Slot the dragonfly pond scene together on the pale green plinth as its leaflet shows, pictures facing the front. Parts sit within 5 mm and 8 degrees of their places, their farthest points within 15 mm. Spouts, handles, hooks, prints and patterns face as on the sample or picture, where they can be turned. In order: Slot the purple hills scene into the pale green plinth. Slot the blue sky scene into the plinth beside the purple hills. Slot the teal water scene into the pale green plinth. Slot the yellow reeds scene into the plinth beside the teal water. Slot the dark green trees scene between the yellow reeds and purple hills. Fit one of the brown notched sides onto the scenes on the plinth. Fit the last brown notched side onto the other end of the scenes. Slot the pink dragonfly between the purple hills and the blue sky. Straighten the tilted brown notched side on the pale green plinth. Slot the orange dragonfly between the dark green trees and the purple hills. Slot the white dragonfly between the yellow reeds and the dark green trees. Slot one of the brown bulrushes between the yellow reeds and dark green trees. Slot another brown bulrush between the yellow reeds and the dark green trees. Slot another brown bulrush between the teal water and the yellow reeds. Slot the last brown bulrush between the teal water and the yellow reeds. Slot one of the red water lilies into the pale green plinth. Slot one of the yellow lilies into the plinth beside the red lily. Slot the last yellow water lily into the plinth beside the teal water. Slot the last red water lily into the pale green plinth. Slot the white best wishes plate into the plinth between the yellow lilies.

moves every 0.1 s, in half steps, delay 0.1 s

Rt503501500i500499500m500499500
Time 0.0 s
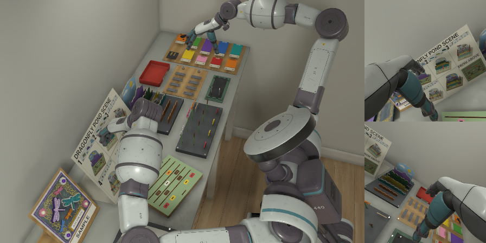C546 R529766638500600499404500528119t521486652i530630654m506630655e649694574 L446774489500600500596500472119t522514652i530370654m506370654e471753371

Rt499508501i501500500m500482501
Rt497521503i500484504m500481501
Rt495534504i501482504m499482501
Rt496532502i500482504m500484500
Rt500532500i500484502m500485500
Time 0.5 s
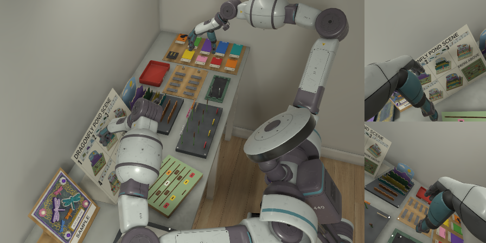C546 R529766638500600499404500528080t519511656i531614657m505611656e649694574 L446774489500600500596500472119t522514652i530370654m506370654e471753371

Rt503531497i499487501m500485500
Rt505527496i500492500m500486499
Ri500495500m500487499
Rt502509498i500496499
Ri500495499
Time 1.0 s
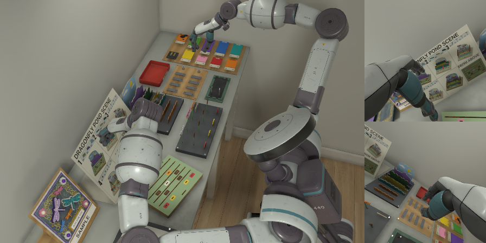C546 R529766638500600499404500528023t522551652i530599659m505588655e649694574 L446774489500600500596500472119t522514652i530370654m506370654e471753371

hold
Ri500495499
Ri500495499
R500496500i500495499 L500496500
R500490500i500495498e493480490 L500490500e495510506
R502480499i500496498e488462484 L502478499e492516513
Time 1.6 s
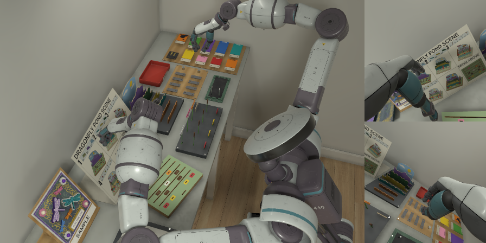C546 R529766638500600499404500528015t522553652i530590657m506585655e649694574 L446773489500600500596500472119t522514652i530370654m506370654e471753371

R502470499i500496498e488452484 L502470499e495508514
R502462499e489448486 L502464499e497496512
R501454502e489444486 L500456500e499486513
R501448502e488442484 L501448502e499482516
R500448500e491444484 L501446502e501478514
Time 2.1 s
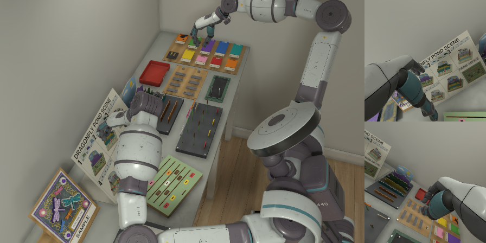C546 R529757637500600499404500528012t523553652i530585654m506585655e646681570 L446764489500600501596500472119t522514652i530370654m506370654e469753374

R499452498501500502500e493448488 L500452500e501476512
R500456500e494450489 L499456498e503474508
R500456500e494452492 L500458500501500502500e503474508
R500456500e492454493 L501456502e503472508
R500458500e495456494 L501460502e503472508
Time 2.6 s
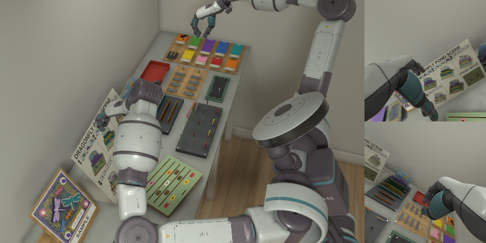C546 R529744638499600500404500528012t523553652i530585654m506585655e644668567 L446751489499600501596501472119t522514652i530370654m506370654e470747377

R500462500e495456496 L500460500e503470508
R500458500e496454495 L500458500e503470508
R500454500e495452494 L500454500e503466508
R502456499e495452494 L500456500e505466506
R502456499e495452494 L500454500e505466506
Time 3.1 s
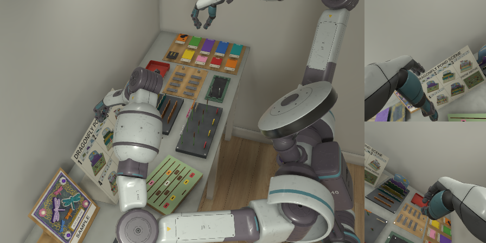C546 R529732638499600500404499528012t523553652i530585654m506585655e643655566 L447740489499600501596501472119t522514652i530370654m506370654e471739379

R500458500e498454497 L502458499e505466506
R500456500e499454498 L502456499498500501500e506466505
R500454500e500454497 L500454500e506464505
R501454502e500454497 L501454502e506464505
R503456500e502454499 L500458500e508466504
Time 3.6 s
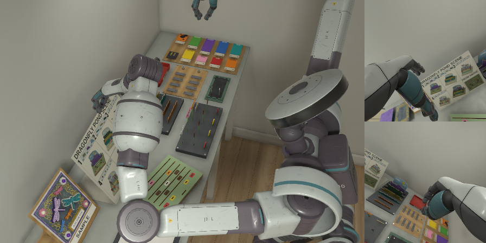C546 R529720637499600500404499528012t523553652i530585654m506585655e642643564 L447727489499600501596502472119t522514652i530370654m506370654e472729381

R502458499e502454499 L500458500e511464502
R500458500e502452499 L500456500501500502500e511464502
R500460500e500452500 L502458499e512466503
R500456500e499450498 L502458499e514466505
R499458498e497450500 L500460500e516466505
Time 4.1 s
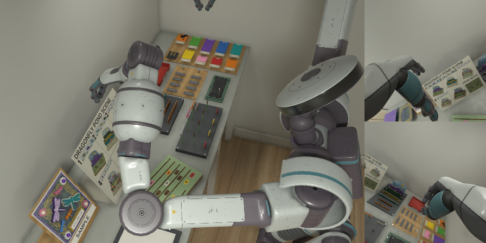C546 R530709637499600500404499528012t523553652i530585654m506585655e642630564 L447716489498600501596502472119t522514652i530370654m506370654e475720382

R497464500e497452502 L498464501e519468506
R496474501e496454505 L498474501499500498500e521474505
R497484502e495466506 L497488502e518486504
R497494502499500498500e492480503 L494498502499500498500e510504507
R496506501 L496510501e502518509
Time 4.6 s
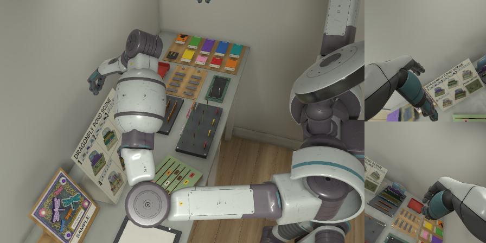C546 R529700637499600500404499528012t523553652i530585654m506585655e641618565 L447707489499600500596502472119t522514652i530370654m506370654e480712383

R496504501
hold
hold
hold
B499501500
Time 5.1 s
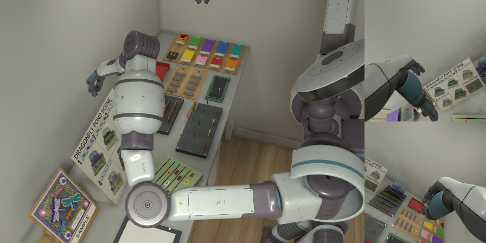C546 R528701638500600499404501528012t523553652i530585654m506585655e640618566 L446709489499600500596501472119t522514652i530370654m506370654e480715384

B491504498
B479510495
B465517492
B454523490
B448526489
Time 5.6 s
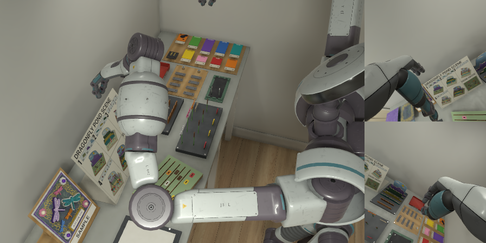C546 R535703635501600498404502529012t523553652i530585654m506585655e647618560 L451710487500600499596500471119t522514652i530370654m506370654e485715380

B448527489
B453524490
B462519492
B475512494
B490505497
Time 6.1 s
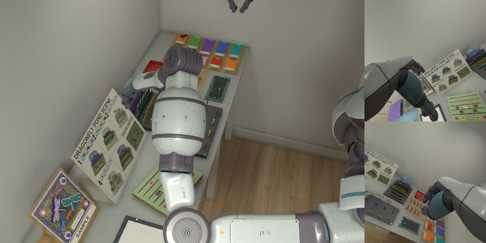C546 R567700615500600500406500533012t523553652i530585654m506585655e673618539 L477708471499600501594501467119t522514652i530370654m506370654e504715365

hold
hold
L494504505
hold
hold
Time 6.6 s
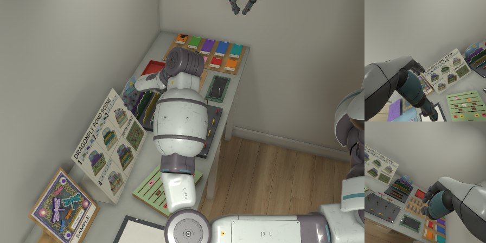C546 R568702616500600499406501533012t523553652i530585654m506585655e675618537 L477709472500600500594500467119t522514652i530370654m506370654e505715364

hold
hold
hold
hold
hold
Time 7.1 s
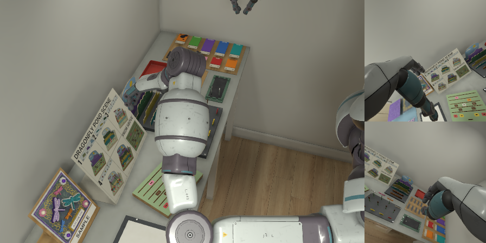C546 R569701614500600499406500533012t523553652i530585654m506585655e675618537 L478708471499600500594501467119t522514652i530370654m506370654e506715364

R502498499 L502498499 E500498
L503498497 E500491
E500487
hold
hold
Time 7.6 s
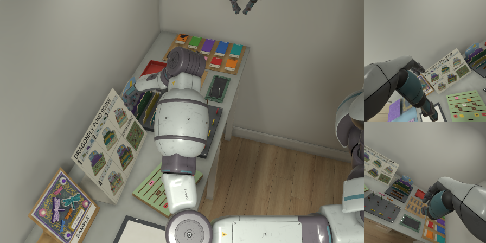C546 R569701614500600499406500533012t523553652i530585654m506585655e675618537 L478708471499600500594501467119t522514652i530370654m506370654e506715364

hold
hold
hold
hold
hold
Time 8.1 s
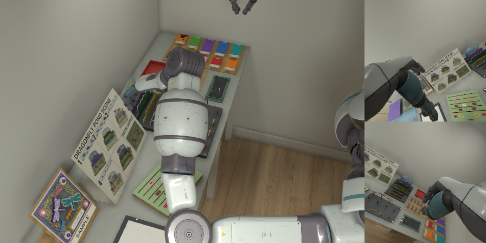C546 R568701615500600499406500533012t523553652i530585654m506585655e675618537 L478709471499600500594501467119t522514652i530370654m506370654e506715364

hold
hold
R500500503
R499500506500500503500
R502500509499500506500
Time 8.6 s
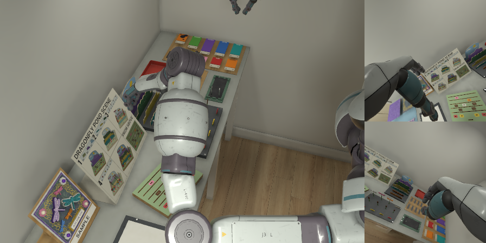C546 R568701615500600499406500533012t523553652i530585654m506585655e675618537 L478709471499600500594501467119t522514652i530370654m506370654e506715364

R503498513499500508500
R503498516500498510500
R502500519499498511500e521518519
R502500522497500513500
R502500524499500514500
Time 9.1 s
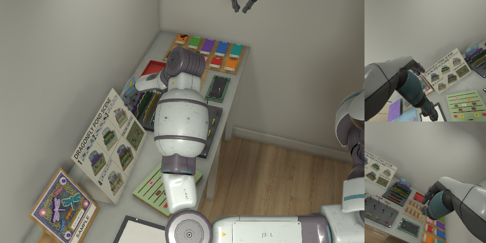C546 R568701618493600499406493532012t523553652i530585654m506585655e680622541 L478709471499600500594501467119t522514652i530370654m506370654e506715364

R500502526500500516500
R503502529498500517500e530532527
R504502530500500518500e530534530
R502504534500500518500e532542533
R502504537499500521500e535548536
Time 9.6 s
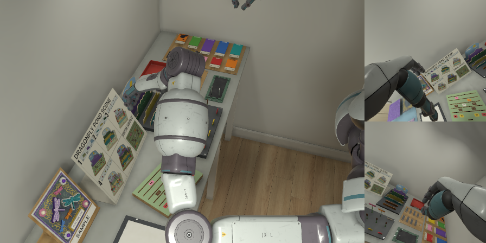C546 R568701625478598498408480532012t523553652i530585654m506585655e688630548 L478709471499600500594501467119t522514652i530370654m506370654e506715364

R501508538499500521500
R502508540501502523500
R500512541501504523500e535562539
R499514543499504524500e530564540
R497516544499504524500e527570540
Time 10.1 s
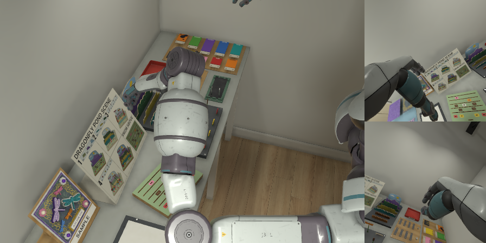C546 R567703636459591498414463534012t523553652i530585654m506585655e697644558 L478709471499600500594501467119t522514652i530370654m506370654e505715364

R494520544499504524500e527576540
R493526542499504524500e523580541
R489526543499506524500e521582537
R487530544499508524500e513586538
R485538541498508523500
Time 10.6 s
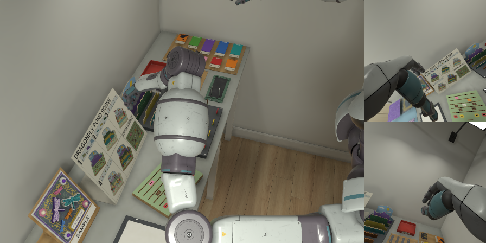C546 R565707647440580499425445537012t523553652i530585654m506585655e703664568 L478708471499600500594501467119t522514652i530370654m506370654e506714364

R478534539498508523500
R474540537497508521500e497594534
R470544533497508521500e490594532
R465546529495510519500e486598530
R458548527494510518500e478594526
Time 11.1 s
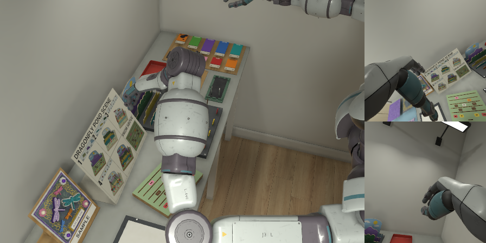C546 R558717657426567501440433544012t523553652i530585654m506585655e703688578 L478708471499600500594501467119t522514652i530370654m506370654e506715364

R453550521496508517500
R446552516494508515500
R439550511493508514500
R434550505493508514500
R430550500493508511500
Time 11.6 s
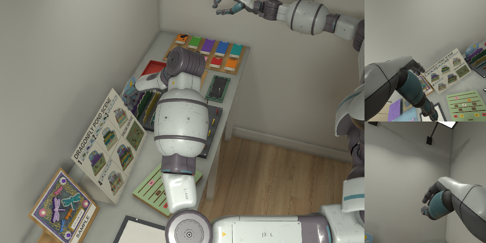C546 R545729662417556503454428552012t523553652i530585654m506585655e695713584 L478708471499600500594501467119t522514652i530370654m506370654e506715364

R424546496492506509500
R419544489492504509500e435576507
R416548486492506506500e433570504
R414554483496506501500
R414560483498508494500
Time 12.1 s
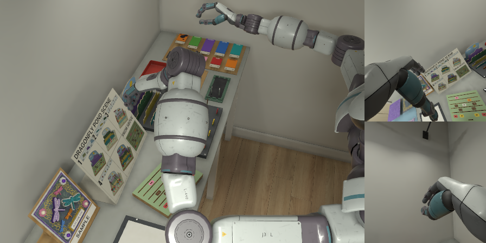C546 R524742660413549504463429559012t523553652i530585654m506585655e679733586 L478709471499600500594501467119t522514652i530370654m506370654e506715364

R412566482500508487500
R410572476502508480500e421546492
R412572469505506475500e420542491
R412576459507502471500e420536488
R414566452509500470500e420526488
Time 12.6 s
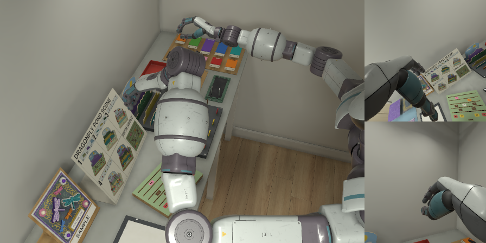C546 R501760654420560509457434561012t522553652i530585654m506585655e658746585 L478708471499600500594501467119t522514652i530370654m506370654e506715364

R417558444507496468500e422520487
R423550439507492468500e425514484
R427542433509490470500e428508485
R432534434510488474500e432502484
R440530433508486475500e438500484
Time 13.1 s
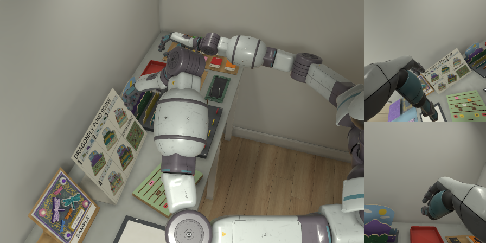C546 R480775639439579511437444554012t522553652i530585654m506585655e638750581 L478708471499600500594501467119t522514652i530370654m506370654e506714364

R444520435507484476500
R449518436508484478500
R456512440508486481500
R463508445507486484500
R468506451506486485500
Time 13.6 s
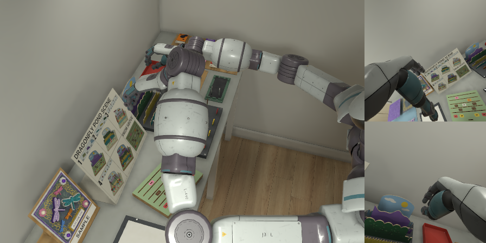C546 R466782622455589510420455540012t522553652i530585654m506585655e622749577 L478709471499600500594501467119t522514652i530370654m506370654e506715364

R474504459505488488500
R478502464504490489500
R484500472504492492500
R488498479503494495500
R494500487502496496500
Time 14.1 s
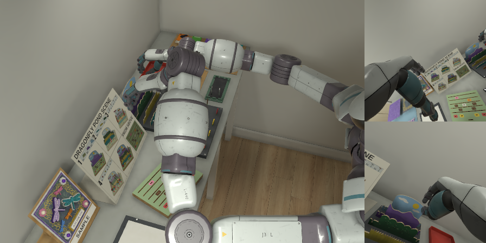C546 R459783611464593511412463530012t523553652i530585654m506585655e614748575 L478709471499600500594501467119t522514652i530370654m506370654e506715364

R498500494
hold
hold
R500488500 L497494500500504500500t500498501i500502501m500502500e499492493
R499480498 L492494499502508499500t500496501i500505501m500505500e502484483
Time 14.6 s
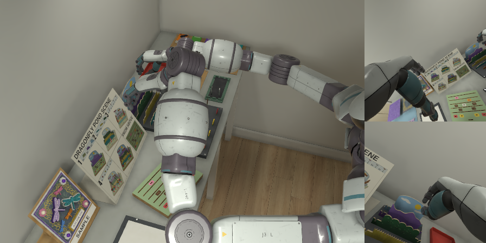C546 R459783609466593511411464528012t523553652i530585654m506585655e613747574 L478709471499600500594501466119t522514652i530370654m506370654e506715364

R493488488 L485516497504514499500i500504501e502496465
R483508480 L478546495507522496500t500495501i500505500m500505500e503526453
R476542481500500500500 L468580493509528495500t500494500i500505500m500505500e503562451
R466554494500500503500 L458592493510530497500t500494500m500505500e508576450
R465570511501498504500 L456600494510532497500t500495500i500505500m500505500e512590459
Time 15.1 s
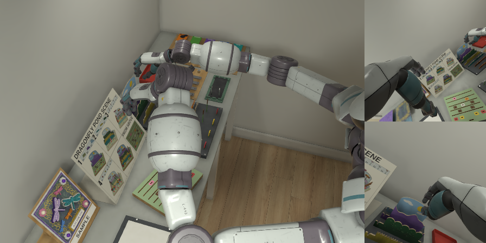C546 R455785606465593511411464528012t523553652i530585654m506585655e610748573 L472719470502600505586501450107t522506653i530379655m506377654e506718356

R469578525 L458604496510532497500t499495500i500505500m500505500e516592466
R478572523 L459604495510532497500t499495500m500505500
R484558516501500502500 L458602493510530497500t500495500i500504500m500505500
R492542506 L458602490510530497500t500495500i500504500m500505500
R498530501 L457602492509530498500t500495500i500504500m500505500
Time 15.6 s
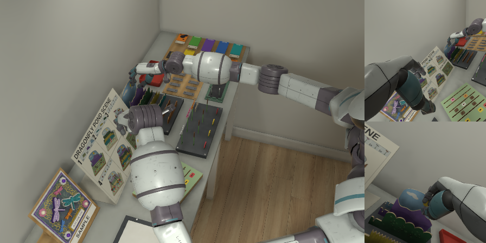C546 R448803611464593511411462527012t522553652i530585654m506585655e601754565 L461746469507599511568503427093t521498653i530386655m506385654e510739347

R500516500 L458602493509530498500t500495500i500504500m500505500
L459602495509530495500t500495500i500504500m500505500
L458604493509530495500t500496500i500505500m500505500
L458602493509530498500t500496500i500505500m500505500e511540517
L458600493509532498500t500496500i500505500m500505500e507536528
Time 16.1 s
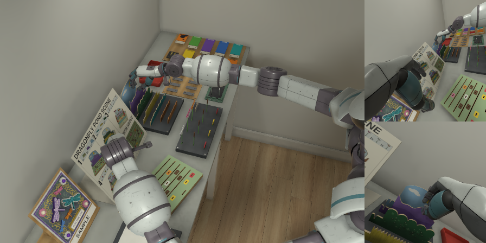C546 R448806611463592511412462527012t523553652i530585654m506585655e600755564 L450773468514598516545508411079t521491653i530392655m506392654e514754346

L458598493509532498500t500496500i500505500m500505500e505534540
L459602495509530498500t500496500i500505500m500505500e504532551
L462596495509530498500t500496500i500505500m500505500
L468582496507528499500t500496500i500505500m500505500
L475570495504524499500t500496500i500505500m500505500
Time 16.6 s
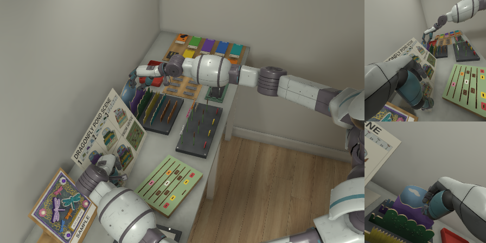C546 R448806611463592511412462527012t523553652i530585654m506585655e600755564 L440799466522596519518515403066t521486653i530400655m506400654e516763358

L486552499503516500500t500496500i500505500m500505500
L494532499501508502500t500496500i500505500m500505500
L500516500t500496500i500505500m500505500
Lt500496500i500505500m500505500
Lt500496500i500505500m500505500
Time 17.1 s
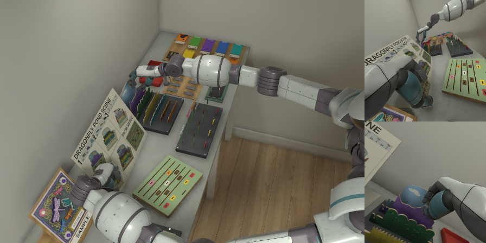C546 R448806611463592511412462527012t523553652i530585654m506585655e600756564 L437809466524595519508517402052t521480653i529407655m506408654e516764369

Lt500496500i500505500m500505500
Lt500496500i500505500m500505500
R500500500 Lt500496500i500505500m500505500
Lt500495500i500505500m500505500
Lt500495500i500505500m500505500
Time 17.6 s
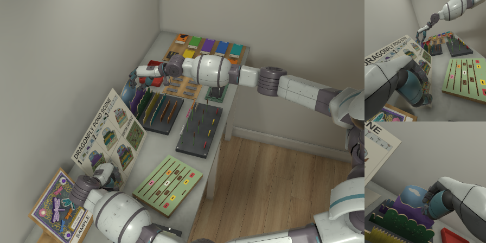C546 R448806611463592511411462527012t523553652i530585654m506585655e600756564 L437809466524595518508517402039t521475653i529415655m506415654e516764368

Lt500495500i500506500m500505500
Lt500495500i500506500m500505500
Lt500495500i500506500m500505500
R504504502501500502500 Lt500495500i500506500m500505500
R505510503 Lt500495500i500506500m500505500
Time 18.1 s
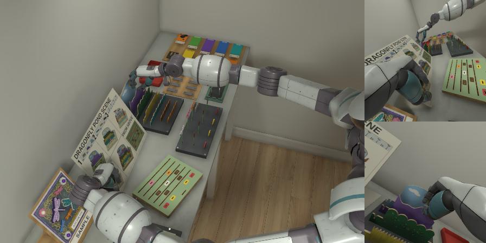C546 R448806611463592511412462527012t523553652i530585654m506585655e600756564 L437809466524595518508517402024t522467653i529424655m506423655e516764368

R505524503 Lt500495500i500506500m500505500
R501532502 Lt500495500i500506500m500505500
R500530500 Lt500495500i500506500m500505500
R498518501 Lt500495500i500506500m500505500
R500508500 Lt500495500m500505500
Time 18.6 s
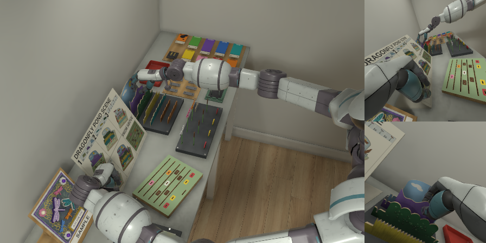C546 R449812611463592511412461526012t523553652i530585654m506585655e600758563 L437809466524595518508517402009t522460653i529432655m506430655e516764368

R500504497 Lt500495500m500505500
R500502500 Lt500495500
Lt499494500
Lt499494500
R499500498 Lt500498499i500501499
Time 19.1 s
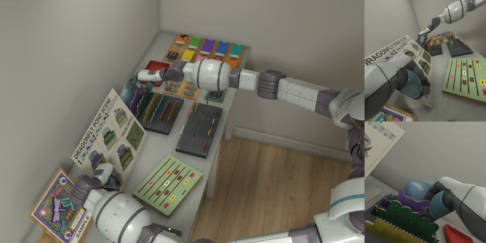C546 R449813611463592512412461527012t523553652i530585654m506585655e599759562 L437809466524595518508517402000t521453654i529436655m506436655e516764368

Rt502511495i500492501m500496500 Lt501489496i500508497m500503498
Lt502482493i500512495m500505497
Ri500491500m500496500 Lt503477491i499516493m500507496
Rt501506498i500492499 Lt502485495i499511496m500503499
Rt502508496i499488497 Lt501494498i500505498m500501500
Rt503511495 Lt501501499i502501499m500498501
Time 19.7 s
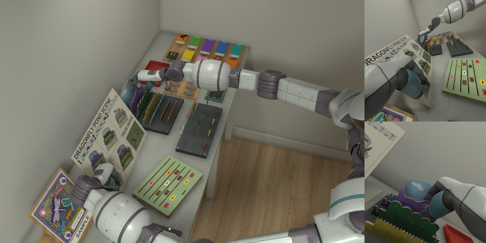C546 R449813611463592512412461526000t524561648i530579656m506581655e599759562 L437809466524595518508517402000t520448652i529436655m506439653e516764368

Rt503514493 Lt501501500
Rt503516492 Li500501500
Rt504518490 Lt500499500
Rt504519489
hold
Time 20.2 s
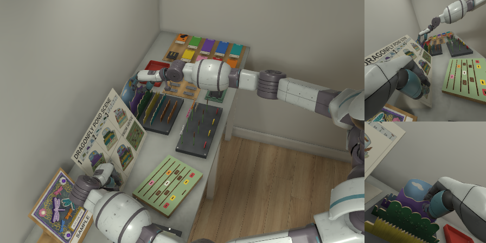C546 R449813611463592512412461527000t525563647i530579656m506581655e599759562 L437809466524595518508517402000t521451652i530435655m506437654e516764368

hold
R500484500 Li500502499
R500464500
R500440500 Lt501498499
R501424502
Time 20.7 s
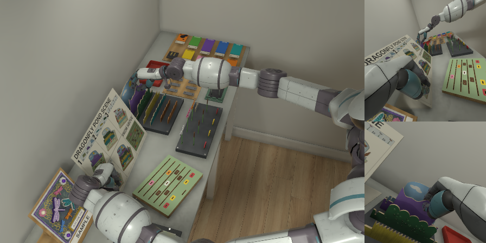C546 R449808611463592512412461526000t525565646i530580656m505582655e600758563 L437809466524595518508517402000t521451652i530436655m506437654e516764368

R500406500t500499501e512460524
R500398500t500498502m501496499e509454524
R500392503t500498502m501495498e505454519
R500394500t500500501m501494497e501456514 Lt501498500
R503398495t501503500
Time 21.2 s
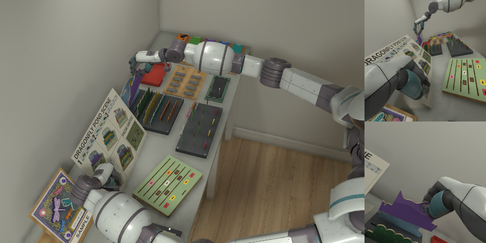C546 R449782611463592512412461526000t524559649i529576655m506580654e603748569 L437809466524595518508517402000t521451652i530436655m506437654e515764368

R513404487500502500500t501508498m500497498
R527420467500504500500 Lt501497500i499502499
R540440448500506500500
R547470428502506499500
R546494415502506499500 Li500503499
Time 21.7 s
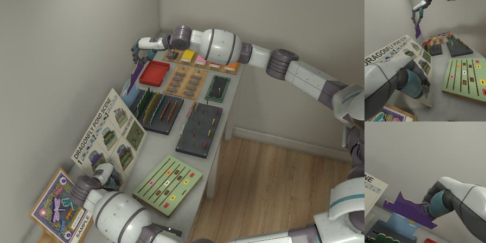C546 R456761603463592514413461529000t524559651i529576655m506579653e610741574 L437809466524595518508517402000t521450653i530435655m506437654e516764368

R544516406500506497500e547516516 Lt501498499i500502499
R539526403499508498500e537518511
R534534400499508498500e527522504
R531538399500506497500
R527538397502506499500
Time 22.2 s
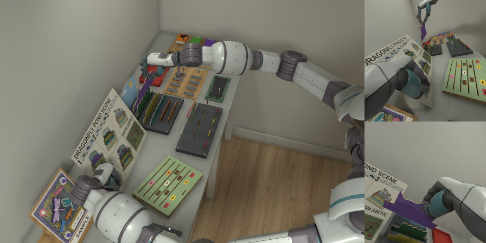C546 R467766578465592517415461535000t524559651i529576655m506579653e621745578 L437809466524595518508517402000t521450652i530435654m506437654e516764368

R524542397502506499500
R521544397500506497500
R520540398500506497500e484528484
R518538397502506499500e480528483
R518540397502506499500e474532478
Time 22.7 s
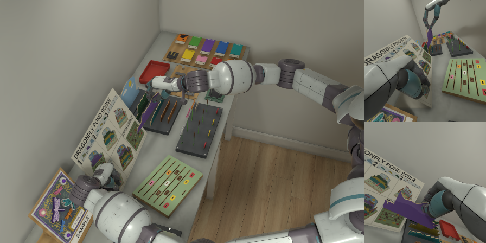C546 R473776552466592520417461539000t524559651i529576655m506579653e621754575 L437809466524595518508517402000t521450652i530435654m506437654e516764368

R517542395500506497500e469538471
R516536396500506497500e463536468
R516536396502508499500e459536463
R516536396502508499500e457538460
R514532395502506499500e453540456
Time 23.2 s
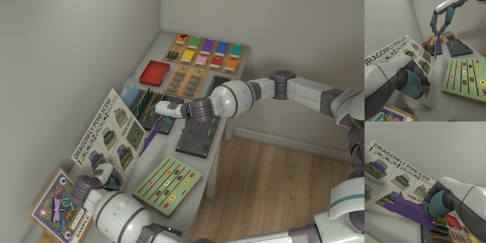C546 R478786524468592523419461544000t524559651i529576655m506579653e613763568 L437809466524595518508517402000t521450652i530435654m506437654e516764368

R517532395502506499500e452540451
R518534399502508499500e452538449
R517534408502508499500e455536449
R515542428502506496500e469534456
R512550449500504497500e484532464
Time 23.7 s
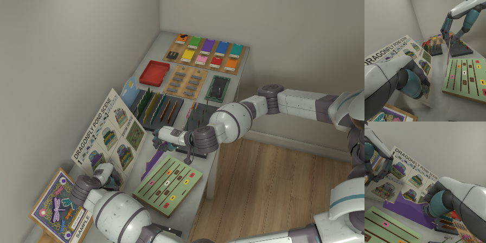C546 R483795499470592526422461549000t524559651i529576655m506579653e601773556 L437809466524595518508517402000t521450652i530435654m506437654e515764368

R505542475e496522480
R503534495e504514492
R503520503
R501506502500500500500
hold
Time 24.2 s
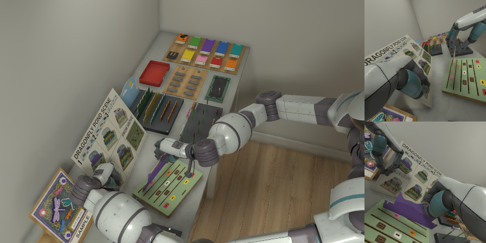C546 R484804494471592526423461550000t524559651i529576655m506579653e600779551 L437809466524595518508517402000t521450652i530435654m506437654e516764368

R499500498 Lt500499499
hold
hold
R496494498494504492500 L500500500t501498500
R492488499487506485500
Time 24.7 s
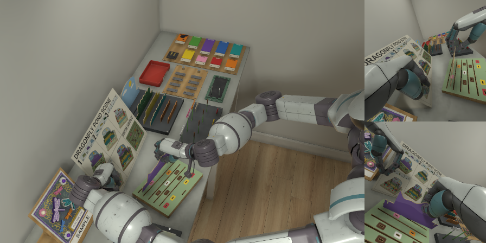C546 R484804494472592526422462551000t524559651i529576655m506579653e600779551 L437809466524595518508517402000t521450652i530435654m506437654e516764368

R489486499485508481500
R490492500486508483500
R493496498491506489500
R497500500
R500504500
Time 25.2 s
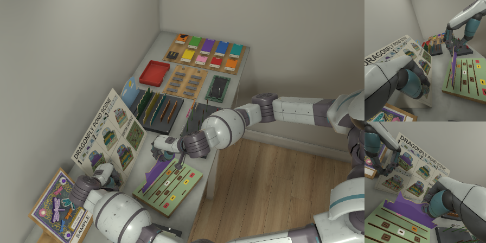C546 R482802493486598517422478559000t524559651i529576655m506579653e595778547 L437809465524595518508517402000t521450652i530435654m506437654e516764368

R501506502
hold
hold
hold
R503502500497498500500
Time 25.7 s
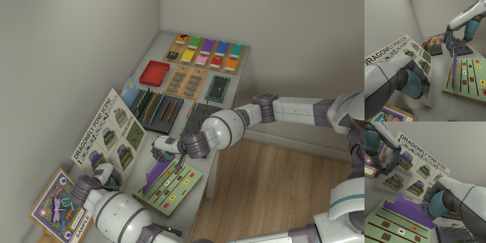C546 R482803494486597517422478559000t524559651i529576655m506579653e595779547 L437809466524595518508517402000t521450652i530435654m506437654e516764368

R503504500496498498500
R503506500 Lt501498500i500503499
R500508500e503498503
R500512500e503498503
R500512500
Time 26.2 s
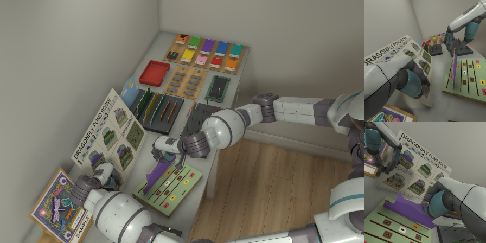C546 R483804494486598515421480558000t524559651i529576655m506579653e596779547 L437809466524595518508517402000t521450653i530435654m506437654e516764368

R500512500
R500510500
hold
hold
hold
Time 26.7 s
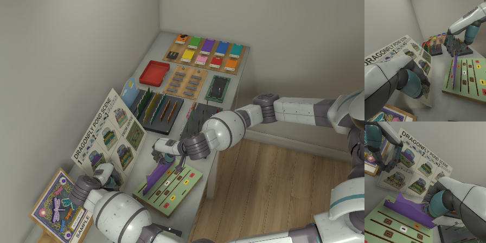C546 R483807493486598515421480558000t524559651i529576655m506579653e596779547 L437809465524595518508517402000t521450653i530435654m506437654e516764368

R498508501
R498514501
R498516501
R498514501
R500514500497500500500
R500514500496500501500
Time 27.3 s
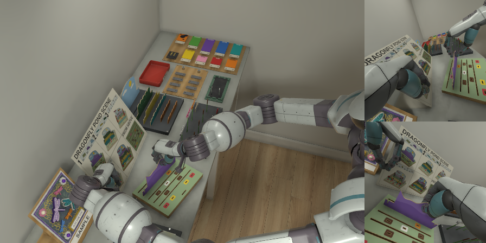C546 R483809494486598515421480558000t524559651i529576655m506579653e597780547 L437809466524595518508517402000t521450653i530435654m506437654e516764368

R501512502497500503500
R503512503497500503500m499502501
R503514503494500502500m499504502
R501512504494500502500t502507497m499505503
R503510503495500504500
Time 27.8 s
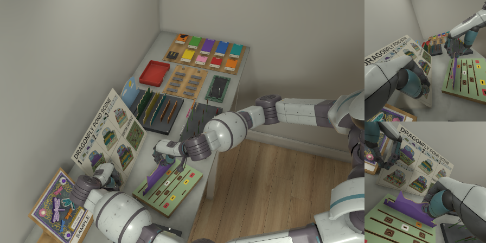C546 R483811495484598512422480559000t523559650i529577655m506581654e600782548 L438809466524595518508517402000t521450653i530435654m506437654e516764368

R503510503t503506498m500499500
R500508503
R500504503i500490497
R498502501
hold
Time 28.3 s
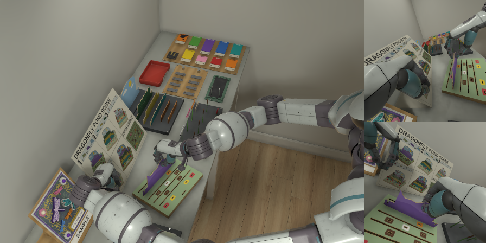C546 R484811495482598510422480560000t525560650i530577655m505582655e602783549 L438809465524595518508517402000t521450653i530435654m506437654e516764368

hold
hold
Rt496486502i500507500m500504499
Rt494483503i500509500
Rt493483502i500508499
Rt497493501i500506500
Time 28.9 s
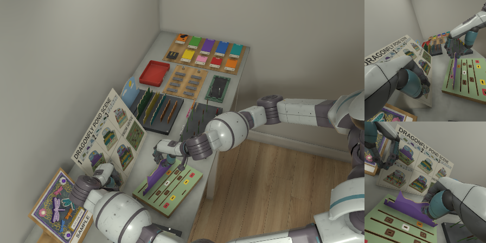C546 R484812495483598510422480560012t522551652i530581655m505584654e602783549 L437809465524595518508517402000t521450653i530435654m506437654e516764368

Rt501503500i500501500
Rt503507499
hold
hold
hold
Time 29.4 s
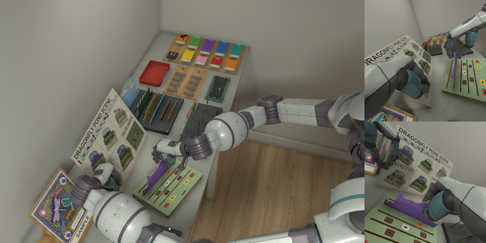C546 R484812495483598510422480560017t521549652i530586655m505586654e602783549 L437809465524595518508517402000t521450653i530435654m506437654e516764368

R502484499t501501500
R502466499e492482509
R496446511500498500500
R490440529501496502500
R479446556501494502500
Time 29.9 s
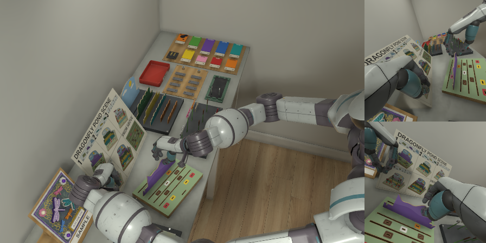C546 R483805496482598510422480559015t522550652i530585655m505586654e600780550 L437809465524595518508517402000t521450653i530435654m506437654e516764368

R470460580501492504500
R464470597501492504500e528462544
R465478602501490504500e529464541
R463480606504490505500e528468537
R463488606504492505500e525474531
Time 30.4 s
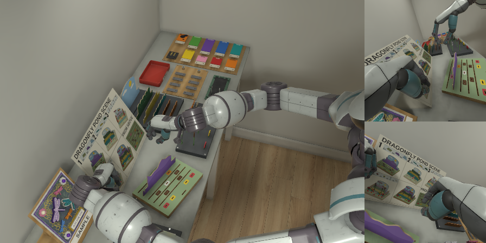C546 R475794516479597510419477553015t522550652i530585655m505586654e605770559 L437809466524595518508517402000t521450653i530435654m506437654e516764368

R462488604502492506500e522474526 Li500502500
R460486606502492506500e519474523
R461490607502492506500e514476520
R463492606502492506500e511480517
R462492604502492506500e506480513
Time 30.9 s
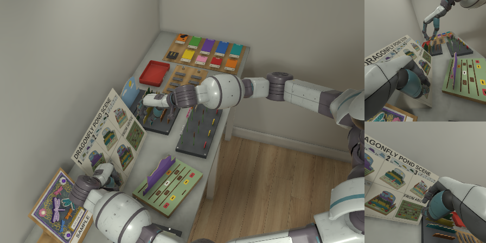C546 R465791544475596511416473546015t522550652i530585655m505586654e609763566 L437809465524595518508517402000t521450653i530435655m506437654e516764368

R460492606502492506500e499478508
R460496606502492506500e494480505 Lt501498499
R460496606502492506500e488480502 Li499503499
R462498604504492505500e482480500
R460496606505492506500e476478496
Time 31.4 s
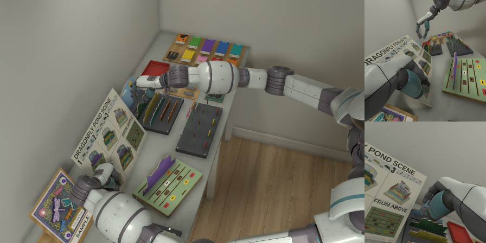C546 R454789572471595511414469540015t522550652i530585655m505586654e608757568 L437809465524595518508517402000t521450653i530435655m506437654e516764368

R460500606505492506500 Li500503499
R462502604502492506500
R462506599502490506500 Li500502499
R466510593504492505500 Li500502499
R470512577504494505500
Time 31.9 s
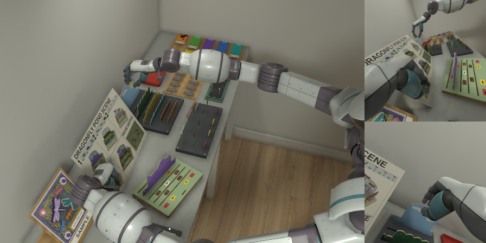C546 R444788599466593510412464532015t522550652i530585655m505586654e598751565 L437809466524595518508517402000t521450653i530436655m506437654e516764368

R477514558504494505500
R487520531
R495524512
R498518501501500502500
R500508503
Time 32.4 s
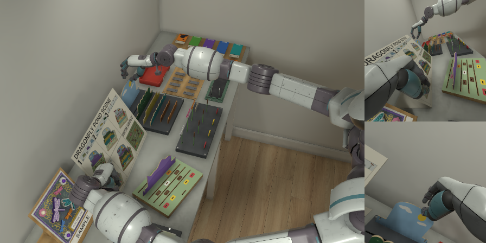C546 R439792612463592511412462527015t522550652i530585655m505586654e587748558 L437809465524595518508517402000t521450653i530436655m506437654e516764368

hold
hold
hold
hold
R497506500502500499500
R494514499
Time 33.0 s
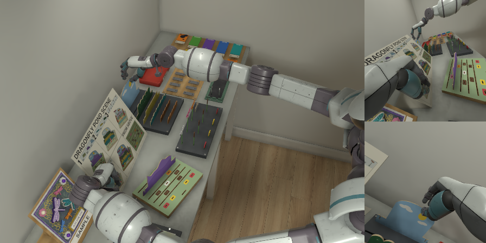C546 R439794613462592511412461527015t522550652i530585655m505586654e587749558 L437809465524595518508517402000t521450653i530436655m506437654e516764368

R496526498502498499500
R499534498
R500530500 Lt501498499
R500520503
R501510502
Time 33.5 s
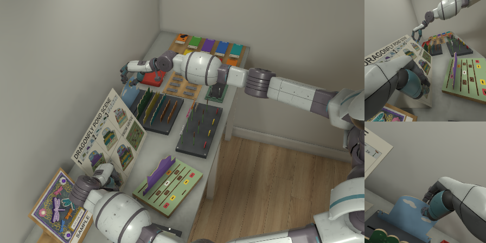C546 R438800613463592512411461526015t522550652i530585655m505586654e585751555 L437809466524595518508517402000t521450652i530436655m506437654e516764368

R500506497
R499504498
hold
R500500500
hold
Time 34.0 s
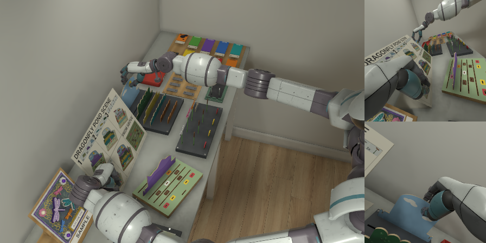C546 R438801613463592512411461526015t522550652i530585655m505586654e584751554 L437809465524595518508517402000t521450652i530436655m506437654e516764368

hold
Rt503514495i500492500m500495501
Ri500490500
Ri500490499m500496500
Rt501506497i500493499
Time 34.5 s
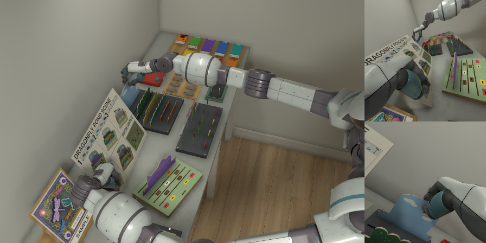C546 R438801613463592512411461526000t524560649i530580656m505581655e584751554 L437809466524595518508517402000t521450652i530436655m506437654e516764368

Rt502509495i500489497
Rt502512494
Rt503514492
Rt503517491
Rt503518490
Rt503518490m501499500
hold
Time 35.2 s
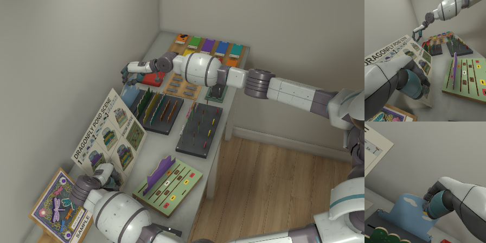C546 R438801613463592512412461526000t525564647i530579656m505582655e584751554 L437809466524595518508517402000t521450652i530436655m506437654e516764368

hold
R500484500
R500464500
R500438500e512472521
R503422500
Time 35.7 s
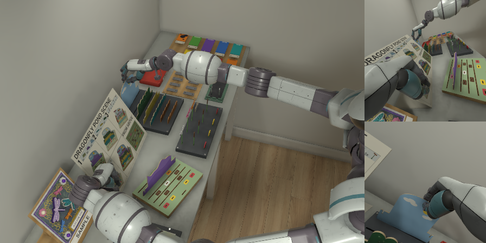C546 R438796613463592512411461526000t525565646i531580656m506583655e585750555 L437809466524595518508517402000t521450652i530436655m506437654e516764368

R501404502t499498502m499497499
R500394500t499496503m499495498
R500390500t499496503m499493498
R499390498t499497502m500493497
R499390498t500502499e498446510
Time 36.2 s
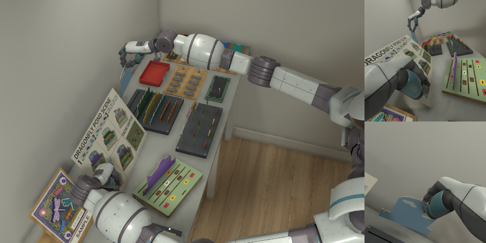C546 R438770613463592512411461526000t524558650i530576655m505579654e588740561 L437809466524595518508517402000t521450652i530436655m506437654e516764368

R500388500t501508497m501498498e495442507
R500390503e491442502
R500396500
R506404492499502498500
R517408480500504500500
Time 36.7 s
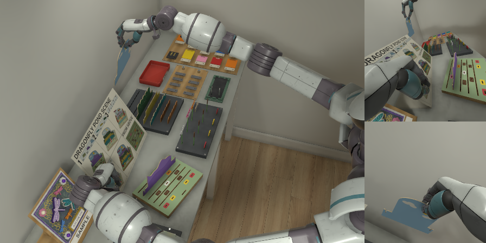C546 R438742613463592512411461526000t524557650i530575655m506578653e586726562 L438809466524595518508517402000t521450652i530436655m506437654e516764368

R535430458500506500500
R550460438502506499500
R556488423502506499500
R554508414500506500500e570522541
R550524407500506500500
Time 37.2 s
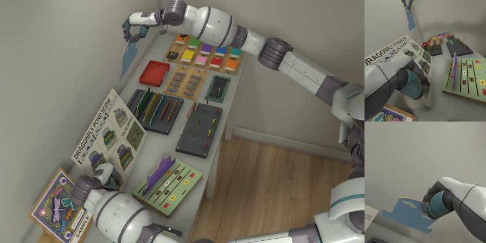C546 R449729598464592515413461530000t524557650i530575655m506578653e598725571 L438809466524595518508517402000t521450652i530436655m506437654e516764368

R549534405500506497500
R545536403500506497500
R542538403500506497500
R541540402499506498500
R538542401499506498500e515520503
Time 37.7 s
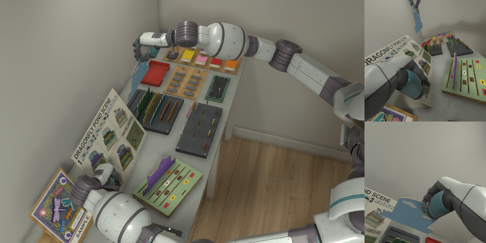C546 R462738573465592518415461535000t524557650i530575655m506578653e611731577 L437809465524595518508517402000t521450652i530436655m506437654e515764368

R535542401500508497500e504516499
R531540399500508497500e495518494
R527544397500506497500e485524489
R524542397500506497500e477524485
R521542397502506499500e469526481
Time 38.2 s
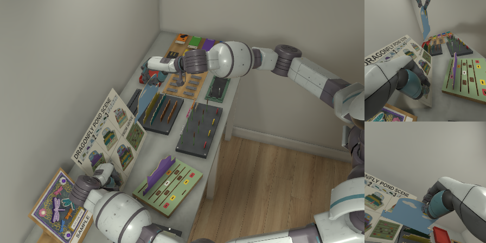C546 R471748547467592521417461541000t524557650i530575655m506578653e612737576 L437809466524595518508517402000t521450652i530436655m506437654e516764368

R520544395502506499500e462528477
R518544397500506497500e457528470
R513542396500506497500e449528464
R510546399503508497500e446530459
R508554400503506497500e445534455
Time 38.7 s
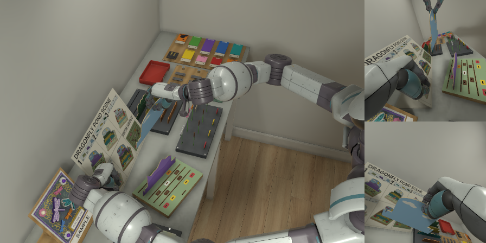C546 R476759520469592524420461545000t524557650i530575655m506578653e603744570 L437809466524595518508517402000t521450652i530436655m506437654e515764368

R503556407502506499500e448534452
R500564415502506499500e452538451
R497578430502506499500e462544454
R495584447502504499500e475546461
R497582468e491540474
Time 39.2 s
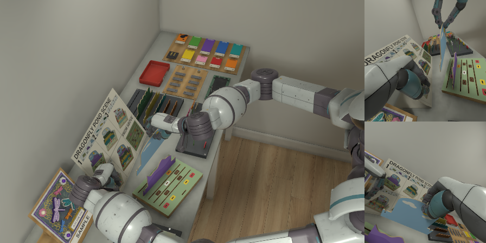C546 R477777499471592527422461549000t524557650i530575655m506578653e591754558 L437809465524595518508517402000t521450652i530436655m506437654e516764368

R499572486500502500500e501532486
R500556497
R502538499
R500520500
R500508500
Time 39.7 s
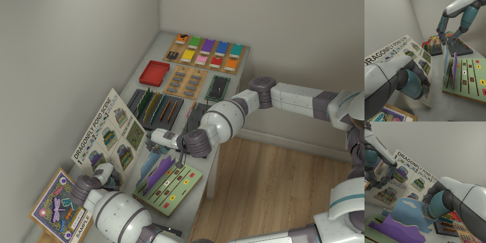C546 R476792495471592527423461550000t524557650i530575655m506578653e590763554 L437809466524595518508517402000t521450652i530436655m506437654e516764368

hold
hold
R497496500494504492500
R493492501489508486500
R490490500484512484500
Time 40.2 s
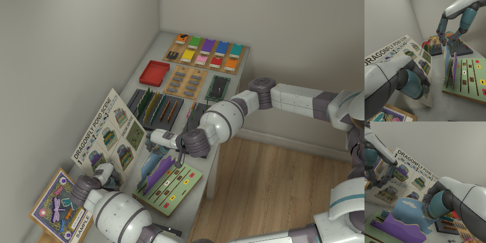C546 R476792495475594525422465553000t524557650i530575655m506578653e590763553 L437809466524595518508517402000t521450652i530436655m506437654e516764368

R491494502486512486500
R494500499492506491500
R498502501497502497500
R501504502
R501504502
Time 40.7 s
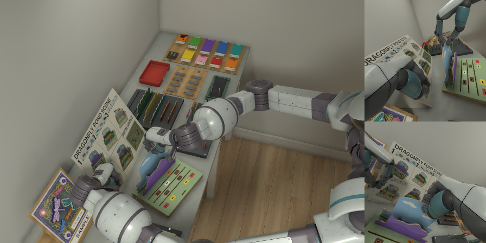C546 R475792495485597519423476560000t524557650i530575655m506578653e586763550 L437809465524595518508517402000t521450652i530436655m506437654e516764368

R500504500
hold
hold
hold
R502498499497498500500
Re502492506
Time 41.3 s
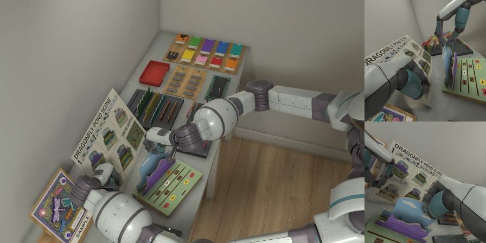C546 R475793495485597519424476560000t524557650i530575655m506578653e586763550 L437809465524595518508517402000t521450652i530436655m506437654e516764368

R501502502
R500506500
R500514500499500498500
R500512500
R500510500
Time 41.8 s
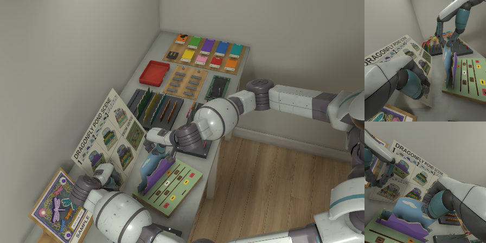C546 R475794495485597517423478560000t524557650i530575655m506578653e587763551 L437809466524595518508517402000t521450652i530436655m506437654e516764368

R500510500
R500508500
hold
hold
R500508500
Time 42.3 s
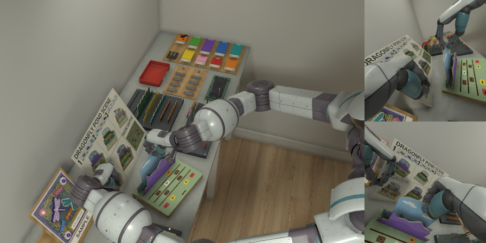C546 R475795495485597517423478560000t524558650i530575655m506578653e587764550 L437809465524595518508517402000t521450652i530436655m506437654e516764368

R501514502498500501500
R500516503
R500514503
R501514502497500500500
R501516502
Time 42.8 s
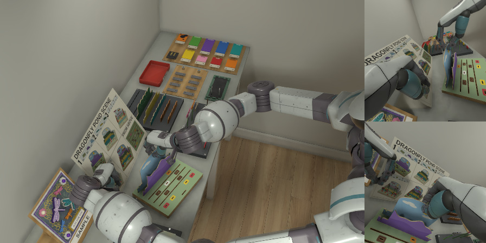C546 R475798495484597516423478560000t524558650i530575655m506578653e588765550 L437809466524595518508517402000t521450652i530436655m506437654e516764368

R504516505497500503500
R504516505497500503500m500503503
R505516506494500502500t503507498m500505504
R502514506494500502500t503506498m500505504
R502512506496500501500m500502501
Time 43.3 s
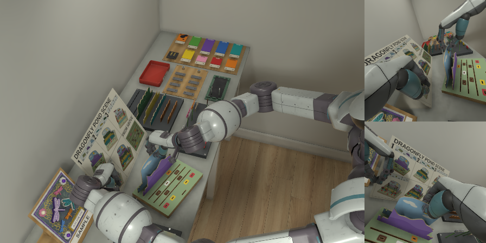C546 R476800497482597513424478561000t523559650i530577655m506582656e591767552 L438809466524595518508517402000t521450652i530436655m506437654e516764368

R504510505496498501500t504505498i500491497m500499498
R503506503m500497498
R501504502
R498502501
hold
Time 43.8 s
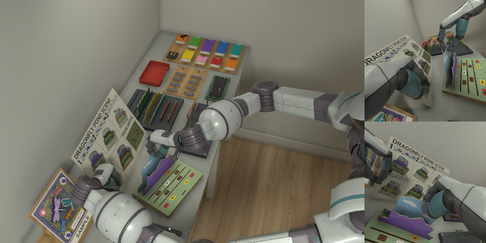C546 R477800498480598510424478561000t525559650i531577655m506581655e594768554 L437809465524595518508517402000t521450652i530436655m506437654e516764368

hold
hold
Rt498494502i500506500m500501499
Rt496489504i500509500
Rt495486504i500508499
Rt497492502i500505500m500501500
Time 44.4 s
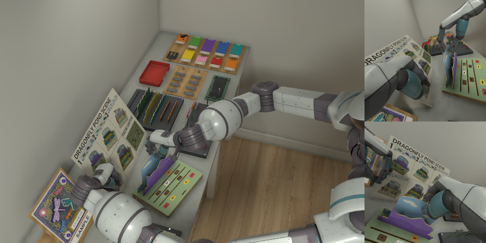C546 R477801498481598510424479561009t522552653i531583655m506581654e594768553 L437809465524595518508517402000t521450652i530436655m506437654e516764368

Rt500500499i499499500
hold
Ri499497500
hold
hold
R500486500e494488502
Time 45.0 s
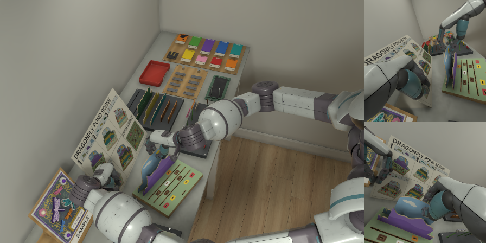C546 R477801498481598510424479561012t521550652i530582655m506582654e594768554 L437809465524595518508517402000t521450652i530436655m506437654e516764368

R501468502e494480508
R505454519501498502500
R512458539501494502500
R516468570500492500500
R518484591500490500500e563474554
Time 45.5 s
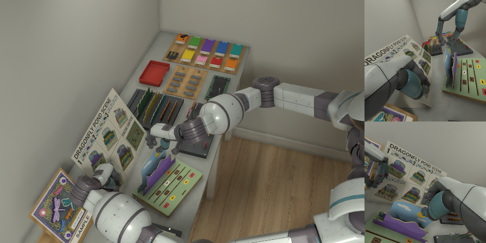C546 R478793502480597511423477559012t521550652i530582655m506582654e595763557 L437809465524595518508517402000t521450652i530436655m506437654e515764368

R517500603501490502500e573474557
R514506605501490502500e575476553
R510510606500490500500e573480544
R508512607501490502500e569480539
R505514607501490502500e565480535
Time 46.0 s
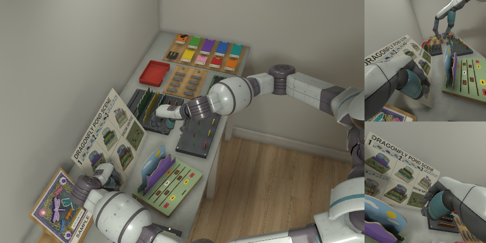C546 R481792528479597510418477552012t521550652i530582655m506582654e613757571 L437809466524595518508517402000t521450652i530436655m506437654e516764368

R504520606501490502500e558484530
R500518607501490502500e552484525
R499522605501490502500e545486520
R497522603500490503500e538486515
R496524605500492503500e531488513
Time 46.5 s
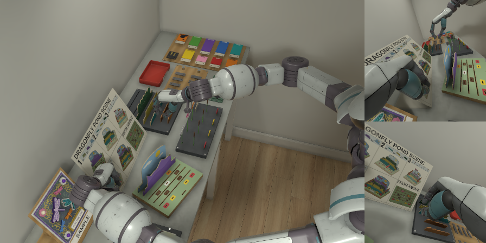C546 R482796556477597510413475543012t521550652i530582655m506582654e627752578 L437809466524595518508517402000t521450652i530436655m506437654e516764368

R496526605501492502500e520490509
R492530603501490502500e514492507
R488528601501490502500e505492503
R489532600501490502500e497496500
R487538594503490503500e489500496
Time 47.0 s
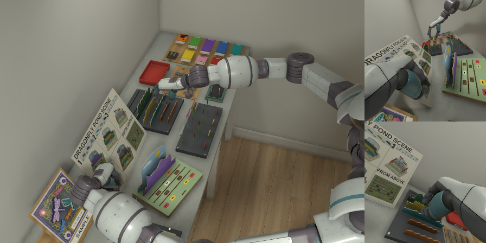C546 R479803583476597508410474535012t521550652i530582655m506582654e632749580 L437809466524595518508517402000t521450652i530436655m506437654e516764368

R485542585503492503500e479502494
R488550561501494502500
R491554536501496502500
R496548514
R500534503500498500500
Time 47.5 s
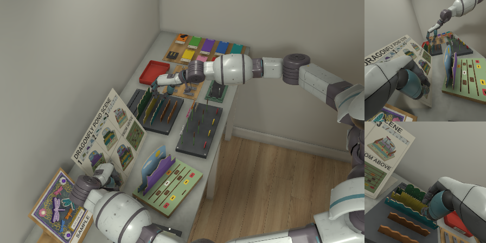C546 R476815602474596507408473529012t521550652i530582655m506582654e627751579 L437809466524595518508517402000t521450652i530436655m506437654e516764368

R500516497
hold
R500502500
hold
hold
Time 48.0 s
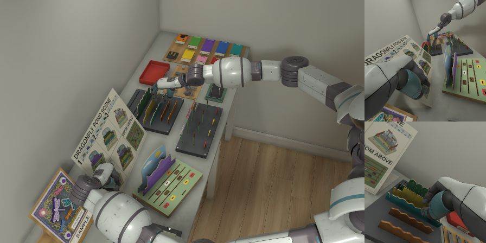C546 R476820603474596507408473528012t521550652i530582655m506582654e626753578 L437809466524595518508517402000t521450652i530436655m506437654e516764368

hold
R499506498503500500500
R499514498
R500524497
R501528502
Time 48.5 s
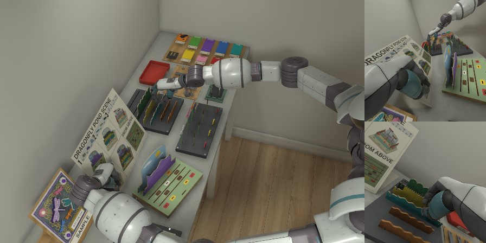C546 R476821603474596508408472527012t521550652i530582655m506582654e626753577 L437809465524595518508517402000t521450652i530436655m506437654e516764368

R500526500
R500518500
R500510500
R500506500m500501501
hold
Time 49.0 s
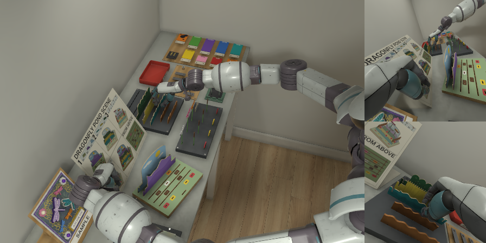C546 R476827603473596508408472527011t521550652i530582655m506582654e626756576 L437809466524595518508517402000t521450652i530436655m506437654e516764368

Rm499501502
Rm499501501
R500502500m499502501
Rt503512495i500492500m500502499
Rt503512496m501493499
Ri500492500
Rt502507497i500492499
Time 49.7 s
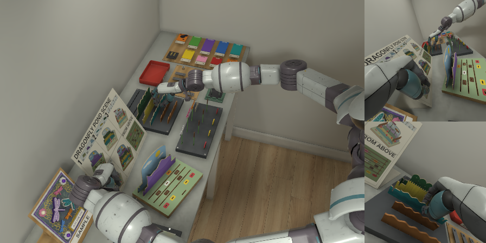C546 R476827603473596508408472527002t523557650i530578655m505582655e626756576 L437809465524595518508517402000t521450652i530436655m506437654e516764368

Rt502509496i500492500m500496499
Rt503513494i500492500
Rt503516492i500490498
Rt504518491i500488497
Rt504519489
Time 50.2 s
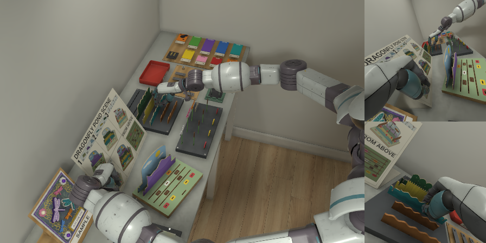C546 R476827603474596508408472527000t524559649i530576657m506577655e625756576 L437809465524595518508517402000t521450652i530436655m506437654e516764368

hold
hold
R499484498
R499462498
R500436500
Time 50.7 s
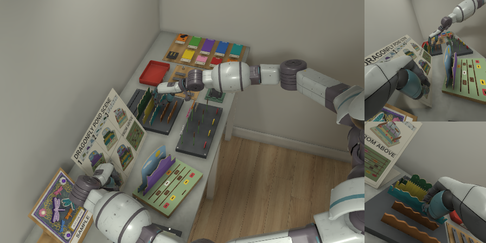C546 R476826603474596508408472527000t525561648i531577657m506578655e626756576 L437809466524595518508517402000t521450652i530436655m506437654e516764368

R502418499500502500500e513462515
R504406486e517460517
R507402468500504500500e521464516
R511410447503504500500e523474515
R511416429503506500500e523480512
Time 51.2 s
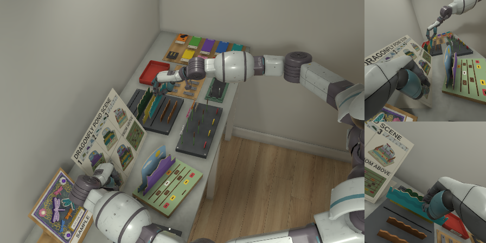C546 R477805599473596509409472529000t525562647i531577657m506578655e630747580 L437809466524595518508517402000t521450652i530436655m506437654e516764369

R515432415501506502500e520488509
R518444405501506502500e515492506
R521456400503506500500
R523460396503508500500
R520468393501508502500
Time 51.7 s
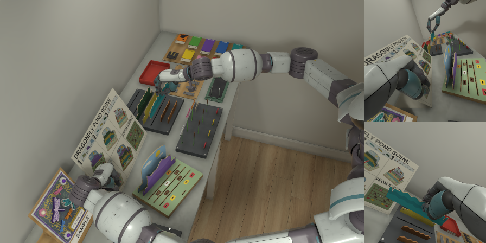C546 R481787577472595513411469533000t525562647i531577657m506578655e634744582 L437809465524595518508517402000t521450652i530436655m506437654e516764368

R519472391501506502500
R520476390503506500500e476506493
R522478388503506500500e468506490
R521480387503508500500e462512485
R520482390503508500500e453514481
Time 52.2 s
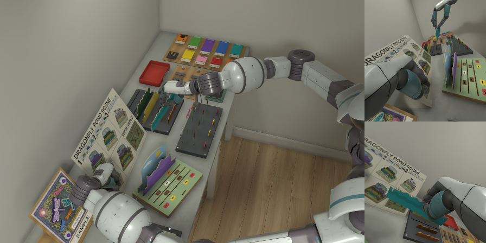C546 R488779549471594517414467539000t525562647i531577657m506578655e631747581 L437809466524595518508517402000t521450652i530436655m506437654e515764368

R521488387502506499500e447518476
R521494387502506499500e440522472
R521494387503508500500e434524467
R521500387503508500500e428526461
R521510387503508500500e426532455
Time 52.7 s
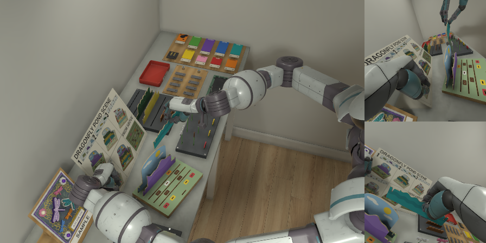C546 R494775520471593521417464544000t525562647i531577657m506578655e617752574 L437809466524595518508517402000t521450652i530436655m506437654e516764368

R519520391503506500500e427536449
R518540397503506500500e434542445
R518558405503506500500e443548443
R514574423503506500500e462550448
R511594444502504499500e483554457
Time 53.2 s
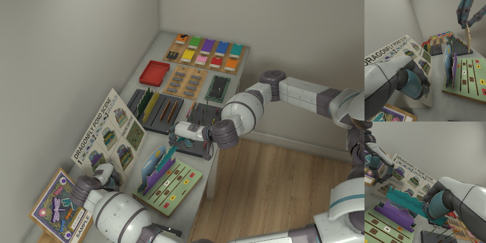C546 R499783492471592525421462548000t525562647i531577657m506578655e600762562 L437809465524595518508517402000t521450652i530436655m506437654e515764368

R508602465502504499500e500552469
R506606479e509550477
R502596490e516540484
R502584496500500500500e517532489
R500560500e513522494
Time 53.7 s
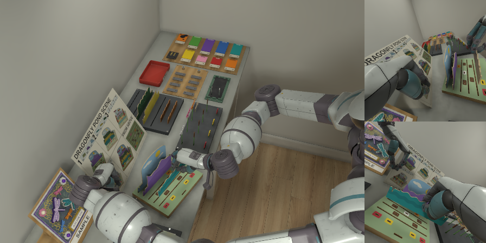C546 R501809483472592527422462550000t525562647i531577657m506578655e600775553 L437809466524595518508517402000t521450652i530436655m506437654e516764368

R500542500e510516497
R500520500e504508499
R500504500
hold
hold
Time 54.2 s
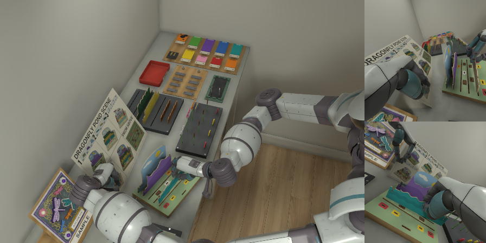C546 R501818483472592527422462550000t525562647i531577657m506578655e602778552 L437809465524595518508517402000t521450652i530436655m506437654e515764368

R503506500494500502500
R504510499491500505500
R504512499
R502510499
R500512500
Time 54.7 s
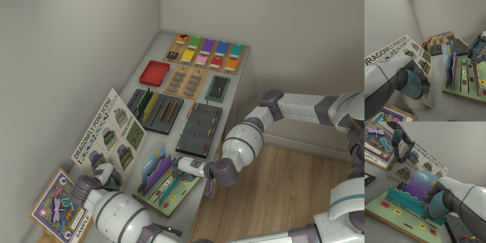C546 R502820483470593523423462552000t525562647i531577657m506578655e604780553 L437809466524595518508517402000t521450652i530436655m506437654e516764368

R499512498499500498500
R499512498
R500510500
hold
hold
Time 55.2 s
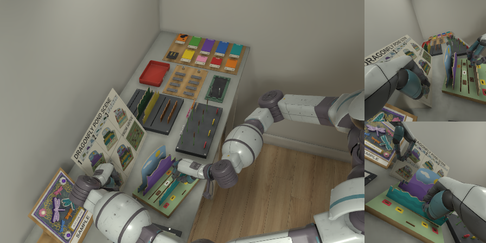C546 R502823483471593523423463552000t525562647i531577657m506578655e605781552 L437809465524595518508517402000t521450652i530436655m506437654e516764368

hold
R499508498501500502500
R499514498503500503500
R500516497t499500501e500502497
R499516498t498500502
R497514500498498501500t498502501
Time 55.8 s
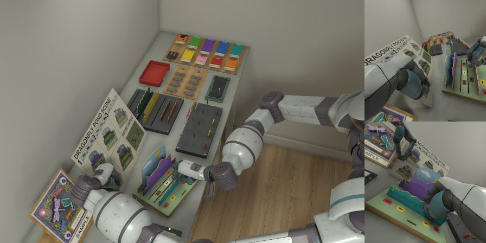C546 R502825482469592523424461552000t525562647i531577657m506579655e605782552 L437809465524595518508517402000t521450652i530436655m506437654e516764368

R499516498
R500514500497500503500t499507498 Li500501499
R500512500495500504500t500509497
R500512503494500502500
R500512503494500502500 Li500502500
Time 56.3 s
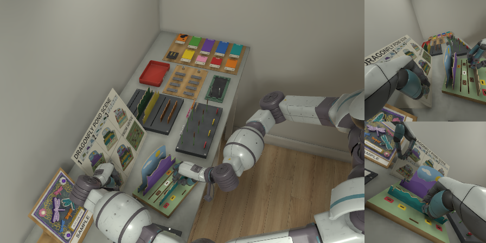C546 R502827482467592521424461552000t523559650i531575657m506577655e607783552 L438809466524595518508517402000t521450652i530435654m506437654e516764368

R501512504
R503512503498500501500
R501510504
R500506503 Li500502499
R500506503499500498500
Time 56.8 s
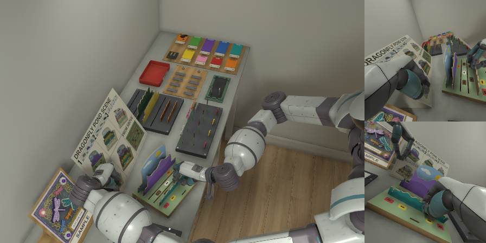C546 R502828483465592519425461553000t523560650i531576657m506578655e609783553 L438809465524595518508517402000t521450652i530435655m506437654e516764368

hold
hold
hold
Rt498486503i498508500m500504500
Rt497479504i496508500m500507500
Rt498478504i496508500m500509500
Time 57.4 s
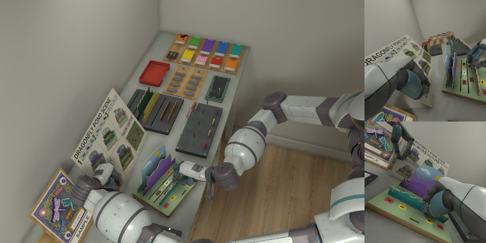C546 R502828483465592518425461554000t523558650i531577657m506578655e609783553 L437809465524595518508517402000t521450652i530435655m506437654e516764368

Rt499491502i498508499m500504500
Rt501505499i501505499m500499499
Rt501510499i502501499
Rt501509498i502495498
Rm500499500 Lt501498500
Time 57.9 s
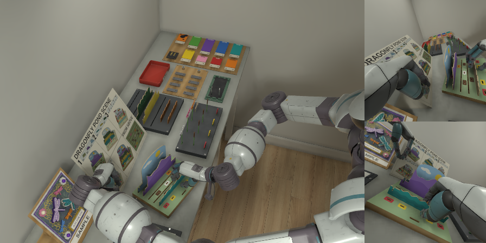C546 R502828483466592518425461554020t521545653i528587656m506584654e609784553 L437809465524595518508517402000t521450652i530435655m506437654e516764368

hold
Rt500501500 Li500503499
hold
hold
R500484500
R500466500500498500500e492482509
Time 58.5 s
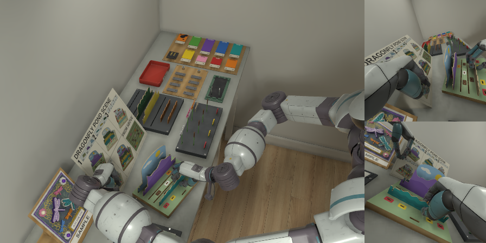C546 R502828483466592518425461554012t522550653i529582654m506583654e609784553 L437809466524595518508517402000t521450653i530436655m506437654e516764368

R499444506e491472518
R500432516500498500500e495466522
R496428539500496500500e511458535
R494434565e527450548
R490452586500494500500e543448555
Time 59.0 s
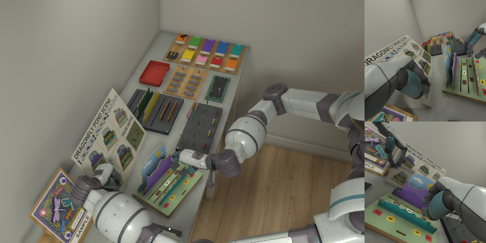C546 R501812489465592518424461551012t522550653i529582654m506583654e609776558 L437809465524595519508517402000t521450653i530436655m506437654e516764368

R488470598502492499500e554450556
R486484605502492499500e562452553
R485490608500494500500e562454547
R483496608500494500500e560456541
R481500609500494500500e555460535
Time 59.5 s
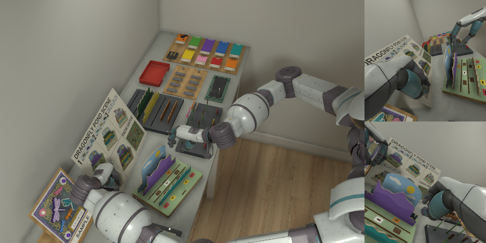C546 R498806515465592517420461546012t522550653i529582654m506583654e622763572 L437809466524595518508517402000t521450653i530436655m506437654e516764368

R480500607500492500500e550464529
R479504606500492500500e544468526
R477504607500494500500e537472519
R474504607500494500500e530474517
R473502605501494502500e523476512
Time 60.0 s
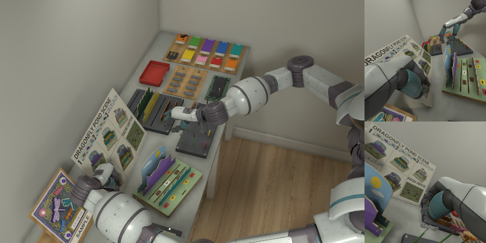C546 R492807543465592515417462541012t522550653i529582654m506583654e634754579 L437809466524595518508517402000t521450653i530436655m506437654e516764368

R472506604501494502500e516480510
R470504605501494502500e508480506
R469506604500492500500e499482506
R466504603500492500500e491484502
R463506603500494500500e483486501
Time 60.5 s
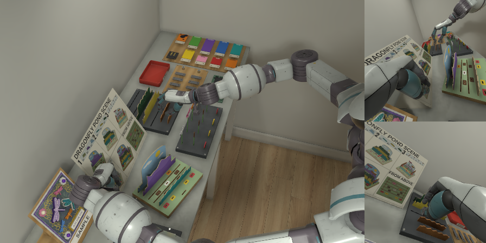C546 R483808571464592513415461535012t522550653i529582654m506583654e637748582 L437809466524595518508517402000t521450653i530436655m506437654e516764368

R461504600501494502500e473486499
R461508597500494500500e465484495
R457506593500494500500e455480493
R458506587501494502500
R465520568503494500500
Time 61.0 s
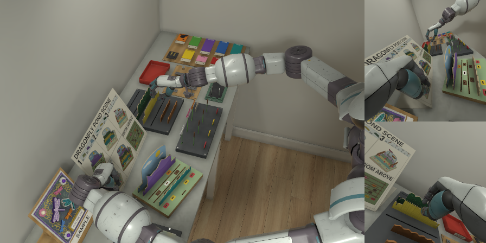C546 R472809597463592511413461530012t522550653i529582654m506583654e629742581 L437808466523595518508517402000t521450653i530436655m506437654e515764368

R471524553503494500500
R483528527
R494530508
R502522499
hold
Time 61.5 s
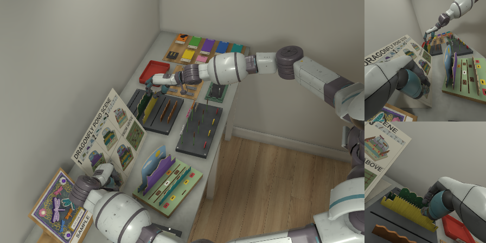C546 R467815606463592511412461527012t522550653i529582654m506583654e620741579 L437809465524595518508517402000t521450653i530436655m506437654e515764368

hold
hold
hold
hold
R496506498499500498500
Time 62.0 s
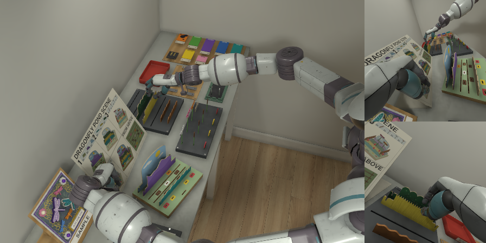C546 R468816606462592511412461527012t522550652i529582654m506583654e620742578 L437809465524595518508517402000t521450653i530436655m506437654e515764368

R495516497
R495526497
R497534500502500499500
R500530503
R501522502
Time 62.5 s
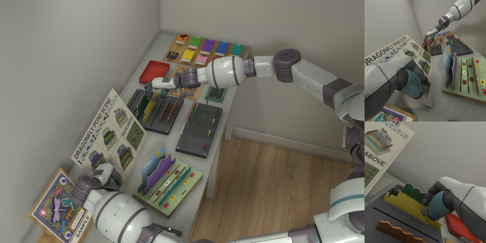C546 R467821606463592511411462527012t522550653i529582654m506583654e617744577 L437809465524595518508517402000t521450653i530436655m506437654e515764368

R503512500
R504506499
R504502499
hold
hold
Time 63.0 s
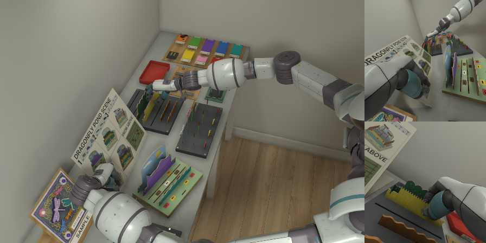C546 R467824606463592511412462527012t522550652i529582654m506583654e618746576 L437809465524595518508517402000t521450653i530436655m506437654e515764368

hold
Rt503514494i500492500m500498500
hold
hold
Rt502510496i501494500
Rt502513494i501491499
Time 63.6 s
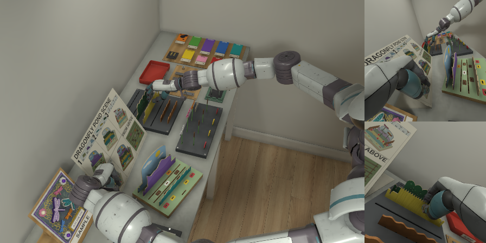C546 R467824606463592511412462527000t524560649i530578655m506581654e618746576 L437809466524595518508517402000t521450653i530436655m506437654e515764368

Rt503516492i500488497
Rt503518491i499485496
Rt503519489
Rt503520489m500499500
hold
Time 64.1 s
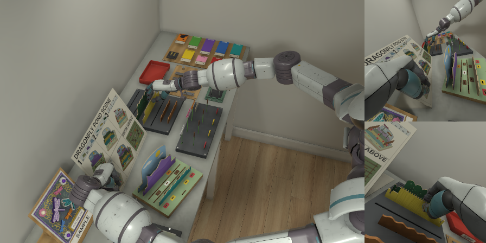C546 R467824606463592511412462527000t525563647i530579656m506581655e618746577 L437809466524595518508517402000t521450653i530436655m506437654e515764368

hold
R500482500
R500462500
R500438500e510460512
R502422496
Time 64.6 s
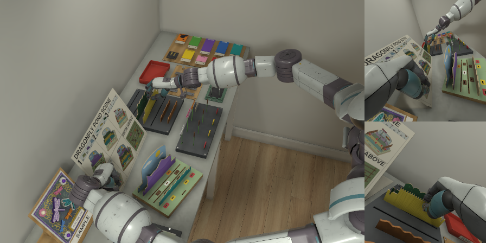C546 R467819606463592511412462527000t525564647i530579656m506582655e619745577 L437809466524595518508517402000t521450653i530436655m506437654e515764368

R503406485500502500500t501500500m500497499
R509404470m500496498
R512408449500504500500t501499501m500494498
R515416430500506500500t502503499m501494497e530474514
R518436412502506499500t502507497
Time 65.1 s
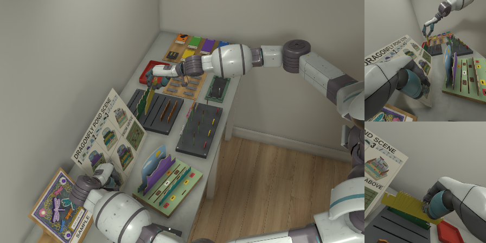C546 R469795598463592512412461529000t524559649i530575656m506580654e625735582 L437809466524595518508517402000t521450653i530436655m506437654e516764368

R520446405502506499500t503512495
R523460396500508497500
R523466396502508499500e504496502
R523470393502506499500e497496500
R525474392500506497500e490498498
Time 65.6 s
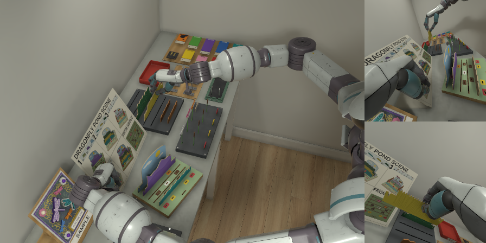C546 R476782572465592516414461534000t524559649i530575656m507579653e630733583 L437809466524595518508517402000t521450653i530436655m506437654e516764368

R525476392500508497500e481502495
R523478390502508499500e474502493
R525480389502506499500e465504490
R524482387500506497500e459504485
R525486389500508497500e451506481
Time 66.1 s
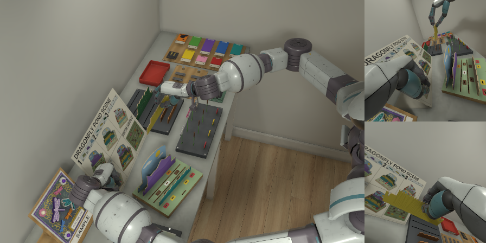C546 R483775543466592519417461539000t524559649i530575656m507579653e625733582 L437809465524595518508517402000t521450653i530436655m506437654e515764368

R524488387502508499500e442506477
R525496389502508496500e436510473
R524498387502508496500e432514468
R522506388500508497500e427516462
R523520390500506497500e426522457
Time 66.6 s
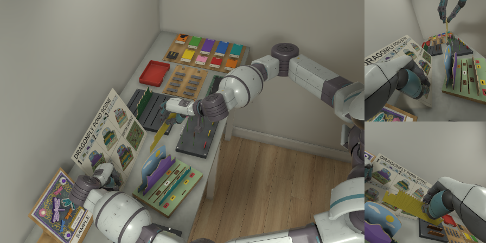C546 R490772515468592523420461545000t524559649i530575656m507579653e611736576 L437809466524595518508517402000t521450653i530436655m506437654e516764368

R522538398503506497500e428532453
R520554405503506497500e432540450
R516578425502506499500e448550452
R513592443502506499500e466556458
R509602464e483556467
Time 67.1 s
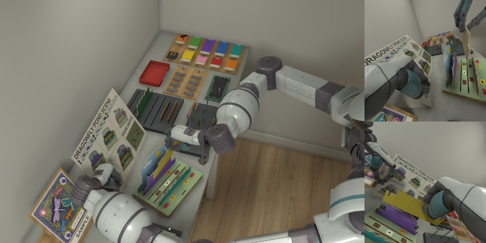C546 R495786491470592526422461549000t525559649i530575656m507579653e594745564 L437809465524595518508517402000t521450653i530436655m506437654e515764368

R505604478e495552475
R504598492499502498500e504546483
R502582496e505538488
R500558500500500500500e506526492
R500544500e506520495
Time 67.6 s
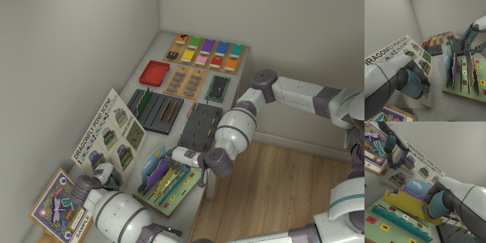C546 R496811487472592526423462551000t525559649i530575656m507579653e593758558 L437809466524595518508517402000t521450653i530436655m506437654e516764368

R500520500e503508497
hold
hold
hold
R496500501494508492500
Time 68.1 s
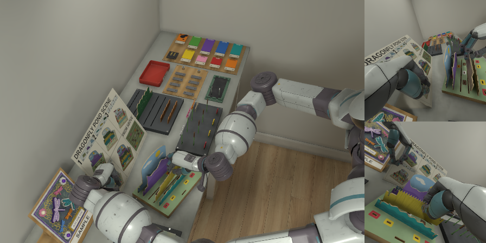C546 R496815487472592526423462550000t525559649i530575656m507579653e593760557 L437809466524595518508517402000t521450653i530436655m506437654e516764368

R491502502488516489500
R492500499491512492500
R496502498496504495500
R500504500
R501508502
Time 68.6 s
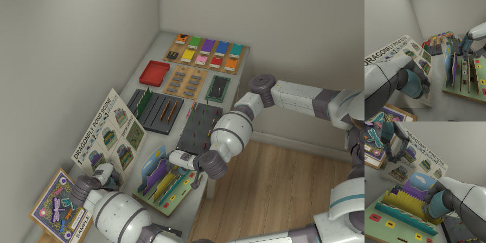C546 R495815487480595522424470558000t525559649i530575656m507579653e592761555 L437809465524595518508517402000t521450653i530436655m506437654e516764368

R501510502
R500510500
R499512498
R499510498
R500506500
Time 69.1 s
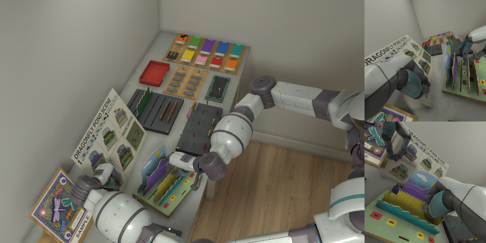C546 R495818487479595523424470558000t525559649i530575656m507579653e592763555 L437809466524595518508517402000t521450653i530436655m506437654e516764368

hold
R500504500
hold
R500504500
R500508500
R499514498500498500500
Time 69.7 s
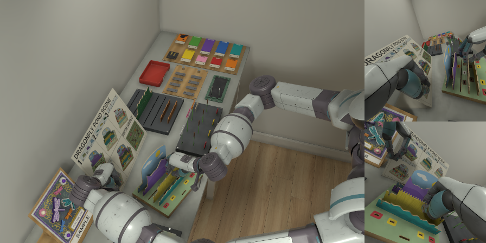C546 R495819487479595523424470558000t525559649i530576656m507579653e592763555 L437809466524595518508517402000t521450653i530436655m506437654e516764368

R499516498e500500500
R499516498
R497516500498500501500
R500518500
R501514502497500503500
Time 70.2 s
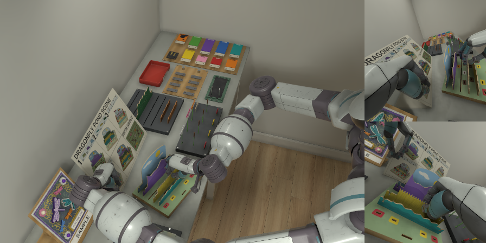C546 R495822487478595522424469558000t524560649i530576656m507579653e592764555 L437809466524595518508517402000t521450653i530436655m506437654e516764368

R501512502495498504500
R501512502495498504500
R501512502494500502500
R501512502496500501500
R503512503
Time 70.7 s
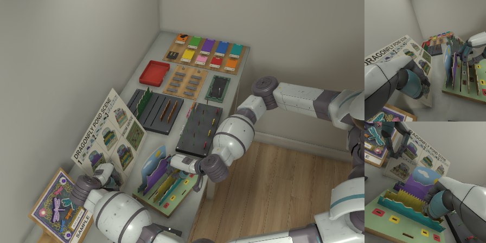C546 R496823487475595518425469559000t524560649i530576656m507579653e595765556 L438809465524595518508517402000t521450653i530436655m506437654e516764368

R501510502498500501500t501505497m499502501
R501506502t501509495m498503503
R501506502499500498500t501511494m497504503
Rt502514493m499502502
Rt502516492m501499499
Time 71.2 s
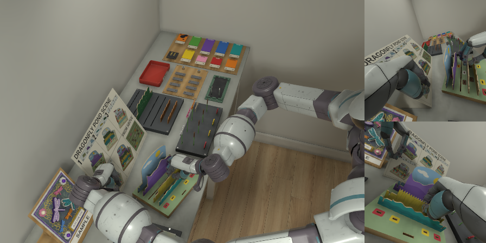C546 R496823487475595517425469559000t524561648i530576656m504583656e596766557 L437809465524595518508517402000t521450653i530436655m506437654e516764368

Rt502518492
Rt500509497i500505500m501502498
Rt499503500i500508500m500504499
Rt498496502i500509500m501505499
Rt497488504m501505499
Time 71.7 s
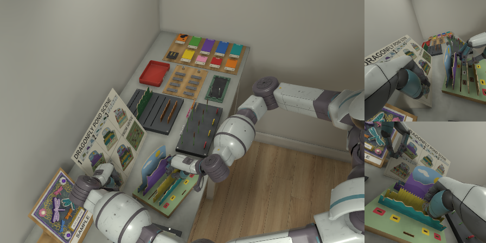C546 R496824487475595517425470559000t524564647i530584656m506586654e596766557 L437809465524595518508517402000t521450653i530436655m506437654e516764368

Rt497482505i500500501m500501500
Rt499487503i500495500m500498500
Rt500497501i500496499
Rt502503499m500498500
Rt503507498i500500499
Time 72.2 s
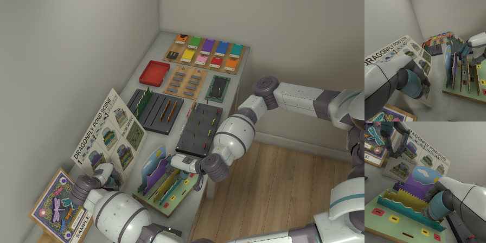C546 R496824488475595517425470559013t522551651i530583656m506586654e597766557 L437809466524595518508517402000t521450653i530436655m506437654e516764368

Rt504509498
Rt501504499
Rt499498501i500501499
Rt498495501
R500498500t498496501
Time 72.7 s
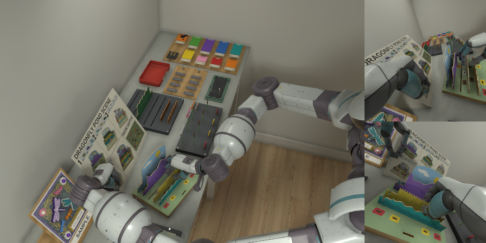C546 R496824488475595517425470559007t524557650i530583655m506586654e597766557 L437809466524595518508517402000t521450653i530436655m506437654e516764368

R500484500t499497501
R498470501i499501500e495482507
R500454503500498500500e495472512
R502442509e501468517
R503430529500496500500e514462530
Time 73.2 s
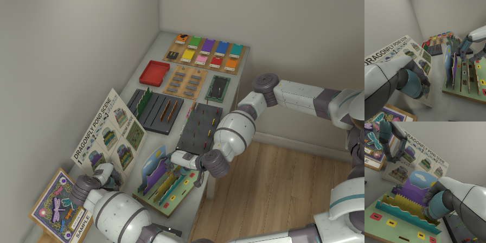C546 R496817488475595517425470559012t523553651i530585655m506586654e596763558 L437809465524595518508517402000t521450653i530436655m506437654e516764368

R504424549501494502500e530452543
R504436574501494502500e549450553
R500450591501494502500e564452556
R497468603500492500500e573458554
R493478607500492500500e576462548
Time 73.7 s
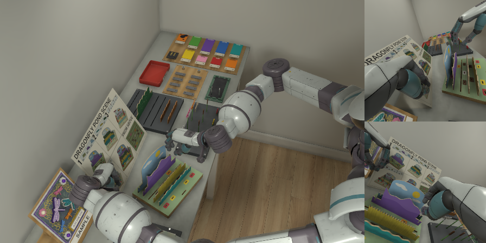C546 R496801505473595517422468554012t523553652i529585655m506586654e605751569 L437809466524595518508517402000t521450653i530436655m506437654e516764368

R488488611500492503500e574466543
R485492611501492504500e569470536
R482500611501490502500e563476529
R477500610501490502500e553480524
R473502608500492503500e545480517
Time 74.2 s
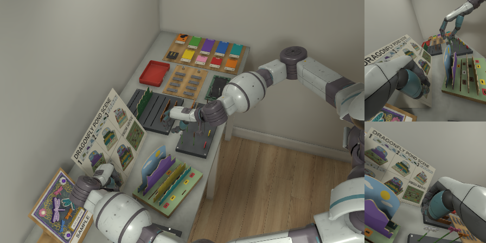C546 R492798534471594516418467547012t523553652i529585655m506586654e624742580 L437809465524595518508517402000t521450653i530436655m506437654e516764368

R474512607500492503500e534486513
R469508606501492504500e526488510
R466512606503492503500e515492506
R462512604503492503500e505494503
R459512604500492503500e497494500
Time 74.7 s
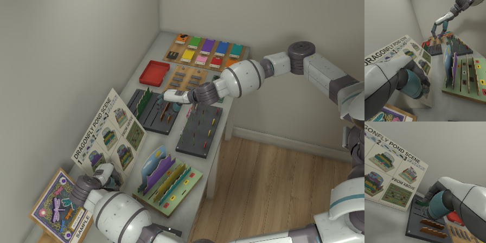C546 R484800563468594514416465541012t523553652i529585655m506586654e632738583 L437809466524595518508517402000t521450653i530436655m506437654e516764368

R456516601500492503500e486496496
R453514601503492503500e476496493
R451518598503492503500e464498491
R447522596501492502500
R443518588500490503500
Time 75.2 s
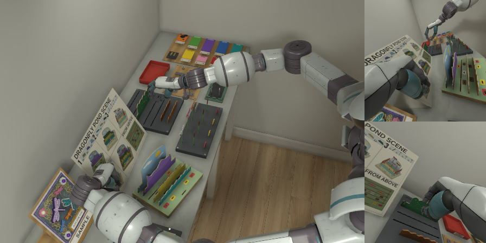C546 R472804589465593512413463534012t523553652i529585655m506586654e627737582 L438809466524595518508517402000t521450653i530436655m506437654e516764368

R444520580501492502500
R451518564503494503500e433486475
R460516546503494503500e440482477
R476518528
R489524512
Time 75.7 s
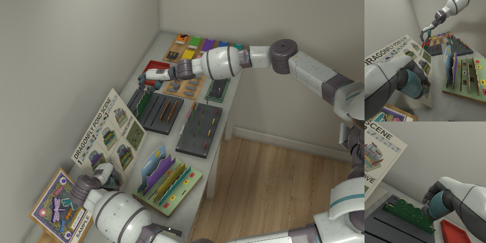C546 R459808607463592510412461527012t523553652i529585655m506586654e611732577 L437809466524595518508517402000t521450653i530436655m506437654e516764368

R495516504
hold
hold
hold
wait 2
Rt500502499i500502500m500501500
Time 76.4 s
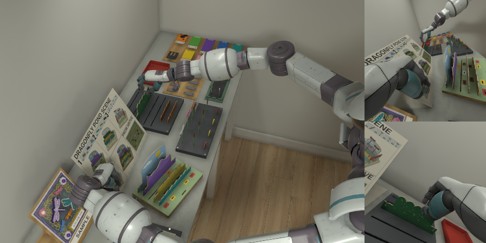C546 R458811607463592511412461527012t523553652i529585655m506586654e608734575 L437809465524595518508517402000t521450653i530436655m506437654e516764368

hold
hold
Rt500501500
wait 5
R497506500500498500500
R497514500
R496524498500498500500
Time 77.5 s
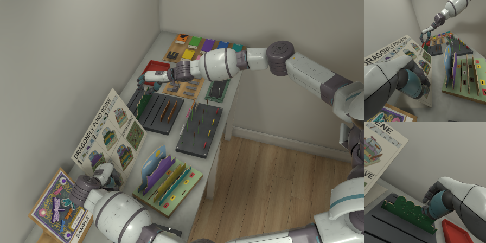C546 R458811607463592511412461527011t523555651i529587655m506587654e608733575 L437809465524595518508517402000t521450653i530436655m506437654e516764368

R499532498
R500528500
R501520502
R500512500
R500506500
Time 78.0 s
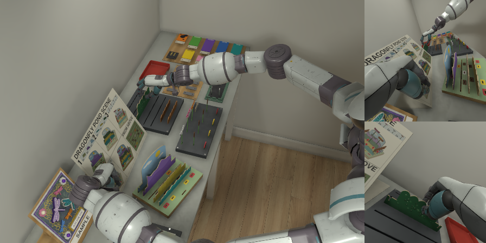C546 R458818607463592510411461526011t523555651i529587655m506587654e606736573 L437809466524595518508517402000t521450653i530436655m506437654e516764368

hold
hold
R500502500
hold
hold
hold
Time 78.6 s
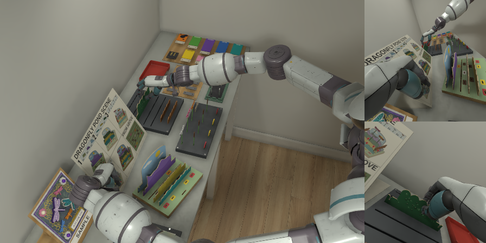C546 R458818607463592510412461526011t523555651i529587655m506587654e605737573 L437809466524595518508517402000t521450653i530436655m506437654e516764368

Rt503511495i500491500m500496500
hold
Ri500490500
Rt501507496i501492499
Rt501510495i501488498
Rt502513493i500487497
Rt502516492
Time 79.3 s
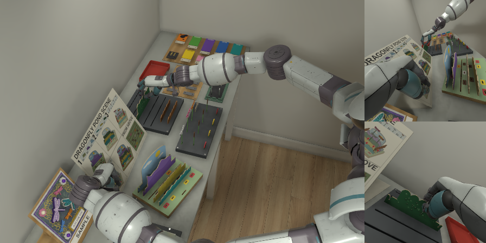C546 R458818607463592510412461526000t525563647i531579656m506583654e605737573 L437809466524595518508517402000t521450653i530436655m506437654e516764368

Rt502518490
Rt502520489
hold
hold
R500482500
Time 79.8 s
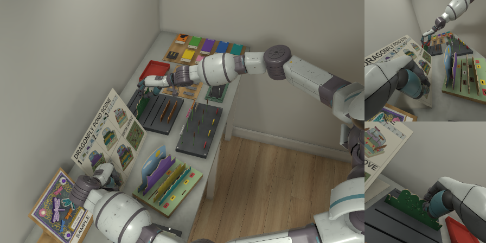C546 R458819607463592510412461526000t525566646i530581656m506583654e605737573 L437809466524595518508517402000t521450653i530436655m506437654e516764368

R500462500
R500438500
R500424497
R500406500t501499499m500496499e516444516
R501396502t501498500m500493499e517436514
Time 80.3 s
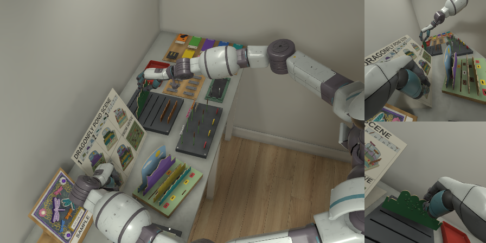C546 R458805607463592511412461526000t525567646i530581656m506585655e608732575 L437809466524595518508517402000t521450653i530436655m506437654e516764368

R500398500t502497501m500491499e515442511
R499406496t502502500m499492499e515454509
R507424474502504499500t502506499e523466512
R514436447502506499500t502512497m500499498
R520450421502506499500
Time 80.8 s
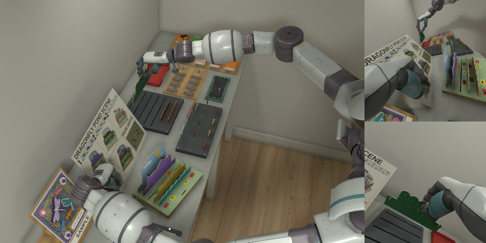C546 R459781604463592512412461527000t525560649i530577656m505578655e613718579 L437809466524595518508517402000t521450653i530436655m506437654e516764368

R526462406500508500500
R526472396500508500500t500505496m501503501
R524480394502508499500t499505495m501504500e515496506
R526484393500506497500m501504500e508494504
R527486392500506497500e501496502
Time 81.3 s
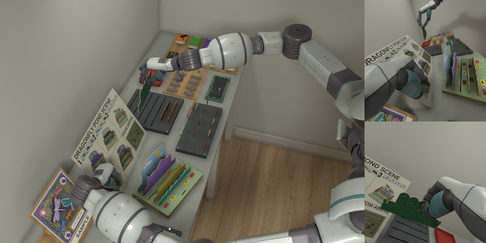C546 R466772579464592516414461533000t524562648i530578656m506585655e621717582 L437809466524595518508517402000t521450653i530436655m506437654e516764368

R527488392500508497500i500491497m500498499e493498498
R526490390502508499500t501506496m499494499e485498494
R526490390502506499500e480496491
R526494390500506497500e473498489
R527496392500508497500e466498487
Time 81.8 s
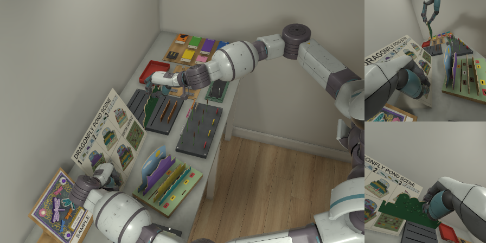C546 R473768550465592519416460538000t524561647i531576655m506582654e619717581 L437809466524595518508517402000t521450653i530436655m506437654e516764368

R526498390500508497500e458498483
R526498390500506497500e451498478
R525498389502506496500e441498473
R528504389502508496500e436500470
R526508390502508496500e432502465
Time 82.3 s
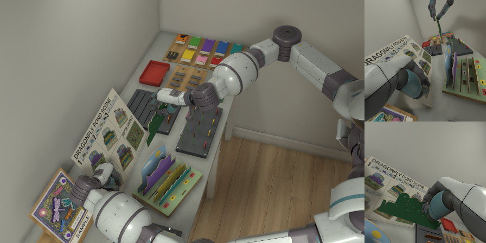C546 R481767522467592522419461544000t524561646i531576655m505582654e609716577 L437809466524595518508517402000t521450653i530436655m506437654e516764368

R526512393502508496500e430504459
R526520396502508496500e429510455
R523540403500506497500e429522452
R520560414500506497500e435532453
R513580440e451544460
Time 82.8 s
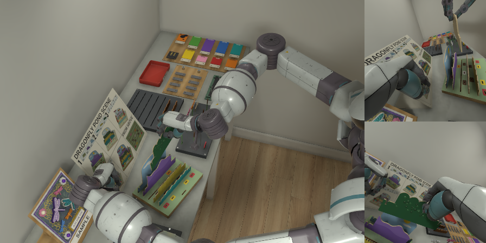C546 R488773495470592525422461549000t524561646i531576655m505582654e591719566 L438809465524595518508517402000t521450653i530436655m506437654e516764368

R508592465502504499500e470550470
R504606489e483556480
R503606500e494554487
R500594503e500548490
R500578500e501540492
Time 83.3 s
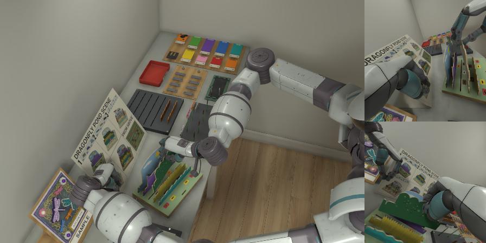C546 R490798489471592526423462551000t524561646i531576655m505582654e584732559 L437809466524595518508517402000t521450653i530436655m506437654e516764368

R500558500e499530493
R501542502e499522496
R499520498t504505497m501500500e500510497
R499510496t506504498
Rt508503497
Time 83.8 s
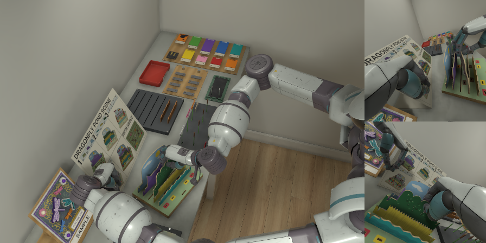C546 R490809490471592526423461551000t522562645i531577655m506583655e584739558 L438809466524595518508517402000t521450653i530436655m506437654e515764368

Rt509503497m500498499
Rm500497499
R499494496m499496499
R500488497
R499486498501506502500
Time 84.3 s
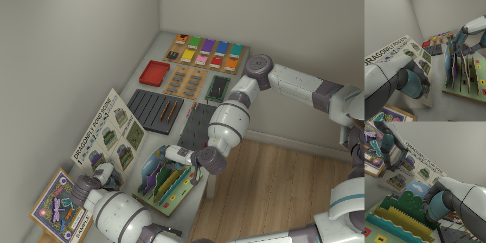C546 R490809489471592526423461551000t528561644i531576655m506582654e584739558 L437809466524595518508517402000t521450653i530436655m506437654e516764368

R499486498502512506500
R499494498502518509500t498506497m501502501
R499500498503520510500t496506496m501504501
R499506498503518510500t494506495m501506501
R500510500504512507500t494506495m501505501e485512481
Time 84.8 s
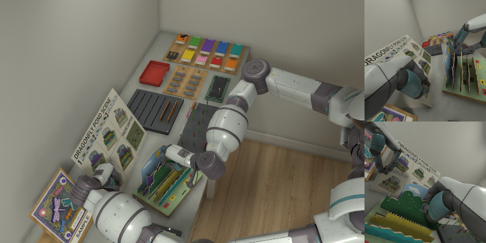C546 R489807489469590531433456560000t526561644i531576655m506583655e581742554 L437809465524595518508517402000t521450653i530436655m506437654e516764368

R500510500503506503500m500502500
R500508500t499504496i500494498m499498499
R500506500
R500504500
hold
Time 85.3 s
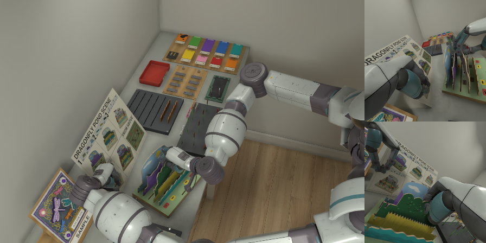C546 R489809489468589534436454562000t520562641i531574654m506585655e579744552 L437809466524595518508517402000t521450653i530436655m506437654e516764368

hold
hold
Rt509508502i500503500m500490500
Rt512508502i500504500
Rt512508501i500504500m501490500
Rt510506498i499497498m501489498
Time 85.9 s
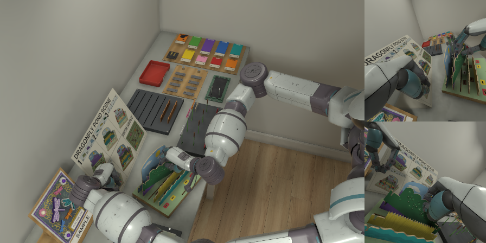C546 R489810489468589534436454562000t528565644i531581655m505579656e579744552 L437809466524595518508517402000t521450653i530436655m506437654e516764368

Rt505505497i499492497m501491496
Rt500505497m500493495
Rt495506497i500494498m500499497
hold
R500500500500502500500
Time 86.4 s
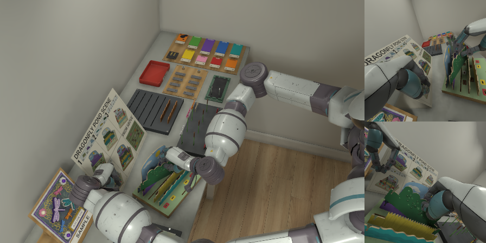C546 R489810489468589534436454561000t530565644i531581654m506578655e579744552 L437809466524595518508517402000t521450653i530436655m506437654e516764368

hold
Rt495506497m499501500
Rt493506497
Rt491506497
R501500502500494500500t492506496m500498499
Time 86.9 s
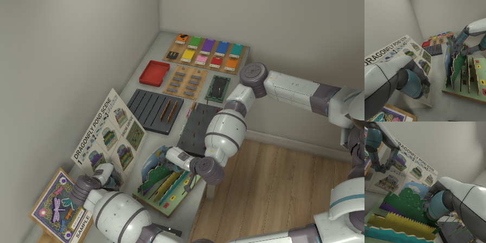C546 R489810489468589534437454562000t526566644i531581654m505581655e579744552 L437809466524595518508517402000t521450653i530436655m506437654e516764368

R505500503502488499500t495506497m501496499
R508498506502480499500t499506497m501493497
R508498506503474497500e527474532
R505498506506474495500e524470529
R504500502508474494500e519474523
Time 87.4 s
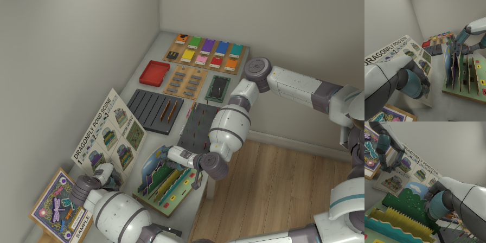C546 R490809490465588531427453550000t522566644i531581654m506581655e583741556 L437809466524595518508517402000t521450653i530436655m506437654e516764368

R501502502506482495500
R501506502503490497500
R500504500
R500504500500498500500
hold
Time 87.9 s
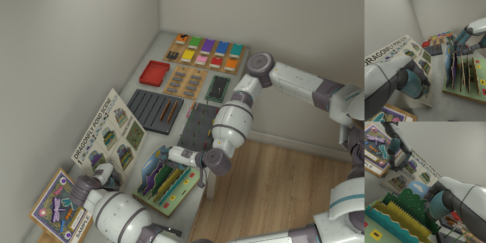C546 R491810491464588530420454539000t522566644i531581654m506581655e586738560 L437809465524595518508517402000t521450653i530436655m506437654e516764368

hold
hold
R494502489508510504500
R490504482515518506500
R492506481511514504500
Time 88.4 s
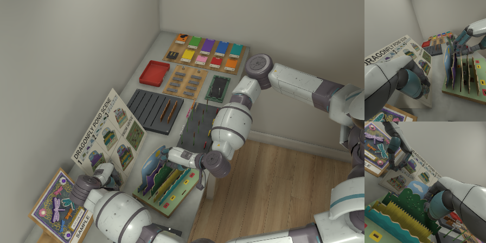C546 R490811490464586535423451541000t522566644i531581654m506581655e584739558 L438809466524595518508517402000t521450653i530436655m506437654e516764368

R495504491
R500504500
R503506503
Re496496498
hold
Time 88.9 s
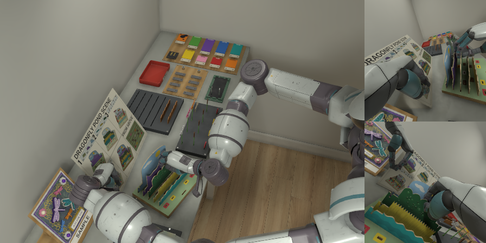C546 R490812489464585539425449542000t522566644i531581654m506581655e580742553 L438809466524595518508517402000t521450653i530436655m506437654e516764368

hold
hold
hold
R500498503
R498502501
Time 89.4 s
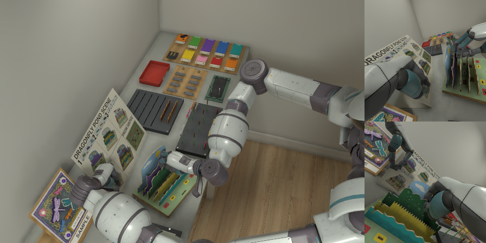C546 R489812488464585539425449542000t522566644i531581654m506581655e579741553 L437809465524595518508517402000t521450653i530436655m506437654e515764368

R500508500
R500512497
R500512500
R500510500
R500510500
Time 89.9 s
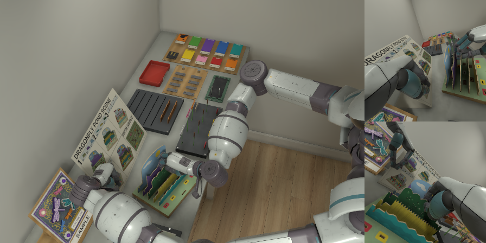C546 R489814488464585539425449542000t522566644i531581654m506581655e579742553 L437809465524595518508517402000t521450653i530436655m506437654e515764368

hold
Rt504505498m500497500
Rt506505498m500495499
R500504500t507504498m501493499
Rt507504498m501491498
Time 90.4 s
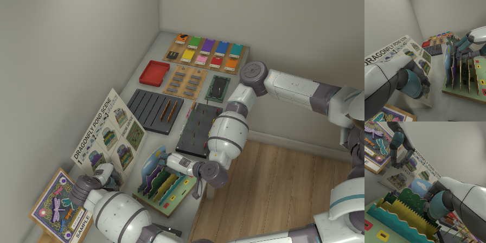C546 R489815488464585539425449542000t524566644i531581654m506581655e579743552 L437809465524595518508517402000t521450653i530436655m506437654e515764368

R500510497501500502500t507504498m501490497
R500514497m500489496
R499518498
R497516500
R499518498e496504495
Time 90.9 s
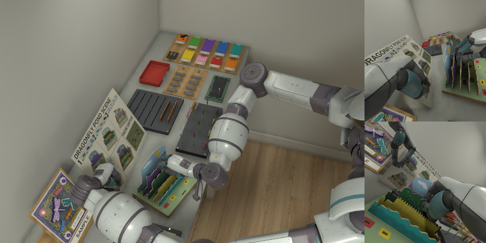C546 R489817488463584540426448542000t527565644i531581654m506580655e579745552 L438809466524595518508517402000t521450653i530436655m506437654e516764368

R499516498498500501500e499502496
R499514498497500503500
R500514500494500502500
R500514500494500502500
R500512500494500502500
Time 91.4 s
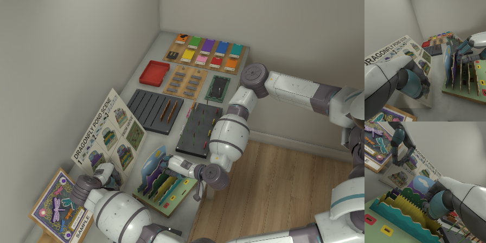C546 R490820489462584538427447543000t527565644i531581654m506580655e580746552 L438809466524595518508517402000t521450653i530436655m506437654e516764369

R498510501
R500510500497500500500
R499508498497500500500
R499504498
Rt499505497m500499498
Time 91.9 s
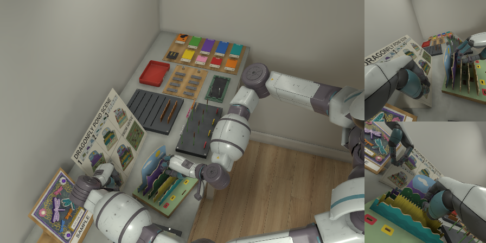C546 R490820489460585535428447545000t528565644i531581654m506580655e582747553 L438809465524595518508517402000t521450653i530436655m506437654e516764368

Rt498506497m500499497
Rt497506497
Rt497505497m500496496
Rt493495503i500505500m500503498
Rt492491504i500509500m500507498
Rt492487506i500509499m500509499
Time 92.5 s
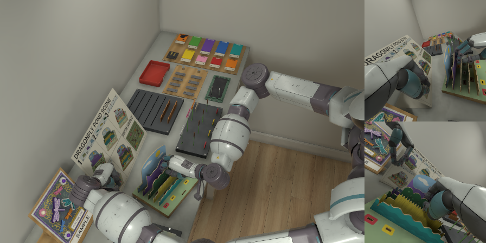C546 R490821489460585535427448545000t525566643i531582654m505583653e582747553 L437809465524595518508517402000t521450653i530436655m506437654e516764368

Rt498486506m501509502
Rt504487505i500499500m501505503
Rt511489504i500496501m500499503
Rt515493501m500494502
Rt517496499i500497500m499491502
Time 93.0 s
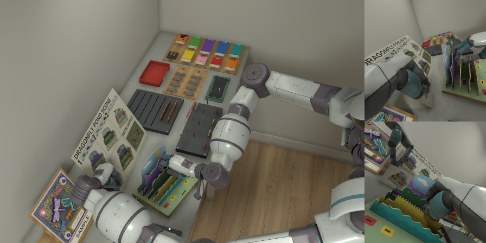C546 R490820489460585535428448545009t521560647i531589654m506590654e582746554 L438809466524595518508517402000t521450653i530436655m506437654e516764369

Rt514497498m499491501
Rt506501497m499499499
Rt495502498m500504498
Rt487504499m501509498
Rt484502502m501506498
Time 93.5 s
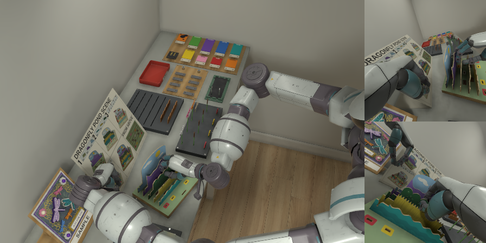C546 R490820489461585535427448545000t536564641i531586654m505583655e582747554 L437809465524595518508517402000t521450653i530436655m506437654e516764368

Rt485500504m500502500
Rt494497504m500499500
Rt497492507i499501501m500498502
Rt504488508
Rt509485508
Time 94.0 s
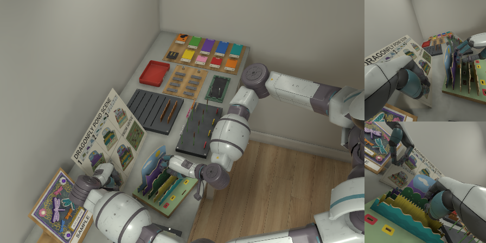C546 R490820489461585535428448545003t518564646i531586654m506587654e582747553 L437809466524595518508517402000t521450653i530436655m506437654e516764368

Rt514477508m500500499
Rt515474507m500501499
Rt514472506
Rt511476504m500504500
Rt507482502m499506501
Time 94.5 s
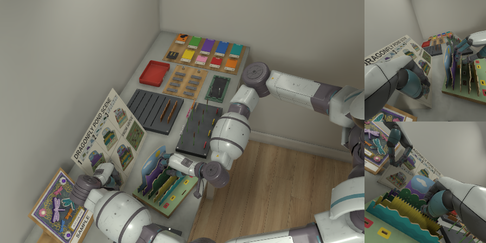C546 R490819490460585535428448545011t527555652i530587655m506585654e582746554 L438809466524595518508517402000t521450653i530436655m506437654e516764369

Rt502486501m499508502
R501514492t497487501m499510503
Rt493486502m499510503
Rt489485503m500509503
Rt488484505m501507502
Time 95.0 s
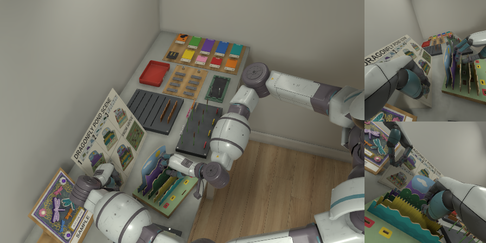C546 R490819490460585535428448545009t526558647i530587655m505588655e582746554 L438809465524595518508517402000t521450653i530436655m506437654e516764368

R502502499t490485507m503505501
R501488502t495490506m504501499
R501468502t502492506m503498498e499476508
R501446502499498498500t510493504m501496496e500464513
R504432515496498495500t510501501m498494497e516454528
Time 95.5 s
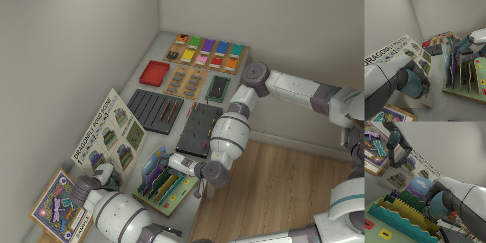C546 R490816489461585535428448545019t516549653i530587655m508589655e582745554 L437809465524595518508517402000t521450653i530436655m506437654e516764368

R513430538494498489500t504506498m498498500e538448546
R519438564491496486500t499507497m498501502e562444563
R523452587489494486500t498505497e584444571
R520470603486494483500e598452572
R516480611486494483500t499501499e600458565
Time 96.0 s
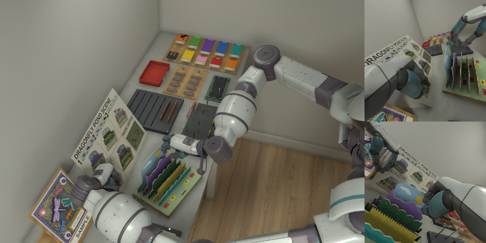C546 R494800501467590529422457545013t524554652i530587655m506586654e594731567 L437809465524595519508517402000t521450653i530436655m506437654e516764368

R511488613486494483500e597464555
R506494614486494483500e589468545
R499494615486494483500e578468534
R498504613485494481500e566478526
R492504616486494483500e555480519
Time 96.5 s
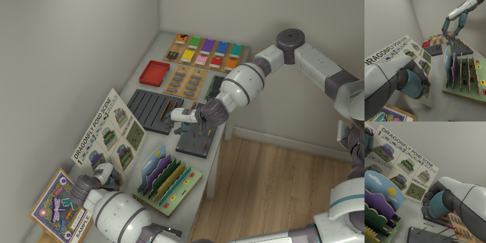C546 R496797530481597516414476545012t523555651i530587655m506587654e618721581 L437809465524595518508517402000t521450653i530436655m506437654e515764368

R489508615486494483500e539484512
R484510612486496483500e522486508
R480512610486496483500e504490502
R474516610487494485500e490494498
R468514609487494485500e475496492
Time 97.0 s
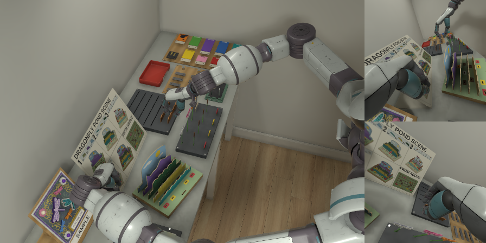C546 R494800560497600503409496542012t523555651i530587655m506587654e626717584 L438809466524595518508517402000t521450653i530436655m506437654e516764368

R467524605488494482500e456506484
R463530603489494483500e444516479
R460536596489494486500e433526472
R459548586489496486500e421538464
R465560565493496488500
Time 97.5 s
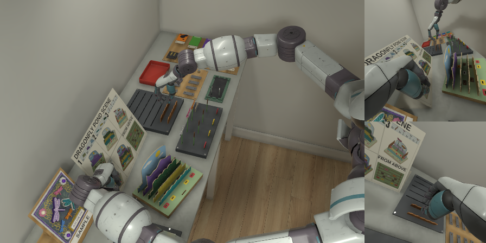C546 R485806587513599491408515536012t523555651i530587655m506587654e614720579 L437809466524595518508517402000t521450653i530436655m506437654e516764368

R477566538495496491500
R488560517498498494500
R498544504
R503528500
hold
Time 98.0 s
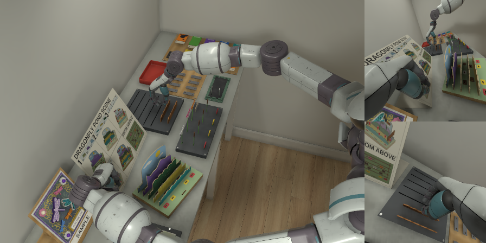C546 R479820597521597486409524533012t523555651i530587655m506587654e599731571 L437809465524595518508517402000t521450653i530436655m506437654e515764368

R500504500
hold
hold
hold
Rt506489503i500492500m500491500
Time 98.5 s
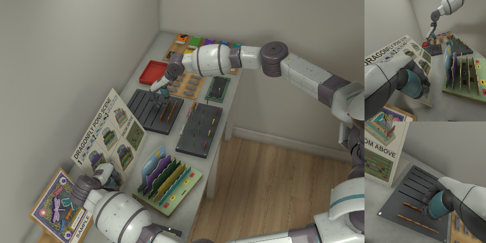C546 R479822597520597486409524533012t523555651i530587655m506587654e599732571 L437809466524595518508517402000t521450653i530436655m506437654e516764368

Rt507481503i500492501m500484494
Ri500492500m501484493
Ri500492500m501484492
Ri500492500m501485491
Ri500492500m500486491
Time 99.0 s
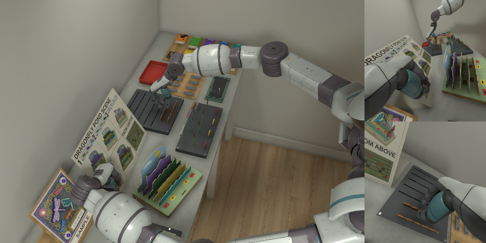C546 R479822597520597486409524533015t530536654i530576655m507567647e599731571 L437809466524595518508517402000t521450653i530436655m506437654e516764368

Ri500493499m500486490
Rm500487489
Rm501488488
Rm500489488
Rm501490488
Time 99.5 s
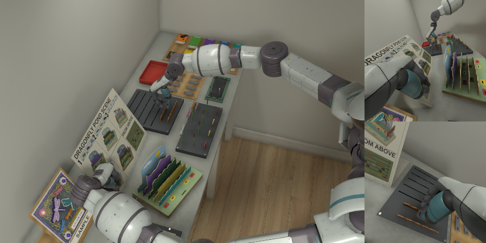C546 R479822597520597486409524533001t530536654i530568655m507545630e599731571 L437809466524595518508517402000t521450653i530436655m506437654e516764368

Rm500494490
Rm500500495
Rm500499494
Rm500499494
Rm500499493
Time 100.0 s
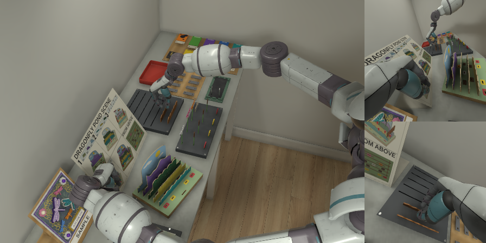C546 R479822597520597486409524533000t530536654i530568655m508539617e599731571 L437809466524595518508517402000t521450653i530436655m506437654e516764368

Rm500500494
Rm500501495
Rm500501495
Rm500501495
Rm500501495
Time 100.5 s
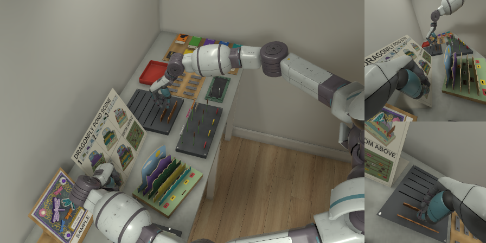C546 R479822597520597486409524533000t530536654i530568655m508539607e599731571 L437809466524595518508517402000t521450653i530436655m506437654e516764368

Rm500502495
Rm500502495
Rm500502495
Rm500502495
Rm500502495
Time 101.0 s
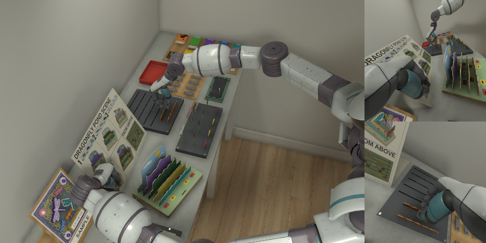C546 R479822597520597486409524533000t530536654i530568655m508541599e599731571 L437809466524595518508517402000t521450653i530436655m506437654e516764368

R499506498
R499512498
R500526497
R500534500
R500532500
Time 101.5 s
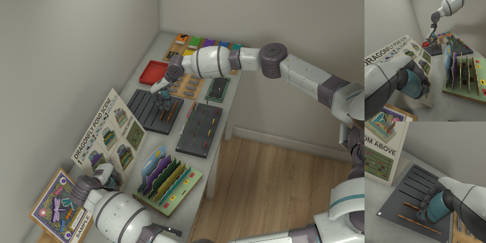C546 R479826596520597486409524533000t530536654i530568655m508543595e599733570 L437809465524595518508517402000t521450653i530436655m506437654e516764368

R500520500e493504495
R500510500
R500506500
hold
hold
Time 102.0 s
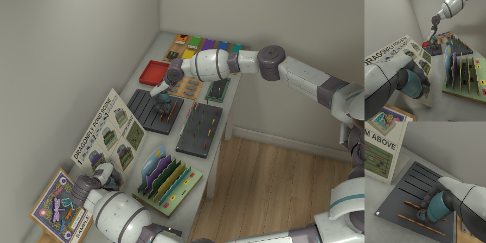C546 R479830596520597486409524533000t530536654i530568655m508543595e597735569 L437809465524595518508517402000t521450653i530436655m506437654e516764368

hold
hold
Rt499508500i500494497
hold
Ri500494497
Ri499495497
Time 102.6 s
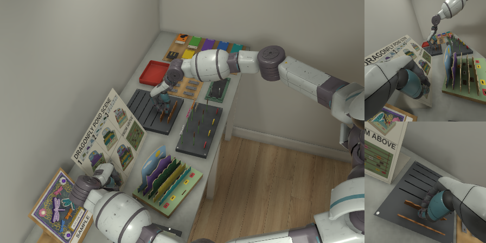C546 R479830596520597486409524533000t529541654i530563652m508543595e597735569 L437809465524595518508517402000t521450653i530436655m506437654e516764368

Rt500504499i499495497
Rt501506498i499495496
Rt501508497i500494496
Rt501509497i500492495
Rt503509497i500489494
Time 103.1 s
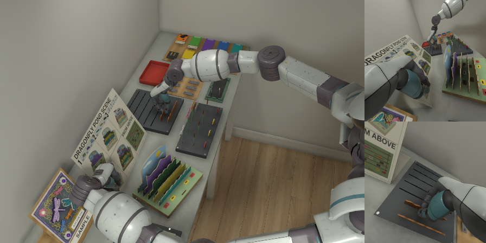C546 R479830596520597486409524533000t529542654i530561650m508543595e597735569 L437809466524595518508517402000t521450653i530436655m506437654e516764368

Rt503510497i499486492
hold
hold
R500484500t498503500i497495496
R499464498500498500500t496506500i496493495
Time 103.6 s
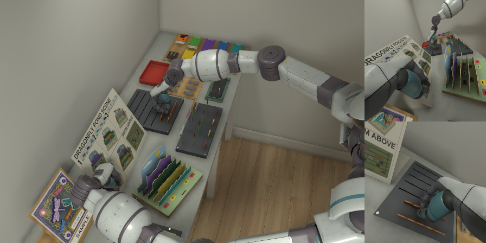C546 R479830597520597486409524533000t531541654i534557648m508543595e597735569 L437809466524595518508517402000t521450653i530436655m506437654e516764368

R499440498500496500500t495509499i496492494
R501424494500494500500t496513498i496490493
R499414477500490500500t500516496i495489492e516452516
R496412457500484500500t504518494i495488492e514450514
R493422435499480498500e510458510
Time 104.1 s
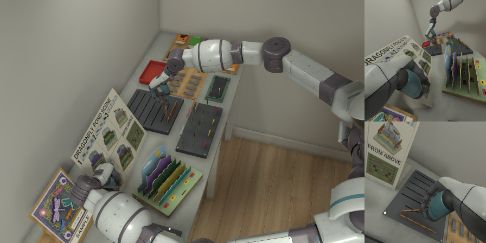C546 R479812593521597488407523527000t523541655i532555645m508543595e601727572 L437809466524595518508517402000t521450653i530436655m506437654e516764368

R492436418499476498500e505468506
R489448405499474498500t511504499i499499501e501474502
R489452402500474500500t512506498i499498501e497478500
R491460398499474498500t512509497e492482496
R491462398499474498500t510512496i498494498e486484493
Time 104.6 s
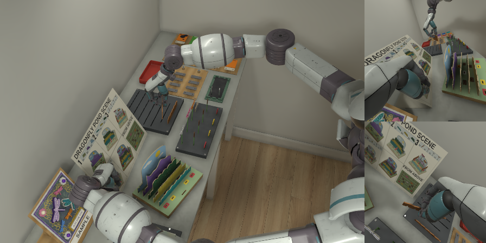C546 R477796570523597494403523506000t530540655i531557648m508543595e603718574 L437809465524595518508517402000t521450653i530436655m506437654e516764368

R490466397499474498500t506514495i498491495e484486490
R489464395497474500500t501516495i499488492e480484488
R490468394497474500500e474486485
R491472395499474498500e473490483
R490470394500474500500t492502500i502497498e471488480
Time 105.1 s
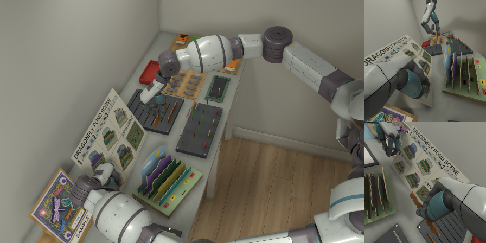C546 R475788543524597499404524483000t535542654i527557647m508543595e598714571 L437809465524595518508517402000t521450653i530436655m506437654e516764368

R490472394499474498500t487504500i502495497e468490477
R490472394497474500500t485505500i502493495e464490475
R490476394497474500500t488509498i501490493e461492472
R490478394500474500500t496513497i500489493e459492469
R492476393500472500500t505515496i500489494e458492465
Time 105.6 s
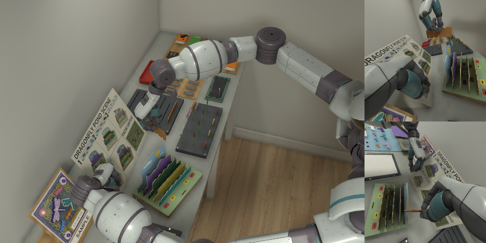C546 R473780515524597505411524460000t519540655i528556645m508543595e589711565 L437809465524595518508517402000t521450653i530436655m506437654e516764368

R493484391499472498500e457496463
R493490394499474498500e454498460
R491498395499474498500t513504499i500500501e454504457
R490504397498474501500t515507497i500501501e455508454
R492524400498474501500t516511495i499501501e456516453
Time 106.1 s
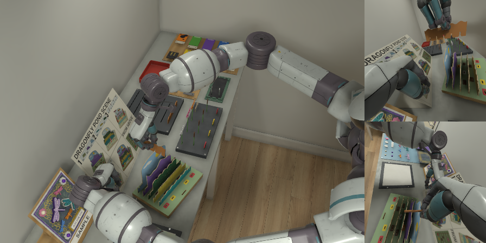C546 R471777487522597511424524439000t523540655i530555646m508543595e577710555 L437809466524595518508517402000t521450653i530436655m506437654e516764368

R496548410500476500500t513515494i499499500e457528455
R495568429500480500500t509516493i499495498e464540462
R496584449500482500500t502517495i500490495e473548468
R499596470497486500500e482554476
R500594484498492501500e490552482
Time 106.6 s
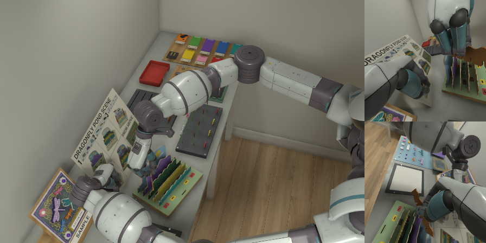C546 R470794467520597515438525426000t540546652i528559648m508543595e567718543 L437809465524595518508517402000t521450653i530436655m506437654e516764368

R502592496500496500500t480496503i501492495e495550488
R502580499t476495502i501489493e498542491
R500558500t474496501i500486491e499530496
R498538501t478504498i498485491e500520497
R498522504t484516495e503512500
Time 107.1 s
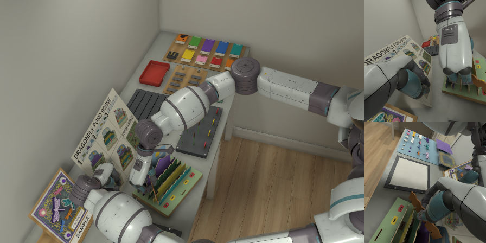C546 R470813465520597515440524424000t526531656i531556646m508543595e565729540 L437809465524595518508517402000t521450653i530436655m506437654e516764368

R498510507498498501500t491527493i498487492
hold
R496504508
hold
R497498503500502500500
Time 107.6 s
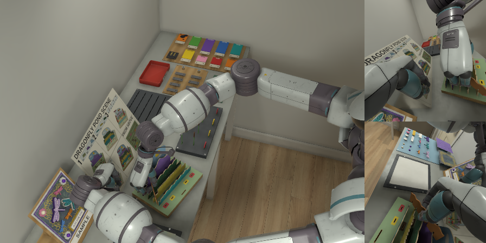C546 R470815465519597515439524424000t525532656i530556646m508543595e565731539 L438809466524595518508517402000t521450653i530436655m506437654e516764368

R500494503500510500500
R500488503497516500500
R500484503497520500500
R501480504500520500500
R504478502500520500500
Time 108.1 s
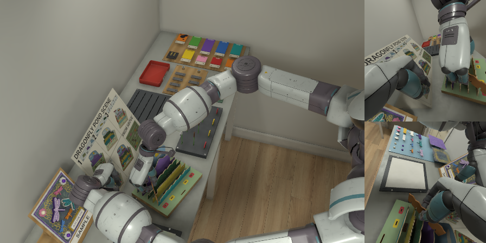C546 R470813466521597512429524433000t522534656i530555645m508543595e566729541 L437809466524595518508517402000t521450653i530436655m506437654e515764368

R506476498500518500500e505472509
R506476495500514500500
R505474493500508500500
R508478491500504500500
R505476491501502502500
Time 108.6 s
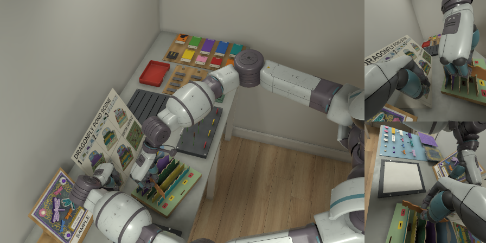C546 R472808465523597508421524444000t518537655i529553644m508543595e568724544 L437809466524595518508517402000t521450653i530436655m506437654e516764368

R505476491
R505482493
R505488496t516504499i500504502
Rt520505499i500507504m501500501
R500498500t522508497i500509505
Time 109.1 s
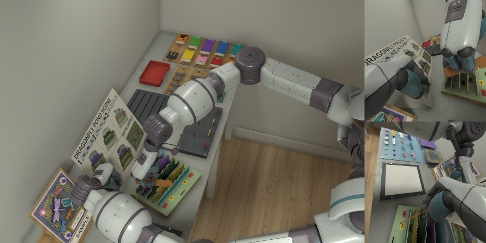C546 R474803463522597509420523444000t516542653i529554645m508543595e568721545 L437809465524595518508517402000t521450653i530436655m506437654e516764368

Rt521511495i499506503
Rt517512495i499498500
Ri500488495
hold
hold
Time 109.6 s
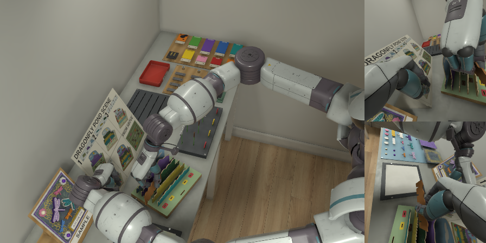C546 R474803463523597509421524444000t545549650i529560649m508543595e568721545 L437809465524595518508517402000t521450653i530436655m506437654e516764368

Rt477493504i500494496
Rt475489505i499494495
R500498500t475488505i499493495
R502484499t482493501i499492494
R502466499t489503499i500492495
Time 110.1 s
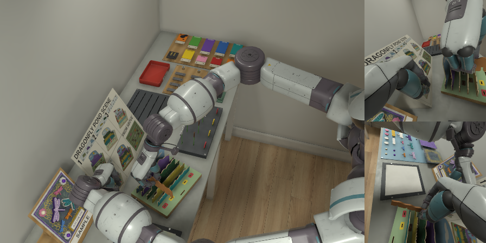C546 R474803463523597509421524444000t522535656i529554645m508543595e568721545 L437809466524595518508517402000t521450653i530436655m506437654e516764368

R500444503t495513496i501495497e503466503
R499430511503500500500e505458506
R498430538e515462519
R499444568504498502500t507513497i500508505m499500499e524472529
R497460593504496502500t510518495i500510506m498500499e532480536
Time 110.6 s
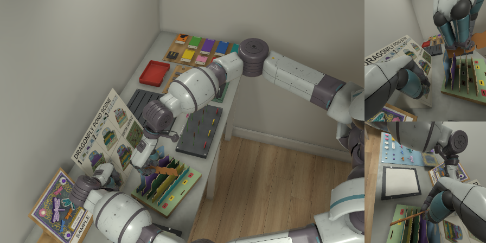C546 R474787469522597511420524444000t513539654i528551643m509543595e570713547 L437809465524595518508517402000t521450653i530436655m506437654e516764368

R494468606507496502500t513523493i500511507e535486536
R497482609506498501500t514521493i502506504e536494535
R495486608506498501500t513516494i502496499m501500500e535496533
R494486609505498503500t511510497i501484492e534496532
R495490610507498502500e531500529
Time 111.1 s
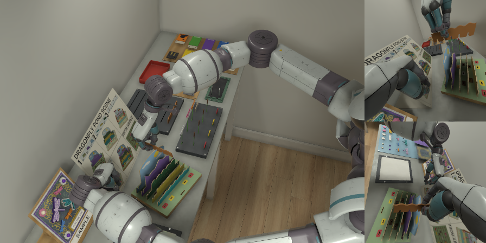C546 R472780497519597516421525443000t522552651i531568652m507543594e580710557 L437809466524595518508517402000t521450653i530436655m506437654e516764368

R495492610507498502500e530500524
R495492610507498502500t502491503e528500521
R495494610507498502500t501486504e527502520
R497498609507496502500t501484504e522504518
R495498610507496502500t500491502e521504516
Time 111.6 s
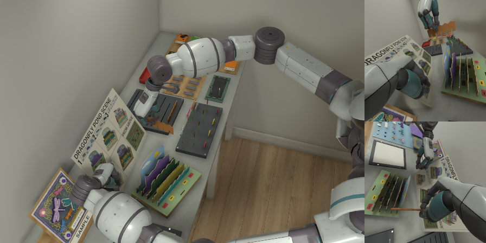C546 R471779527517596521422526443000t523538655i531555646m508543595e587710563 L438809466524595518508517402000t521450653i530436655m506437654e516764368

R495498610505498503500t500502499i499494496e519504513
R495502610505498503500t501513497e513506510
R496502612507498502500e511506507
R497510609507498502500t501513497e505510503
R495512608508498504500t502519495e501512502
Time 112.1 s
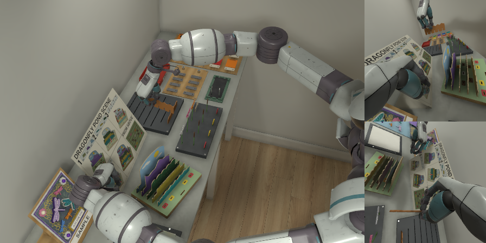C546 R469779557514595526423527443000t523536655i531551643m508543595e591712567 L437809465524595518508517402000t521450653i530436655m506437654e516764368

R494518606508498504500t503525493e496514498
R496528605507498502500t504530490e489520493
R497546596507498502500t504530490e487530490
R496558589505498503500t506527490e484534487
R496576573505498503500e480540483
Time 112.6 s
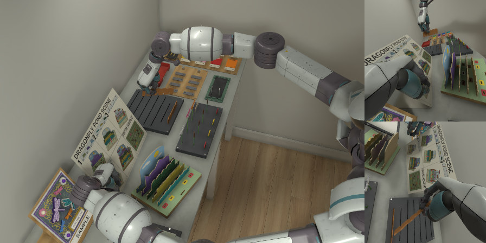C546 R468787584511594532423528442000t517552651i534556647m508544594e590717565 L437809465524595518508517402000t521450653i530436655m506437654e516764368

R497592557507498502500
R498600535
R499602521504498502500
R499596508
R500582503
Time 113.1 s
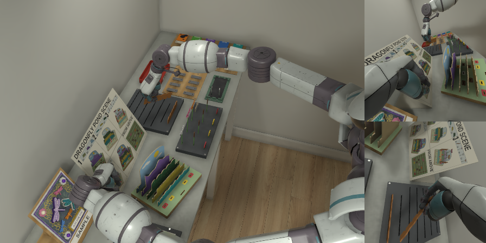C546 R467812596509593534424529442000t517554650i535557647m508544594e584730560 L437809465524595518508517402000t521450653i530436655m506437654e516764368

R499560498
R499542498
R499522498e495504494
R500508500e501496502
Re503496503
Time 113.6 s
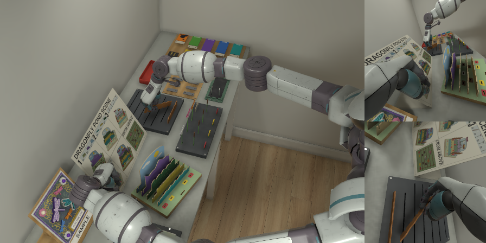C546 R467824596509593535424529442000t517554650i535557647m508544594e581738555 L437809466524595518508517402000t521450653i530436655m506437654e515764368

hold
hold
R497496500
R494492502
R485488504
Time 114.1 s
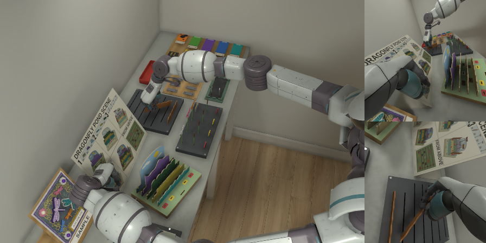C546 R467823596509593535424529442000t517554650i535557647m508544594e581738555 L437809466524595518508517402000t521450653i530436655m506437654e515764368

R477488506
R474492506e440504433
R480496504e436506423
R488498502e457504445
Re484500477
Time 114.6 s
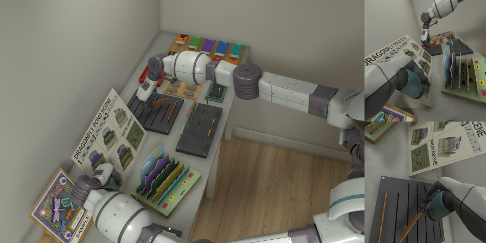C546 R462821598509594534424528442000t517554650i535557647m508544594e569739542 L437809465524595518508517402000t521450653i530436655m506437654e515764368

R501500502503500500500e499500496
R501500502e502500499
Re500500500
hold
hold
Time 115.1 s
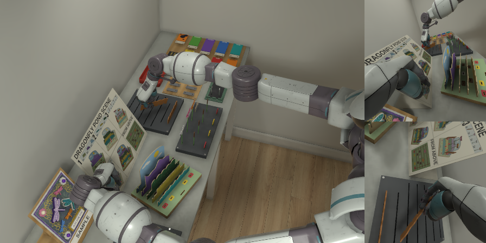C546 R462821598509593535424529442000t517554650i535557647m508544594e567739539 L438809466524595518508517402000t521450653i530436655m506437654e516764369

hold
hold
Re504500507
hold
R501498502
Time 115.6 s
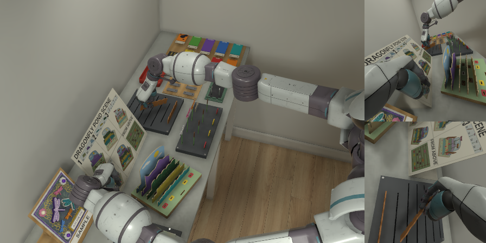C546 R462821598509593536424529442000t517554650i535557647m508544594e567739540 L437809466524595518508517402000t521450653i530436655m506437654e516764368

R502500499
hold
hold
Rt511485502i500499500
Ri500499500
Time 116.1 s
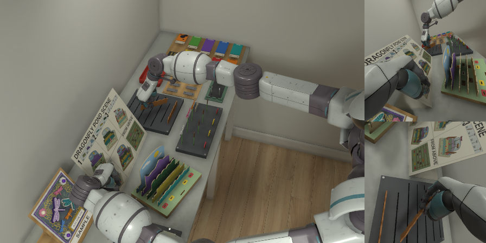C546 R462821598509593536424529442000t517554650i535557647m508544594e569738543 L437809466524595518508517402000t521450653i530436655m506437654e516764368

Rt512485501i500499500
Rt511485499i499499499
Rt508493499
Rt504500500
Rt493504500
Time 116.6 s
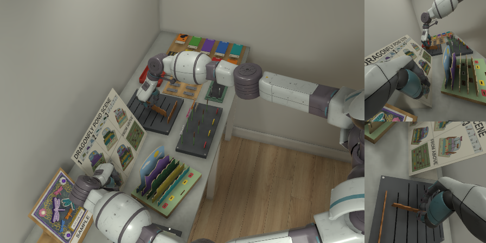C546 R462821598509593536424529442000t533532651i534556646m508543595e569738543 L437809466524595518508517402000t521450653i530436655m506437654e516764368

Rt489505500
hold
Rt495502499
hold
Rt499500500
hold
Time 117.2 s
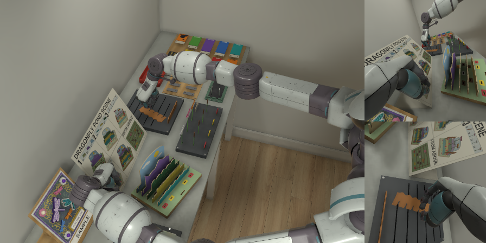C546 R462821598509593536424529442000t522537651i534556646m508543595e569738543 L437809466524595518508517402000t521450653i530436655m506437654e516764368

hold
R497500500
hold
hold
hold
hold
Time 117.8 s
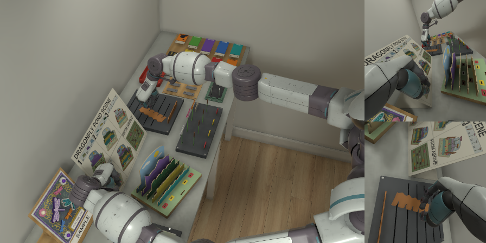C546 R462821598509593536424529442000t521537651i534556646m508543595e568739541 L437809465524595518508517402000t521450653i530436655m506437654e516764368

Rt497501501i502507504m500501508
Rt499508502i505516507m500504512
Rt500509502i504516507m500504512
Ri502515504m500506512
Ri499510502m500507511
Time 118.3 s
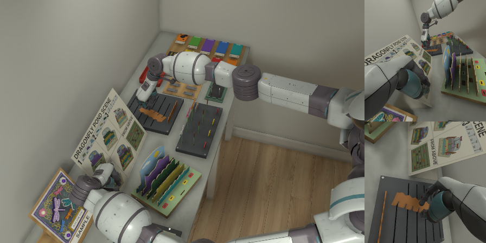C546 R462821598509593536424529442000t520544653i538571653m508547607e568739541 L437809465524595518508517402000t521450653i530436655m506437654e516764368

Ri498507501m500507511
Ri496504501m499508511
Ri496502500m499509510
Ri496501500m499510510
Ri495500500m500509509
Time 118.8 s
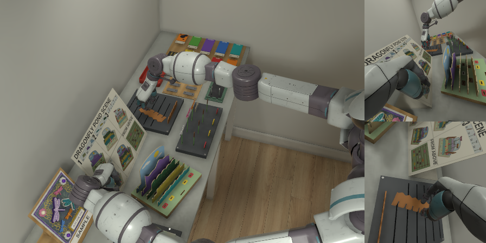C546 R462821598509593536424529442003t521546654i534580655m507559624e568739541 L437809466524595518508517402000t521450653i530436655m506437654e516764368

Rm500506508
Rm500504506
Rm500491501
Rm500502505
Rm500504506
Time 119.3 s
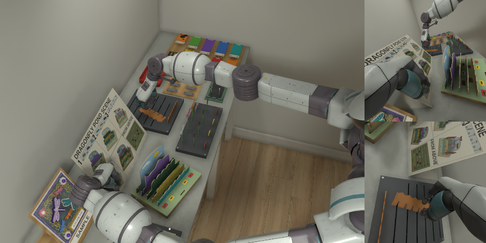C546 R462821598509593536424529442005t521546654i530580655m507562633e568739541 L437809466524595518508517402000t521450653i530436655m506437654e516764368

Rm499509508
Rm499505506
Rm500504505
Rm500503505
Rm500503505
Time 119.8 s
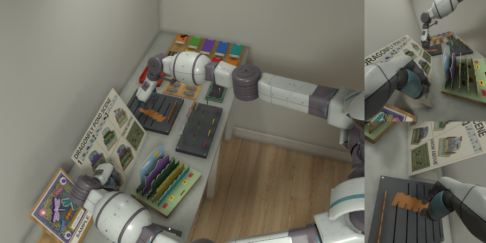C546 R462821598509593536424529442010t521546654i530580655m506571644e568739541 L437809466524595518508517402000t521450653i530436655m506437654e516764368

Rm500503505
Rm500504505
Rm500504505
Rm500505504
Rm500504504
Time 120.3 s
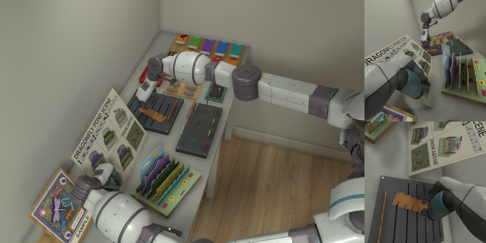C546 R462821598509593536424529442013t521546654i530580655m506578653e568739541 L437809466524595518508517402000t521450653i530436655m506437654e516764368

R500498500m500503502
R502488499499498498500e483496480
R502486499e490494488
Re500496503
R501500502e504500507
Re500500503
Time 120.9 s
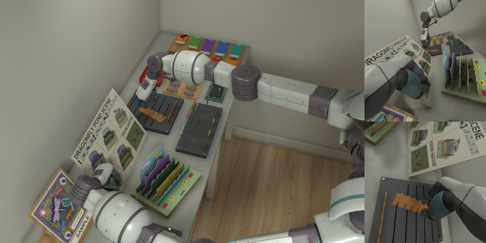C546 R462819597509593535424529441014t521546654i530580655m506581655e567738539 L437809465524595518508517402000t521450653i530436655m506437654e516764368

hold
hold
R500494500498506501500
R501490502500512503500
R507488505499520506500
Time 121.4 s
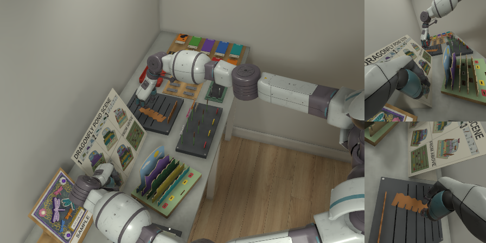C546 R462819597509593535423529443014t521546654i530580655m506581655e568737541 L437809465524595518508517402000t521450653i530436655m506437654e516764368

R511492507498526507500
R511496507498532510500
R509500505498534510500
R511502504498536510500
R509504505497536513500
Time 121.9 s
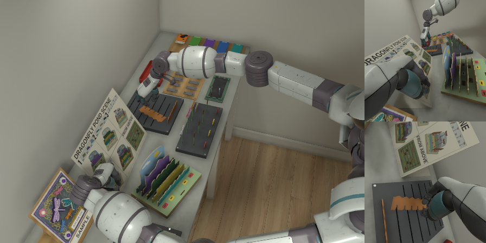C546 R464817599512594531410524463014t521546654i530580655m506581655e582733558 L437809466524595518508517402000t521450653i530436655m506437654e516764368

R511504507497536513500
R511506507498536510500
R509504505498536510500
R508506504499536511500
R508508504499538511500e517482514
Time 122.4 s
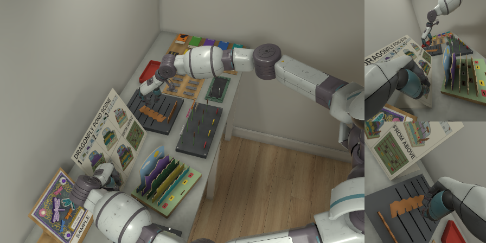C546 R467818600512596525401514495014t521546654i530580655m506581655e592730566 L437809466524595518508517402000t521450653i530436655m506437654e516764368

R507508505498538510500e510482510
R507506505498536510500
R508512504499536511500
R505508503499536511500
R503506503499536511500
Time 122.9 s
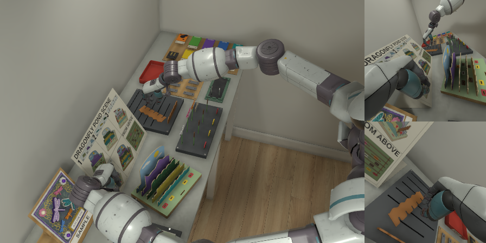C546 R469821601511598519404505528014t521546654i530580655m506581655e595727569 L437809465524595518508517402000t521450653i530436655m506437654e516764368

R504510502499538508500
R504512502499538508500
R501512502500536510500e491502492
R501514502500534510500e488502492
R501514502499530508500
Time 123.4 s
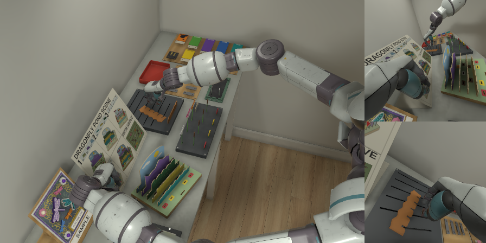C546 R469823601507599515419497559014t521546654i530580655m506581655e595728568 L437809465524595518508517402000t521450653i530436655m506437654e516764368

R501520502498526507500
R498518501499518506500
R499518498500510503500
hold
R500504500
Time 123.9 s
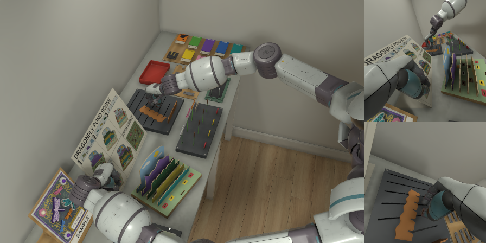C546 R469828601504599512433494574014t521546654i530580655m506581655e592731566 L437809466524595518508517402000t521450653i530436655m506437654e516764368

hold
hold
hold
hold
R499508498502500499500
R500514497500500497500
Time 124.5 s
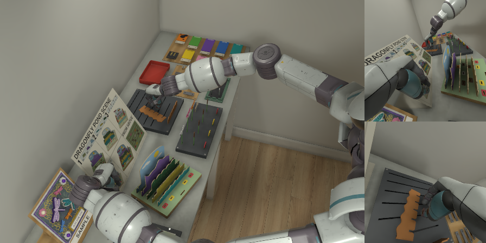C546 R469828601504599512433494574014t521546654i530580655m506581655e592731566 L437809466524595518508517402000t521450653i530436655m506437654e516764368

R500518497
R500514500
R499510498
R497504497
R496504495t501500500i501502500
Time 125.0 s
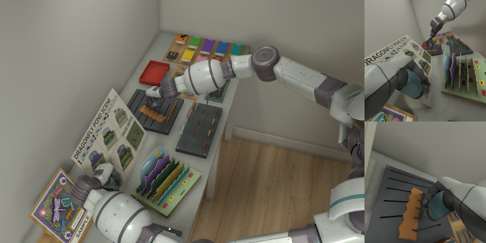C546 R469832601505599513433494574014t521546653i530580655m506581655e591733565 L437809465524595518508517402000t521450653i530436655m506437654e516764368

R494504492t501500499i501503499
R494504487t502500499
R496504483i501505500
R498502476t504501499i501505502
R500502472t504502499i500502502e497490500
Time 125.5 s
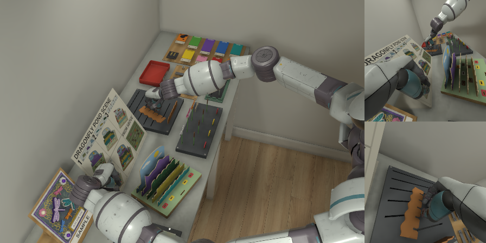C546 R469832598505599513433494574014t521547652i530582653m506581655e590733564 L438809466524595518508517402000t521450653i530436655m506437654e516764368

R499502467t499499501i499498501
R498504466i499494500
R499504464i499490499
R502506465t498496502i500487498
R505508465t498494502i500486496
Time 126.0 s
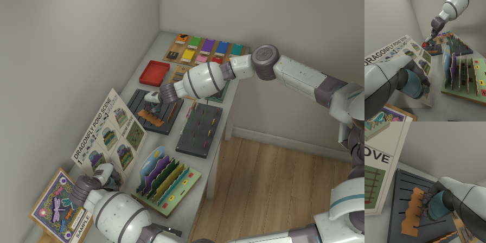C546 R468831590505599513433494574012t521549652i529580655m506581655e590731564 L437809465524595518508517402000t521450653i530436655m506437654e516764368

R503508469t500493502i501494497
R501508473t502491503i501504500
R499508477t505489502i500509502
R500508482t508489502i500509502
R500508487t511488502
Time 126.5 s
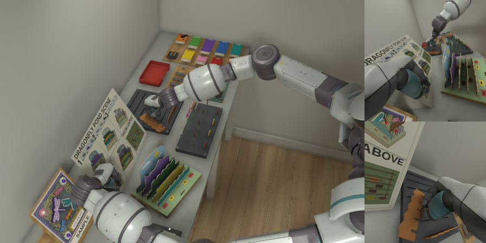C546 R469831584505599513433494574012t519547653i530577654m506581655e590731565 L438809465524595518508517402000t521450653i530436655m506437654e516764368

Rt511491502
Rt509495501
Rt505500500
Rt501504500
Rt498509499
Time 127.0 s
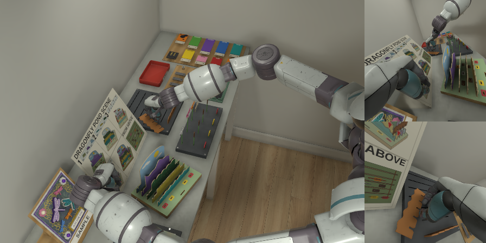C546 R469831583506599512433495574017t526543653i530580654m506581655e590731565 L438809465524595518508517402000t521450653i530436655m506437654e516764368

Rt495513498
R500510500503498500500t493514497
R503508500503496500500t493510497
R505504496500492500500t496500499
R506504492499490498500t502492502i500501501e508490506
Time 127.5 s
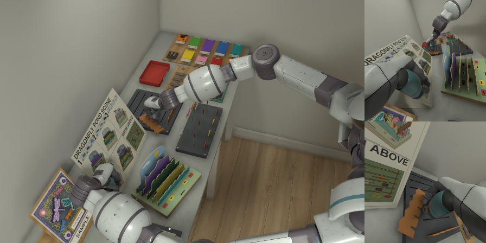C546 R469831582505599513431494572002t517558651i530580654m506581655e591731565 L437809465524595518508517402000t521450653i530436655m506437654e516764368

R508504488500488500500t504489503
R509504485500486500500i500499501
R507504486499484498500t502495501i500498501 Li499502499
R505504488499484498500t503493501i500497500
R507506489499488498500t504492501i500496499
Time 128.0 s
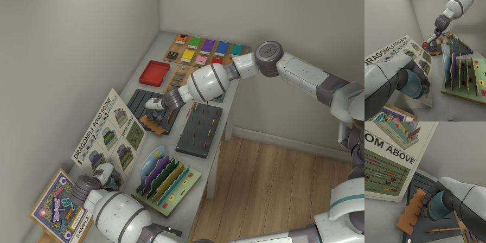C546 R471831579503599514423494563013t521547653i530582656m506581655e594729567 L437809465524595518508517402000t521450653i530436654m506437654e516764368

R505506493499492498500t503495501i500497498
R503506497t502495501i500501499
Rt501498501i500502499
R502506499t500500501i500502500
Rt499502500
Rt498504500
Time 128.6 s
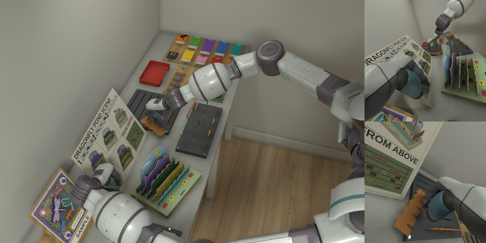C546 R472831577503599513420495560014t522546653i530580654m506581655e596729569 L437809465524595518508517402000t521450653i530435654m506437654e516764368

R503506500
R504506499500498500500t498504499
R509506498t499501499
R513506497501496502500t499498499
R517504496500494500500t501494500i500500501
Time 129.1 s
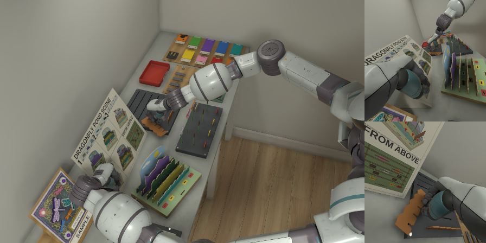C546 R473831576503599513419494559010t521551652i530581654m506581655e596729569 L437809465524595518508517402000t521450653i530435654m506437654e516764368

R521504493500494500500t501493501
R519504492500494500500t502494502
R516506492t500498501i500497500
R513506494500496497500t500500502i500496499e507492505
R510506497t500501501
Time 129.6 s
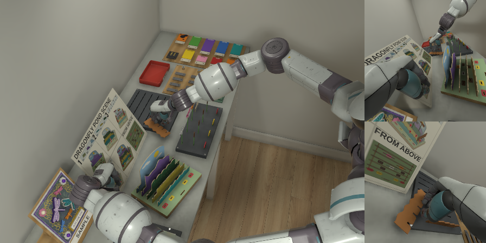C546 R477831575501599514417494555014t522547653i530580655m506581655e601728572 L438809465524595518508517402000t521450653i530435654m506437654e516764368

Rt500501501i501498498
Ri500501499
Rt501495501i500502500
Rt501492501i500503501
Rt500489501
R503502500t500487501 Lt500499499
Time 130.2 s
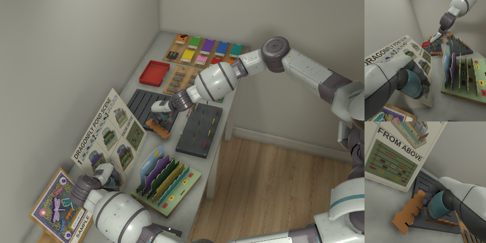C546 R478831574502599514416494554010t522550653i530580654m506581655e601727572 L437809465524595518508517402000t521450653i530435654m506437654e516764368

R502494499t500487500
R502482499t500492500
R500466500499496498500t499502500 Lt501498500i500502500
R499464498499490493500t499507500
R501474494500484487500t500508500
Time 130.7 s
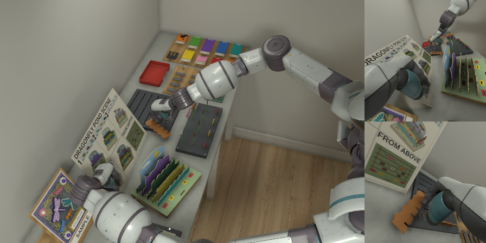C546 R478827574503599514415495553023t522537653i530581654m506581655e603725573 L437809466524595518508517402000t520451652i530436654m506437654e515764368

R498484488500478482500t500506500e485474491
R497490487499472480500e478474489
R493490485499470477500e476480486
R499496486501472476500e474490485
R496494483499472477500e473492483
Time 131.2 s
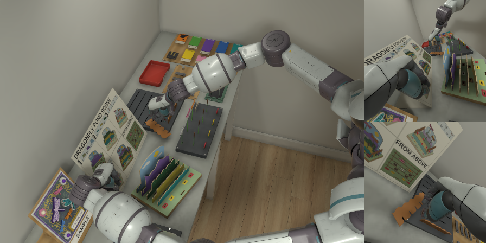C546 R478822572515598516406509534015t521546653i530581654m506581655e599719571 L437809465524595518508517402000t520451653i530436655m506437654e516764368

R496492483499470477500e472492482 Li500502499
R496496483499470477500
R495498481499470477500
R493498482499472477500
R495500481501472476500
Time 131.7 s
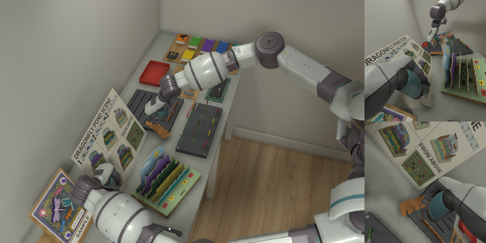C546 R478821567530593523405529508015t521546653i530581654m506581655e591718567 L437809466524595518508517402000t520450653i530436655m506437654e516764368

R495500481501470476500
R496498480499470477500 Lt501497499
R496500480499470477500
R495502481501472476500e458506462
R492502478501472476500e456506456 Lt501498500i500503499
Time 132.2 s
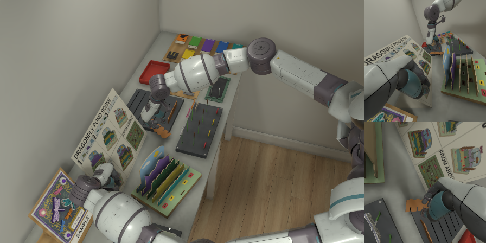C546 R477820563541585533414548483015t521546653i530581654m506581655e582721559 L437809465524595518508517402000t521450652i530436655m506437654e516764368

R492500478501470479500e457510458
R493502479501470479500e462514457
R496506480499472477500e459518453
R498510478501472476500
R493506479502472477500
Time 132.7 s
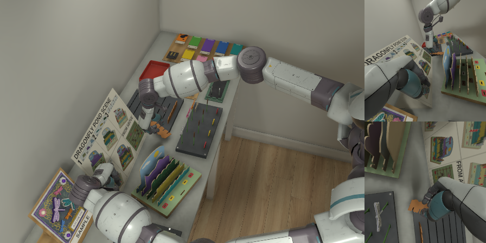C546 R476821558547576545433564462015t521546653i530581654m506581655e571724548 L437809466524595518508517402000t521450653i530436655m506437654e516764368

R493506479502472480500
R497512484500476482500
R500518490501484486500
R499518496501490492500 Lt501498499i500502499
R500516500
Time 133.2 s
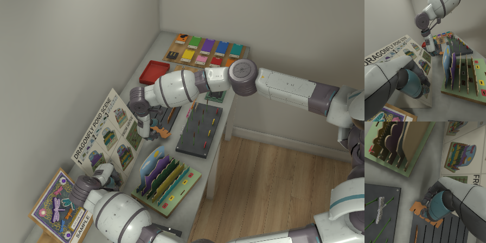C546 R475823554548567557455574450014t521546653i530581654m506581655e563730536 L437809465524595518508517402000t521450653i530436655m506437654e516764368

hold
hold
hold
hold
Rt500497500
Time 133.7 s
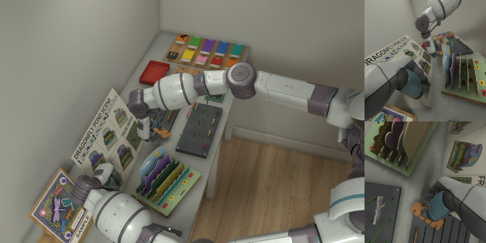C546 R475825554548566558457575450014t521546653i530581654m506581655e562731534 L437809466524595518508517402000t521450652i530436654m506437654e516764368

hold
hold
hold
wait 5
R498512501499498498500
R497522503
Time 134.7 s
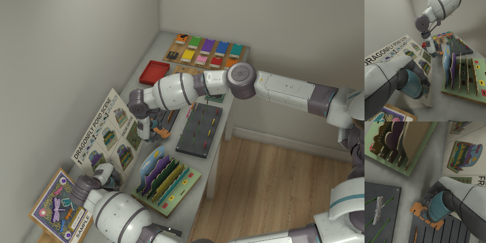C546 R475825554548566558457575450017t521543653i530581654m506581655e562731534 L437809466524595518508517402000t521450652i530436654m506437654e516764368

R498530501
R500528503
R501526502
R501520502
R503514503
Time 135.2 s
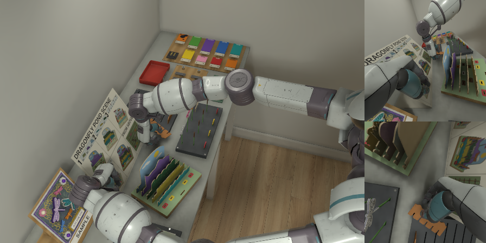C546 R474832554548566558458575449017t521543653i530581654m506581655e560737531 L437809465524595518508517402000t521450652i530436654m506437654e516764368

R505514506m499502501
R509512511m498505502
R514510517m498509503
R517510520m498514504
R515510519m499517505e506494513
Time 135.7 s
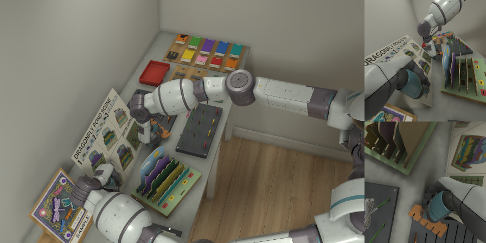C546 R475833555547567558457574448015t521543653i530581654m505577653e561737532 L438809465524595519508517402000t521450652i530436654m506437654e516764368

R515510519m500518505e504496507
R514514520502500496500m502518504
R514516520m503515503
R515518519m503510502
Rm503506501
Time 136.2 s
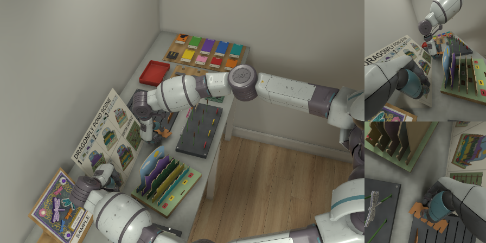C546 R477832557545568558456573448019t521543653i530581654m506585656e564735536 L438809465524595519508517402000t521450652i530436654m506437654e516764368

R513518513m501502500
Rm499500500
Rm497500500
Rm496502501
Rm495505503
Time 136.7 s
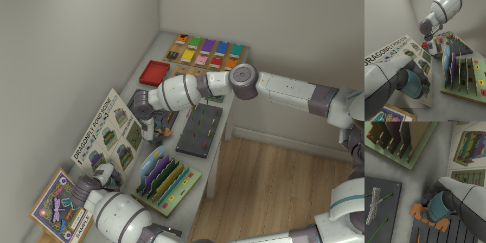C546 R478833559546568557457573448016t521543653i530581654m507578653e564735538 L438809465524595518508517402000t521450652i530436654m506437654e516764368

Rm495510504
Rm497514505
Rm501517504
Rm503517504
R500506497m504515503
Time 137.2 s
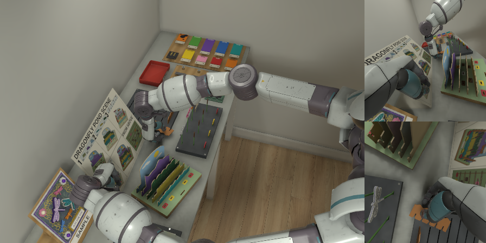C546 R479833559546567558457574448016t521543653i530581654m503578655e564735537 L438808465524595518508517402000t521450652i530436654m506437654e516764368

R501498489499500498500m505514502
R500488487m505513501
R501480492499500498500m503510500
R501470507497498500500m499501498
R503460529494494502500m497492498
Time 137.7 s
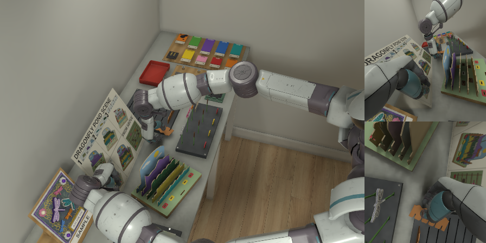C546 R478830558546568557457574448023t521543653i530581654m510591656e565733539 L437809466524595518508517402000t521450652i530436654m506437654e516764368

R508464553489492506500m497490499
R512478571486488509500m498492500e533488543
R512492571486490509500e528496534
R508500553489492506500
R502502527
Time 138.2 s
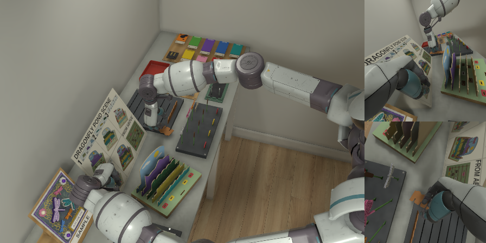C546 R480823571538575554457566438018t521543653i530581654m506581655e572729548 L438809466524595518508517402000t521450652i530436654m506437654e516764368

R502506509498498501500
hold
hold
hold
hold
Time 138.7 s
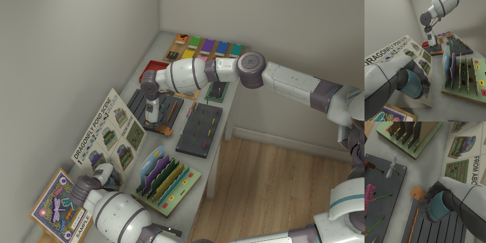C546 R480823575535577553457564436017t521543653i530581654m506581655e573730549 L437809465524595518508517402000t521450652i530436654m506437654e516764368

hold
R502504499
hold
hold
hold
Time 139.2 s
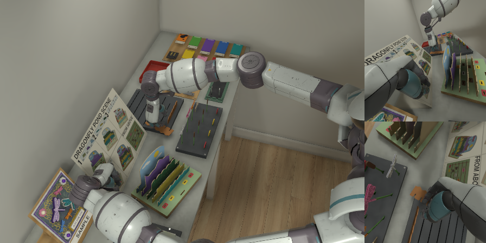C546 R480824575535577553457564436017t521543653i530581654m506581655e573730549 L437809466524595518508517402000t521450652i530436654m506437654e516764368

Rt500492500i500511500m500511500
hold
hold
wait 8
R499498498
hold
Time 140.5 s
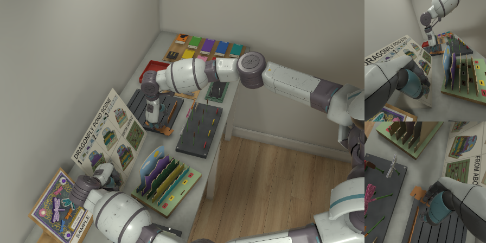C546 R480824575535577553457564436036t521535653i530592654m506592655e573730549 L437809466524595518508517402000t521450652i530436654m506437654e516764368

hold
hold
R498506504
R497512505
R498514504
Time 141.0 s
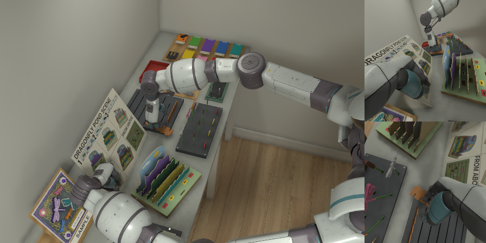C546 R480824575535577553458564436036t521535653i530592654m506592655e573730549 L437809466524595518508517402000t521450652i530436654m506437654e516764368

R498512501
R500506500
R502504499
R500502497500502500500
R498502494502504499500m500502500
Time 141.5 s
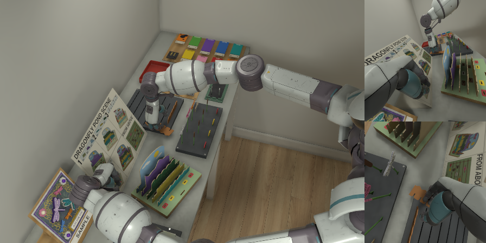C546 R479826575535577553457564436036t521535653i530592654m506591654e572732548 L437809465524595518508517402000t521450652i530436654m506437654e516764368

R498502491502506499500
R497502490500506500500m500504500
R497502490500506500500m500505501
R497502490500506500500
Rm499505502
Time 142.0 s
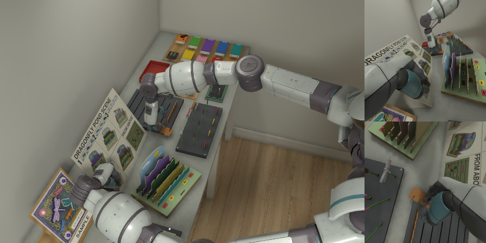C546 R479826573538577551454564438036t521535653i530592654m506592654e571732547 L437809465524595518508517402000t521450652i530436654m506437654e516764368

hold
R499496498
R499490496m500502501
R499488483502498499500m501500500
R497488468502496499500m501497499
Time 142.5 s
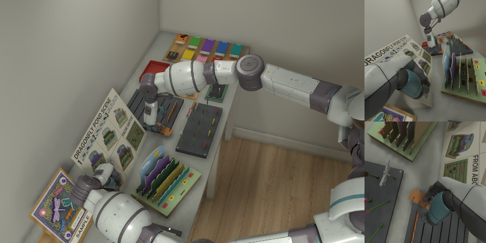C546 R479825571538577551453564439038t521535653i530592654m505595656e572731547 L437809466524595518508517402000t521450652i530436654m506437654e516764368

R498494450500492500500e500482503
R498502442500490500500m500498499
R498508450
R499512467500496500500
R499514486m500499500
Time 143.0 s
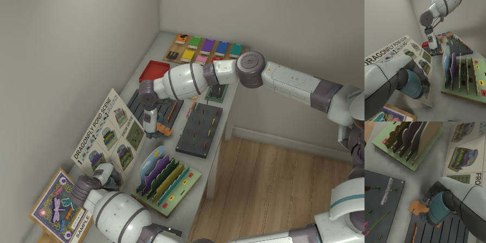C546 R478824559535577554457564437037t521535653i530592654m506592655e572728548 L437809465524595518508517402000t521450652i530436654m506437654e516764368

R499512496
R500508500
hold
hold
R510510502500490500500
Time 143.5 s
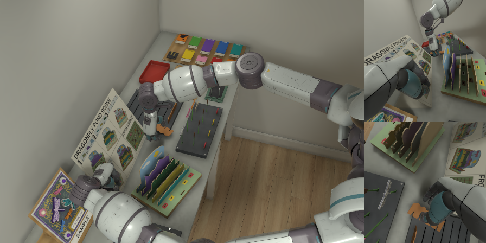C546 R478826558535577554458564436036t521535653i530592654m506591655e571729547 L437809466524595518508517402000t521450652i530436654m506437654e516764368

R518518506499482498500
R516522507499486498500
R507520505
R503516503
R501512502
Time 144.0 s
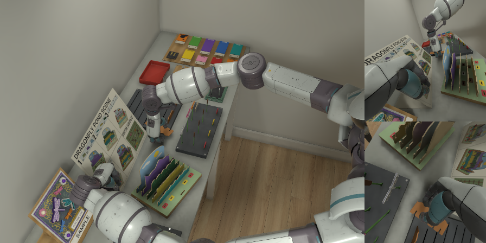C546 R480831559530577556464564432036t521535653i530592654m506591655e574731550 L437809466524595518508517402000t521450652i530436654m506437654e516764368

R503506503
R504504505
R506504511m500501500
R507504512m500502500
R509504514500500500500m499503500e506494508
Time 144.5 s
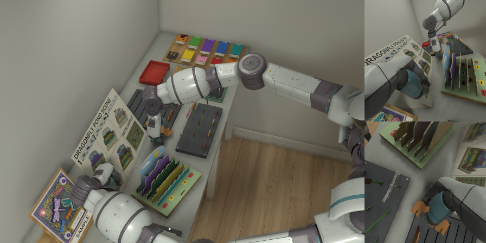C546 R481832561530577556464564432036t521535653i530592654m506591654e574732550 L437809465524595518508517402000t521450652i530436654m506437654e516764368

R507504512m499504500
R509504514
R509504511m500503501
R506504511m501502502
R504504507m502500502
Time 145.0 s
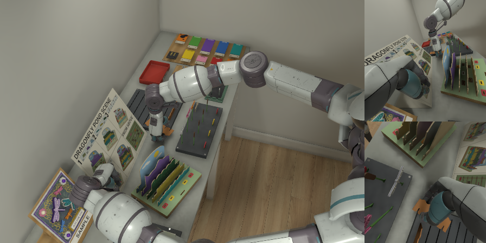C546 R483832563529578556463563432037t521535653i530592654m505593654e576731552 L437809465524595518508517402000t521450652i530436654m506437654e516764368

Rm502498502
Rm501497501
R503504503m500498499
Rm499499498
Rm498502497
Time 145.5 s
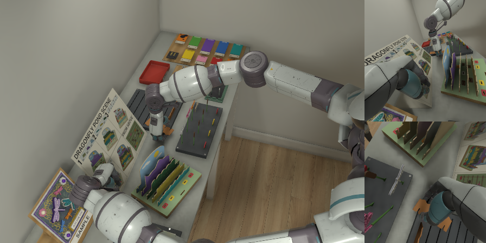C546 R483832563530578556463563432035t521535653i530592654m507589655e576731553 L437809465524595518508517402000t521450652i530436654m506437654e516764368

Rm497504497
Rm497507498
Rm498509501
Rm500509503
Rt500505500m503504503
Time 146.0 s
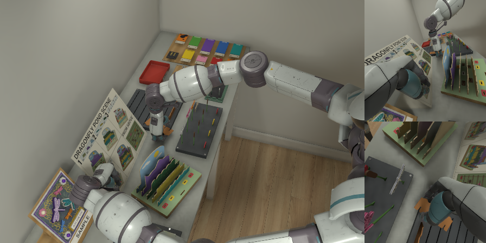C546 R483832564530577556463564432037t521535653i530592654m504592652e576731552 L437809466524595518508517402000t521450652i530436654m506437654e516764368

Rt502522496m505500503
Rm505496503
Rt503521495m504495502
Rm501497502
Rm498501500
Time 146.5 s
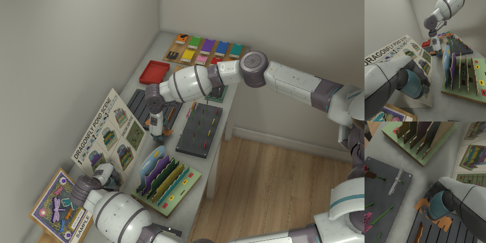C546 R483832563530577556463563432012t524558649i530592654m509588656e576731552 L437809465524595518508517402000t521450652i530436654m506437654e516764368

Rm495505499
Rm494508497
Rm494508497
Rm495509497
Rm498508500
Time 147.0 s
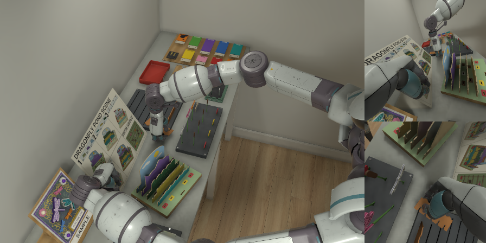C546 R483832564530577556463564432010t524561648i530592654m503592652e576731552 L437809465524595518508517402000t521450652i530436654m506437654e516764368

Rm502507503
Rm505500503
Rm505494503
Rm505492502
Rm504491502
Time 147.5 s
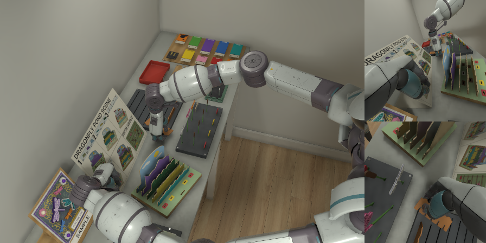C546 R483832563530577556463563432009t524562648i530592654m507590654e576731553 L437809465524595518508517402000t521450652i530436654m506437654e516764368

Rm502496501
Rt500501500m500501500
Ri500498500m496502498
Ri500492501m496487497
Rt500501500m496488498
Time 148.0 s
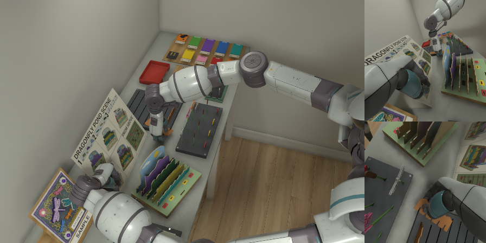C546 R483832563530577556464564432008t524562648i530591655m507588655e576731552 L437809465524595518508517402000t521450652i530436654m506437654e516764368

Ri501492501m498488499
Ri501492501
Rt501504498i501492500
Rt501506497i500492500
Rt502508496i499490499
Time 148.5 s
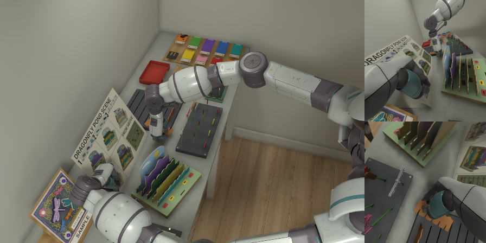C546 R483832562530577556464563431004t524560649i532584657m504585657e576731552 L437809465524595519508517402000t521450652i530436654m506437654e516764368

Rt502510495
hold
Rt500502499
hold
Rt500503499
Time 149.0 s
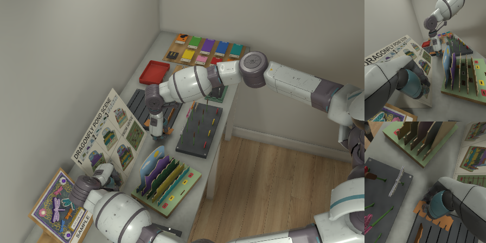C546 R483832562530577556464563432003t524561648i531582658m504585657e576731552 L437809465524595519508517402000t521450652i530436654m506437654e516764368

Rt501505499
R501500504t501507498
R501496502500502500500t502509497
R501494502
R501492502
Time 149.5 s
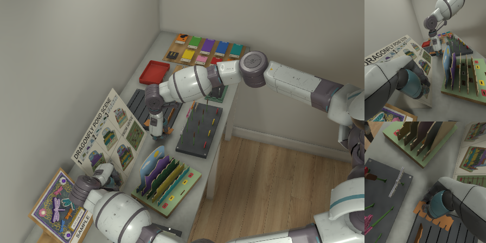C546 R483832562530577556464563431001t524561649i531581657m504584656e576731552 L437809466524595518508517402000t521450652i530436654m506437654e516764368

R501490502500500500500
R503490503
R501490504t500501499
R501490504t501501498
Rt501501497
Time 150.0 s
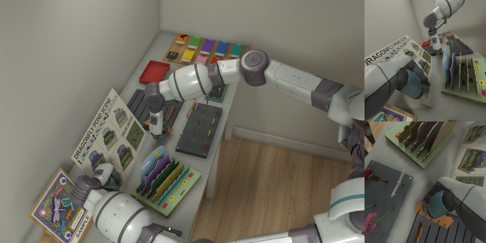C546 R483829562530578556464563431000t524561649i531579657m504581656e577730553 L437809465524595518508517402000t521450652i530436654m506437654e516764368

Rt501504496i500495499m500496499
Rt501507495i499494499m499494499
Rt501510496i499493499m499493499
R499498498
hold
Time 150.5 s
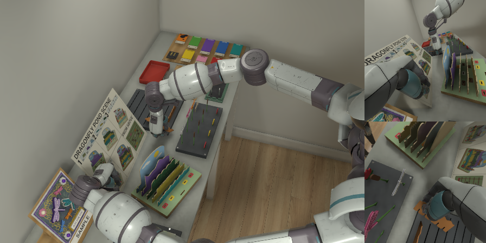C546 R483829562530577556464563431000t524559648i530577657m503575655e577729553 L437809466524595518508517402000t521450652i530436654m506437654e516764368

Rt500505500
R500500500t500508500
Rt501512498
R500500500
Rt501511495
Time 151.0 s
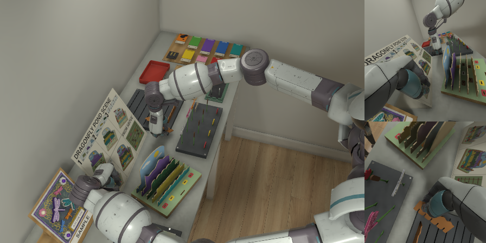C546 R483828562530577556464563431000t524561650i530579658m503576656e577729553 L437809465524595518508517402000t521450652i530436654m506437654e516764368

Ri500491498
Rt500500497i500500499m504502498
Rt500500496i500495498m504506498
Rt500500495m504508498
Rt500501495m504504498
Rt500504497m501499500
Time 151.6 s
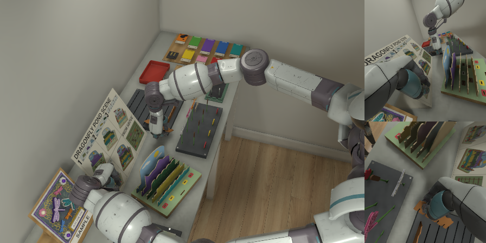C546 R483828562530577556464563431000t524559647i530578657m506581654e577729553 L437809466524595518508517402000t521450652i530436654m506437654e516764368

Rt501507499m499496501
Rt502511498m498495501
hold
Rt500500502m499496500
Rt500500503m499494500
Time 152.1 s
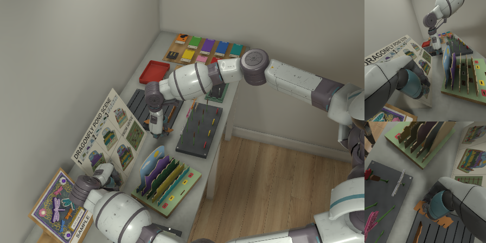C546 R483828562530577556464563431000t524563646i530579657m506580655e577729553 L437809465524595518508517402000t521450652i530436654m506437654e516764368

Rt501502502m499492499
Rt501502501i500495498m499492498
Rt501504499m500492496
Rt501504498m500494496
hold
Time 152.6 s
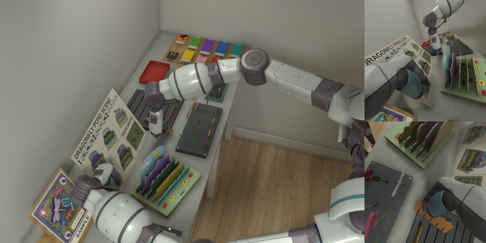C546 R483828562530577556464563431000t524560650i530579656m505576655e577729553 L437809465524595518508517402000t521450652i530436654m506437654e516764368

R501502502
R500502503
hold
hold
hold
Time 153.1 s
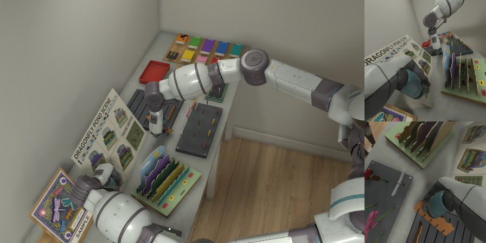C546 R483828562530577556464563431000t525561650i531580656m505575654e577729553 L437809465524595518508517402000t521450652i530436654m506437654e516764368

R501498502
R503492500
R500486500
R500480500
R500474500
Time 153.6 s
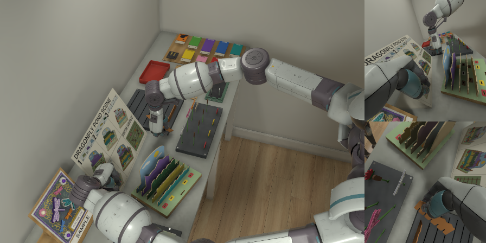C546 R483826562530577556464563431000t525560650i531580656m505575654e577728554 L437809466524595518508517402000t521450652i530436654m506437654e516764368

R500468500e501478504
R499466498e500476503
R499470498e501480504
R502480499499502498500
R500484500
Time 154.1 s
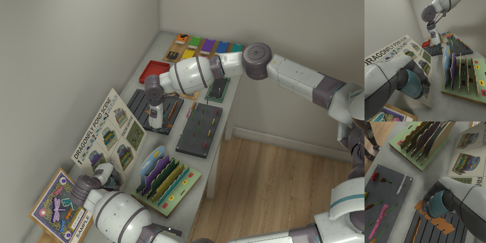C546 R484819562530577556464563431000t525560650i531580656m505575654e578723555 L437809465524595518508517402000t521450652i530436654m506437654e516764369

hold
hold
hold
hold
hold
R500500500
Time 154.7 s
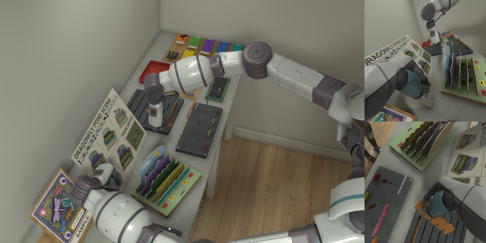C546 R483817562531578555464563431000t525560650i531580656m505575654e578722556 L437809466524595518508517402000t521450652i530436654m506437654e516764368

hold
R499498498
hold
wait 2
R503494500495498504500
R506486498489498506500
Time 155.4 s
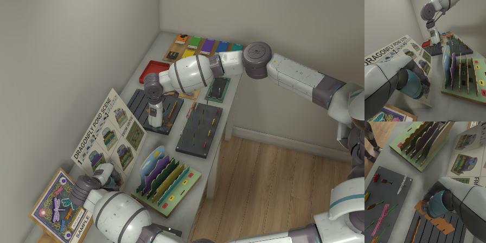C546 R483817562530578555464563431000t525560650i531580656m505575654e578722555 L437809465524595518508517402000t521450652i530436654m506437654e516764368

R512474498482498510500
R513466494476498512500
R515460496472498516500
R516458494469496515500
R517460496467496517500e557502541
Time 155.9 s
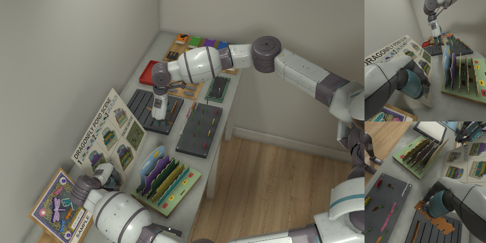C546 R486809560520590539460544420000t525560650i531580656m505575654e588721564 L437809466524595518508517402000t521450652i530436654m506437654e516764368

R517462496466496518500e556506537
R517464496466496518500e554512534
R519468495464496516500
R519474495466496515500
R516476494467496517500
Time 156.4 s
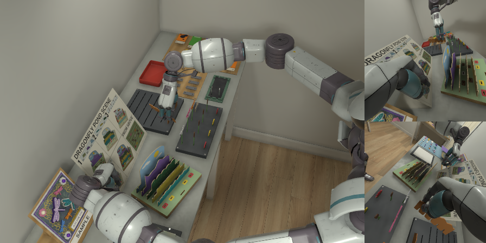C546 R490800557504599511459511409000t525560650i531580656m505575654e603723574 L438809465524595518508517402000t521450652i530436654m506437654e516764368

R515476496467498517500
R517482496469498515500
R516486497470496514500
R513488497475496513500e525520508
R509492498481498508500
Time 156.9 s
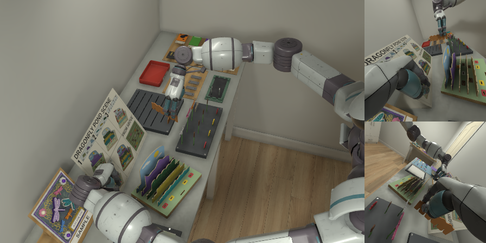C546 R493794555490598483463480409000t525560650i531580656m505575654e614731578 L437809466524595518508517402000t521450652i530436654m506437654e516764368

R506494498487500506500
R503498497493500504500
hold
hold
hold
R499484496
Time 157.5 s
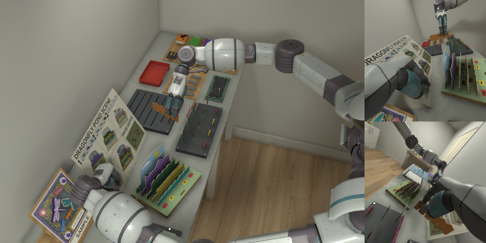C546 R494793554486596475464472411000t525560650i531580656m505575654e617733579 L437809466524595518508517402000t521450652i530436654m506437654e516764368

R499468486
R494460458
R488466429e494484499
R484470405e487484497
R480472394e483486496
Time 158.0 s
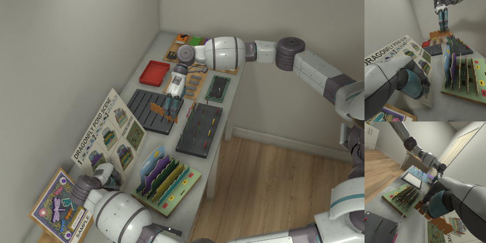C546 R493785543486596475464472411000t525560650i531580656m505575654e617731579 L438809466524595518508517402000t521450652i530436654m506437654e516764368

R481482389e478492492
R481482389e474492490
R481480389e470490489
R482486388e464492485
R482488388500498500500e461494481
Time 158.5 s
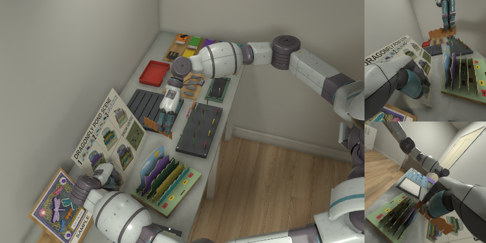C546 R488780514487596475464472411000t525560650i531580656m505575654e611727577 L437809466524595518508517402000t521450652i530436654m506437654e516764368

R481490389e455494477
R482498388e454496476
R482508388e451498473
R480512392e449500470
R482524396e449504467
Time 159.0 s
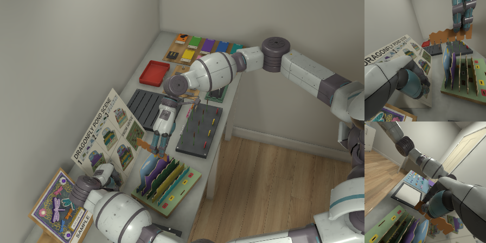C546 R483779484487596476465473411000t525560650i531580656m505575654e598726571 L437809465524595518508517402000t521450652i530436654m506437654e516764368

R486552408e454520466
R487570425e462532467
R492590452e476544474
R498600476e486554480
R501598494500500500500e496556485
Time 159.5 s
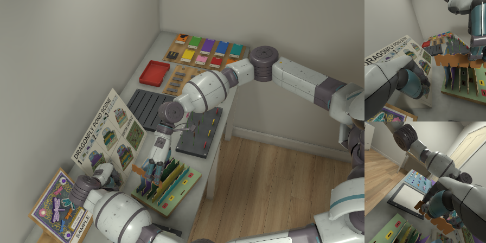C546 R480796464487596475465472411000t525560650i531580656m505575654e587731562 L437809465524595518508517402000t521450652i530436654m506437654e516764368

R501582502e500548490
R500560503e502534493
R501544502e502526493
R500520500e502512496
Re500502500
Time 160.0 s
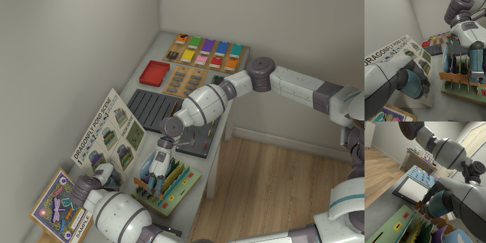C546 R480813464487596475465472411000t525560650i531580656m505575654e586742559 L437809465524595518508517402000t521450652i530436654m506437654e516764368

hold
hold
hold
hold
R501508502
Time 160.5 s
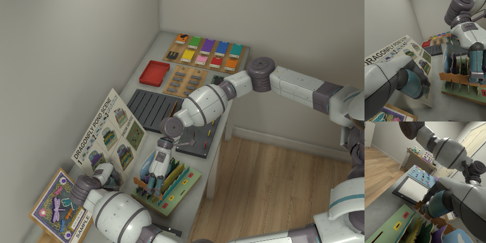C546 R480813464487596475465472411000t525560650i531580656m505575654e586743559 L437809465524595518508517402000t521450652i530436654m506437654e515764368

R500510503
R500512503
R500512500
R500512500
R500510500
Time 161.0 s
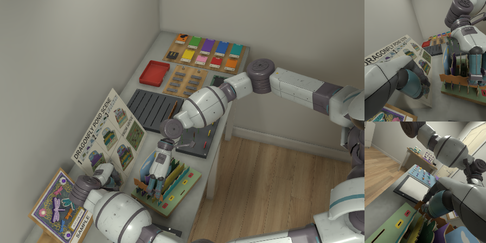C546 R480816464487596475465472411000t525560650i531580656m505575654e586744559 L437809466524595518508517402000t521450652i530436654m506437654e515764368

R500508500
R500508500
hold
R500502500
hold
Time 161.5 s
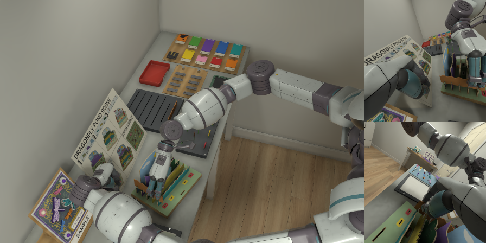C546 R480818464487596475465472411000t525560650i531580656m505575654e587746558 L437809466524595518508517402000t521450652i530436654m506437654e515764368

hold
R499504498502498499500
R499508498500498497500
R499510498
R500512500
R498512501
R500510503
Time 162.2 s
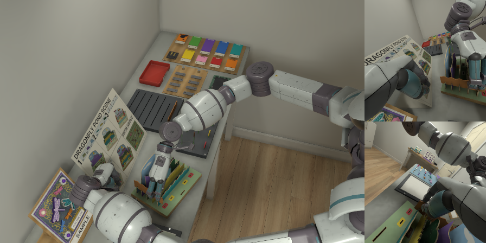C546 R480820464489596475465473410000t525560650i531580656m505575653e586747557 L437809465524595518508517402000t521450652i530436654m506437654e515764368

R500510503499500498500
R498510501
R500510500
R500508500e497496497
hold
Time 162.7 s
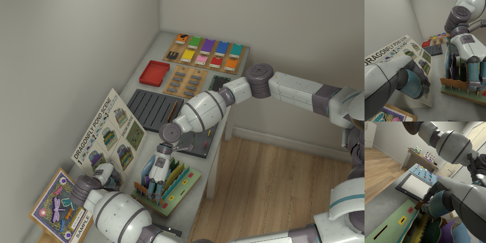C546 R480822464489596475465472410000t525560650i531580656m505575653e586749556 L437809465524595518508517402000t521450652i530436654m506437654e515764368

hold
R500504500
hold
hold
R500504500
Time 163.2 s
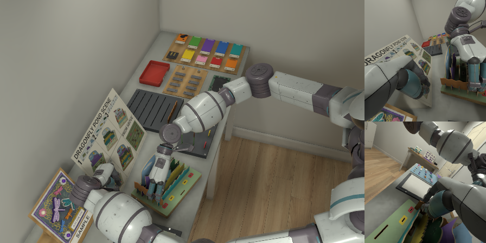C546 R480823464489596475465473410000t525560650i531580656m505575653e586748556 L437809466524595518508517402000t521450652i530436654m506437654e516764368

R500506500500498497500
R498508501
R497508500
R498508501497500497500
R497506503
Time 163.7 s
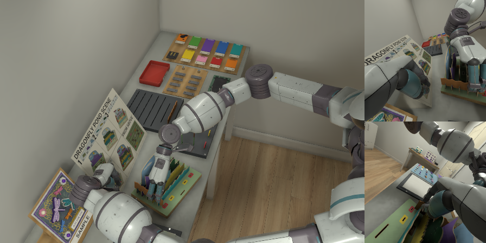C546 R480824464490596475466473410000t526560650i531580656m505574653e585749555 L437809465524595518508517402000t521450652i530436654m506437654e516764368

hold
hold
hold
Rt497496501i500506500m500509498
Rt495494502i500509500
Rt494492503i500510500m501509498
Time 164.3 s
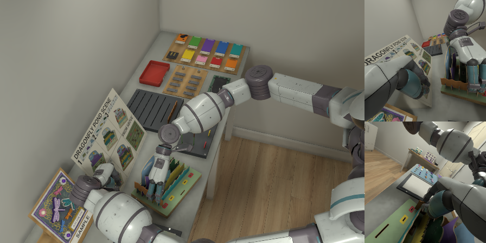C546 R480824464491596474466472410000t526561649i531583656m505578652e585750555 L438809465524595518508517402000t521450652i530436654m506437654e516764368

Rt493490504i500504501m500510501
Rt493488504i500497500m499505502
Rt498495502i500494500m499502502
Rt504502499
Rt508508497
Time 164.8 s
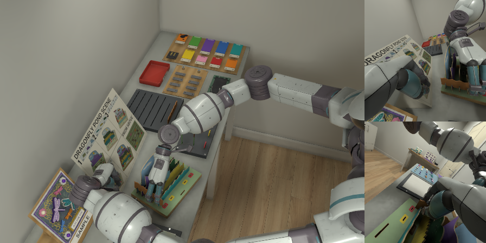C546 R479825464492596474465472410015t520551653i531585657m504588653e585750555 L437809465524595518508517402000t521450652i530436654m506437654e516764368

Rt509508497i500499500
Rt503506497
Rt499502498
Rt495501498
R502498499t496498501i500501500 Lm500499500
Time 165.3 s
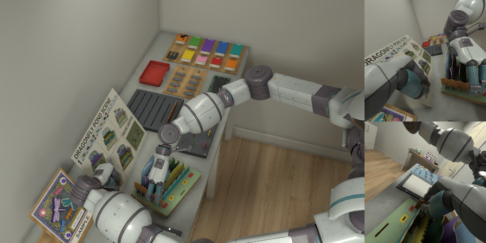C546 R479825464491596474465472410006t526559649i531584657m504587653e585750555 L437809466524595518508517402000t521450652i530436654m506437654e516764368

R500482500t496497502 Lt501505501i500495501m500492501
R500460500500502500500 Lt501519502i500482502m500481502
R500436503500504500500t499497501i500501499m501500500e502456519 Lt501525502i501473501m500476501
R504422507500508500500i499501499m501500501e508444525 L502498499t500524500i499478500m500476500
R503408523500512500500t501497500i499502498m501500501e518436534 L503484500503500500500i499484498m500484499
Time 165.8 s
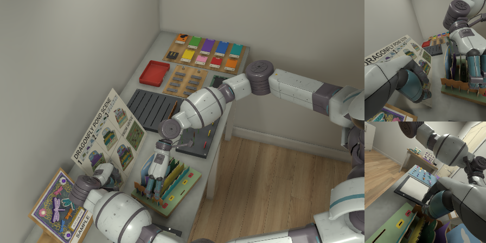C546 R479815464491596474464473411010t522556651i531584656m505587653e585745557 L437809466524595518508517402033t522469655i531416656m506417655e516764368

R505406540500518500500e530434540 L508468501505500503500i499493499
R509420565499524498500e547438547 L530462501513500510500
R512436581499528498500t500499501i500501500 L552460501520500515500
R515460594500530500500 L576468497527500517500
R514476602500532500500e569460546 L587472498531500519500e553568401
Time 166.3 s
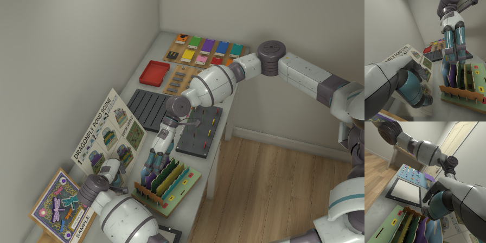C546 R481795480486596476446473420014t522553652i530586655m505587654e595729568 L445800466516594529507528404054t521479653i530405655m506405654e518769358

R514488608500534500500 L591486500532500520500e561570411
R513494606500534500500 L590494509534500519500e566570430
R515504607502532499500 L583510519532500517500
R514506608502532499500 L570522528530500517500
R512510609500534500500e556474524 L547544529521500513500
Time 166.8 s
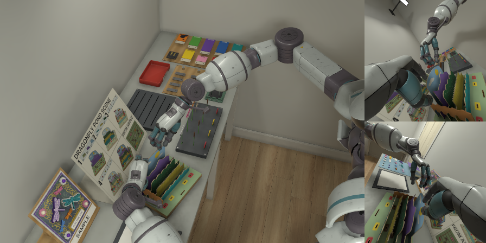C546 R485792508480596482425473440014t522553652i530587655m505587654e613720579 L467798470499584554499554416054t521479653i530405655m506405654e534786337

R511510608501534502500e549470519 L525558521515500509500
R513512606503532500500e547472516 L508554509508500504500
R513512606503532500500e541472512 L500538500
R513516606500534500500e537474511 L499522498
R511516605500534500500e533480509
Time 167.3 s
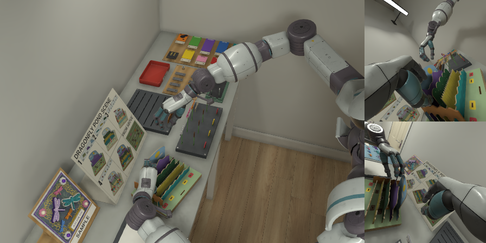C546 R488795537475596489410473466014t522553652i530587655m505587654e627713584 L471809473494579561496561421054t521479653i530405655m506405654e544798338

R513516606503534500500e533494509
R511516608503534500500e532506507
R511518608503534500500e532520507
R511520605501534502500
R510526603501534502500
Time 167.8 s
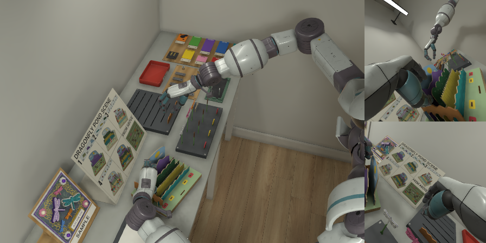C546 R491800565472596497404472495014t522553652i530587655m505587654e635713586 L471809473494579561496561421054t521479653i530405655m506405654e544798338

R510530600503534500500
R507540593503532500500
R507556580503530500500 L500500500
R505568553503524500500e492546496
R502568527501516502500
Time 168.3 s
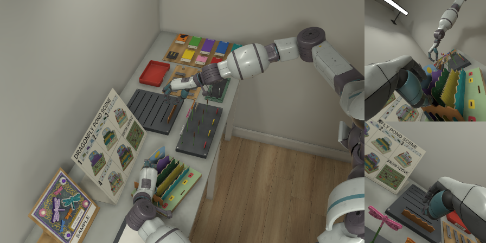C546 R493811590473596505406472522014t522553652i530587655m505587654e640724587 L471809473494579561496561421054t521479653i530405655m506405654e544798338

R498556510501510502500
R498540501
R500520497
hold
R500500500
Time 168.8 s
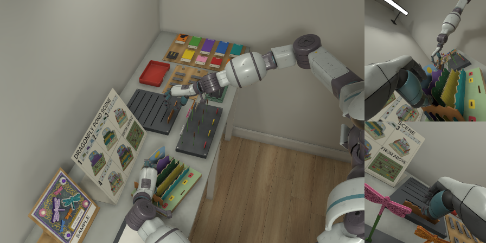C546 R493822592473596507408472527014t522553652i530587655m505587654e638732586 L471809473494579561496561421054t521479653i530405655m506405654e544798338

hold
Rt499497500i500495500m501495500
hold
Ri500496500
hold
hold
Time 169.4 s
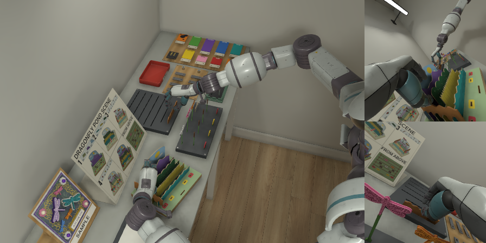C546 R493822592473596507408472527012t522550652i530582655m506582654e638732586 L471809473494579561496561421054t521479653i530405655m506405654e544798338

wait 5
R498508501 L498506501501500502500
R498516501500500497500 L497512503
R498526501 L494514505
R498526501 L491510505
R500526500 L495510504501500502500
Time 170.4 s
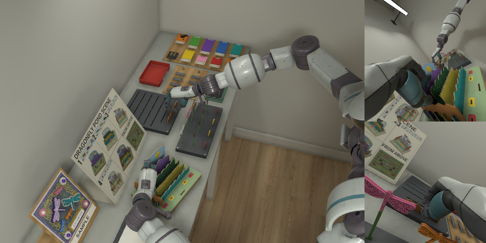C546 R493825592474596507408473527012t522550652i530582655m506582654e637733585 L470811474494578562496562421054t521479653i530405655m506405654e545799339

R502520499 L498514501
R502512499 L500516500
R500506500 L500514500
Lt500502500
L498504501
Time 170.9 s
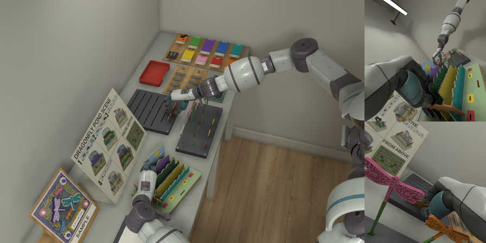C546 R493829592474596507408473527012t522550652i530582655m506582654e636736584 L470814475493578562495562422052t521477653i530405655m506405654e545801341

Lt500503500
Lt500504500
Rt502507498i500492500m500495500
Rt503512496 Lt499505500
Ri500492500
Rt502508497i500494500 Lt499505500
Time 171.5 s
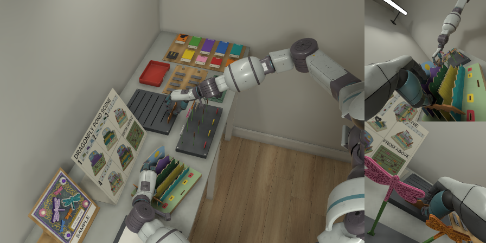C546 R493829592474596507408473527002t523555651i530577655m506579654e636736584 L470814475493578562495562422052t522477653i530405655m506405654e545801341

Rt502511495i500491499 Lt499505500
Rt503515493i500490498m499499501
Rt503518491i500488497 Lt499506501
Rt504521490m498499501
Rt504522488m499498500
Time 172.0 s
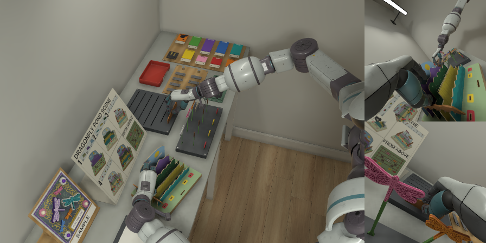C546 R493829592474596507408473527000t524559649i530576656m505578655e636736584 L470814475493578562495562422053t521478653i530405655m506405654e545801341

Rt504522488m500497498
hold
Lt500506500
Rt499500500m502498499
Rm502497498
Rt499500500m503496498
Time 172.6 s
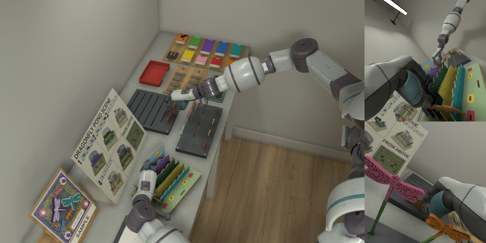C546 R493829592474596507408473527000t525561648i531577657m505579655e636736584 L470814475493578562495562422054t521479654i530405655m506405654e545801341

R500500500t499503499m502496498
R500494500t500507498m500497499
R500486500t500511496m498498500
R499480498
R499478498
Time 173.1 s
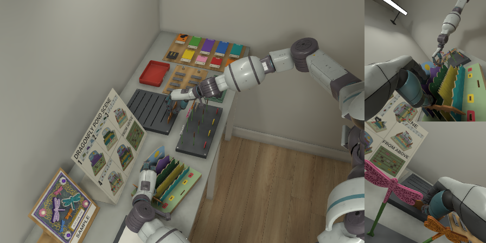C546 R493828592474596507408473527000t524557650i531574656m507576654e636735585 L470814475493578562495562422054t521479653i530405655m506405654e545801341

R500478500
R500484500
Rt502507496m500501500 Lt499506500
Rt503510494
Rt503512493 Lt499506499
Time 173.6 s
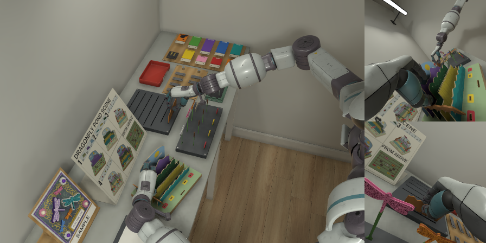C546 R493824592474596507408473527000t523558650i531575656m506578655e637733585 L470814475493578562495562422054t521479653i530405655m506405654e545801341

Rt504515492m501499499
R499492498500498500500t504517492m501497498
R497476497500494500500t504519492m500495497e500476503 Lt500507500
R492462481500486500500e495464504
R486458457500478500500e491458502
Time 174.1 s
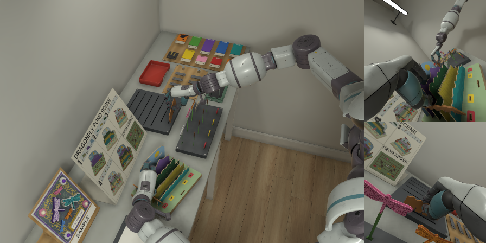C546 R493822591473596507407473526000t524560648i531575656m506580654e638731585 L470814475493578562495562422054t521479652i530405655m506405654e545801341

R482464434500470500500t500502499m500497501e482454500 Lm499500501
R479464418498466501500t500503498m500495501e472442497 Lt500506501
R484472417498466501500t499503498m500493501e465436495
R489480426500470500500t500506498m500493500e465442492
R492484431499472498500t501510497m500494498e460438489
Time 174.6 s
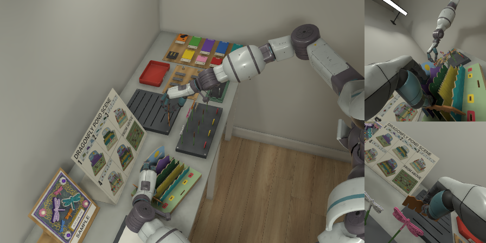C546 R489812575471596500404471501000t524557649i531574656m506577656e632718585 L470814475493578562495562422054t521479653i530405655m505405655e545801341

R493486441497476500500t501514495m500496496e460438486 Lm500500499
R496490454498482501500 Lt499506501m500499499
R498492460500486500500
R501496460499486498500t501506497m501502499
R501496463499484498500t502508495
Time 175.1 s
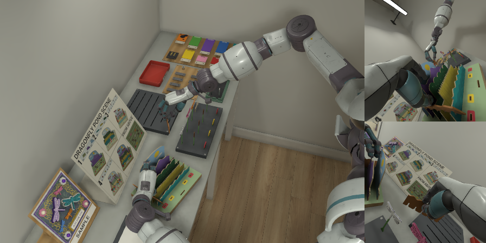C546 R488808561471596495406471482000t524559650i531575657m505577655e626709583 L470814475493578562495562422054t522479654i530405655m505405654e545801341

R501492455498480501500t502509494m502501499 L499504498
R505488431498472501500t502511494m501498499 Lm501500500
R508488413498466501500t503513493m500495498e507546499
R512488405498462501500t503515494m499492499e497540497
R516492406500462503500
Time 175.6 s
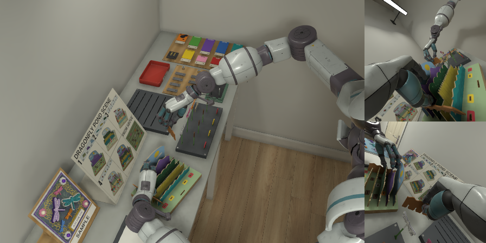C546 R489806545473596488412471463000t524559648i531574656m507580654e630722584 L470814475493578562495562421054t521480654i530405655m506405654e545801341

R523500408500462500500
R525500412498462501500t501505499m499499500 Lt500506499
R531506415498462501500t501507498m499499499
R535518427498466501500t501509497m500499498e492528494
R532532445499470498500t501511496m500498497
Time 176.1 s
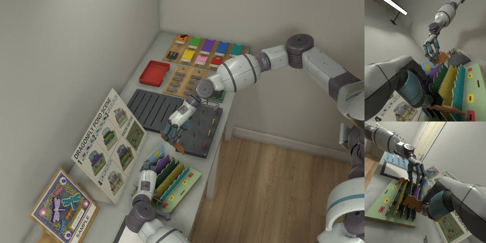C546 R496805521477595480430470435000t524558650i531575656m505578655e628731583 L470814475493578562495562422054t521479653i530405655m506405654e545801341

R523540465499478498500t501513495m501497497
R512544483499488498500t502514494m501495497
R500530497
R498516501500498500500 Lt499506501
hold
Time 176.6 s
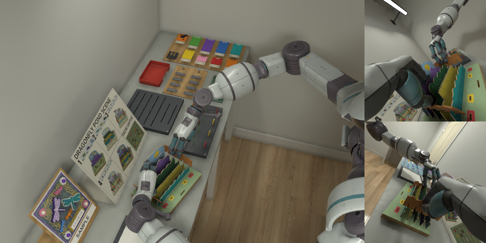C546 R501814512481595476442469425000t524560649i531576657m506579654e626738582 L470814475493578562495562422054t522479653i530405655m506405654e545801341

hold
R500504503496500498500
R498510504493500498500
R498514504
R498514501
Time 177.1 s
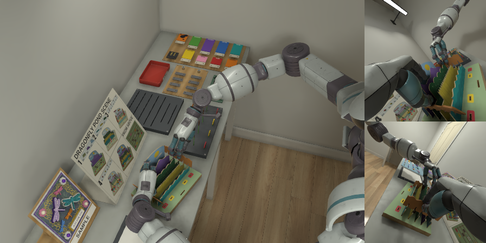C546 R501815513481595474442468425000t524560649i531576657m506579654e626740581 L470814475493578562495562422054t521479653i530405655m506405654e545800341

R499510498
R499510498
R500510500
R500510500
R500508500 Lt499505500
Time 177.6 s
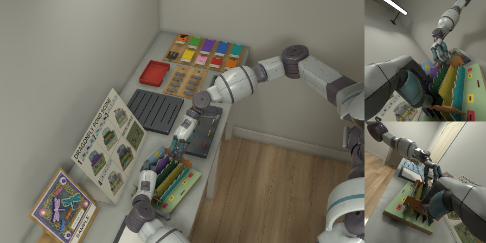C546 R501818513481595473442467425000t524560649i531576657m506579654e626742581 L470814475493578562495562422054t521479653i530405655m506405654e545800341

hold
hold
hold
R498504501497500500500
R498510501494500499500
R497512500496500501500e499508498
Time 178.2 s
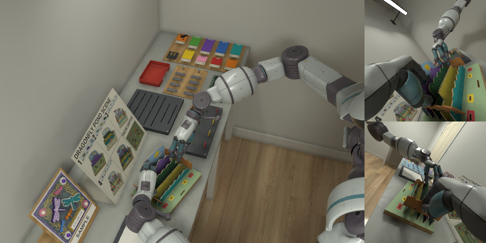C546 R501819513481594472442467425000t524560649i531576657m506579654e626743580 L470814475493578562495562421054t521479653i530405655m506405654e545800341

R499512498
R500512500
R500514500
R500514500
R498514501
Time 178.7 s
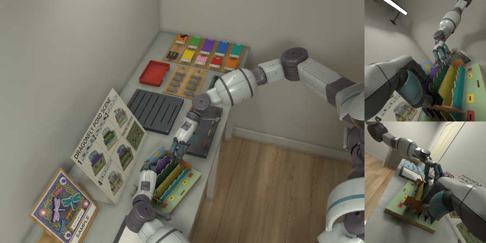C546 R501822513481594471443465426000t524560649i531576657m506579654e626745580 L470814475493578562495562421054t521479653i530405655m506405654e545801341

R498512501
R497512500
R497512500
R500512500
R500514500
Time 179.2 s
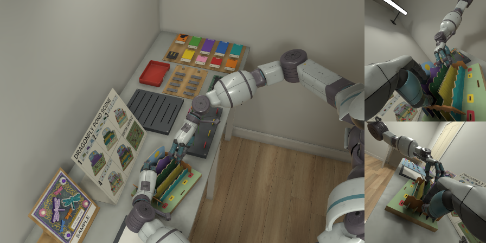C546 R501825513481594471443465426000t524561649i531576657m506579654e626746579 L470814475493578562495562421054t521479653i530405655m506405654e545801341

R500516500t501502497m499497501 Lt500505500
Rm499494502
R499512498t501501497m499491501
Rm500490500
Rt502505498m501491497 Lt500506500
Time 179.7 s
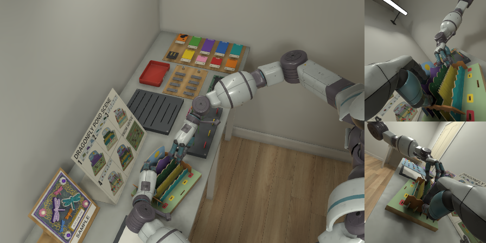C546 R501825512481594470443465426000t524560647i531576657m505578656e626747579 L470814474493578562495562422054t521479653i530405655m506405654e545801341

Rt502508499m502494496
Rt503512498m503501498
R501510502t500497503i499508500m503507498
Rt498487506i497508500m502509499
Rt496474506i496508499m499509498
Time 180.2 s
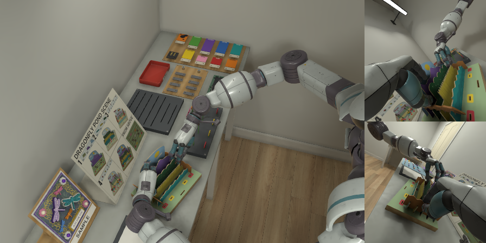C546 R501825513481594470443465426000t524562648i531578657m507581656e626747579 L470814475493578562495562422054t521479653i530405655m506405654e545801341

Rt497475506i496508499m497502497
Rt498478505i500503499m496495497
Rt499476505i503500498m497489497
Rt500476505i505493498 Lt500506501
hold
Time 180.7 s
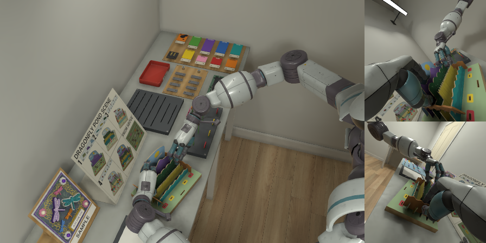C546 R501824512480593470443465426007t523556649i528585655m504582652e626747579 L470814474493578562495562422054t521479653i530405655m506405654e545801341

Rt499476505m500498500
R501516504
Rt498478505
Rt498491503
Rt499510500 Lt500506500
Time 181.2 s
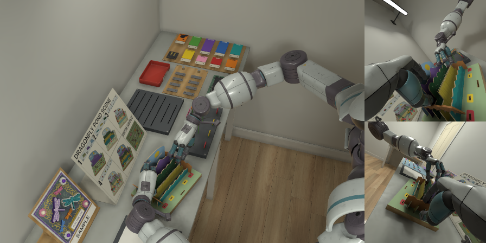C546 R501826512481594471443465426024t522534653i532579654m503579652e626748579 L470814475493578562495562422054t521479654i530405655m506405654e545801341

R498496501t500516498
R500484500t500514498
R500470500 Lm499500500
R500460510t500504499e505472509 Lt499504500
R500460518
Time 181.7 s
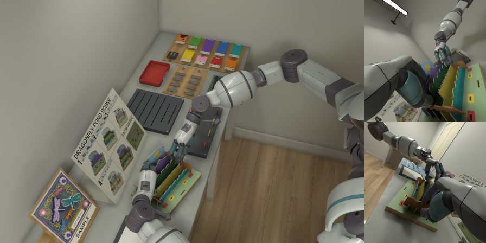C546 R501823512481594471443465426010t522548652i532579654m504578652e626746580 L470814475493578562495562422055t522480654i530405655m506405654e545801341

R495464519
R491478515
R490498510t500500501
R493516504 Lt499503500
R497518500 Lm500499501
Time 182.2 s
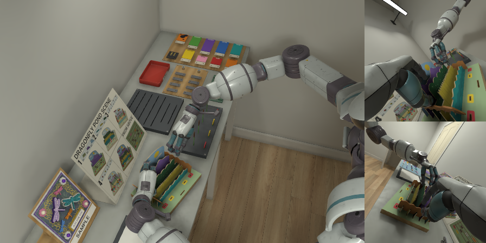C546 R500815517481594471442465426007t522550651i532579654m504577652e627742581 L470814475493578562495562422055t522480654i530405655m506405654e545801341

R499508498
Lt499502500
Lt499502499
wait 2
Lm500500499
hold
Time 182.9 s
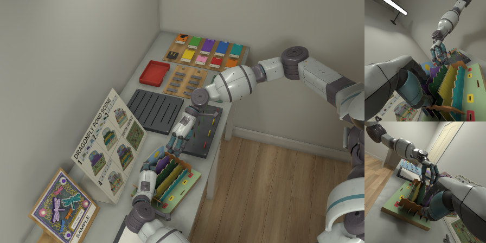C546 R499818517481594471442465426007t522550652i532579654m504577652e626743580 L470814475493578562495562422054t521480652i530405655m506405654e545801341

hold
R500506503 Lt499502501
R499510506
R499510506
R500510503
R500510500
R499508498 Lt500502500
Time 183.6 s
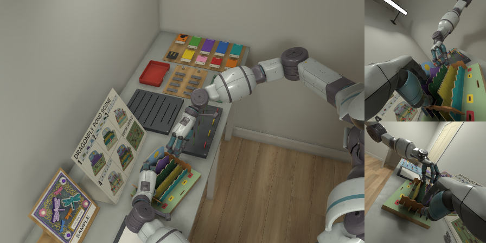C546 R499819518481594471443465426007t522550652i532579654m504577652e626744580 L469814475493578562495562421055t521480653i530405655m506405654e545801341

R499508498
R499510498
R499512498
R499510498
R499508498
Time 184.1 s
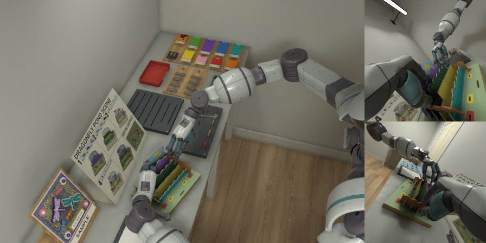C546 R499822517481594471443465426007t522550652i532579653m504577652e626746580 L470814474493578562495562422055t521480653i530405655m506405654e545801341

Lt501501500
R500502500
R501498502e498492501
R501494502e498490501
R501492502e501492502
R501494502e500496500
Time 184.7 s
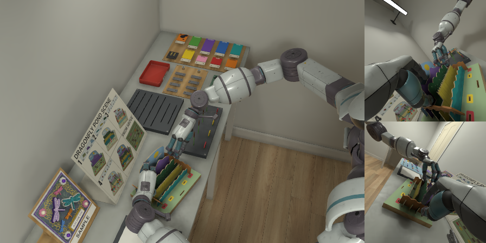C546 R499821517481594471442465426007t522550652i532579654m504576652e626745580 L469815475493578562495562422054t522479653i530405655m506405654e546801341

Re500498500
hold
Lt499500500
R500498500 L500500500t500498500i500502500m500501500
R500488500500502500500 L500498500t500495500i500505500m500504500
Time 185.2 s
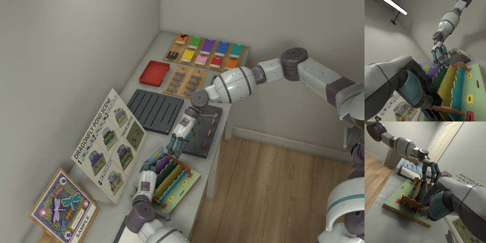C546 R499821517481594471442465426007t522550652i532579653m504576652e626744580 L470815475493578562495562422055t522480653i530405655m506405654e546801341

R501476504500508500500 L500492500t500495500i500505500
R506470516500518500500 L504484499t500495500i500505500m500504500
R513468528500526500500 L507476496t500496500i500505500m500504500
R517466540502532499500e548452523 L506468498499502498500t500496500i500505500m500504500
R518466547502536499500e546442521 L503458497496502498500t500496500i500506500m500504500
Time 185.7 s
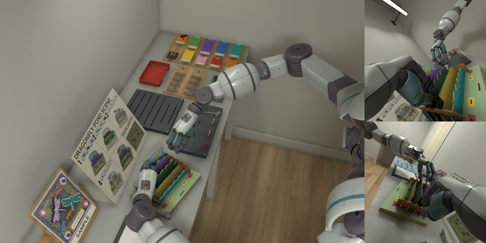C546 R500815521478594473434465433007t522550652i532579653m504576652e631739583 L470812474493578562495562422043t522474653i530412655m506410654e545800340

R516466551500536500500e547436519 L496452483493500495500t499496500i500506500m500504500
R517468548502536499500e543438514 L485450463488500492500t499496500i500506500m500504500
R516474541502532499500e535448510 L473466458485500489500t500496500i500506500m500504500
R511478535502528499500e525450508 L458480462483500488500t500495500i500506500m500504500
R510482534502524499500e515446506 L452492470481500487500t500495500i500506500m500504501
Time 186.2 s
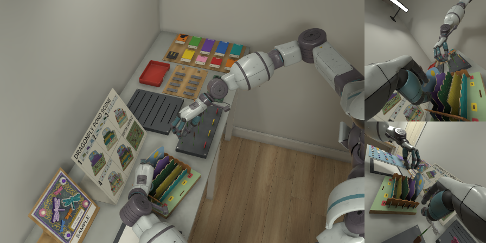C546 R505806533472594482416467457007t522550652i532579653m504576652e643724587 L468800468498583556498556417030t521468653i530421655m506416654e539791335

R508478532502522499500e518458503 L446492482481500487500t500495500i500506500m500504501
R509480529502522499500e525490502 L448500496481500487500t500495500i500506500m500505500
R509484529502522499500e534516503 L449502504481500487500t500495500i500506500m500506500
R512486534502524499500 L441508507479500487500t500495500i500506500m500506500
R513476541500530500500 L423510514474500485500t500495500i500506500m500505500
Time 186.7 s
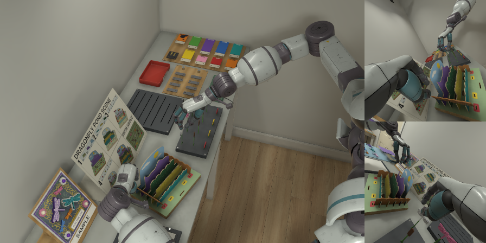C546 R507801542470595489409468475007t522550652i532579653m504576652e649718588 L455800463509591541504541409015t522461653i530430655m506423655e528780342

R514472548500536500500 L415518516473500483500t500495500m500506500
R514474551503538500500 L425528513473500483500t500495500m500506500
R513476547503538500500 L445534506477500488500t500495500m500506500
R513478544503536500500 L473534502485500494500t500495500m500506500
R511484538502534499500 L492530496t500495500
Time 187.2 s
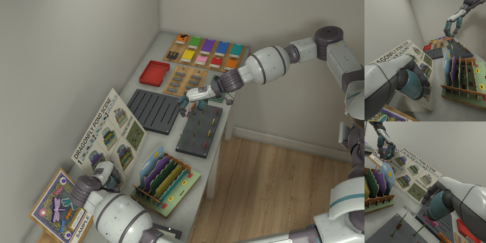C546 R510795554468595500405468504007t522550652i532579653m504576652e659723588 L437805465524595521508520402000t522454653i529435655m506432655e516764367

R510496531502530499500 Lt500494498i500504498m500503499
R507510521503524500500 Lt501484494i500511495m500505497
R502524509503514500500 Lt501483494m500506497
R498526501500506500500 Lt502483494i499512495
R500516500 Lt501492497i499507498m500501500
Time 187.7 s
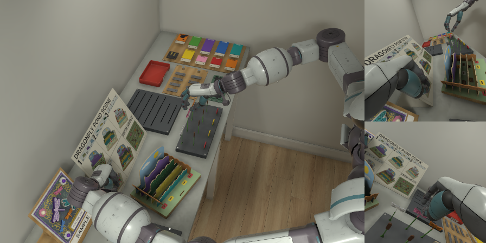C546 R513795562469595508409468526007t522550652i532579653m504576652e660726588 L436809465524595519508517402000t521448652i530436654m506438653e515763370

R500504500 Lt500500499i500502500m500498501
Li501502500
Li500501499
L500502500499500498500
Ri500503500m500501501 Li500501499
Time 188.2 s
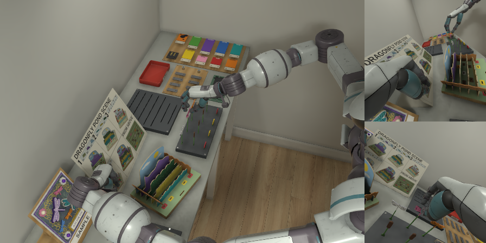C546 R513797562469595508409468527007t522550652i532579653m504576652e660726588 L436809465524595519508517402000t521450652i531436655m506437654e515763370

Ri498503500m501505502
Ri498503501m502505502
Rm502505502
Rm501502501
Li499502499
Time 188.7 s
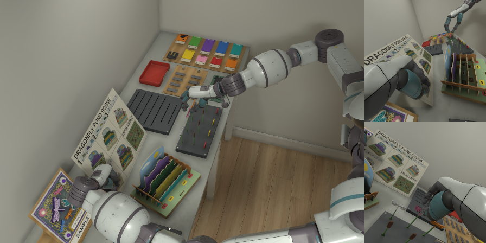C546 R513797562469595508409468527011t522550652i530582654m505581654e660726588 L436809465524595518508517402000t521450652i531435655m506437654e515763370

hold
Lt501498500
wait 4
R500498500
hold
hold
hold
R498506501502502499500
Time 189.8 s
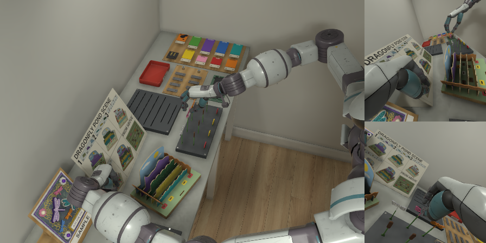C546 R513797562469595508409469527012t522550652i530582654m506582654e660726588 L436809465524595518508517402000t521450653i530435654m506437654e515763370

R497514503
R497522503
R498526501e493502501
R500522500 Le496498493
R502518499
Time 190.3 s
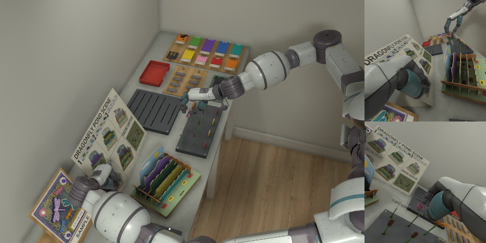C546 R512801562470595509409469528012t522550652i530582654m506582654e658727588 L436809465525595518508517402000t521450653i530435654m506437654e515763370

R502510499 L500496500
R503506500
R501504502
hold
hold
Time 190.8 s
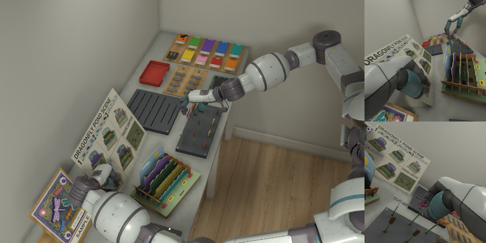C546 R512803562470595509409469528012t522550652i530582654m506582654e658728588 L436809465524595518508517402000t521450653i530435654m506437654e515763369

hold
Rt503512496i500492500m500496500
Li500503500
Ri500492500
Rt501506497i500492499 Li500503499
Rt502510495i499492499m500497500 Lt501497500i500503499
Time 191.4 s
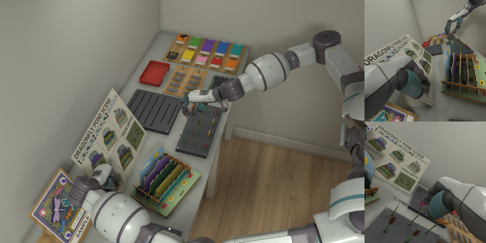C546 R512803562470595509409469528000t524558650i530577655m506579654e658728588 L436809465524595518508517402000t521450653i530435655m506437654e515763369

Rt503513493i499492499
Rt503516492i499491499m501496500 Lt501497499
Rt503518491i500489498m501496500 Lt501498499
Rt503519491m501495499 Li500502499
hold
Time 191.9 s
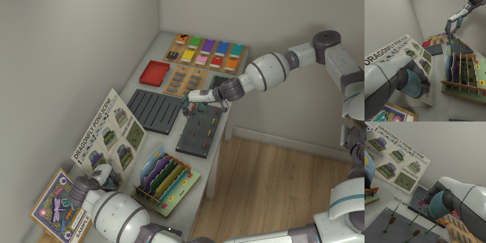C546 R512803562470595509409469528000t524561648i530577657m506578656e658728588 L436809465524595518508517402000t521450653i530435655m505437654e515763369

Li500502499
hold
Rt499501500m499499499
R500496500t499501499m498499497
R500490500t498501499m498500497
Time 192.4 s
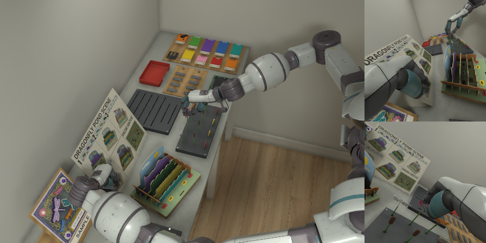C546 R512803562470595509409469528000t524560649i530576657m506578656e658728588 L436809465524595518508517402000t521450653i530435655m505437654e515763369

R500484500t499504498m498499497
R500478500t499508496m500499498
R502476499t500512495m501498500 Lt501497500i499503499
R500478497
R499488498
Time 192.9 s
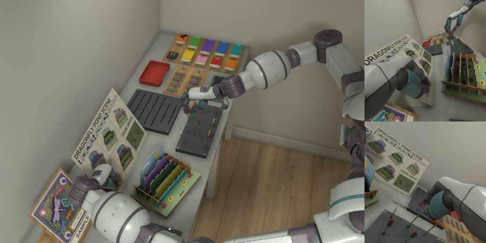C546 R513799562470595509409469528000t523558649i530574657m505579653e659727588 L436809465524595518508517402000t521450653i530435655m505437654e515763369

Rt502505498m501498501 Lt501498499i500502499
Rt502508497m502497501 Lt501499499
Rt503511496m502495502
R500496500t503514494m502494500 Lt501498499i500503499
R500480500t503516493m500494499
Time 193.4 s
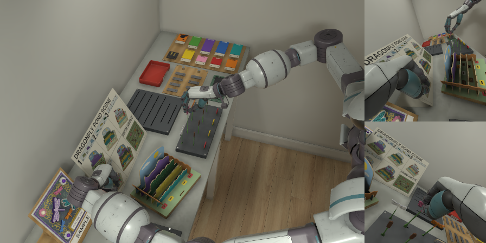C546 R512798562470595509409469528000t524558650i530574657m507578656e659726588 L436809465524595518508517402000t521450653i530435655m505437654e515763369

R500462500t503518492m499494496
R500438497
R502420490502502499500e510474502
R502408475501504502500e500474500
R501404460501506502500e493474501
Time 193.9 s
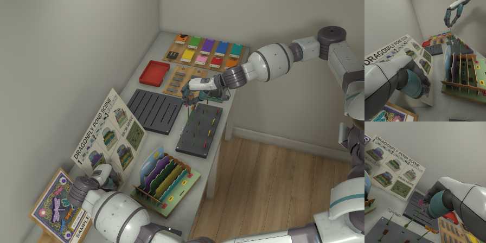C546 R513783561470595510409468528000t525561649i530577657m506577655e661723589 L436809465524595518508517402000t521450653i530435655m505437654e515763369

R499414439501506502500
R493426420501508502500
R486446405501510502500
R479462396503510500500e411492493
R471478392504510502500e393494487
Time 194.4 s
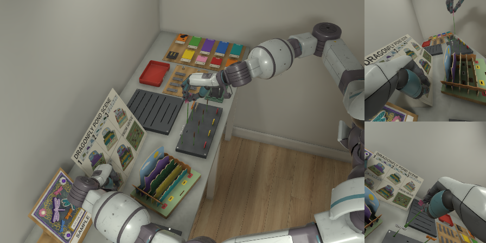C546 R511763541469594513412466535000t525561649i530577657m506577655e653719588 L436809465524595518508517402000t521450652i530435655m505437654e515763370

R465486392503510503500e381498479
R459496394503510503500e372504471
R453498396503512503500e366506460
R447502398503512503500e363508450
R441506401503512503500e365508440
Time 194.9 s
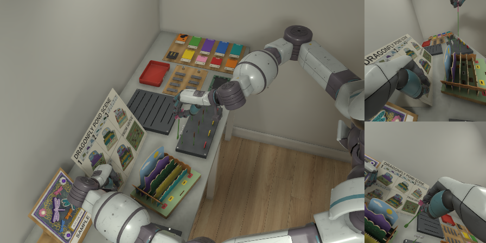C546 R501761514468593518417463543000t525561649i530577657m506577655e621719582 L436809465524595518508517402000t521450653i530435655m505437654e515763369

R437516404504510502500e369514432
R432516411504510502500e379514426
R430526418503510503500e389518423
R429534426503510503500e402522422
R435554440503508503500e420532428
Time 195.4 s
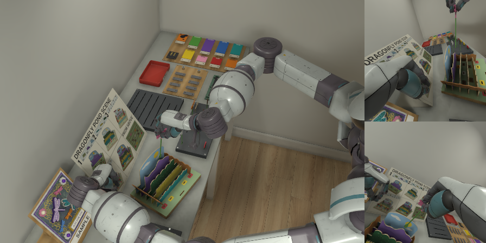C546 R484766490468592523423460550000t525561649i530577657m506577655e588722564 L436809465524595518508517402000t521450652i530435655m505437654e515762369

R442568455503508503500e440538440
R464582475e466544458
R485588491500502503500e488546479
R498582501e501542492
R504576505501500502500e503540495
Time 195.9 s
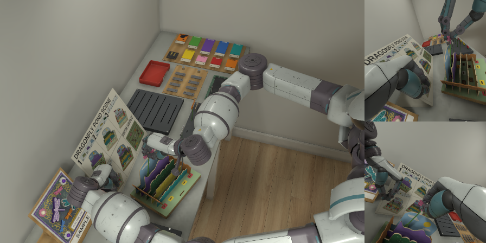C546 R473785482468591526426459553000t525561649i530577657m506577655e574732550 L436809465524595518508517402000t521450652i530435655m505437654e515763369

R503556503501500502500e503530497
R501540502e503522497
R500520500e502510499
hold
hold
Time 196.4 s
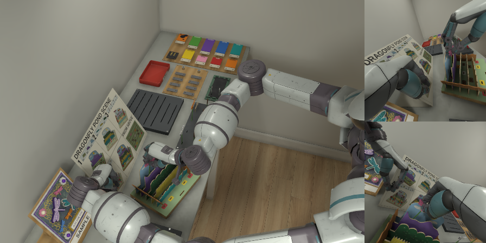C546 R473796482467591526427458553000t525561649i530577657m506577655e575739549 L436809465524595518509517402000t521450652i530435655m505437654e515763369

R499508498502506499500
R497516497502512499500
R496518495502510499500
R497512500
R500510500
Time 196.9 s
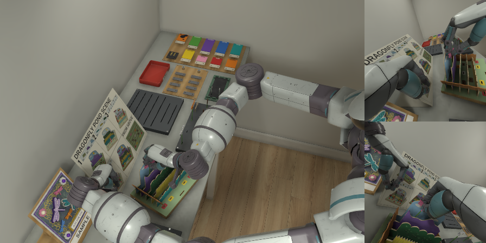C546 R473799482470591529429458557000t525561649i530577657m506577655e573741546 L436809465525595518508517402000t521450652i530435655m505437654e515763369

R503510500
R503510500
R500512500
hold
hold
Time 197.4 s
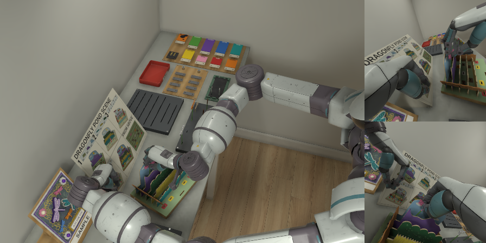C546 R473800482469590529430457557000t525562649i530578657m506577655e573742546 L436809465524595518508517402000t521450652i530435655m505437654e515763369

Rt499500499m499501500
R500510503t498499498
Rt497498498m499501499
R498502501t498501498m500499498
R498496501500500497500t500504498m501497498
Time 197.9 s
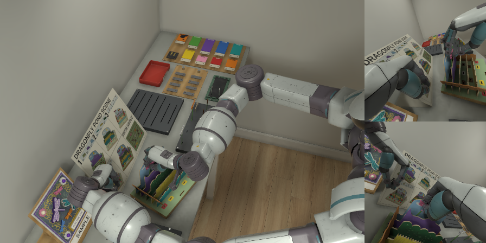C546 R473801482469590529430457557000t523558648i530574657m505580655e573743546 L436809465524595518508517402000t521450652i530435655m505437654e515763369

R498492501500496497500t502509499m502495499
R501494502503494497500
R503500500503494497500e501488504
R503508500t502505498m499498500e500494500
R500510500t502507496m498497499 Li500502500
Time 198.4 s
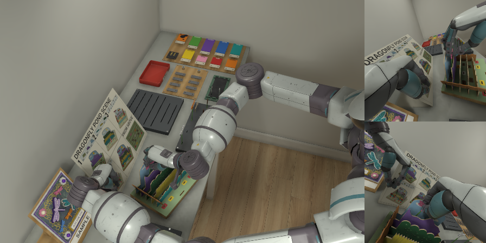C546 R473800482470591530427458554000t523559650i530575657m507579655e573741546 L436809465524595518508517402000t521450652i530435655m505437654e515763369

R500512500t503509495m498496499
R500514500t503511494m498494498 Lt500498499i500502499
R498512501t504513494m500493498
R498508501t504515494
hold
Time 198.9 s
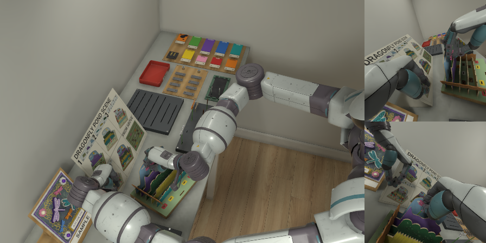C546 R473802482470591530427458554000t524560648i530576657m504577655e573742546 L436809465524595518508517402000t521450652i530435655m505437654e515763369

hold
hold
R498508501496494498500 Lt501498500
R497510503496490498500
R497514505497492497500
R497516505497498497500
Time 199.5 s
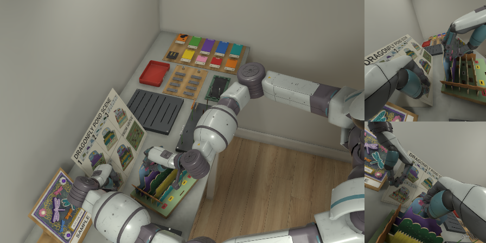C546 R473803482469591527424459551000t525561649i530577657m504578655e574742548 L436809465524595518508517402000t521450653i530435655m505437654e515762369

hold
R500504500
Rt500501499m503499499
Rt499502498m504499498
Rm504498497
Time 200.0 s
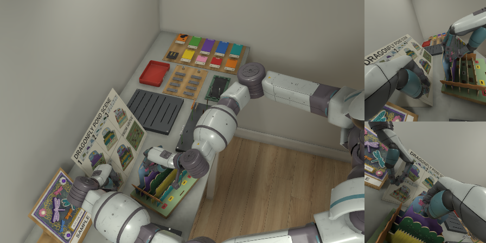C546 R473804482470592526424460551000t524560649i530576657m506578655e575742548 L436809465524595518508517402000t521449653i530435655m505437654e515763369

Rt499505498m502497498
Rt497494502i500503500m502502498
Rt496487505i500505500m501505499
Rt495482506i500507500m499508500
Rt498490504m497509502 Li499503500
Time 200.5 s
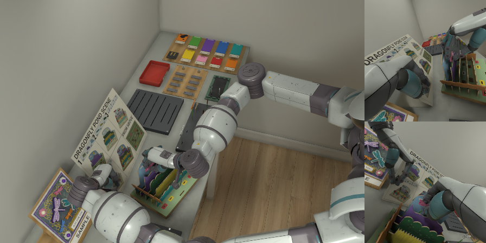C546 R473804482470592526424460551008t521551652i530580657m509581652e575742548 L436809465524595518508517402000t521449653i530435655m505437654e515762369

Rt501501500i500501500m495508504 Lt501497500i499503499
Rt503507498i500497500m495505504
Rt503507498i500496500m497501503
R498502504500500500500i500493500m500497502 Lt501498499i500502499
Rt501502499i500491499m503494500 Lt501499499
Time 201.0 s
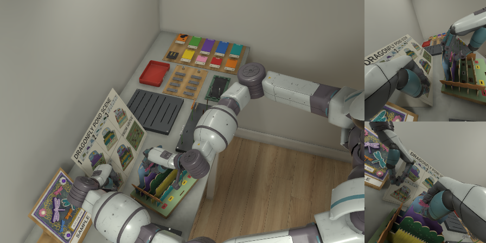C546 R473804482470592526424460551012t522550652i530581657m504584656e575742548 L436809465524595518508517402000t521449653i530435655m505437654e515762369

Rt500501499i500489498m504493497
R498504501i499490497m504496496 Lt501498499i500503499
Rm504501497
Ri499495498m503505498
R503500497i499499499m501509499
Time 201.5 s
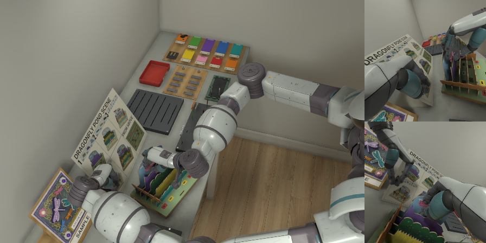C546 R473804483470592526424460551004t523552651i530575656m510578653e575742548 L436809465524595518508517402000t521450652i530435655m505437654e515762370

R502496499i500501499m498512501
R500490500i500502500m496512504
R500482503i501501500m496507504e498486504
R500480503i501500501m495499503e498484504
R498480501i501497500m497491501e500488503
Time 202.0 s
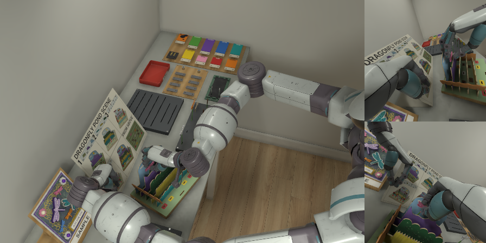C546 R473801482469591527424460551012t522552651i530579657m506589655e575741549 L436809465524595518509517402000t521450652i530435655m505437654e515763369

R498480501498500501500i500499500m498492501e500488503
R500482500i500501500
R502488499t500499501i499504499
Ri499506499
hold
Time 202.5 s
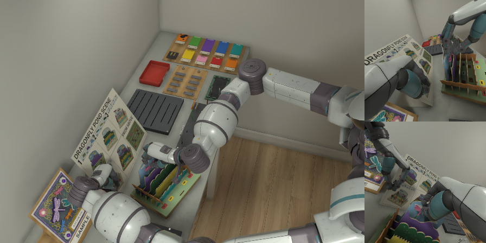C546 R473797482469591526424460551008t522551652i530580656m504581656e575738549 L436809465524595518508517402000t521450652i530435655m505437654e515763369

Rt500499501i500501499
hold
Ri500499499 Lt501501500i500491501m501491500
hold
Lt501500500i499492501m500491500
Li500492500m500490500
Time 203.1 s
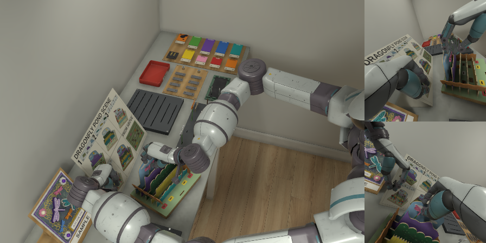C546 R473797482469592526424460551011t522550653i530582655m504581656e575738549 L436809465524595518508517402000t521450652i530429655m506431654e515763369

Li500492500m500490500
Li500492500
Li500495499
Li500498499
hold
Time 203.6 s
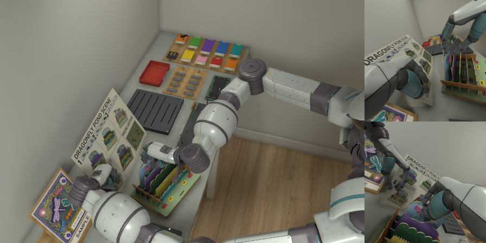C546 R473797482469592526424460551011t522550653i530582655m504581656e575738549 L436809465524595518508517402011t522450652i530418655m506419654e515763369

hold
R500486503 L502492499503502500500
R502474509499500498500 L506484498507506502500
R506466529495500497500 L519488498511514504500
R510468549492500494500e536476540 L532500497515520503500
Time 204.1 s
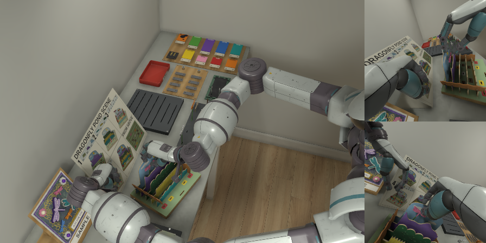C546 R473794483469592526424460551011t522550653i530582655m504581656e575737550 L436808465524595520506519402011t522450652i530418654m506418654e515763368

R512474568491498495500e548474551 L541506497520524502500
R513484575491498495500e555480553 L546504496521526503500
R512510565491500495500e550496542 L550506495521526503500
R507522546493500495500 L550504495523528502500
R503538523495500497500 L549504493523528502500
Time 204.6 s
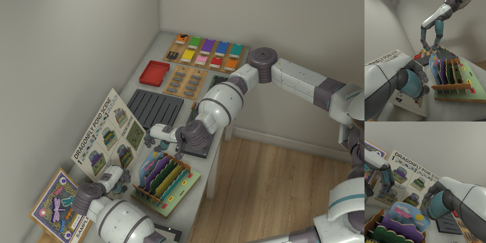C546 R476790499474595518422468553011t522550653i530582655m504581656e587732562 L448808464526592530485535407011t522450652i530418654m506418654e519770364

R501548504 L550512492523528502500
R499540498500500500500 L549514493521528503500
R497528497 L546516496521528503500
R500516500 L537522498517524502500
L528530500514518501500
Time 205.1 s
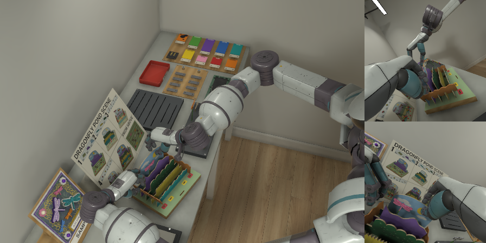C546 R476800501475596516421471554011t522550653i530582655m504581656e590737563 L461810463531586541461551423011t522450652i530418654m506418654e523778364

L514528501508512501500
L504528499504506499500
L499516498
hold
hold
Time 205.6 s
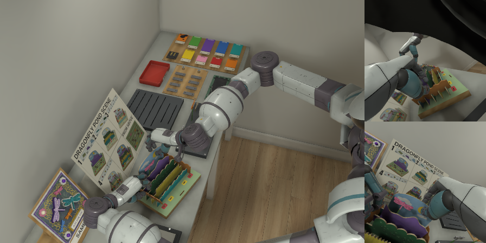C546 R476800501475596516421470554011t522550653i530582655m504581656e590738563 L464817463535582545454557431011t522450652i530418654m506418654e524780368

hold
L501508502498500501500
R498500501 L503516503
L507522505
L507526505e503506497
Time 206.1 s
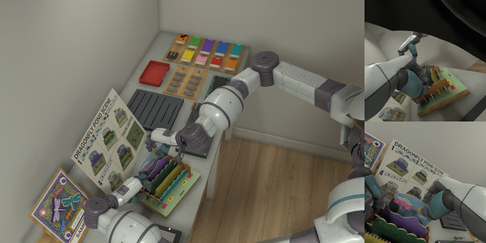C546 R476800501475596516421470554011t522550653i530582655m504581656e590738563 L465818463534583544454556431011t522450652i530418654m506418654e525780368

R498500501e497494500 L505524506
R498500501 L503518503
L501510504
L501508502
L501504502
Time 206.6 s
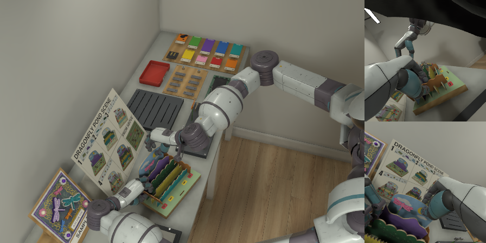C546 R476800502475596516421470554011t522550653i530582655m504581656e589737563 L466824464534583544454556431011t522450652i530418654m506418654e525781369

hold
Lt500501500
hold
Lt501501500i500508500m500504500
Lt505485494
Lt505481492i500508500
Li500505500
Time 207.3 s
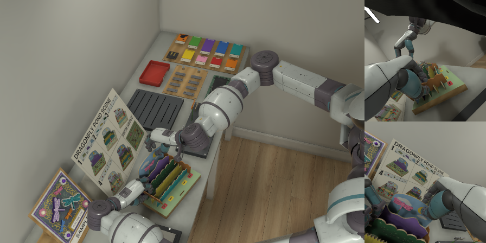C546 R476800502475596516421470554011t522550653i530582655m504581656e589737563 L466824464534583544454556431006t523448652i530423655m506421654e525782369

Li500508499
Li500509499m499501500
Lt501491496i500510499
Lt500491496i500510498m499503500
Lm499504500
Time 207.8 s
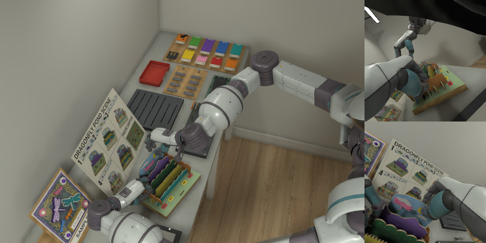C546 R476800502475596516421470554011t522550653i530582655m504581656e589737563 L466824465534583544454556431000t525441649i530424657m505421655e525782369

Lm500505500
Lt499490495m501505499
Lm502505498
hold
L500500500498500501500
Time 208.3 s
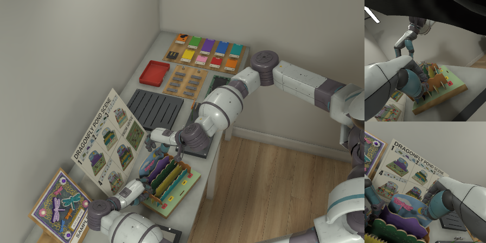C546 R476800502475596516421470554011t522550653i530582655m504581656e589737563 L466824464534583544454556431000t525441649i531424657m506423655e525782369

L500498500495500504500
L501498502492500506500
L504496505486500511500
L505494506483500514500
Rt500500499 L505494506480500514500
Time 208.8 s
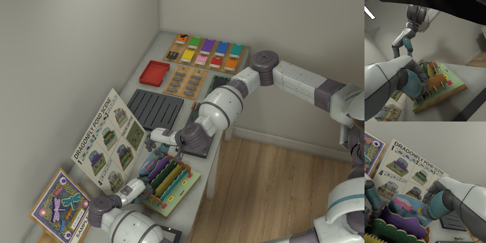C546 R476800502475596516421470554011t522550653i530582655m504581656e589737563 L466824465530587539451549428000t525441649i531424657m506423655e525781367

L505494506480500514500
L505494506483500514500
L504496505486500511500
L503496503491500508500
L501498502495500504500
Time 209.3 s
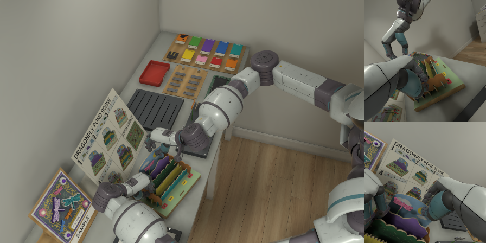C546 R476800502475596516421470554011t522550652i530582655m504581656e589737563 L467823466519595524446530421000t525441649i531425657m506423655e524779364

hold
hold
hold
L502502499
L503506497503502500500
L502508496504502499500
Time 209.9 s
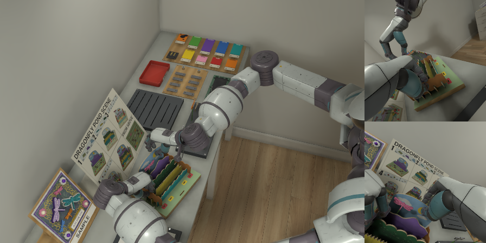C546 R476800502475596516421470554011t522550652i530582655m504581656e589737563 L467823466517596522446528421000t525441649i531425657m506423655e523778364

Rt500500501 L500510497504500499500
Rt499501501 L499512498506500501500
L500514500
Rt500501500 L500514500
L500516500500500500500t500491496m499499499
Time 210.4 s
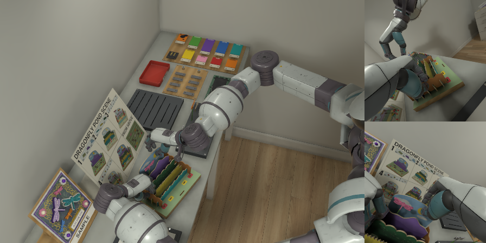C546 R476800501475596516421470554011t522550653i530582655m504581656e589737563 L467825465517595526445531422000t525441648i531424657m506423655e524780363

Rt501501500 L500518500m498498498
L501518502
Rt502500500 L501514502m499500498
L503512503t500494497m500503499
L500508503t501495498i499512497m501506500
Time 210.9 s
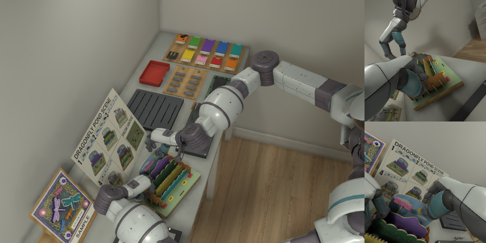C546 R476800501475596516421471554011t522550653i530582655m504581656e589737563 L467825465517595527445532423000t524438647i531423657m504420654e525781363

Rt500501500 Lm502508501
Lm503509501
Rt499501500 Li500511497m503509500
Rt498501499 L500510500m502509498
Rt497501499 Lm501508495
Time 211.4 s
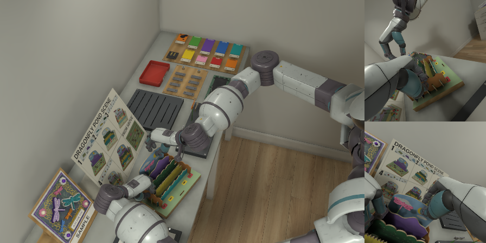C546 R476800501475596516421470554012t523549654i530582655m504581656e589737563 L467825465517595526445531423000t525439647i531423657m507423657e525780363

hold
L500508500
Rt500501500 L500504500
Rt501501500 L500502500m496499498
R498500501t503501500 Lt499494497m496498497
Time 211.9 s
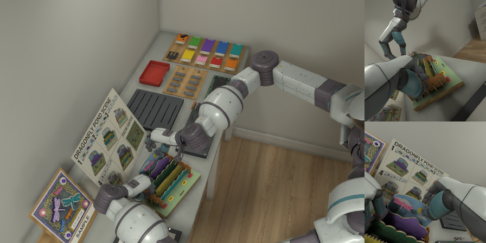C546 R476800501475596516421470554011t521549653i530582655m504581656e589737563 L467825465517595526445531422000t526439647i531423657m508423656e525780363

Rt504501500 L500502500m496496497
Rt504500500 Lt499493497m497499498
Lm500502499
Rt501501500 Lt494515506i497492500m500497500
Rt498501500 Lt492524507i496492500m501496500
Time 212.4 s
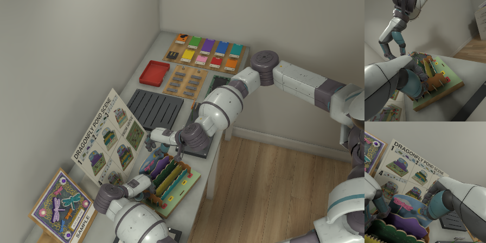C546 R476800502475596516421470554012t525549653i530582655m504581656e589737563 L467825465517595526445531422000t524439648i531423657m503420653e525780363

Rt497501500 Lt491531508i495492500m501493501
Lt493532507i498492500
Lt495531506i501496499m502496501
Lt496527505i503500499m501499501
Lt497523503i503504498m501501500
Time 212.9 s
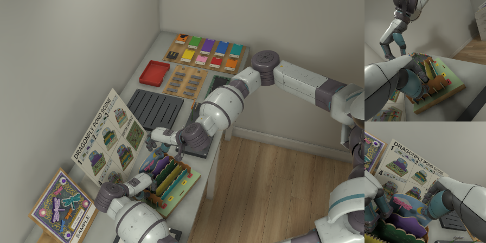C546 R476800502475596516421470554011t522550653i530582655m504581656e589737563 L468824466517595526445532423013t523447651i528412656m504414653e525780363

Lt497520503i502505499m500504500
Lt497517502m499506499
hold
Lt500498502m499500500
hold
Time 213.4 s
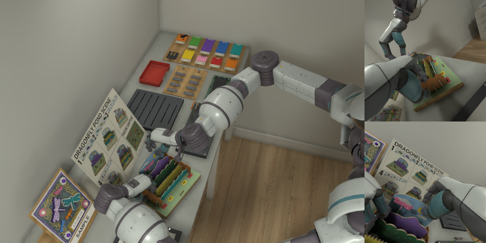C546 R476801501475596516421471554011t522550653i530582655m504581656e589737563 L467826465517595526445531422022t521460652i530418655m504419653e525780363

Lt502488499i499500499m500497500
Lt501495499m501499500
L503500500t500498500
hold
L500500500m501501501
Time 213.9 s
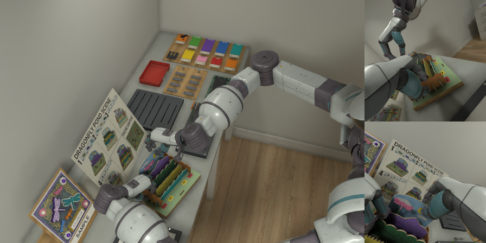C546 R476800501475596516421470554011t522550653i530582655m504581656e589737563 L467825465517595526445531422013t523451652i529418654m504417653e525780363

L501488502
L501474502t499498500m501501501
L495460494
L487458485e486478486
L481466492i501500500m499499499
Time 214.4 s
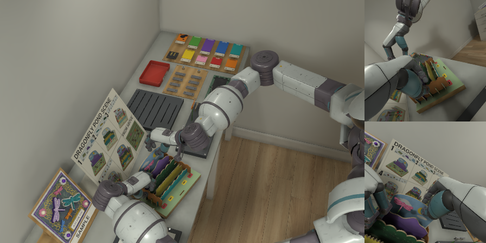C546 R476800502475596516421470554011t522550653i530582655m504581656e589737563 L467819465517595526445531422011t522449653i529418654m505418654e524779362

L478478508499500498500m500500499
L486500514m501500500
L494518508m501500501
L500520500m501499502
hold
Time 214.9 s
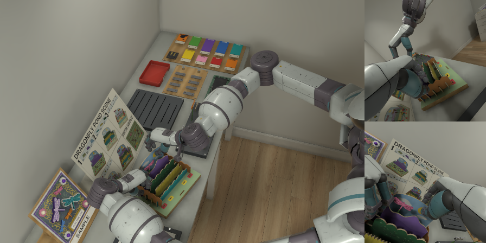C546 R476800502475596516421471554011t522550653i530582655m504581656e589737563 L463818465518595525445531422011t522449653i530418654m506418654e521775365

Lm499498501
L500502500m498499500
Lm498499499
Lm498500498
L498502501m499500498
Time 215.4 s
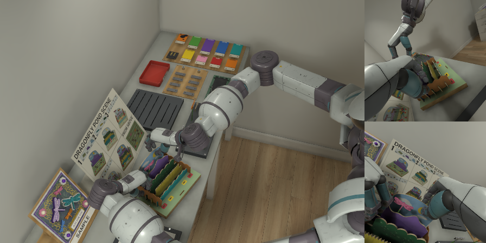C546 R476800502475596516421470554011t522550653i530582655m504581656e589737563 L463818465517595525445531422011t522449653i530418654m505417655e521776364

L496506501m500500498
L494510502501498502500m501500500
L495512504m501500501
L497512503m501500503
L498510501m501501503
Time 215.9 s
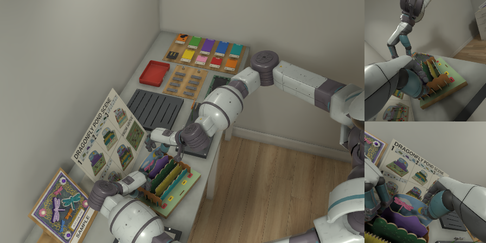C546 R476800501475596516421470554011t522550653i530582655m504581656e589737563 L463819465517595526445531423011t522449653i530418654m506418653e522776365

L498510501499500498500m500500503
L497514500m499500502
L497514500m498499500
L499512498m497499498
L499514498m496497497
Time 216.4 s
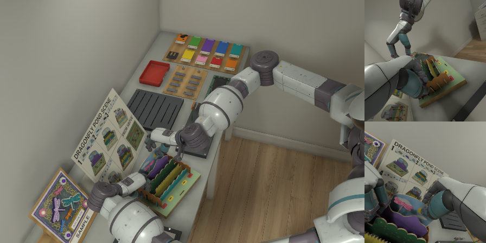C546 R476800501475596516421470554011t522550653i530582655m504581656e589737563 L463821465517595527445532423011t522449653i530418654m506418656e522777366

Lm497497497
L497508503m499499497
L497502505i499501501m501501499
L498496507m502503500
L501492507i499503501m503506502
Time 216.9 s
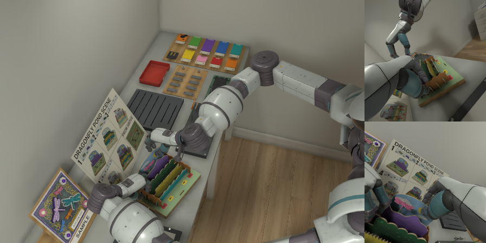C546 R476800501475596516421470554011t522550653i530582655m504581656e589737563 L462822464517595527445532423012t522449653i530418655m505416653e522777365

Li499501501m503508502
L501496502i500500501m502507501
Li501499499m500503501
Li501499499m498497501
Lm495491500
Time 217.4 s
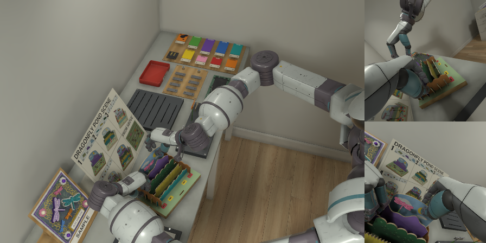C546 R476800502475596516421470554011t522550653i530582655m504581656e589737563 L463820465517595526445531422008t522449653i529419655m507424655e522777366

R499494498 L498496501500498500500t500500501i500505500m499504500
R499478498 L497482503499494498500t500499501m500507499
R504462507500498500500 L488472502496488495500i500506500m501506500
R514458527500496500500e528472524 L473472502492480494500i500506500m500505500
R528466550500494500500e552470540 L459476500490472490500i500506500m500505500
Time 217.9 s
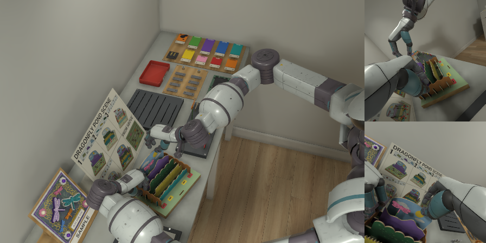C546 R476795503475595516421470553011t522550653i530582655m504581656e590735564 L461817465518595525451531419003t522448654i530424655m506426655e521776364

R540476573500492500500e576474554 L450472502488468489500i500506500m500506500
R548488590500490500500e595482559 L447472502488466489500i500506500m500506500
R552494597498490501500e605486558 L446468503488466489500i500506500m500505500
R552494597498490501500e607484551 L443466503488466489500t500497499i500503499m500502499
R553502596500490500500e607486544 L445474499488466489500t501489496i500507497m500503498
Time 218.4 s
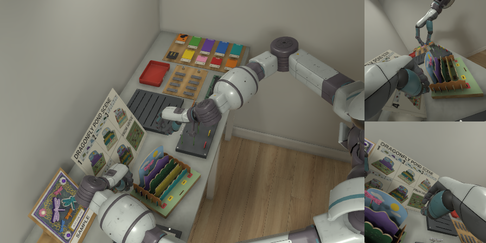C546 R487790524473595514417469547011t522550653i530582655m504581656e610729577 L447808465521595521480525405000t522449654i530432655m506434655e518769367

R551500596500490500500e609484537 L448482499490466490500t501488496i500508497m500503498
R552502597500490500500e606486531 L453496497491470492500t501489496
R552504597500490500500e605486527 L466510500493478495500t500498499i500503499m501500500
R553508599500490500500e602488520 L484526500495486497500t500499499i499502499
R550504599498492501500e601486515 L496522501i500502499
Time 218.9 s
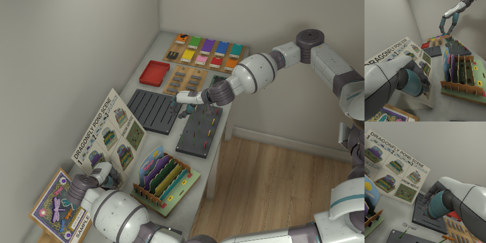C546 R501791549472595512413469538011t522550653i530582655m504581656e638726586 L436807465525595519507517402000t521447653i530433655m506436654e515762370

R552508597498492501500e594484510 L500512500
R552516594500490500500 Lm499500500
R550514591500490500500
R545520582500492500500
R536530566500492500500
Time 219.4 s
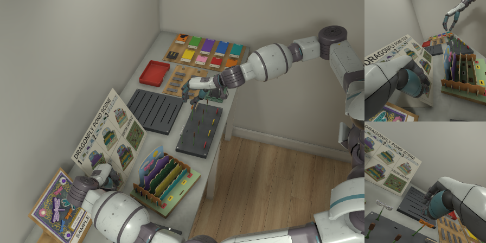C546 R514794574470595510410469531011t522550653i530582655m504581656e662722589 L436809465524595518508517402000t521448653i531433655m506436654e515763371

R524536545500494500500
R509536521
R501528504
R497512497500500500500
R499502498 Li499502499
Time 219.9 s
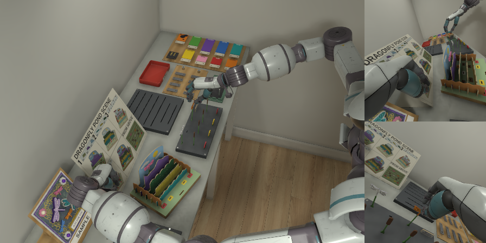C546 R518802582470595509409469528011t522550653i530582655m504581656e668724588 L436809465524595518508517402000t521448653i531433655m505436654e515763371

hold
hold
R500508500
R499514498
R499520498
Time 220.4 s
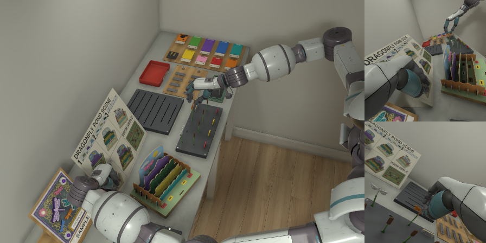C546 R519803582470595509409469527011t522550653i530582655m504581656e668724588 L436809465524595518508517402000t521448653i530433654m505436654e515763371

R500524500
R500522500
R500518500
R500510500
R503508500
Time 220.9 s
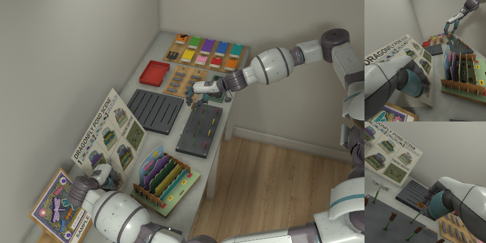C546 R518808582470595509409469527011t522550653i530582655m504581656e666726588 L436809465524595518508517402000t521448653i530433654m505436654e515763371

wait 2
R500500500
hold
Rt502512495i500492500m500495499
Rm502496499
Ri500492500m502498498
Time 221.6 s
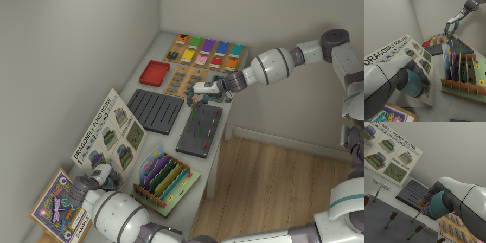C546 R519808582470595509409469527003t523555651i530579655m504578656e666726588 L436809465524595518508517402000t521448653i530433654m505436654e515763371

Rt502507496i500491499m502500498
Rt503509494i500491499m502500497
Rt503513492i500490499m502499498
Rt503516491i500489498m502498499
Rt503517491m500497500
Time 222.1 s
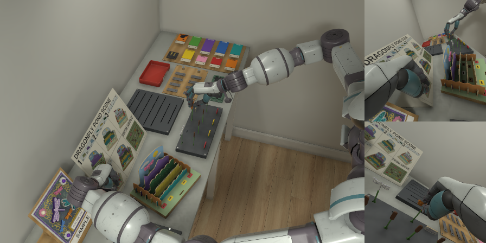C546 R519808582470595509409469527000t525560648i530576657m507579653e666726588 L436809465524595518508517402000t521448653i530433654m505436654e515763371

Rt502518491m499495501
hold
hold
hold
hold
R500496500
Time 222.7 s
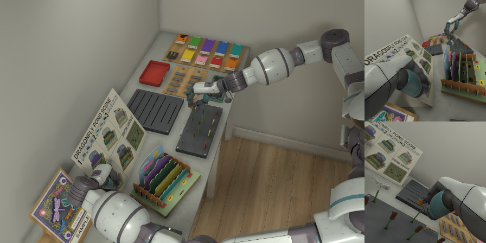C546 R519808582470595509409469527000t525561647i531577657m506579656e666726588 L436809465524595518508517402000t521448653i530433654m505436654e515763371

R500490500
R500482500
R500478500
R499478498
R499482498e503490500
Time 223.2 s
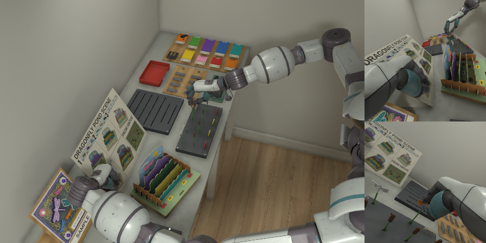C546 R519805582470595509409469527000t525562647i531577657m506579656e667725588 L436809465524595518508517402000t521448653i530433654m505436654e515763371

R500490500e500492500
Re500496500
R500500500
hold
L500498500
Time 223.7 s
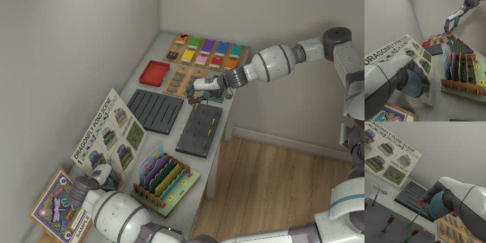C546 R518803582470595509409469527000t525562647i531577657m506579656e668724588 L436810465525595518508517402000t521448653i530433654m505436654e515763371

hold
R500492500
R500474500
R499452496
R498432488500502500500
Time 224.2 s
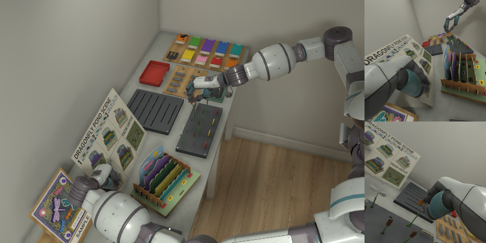C546 R518799582470595509409469527000t525562647i531577657m506579656e668723588 L436809465524595518508517402000t521448653i530433654m505436654e515763371

R491420471501504502500
R482420447501506502500e486484501
R472430425501508502500e467484504
R466446412501510502500 Lt500498499
R464462403501510502500
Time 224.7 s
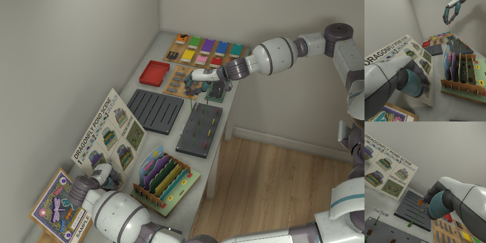C546 R514780569469594511411467532000t525562647i531577657m506579656e666719589 L436809465524595518508517402000t521448653i530433654m505436654e515763371

R463468398501510504500
R465478394501510504500e411504493
R463486393503510503500e401502491
R461488393503510503500e394504484
R461494393501512502500e386508478
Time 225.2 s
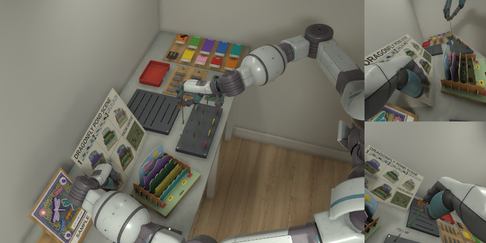C546 R505773542467593515416464540000t525562647i531577657m506579656e645720588 L436809465524595518508517402000t521448652i530433654m505436654e515763371

R462496391501512502500e383510472
R463502393503510503500e381512463
R463506393503510503500e381514456
R463512396503510503500e381518447
R467526403501510502500e392526444
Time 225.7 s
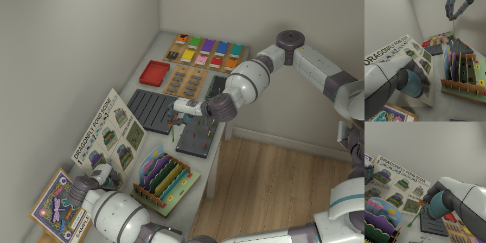C546 R495773514466592519421461548000t525562647i531577657m506579656e615723579 L436809465524595518508517402000t521448652i530433654m505436654e515763371

R471542418501510502500e407532444
R480562441501508502500e435538455
R491580474501504502500e467544473
R499584496e491544486
R503580503e502540493
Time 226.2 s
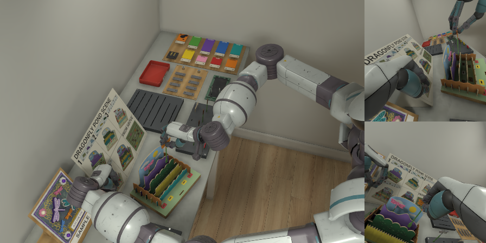C546 R490788498467592523425460553000t525562647i531577657m506579656e594732567 L436810465525595518508517402000t521448652i530433654m505436654e515763371

R501564502e502532493
R501552502e502524496
R500532500
Lt501497500
hold
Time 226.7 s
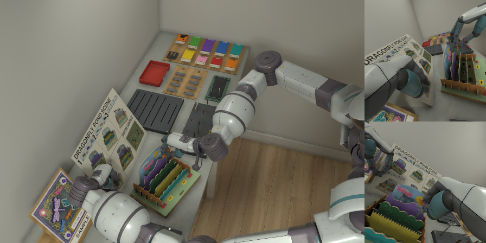C546 R490802498466591522425460552000t525562647i531577657m506579656e594740566 L436810465524595518508517402000t521448652i530433654m505436654e515763371

hold
hold
R499506498501504502500
R497510500503506503500
R497512500
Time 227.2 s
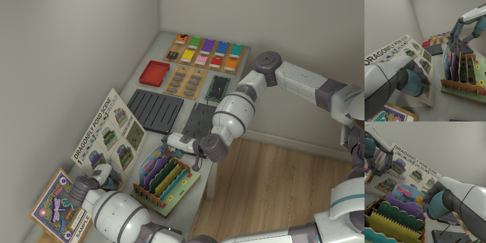C546 R490802498466591523426459554000t525562647i531577657m506579656e594740565 L436809465524595518508517402000t521447653i530433654m505435654e515763371

R498510501503502500500
R502512499
R502512499
R500510500
R500508500
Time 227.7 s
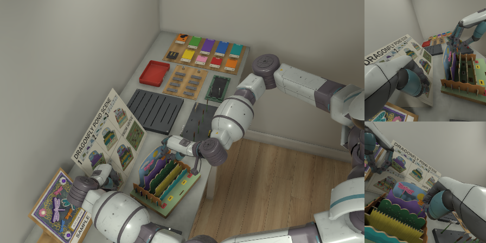C546 R490805499466591525427458554000t525562647i531577657m506579656e593743564 L436809465524595518508517402000t521447653i530433654m505435654e515763371

R500506500
hold
hold
R500504500
R500508500497498500500
R500512500
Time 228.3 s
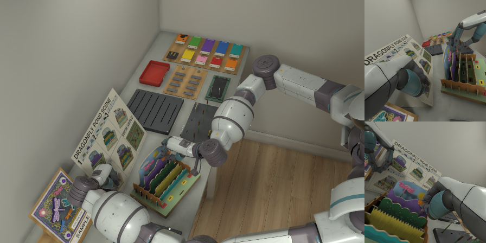C546 R490807499466591525427458554000t525562647i531577657m506579656e593743564 L436809465524595518508517402000t521447653i530433654m505435654e515763371

R500514500e499500498
R500516500 Lt500498499
R498514501 Li500502500
hold
R500502500
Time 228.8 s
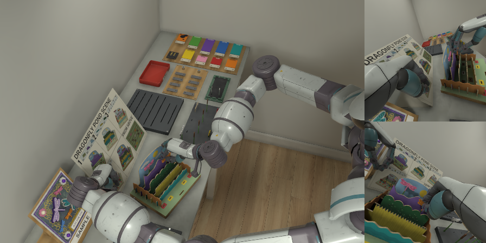C546 R489810499466591524427458554000t525562647i531577657m506579656e593744564 L436810465524595518508517402000t521448653i530432655m505435654e515763371

R500500500t499499502m499498498
Rt499501501m499497496 Li500502499
Rt499503501m498498497
Rt499503500m499497496
Rt497491504i498508500m499499497
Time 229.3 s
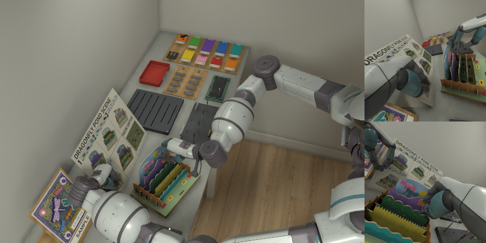C546 R490809498466591524427458554000t524559650i531576657m505579654e593744564 L436809465524595518508517402000t521448653i530433655m505435654e515763371

Rt495481506i497508500m500500498
R498502501t494475506i496508500m501501500
Rt497485502i498508499m502502502
Rt501502498i501508499m501502502
Rt503511497i504508500
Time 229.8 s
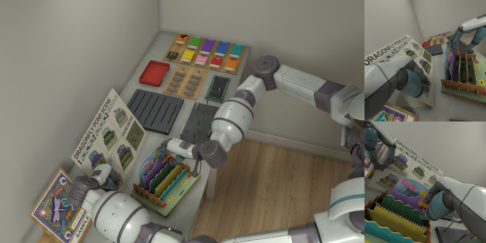C546 R489810498466591524427459554024t518537656i527583656m506580653e593744564 L436809465524595518508517402000t521448653i530433655m505435654e515763371

Rt503511498i505505499m500500501 Lt501497499i500503499
Rt502507499i502495499
Ri499492499
hold
Rt500501499
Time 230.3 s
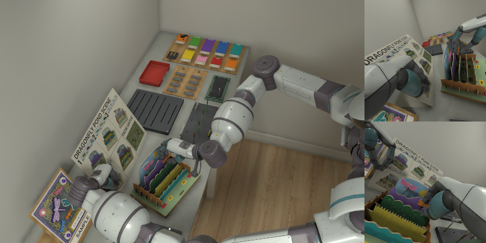C546 R489810499466591524427458554012t522550653i531583655m506580654e593744564 L436809465524595518508517402000t521447653i530433655m505435654e515763371

hold
Ri500499500
R500498500 Li500502499
R499482498
R501464502500498500500
R507450518500494497500e519464523
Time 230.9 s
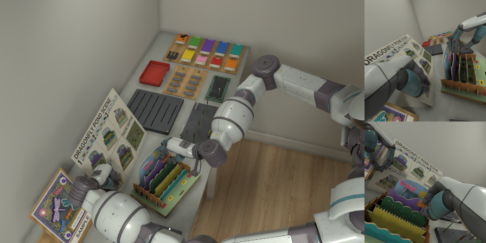C546 R489807498466591524427458554010t522551652i530581655m506580654e593744564 L436810465524595518508517402000t521447653i530433654m505435654e515763371

R515448540502490496500e540454539
R526462569502486493500e573454554
R535484593501482492500e601460562
R539498607501480492500e616462562
R541508609500478490500e620468557
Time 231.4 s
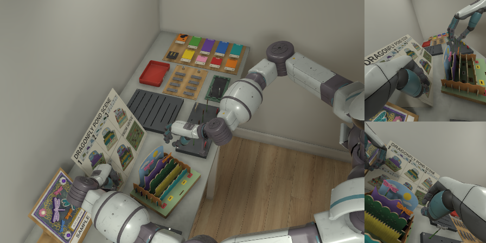C546 R495798514468592521419461544009t522551652i530580655m506580654e607733575 L436809465524595519508517402000t521447653i530433654m505435654e515763371

R538510606501478492500e616472547
R536514600501480492500e607476536
R530516584499482493500e586482522
R524520563501486494500e561488514
R512526537500492497500
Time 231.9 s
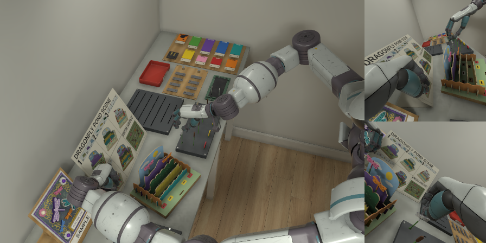C546 R504801539471594517409468527009t522551652i530580655m506580654e635726585 L436809465524595518508517402000t521447653i530433654m505435654e515763371

R503526513500496497500
R498518501
R498506501500500500500
R500500500
hold
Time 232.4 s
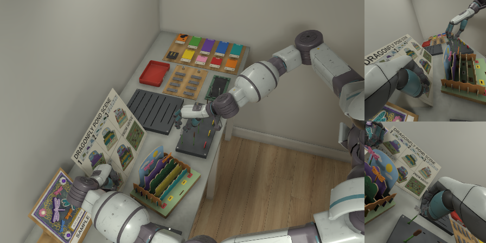C546 R505806542472595516408469525009t522551652i530580655m506580654e639727586 L436810465525595518508517402000t521447653i530433654m505435654e515763371

hold
R498508501
R497514500
R499520498502500499500
R500524500
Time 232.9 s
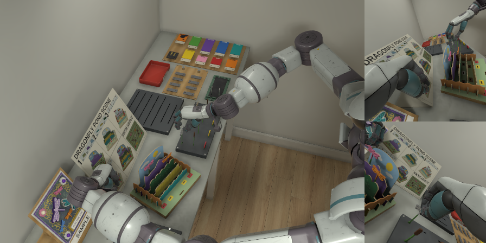C546 R505808542472595517408469525009t522551652i530580655m506580654e639728586 L436810465524595518508517402000t521447653i530433654m505435654e515763371

R500524500
R500518500
R500510500
R500506500
hold
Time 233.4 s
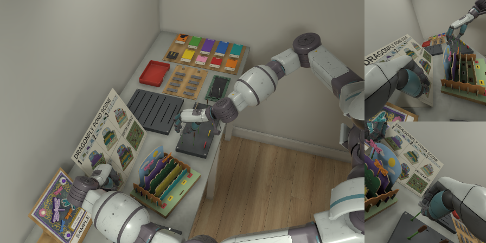C546 R505812542473595517408469525009t522551652i530580655m506580654e638730586 L436809465524595518508517402000t521447653i530433654m505435654e515763371

R500502500
hold
hold
Rt503511496i500492500m500497501
Rm500497500
Rt502510496i500492499
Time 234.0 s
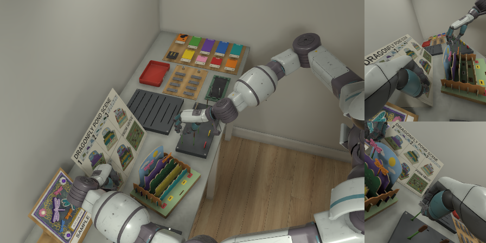C546 R505813542473595517408469525007t522552652i530579655m506580654e637730586 L436809465524595518508517402000t521447653i530433654m505435654e515763371

Rt502508497i500492499
Rt502512495i499488498
Rt502516492i499488497m500499500
Rt503519490
Rt503522488m500498500
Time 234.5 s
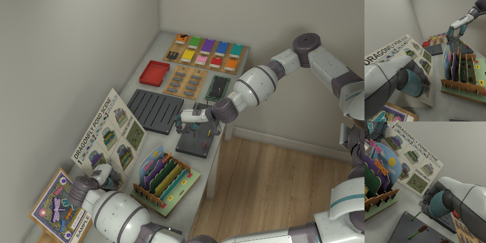C546 R505813542473595517408469525000t524558650i530575656m506578655e637730586 L436809465524595518508517402000t521447653i530433654m505435654e515763371

Rt504522487
hold
hold
R500494500
R500488500
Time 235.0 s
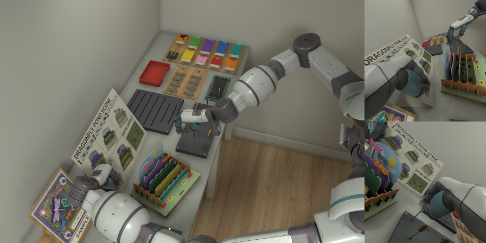C546 R505813542473595517408469525000t524562647i530577657m506579655e637730586 L436809465524595518508517402000t521447653i530433654m505435654e515763371

R499480498
R500478497
R502480499e501486502
R502482499e501486502
R500488500
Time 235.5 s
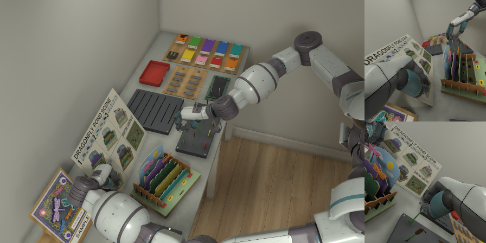C546 R505808542473595517408469525000t525563647i530578657m506579656e638728586 L436809465524595518508517402000t521447653i530433654m505435654e515763371

hold
hold
hold
R500484497500502500500
R500470487500504503500
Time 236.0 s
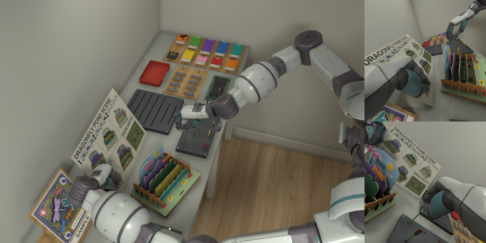C546 R505807542473595517408469525000t525563647i530578657m506580656e638727586 L436810465524595518508517402000t521447653i530433654m505435654e515763371

R500458466501506504500
R503458441504508505500e466494494
R501456419504510505500e447496489
R496458404502512506500e431504482
R493462397504512507500e413508473
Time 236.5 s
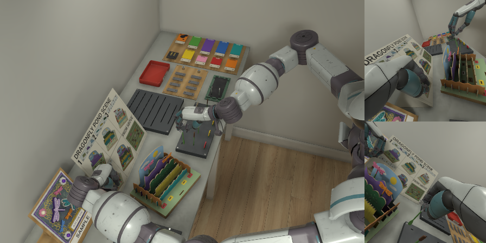C546 R506796529470593520412465531000t524563647i530578657m506580656e633726585 L436810465525595518508517402000t521447653i530433654m505435654e515763371

R489466395505512506500e401510465
R485472393505512506500e391514455
R479474396505514506500e383514446
R470482398505514506500e378518434
R458488402504514507500e382520426
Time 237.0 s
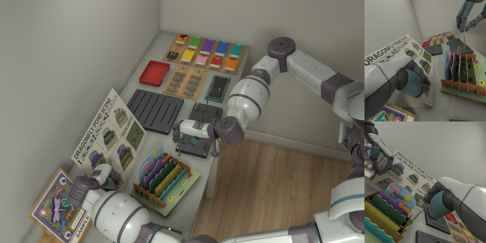C546 R502787502467590527418458539000t524563647i530578657m506580656e607729575 L436810465525595518508517402000t521447653i530433654m505435654e515763371

R449500413504512507500e391522421
R446520425504510505500e406528424
R455544449504508505500e433536438
R467560473503506503500e462538457
R486568493501504502500e485538476
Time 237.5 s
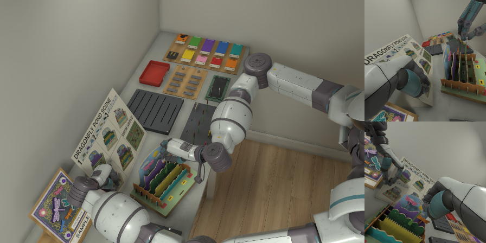C546 R489792483465588533425453546000t525563647i530578657m506580656e581736556 L436810465525595518508517402000t521447653i530433654m505435654e515764371

R498566501e500536490
R504554502e505528496
R501538502e505518496
R500518500e502508499
hold
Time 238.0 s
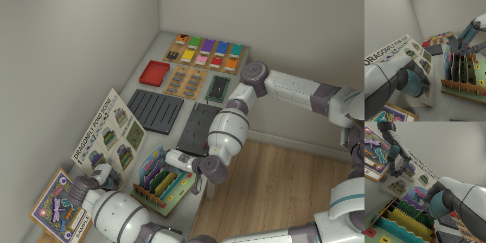C546 R488806483465587534426452547000t524563647i530578657m506580656e580744552 L436809465524595518508517402000t521447653i530433654m505435654e515763371

hold
hold
hold
hold
R498506501501502502500
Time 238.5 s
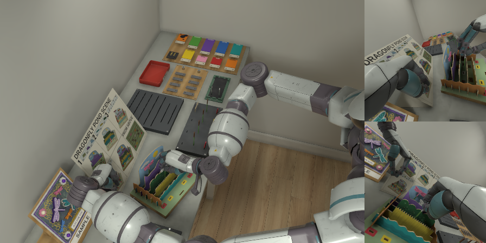C546 R489806483465588533425452547000t524563647i530578657m506580656e580744552 L436809465524595518508517402000t521447653i530433654m505435654e515763371

R497510500503502503500
R499514498501502502500
R500512500
R500510500
R500510500
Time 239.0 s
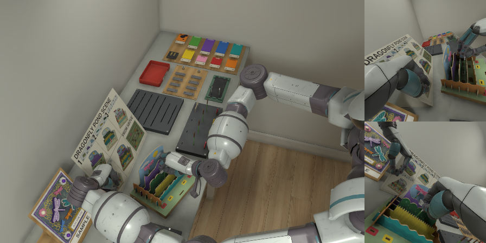C546 R488809483465587535427451547000t524563647i530578657m506580656e579746551 L436809465524595518508517402000t521447653i530433654m505435654e515763371

R500510500
R498508501
hold
R500502500
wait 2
R499506498
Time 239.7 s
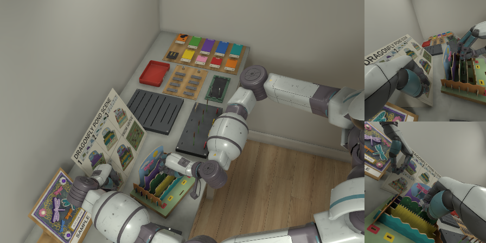C546 R488811483465587535427451547000t525563646i530578657m506580656e579748551 L436809465524595518508517402000t521447653i530433654m505435654e515763371

R500510497
R499514498500502500500
R498514501e496500495
R498516501499500498500
R498514501
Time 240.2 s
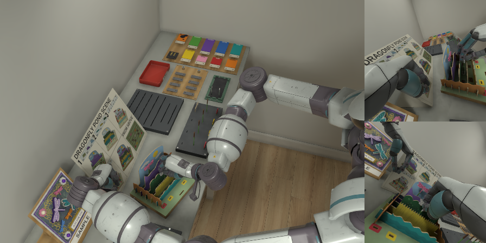C546 R488813483465587535427451548000t525564646i530578657m506580656e579749550 L436809465524595518508517402000t521447653i530433654m505435654e515763371

hold
R500502503
Rt500496504m500495498
Rt501499502m501493496
Rm501492495
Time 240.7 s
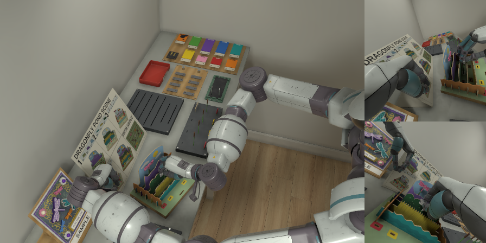C546 R488814483465587534427452548000t525564646i530579657m506580656e579749550 L436809465524595518508517402000t521447653i530433654m505435654e515763371

Rt501500501m501492495
Rt500494504i500507500m500494496
Rt499491505i501508500
Rt498491504m500496497
R500500500t497495501i500504499m499499499
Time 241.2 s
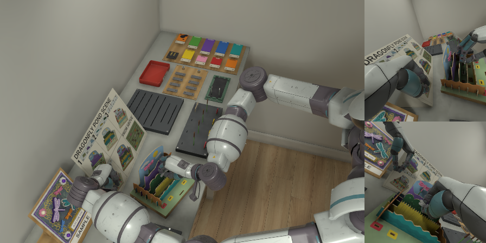C546 R488814483465587534427452548003t524555652i530580656m506577653e579749550 L436810465525595518508517402000t521447653i530433654m505435654e515763371

Rt497500498m499501502
Rt500505497i500501499m499504504
Ri500496498m500504504
Rt502504499i500495499
Rm501500499
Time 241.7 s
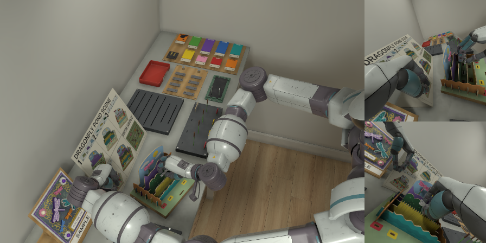C546 R488814483465587534427452548006t522554651i530583655m505580656e579749550 L436809465524595518508517402000t521447653i530433654m505435654e515763371

Rt501501500
Rm500498498
Ri500500501
hold
R500498500t500500499
R499484498m501499500 L503500497
R501466502 L509500495
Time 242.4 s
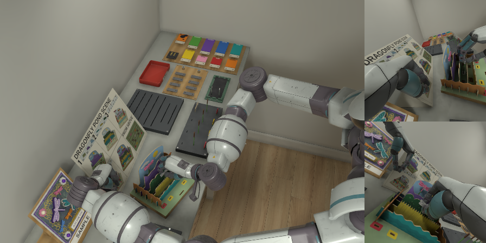C546 R488814483465587534427452548003t523556650i530579655m505579655e579749550 L436809465524595518508517402000t521447653i530433654m505435654e515763371

R516452513e513472523 L514500489
R534450529497500500500t500500501e530468540 L520500483
R553460552t500499501m500501500e554470559 L526500481
R569476570496500498500e576476570 L530504483
R572486584494500499500e591478573 L526500484
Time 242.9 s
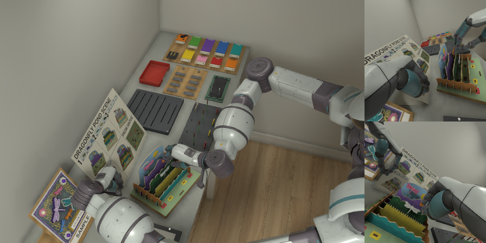C546 R496803491465588533427453549003t523555651i530579655m506579655e585743558 L441810461524595518508517402000t521447653i530433654m505435654e517767364

R567490587494500499500e600478571 L521500485
R565498591494502499500e604478567 L515502487
R559500594494502499500e611476562 L512502493
R553502596494500499500e616476555 L506500495
R546504600494500499500e616476547
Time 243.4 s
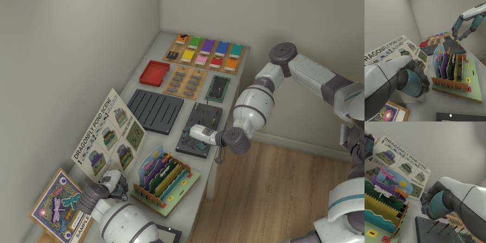C546 R513802514465589529427455551004t523555651i530579655m506579655e612737577 L445810458524595518508517402000t521447653i530433654m505435654e519770356

R539510600494500499500e611478538
R531512597494500499500e601480528
R519518583e578486519
R508522563497500500500
R501526536
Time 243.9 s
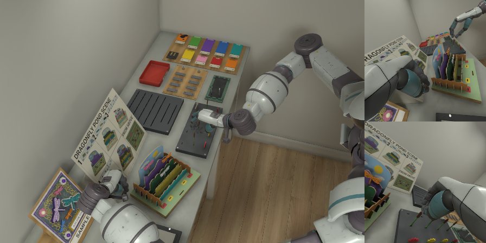C546 R521805538466591525426458553004t523555651i530579655m506580655e640731586 L446810458524595518508517402000t521447653i530433654m505435654e519770356

R499528514
R500520500
R499506498
hold
hold
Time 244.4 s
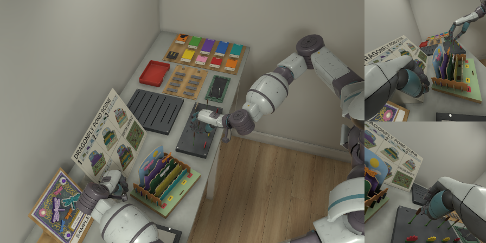C546 R521810541466591524426458553004t523555651i530579655m506580655e643733586 L445810458524595518508517402000t521447653i530433654m505435654e519770356

Ri500506499m499492500
Rm500484492
Rm501484492
Ri500502500m501484491
Rm501486490
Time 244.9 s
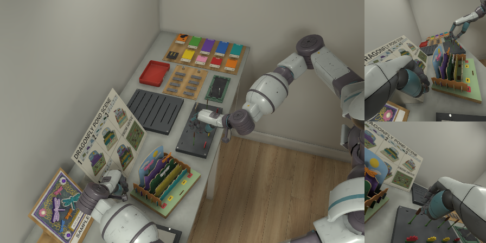C546 R521810541466591524426458553000t523555651i530585654m507564648e642733586 L446810458524595518508517402000t521447653i530433654m505435654e519770356

Rm500486489
Rm501487489
Rm501488488
Rt499501500m500488488
Rm500490488
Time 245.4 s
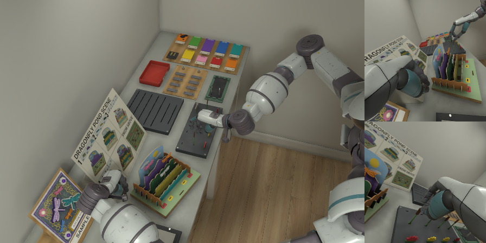C546 R521810541466591524426458553000t524554651i530585654m507547634e642733586 L446810458524595518508517402000t521447653i530433654m505435654e519770356

Rm500492489
hold
Rm500499495
Rm500495491
hold
Rm501494490
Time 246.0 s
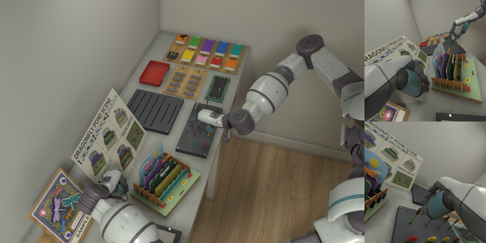C546 R521810541466591524426458553000t525554651i530585654m507543627e642733586 L446810458524595518508517402000t521447653i530433654m505435654e519770356

Rm501496491
hold
Rm500497492
Rm500497492
Rm500497492
Rm500498492
Rm500498492
Rm500498492
Rm500498492
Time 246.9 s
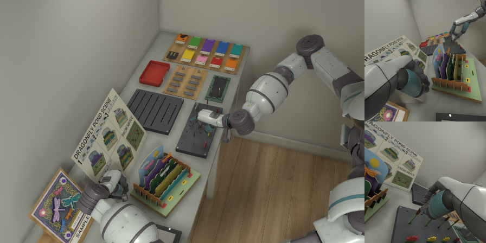C546 R521810541466591524426458553000t525555651i530585654m507540614e642733586 L446810458524595518508517402000t521447653i530433654m505435654e519770356

Rm501499493
R500506500499502498500m501499493
R500514500m501500493
R500520500
R500524500m500500493
R500520500m500500493
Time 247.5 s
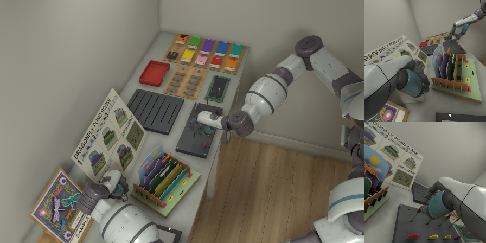C546 R521813541467591524427459554000t525555651i530585654m508541608e642734586 L446810458524595518508517402000t521447653i530433654m505435654e519770356

R500516500
R500512500m500500494e494498499
R500508500m500501494
Rm500501494
Rm501501494
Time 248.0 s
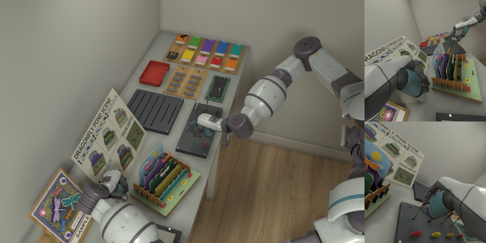C546 R521816541467591524427459554000t524555651i530585654m507542600e640735585 L446810458524595518508517402000t521447653i530433654m505435654e519770356

hold
hold
Rt501509496i500492501m500500498
hold
Ri500491500
Rt500505498i500493499
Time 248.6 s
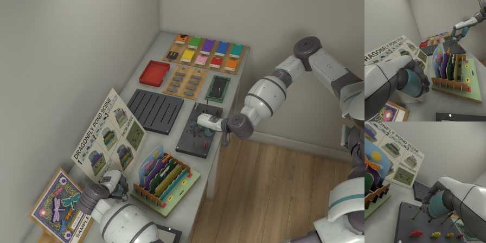C546 R521816541467591524427459554000t525561649i530580656m508544596e640735585 L446810458524595518508517402000t521447653i530433654m505435654e519770356

Rt500508496i500489498
Rt500511494
Rt500513493
Rt501514493i499491497
Rt501514493
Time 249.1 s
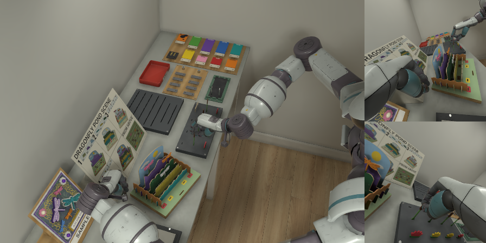C546 R521816541467591524427459554000t524562648i531577656m508544596e640735585 L446810458524595518508517402000t521447653i530433654m505435654e519770356

Rt501514493
hold
hold
R500496500
R500490500
R500482500
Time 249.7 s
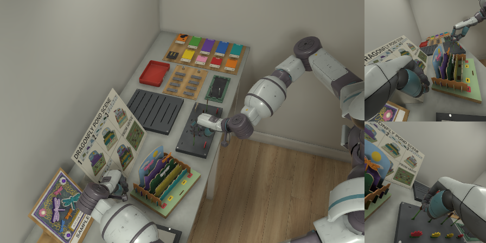C546 R521816541467591524427459554000t524563647i530578656m508544596e640735585 L446810458524595518508517402000t521447653i530433654m505435654e519770356

R500478500
R500480500
R501482502
hold
R500496500
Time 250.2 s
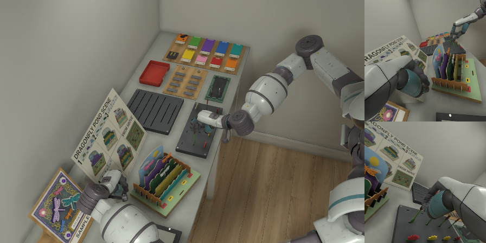C546 R521810542467591524427459554000t524563647i530578656m508544596e642733586 L446810458524595518508517402000t521447653i530433654m505435654e519770356

hold
hold
R500484500
R500464500
R499440496e505476503
R494424487500502500500e494470502
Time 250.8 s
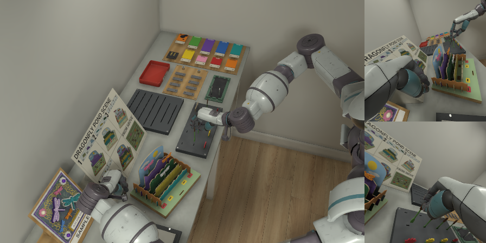C546 R521805542467591524427459554000t524563647i530578656m508544596e643732586 L445810458524595518508517402000t521447653i530433654m505435654e519770356

R483416470501506502500e469474497
R472420450501508502500e440480490
R460436429501508502500e409490481
R451452416501510502500e384500469
R445464408503512503500e369506458
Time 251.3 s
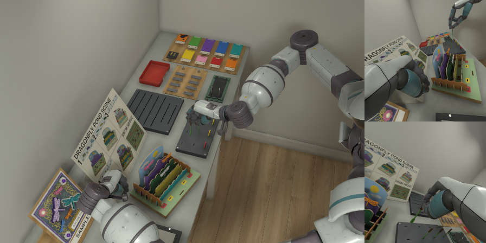C546 R515786530466590526431457558000t524563647i530578656m508544596e632726585 L446810458525595518508517402000t521447653i530433654m505435654e520770356

R444472404503512503500e366506447
R445478402503512503500e368510438
R445482402503512503500e375512430
R444484404504510505500e379512423
R445488402504510505500e387512417
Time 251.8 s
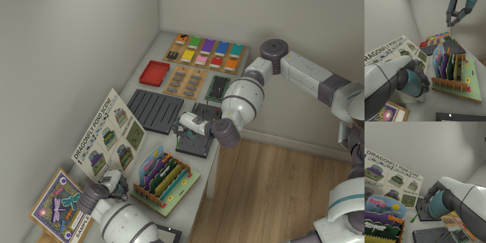C546 R500779505466589531439454564000t524563647i530578656m508544596e598728570 L446810458524595518508517402000t521447653i530433654m505435654e519770356

R445494402503512503500e392516410
R445494402501512504500e401514405
R448508406501510504500e406492402
R450522411503510503500e410460398
R459538428503510503500e426466408
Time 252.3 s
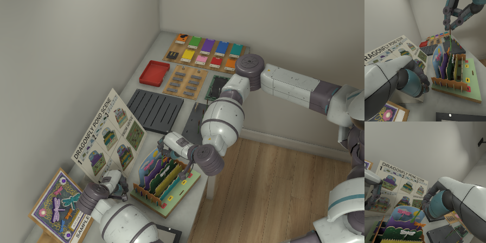C546 R486779479467587536447451569000t524563647i530578656m508544596e570730546 L446810458525595518508517402000t521447653i530433654m505435654e519770356

R470560445503506503500e450502427
R486588473501504502500e476538455
R496592495e493548479
R502584506e504546492
R504578505e505544493
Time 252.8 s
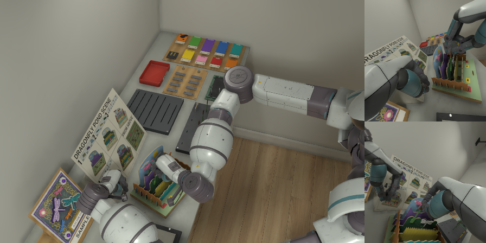C546 R481798470468586539451449571000t524563647i530578656m508544596e558732529 L445809458524595518508517402000t521447653i530433654m505435654e519770356

R500556500e503530495
R500538497e502522496
R502522499e502512499
hold
hold
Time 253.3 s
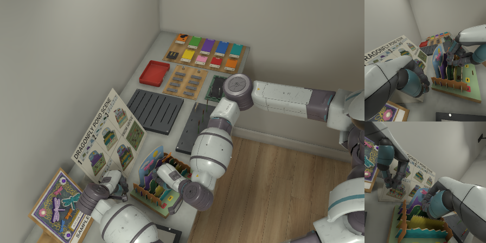C546 R481810470467586539451449571000t524563647i530578656m508544596e559740528 L445810458524595518508517402000t521447653i530433654m505435654e519770355

hold
R500506500500502500500
R498510501497504500500
R498512501
R498512501500500500500
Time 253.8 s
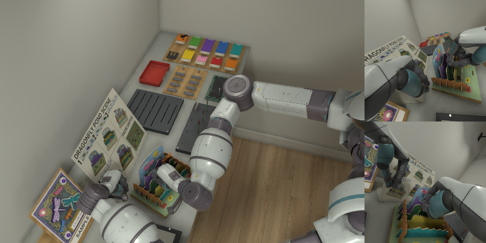C546 R481811470468587538452450573000t524563647i530578656m508544596e559741527 L446810458524595518508517402000t521447653i530433654m505435654e519770356

R500512500
R500512500
R500510500
R500508500
hold
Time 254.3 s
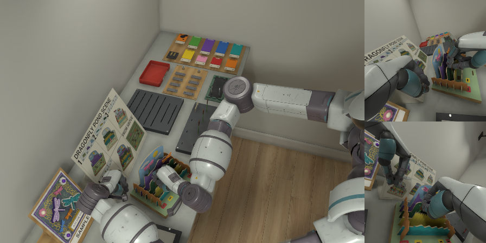C546 R481814470468586539452450572000t524563647i530578656m508544596e559743527 L446810458524595518508517402000t521447653i530433654m505435654e519770356

R500502500
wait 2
R498506501
R498510501500502497500
R498512501
R497512500499500498500
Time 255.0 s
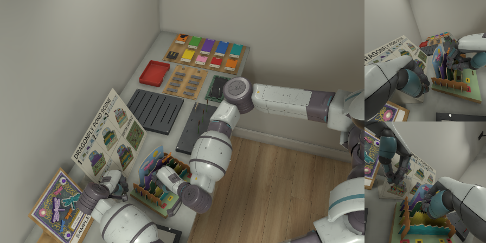C546 R481815471469587539452450572000t524563647i530578656m508544596e559744526 L446810458524595518508517402000t521447653i530433654m505435654e519770356

R498516501499500498500e499502498
R500516503499500498500
R498508501
R498502501
R498500501
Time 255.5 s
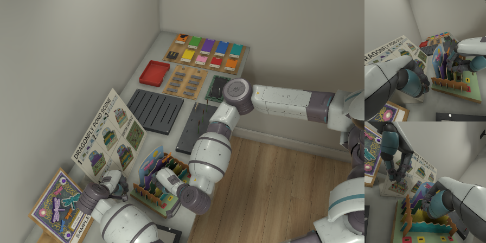C546 R480817470470587538452451573000t524565646i530579656m508544596e559744526 L446810458524595518508517402000t521447653i530433654m505435654e519770356

hold
hold
Rt498487505i500503499
Rt496481507i500507499
Rt496476508i499508499
Rt496482505i499505499
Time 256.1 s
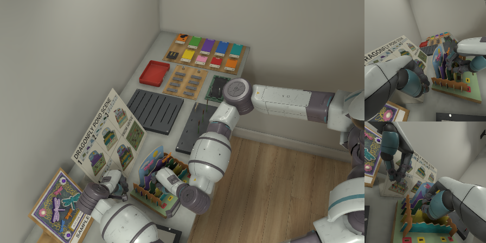C546 R480817471470587538452451573000t523557650i530582655m508543596e559744526 L446810458524595518508517402000t521447653i530433654m505435654e519770356

Rt496486504i500499500
Rt497491502i500494500
Rt497496501i501492501
Rt498501499i501492501
Rt499505497i501491500
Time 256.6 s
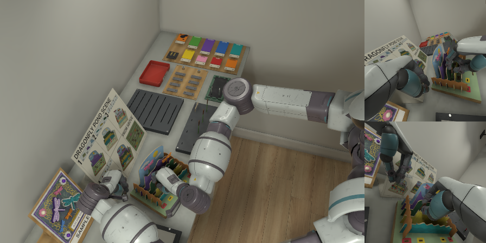C546 R480816470469587538452451573000t522555650i530579655m508543595e559744526 L446810458524595518508517402000t521447653i530433654m505435654e519770356

Rt500508496i501493499
Rt501509495i500496498
Rt500503499i499505499
Rt499493503i499500499
Rt499485506 L500500500
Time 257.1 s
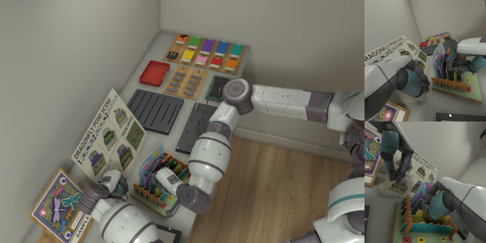C546 R480817471470587538452451573000t523560647i531579655m508543595e559744526 L446810458524595518508517402000t521447653i530433654m505435654e519770356

Ri501493500
Rt498484505i501492500
Rt498482505i502492500
R502506499t497480505i501492500
Rt497480504i500494499
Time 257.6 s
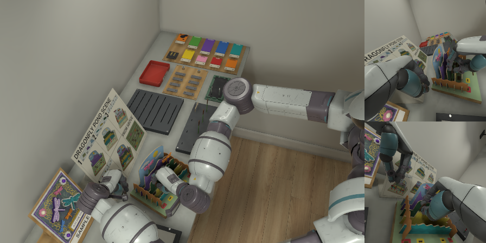C546 R480816471469587538452451573000t522553651i532574656m508543595e559744526 L446810459524595518508517402000t521447653i530433654m505435654e519770356

Rt497481503i498497498
Rt497483502i497507500
Rt497486502i496509500
Rt497488502i496508500
Rt498490503i498508500
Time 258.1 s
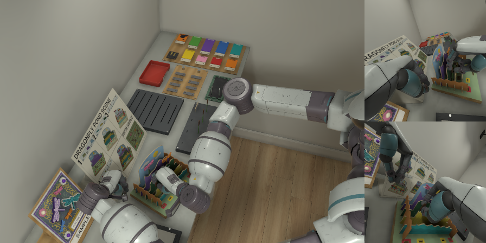C546 R480816471469587538452451573000t521552649i530577656m508543595e559744526 L446810458524595518508517402000t521447653i530433654m505435654e519770356

Rt499490504i501505500
R501504502t500490504i504501501
R500490500t501489503i504497501
R500474503i503491500
R507450521499496498500t497498500i503491500e510464531
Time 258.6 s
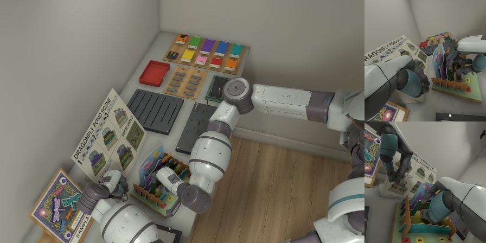C546 R480815471470587538452451573000t522542652i532579656m508543595e559744526 L446810458524595518508517402000t521447653i530433654m505435654e519770356

R520442540499494498500t495500500i500495499e523452553
R538450565499492498500i498502499e541454575
R549466581497492497500t497500500i497508500e557460591
R555478592499490496500i498506500e569464596
R556480593500490497500e578464594
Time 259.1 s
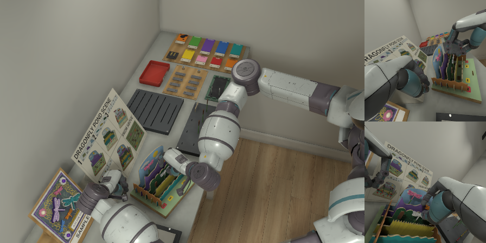C546 R489803485469588535446453570000t517541652i531577655m508543595e567733542 L446810458524595518508517402000t521447653i530433654m505435654e519770356

R558484592499490498500i499500499e585466591
R560488591497492497500e593470587
R559492594499492496500e600472581
R558492595500492497500i500501500e608472577
R558494595499490498500e614474572
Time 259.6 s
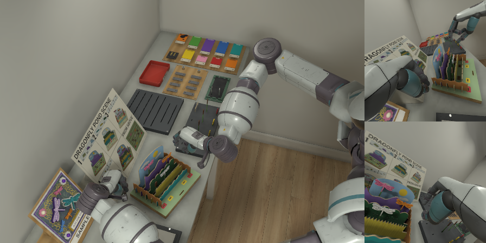C546 R504799510468589532439454565000t516541652i530578655m508543595e591724566 L445809458524595519508517402000t521447653i530433654m505435654e519770356

R558500595497490497500e620478567 L502506499500500500500
R553498596497490497500e627480559 L500500500
R552496597499490498500e633482551
R552502597499490498500e632490541
R547506598499492498500e629492534
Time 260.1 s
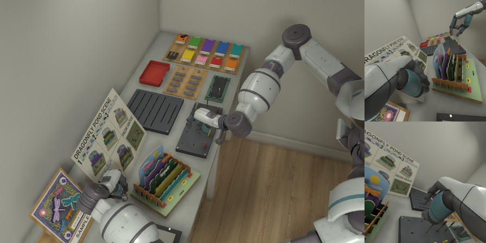C546 R518799535467590528433456560000t516541652i530579655m508543595e623718583 L445809458524595519508517402000t521447653i530433654m505435654e519770356

R540512599497492497500e624496525
R534518594499490498500e608498515
R522532577499492498500
R512542555499494498500
R503542529
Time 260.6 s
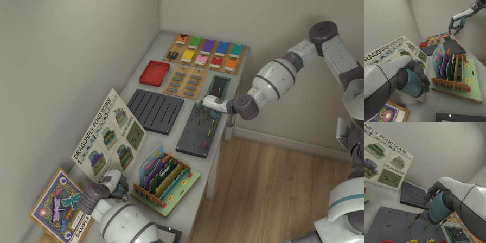C546 R527804558466591525427458555000t516541652i530579655m508543595e652718588 L446810458524595519508517402000t521447653i530433654m505435654e519771355

R501534507500498500500
R500520500
hold
hold
hold
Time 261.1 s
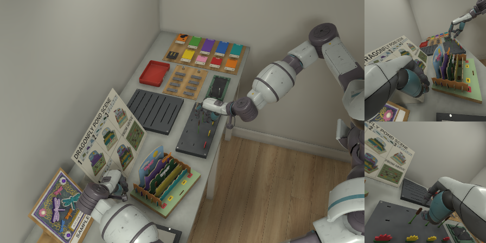C546 R527810561466591524427458554000t516541652i530579655m508543595e654720588 L445810458524595519508517402000t521447653i530433654m505435654e519770355

R499500498t502502501i500506500
Rt505511499
Rt506513499
hold
hold
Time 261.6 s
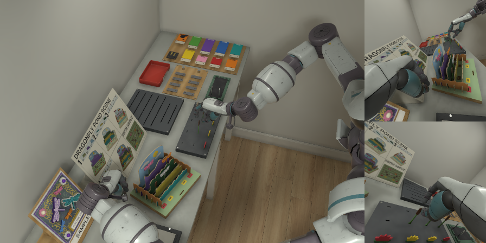C546 R527810560466591524427458554000t521551652i530585655m508543595e654720588 L445810458524595519508517402000t521447653i530433654m505435654e519770355

Rt501503499
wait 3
R498508501
R497514503502500499500
R498520501
R498522501
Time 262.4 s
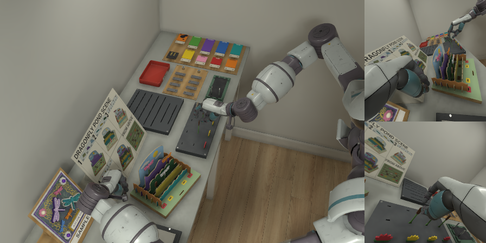C546 R527811561466591524427458554000t523554651i530585655m508544595e653721588 L446810458524595519508517402000t521447653i530433654m505435654e519770355

R500522500
R500518500e493500501
R503510500
R503506500
hold
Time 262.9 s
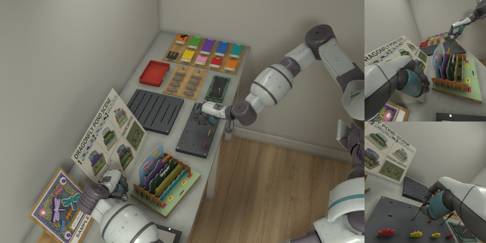C546 R527816561467591525426458553000t523554651i530585655m508544595e651722588 L445810458524595519508517402000t521447653i530433654m505435654e519770355

hold
hold
Rt502510496i500491500
hold
Ri500491500
Rt501506497i500494499
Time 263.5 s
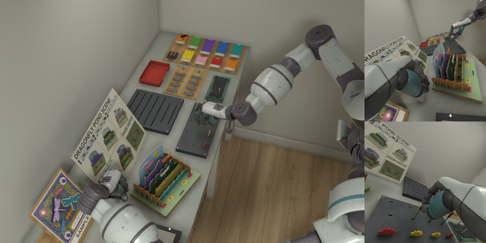C546 R527816561467591525426459553000t524560649i530579655m508544595e651722588 L446810458524595519508517402000t521447653i530433654m505435654e519770355

Rt501509496i499491498
Rt502513494i499488497
Rt502515493i499486497
Rt503516493i499485496
Rt503517492i499484494
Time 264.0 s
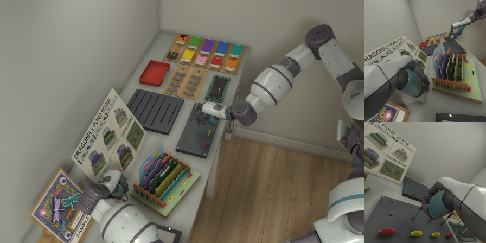C546 R527816561467591525426459553000t524561648i530577656m508544595e651722588 L446810458524595519508517402000t521447653i530433654m505435654e519770355

Rt503518492i499485495
hold
hold
R502496499
R502490499
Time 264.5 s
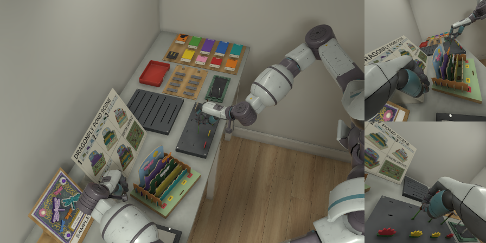C546 R527816561467591525426459553000t524562648i529577656m508545595e651722588 L445810458524595519508517402000t521447653i530433654m505435654e519770355

R500482500
R500478500
R500478500
R500482500
hold
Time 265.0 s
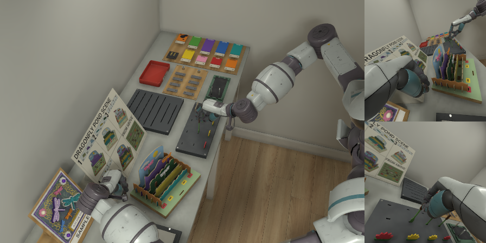C546 R527811561467591525426458553000t524562648i529577656m508545595e653721588 L446810458524595519508517402000t521447653i530433654m505435654e519770356

hold
R500500500
hold
R499496498
R498486494
R496474483500504500500e490488500
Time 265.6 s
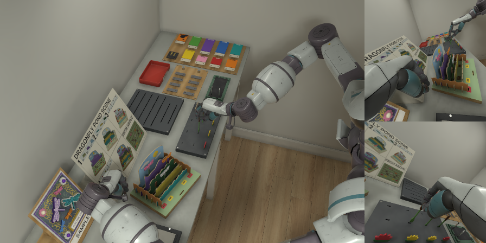C546 R527810561467591525426459554000t524563648i529577656m508545595e653720588 L446810458524595519508517402000t521447653i530433654m505435654e519770356

R491468461501508502500e465488498
R483466436503510503500e438492494
R478466414503512503500e417498491
R472462404503512503500e397498482
R470464398501514502500e380498474
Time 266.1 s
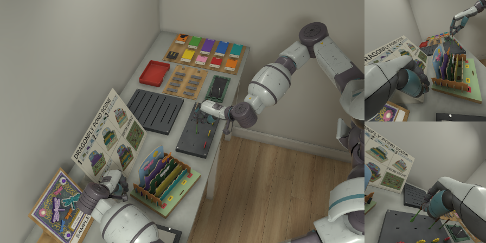C546 R524801546466590528432456559000t524563648i529577656m508545595e642719587 L446810458524595519508517402000t521447653i530433654m505435654e519770356

R469464396501514502500e373500465
R466466396504514502500e368500456
R462468397504514502500e367502446
R456474399503514503500e368510435
R453482402503514503500e373516428
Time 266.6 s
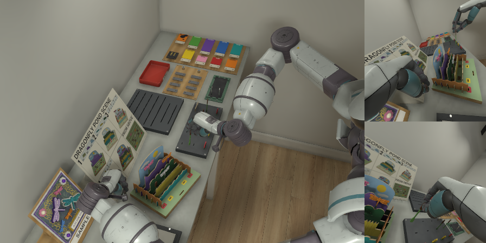C546 R515792519468589533441454566000t524563648i529577656m508545595e610719577 L445809458524595519508517402000t521447653i530433654m505435654e519770356

R445494408503514503500e382522423
R442508418501512502500e395528420
R452536439501510502500e420538431
R464560462501508502500e445546446
R480568485501504502500e470544467
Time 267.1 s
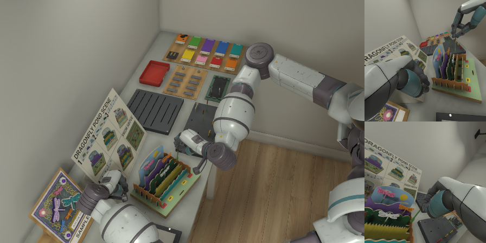C546 R502795499470587538450451571000t524563648i529578656m508545595e582725558 L445810458524595519508517402000t521447653i530433654m505435654e519770356

R495566497501502502500e488538482
R501556502e497532490
R501536502e501520494
R502520499
hold
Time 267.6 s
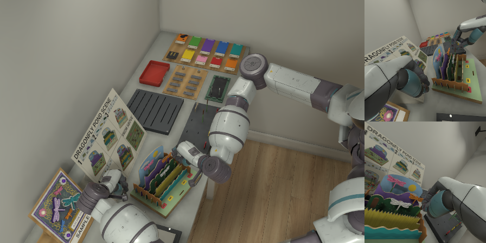C546 R500809498470587539451451572000t524563648i529578656m508545595e577734553 L445809458524595519508517402000t521447653i530433654m505435654e519770356

hold
R500500503
hold
R498506501
R498510501499500498500
R500512500
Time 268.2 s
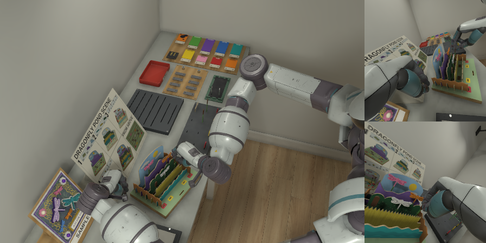C546 R500810498470587539451451572000t524563648i529578656m508545595e578735553 L446810458524595519508517402000t521447653i530433654m505435654e519770356

R500510500
R500512500
R500512500
R500510500
R500508500
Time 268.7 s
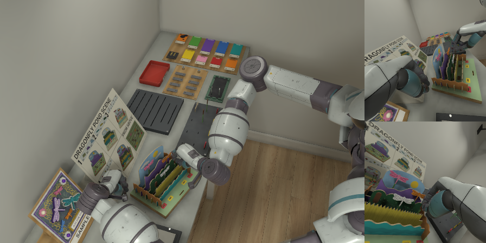C546 R500813498471587539451451572000t524563648i529578656m508545595e578737553 L446810458524595519508517402000t521447653i530433654m505435654e519770356

hold
hold
hold
R498506501499498498500
R497510500
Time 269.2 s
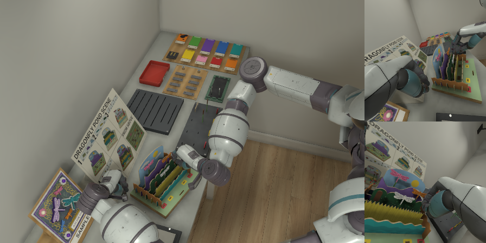C546 R500814498471587539451451572000t524563648i529578656m508545595e578738552 L446810458524595519508517402000t521447653i530433654m505435654e519770356

R498512501500500497500e496500495
R498514501e496500495
R497514503499500498500e499502498
R498516501497500497500
R498508501
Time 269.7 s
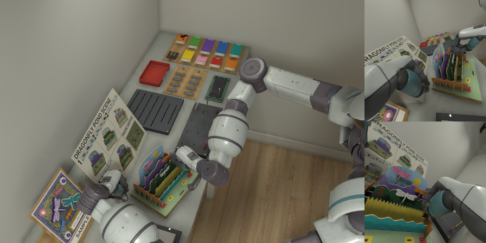C546 R499817498472588538449453572000t524563648i529578656m508545595e578738552 L446810458524595519508517402000t521447653i530433654m505435654e520770356

R500502500t501500499
Rt502500498
Rt503500498
Rt504502498i500488496
Rt505505498i500491497
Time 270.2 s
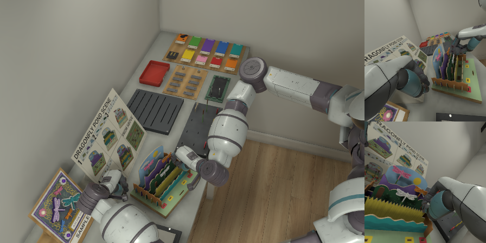C546 R499817498472588538449453572000t524560647i529576655m508543595e578738552 L446810458524595519508517402000t521447653i530433654m505435654e519770356

Rt502498501i501501498
Rt500494503i501503499
Rt498489505i501503499
Rt495487505i501499499
Rt494487504i500496499
Rt492488503i499494500
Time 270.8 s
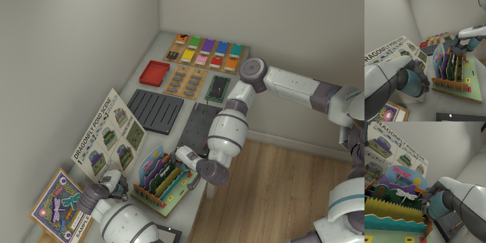C546 R499817498472588538449453572000t524556650i531578654m508543595e578738552 L445810458524595519508517402000t521447653i530433654m505435654e519770356

Rt491488502i498492500
Rt491490501i498492499
Rt492492500i499493499
Rt495494501
Rt499498501i501496499
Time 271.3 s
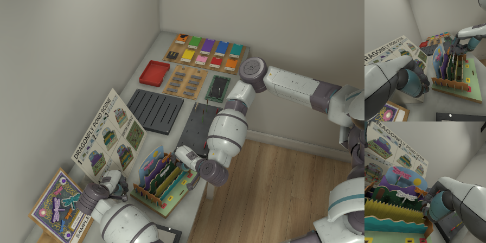C546 R499817498472588538449453572000t519553649i529575655m508543595e578738552 L445810458524595519508517402000t521447653i530433654m505435654e519770356

Rt502501501i501497498
Rt504500501i502501499
R503502500t506499501i502502499
R502488499t506497501i501501498
R503472500t505497501i499499499
R517460514500496500500t500499500i498497499
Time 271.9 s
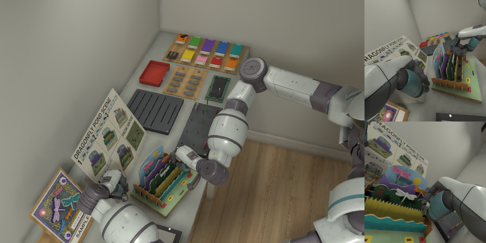C546 R499816498473589537449454572000t525554649i532578654m508543595e578738552 L446810458524595519508517402000t521447653i530433654m505435654e519770356

R537464532500494500500t496500500i497495500e538464543
R553474558499492498500t495501500i499498501e562462560
R555480576499490498500i500500501e584462573
R554486590499490498500i501502501e599464576
R549488594499490498500t499500500e610466573
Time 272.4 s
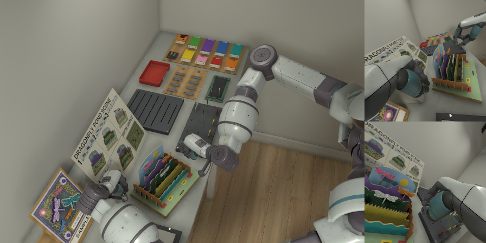C546 R509808509471589536444454569000t522553650i529575654m508543595e591729565 L445809458524595519508517402000t521447653i530433654m505435654e519770356

R545488598499490498500e616466568
R539486600499490498500e621466561
R536490603497490497500e624472553
R533488603497490500500e627474543
R531490604497490500500e627480535
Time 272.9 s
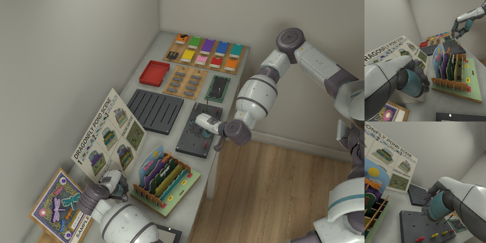C546 R520805535469590532437456564000t522553650i530576655m508543595e621721582 L446810458524595519508517402000t521447653i530433654m505435654e519771355

R530492605499490498500e623486526
R528496604499490498500e620490520
R527500602499490498500e615494514
R527506599499490498500e607502507
R527510592497490500500e597514501
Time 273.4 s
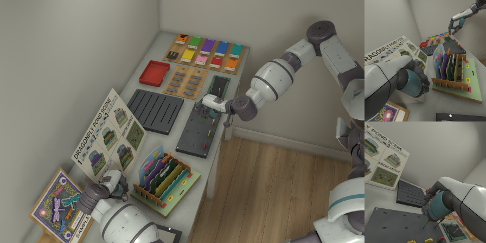C546 R527803562468591528431458559000t522553650i530576655m508543595e653717588 L446810458524595519508517402000t521447653i530433654m505435654e519770355

R526516575498492501500
R520522556500492500500
R511526529
R503526510
R500516500
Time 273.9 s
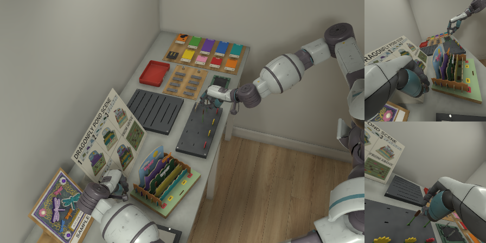C546 R533808580467591525426459554000t522553650i530576655m508543595e670720588 L446810459524595519508517402000t521447653i530433654m505435654e520770356

hold
hold
hold
Rt500499502i500509500
Rt501501501
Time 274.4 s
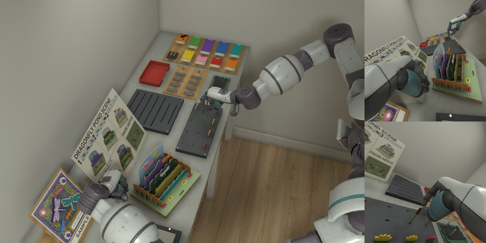C546 R533809580466591525427458554000t522553650i530576655m508543595e669720588 L446810458524595519508517402000t521447653i530433654m505435654e520770356

hold
hold
hold
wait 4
R497508500
R496516501498498501500
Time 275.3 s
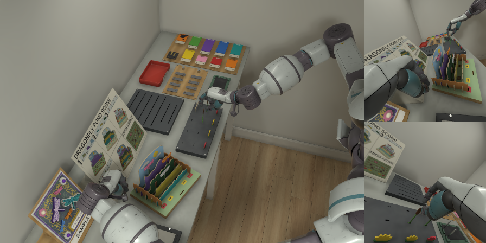C546 R533810580466591525427458554000t523553651i530585655m508543595e669720588 L445810458524595519508517402000t521447653i530433654m505435654e520770356

R496524501
R498524501
R500522500
R500518500
R502512499
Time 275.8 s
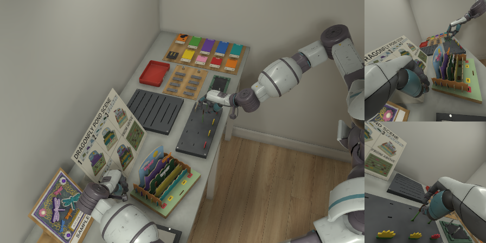C546 R532815580466591524426458553000t523553651i530585655m508543595e667722588 L445810458524595519508517402000t521447653i530433654m505435654e520770356

R503506500
hold
hold
hold
Rt502511496i500491500
hold
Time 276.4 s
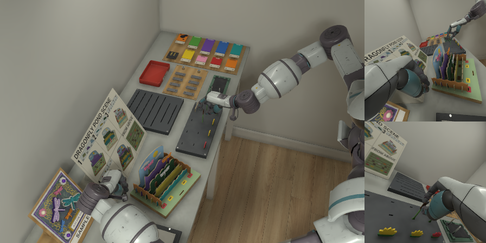C546 R533817580466591524426458553000t523554651i530585655m508543595e666722588 L446810458524595519508517402000t521447653i530433654m505435654e520770356

Ri500491500
Rt501506497i500494499
Rt502510495i500491498
Rt502513493i500488497
Rt502516492i499487497
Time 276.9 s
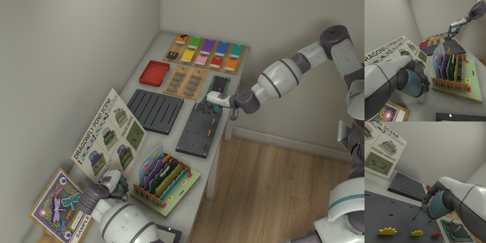C546 R533817580466591524426458553000t525560648i530577655m508544595e666722588 L446810458524595519508517402000t521447653i530433654m505435654e520770356

Rt502518491i499486496
Rt503519492i499484495
Rt503518492i499484494
hold
hold
R500496500
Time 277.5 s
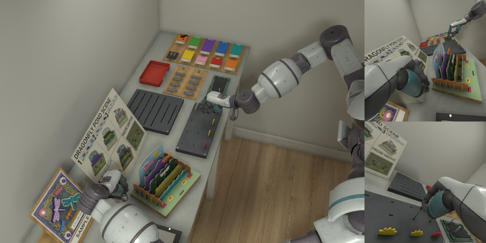C546 R533817580466591524426458553000t524562648i530577655m508544595e666722588 L446810458524595519508517402000t521447653i530433654m505435654e520770356

R500490500t501504497i501495498
R500482500t502504497i501493498
R500478500i501490497
R500478500t502506497i500488496
R499482498t502509496i499486495
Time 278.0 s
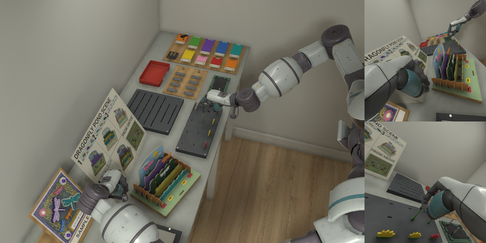C546 R533814580466591524426458553000t525560648i531577655m508544595e668722588 L445810458524595519508517402000t521447653i530433654m505435654e520770356

R499490498t502511496i498485495
hold
hold
Ri499497500
R502498499t501511495i499496499
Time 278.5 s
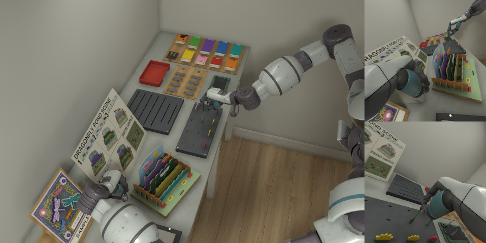C546 R533811580466591524426458553000t524560649i530576655m508544595e669721588 L445810458524595519508517402000t521447653i530433654m505435654e520770356

R502490493500502500500i498494498
R499480483i499490497e493490501
R492476460502504499500i499489496
R488476435502506499500
R483478413500508500500
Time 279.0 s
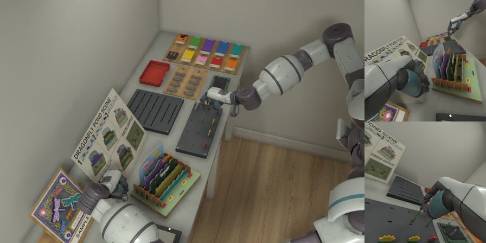C546 R532808576466591525427458554000t524562648i529578655m508544595e667720589 L446810459524595519508517402000t521447653i530433654m505435654e519771356

R481478402499508498500e428498500
R476476395499508498500e409494497
R473476395500508500500e397496492
R472480394502508499500e388500486
R469482393502508499500e383504480
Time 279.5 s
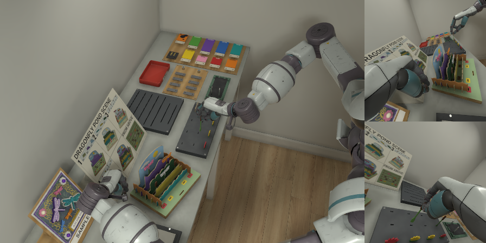C546 R527801550468591526431458560000t524562648i529578655m508544595e647719588 L446810458524595519508517402000t521447653i530433654m505435654e519770356

R466480396500508500500e378504471
R464482397500506500500e376502463
R462482397502506499500e375506455
R459480397500508497500e376508447
R457484398499508498500e381510440
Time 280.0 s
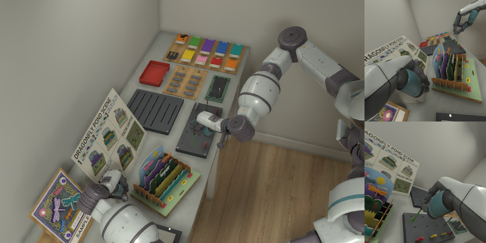C546 R519796523469591529436458564000t524562648i529578655m508544595e616721580 L446810458524595519508517402000t521447653i530433654m505435654e519770356

R454484400500508500500e386512434
R451486403500508500500e389514428
R449488404502508499500e395514423
R446492407502508499500e403516420
R442492408500506500500e410514416
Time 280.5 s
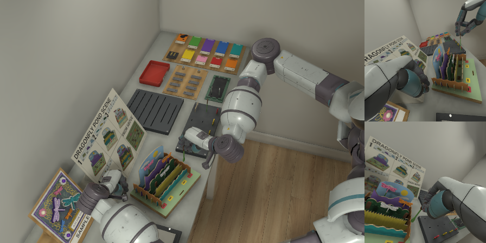C546 R507793497473591531440459569000t524562648i529578655m508544595e586724562 L446810458524595518508517402000t521447653i530433654m505435654e519771356

R440502412500506500500e419518414
R441512419501508502500e428522416
R445528437501506502500e443526425
R456548453500504500500e460536439
R475562476498502501500e479540463
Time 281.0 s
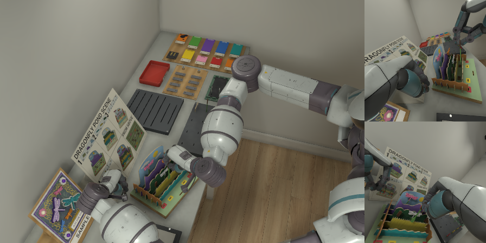C546 R492794475475591533445458572000t524562648i529578655m508544595e565729540 L445809458524595519508517402000t521447653i530433654m505435654e519770356

R491562495500502503500e495536481
R501554504e502530493
R504538502e503520497
R502520499
hold
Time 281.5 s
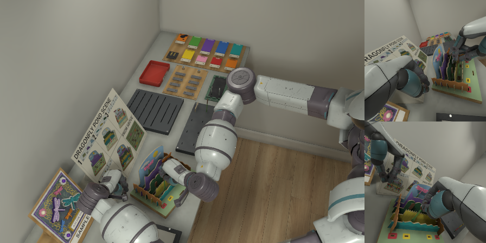C546 R489808472475591534447458574000t524562648i529578655m508544595e562738534 L446810459524595519508517402000t521447653i530433654m505435654e519770356

hold
hold
R500504503500494500500
R500508503500492503500
R500512500500494503500
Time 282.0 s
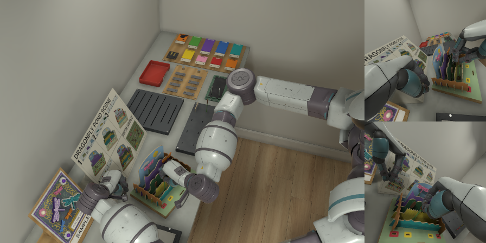C546 R488810472474591533445458573000t524562648i529578655m508544595e563738534 L445810458524595519508517402000t521447653i530433654m505435654e519770356

R499512498
R500512500
R500510500
R500510500
R500508500
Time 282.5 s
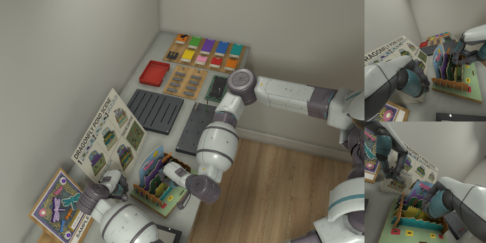C546 R488813472473591532444458571000t524562648i529578655m508544595e564740535 L445810458524595519508517402000t521447653i530433654m505435654e519770356

R501506502
hold
hold
hold
R500506500
R499510498501502502500
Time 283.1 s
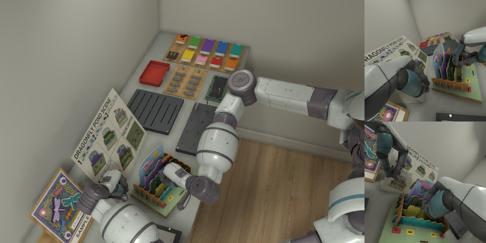C546 R488814472472591532444458571000t524562648i529578655m508544595e564740535 L446810458524595519508517402000t521447653i530433654m505435654e519770356

R499514498
R500514500
R500516500e499502498
R500514500
hold
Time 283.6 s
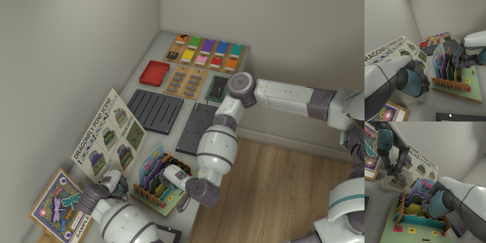C546 R488817472472590533445457571000t524562648i529578655m508544595e563742533 L446810458524595519508517402000t521447653i530433654m505435654e519770356

R500500500
hold
hold
R498500501
hold
Rt498491504i500507500
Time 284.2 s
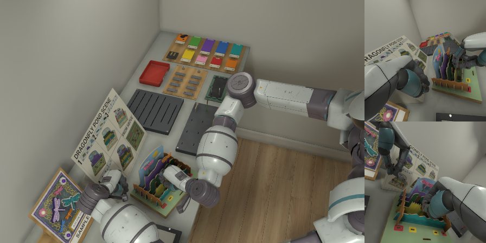C546 R488817472472590533445457571000t524562648i529578655m508544595e563742533 L446810458524595519508517402000t521447653i530433654m505435654e519770356

Rt497485506i500509500
Rt495479507i499508499
Rt497491503i500507500
Rt500503499i501501500
Rt502509497i501499500
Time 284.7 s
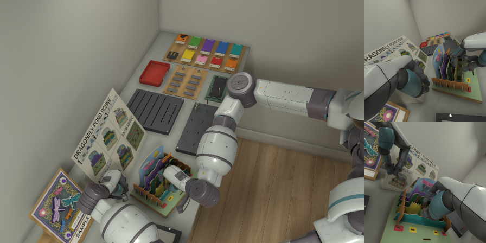C546 R488817472472590533445457571000t520545654i528588655m508543595e563742533 L445810458524595519508517402000t521447653i530433654m505435654e519770356

Rt502508497i501497500
hold
Rt501503499
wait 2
R500484500
R501466502500498500500
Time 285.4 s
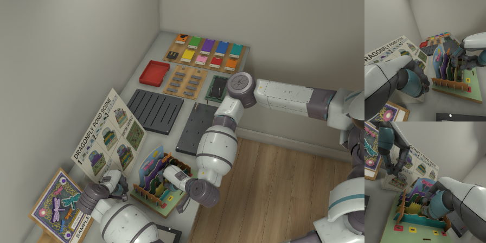C546 R488817472472590533445457571000t523554651i530585655m508543595e563742533 L445810458524595519508517402000t521447653i530433654m505435654e519770356

R513456515e510470525
R530460533500496500500e523466543
R543468558500496500500e542466567
R551478577499494498500e558470579
R554484590499494498500e571470586
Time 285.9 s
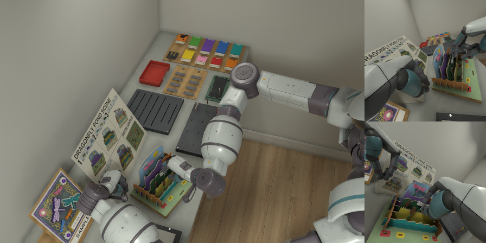C546 R493808478471590532443457570000t523554651i530585655m508543595e568735542 L445810458524595519508517402000t521447653i530433654m505435654e519770356

R553486596499494498500e580470587
R549490597502494499500e586470582
R546492600502496499500e592472577
R543492599500496500500e598472575
R542494601499494498500e603472571
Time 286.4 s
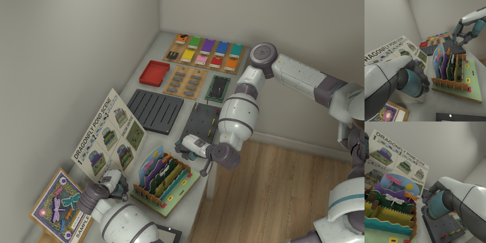C546 R507804504470590531439457566000t523554651i530585655m508543595e590727565 L445809458524595519508517402000t521447653i530433654m505435654e519770356

R540498602499494498500e608476564
R537494604500494500500e612476558
R537496604500496500500e615476551
R537498604500496500500e617484544
R534496604500494500500e619486537
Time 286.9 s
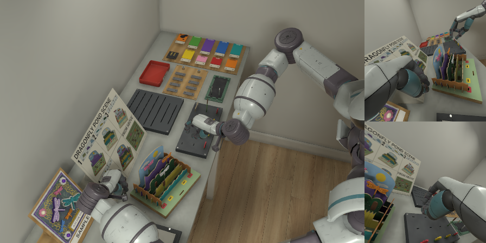C546 R517803531469591529435458563000t523554651i530585655m508543595e618721581 L446810458524595519508517402000t521447653i530433654m505435654e519770355

R534500604499494498500e618488530
R533500605500494500500e614490522
R533500605500494500500e611494515
R533504605500494500500e607498510
R533502605500494500500e600500505
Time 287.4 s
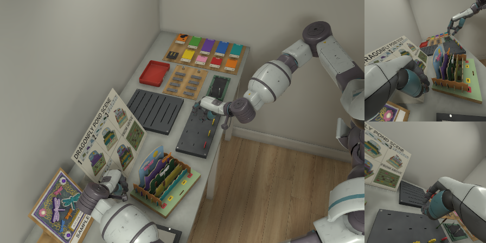C546 R526803559468591527432458560000t523554651i530585655m508543595e649718588 L445810458524595519508517402000t521447653i530433654m505435654e519770356

R534506604500494500500e595498502
R533506603500494500500
R532506598498494501500
R531512591500494500500
R528514575500496500500
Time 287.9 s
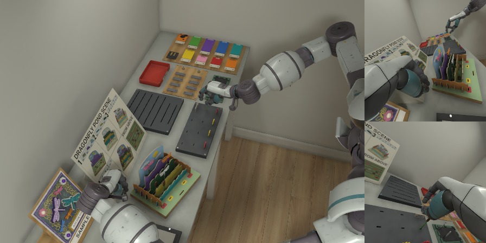C546 R534804586467591525428458556000t523554651i530585655m508543595e672718588 L445809458524595519508517402000t521447653i530433654m505435654e519770355

R522512557500496500500
R514516533
R505522512
R501518502
hold
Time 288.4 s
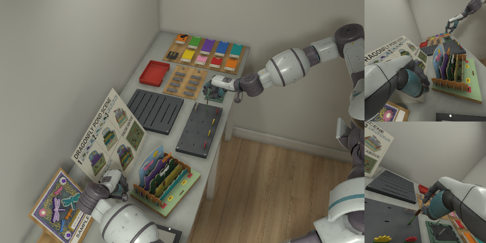C546 R539809599467591524426459554000t523554651i530585655m508543595e680719587 L446810458524595519508517402000t521447653i530433654m505435654e519770355

hold
hold
R500506500
R497512500
R497520500
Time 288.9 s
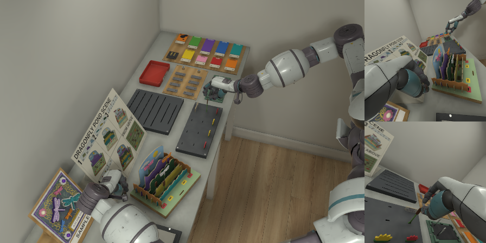C546 R539810599467591524427459554000t523554651i530585655m508543595e679720587 L446810458524595519508517402000t521447653i530433654m505435654e519770356

R500524500
R500524500
R500518500501500502500
R500512500
R501508502
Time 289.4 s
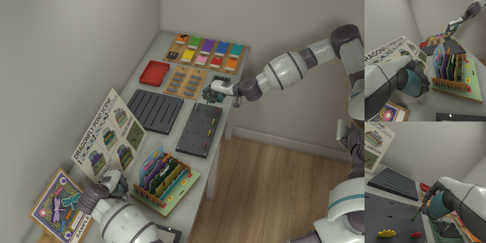C546 R538815599466591525427458554000t523554651i530585655m508543595e676721588 L445810458524595519508517402000t521447653i530433654m505435654e519770355

hold
R500500500
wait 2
Rt502510496i500492500
Ri500491500
Ri500491500
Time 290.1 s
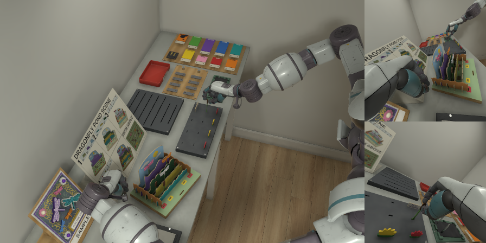C546 R539816599466591525427458554000t524556651i530584655m508543595e676721588 L446810458524595519508517402000t521447653i530433654m505435654e519770355

Rt500506497i500493499
Rt500509496i500489499
Rt501512494i500488498
Rt501514493i500486497
Rt501516492i500486495
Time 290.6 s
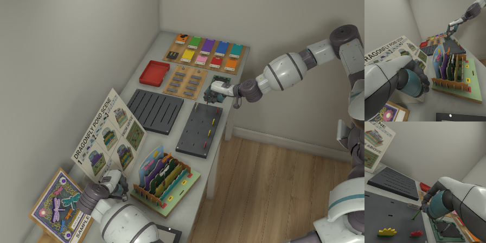C546 R539816599466591525427458554000t524561648i530577656m508544595e676721588 L446810458524595519508517402000t521447653i530433654m505435654e519770356

Rt501517492i500488496
Rt501518491i499490496
hold
hold
R500494500
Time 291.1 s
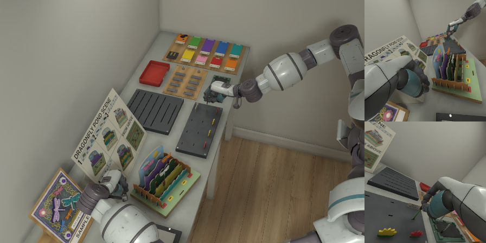C546 R539816599466591525427458554000t524563648i530578656m508544595e676721588 L445810458524595519508517402000t521447653i530433654m505435654e519770356

R500490500
R500484500
R502480499
R500478500
R500482500
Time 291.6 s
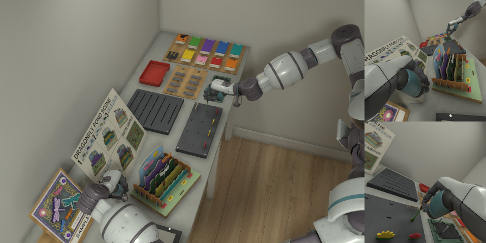C546 R538813599466591525427458554000t524563647i530578656m508544595e678721587 L445810458524595519508517402000t521447653i530433654m505435654e519770356

R500490500
R500496500
hold
hold
R499490493
R496478483500502500500
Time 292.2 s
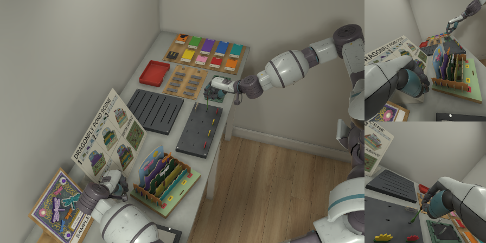C546 R539811599466591525427458554000t524563647i530578656m508544595e679720587 L445810458524595519508517402000t521447653i530433654m505435654e519770356

R492474462500504500500
R489480439500506500500
R488482416500508500500
R484480402500508500500
R484480396500508500500e440496506
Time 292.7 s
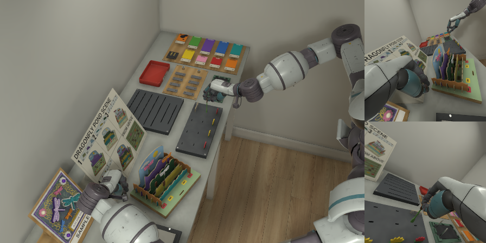C546 R537805586467591526429458556000t524563647i530578656m508544595e676720588 L446810458524595519508517402000t521447653i530433654m505435654e519770356

R485482393500508500500e429494505
R483482395500510500500e417496503
R482484396500510500500e409502500
R479486396500508500500e401504496
R476482395500508500500e393504490
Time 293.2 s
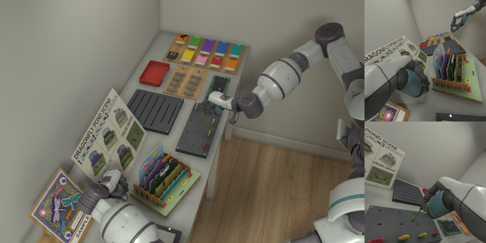C546 R533800559468590528434457562000t524563647i530578656m508544595e657720589 L446810458524595519508517402000t521447653i530433654m505435654e519770356

R476484395500508500500e382504483
R473486395500508500500e376506475
R469488396502508499500e371510469
R464486397500508500500e370512459
R460488398500508500500e370514449
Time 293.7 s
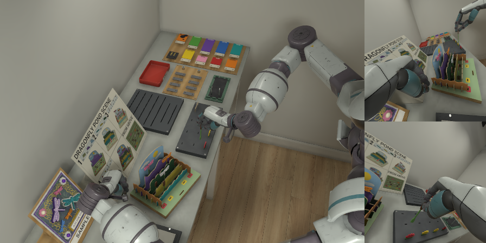C546 R527796532469590531439457567000t524563647i530578656m508544595e627721584 L446810458524595519508517402000t521447653i530433654m505435654e519770356

R457490401500508500500e373518441
R454490403500508500500e378518434
R449496407500508500500e386522428
R443502412501508502500e394524425
R439510420501508502500e405526423
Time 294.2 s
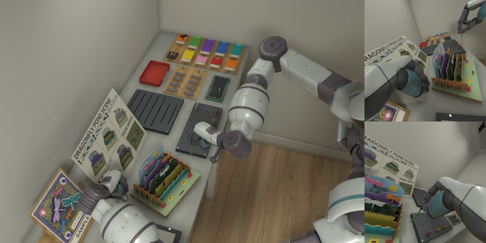C546 R515793506471590533445457571000t524563647i530578656m508544595e595726568 L446810458524595518508517402000t521447653i530433654m505435654e519771356

R442528436500508500500e423530432
R449540454500506500500
R469554479
R491560495e490534482
R500550503500500503500e499524493
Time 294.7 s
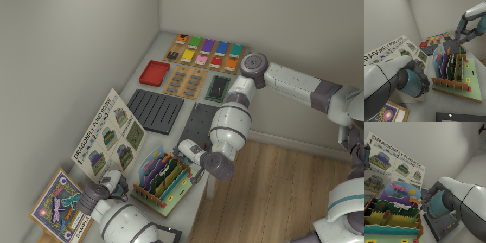C546 R502801491474590535449456574000t524563647i530578656m508544595e577734552 L445810458524595519508517402000t521447653i530433654m505435654e519770355

R501534502
R501518502
hold
hold
hold
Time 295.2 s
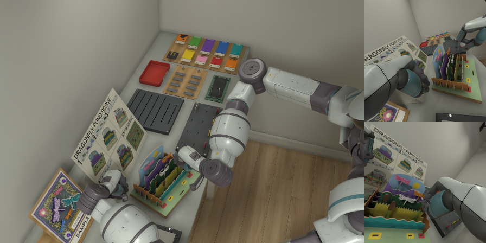C546 R502809491472590535450456574000t524563647i530578656m508544595e577739551 L446810458524595519508517402000t521447653i530433654m505435654e519770356

R500504500
R500510500500502500500
R500512500
R500512500
R500512500
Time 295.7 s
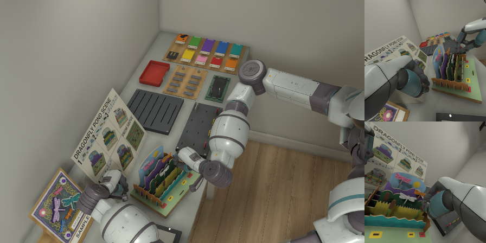C546 R502811491473590535451456575000t524563647i530578656m508544595e576740551 L446810458524595519508517402000t521447653i530433654m505435654e519770356

R500510500
R498508501
R498508501
R500506500
hold
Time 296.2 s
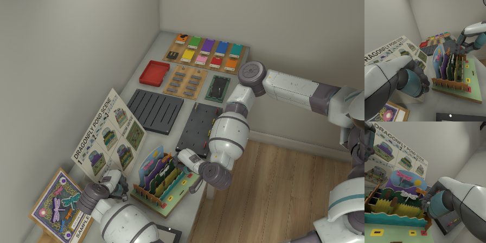C546 R502814491473590535451456575000t524564647i530578656m508544595e577742550 L446810458524595519508517402000t521447653i530433654m505435654e519770356

hold
R500506500
R500512500
R500514500e497502497
R500514500499500498500e497502497
R500516500e499504498
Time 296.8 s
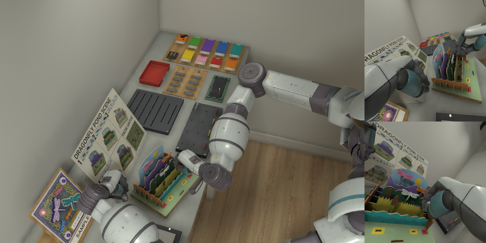C546 R502815491473590535451456575000t524564647i530579656m508544595e576742550 L446810458524595519508517402000t521447653i530433654m505435654e519770356

R500516500
hold
R500502500
hold
hold
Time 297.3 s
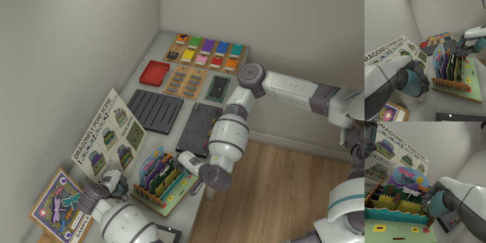C546 R502817491473590535450456575000t524565647i530579656m508544595e576743549 L446810458524595519508517402000t521447653i530433654m505435654e519770355

hold
Rt497484506i500505500
Rt495475508i500508500
Rt494469509i500510500
Rt497487504i500506500
Rt502507498i500500499
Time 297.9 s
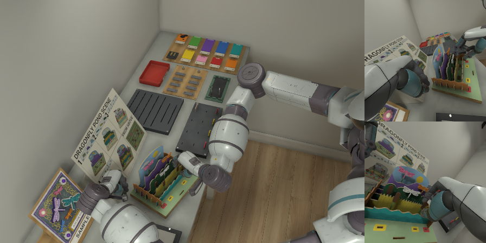C546 R502818491473590535450456575005t519540655i530587656m508543595e576743549 L446810458524595519508517402000t521447653i530433654m505435654e519771355

Rt504516496i500497499
hold
Rt502507498
hold
hold
R500482500
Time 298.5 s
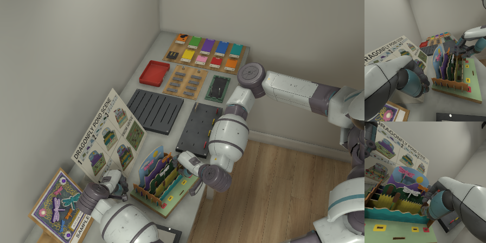C546 R502818491473590535450456575000t523553651i530585655m508543595e576743549 L445810458524595519508517402000t521447653i530433654m505435654e519770355

R501464502500498500500
R511456517500494500500
R526464538500492500500e538462546
R545482564499488498500e562460566
R556498581500484497500e588464578
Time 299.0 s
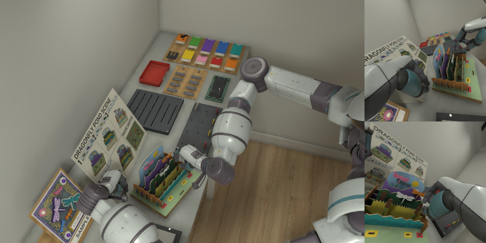C546 R504810494472590534448456573000t523554651i530585655m508543595e580738555 L445810458524595519508517402000t521447653i530433654m505435654e519770355

R564512593500484497500e607472583
R562512594499484498500e616468581
R565518591499482498500e625474576
R565522591499482498500e633480567
R561522590499484498500e634480555
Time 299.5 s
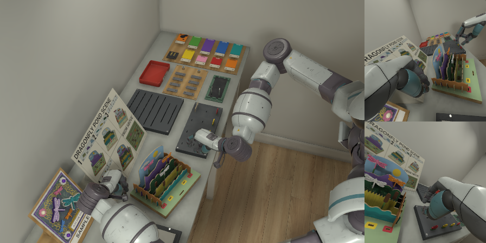C546 R520812517469590529436457564000t523554651i530585655m508543595e608729576 L446810458524595519508517402000t521447653i530433654m505435654e519771356

R557526585499484498500e629482544
R550534570499486498500e614498531
R539536553499488498500e597518521
R520532530500492500500e557522510
R506530513500496500500
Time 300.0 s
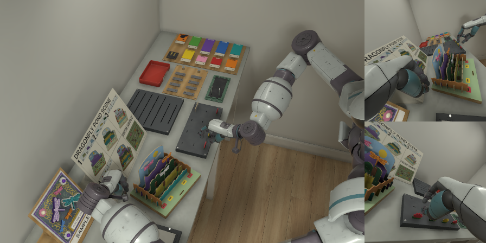C546 R534820537467591524428459555000t523554651i530585655m508543595e639728586 L446810459524595519508517402000t521447653i530433654m505435654e520770356

R497516503
hold
hold
R502500499
hold
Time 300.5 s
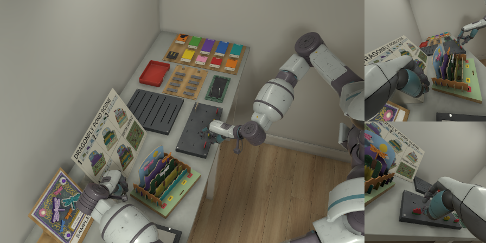C546 R534824539466591524427459554000t523554651i530585655m508543595e642730586 L445810458524595519508517402000t521447653i530433654m505435654e519771355

hold
R500508500
R500516500502500499500
R501524502
R501528502
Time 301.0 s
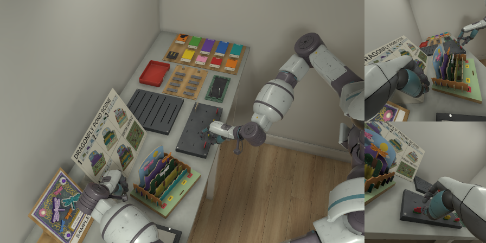C546 R535825539466591524426459554000t523554651i530585655m508543595e641731586 L446810458524595519508517402000t521447653i530433654m505435654e519771355

R500526500
R502520499
R500512500
R500506500
hold
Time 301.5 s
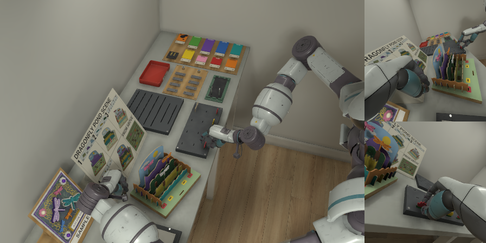C546 R535831539467591524426459554000t523554651i530585655m508543595e640734586 L445810458524595519508517402000t521447653i530433654m505435654e519771355

R500502500
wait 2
Rt499501500i500492500
Rt502515493i500491500
Rt504523488i500491500
Rt503517491i499494499
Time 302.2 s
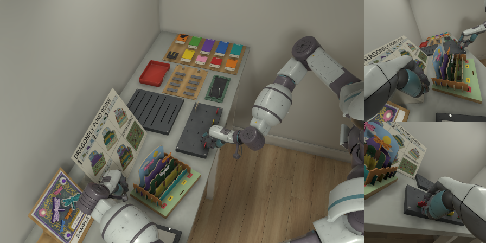C546 R535831539467591524426459554000t523556651i530580655m508544595e639734585 L446810458524595519508517402000t521447653i530433654m505435654e519771355

Rt502510495i499490498
Rt501508497i499487497
hold
Rt500508498
Rt500508498
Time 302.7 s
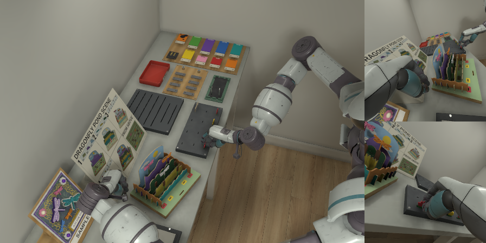C546 R535831539467591524426459554000t525563647i530579656m508544595e639734585 L446810458524595519508517402000t521447653i530433654m505435654e519771355

Rt500508498
hold
hold
R500486503e501488502
R501468502e508480504
R499450496e511476504
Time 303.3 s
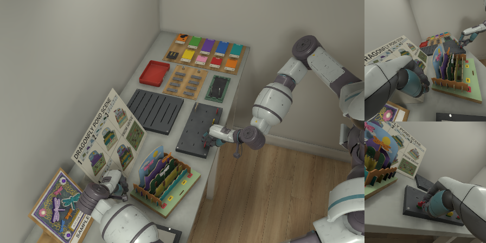C546 R535829539466591524426459554000t524563648i530579656m508545595e640733586 L446810458524595519508517402000t521447653i530433654m505435654e519771355

R499444483500502500500e501482502
R493448457500506500500e468492496
R486462426500508500500e430508485
R476472405501508502500e398520470
R472480396501510502500e379526460
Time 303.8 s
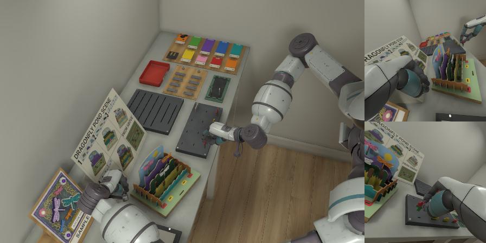C546 R533817528467591525429458557000t524563648i530579656m508545595e635730585 L446809459524595519508517402000t521447653i530433654m505435654e519771355

R469488393502510499500e371534448
R463490396503510500500e372538440
R459492397501510502500e377538430
R457498398500510500500e384538422
R450498401501510502500e390538417
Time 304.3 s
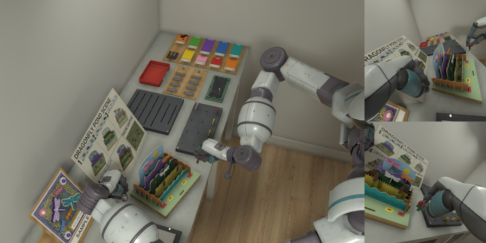C546 R524814501468590529435457563000t524563648i530579656m508545595e603739571 L446810458524595519508517402000t521447653i530433654m505435654e519770356

R445500402501510502500e399538412
R442504405501508502500e409538409
R439504408501508502500e405510404
R436512413501510502500e399478397
R431512417501510502500e405470394
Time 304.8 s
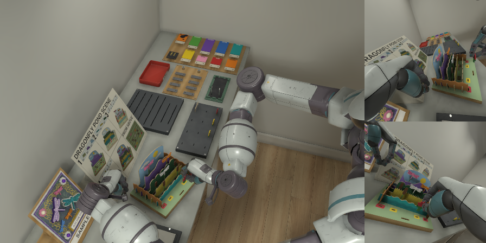C546 R509815476470590532441456568000t524563648i530579656m508545595e576747548 L446810459524595518508517402000t521447653i530433654m505435654e519770356

R428516425500508500500e430492402
R432524434500508500500e450516414
R441524453500508500500e467520431
R455526467e478520448
R473526483500502503500e491518471
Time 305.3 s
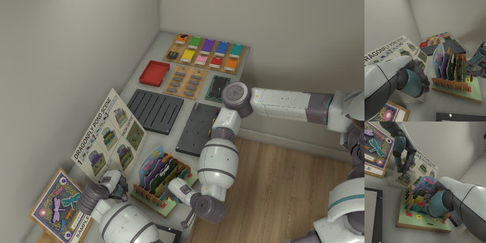C546 R492820459474590536447455572000t524563648i530579656m508545595e558746523 L445810458524595519508517402000t521447653i530433654m505435654e519770356

R489524496
R498516501
hold
hold
hold
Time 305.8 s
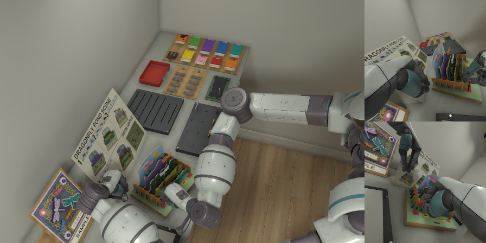C546 R490824457472589536448455572000t524563648i530579656m508545595e557749518 L446810458524595519508517402000t521447653i530433654m505435654e519770356

R500504503499498498500
R500508503496496498500
R501512502
R501512502
R500512500
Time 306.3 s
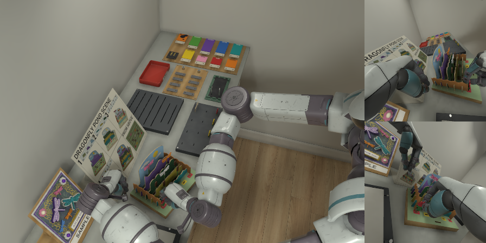C546 R490826457473590534446457572000t524563648i530579656m508545595e558750520 L446810458524595519508517402000t521447653i530433654m505435654e519770356

R499510498
R499510498
R500508500
hold
R500506500
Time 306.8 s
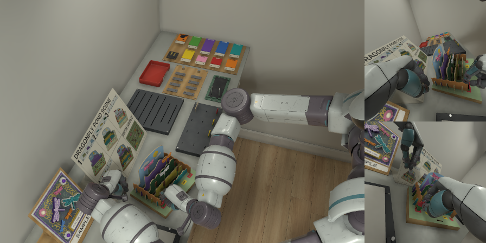C546 R490828457472590534446456572000t524564648i530579656m508545595e558751519 L446810458524595519508517402000t521447653i530433654m505435654e519770356

R500504500
hold
R500502500499500498500
R500508500499498496500
R500512500501498494500
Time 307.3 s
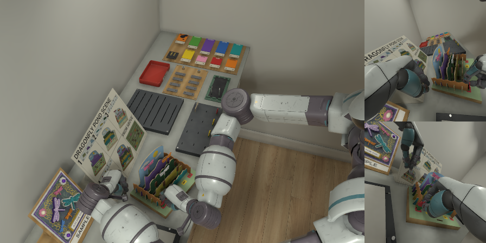C546 R490828457473590533446457572000t524564648i530579656m508545595e558752519 L446810458524595519508517402000t521447653i530433654m505435654e519770356

R498516501499500496500e497500497
R498516501497500497500
R498516501497500497500
R500514500
R500510500
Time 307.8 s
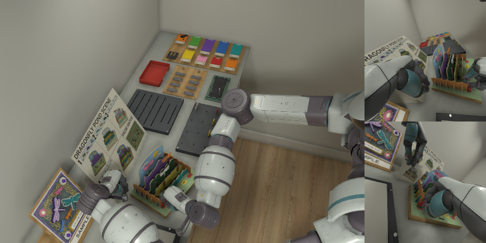C546 R489831457475591533445459573000t524564648i530579656m508545595e558752519 L446810458524595519508517402000t521447653i530433654m505435654e519770355

R500506500
hold
hold
hold
hold
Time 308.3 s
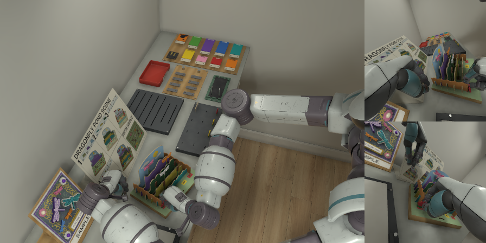C546 R489831457475591533445459573000t524564648i530579656m508545595e558752519 L446810458524595519508517402000t521447653i530433654m505435654e519770356

Rt497483504i500508499
Rt497479505i499508499
Rt497478505i499508499
Rt497485504i499505499
Ri500502499
Rt498491504i500499500
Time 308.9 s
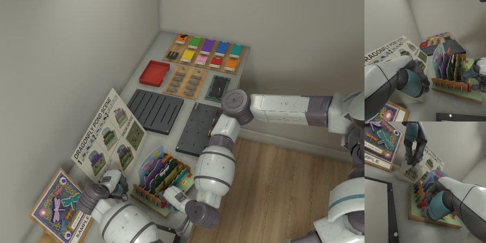C546 R489831457475591532445459573000t523552651i529584654m508543595e558752519 L446809458524595519508517402000t521447653i530433654m505435654e519770355

Rt498494504i501495501
Rt499497503i502492501
Rt500499502i501496501
Rt500501500i500498500
Rt500502498i499499499
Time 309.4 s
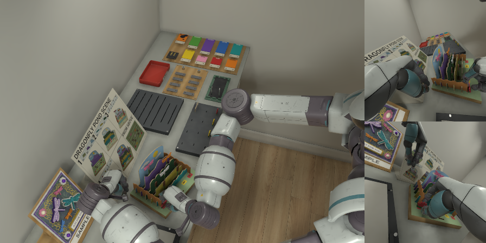C546 R489831457475591532445459573000t523553653i531580655m508544595e558752519 L446810458524595519508517402000t521447653i530433654m505435654e519770356

Rt499498498i498499498
R500506503t498494498i498500498
R500488503t498495498
R503470503
R518458516500498500500t500501500i501499500e506470529
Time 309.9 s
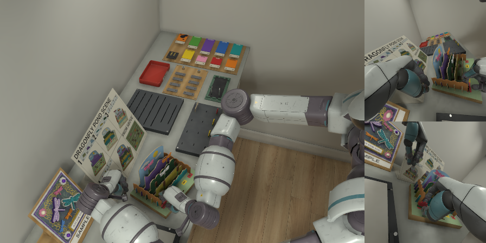C546 R489831457476592532444460573000t522552650i529581654m508543595e558752520 L445810458524595519508517402000t521447653i530433654m505435654e519770355

R541460534500494500500t501503501i501500501e516466551
R556470558500494500500t501504501i501500501e531468573
R563480573500494500500t501503501e546474584
R562484584500494500500e555472589
R560488588502492499500e561470590
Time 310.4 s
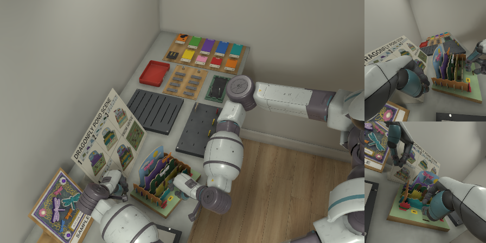C546 R500822468474591531441459570000t522554651i529581654m508543595e565744534 L446810458524595519508517402000t521447653i530433654m505435654e519770355

R557492591502492499500e567468590
R554490593500494500500e573466588
R551490596500494500500e580464584
R549492597500494500500e586464582
R545494598499494498500e592464577
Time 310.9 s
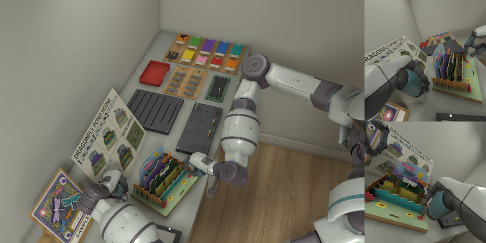C546 R515819492471591530437459565000t523554651i530581654m508543595e583736558 L445810458524595519508517402000t521447653i530433654m505435654e519770355

R543494599499494498500e600464573
R542494601500494500500e606464568
R542494598500492500500
R540496599500492500500e636494561
R539496600500494500500e640498553
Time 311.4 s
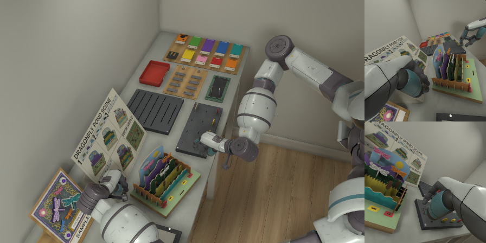C546 R526817518470591527432459561000t523554651i530581654m508543595e610726577 L445810458524595519508517402000t521447653i530433654m505435654e519770356

R538500603500494500500e635492541
R534498601500492503500e640496532
R535504598500492503500
R534510591500494500500
R527516576500494500500
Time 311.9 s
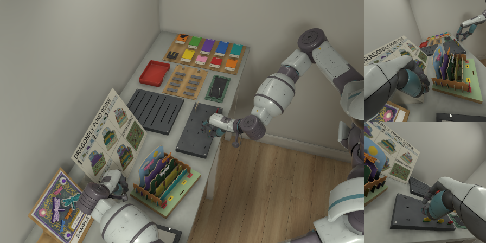C546 R535817545467591525429459557000t523554651i530581654m508543595e647725587 L446810458524595519508517402000t521447653i530433654m505435654e519770356

R520524556498494501500
R511530529
R503528510
R498518501
hold
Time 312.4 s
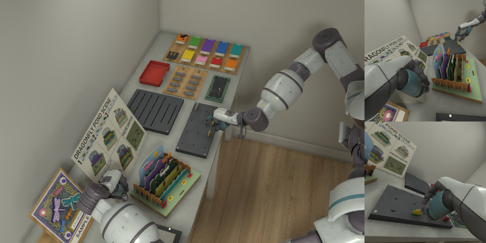C546 R540823557466591524427459554000t523554651i530581654m508543595e660726588 L446810458524595519508517402000t521447653i530433654m505435654e520770356

hold
R502500499
hold
hold
R497508500502498499500e490496500
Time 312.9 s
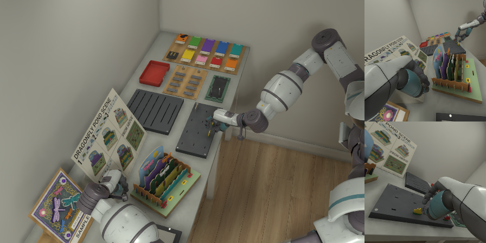C546 R540824557466591524427459554000t523554651i530581654m508543595e659726588 L446810458524595519508517402000t521447653i530433654m505435654e519770356

R496516501
R498524501
R500530500
R500526500
R500518500
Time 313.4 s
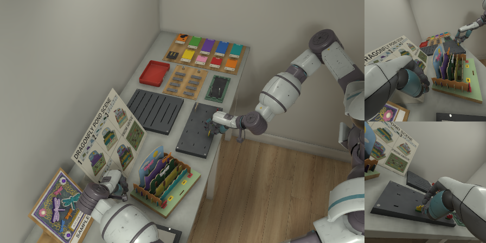C546 R539828557467591524426459553000t523554651i530581654m508543595e656728588 L445810458524595519508517402000t521447653i530433654m505435654e519770356

R503512500e504514499
R503506500e509516498
R503504500
R500500500501500502500
hold
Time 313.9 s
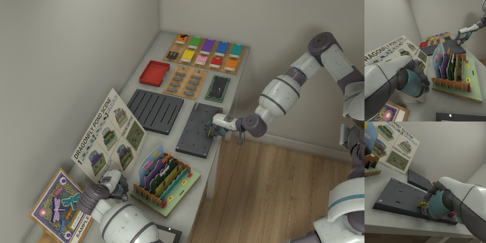C546 R540831557467591524426459553000t523554651i530581654m508543595e657730588 L446810458524595519508517402000t521447653i530433654m505435654e519770355

hold
Rt501503499i500494500
Rt503512495
Rt502511495
Rt502511495i500497500
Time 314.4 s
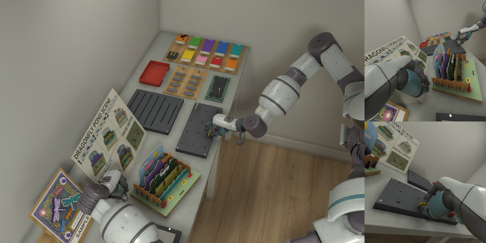C546 R540831557466591525426458553000t524556650i530577655m508544595e656731588 L445810458524595519508517402000t521447653i530433654m505435654e519770355

Rt502513493i500494499
Rt502516492i500490499
Rt502518492i500488498
Rt502518492i500486496
Rt502516494i500484495
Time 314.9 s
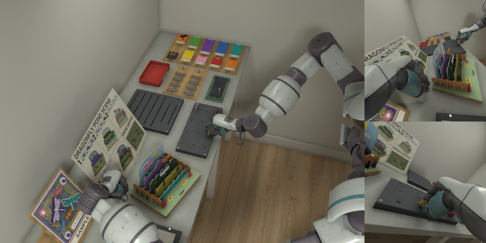C546 R540831557466591525426458553000t524562647i530578656m508544595e656731588 L446810458524595519508517402000t521447653i530433654m505435654e519770355

Rt502515495
hold
hold
R497486503
R497468503
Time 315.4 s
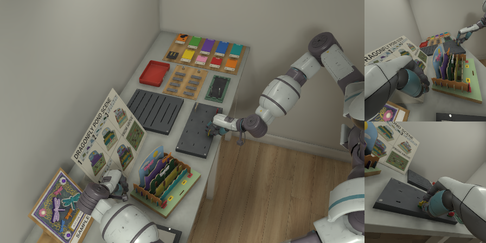C546 R540831557466591525426458553000t525563649i532578656m508545595e657731588 L446810458524595519508517402000t521447653i530433654m505435654e519770356

R497450497
R499444486500502500500
R500450456500506500500
R497462427500508500500e452500498
R489472408501508502500e420508494
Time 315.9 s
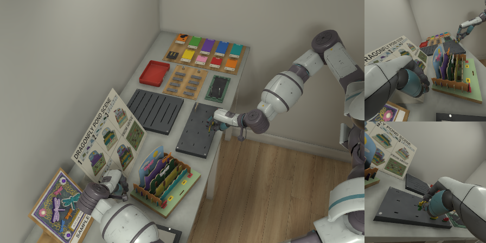C546 R540819551467591525428458555000t525563649i532578656m508545595e659728588 L446810458524595519508517402000t521447653i530433654m505435654e519770356

R481480399503508500500e397518489
R477488394502508499500e383530480
R472492394500508500500e375534471
R467492395501510502500e369536460
R463494396501510502500e367538452
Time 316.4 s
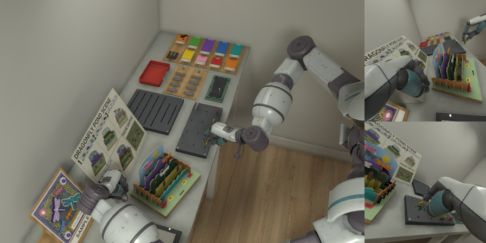C546 R535814525468590528433457560000t525563649i532578656m508545595e633733584 L445810458524595519508517402000t521447653i530433654m505435654e519771355

R460498398502508499500e372540442
R454500400502508499500e377542436
R448498403501508502500e383538428
R449502404501508502500e391538421
R445502408501510502500e400538417
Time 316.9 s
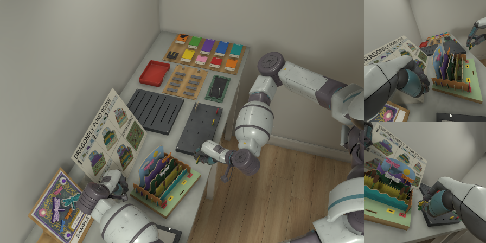C546 R523814499469590531438456565000t525563649i532578656m508545595e601743569 L445810458524595519508517402000t521447653i530433654m505435654e519770355

R440504409500508500500e402524413
R436506413500508500500e387478404
R432508418501508502500e385450398
R429508424501508502500e404462400
R434516430500508500500e430494410
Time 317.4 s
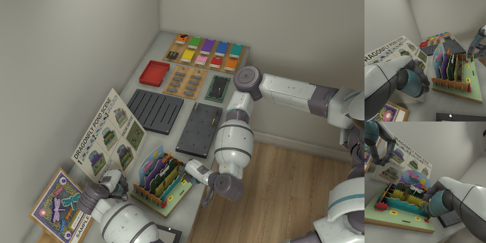C546 R507815476471589535444455570000t525563649i532578656m508545595e572743545 L445809458524595519508517402000t521447653i530433654m505435654e519770356

R444526448500508500500e454514429
R456532466
R476532484498502501500
R493530495
R501518502
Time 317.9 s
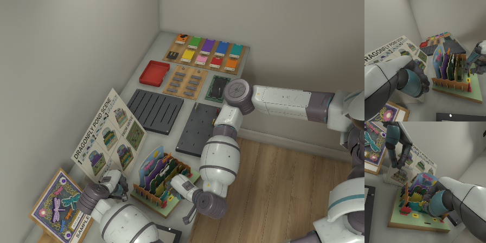C546 R495823465474589536448455573000t525563649i532578656m508545595e560746527 L445810458524595519508517402000t521447653i530433654m505435654e519770356

hold
hold
R500502500
R500502500500502500500
R500506500499506498500
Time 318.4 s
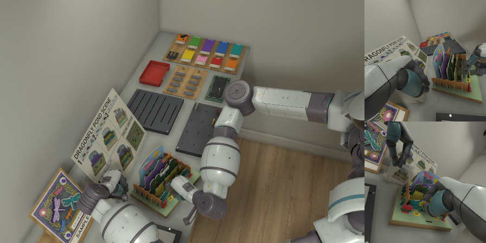C546 R496824466473589536448455573000t525563649i532578656m508545595e561748527 L446810458524595519508517402000t521447653i530433654m505435654e519770355

R500512500497510497500
R498514501497508497500
R498512501e498504494
R498510501e498500494
R500510500e499502496
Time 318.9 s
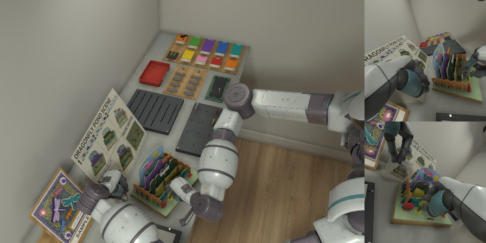C546 R495827466477590536451457576000t525563649i532578656m508545595e561750525 L445810458524595519508517402000t521447653i530433654m505435654e519770355

R500510500
R500510500
hold
hold
hold
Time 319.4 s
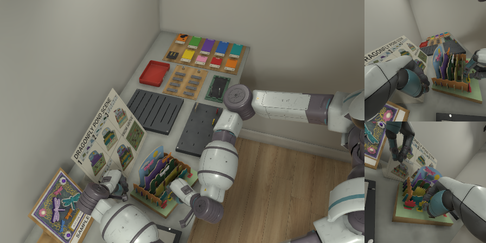C546 R495829466476590536451457576000t525564649i532578656m508545595e561751525 L446810458524595519508517402000t521447653i530433654m505435654e519770356

R500504500500504500500
R500508500498508501500
R500512500497506500500
R498516501
R498516501
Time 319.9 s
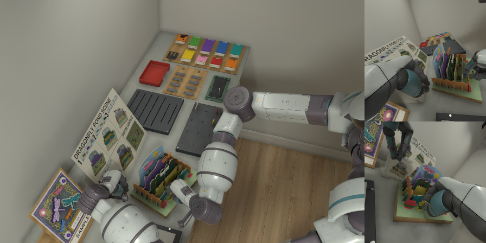C546 R495830466478591536454458578000t525564649i532578656m508545595e561753524 L446810458524595519508517402000t521447653i530433654m505435654e519770356

R498516501499500498500
R498508501
hold
hold
R498502501t498493502i497502499
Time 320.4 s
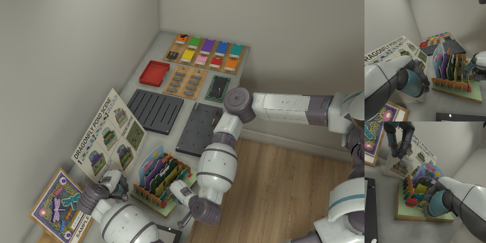C546 R495832466478591535454459579000t525564649i532578656m508545595e561754524 L446810458524595519508517402000t521447653i530433654m505435654e519770356

Rt497485502i496507499
Rt497487501i495508499
Rt497487501i496507499
Rt496484503i499502499
R501502502t496485504i502496498
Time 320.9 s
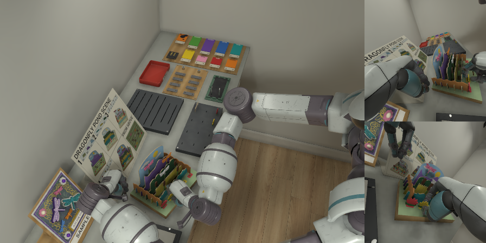C546 R495832466478591535454459579000t523554649i526583655m508543595e561754524 L446810458524595519508517402000t521447653i530433654m505435654e519770356

Rt498493504i504493499
Rt500498503
Rt500498503i502497500
Rt500496502i501497499
R498508501502500499500t501495502i501496499
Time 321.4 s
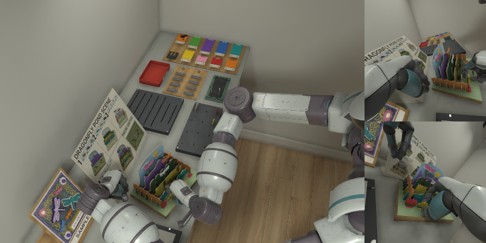C546 R495831466478591535454459579000t522553651i531580654m508543595e561754524 L446810458524595519508517402000t521447653i530433654m505435654e520770356

Rt501494502i501496499
hold
R498506501i501497499
R498492501t501494502
R503476503i501497499e496478508
R520464515500496500500t500496502i501497499e500460526
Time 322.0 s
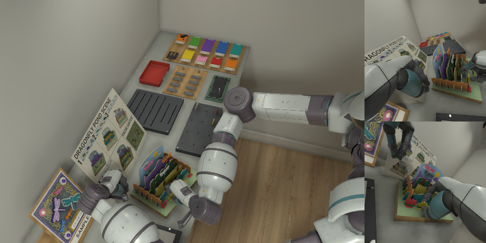C546 R495831466478591535454459579000t523551652i533578654m508543595e561754524 L446810458524595519508517402000t521447653i530433654m505435654e519770356

R541460528500494500500t499500501i501495499e510448544
R560470551500492500500t500501500e527454564
R566476567500492500500e542462579
R565486581500490497500e555468589
R560488588500490497500e564466590
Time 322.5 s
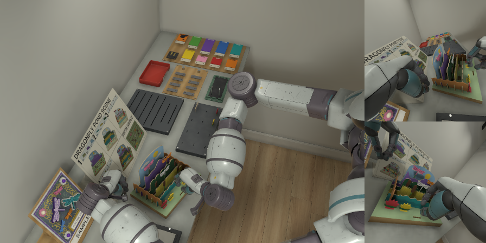C546 R507822476476591534450458576000t523548653i534573653m508543595e566743537 L446809458524595519508517402000t521447653i530433654m505435654e519770356

R555488592500492500500e571462589
R551490593500492500500e576460585
R548492595500492500500e583460582
R543492599500492500500e589460580
R539494600499492498500e596460576
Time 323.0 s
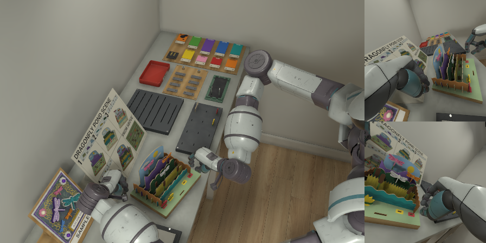C546 R521819500473591532443458571000t524548653i534573652m508543595e586733561 L446810458524595519508517402000t521447653i530433654m505435654e519770355

R536496600500490497500e603462571
R534492601500490500500e623480567
R534494601500492500500e640496566
R536496603500492500500e652510559
R531496604500490500500
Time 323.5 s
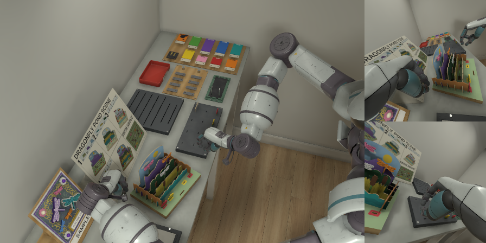C546 R530818526471591530437459566000t524548653i534573652m508543595e616726580 L445810458524595519508517402000t521447653i530433654m505435654e519770355

R530498605498490501500e646498535
R527494605500490503500e643496525
R531500604500490500500e632492515
R530500602498490501500e617486507
R529504598498492501500e606486503
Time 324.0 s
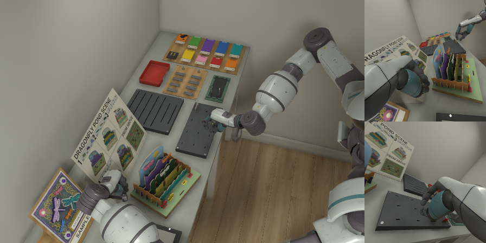C546 R538817554469591527431459560000t524548653i534573652m508543595e653725588 L445810458524595519508517402000t521447653i530433654m505435654e519771355

R528508591498492501500e591492497
R526516575501492502500e570494497
R523524556501492502500e546498496
R513530531
R503528510
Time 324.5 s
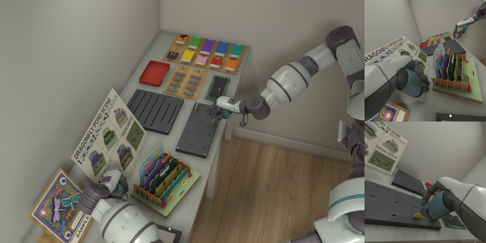C546 R545820575466591525427458554000t524548653i534573652m508543595e674723588 L446810458524595519508517402000t521447653i530433654m505435654e519770356

R499518498
R499506498500500500500
R500500500
hold
R500502500
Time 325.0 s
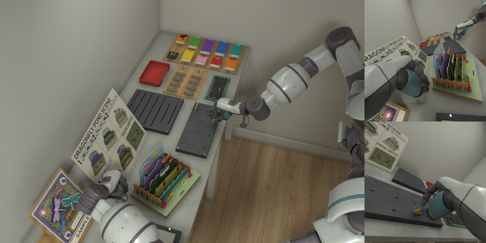C546 R545824576466591524427458554000t524548653i534573652m508543595e673724588 L445810458524595519508517402000t521447653i530433654m505435654e519770356

R496508501
R493514504
R494524502
R497528500
R500526500
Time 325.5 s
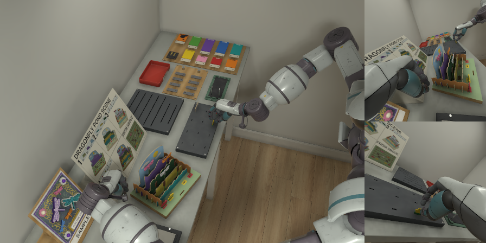C546 R544827577466591524427458554000t524548653i534573652m508543595e671724588 L445810458524595519508517402000t521447653i530433654m505435654e519770356

R501520502
R500512500
R502508499e504508499
Rt498498501
Rt498497501
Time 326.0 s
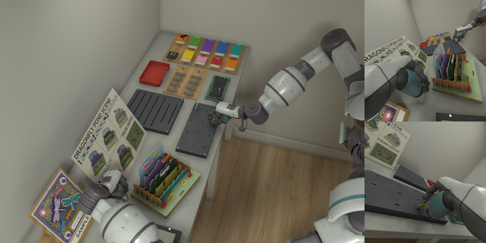C546 R544831577466591524427458554000t523550653i534573653m508543595e669726588 L446810458524595519508517402000t521447653i530433654m505435654e520770356

Rt496497501
hold
Rt497507497i502507499
Rt499514494i502508499
Rt499513494i501508499
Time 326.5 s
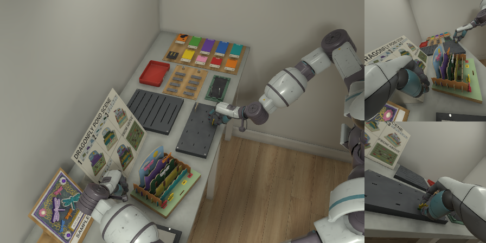C546 R544831576466591524427458554000t522552652i534574652m508543595e670727588 L446810458524595519508517402000t521447653i530433654m505435654e520770356

Ri500501500
Rt500509496
Rt501510496i499497501
Rt502510495i499498500
R496498501500500500500t503510495
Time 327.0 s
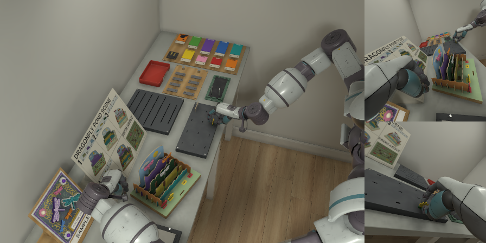C546 R545832577466591524427459554000t522557650i535579652m508544595e670727588 L446809458524595519508517402000t521447653i530433654m505435654e520770356

Rt503510495
Rt504510495
hold
Rt504510495
hold
Rt503507498i496492500
Rt504510497
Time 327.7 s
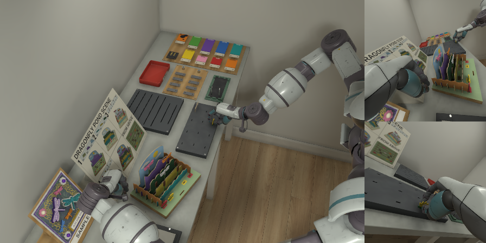C546 R545832577467591524426459554000t524558648i534577652m508543595e670727588 L446809458524595519508517402000t521447653i530433654m505435654e520770356

Ri496492500
Ri496492499
Ri497492499
Ri497492499
Ri499492499
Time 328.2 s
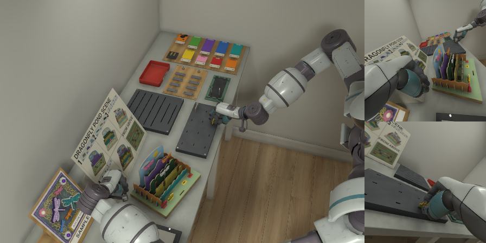C546 R545832577466591524426459554000t523557650i528574654m508543595e669727588 L446810458524595519508517402000t521447653i530433654m505435654e520770356

Ri501493500
Ri503493499
hold
hold
hold
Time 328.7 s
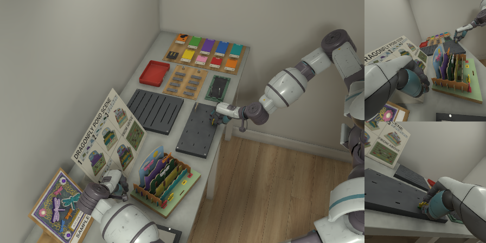C546 R545832577466591524427459554000t524557650i530573656m508543595e670727588 L446810458524595519508517402000t521447653i530433654m505435654e520770356

R496484501
R496466501
R495448497
R496440485500502500500
R491444458500506500500t502511495i499502499
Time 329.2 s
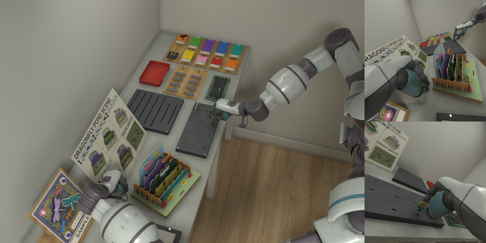C546 R544824576466591524427459554000t525558650i530574656m508543595e673725588 L445810458524595519508517402000t521447653i530433654m505435654e520770356

R481452433501508502500t501511495i499506499
R474466412501508502500t500510496i498508500e433504504
R469476403500508500500t499508497i499501498e412506503
R466482399500510500500t499507498i499495498e396510500
R466484399502510499500
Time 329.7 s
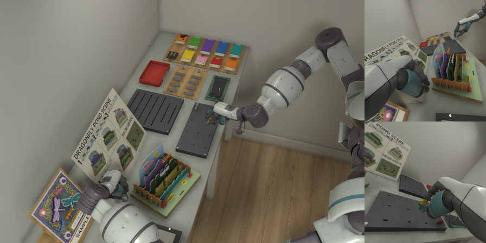C546 R539814556467591526431458559000t525564647i529582655m508544595e662725588 L446810458524595519508517402000t521447653i530433654m505435654e519770356

R464486397503510500500
R463492398501508502500e376526478
R460492398500508500500e372524471
R458490399500510500500e372526461
R458492399501510502500e372530452
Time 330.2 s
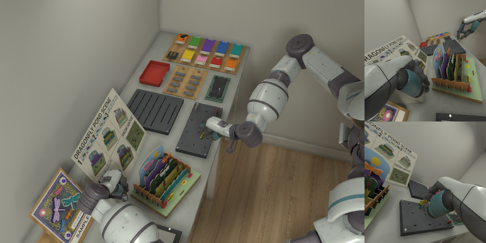C546 R529811530469590530437457564000t525564648i529582655m508545595e631731584 L446810459524595519508517402000t521447653i530433654m505435654e519771356

R458496402503508500500e376532444
R457498401502508499500e381534438
R455498402500510500500e386536431
R454502406501510502500e394536425
R456510409501510502500e404538421
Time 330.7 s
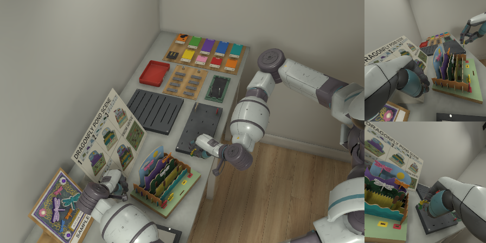C546 R518809504471590533443456569000t525564648i529582655m508545595e599739569 L445810458524595519508517402000t521447653i530433654m505435654e519770356

R458520418501508502500e419538424
R464534434500506500500e429522429
R477552459500504500500e452518449
R489554483501502502500e477520469
R499550498
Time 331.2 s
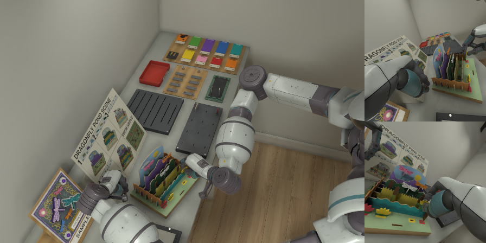C546 R509818487473589536448455573000t525564648i529582655m508545595e579747551 L445810458524595519508517402000t521447653i530433654m505435654e519770356

R503534503
R501516502
hold
hold
hold
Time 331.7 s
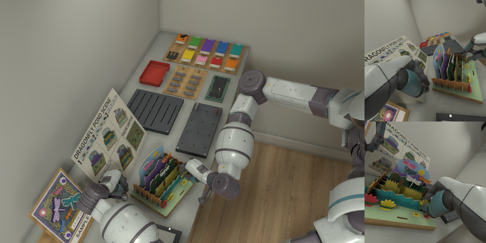C546 R509824487472589536448455572000t525564648i529582655m508545595e579751549 L446810458524595519508517402000t521447653i530433654m505435654e519770356

R503500500496494495500
R504502499494488492500
R504500499492484491500
R505502496492484491500e513478523
R503506497495490494500
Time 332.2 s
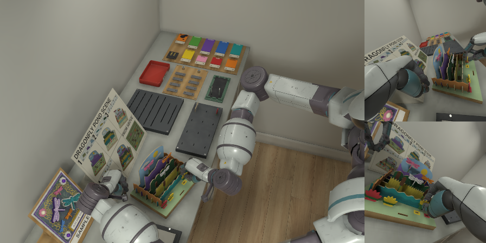C546 R510825487474592530439461569000t525564648i529582655m508545595e581749552 L446810459524595519508517402000t521447653i530433654m505435654e519770356

R502510499497496497500
R500512500
R498510501
R500510500
R500510500
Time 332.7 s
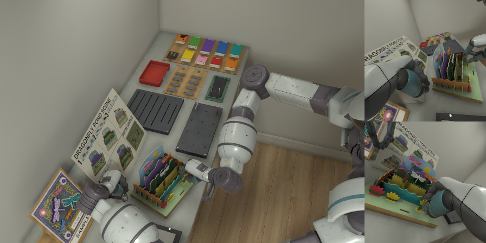C546 R510827486475593527436463568000t525564648i529582655m508545595e582749553 L445810458524595519508517402000t521447653i530433654m505435654e519770355

R500512500
R500510500
R500506500
Rt501506498
Rt501507497
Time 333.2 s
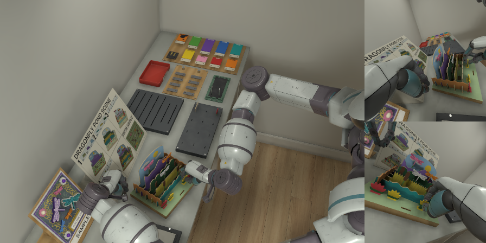C546 R510829486475593527436463568000t525564648i529582655m508545595e583750553 L446810458524595519508517402000t521447653i530433654m505435654e519770355

Rt501508497
R500502500499500498500
R498504501497498497500t501509497
R498508501497496497500t500509497
R498512501497496497500
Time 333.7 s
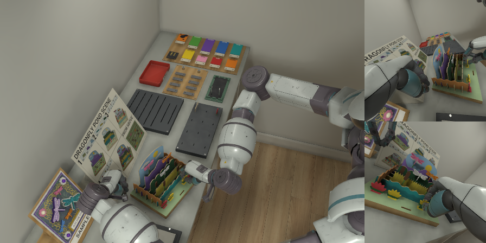C546 R510830486476594526435465568000t525565648i529582655m508545595e583750553 L446810458524595519508517402000t521447653i530433654m505435654e519770355

R498516501
R498516501e499500498
R498516501499500498500t501508497
hold
R498504501t500508497
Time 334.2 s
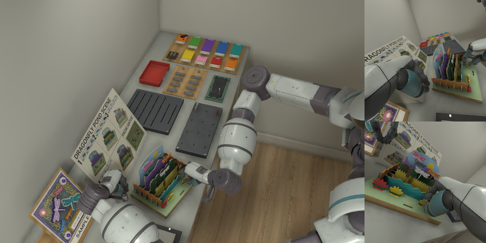C546 R510832486477594525434466567000t525566648i528583655m508545595e583750553 L446809458524595519508517402000t521447653i530433654m505435654e519770356

hold
Rt499508496
hold
hold
Rt497486502i503502499
Rt498489501i504503499
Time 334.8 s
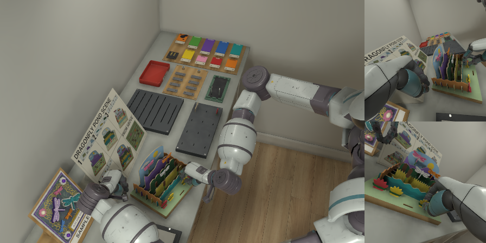C546 R510832486477594525434466567000t525566648i528583655m508545595e583750554 L446810458524595519508517402000t521447653i530433654m505435654e519770356

Rt498490500i505504499
Rt496486502i504506500
Rt495484504i503507501
Rt496487505i500508502
R494502499t498497504i497508502
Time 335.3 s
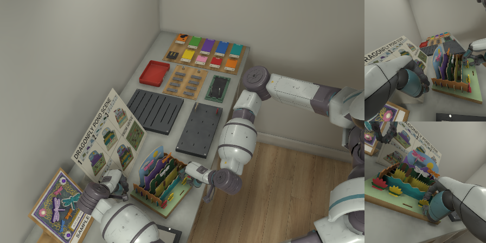C546 R511833486477594525435466567000t523556647i532582654m508543595e584750554 L446809458524595519508517402000t521447653i530433654m505435654e519770356

Rt501504502i495507502
Rt503507502i495508502
Rt506507501i495506501
Rt506504501i498504500
Rt504499501i502500499
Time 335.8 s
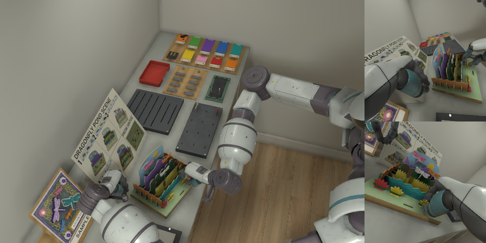C546 R511832486477594525434466567000t525562650i526586656m508545596e583750554 L446810458524595519508517402000t521447653i530433654m505435654e519770355

R497502505t500493501i505500499
R497486503499500498500t496493499i505500499
R496468501t493494498i505500498
R493444498t495497499i505500499e495468507
R497434497t500498500i502500500e495462509
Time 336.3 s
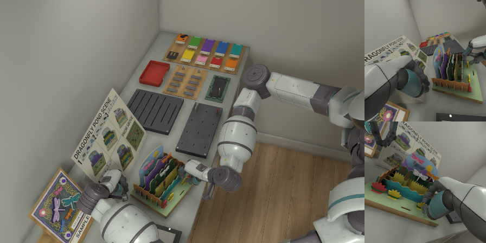C546 R510828486477594525434467567000t524557649i532584653m508543595e584749555 L445810459524595519508517402000t521447653i530433654m505435654e519770356

R506434511t503498500i498500501e508460519
R514442533500498500500t503499500e527462532
R521456560501496502500i497500501e550460552
R533474584501496502500e575466565
R539484597501496502500e594468570
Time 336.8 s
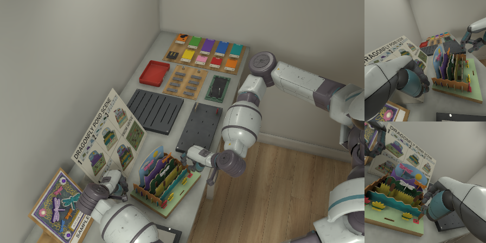C546 R513813495476594525433466565000t526555649i530584654m508543595e589738562 L445810458524595519508517402000t521447653i530433654m505435654e519770355

R541490603501496502500e604468570
R543494605501496502500e609470563
R543500602501496502500e614474556
R540498605500496503500e620476548
R540500605500496503500e622476542
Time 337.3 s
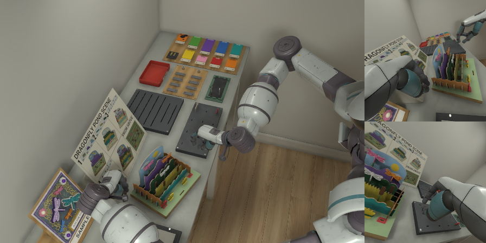C546 R524811522474593525431464562000t526555649i530584655m508543595e616730579 L445810458524595519508517402000t521447653i530433654m505435654e519771355

R544508604501496502500e622482534
R541504603503496503500e618482527
R543504605500496503500e620482520
R541506603500496503500e621486514
R541506603500496503500e613488505
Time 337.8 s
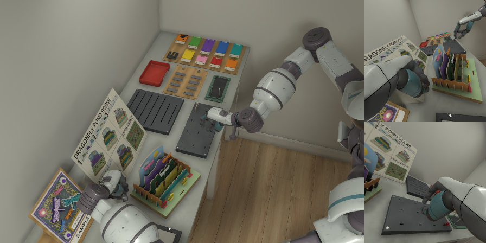C546 R535812550471593524429462560000t526555649i530584655m508543595e648725588 L446810458524595519508517402000t521447653i530433654m505435654e519771355

R540506605503496503500e607488500
R543512605501496502500e600494495
R543514602500496503500e592496492
R540514599501496504500e580494491
R538516596503496503500
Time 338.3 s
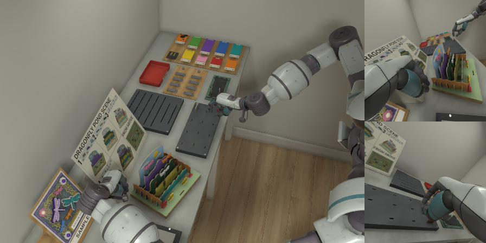C546 R545815577468592524428460556000t526555649i530584655m508543595e676722588 L446810458524595519508517402000t521447653i530433654m505435654e520771355

R532524580501496502500
R525530562
R512534534500498503500
R503532510
R498520501
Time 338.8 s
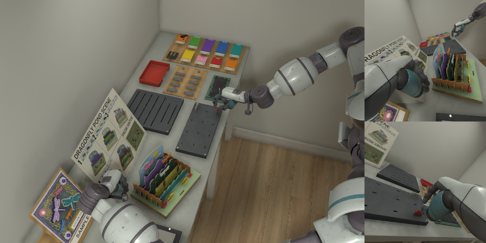C546 R552822593466591523427459554000t526555649i530584655m508543595e686722586 L446810458524595519508517402000t521447653i530433654m505435654e519770355

hold
hold
R502500499
hold
hold
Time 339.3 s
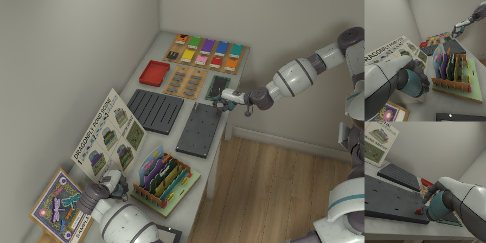C546 R552824593466591524427458554000t526555649i530584655m508543595e685723586 L446810458524595519508517402000t521447653i530433654m505435654e519770355

Rt498498502i500501500
Rt497499502
Rt497500501
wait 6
R498506501502500499500
R497514503
R496524501502500499500
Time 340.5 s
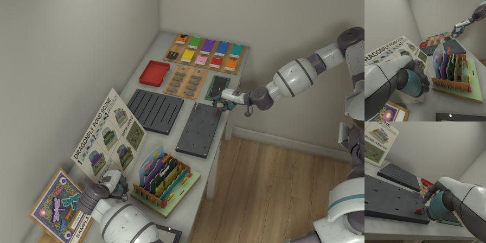C546 R551824593466591524427459554000t523554651i530585655m508543595e684723586 L446810458524595519508517402000t521447653i530433654m505435654e519770355

R497530500
R500528500
R503520500
R502510499
R502506499
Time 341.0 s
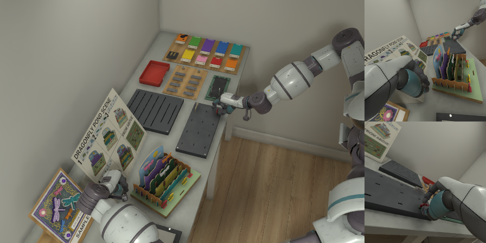C546 R551831594467591525427459554000t523554651i530585655m508543595e680725587 L445810458524595519508517402000t521447653i530433654m505435654e519771355

hold
hold
hold
Rt502510496i500491500
hold
Ri500491500
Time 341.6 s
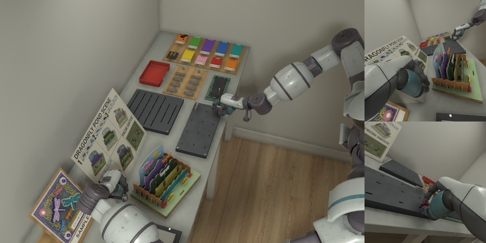C546 R551832593467591525426459554000t523555650i530584655m508543595e680725587 L445810458524595519508517402000t521447653i530433654m505435654e519771355

Rt501507497i500493499
Rt501510496i500490498
Rt501513494i499488497
Rt501516492i499487496
Rt501518492i499485496
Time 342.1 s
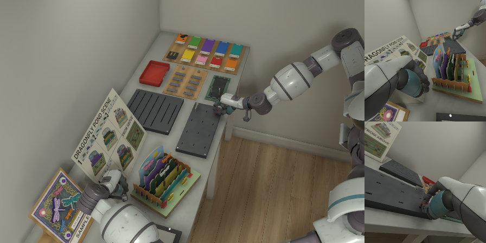C546 R551831593467591525427459554000t525561648i530577656m508544595e680725587 L446810458524595519508517402000t521447653i530433654m505435654e519771355

Rt502519492i499484495
hold
hold
R501486502
R501468502t502503497i501495498
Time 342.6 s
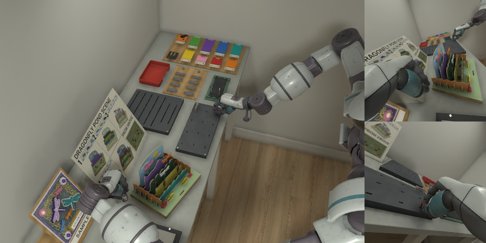C546 R551831593467591525427459554000t524562649i529577656m508545595e680725587 L446810458524595519508517402000t521447653i530433654m505435654e519771355

R499450496t502503496
R496442485500502500500i501494498
R484446459500504500500t502506495i500491497
R474458431500508500500t502509496i499489496e471496506
R466470412500508500500t502511496i499487495e442500509
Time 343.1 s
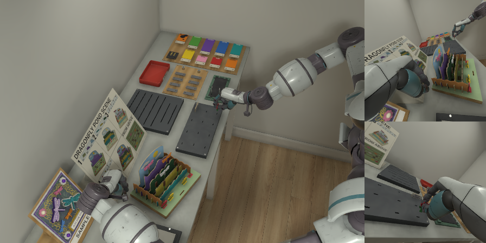C546 R550819590467591525427458555000t525561647i531577655m508543595e685723586 L446809458524595519508517402000t521447653i530433654m505435654e519770355

R462474404501508502500e425500510
R461482400503508500500t500506500i499497500e414510509
R461484400500508500500t500508498i498494499e403512505
R463488398500508500500t500511498i497492499e392510501
R462490397501508502500t500510497i498488497
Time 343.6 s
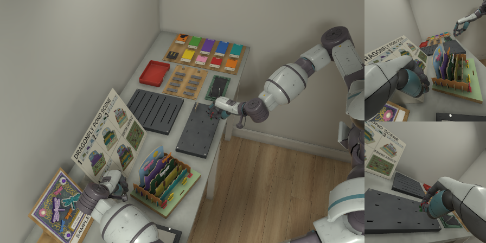C546 R541813565468591528432457560000t524562648i530578656m508544595e666724588 L445810458524595519508517402000t521447653i530433654m505435654e519770356

R460490398503510500500t501510497i499486496
R460494398502510499500t502510496e374522482
R460494398500508500500e373522475
R462494397500508500500e374524467
R462496397500508500500e373530457
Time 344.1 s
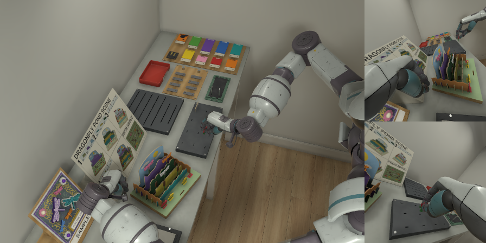C546 R531810538469590531438456565000t523562650i528578656m508545595e634729585 L445810458524595519508517402000t521447653i530433654m505435654e519770356

R460494398501508502500e376530450
R463502398503508500500e378534440
R461504400503508500500e383538433
R461504403501510502500e395538429
R466512409500510500500e406542427
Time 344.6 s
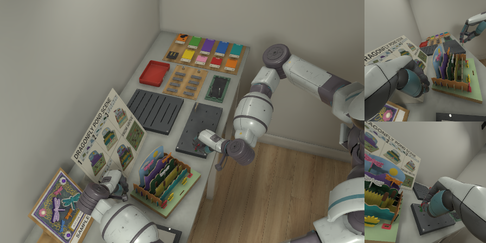C546 R521810511471589534443455569000t523562650i528578656m508545595e602737571 L445809458524595519508517402000t521447653i530433654m505435654e519770355

R470520423500506500500e425538435
R478532443500504500500e440526446
R490544472501504502500e465518464
R498550494e488520482
R503546503e502522493
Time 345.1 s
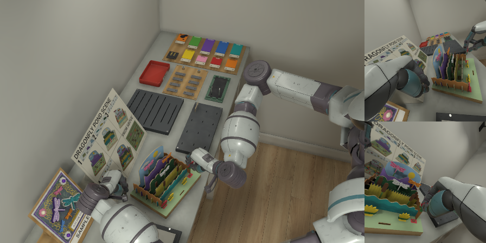C546 R515817494473589536448455572000t523562650i528578656m508545595e584746556 L445810458524595519508517402000t521447653i530433654m505435654e519770355

R503536503e503518497
R498516501
hold
hold
hold
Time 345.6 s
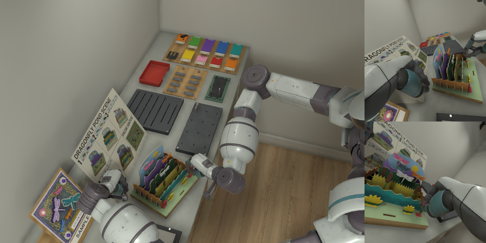C546 R515824494473589536448455572000t523562650i528578656m508545595e584749554 L445810458524595519508517402000t521447653i530433654m505435654e519770356

R503504500497496497500
R504508499498492494500
R503510500499492496500
R501510502
R500512500
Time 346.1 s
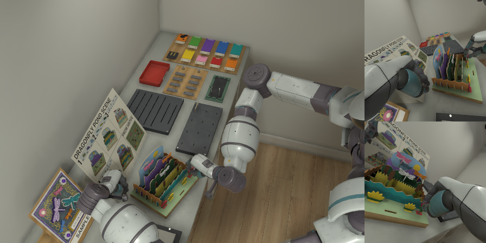C546 R515826494474590534444457570000t523562650i528578656m508545595e585749556 L446810458524595519508517402000t521447653i530433654m505435654e519770356

R500510500
R500510500
R500508500
hold
R500504500
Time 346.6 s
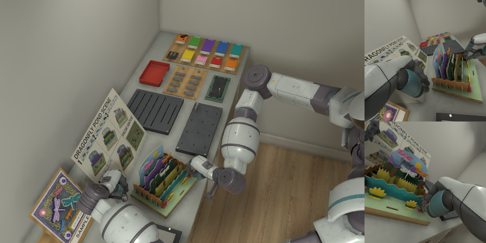C546 R515828494474590534444457570000t524562650i528578656m508545595e585750555 L445810458524595519508517402000t521447653i530433654m505435654e519770356

hold
hold
R498508501497504500500
R498514501496506501500
R498516501497504500500
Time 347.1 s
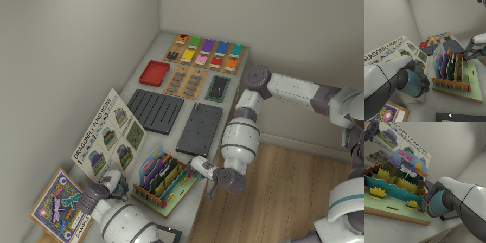C546 R515828494474590534444457571000t524562649i528578656m508545595e585751555 L446810458524595519508517402000t521447653i530433654m505435654e519770356

R500516503e497504497
R500516503499500498500e497500497
R501516502
hold
R501506502
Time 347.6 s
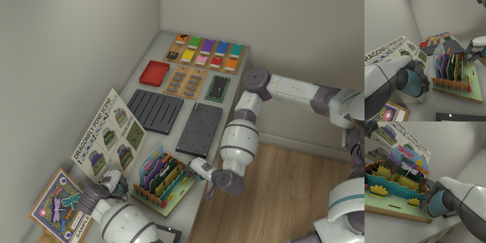C546 R515831494474591533446458573000t523562649i528578656m508545595e585752554 L445810458524595519508517402000t521447653i530433654m505435654e519770356

hold
hold
Rt499490502i503505500
Rt499484503i505508500
Rt499485502i505508500
R500500500t498486502i503504499
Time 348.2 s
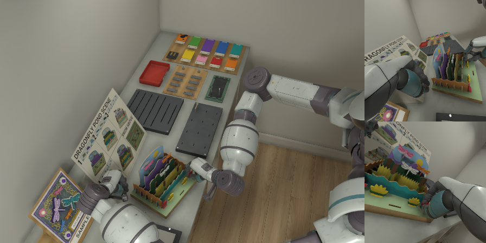C546 R515832494474591533445458573000t524557650i531581656m508544595e585752554 L446810458524595519508517402000t521447653i530433654m505435654e519770356

Rt497487503i500501498
Rt497489504i497497498
R498504501500500497500t498497503i495493498
R500506500t498498503i496493500
Ri499497501 Lt500498499
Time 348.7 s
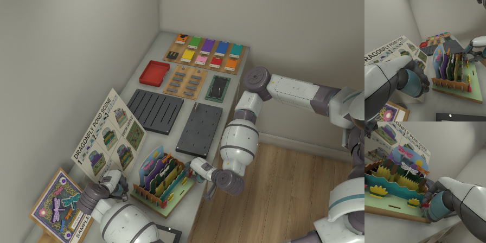C546 R515831494475591533445458573000t522551651i530580653m508543595e585752554 L446810458524595519508517402000t521447653i530433654m505435654e519770356

Ri501496501
Rt500497501i503497501
Ri503496500
R500506503t500496501i503496499
R501492502t501496502i501496498
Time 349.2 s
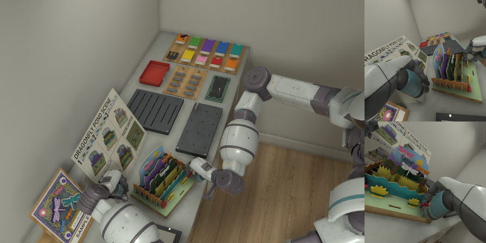C546 R515831493475591533445459573000t522553652i531579656m508544595e585752554 L446810458524595519508517402000t521448652i530433654m505435654e519770356

R501474502i499499498 Lt501497500
R501450507i496501498e504470515
R501434517500498500500i496503499e512454527
R504440546500496500500i497502500e534448544
R510458575500494500500i500501501e561450561
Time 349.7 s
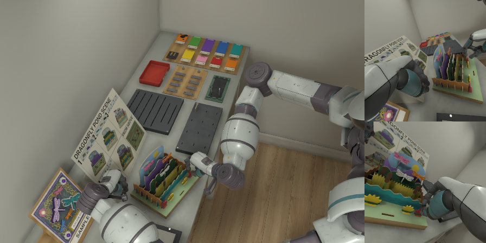C546 R515822495475591533445459572000t523548654i529578653m508543595e586746558 L445809458524595519508517402000t521447653i530433654m505435654e519770356

R511474598500492500500i501500501e581452570
R511484608498492501500e591454570
R514494611498492501500e598460565
R512498609500492500500e601464557
R512498609500492500500e602468548
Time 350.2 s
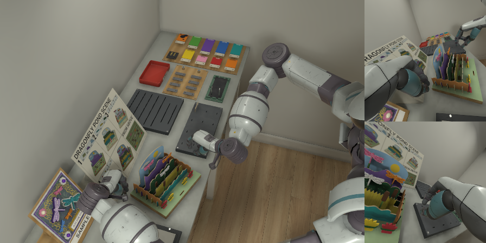C546 R518815520473591531440459569000t523548654i529579654m508543595e607734575 L446810459524595519508517402000t521447653i530432654m505435654e519771355

R514500611500492500500e601472541
R514504611500492500500e600476537 Lt501498499
R512502612498492501500e597478529
R512502612498492501500e593480524
R511502610500492500500e586484520
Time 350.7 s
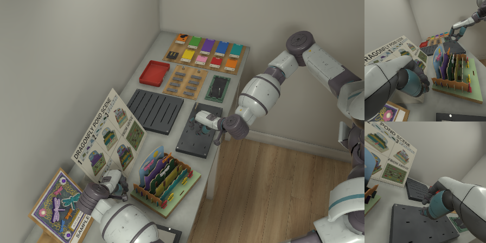C546 R520815549471591529435459564000t523548654i529579654m508543595e633727585 L445809458524595519508517402000t521447653i530432654m505435654e520770356

R512504609500492500500e581488513
R511502610500492503500e574488509
R514506611500492503500e568490506
R512510609498492501500e558494504
R511514608500492500500e548498502
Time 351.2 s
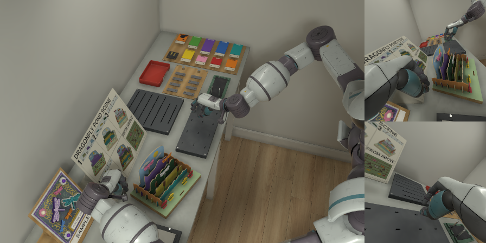C546 R523816578468591527431459559000t523548654i529579654m508543595e653723588 L445809458524595519508517402000t521447653i530432654m505435654e519770355

R509514602501492502500e537498501
R510524585500494500500e523504499
R508532563500494500500e510508500
R504532536e497508500
R502534512e490508500
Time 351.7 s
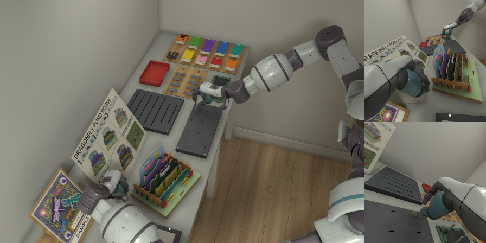C546 R526821602467591524427459554000t523548654i529579654m508543595e662723588 L446809459524595519508517402000t521447653i530432654m505435654e519770356

R500520500
hold
hold
hold
R500502500
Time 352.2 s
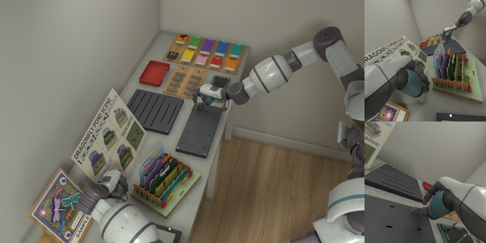C546 R526826604467591524427459554000t523548654i529579654m508543595e660724589 L445809458524595519508517402000t521447653i530432654m505435654e519770355

hold
R499502498
R499502498
hold
hold
Rt499500499i501506500
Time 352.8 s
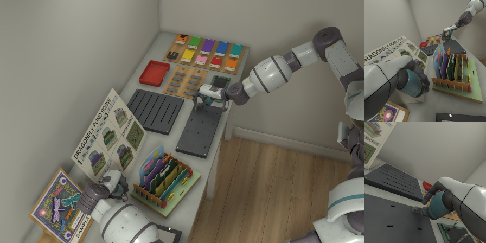C546 R526826604467591524427459554000t523548654i529579654m508543595e660725588 L446810458524595519508517402000t521447653i530432654m505435654e519771355

Rt499505498
Rt500506497
Rt500506498i500502500
hold
hold
hold
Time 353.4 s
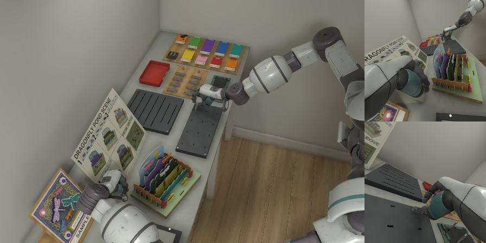C546 R526826604467591524427459554000t523554651i530585654m508543595e660725588 L446810458524595519508517402000t521447653i530432654m505435654e519771355

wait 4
R500498500
hold
hold
hold
R500506503500498500500
R500512503
R500518503
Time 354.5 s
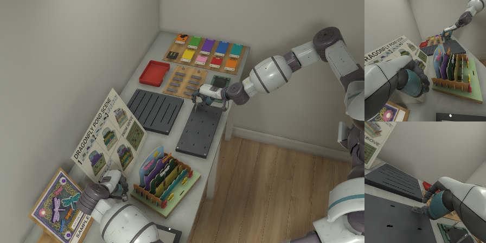C546 R526827604466591524426459553000t523554651i530585654m508543595e660725588 L446810458524595519508517402000t521447653i530432654m505435654e519771355

R498520501
R500520500
R502516499
R502512499
R500506500
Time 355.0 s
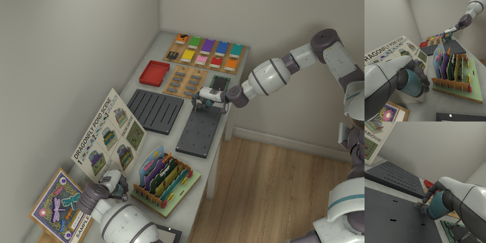C546 R526831604466591524426459553000t523554651i530585654m508543595e658727588 L445810458524595519508517402000t521447653i530432654m505435654e519771355

hold
Rt499501499
hold
hold
Rt498500500
Rt498499500
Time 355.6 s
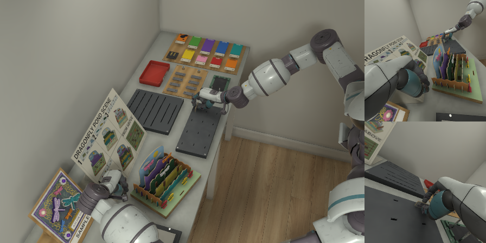C546 R526832604466591524426459553000t523556650i530585654m508543595e658727588 L446810458524595519508517402000t521447653i530432654m505435654e519771355

Rt501508497i500492501
Rt503516493
Rt503514494i500491500
Rt502507497i500493499
Rt501506497i499488497
R500500500t501508496
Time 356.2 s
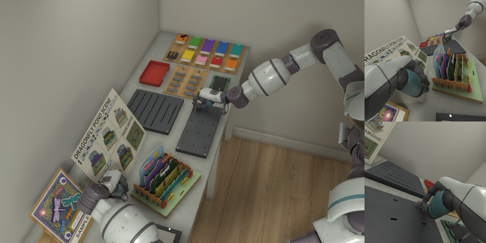C546 R526832604466591524426459553000t525562648i530579656m508544595e658727588 L446810458524595519508517402000t521447653i530432654m505435654e519771355

Rt501509496
Rt502511496
hold
Rt502511496
hold
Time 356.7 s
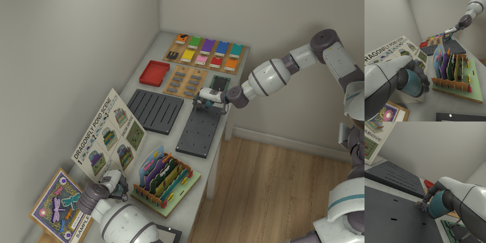C546 R526832604466591524426459553000t525563648i530578656m508544595e658727588 L446810458524595519508517402000t521447653i530432654m505435654e519771355

hold
R501484502
R501466502
R498448494500502500500
R496444480e511476501
R492448450500504500500
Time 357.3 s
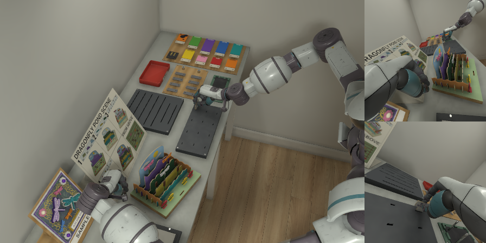C546 R526826604466591524426459554000t525563648i530578656m508544595e661725588 L445810459524595519508517402000t521447653i530432654m505435654e519771355

R489458421500506500500
R490474400500508500500
R490478391500508500500e460498499
R491482388500508500500e449498498
R491484388500508500500e442502496
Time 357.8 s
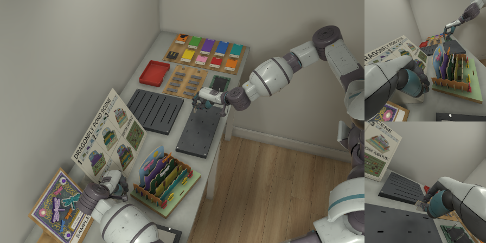C546 R524815583467591526430458558000t525563648i530578656m508544595e657723588 L446810458524595519508517402000t521447653i530432654m505435654e519770356

R492488387499506498500e434508492
R491488385499506498500e427508490
R491492385500506500500e419512487
R489492387502508499500e409516481
R489494387500508497500e403518477
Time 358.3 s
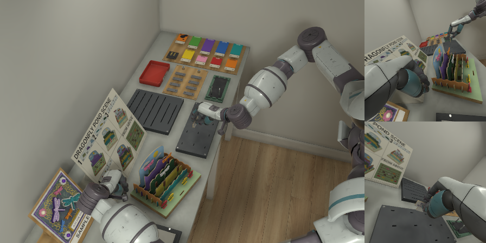C546 R522812553469591528434458562000t525563648i530578656m508544595e640724587 L446810458524595519508517402000t521447653i530432654m505435654e519770356

R488494385499506498500e399522469
R488496385500506500500e394522463
R487496387500508500500e391526455
R485498388502508499500e389530447
R482500388502508499500e389534438
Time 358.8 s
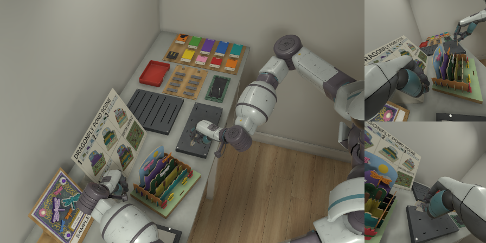C546 R520810523471591529438459567000t525563648i530578656m508544595e614730578 L445810458524595519508517402000t521447653i530432654m505435654e519770356

R479502387500508500500e393534430
R477504387500506500500e398536424
R476508390502506499500e404540418
R472512394500508500500e409542415
R467520397500508500500e404514406
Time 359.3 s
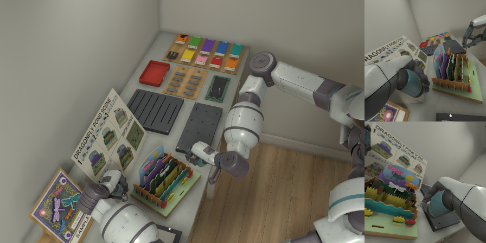C546 R515811494473591532442458570000t525563648i530578656m508544595e586740559 L446810458524595519508517402000t521447653i530432654m505435654e520770356

R465528407500506500500e402482400
R470538429500504500500e427490418
R477552454499504498500e460520442
R491552479e485532469
R496534498e498520488
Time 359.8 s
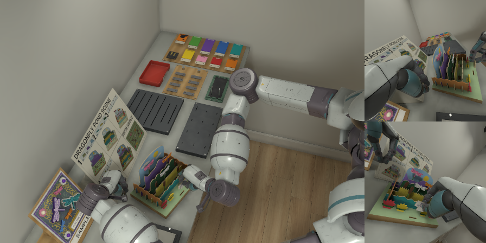C546 R507820472475591533446459573000t525563648i530578656m508544595e566742537 L445810458524595519508517402000t521447653i530432654m505435654e519771355

R501518504
R503508503500500500500
hold
hold
R503504500503498503500
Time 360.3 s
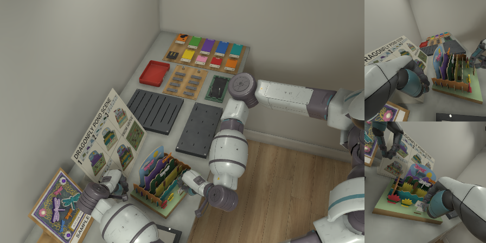C546 R507825472475591533447459574000t525563648i530578656m508544595e566745536 L446810458524595519508517402000t521447653i530432654m505435654e519770355

R506508501504494505500
R504512502
R501512502
R500512500
R499510498
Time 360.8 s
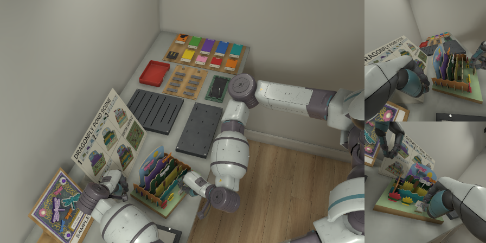C546 R507827472473590534446456572000t525563648i530578656m508544595e566746536 L446810458524595519508517402000t521447653i530432654m505435654e519770355

R500508500
R500508500
R500506500
R500504500
hold
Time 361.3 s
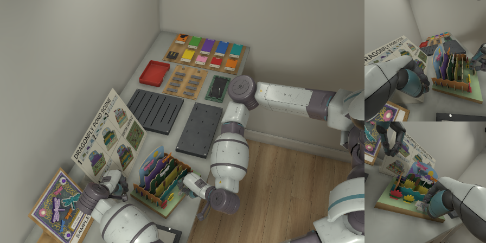C546 R507829472473590534446456572000t525563648i530579656m508544595e566748535 L446810458524595519508517402000t521447653i530432654m505435654e519770355

hold
R498506501502498499500
R498510501
R500514500e496498495
R500514500e498500494
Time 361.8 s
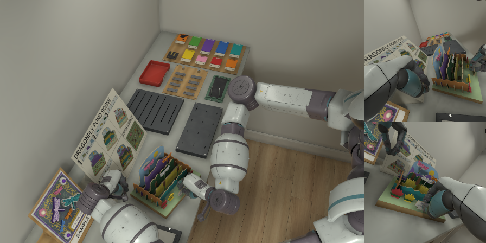C546 R507830472473590535445456571000t525563648i530579656m508544595e566748535 L446810458524595519508517402000t521447653i530432654m505435654e519770355

R498514501
R498514501
hold
R500504500
hold
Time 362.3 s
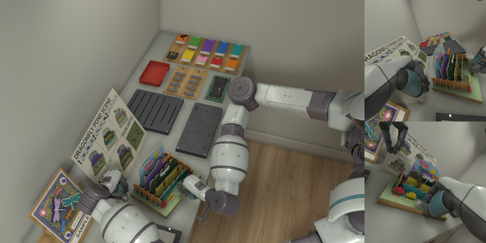C546 R507832472472590535445456571000t525564648i530579656m508544595e566748534 L446810458524595519508517402000t521447653i530432654m505435654e520770356

hold
Rt497488505i500510500
Rt495481507i500509500
Rt493476507i499508499
Rt493479505i500506500
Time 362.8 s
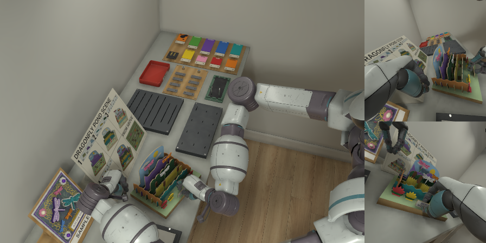C546 R507832472472590535445456571000t524558651i530586656m508544595e566749534 L446810458524595519508517402000t521447653i530432654m505435654e520770356

R503508500500500497500t493480504i500501501
R504508499t494483503i501499501
Rt494486502
Rt495491501i500498500
Rt496495500
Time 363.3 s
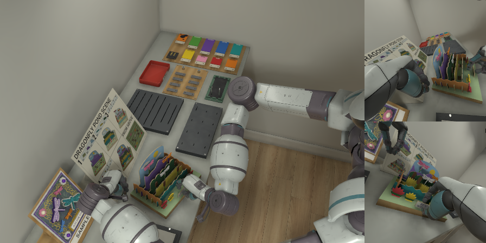C546 R507832472473590535445456571000t522554650i530587656m508543595e566748534 L446810458524595519508517402000t521447653i530432654m505435654e520770356

Rt498500500
Rt499504500
Rt501507500
Rt501508500 Lm500499501
R500496500500500500500t502508500 L498498501t500509501i500492501m500489502
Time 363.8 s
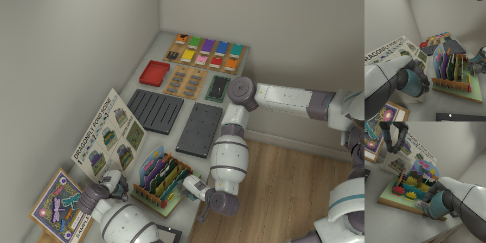C546 R507832472473590535445456571000t523559650i530587656m508544595e566749534 L446810458524595519508517402000t521447653i530432654m505435654e519770356

R499486498t502505500 L498492501t500527503i500480502m500471503
R500474497t500501500 L500486500t500541501i501466501m500467501
R506466498t498496499 L500480497t500536500i499473500m501468499
R513454497t497494499i500501499e494466508 L501472492499500498500t500524498i499477498m501480498
R519442495498500501500t498495500i500502499e477430498 L501464486t500510499
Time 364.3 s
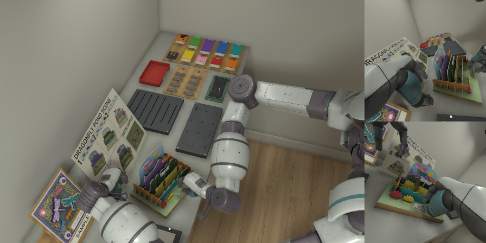C546 R508826472473590535445456571000t525559651i530587656m508544595e566747535 L445806458524595519508517402067t521486654i530400656m506398656e519769355

R528434493e466392484 L503458479m500496499e494480477
R538430489e463376474 L503456472e496480470
R551428486i500501499e466374466 L502454465
R558434486i500501499e473384460 L502462462
R559440487e478396458 L501462460
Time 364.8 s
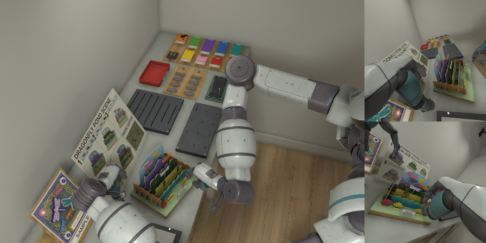C546 R518809470471590534445456571000t524555651i530589655m508543595e559720532 L446795451524595518508516402081t521493654i530391654m506391654e518765349

R555448488e484410459 L501466463
R551460489e488430463 L502478467
R539468491e492446468 L502482475
R522482495e495470481 L500490484
hold
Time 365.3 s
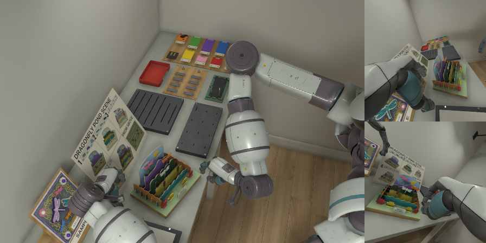C546 R531797467472590534445456571000t524555651i530590654m508543595e555699523 L446787443524595518508517402081t521493654i529391654m506391654e518762341

hold
R498498501
L500498500
hold
L502500499
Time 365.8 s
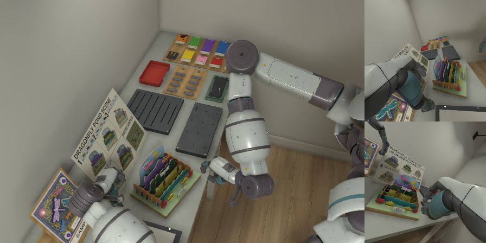C546 R531797467473590534445456571000t524555651i530590654m508543595e555697522 L446787443525595518508517402081t521493654i529391654m506391654e518762341

R502502499 L502500499
R502502499
hold
hold
hold
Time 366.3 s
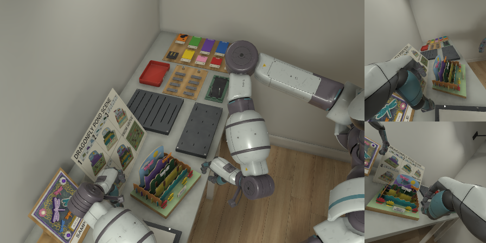C546 R532797467473590534445456571000t524555651i530590654m508543595e555698522 L447787442525595518508517402081t521493654i529391654m506391654e518762340

hold
hold
hold
hold
hold
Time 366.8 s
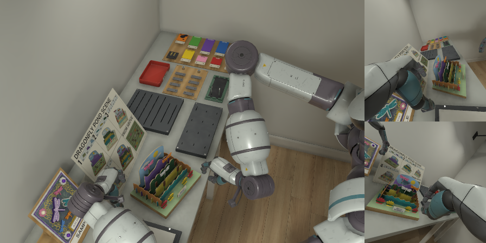C546 R532797467473590534445456571000t524555651i530590654m508543595e555698522 L447787442525595518508517402081t521493654i529391654m506391654e518762340

done
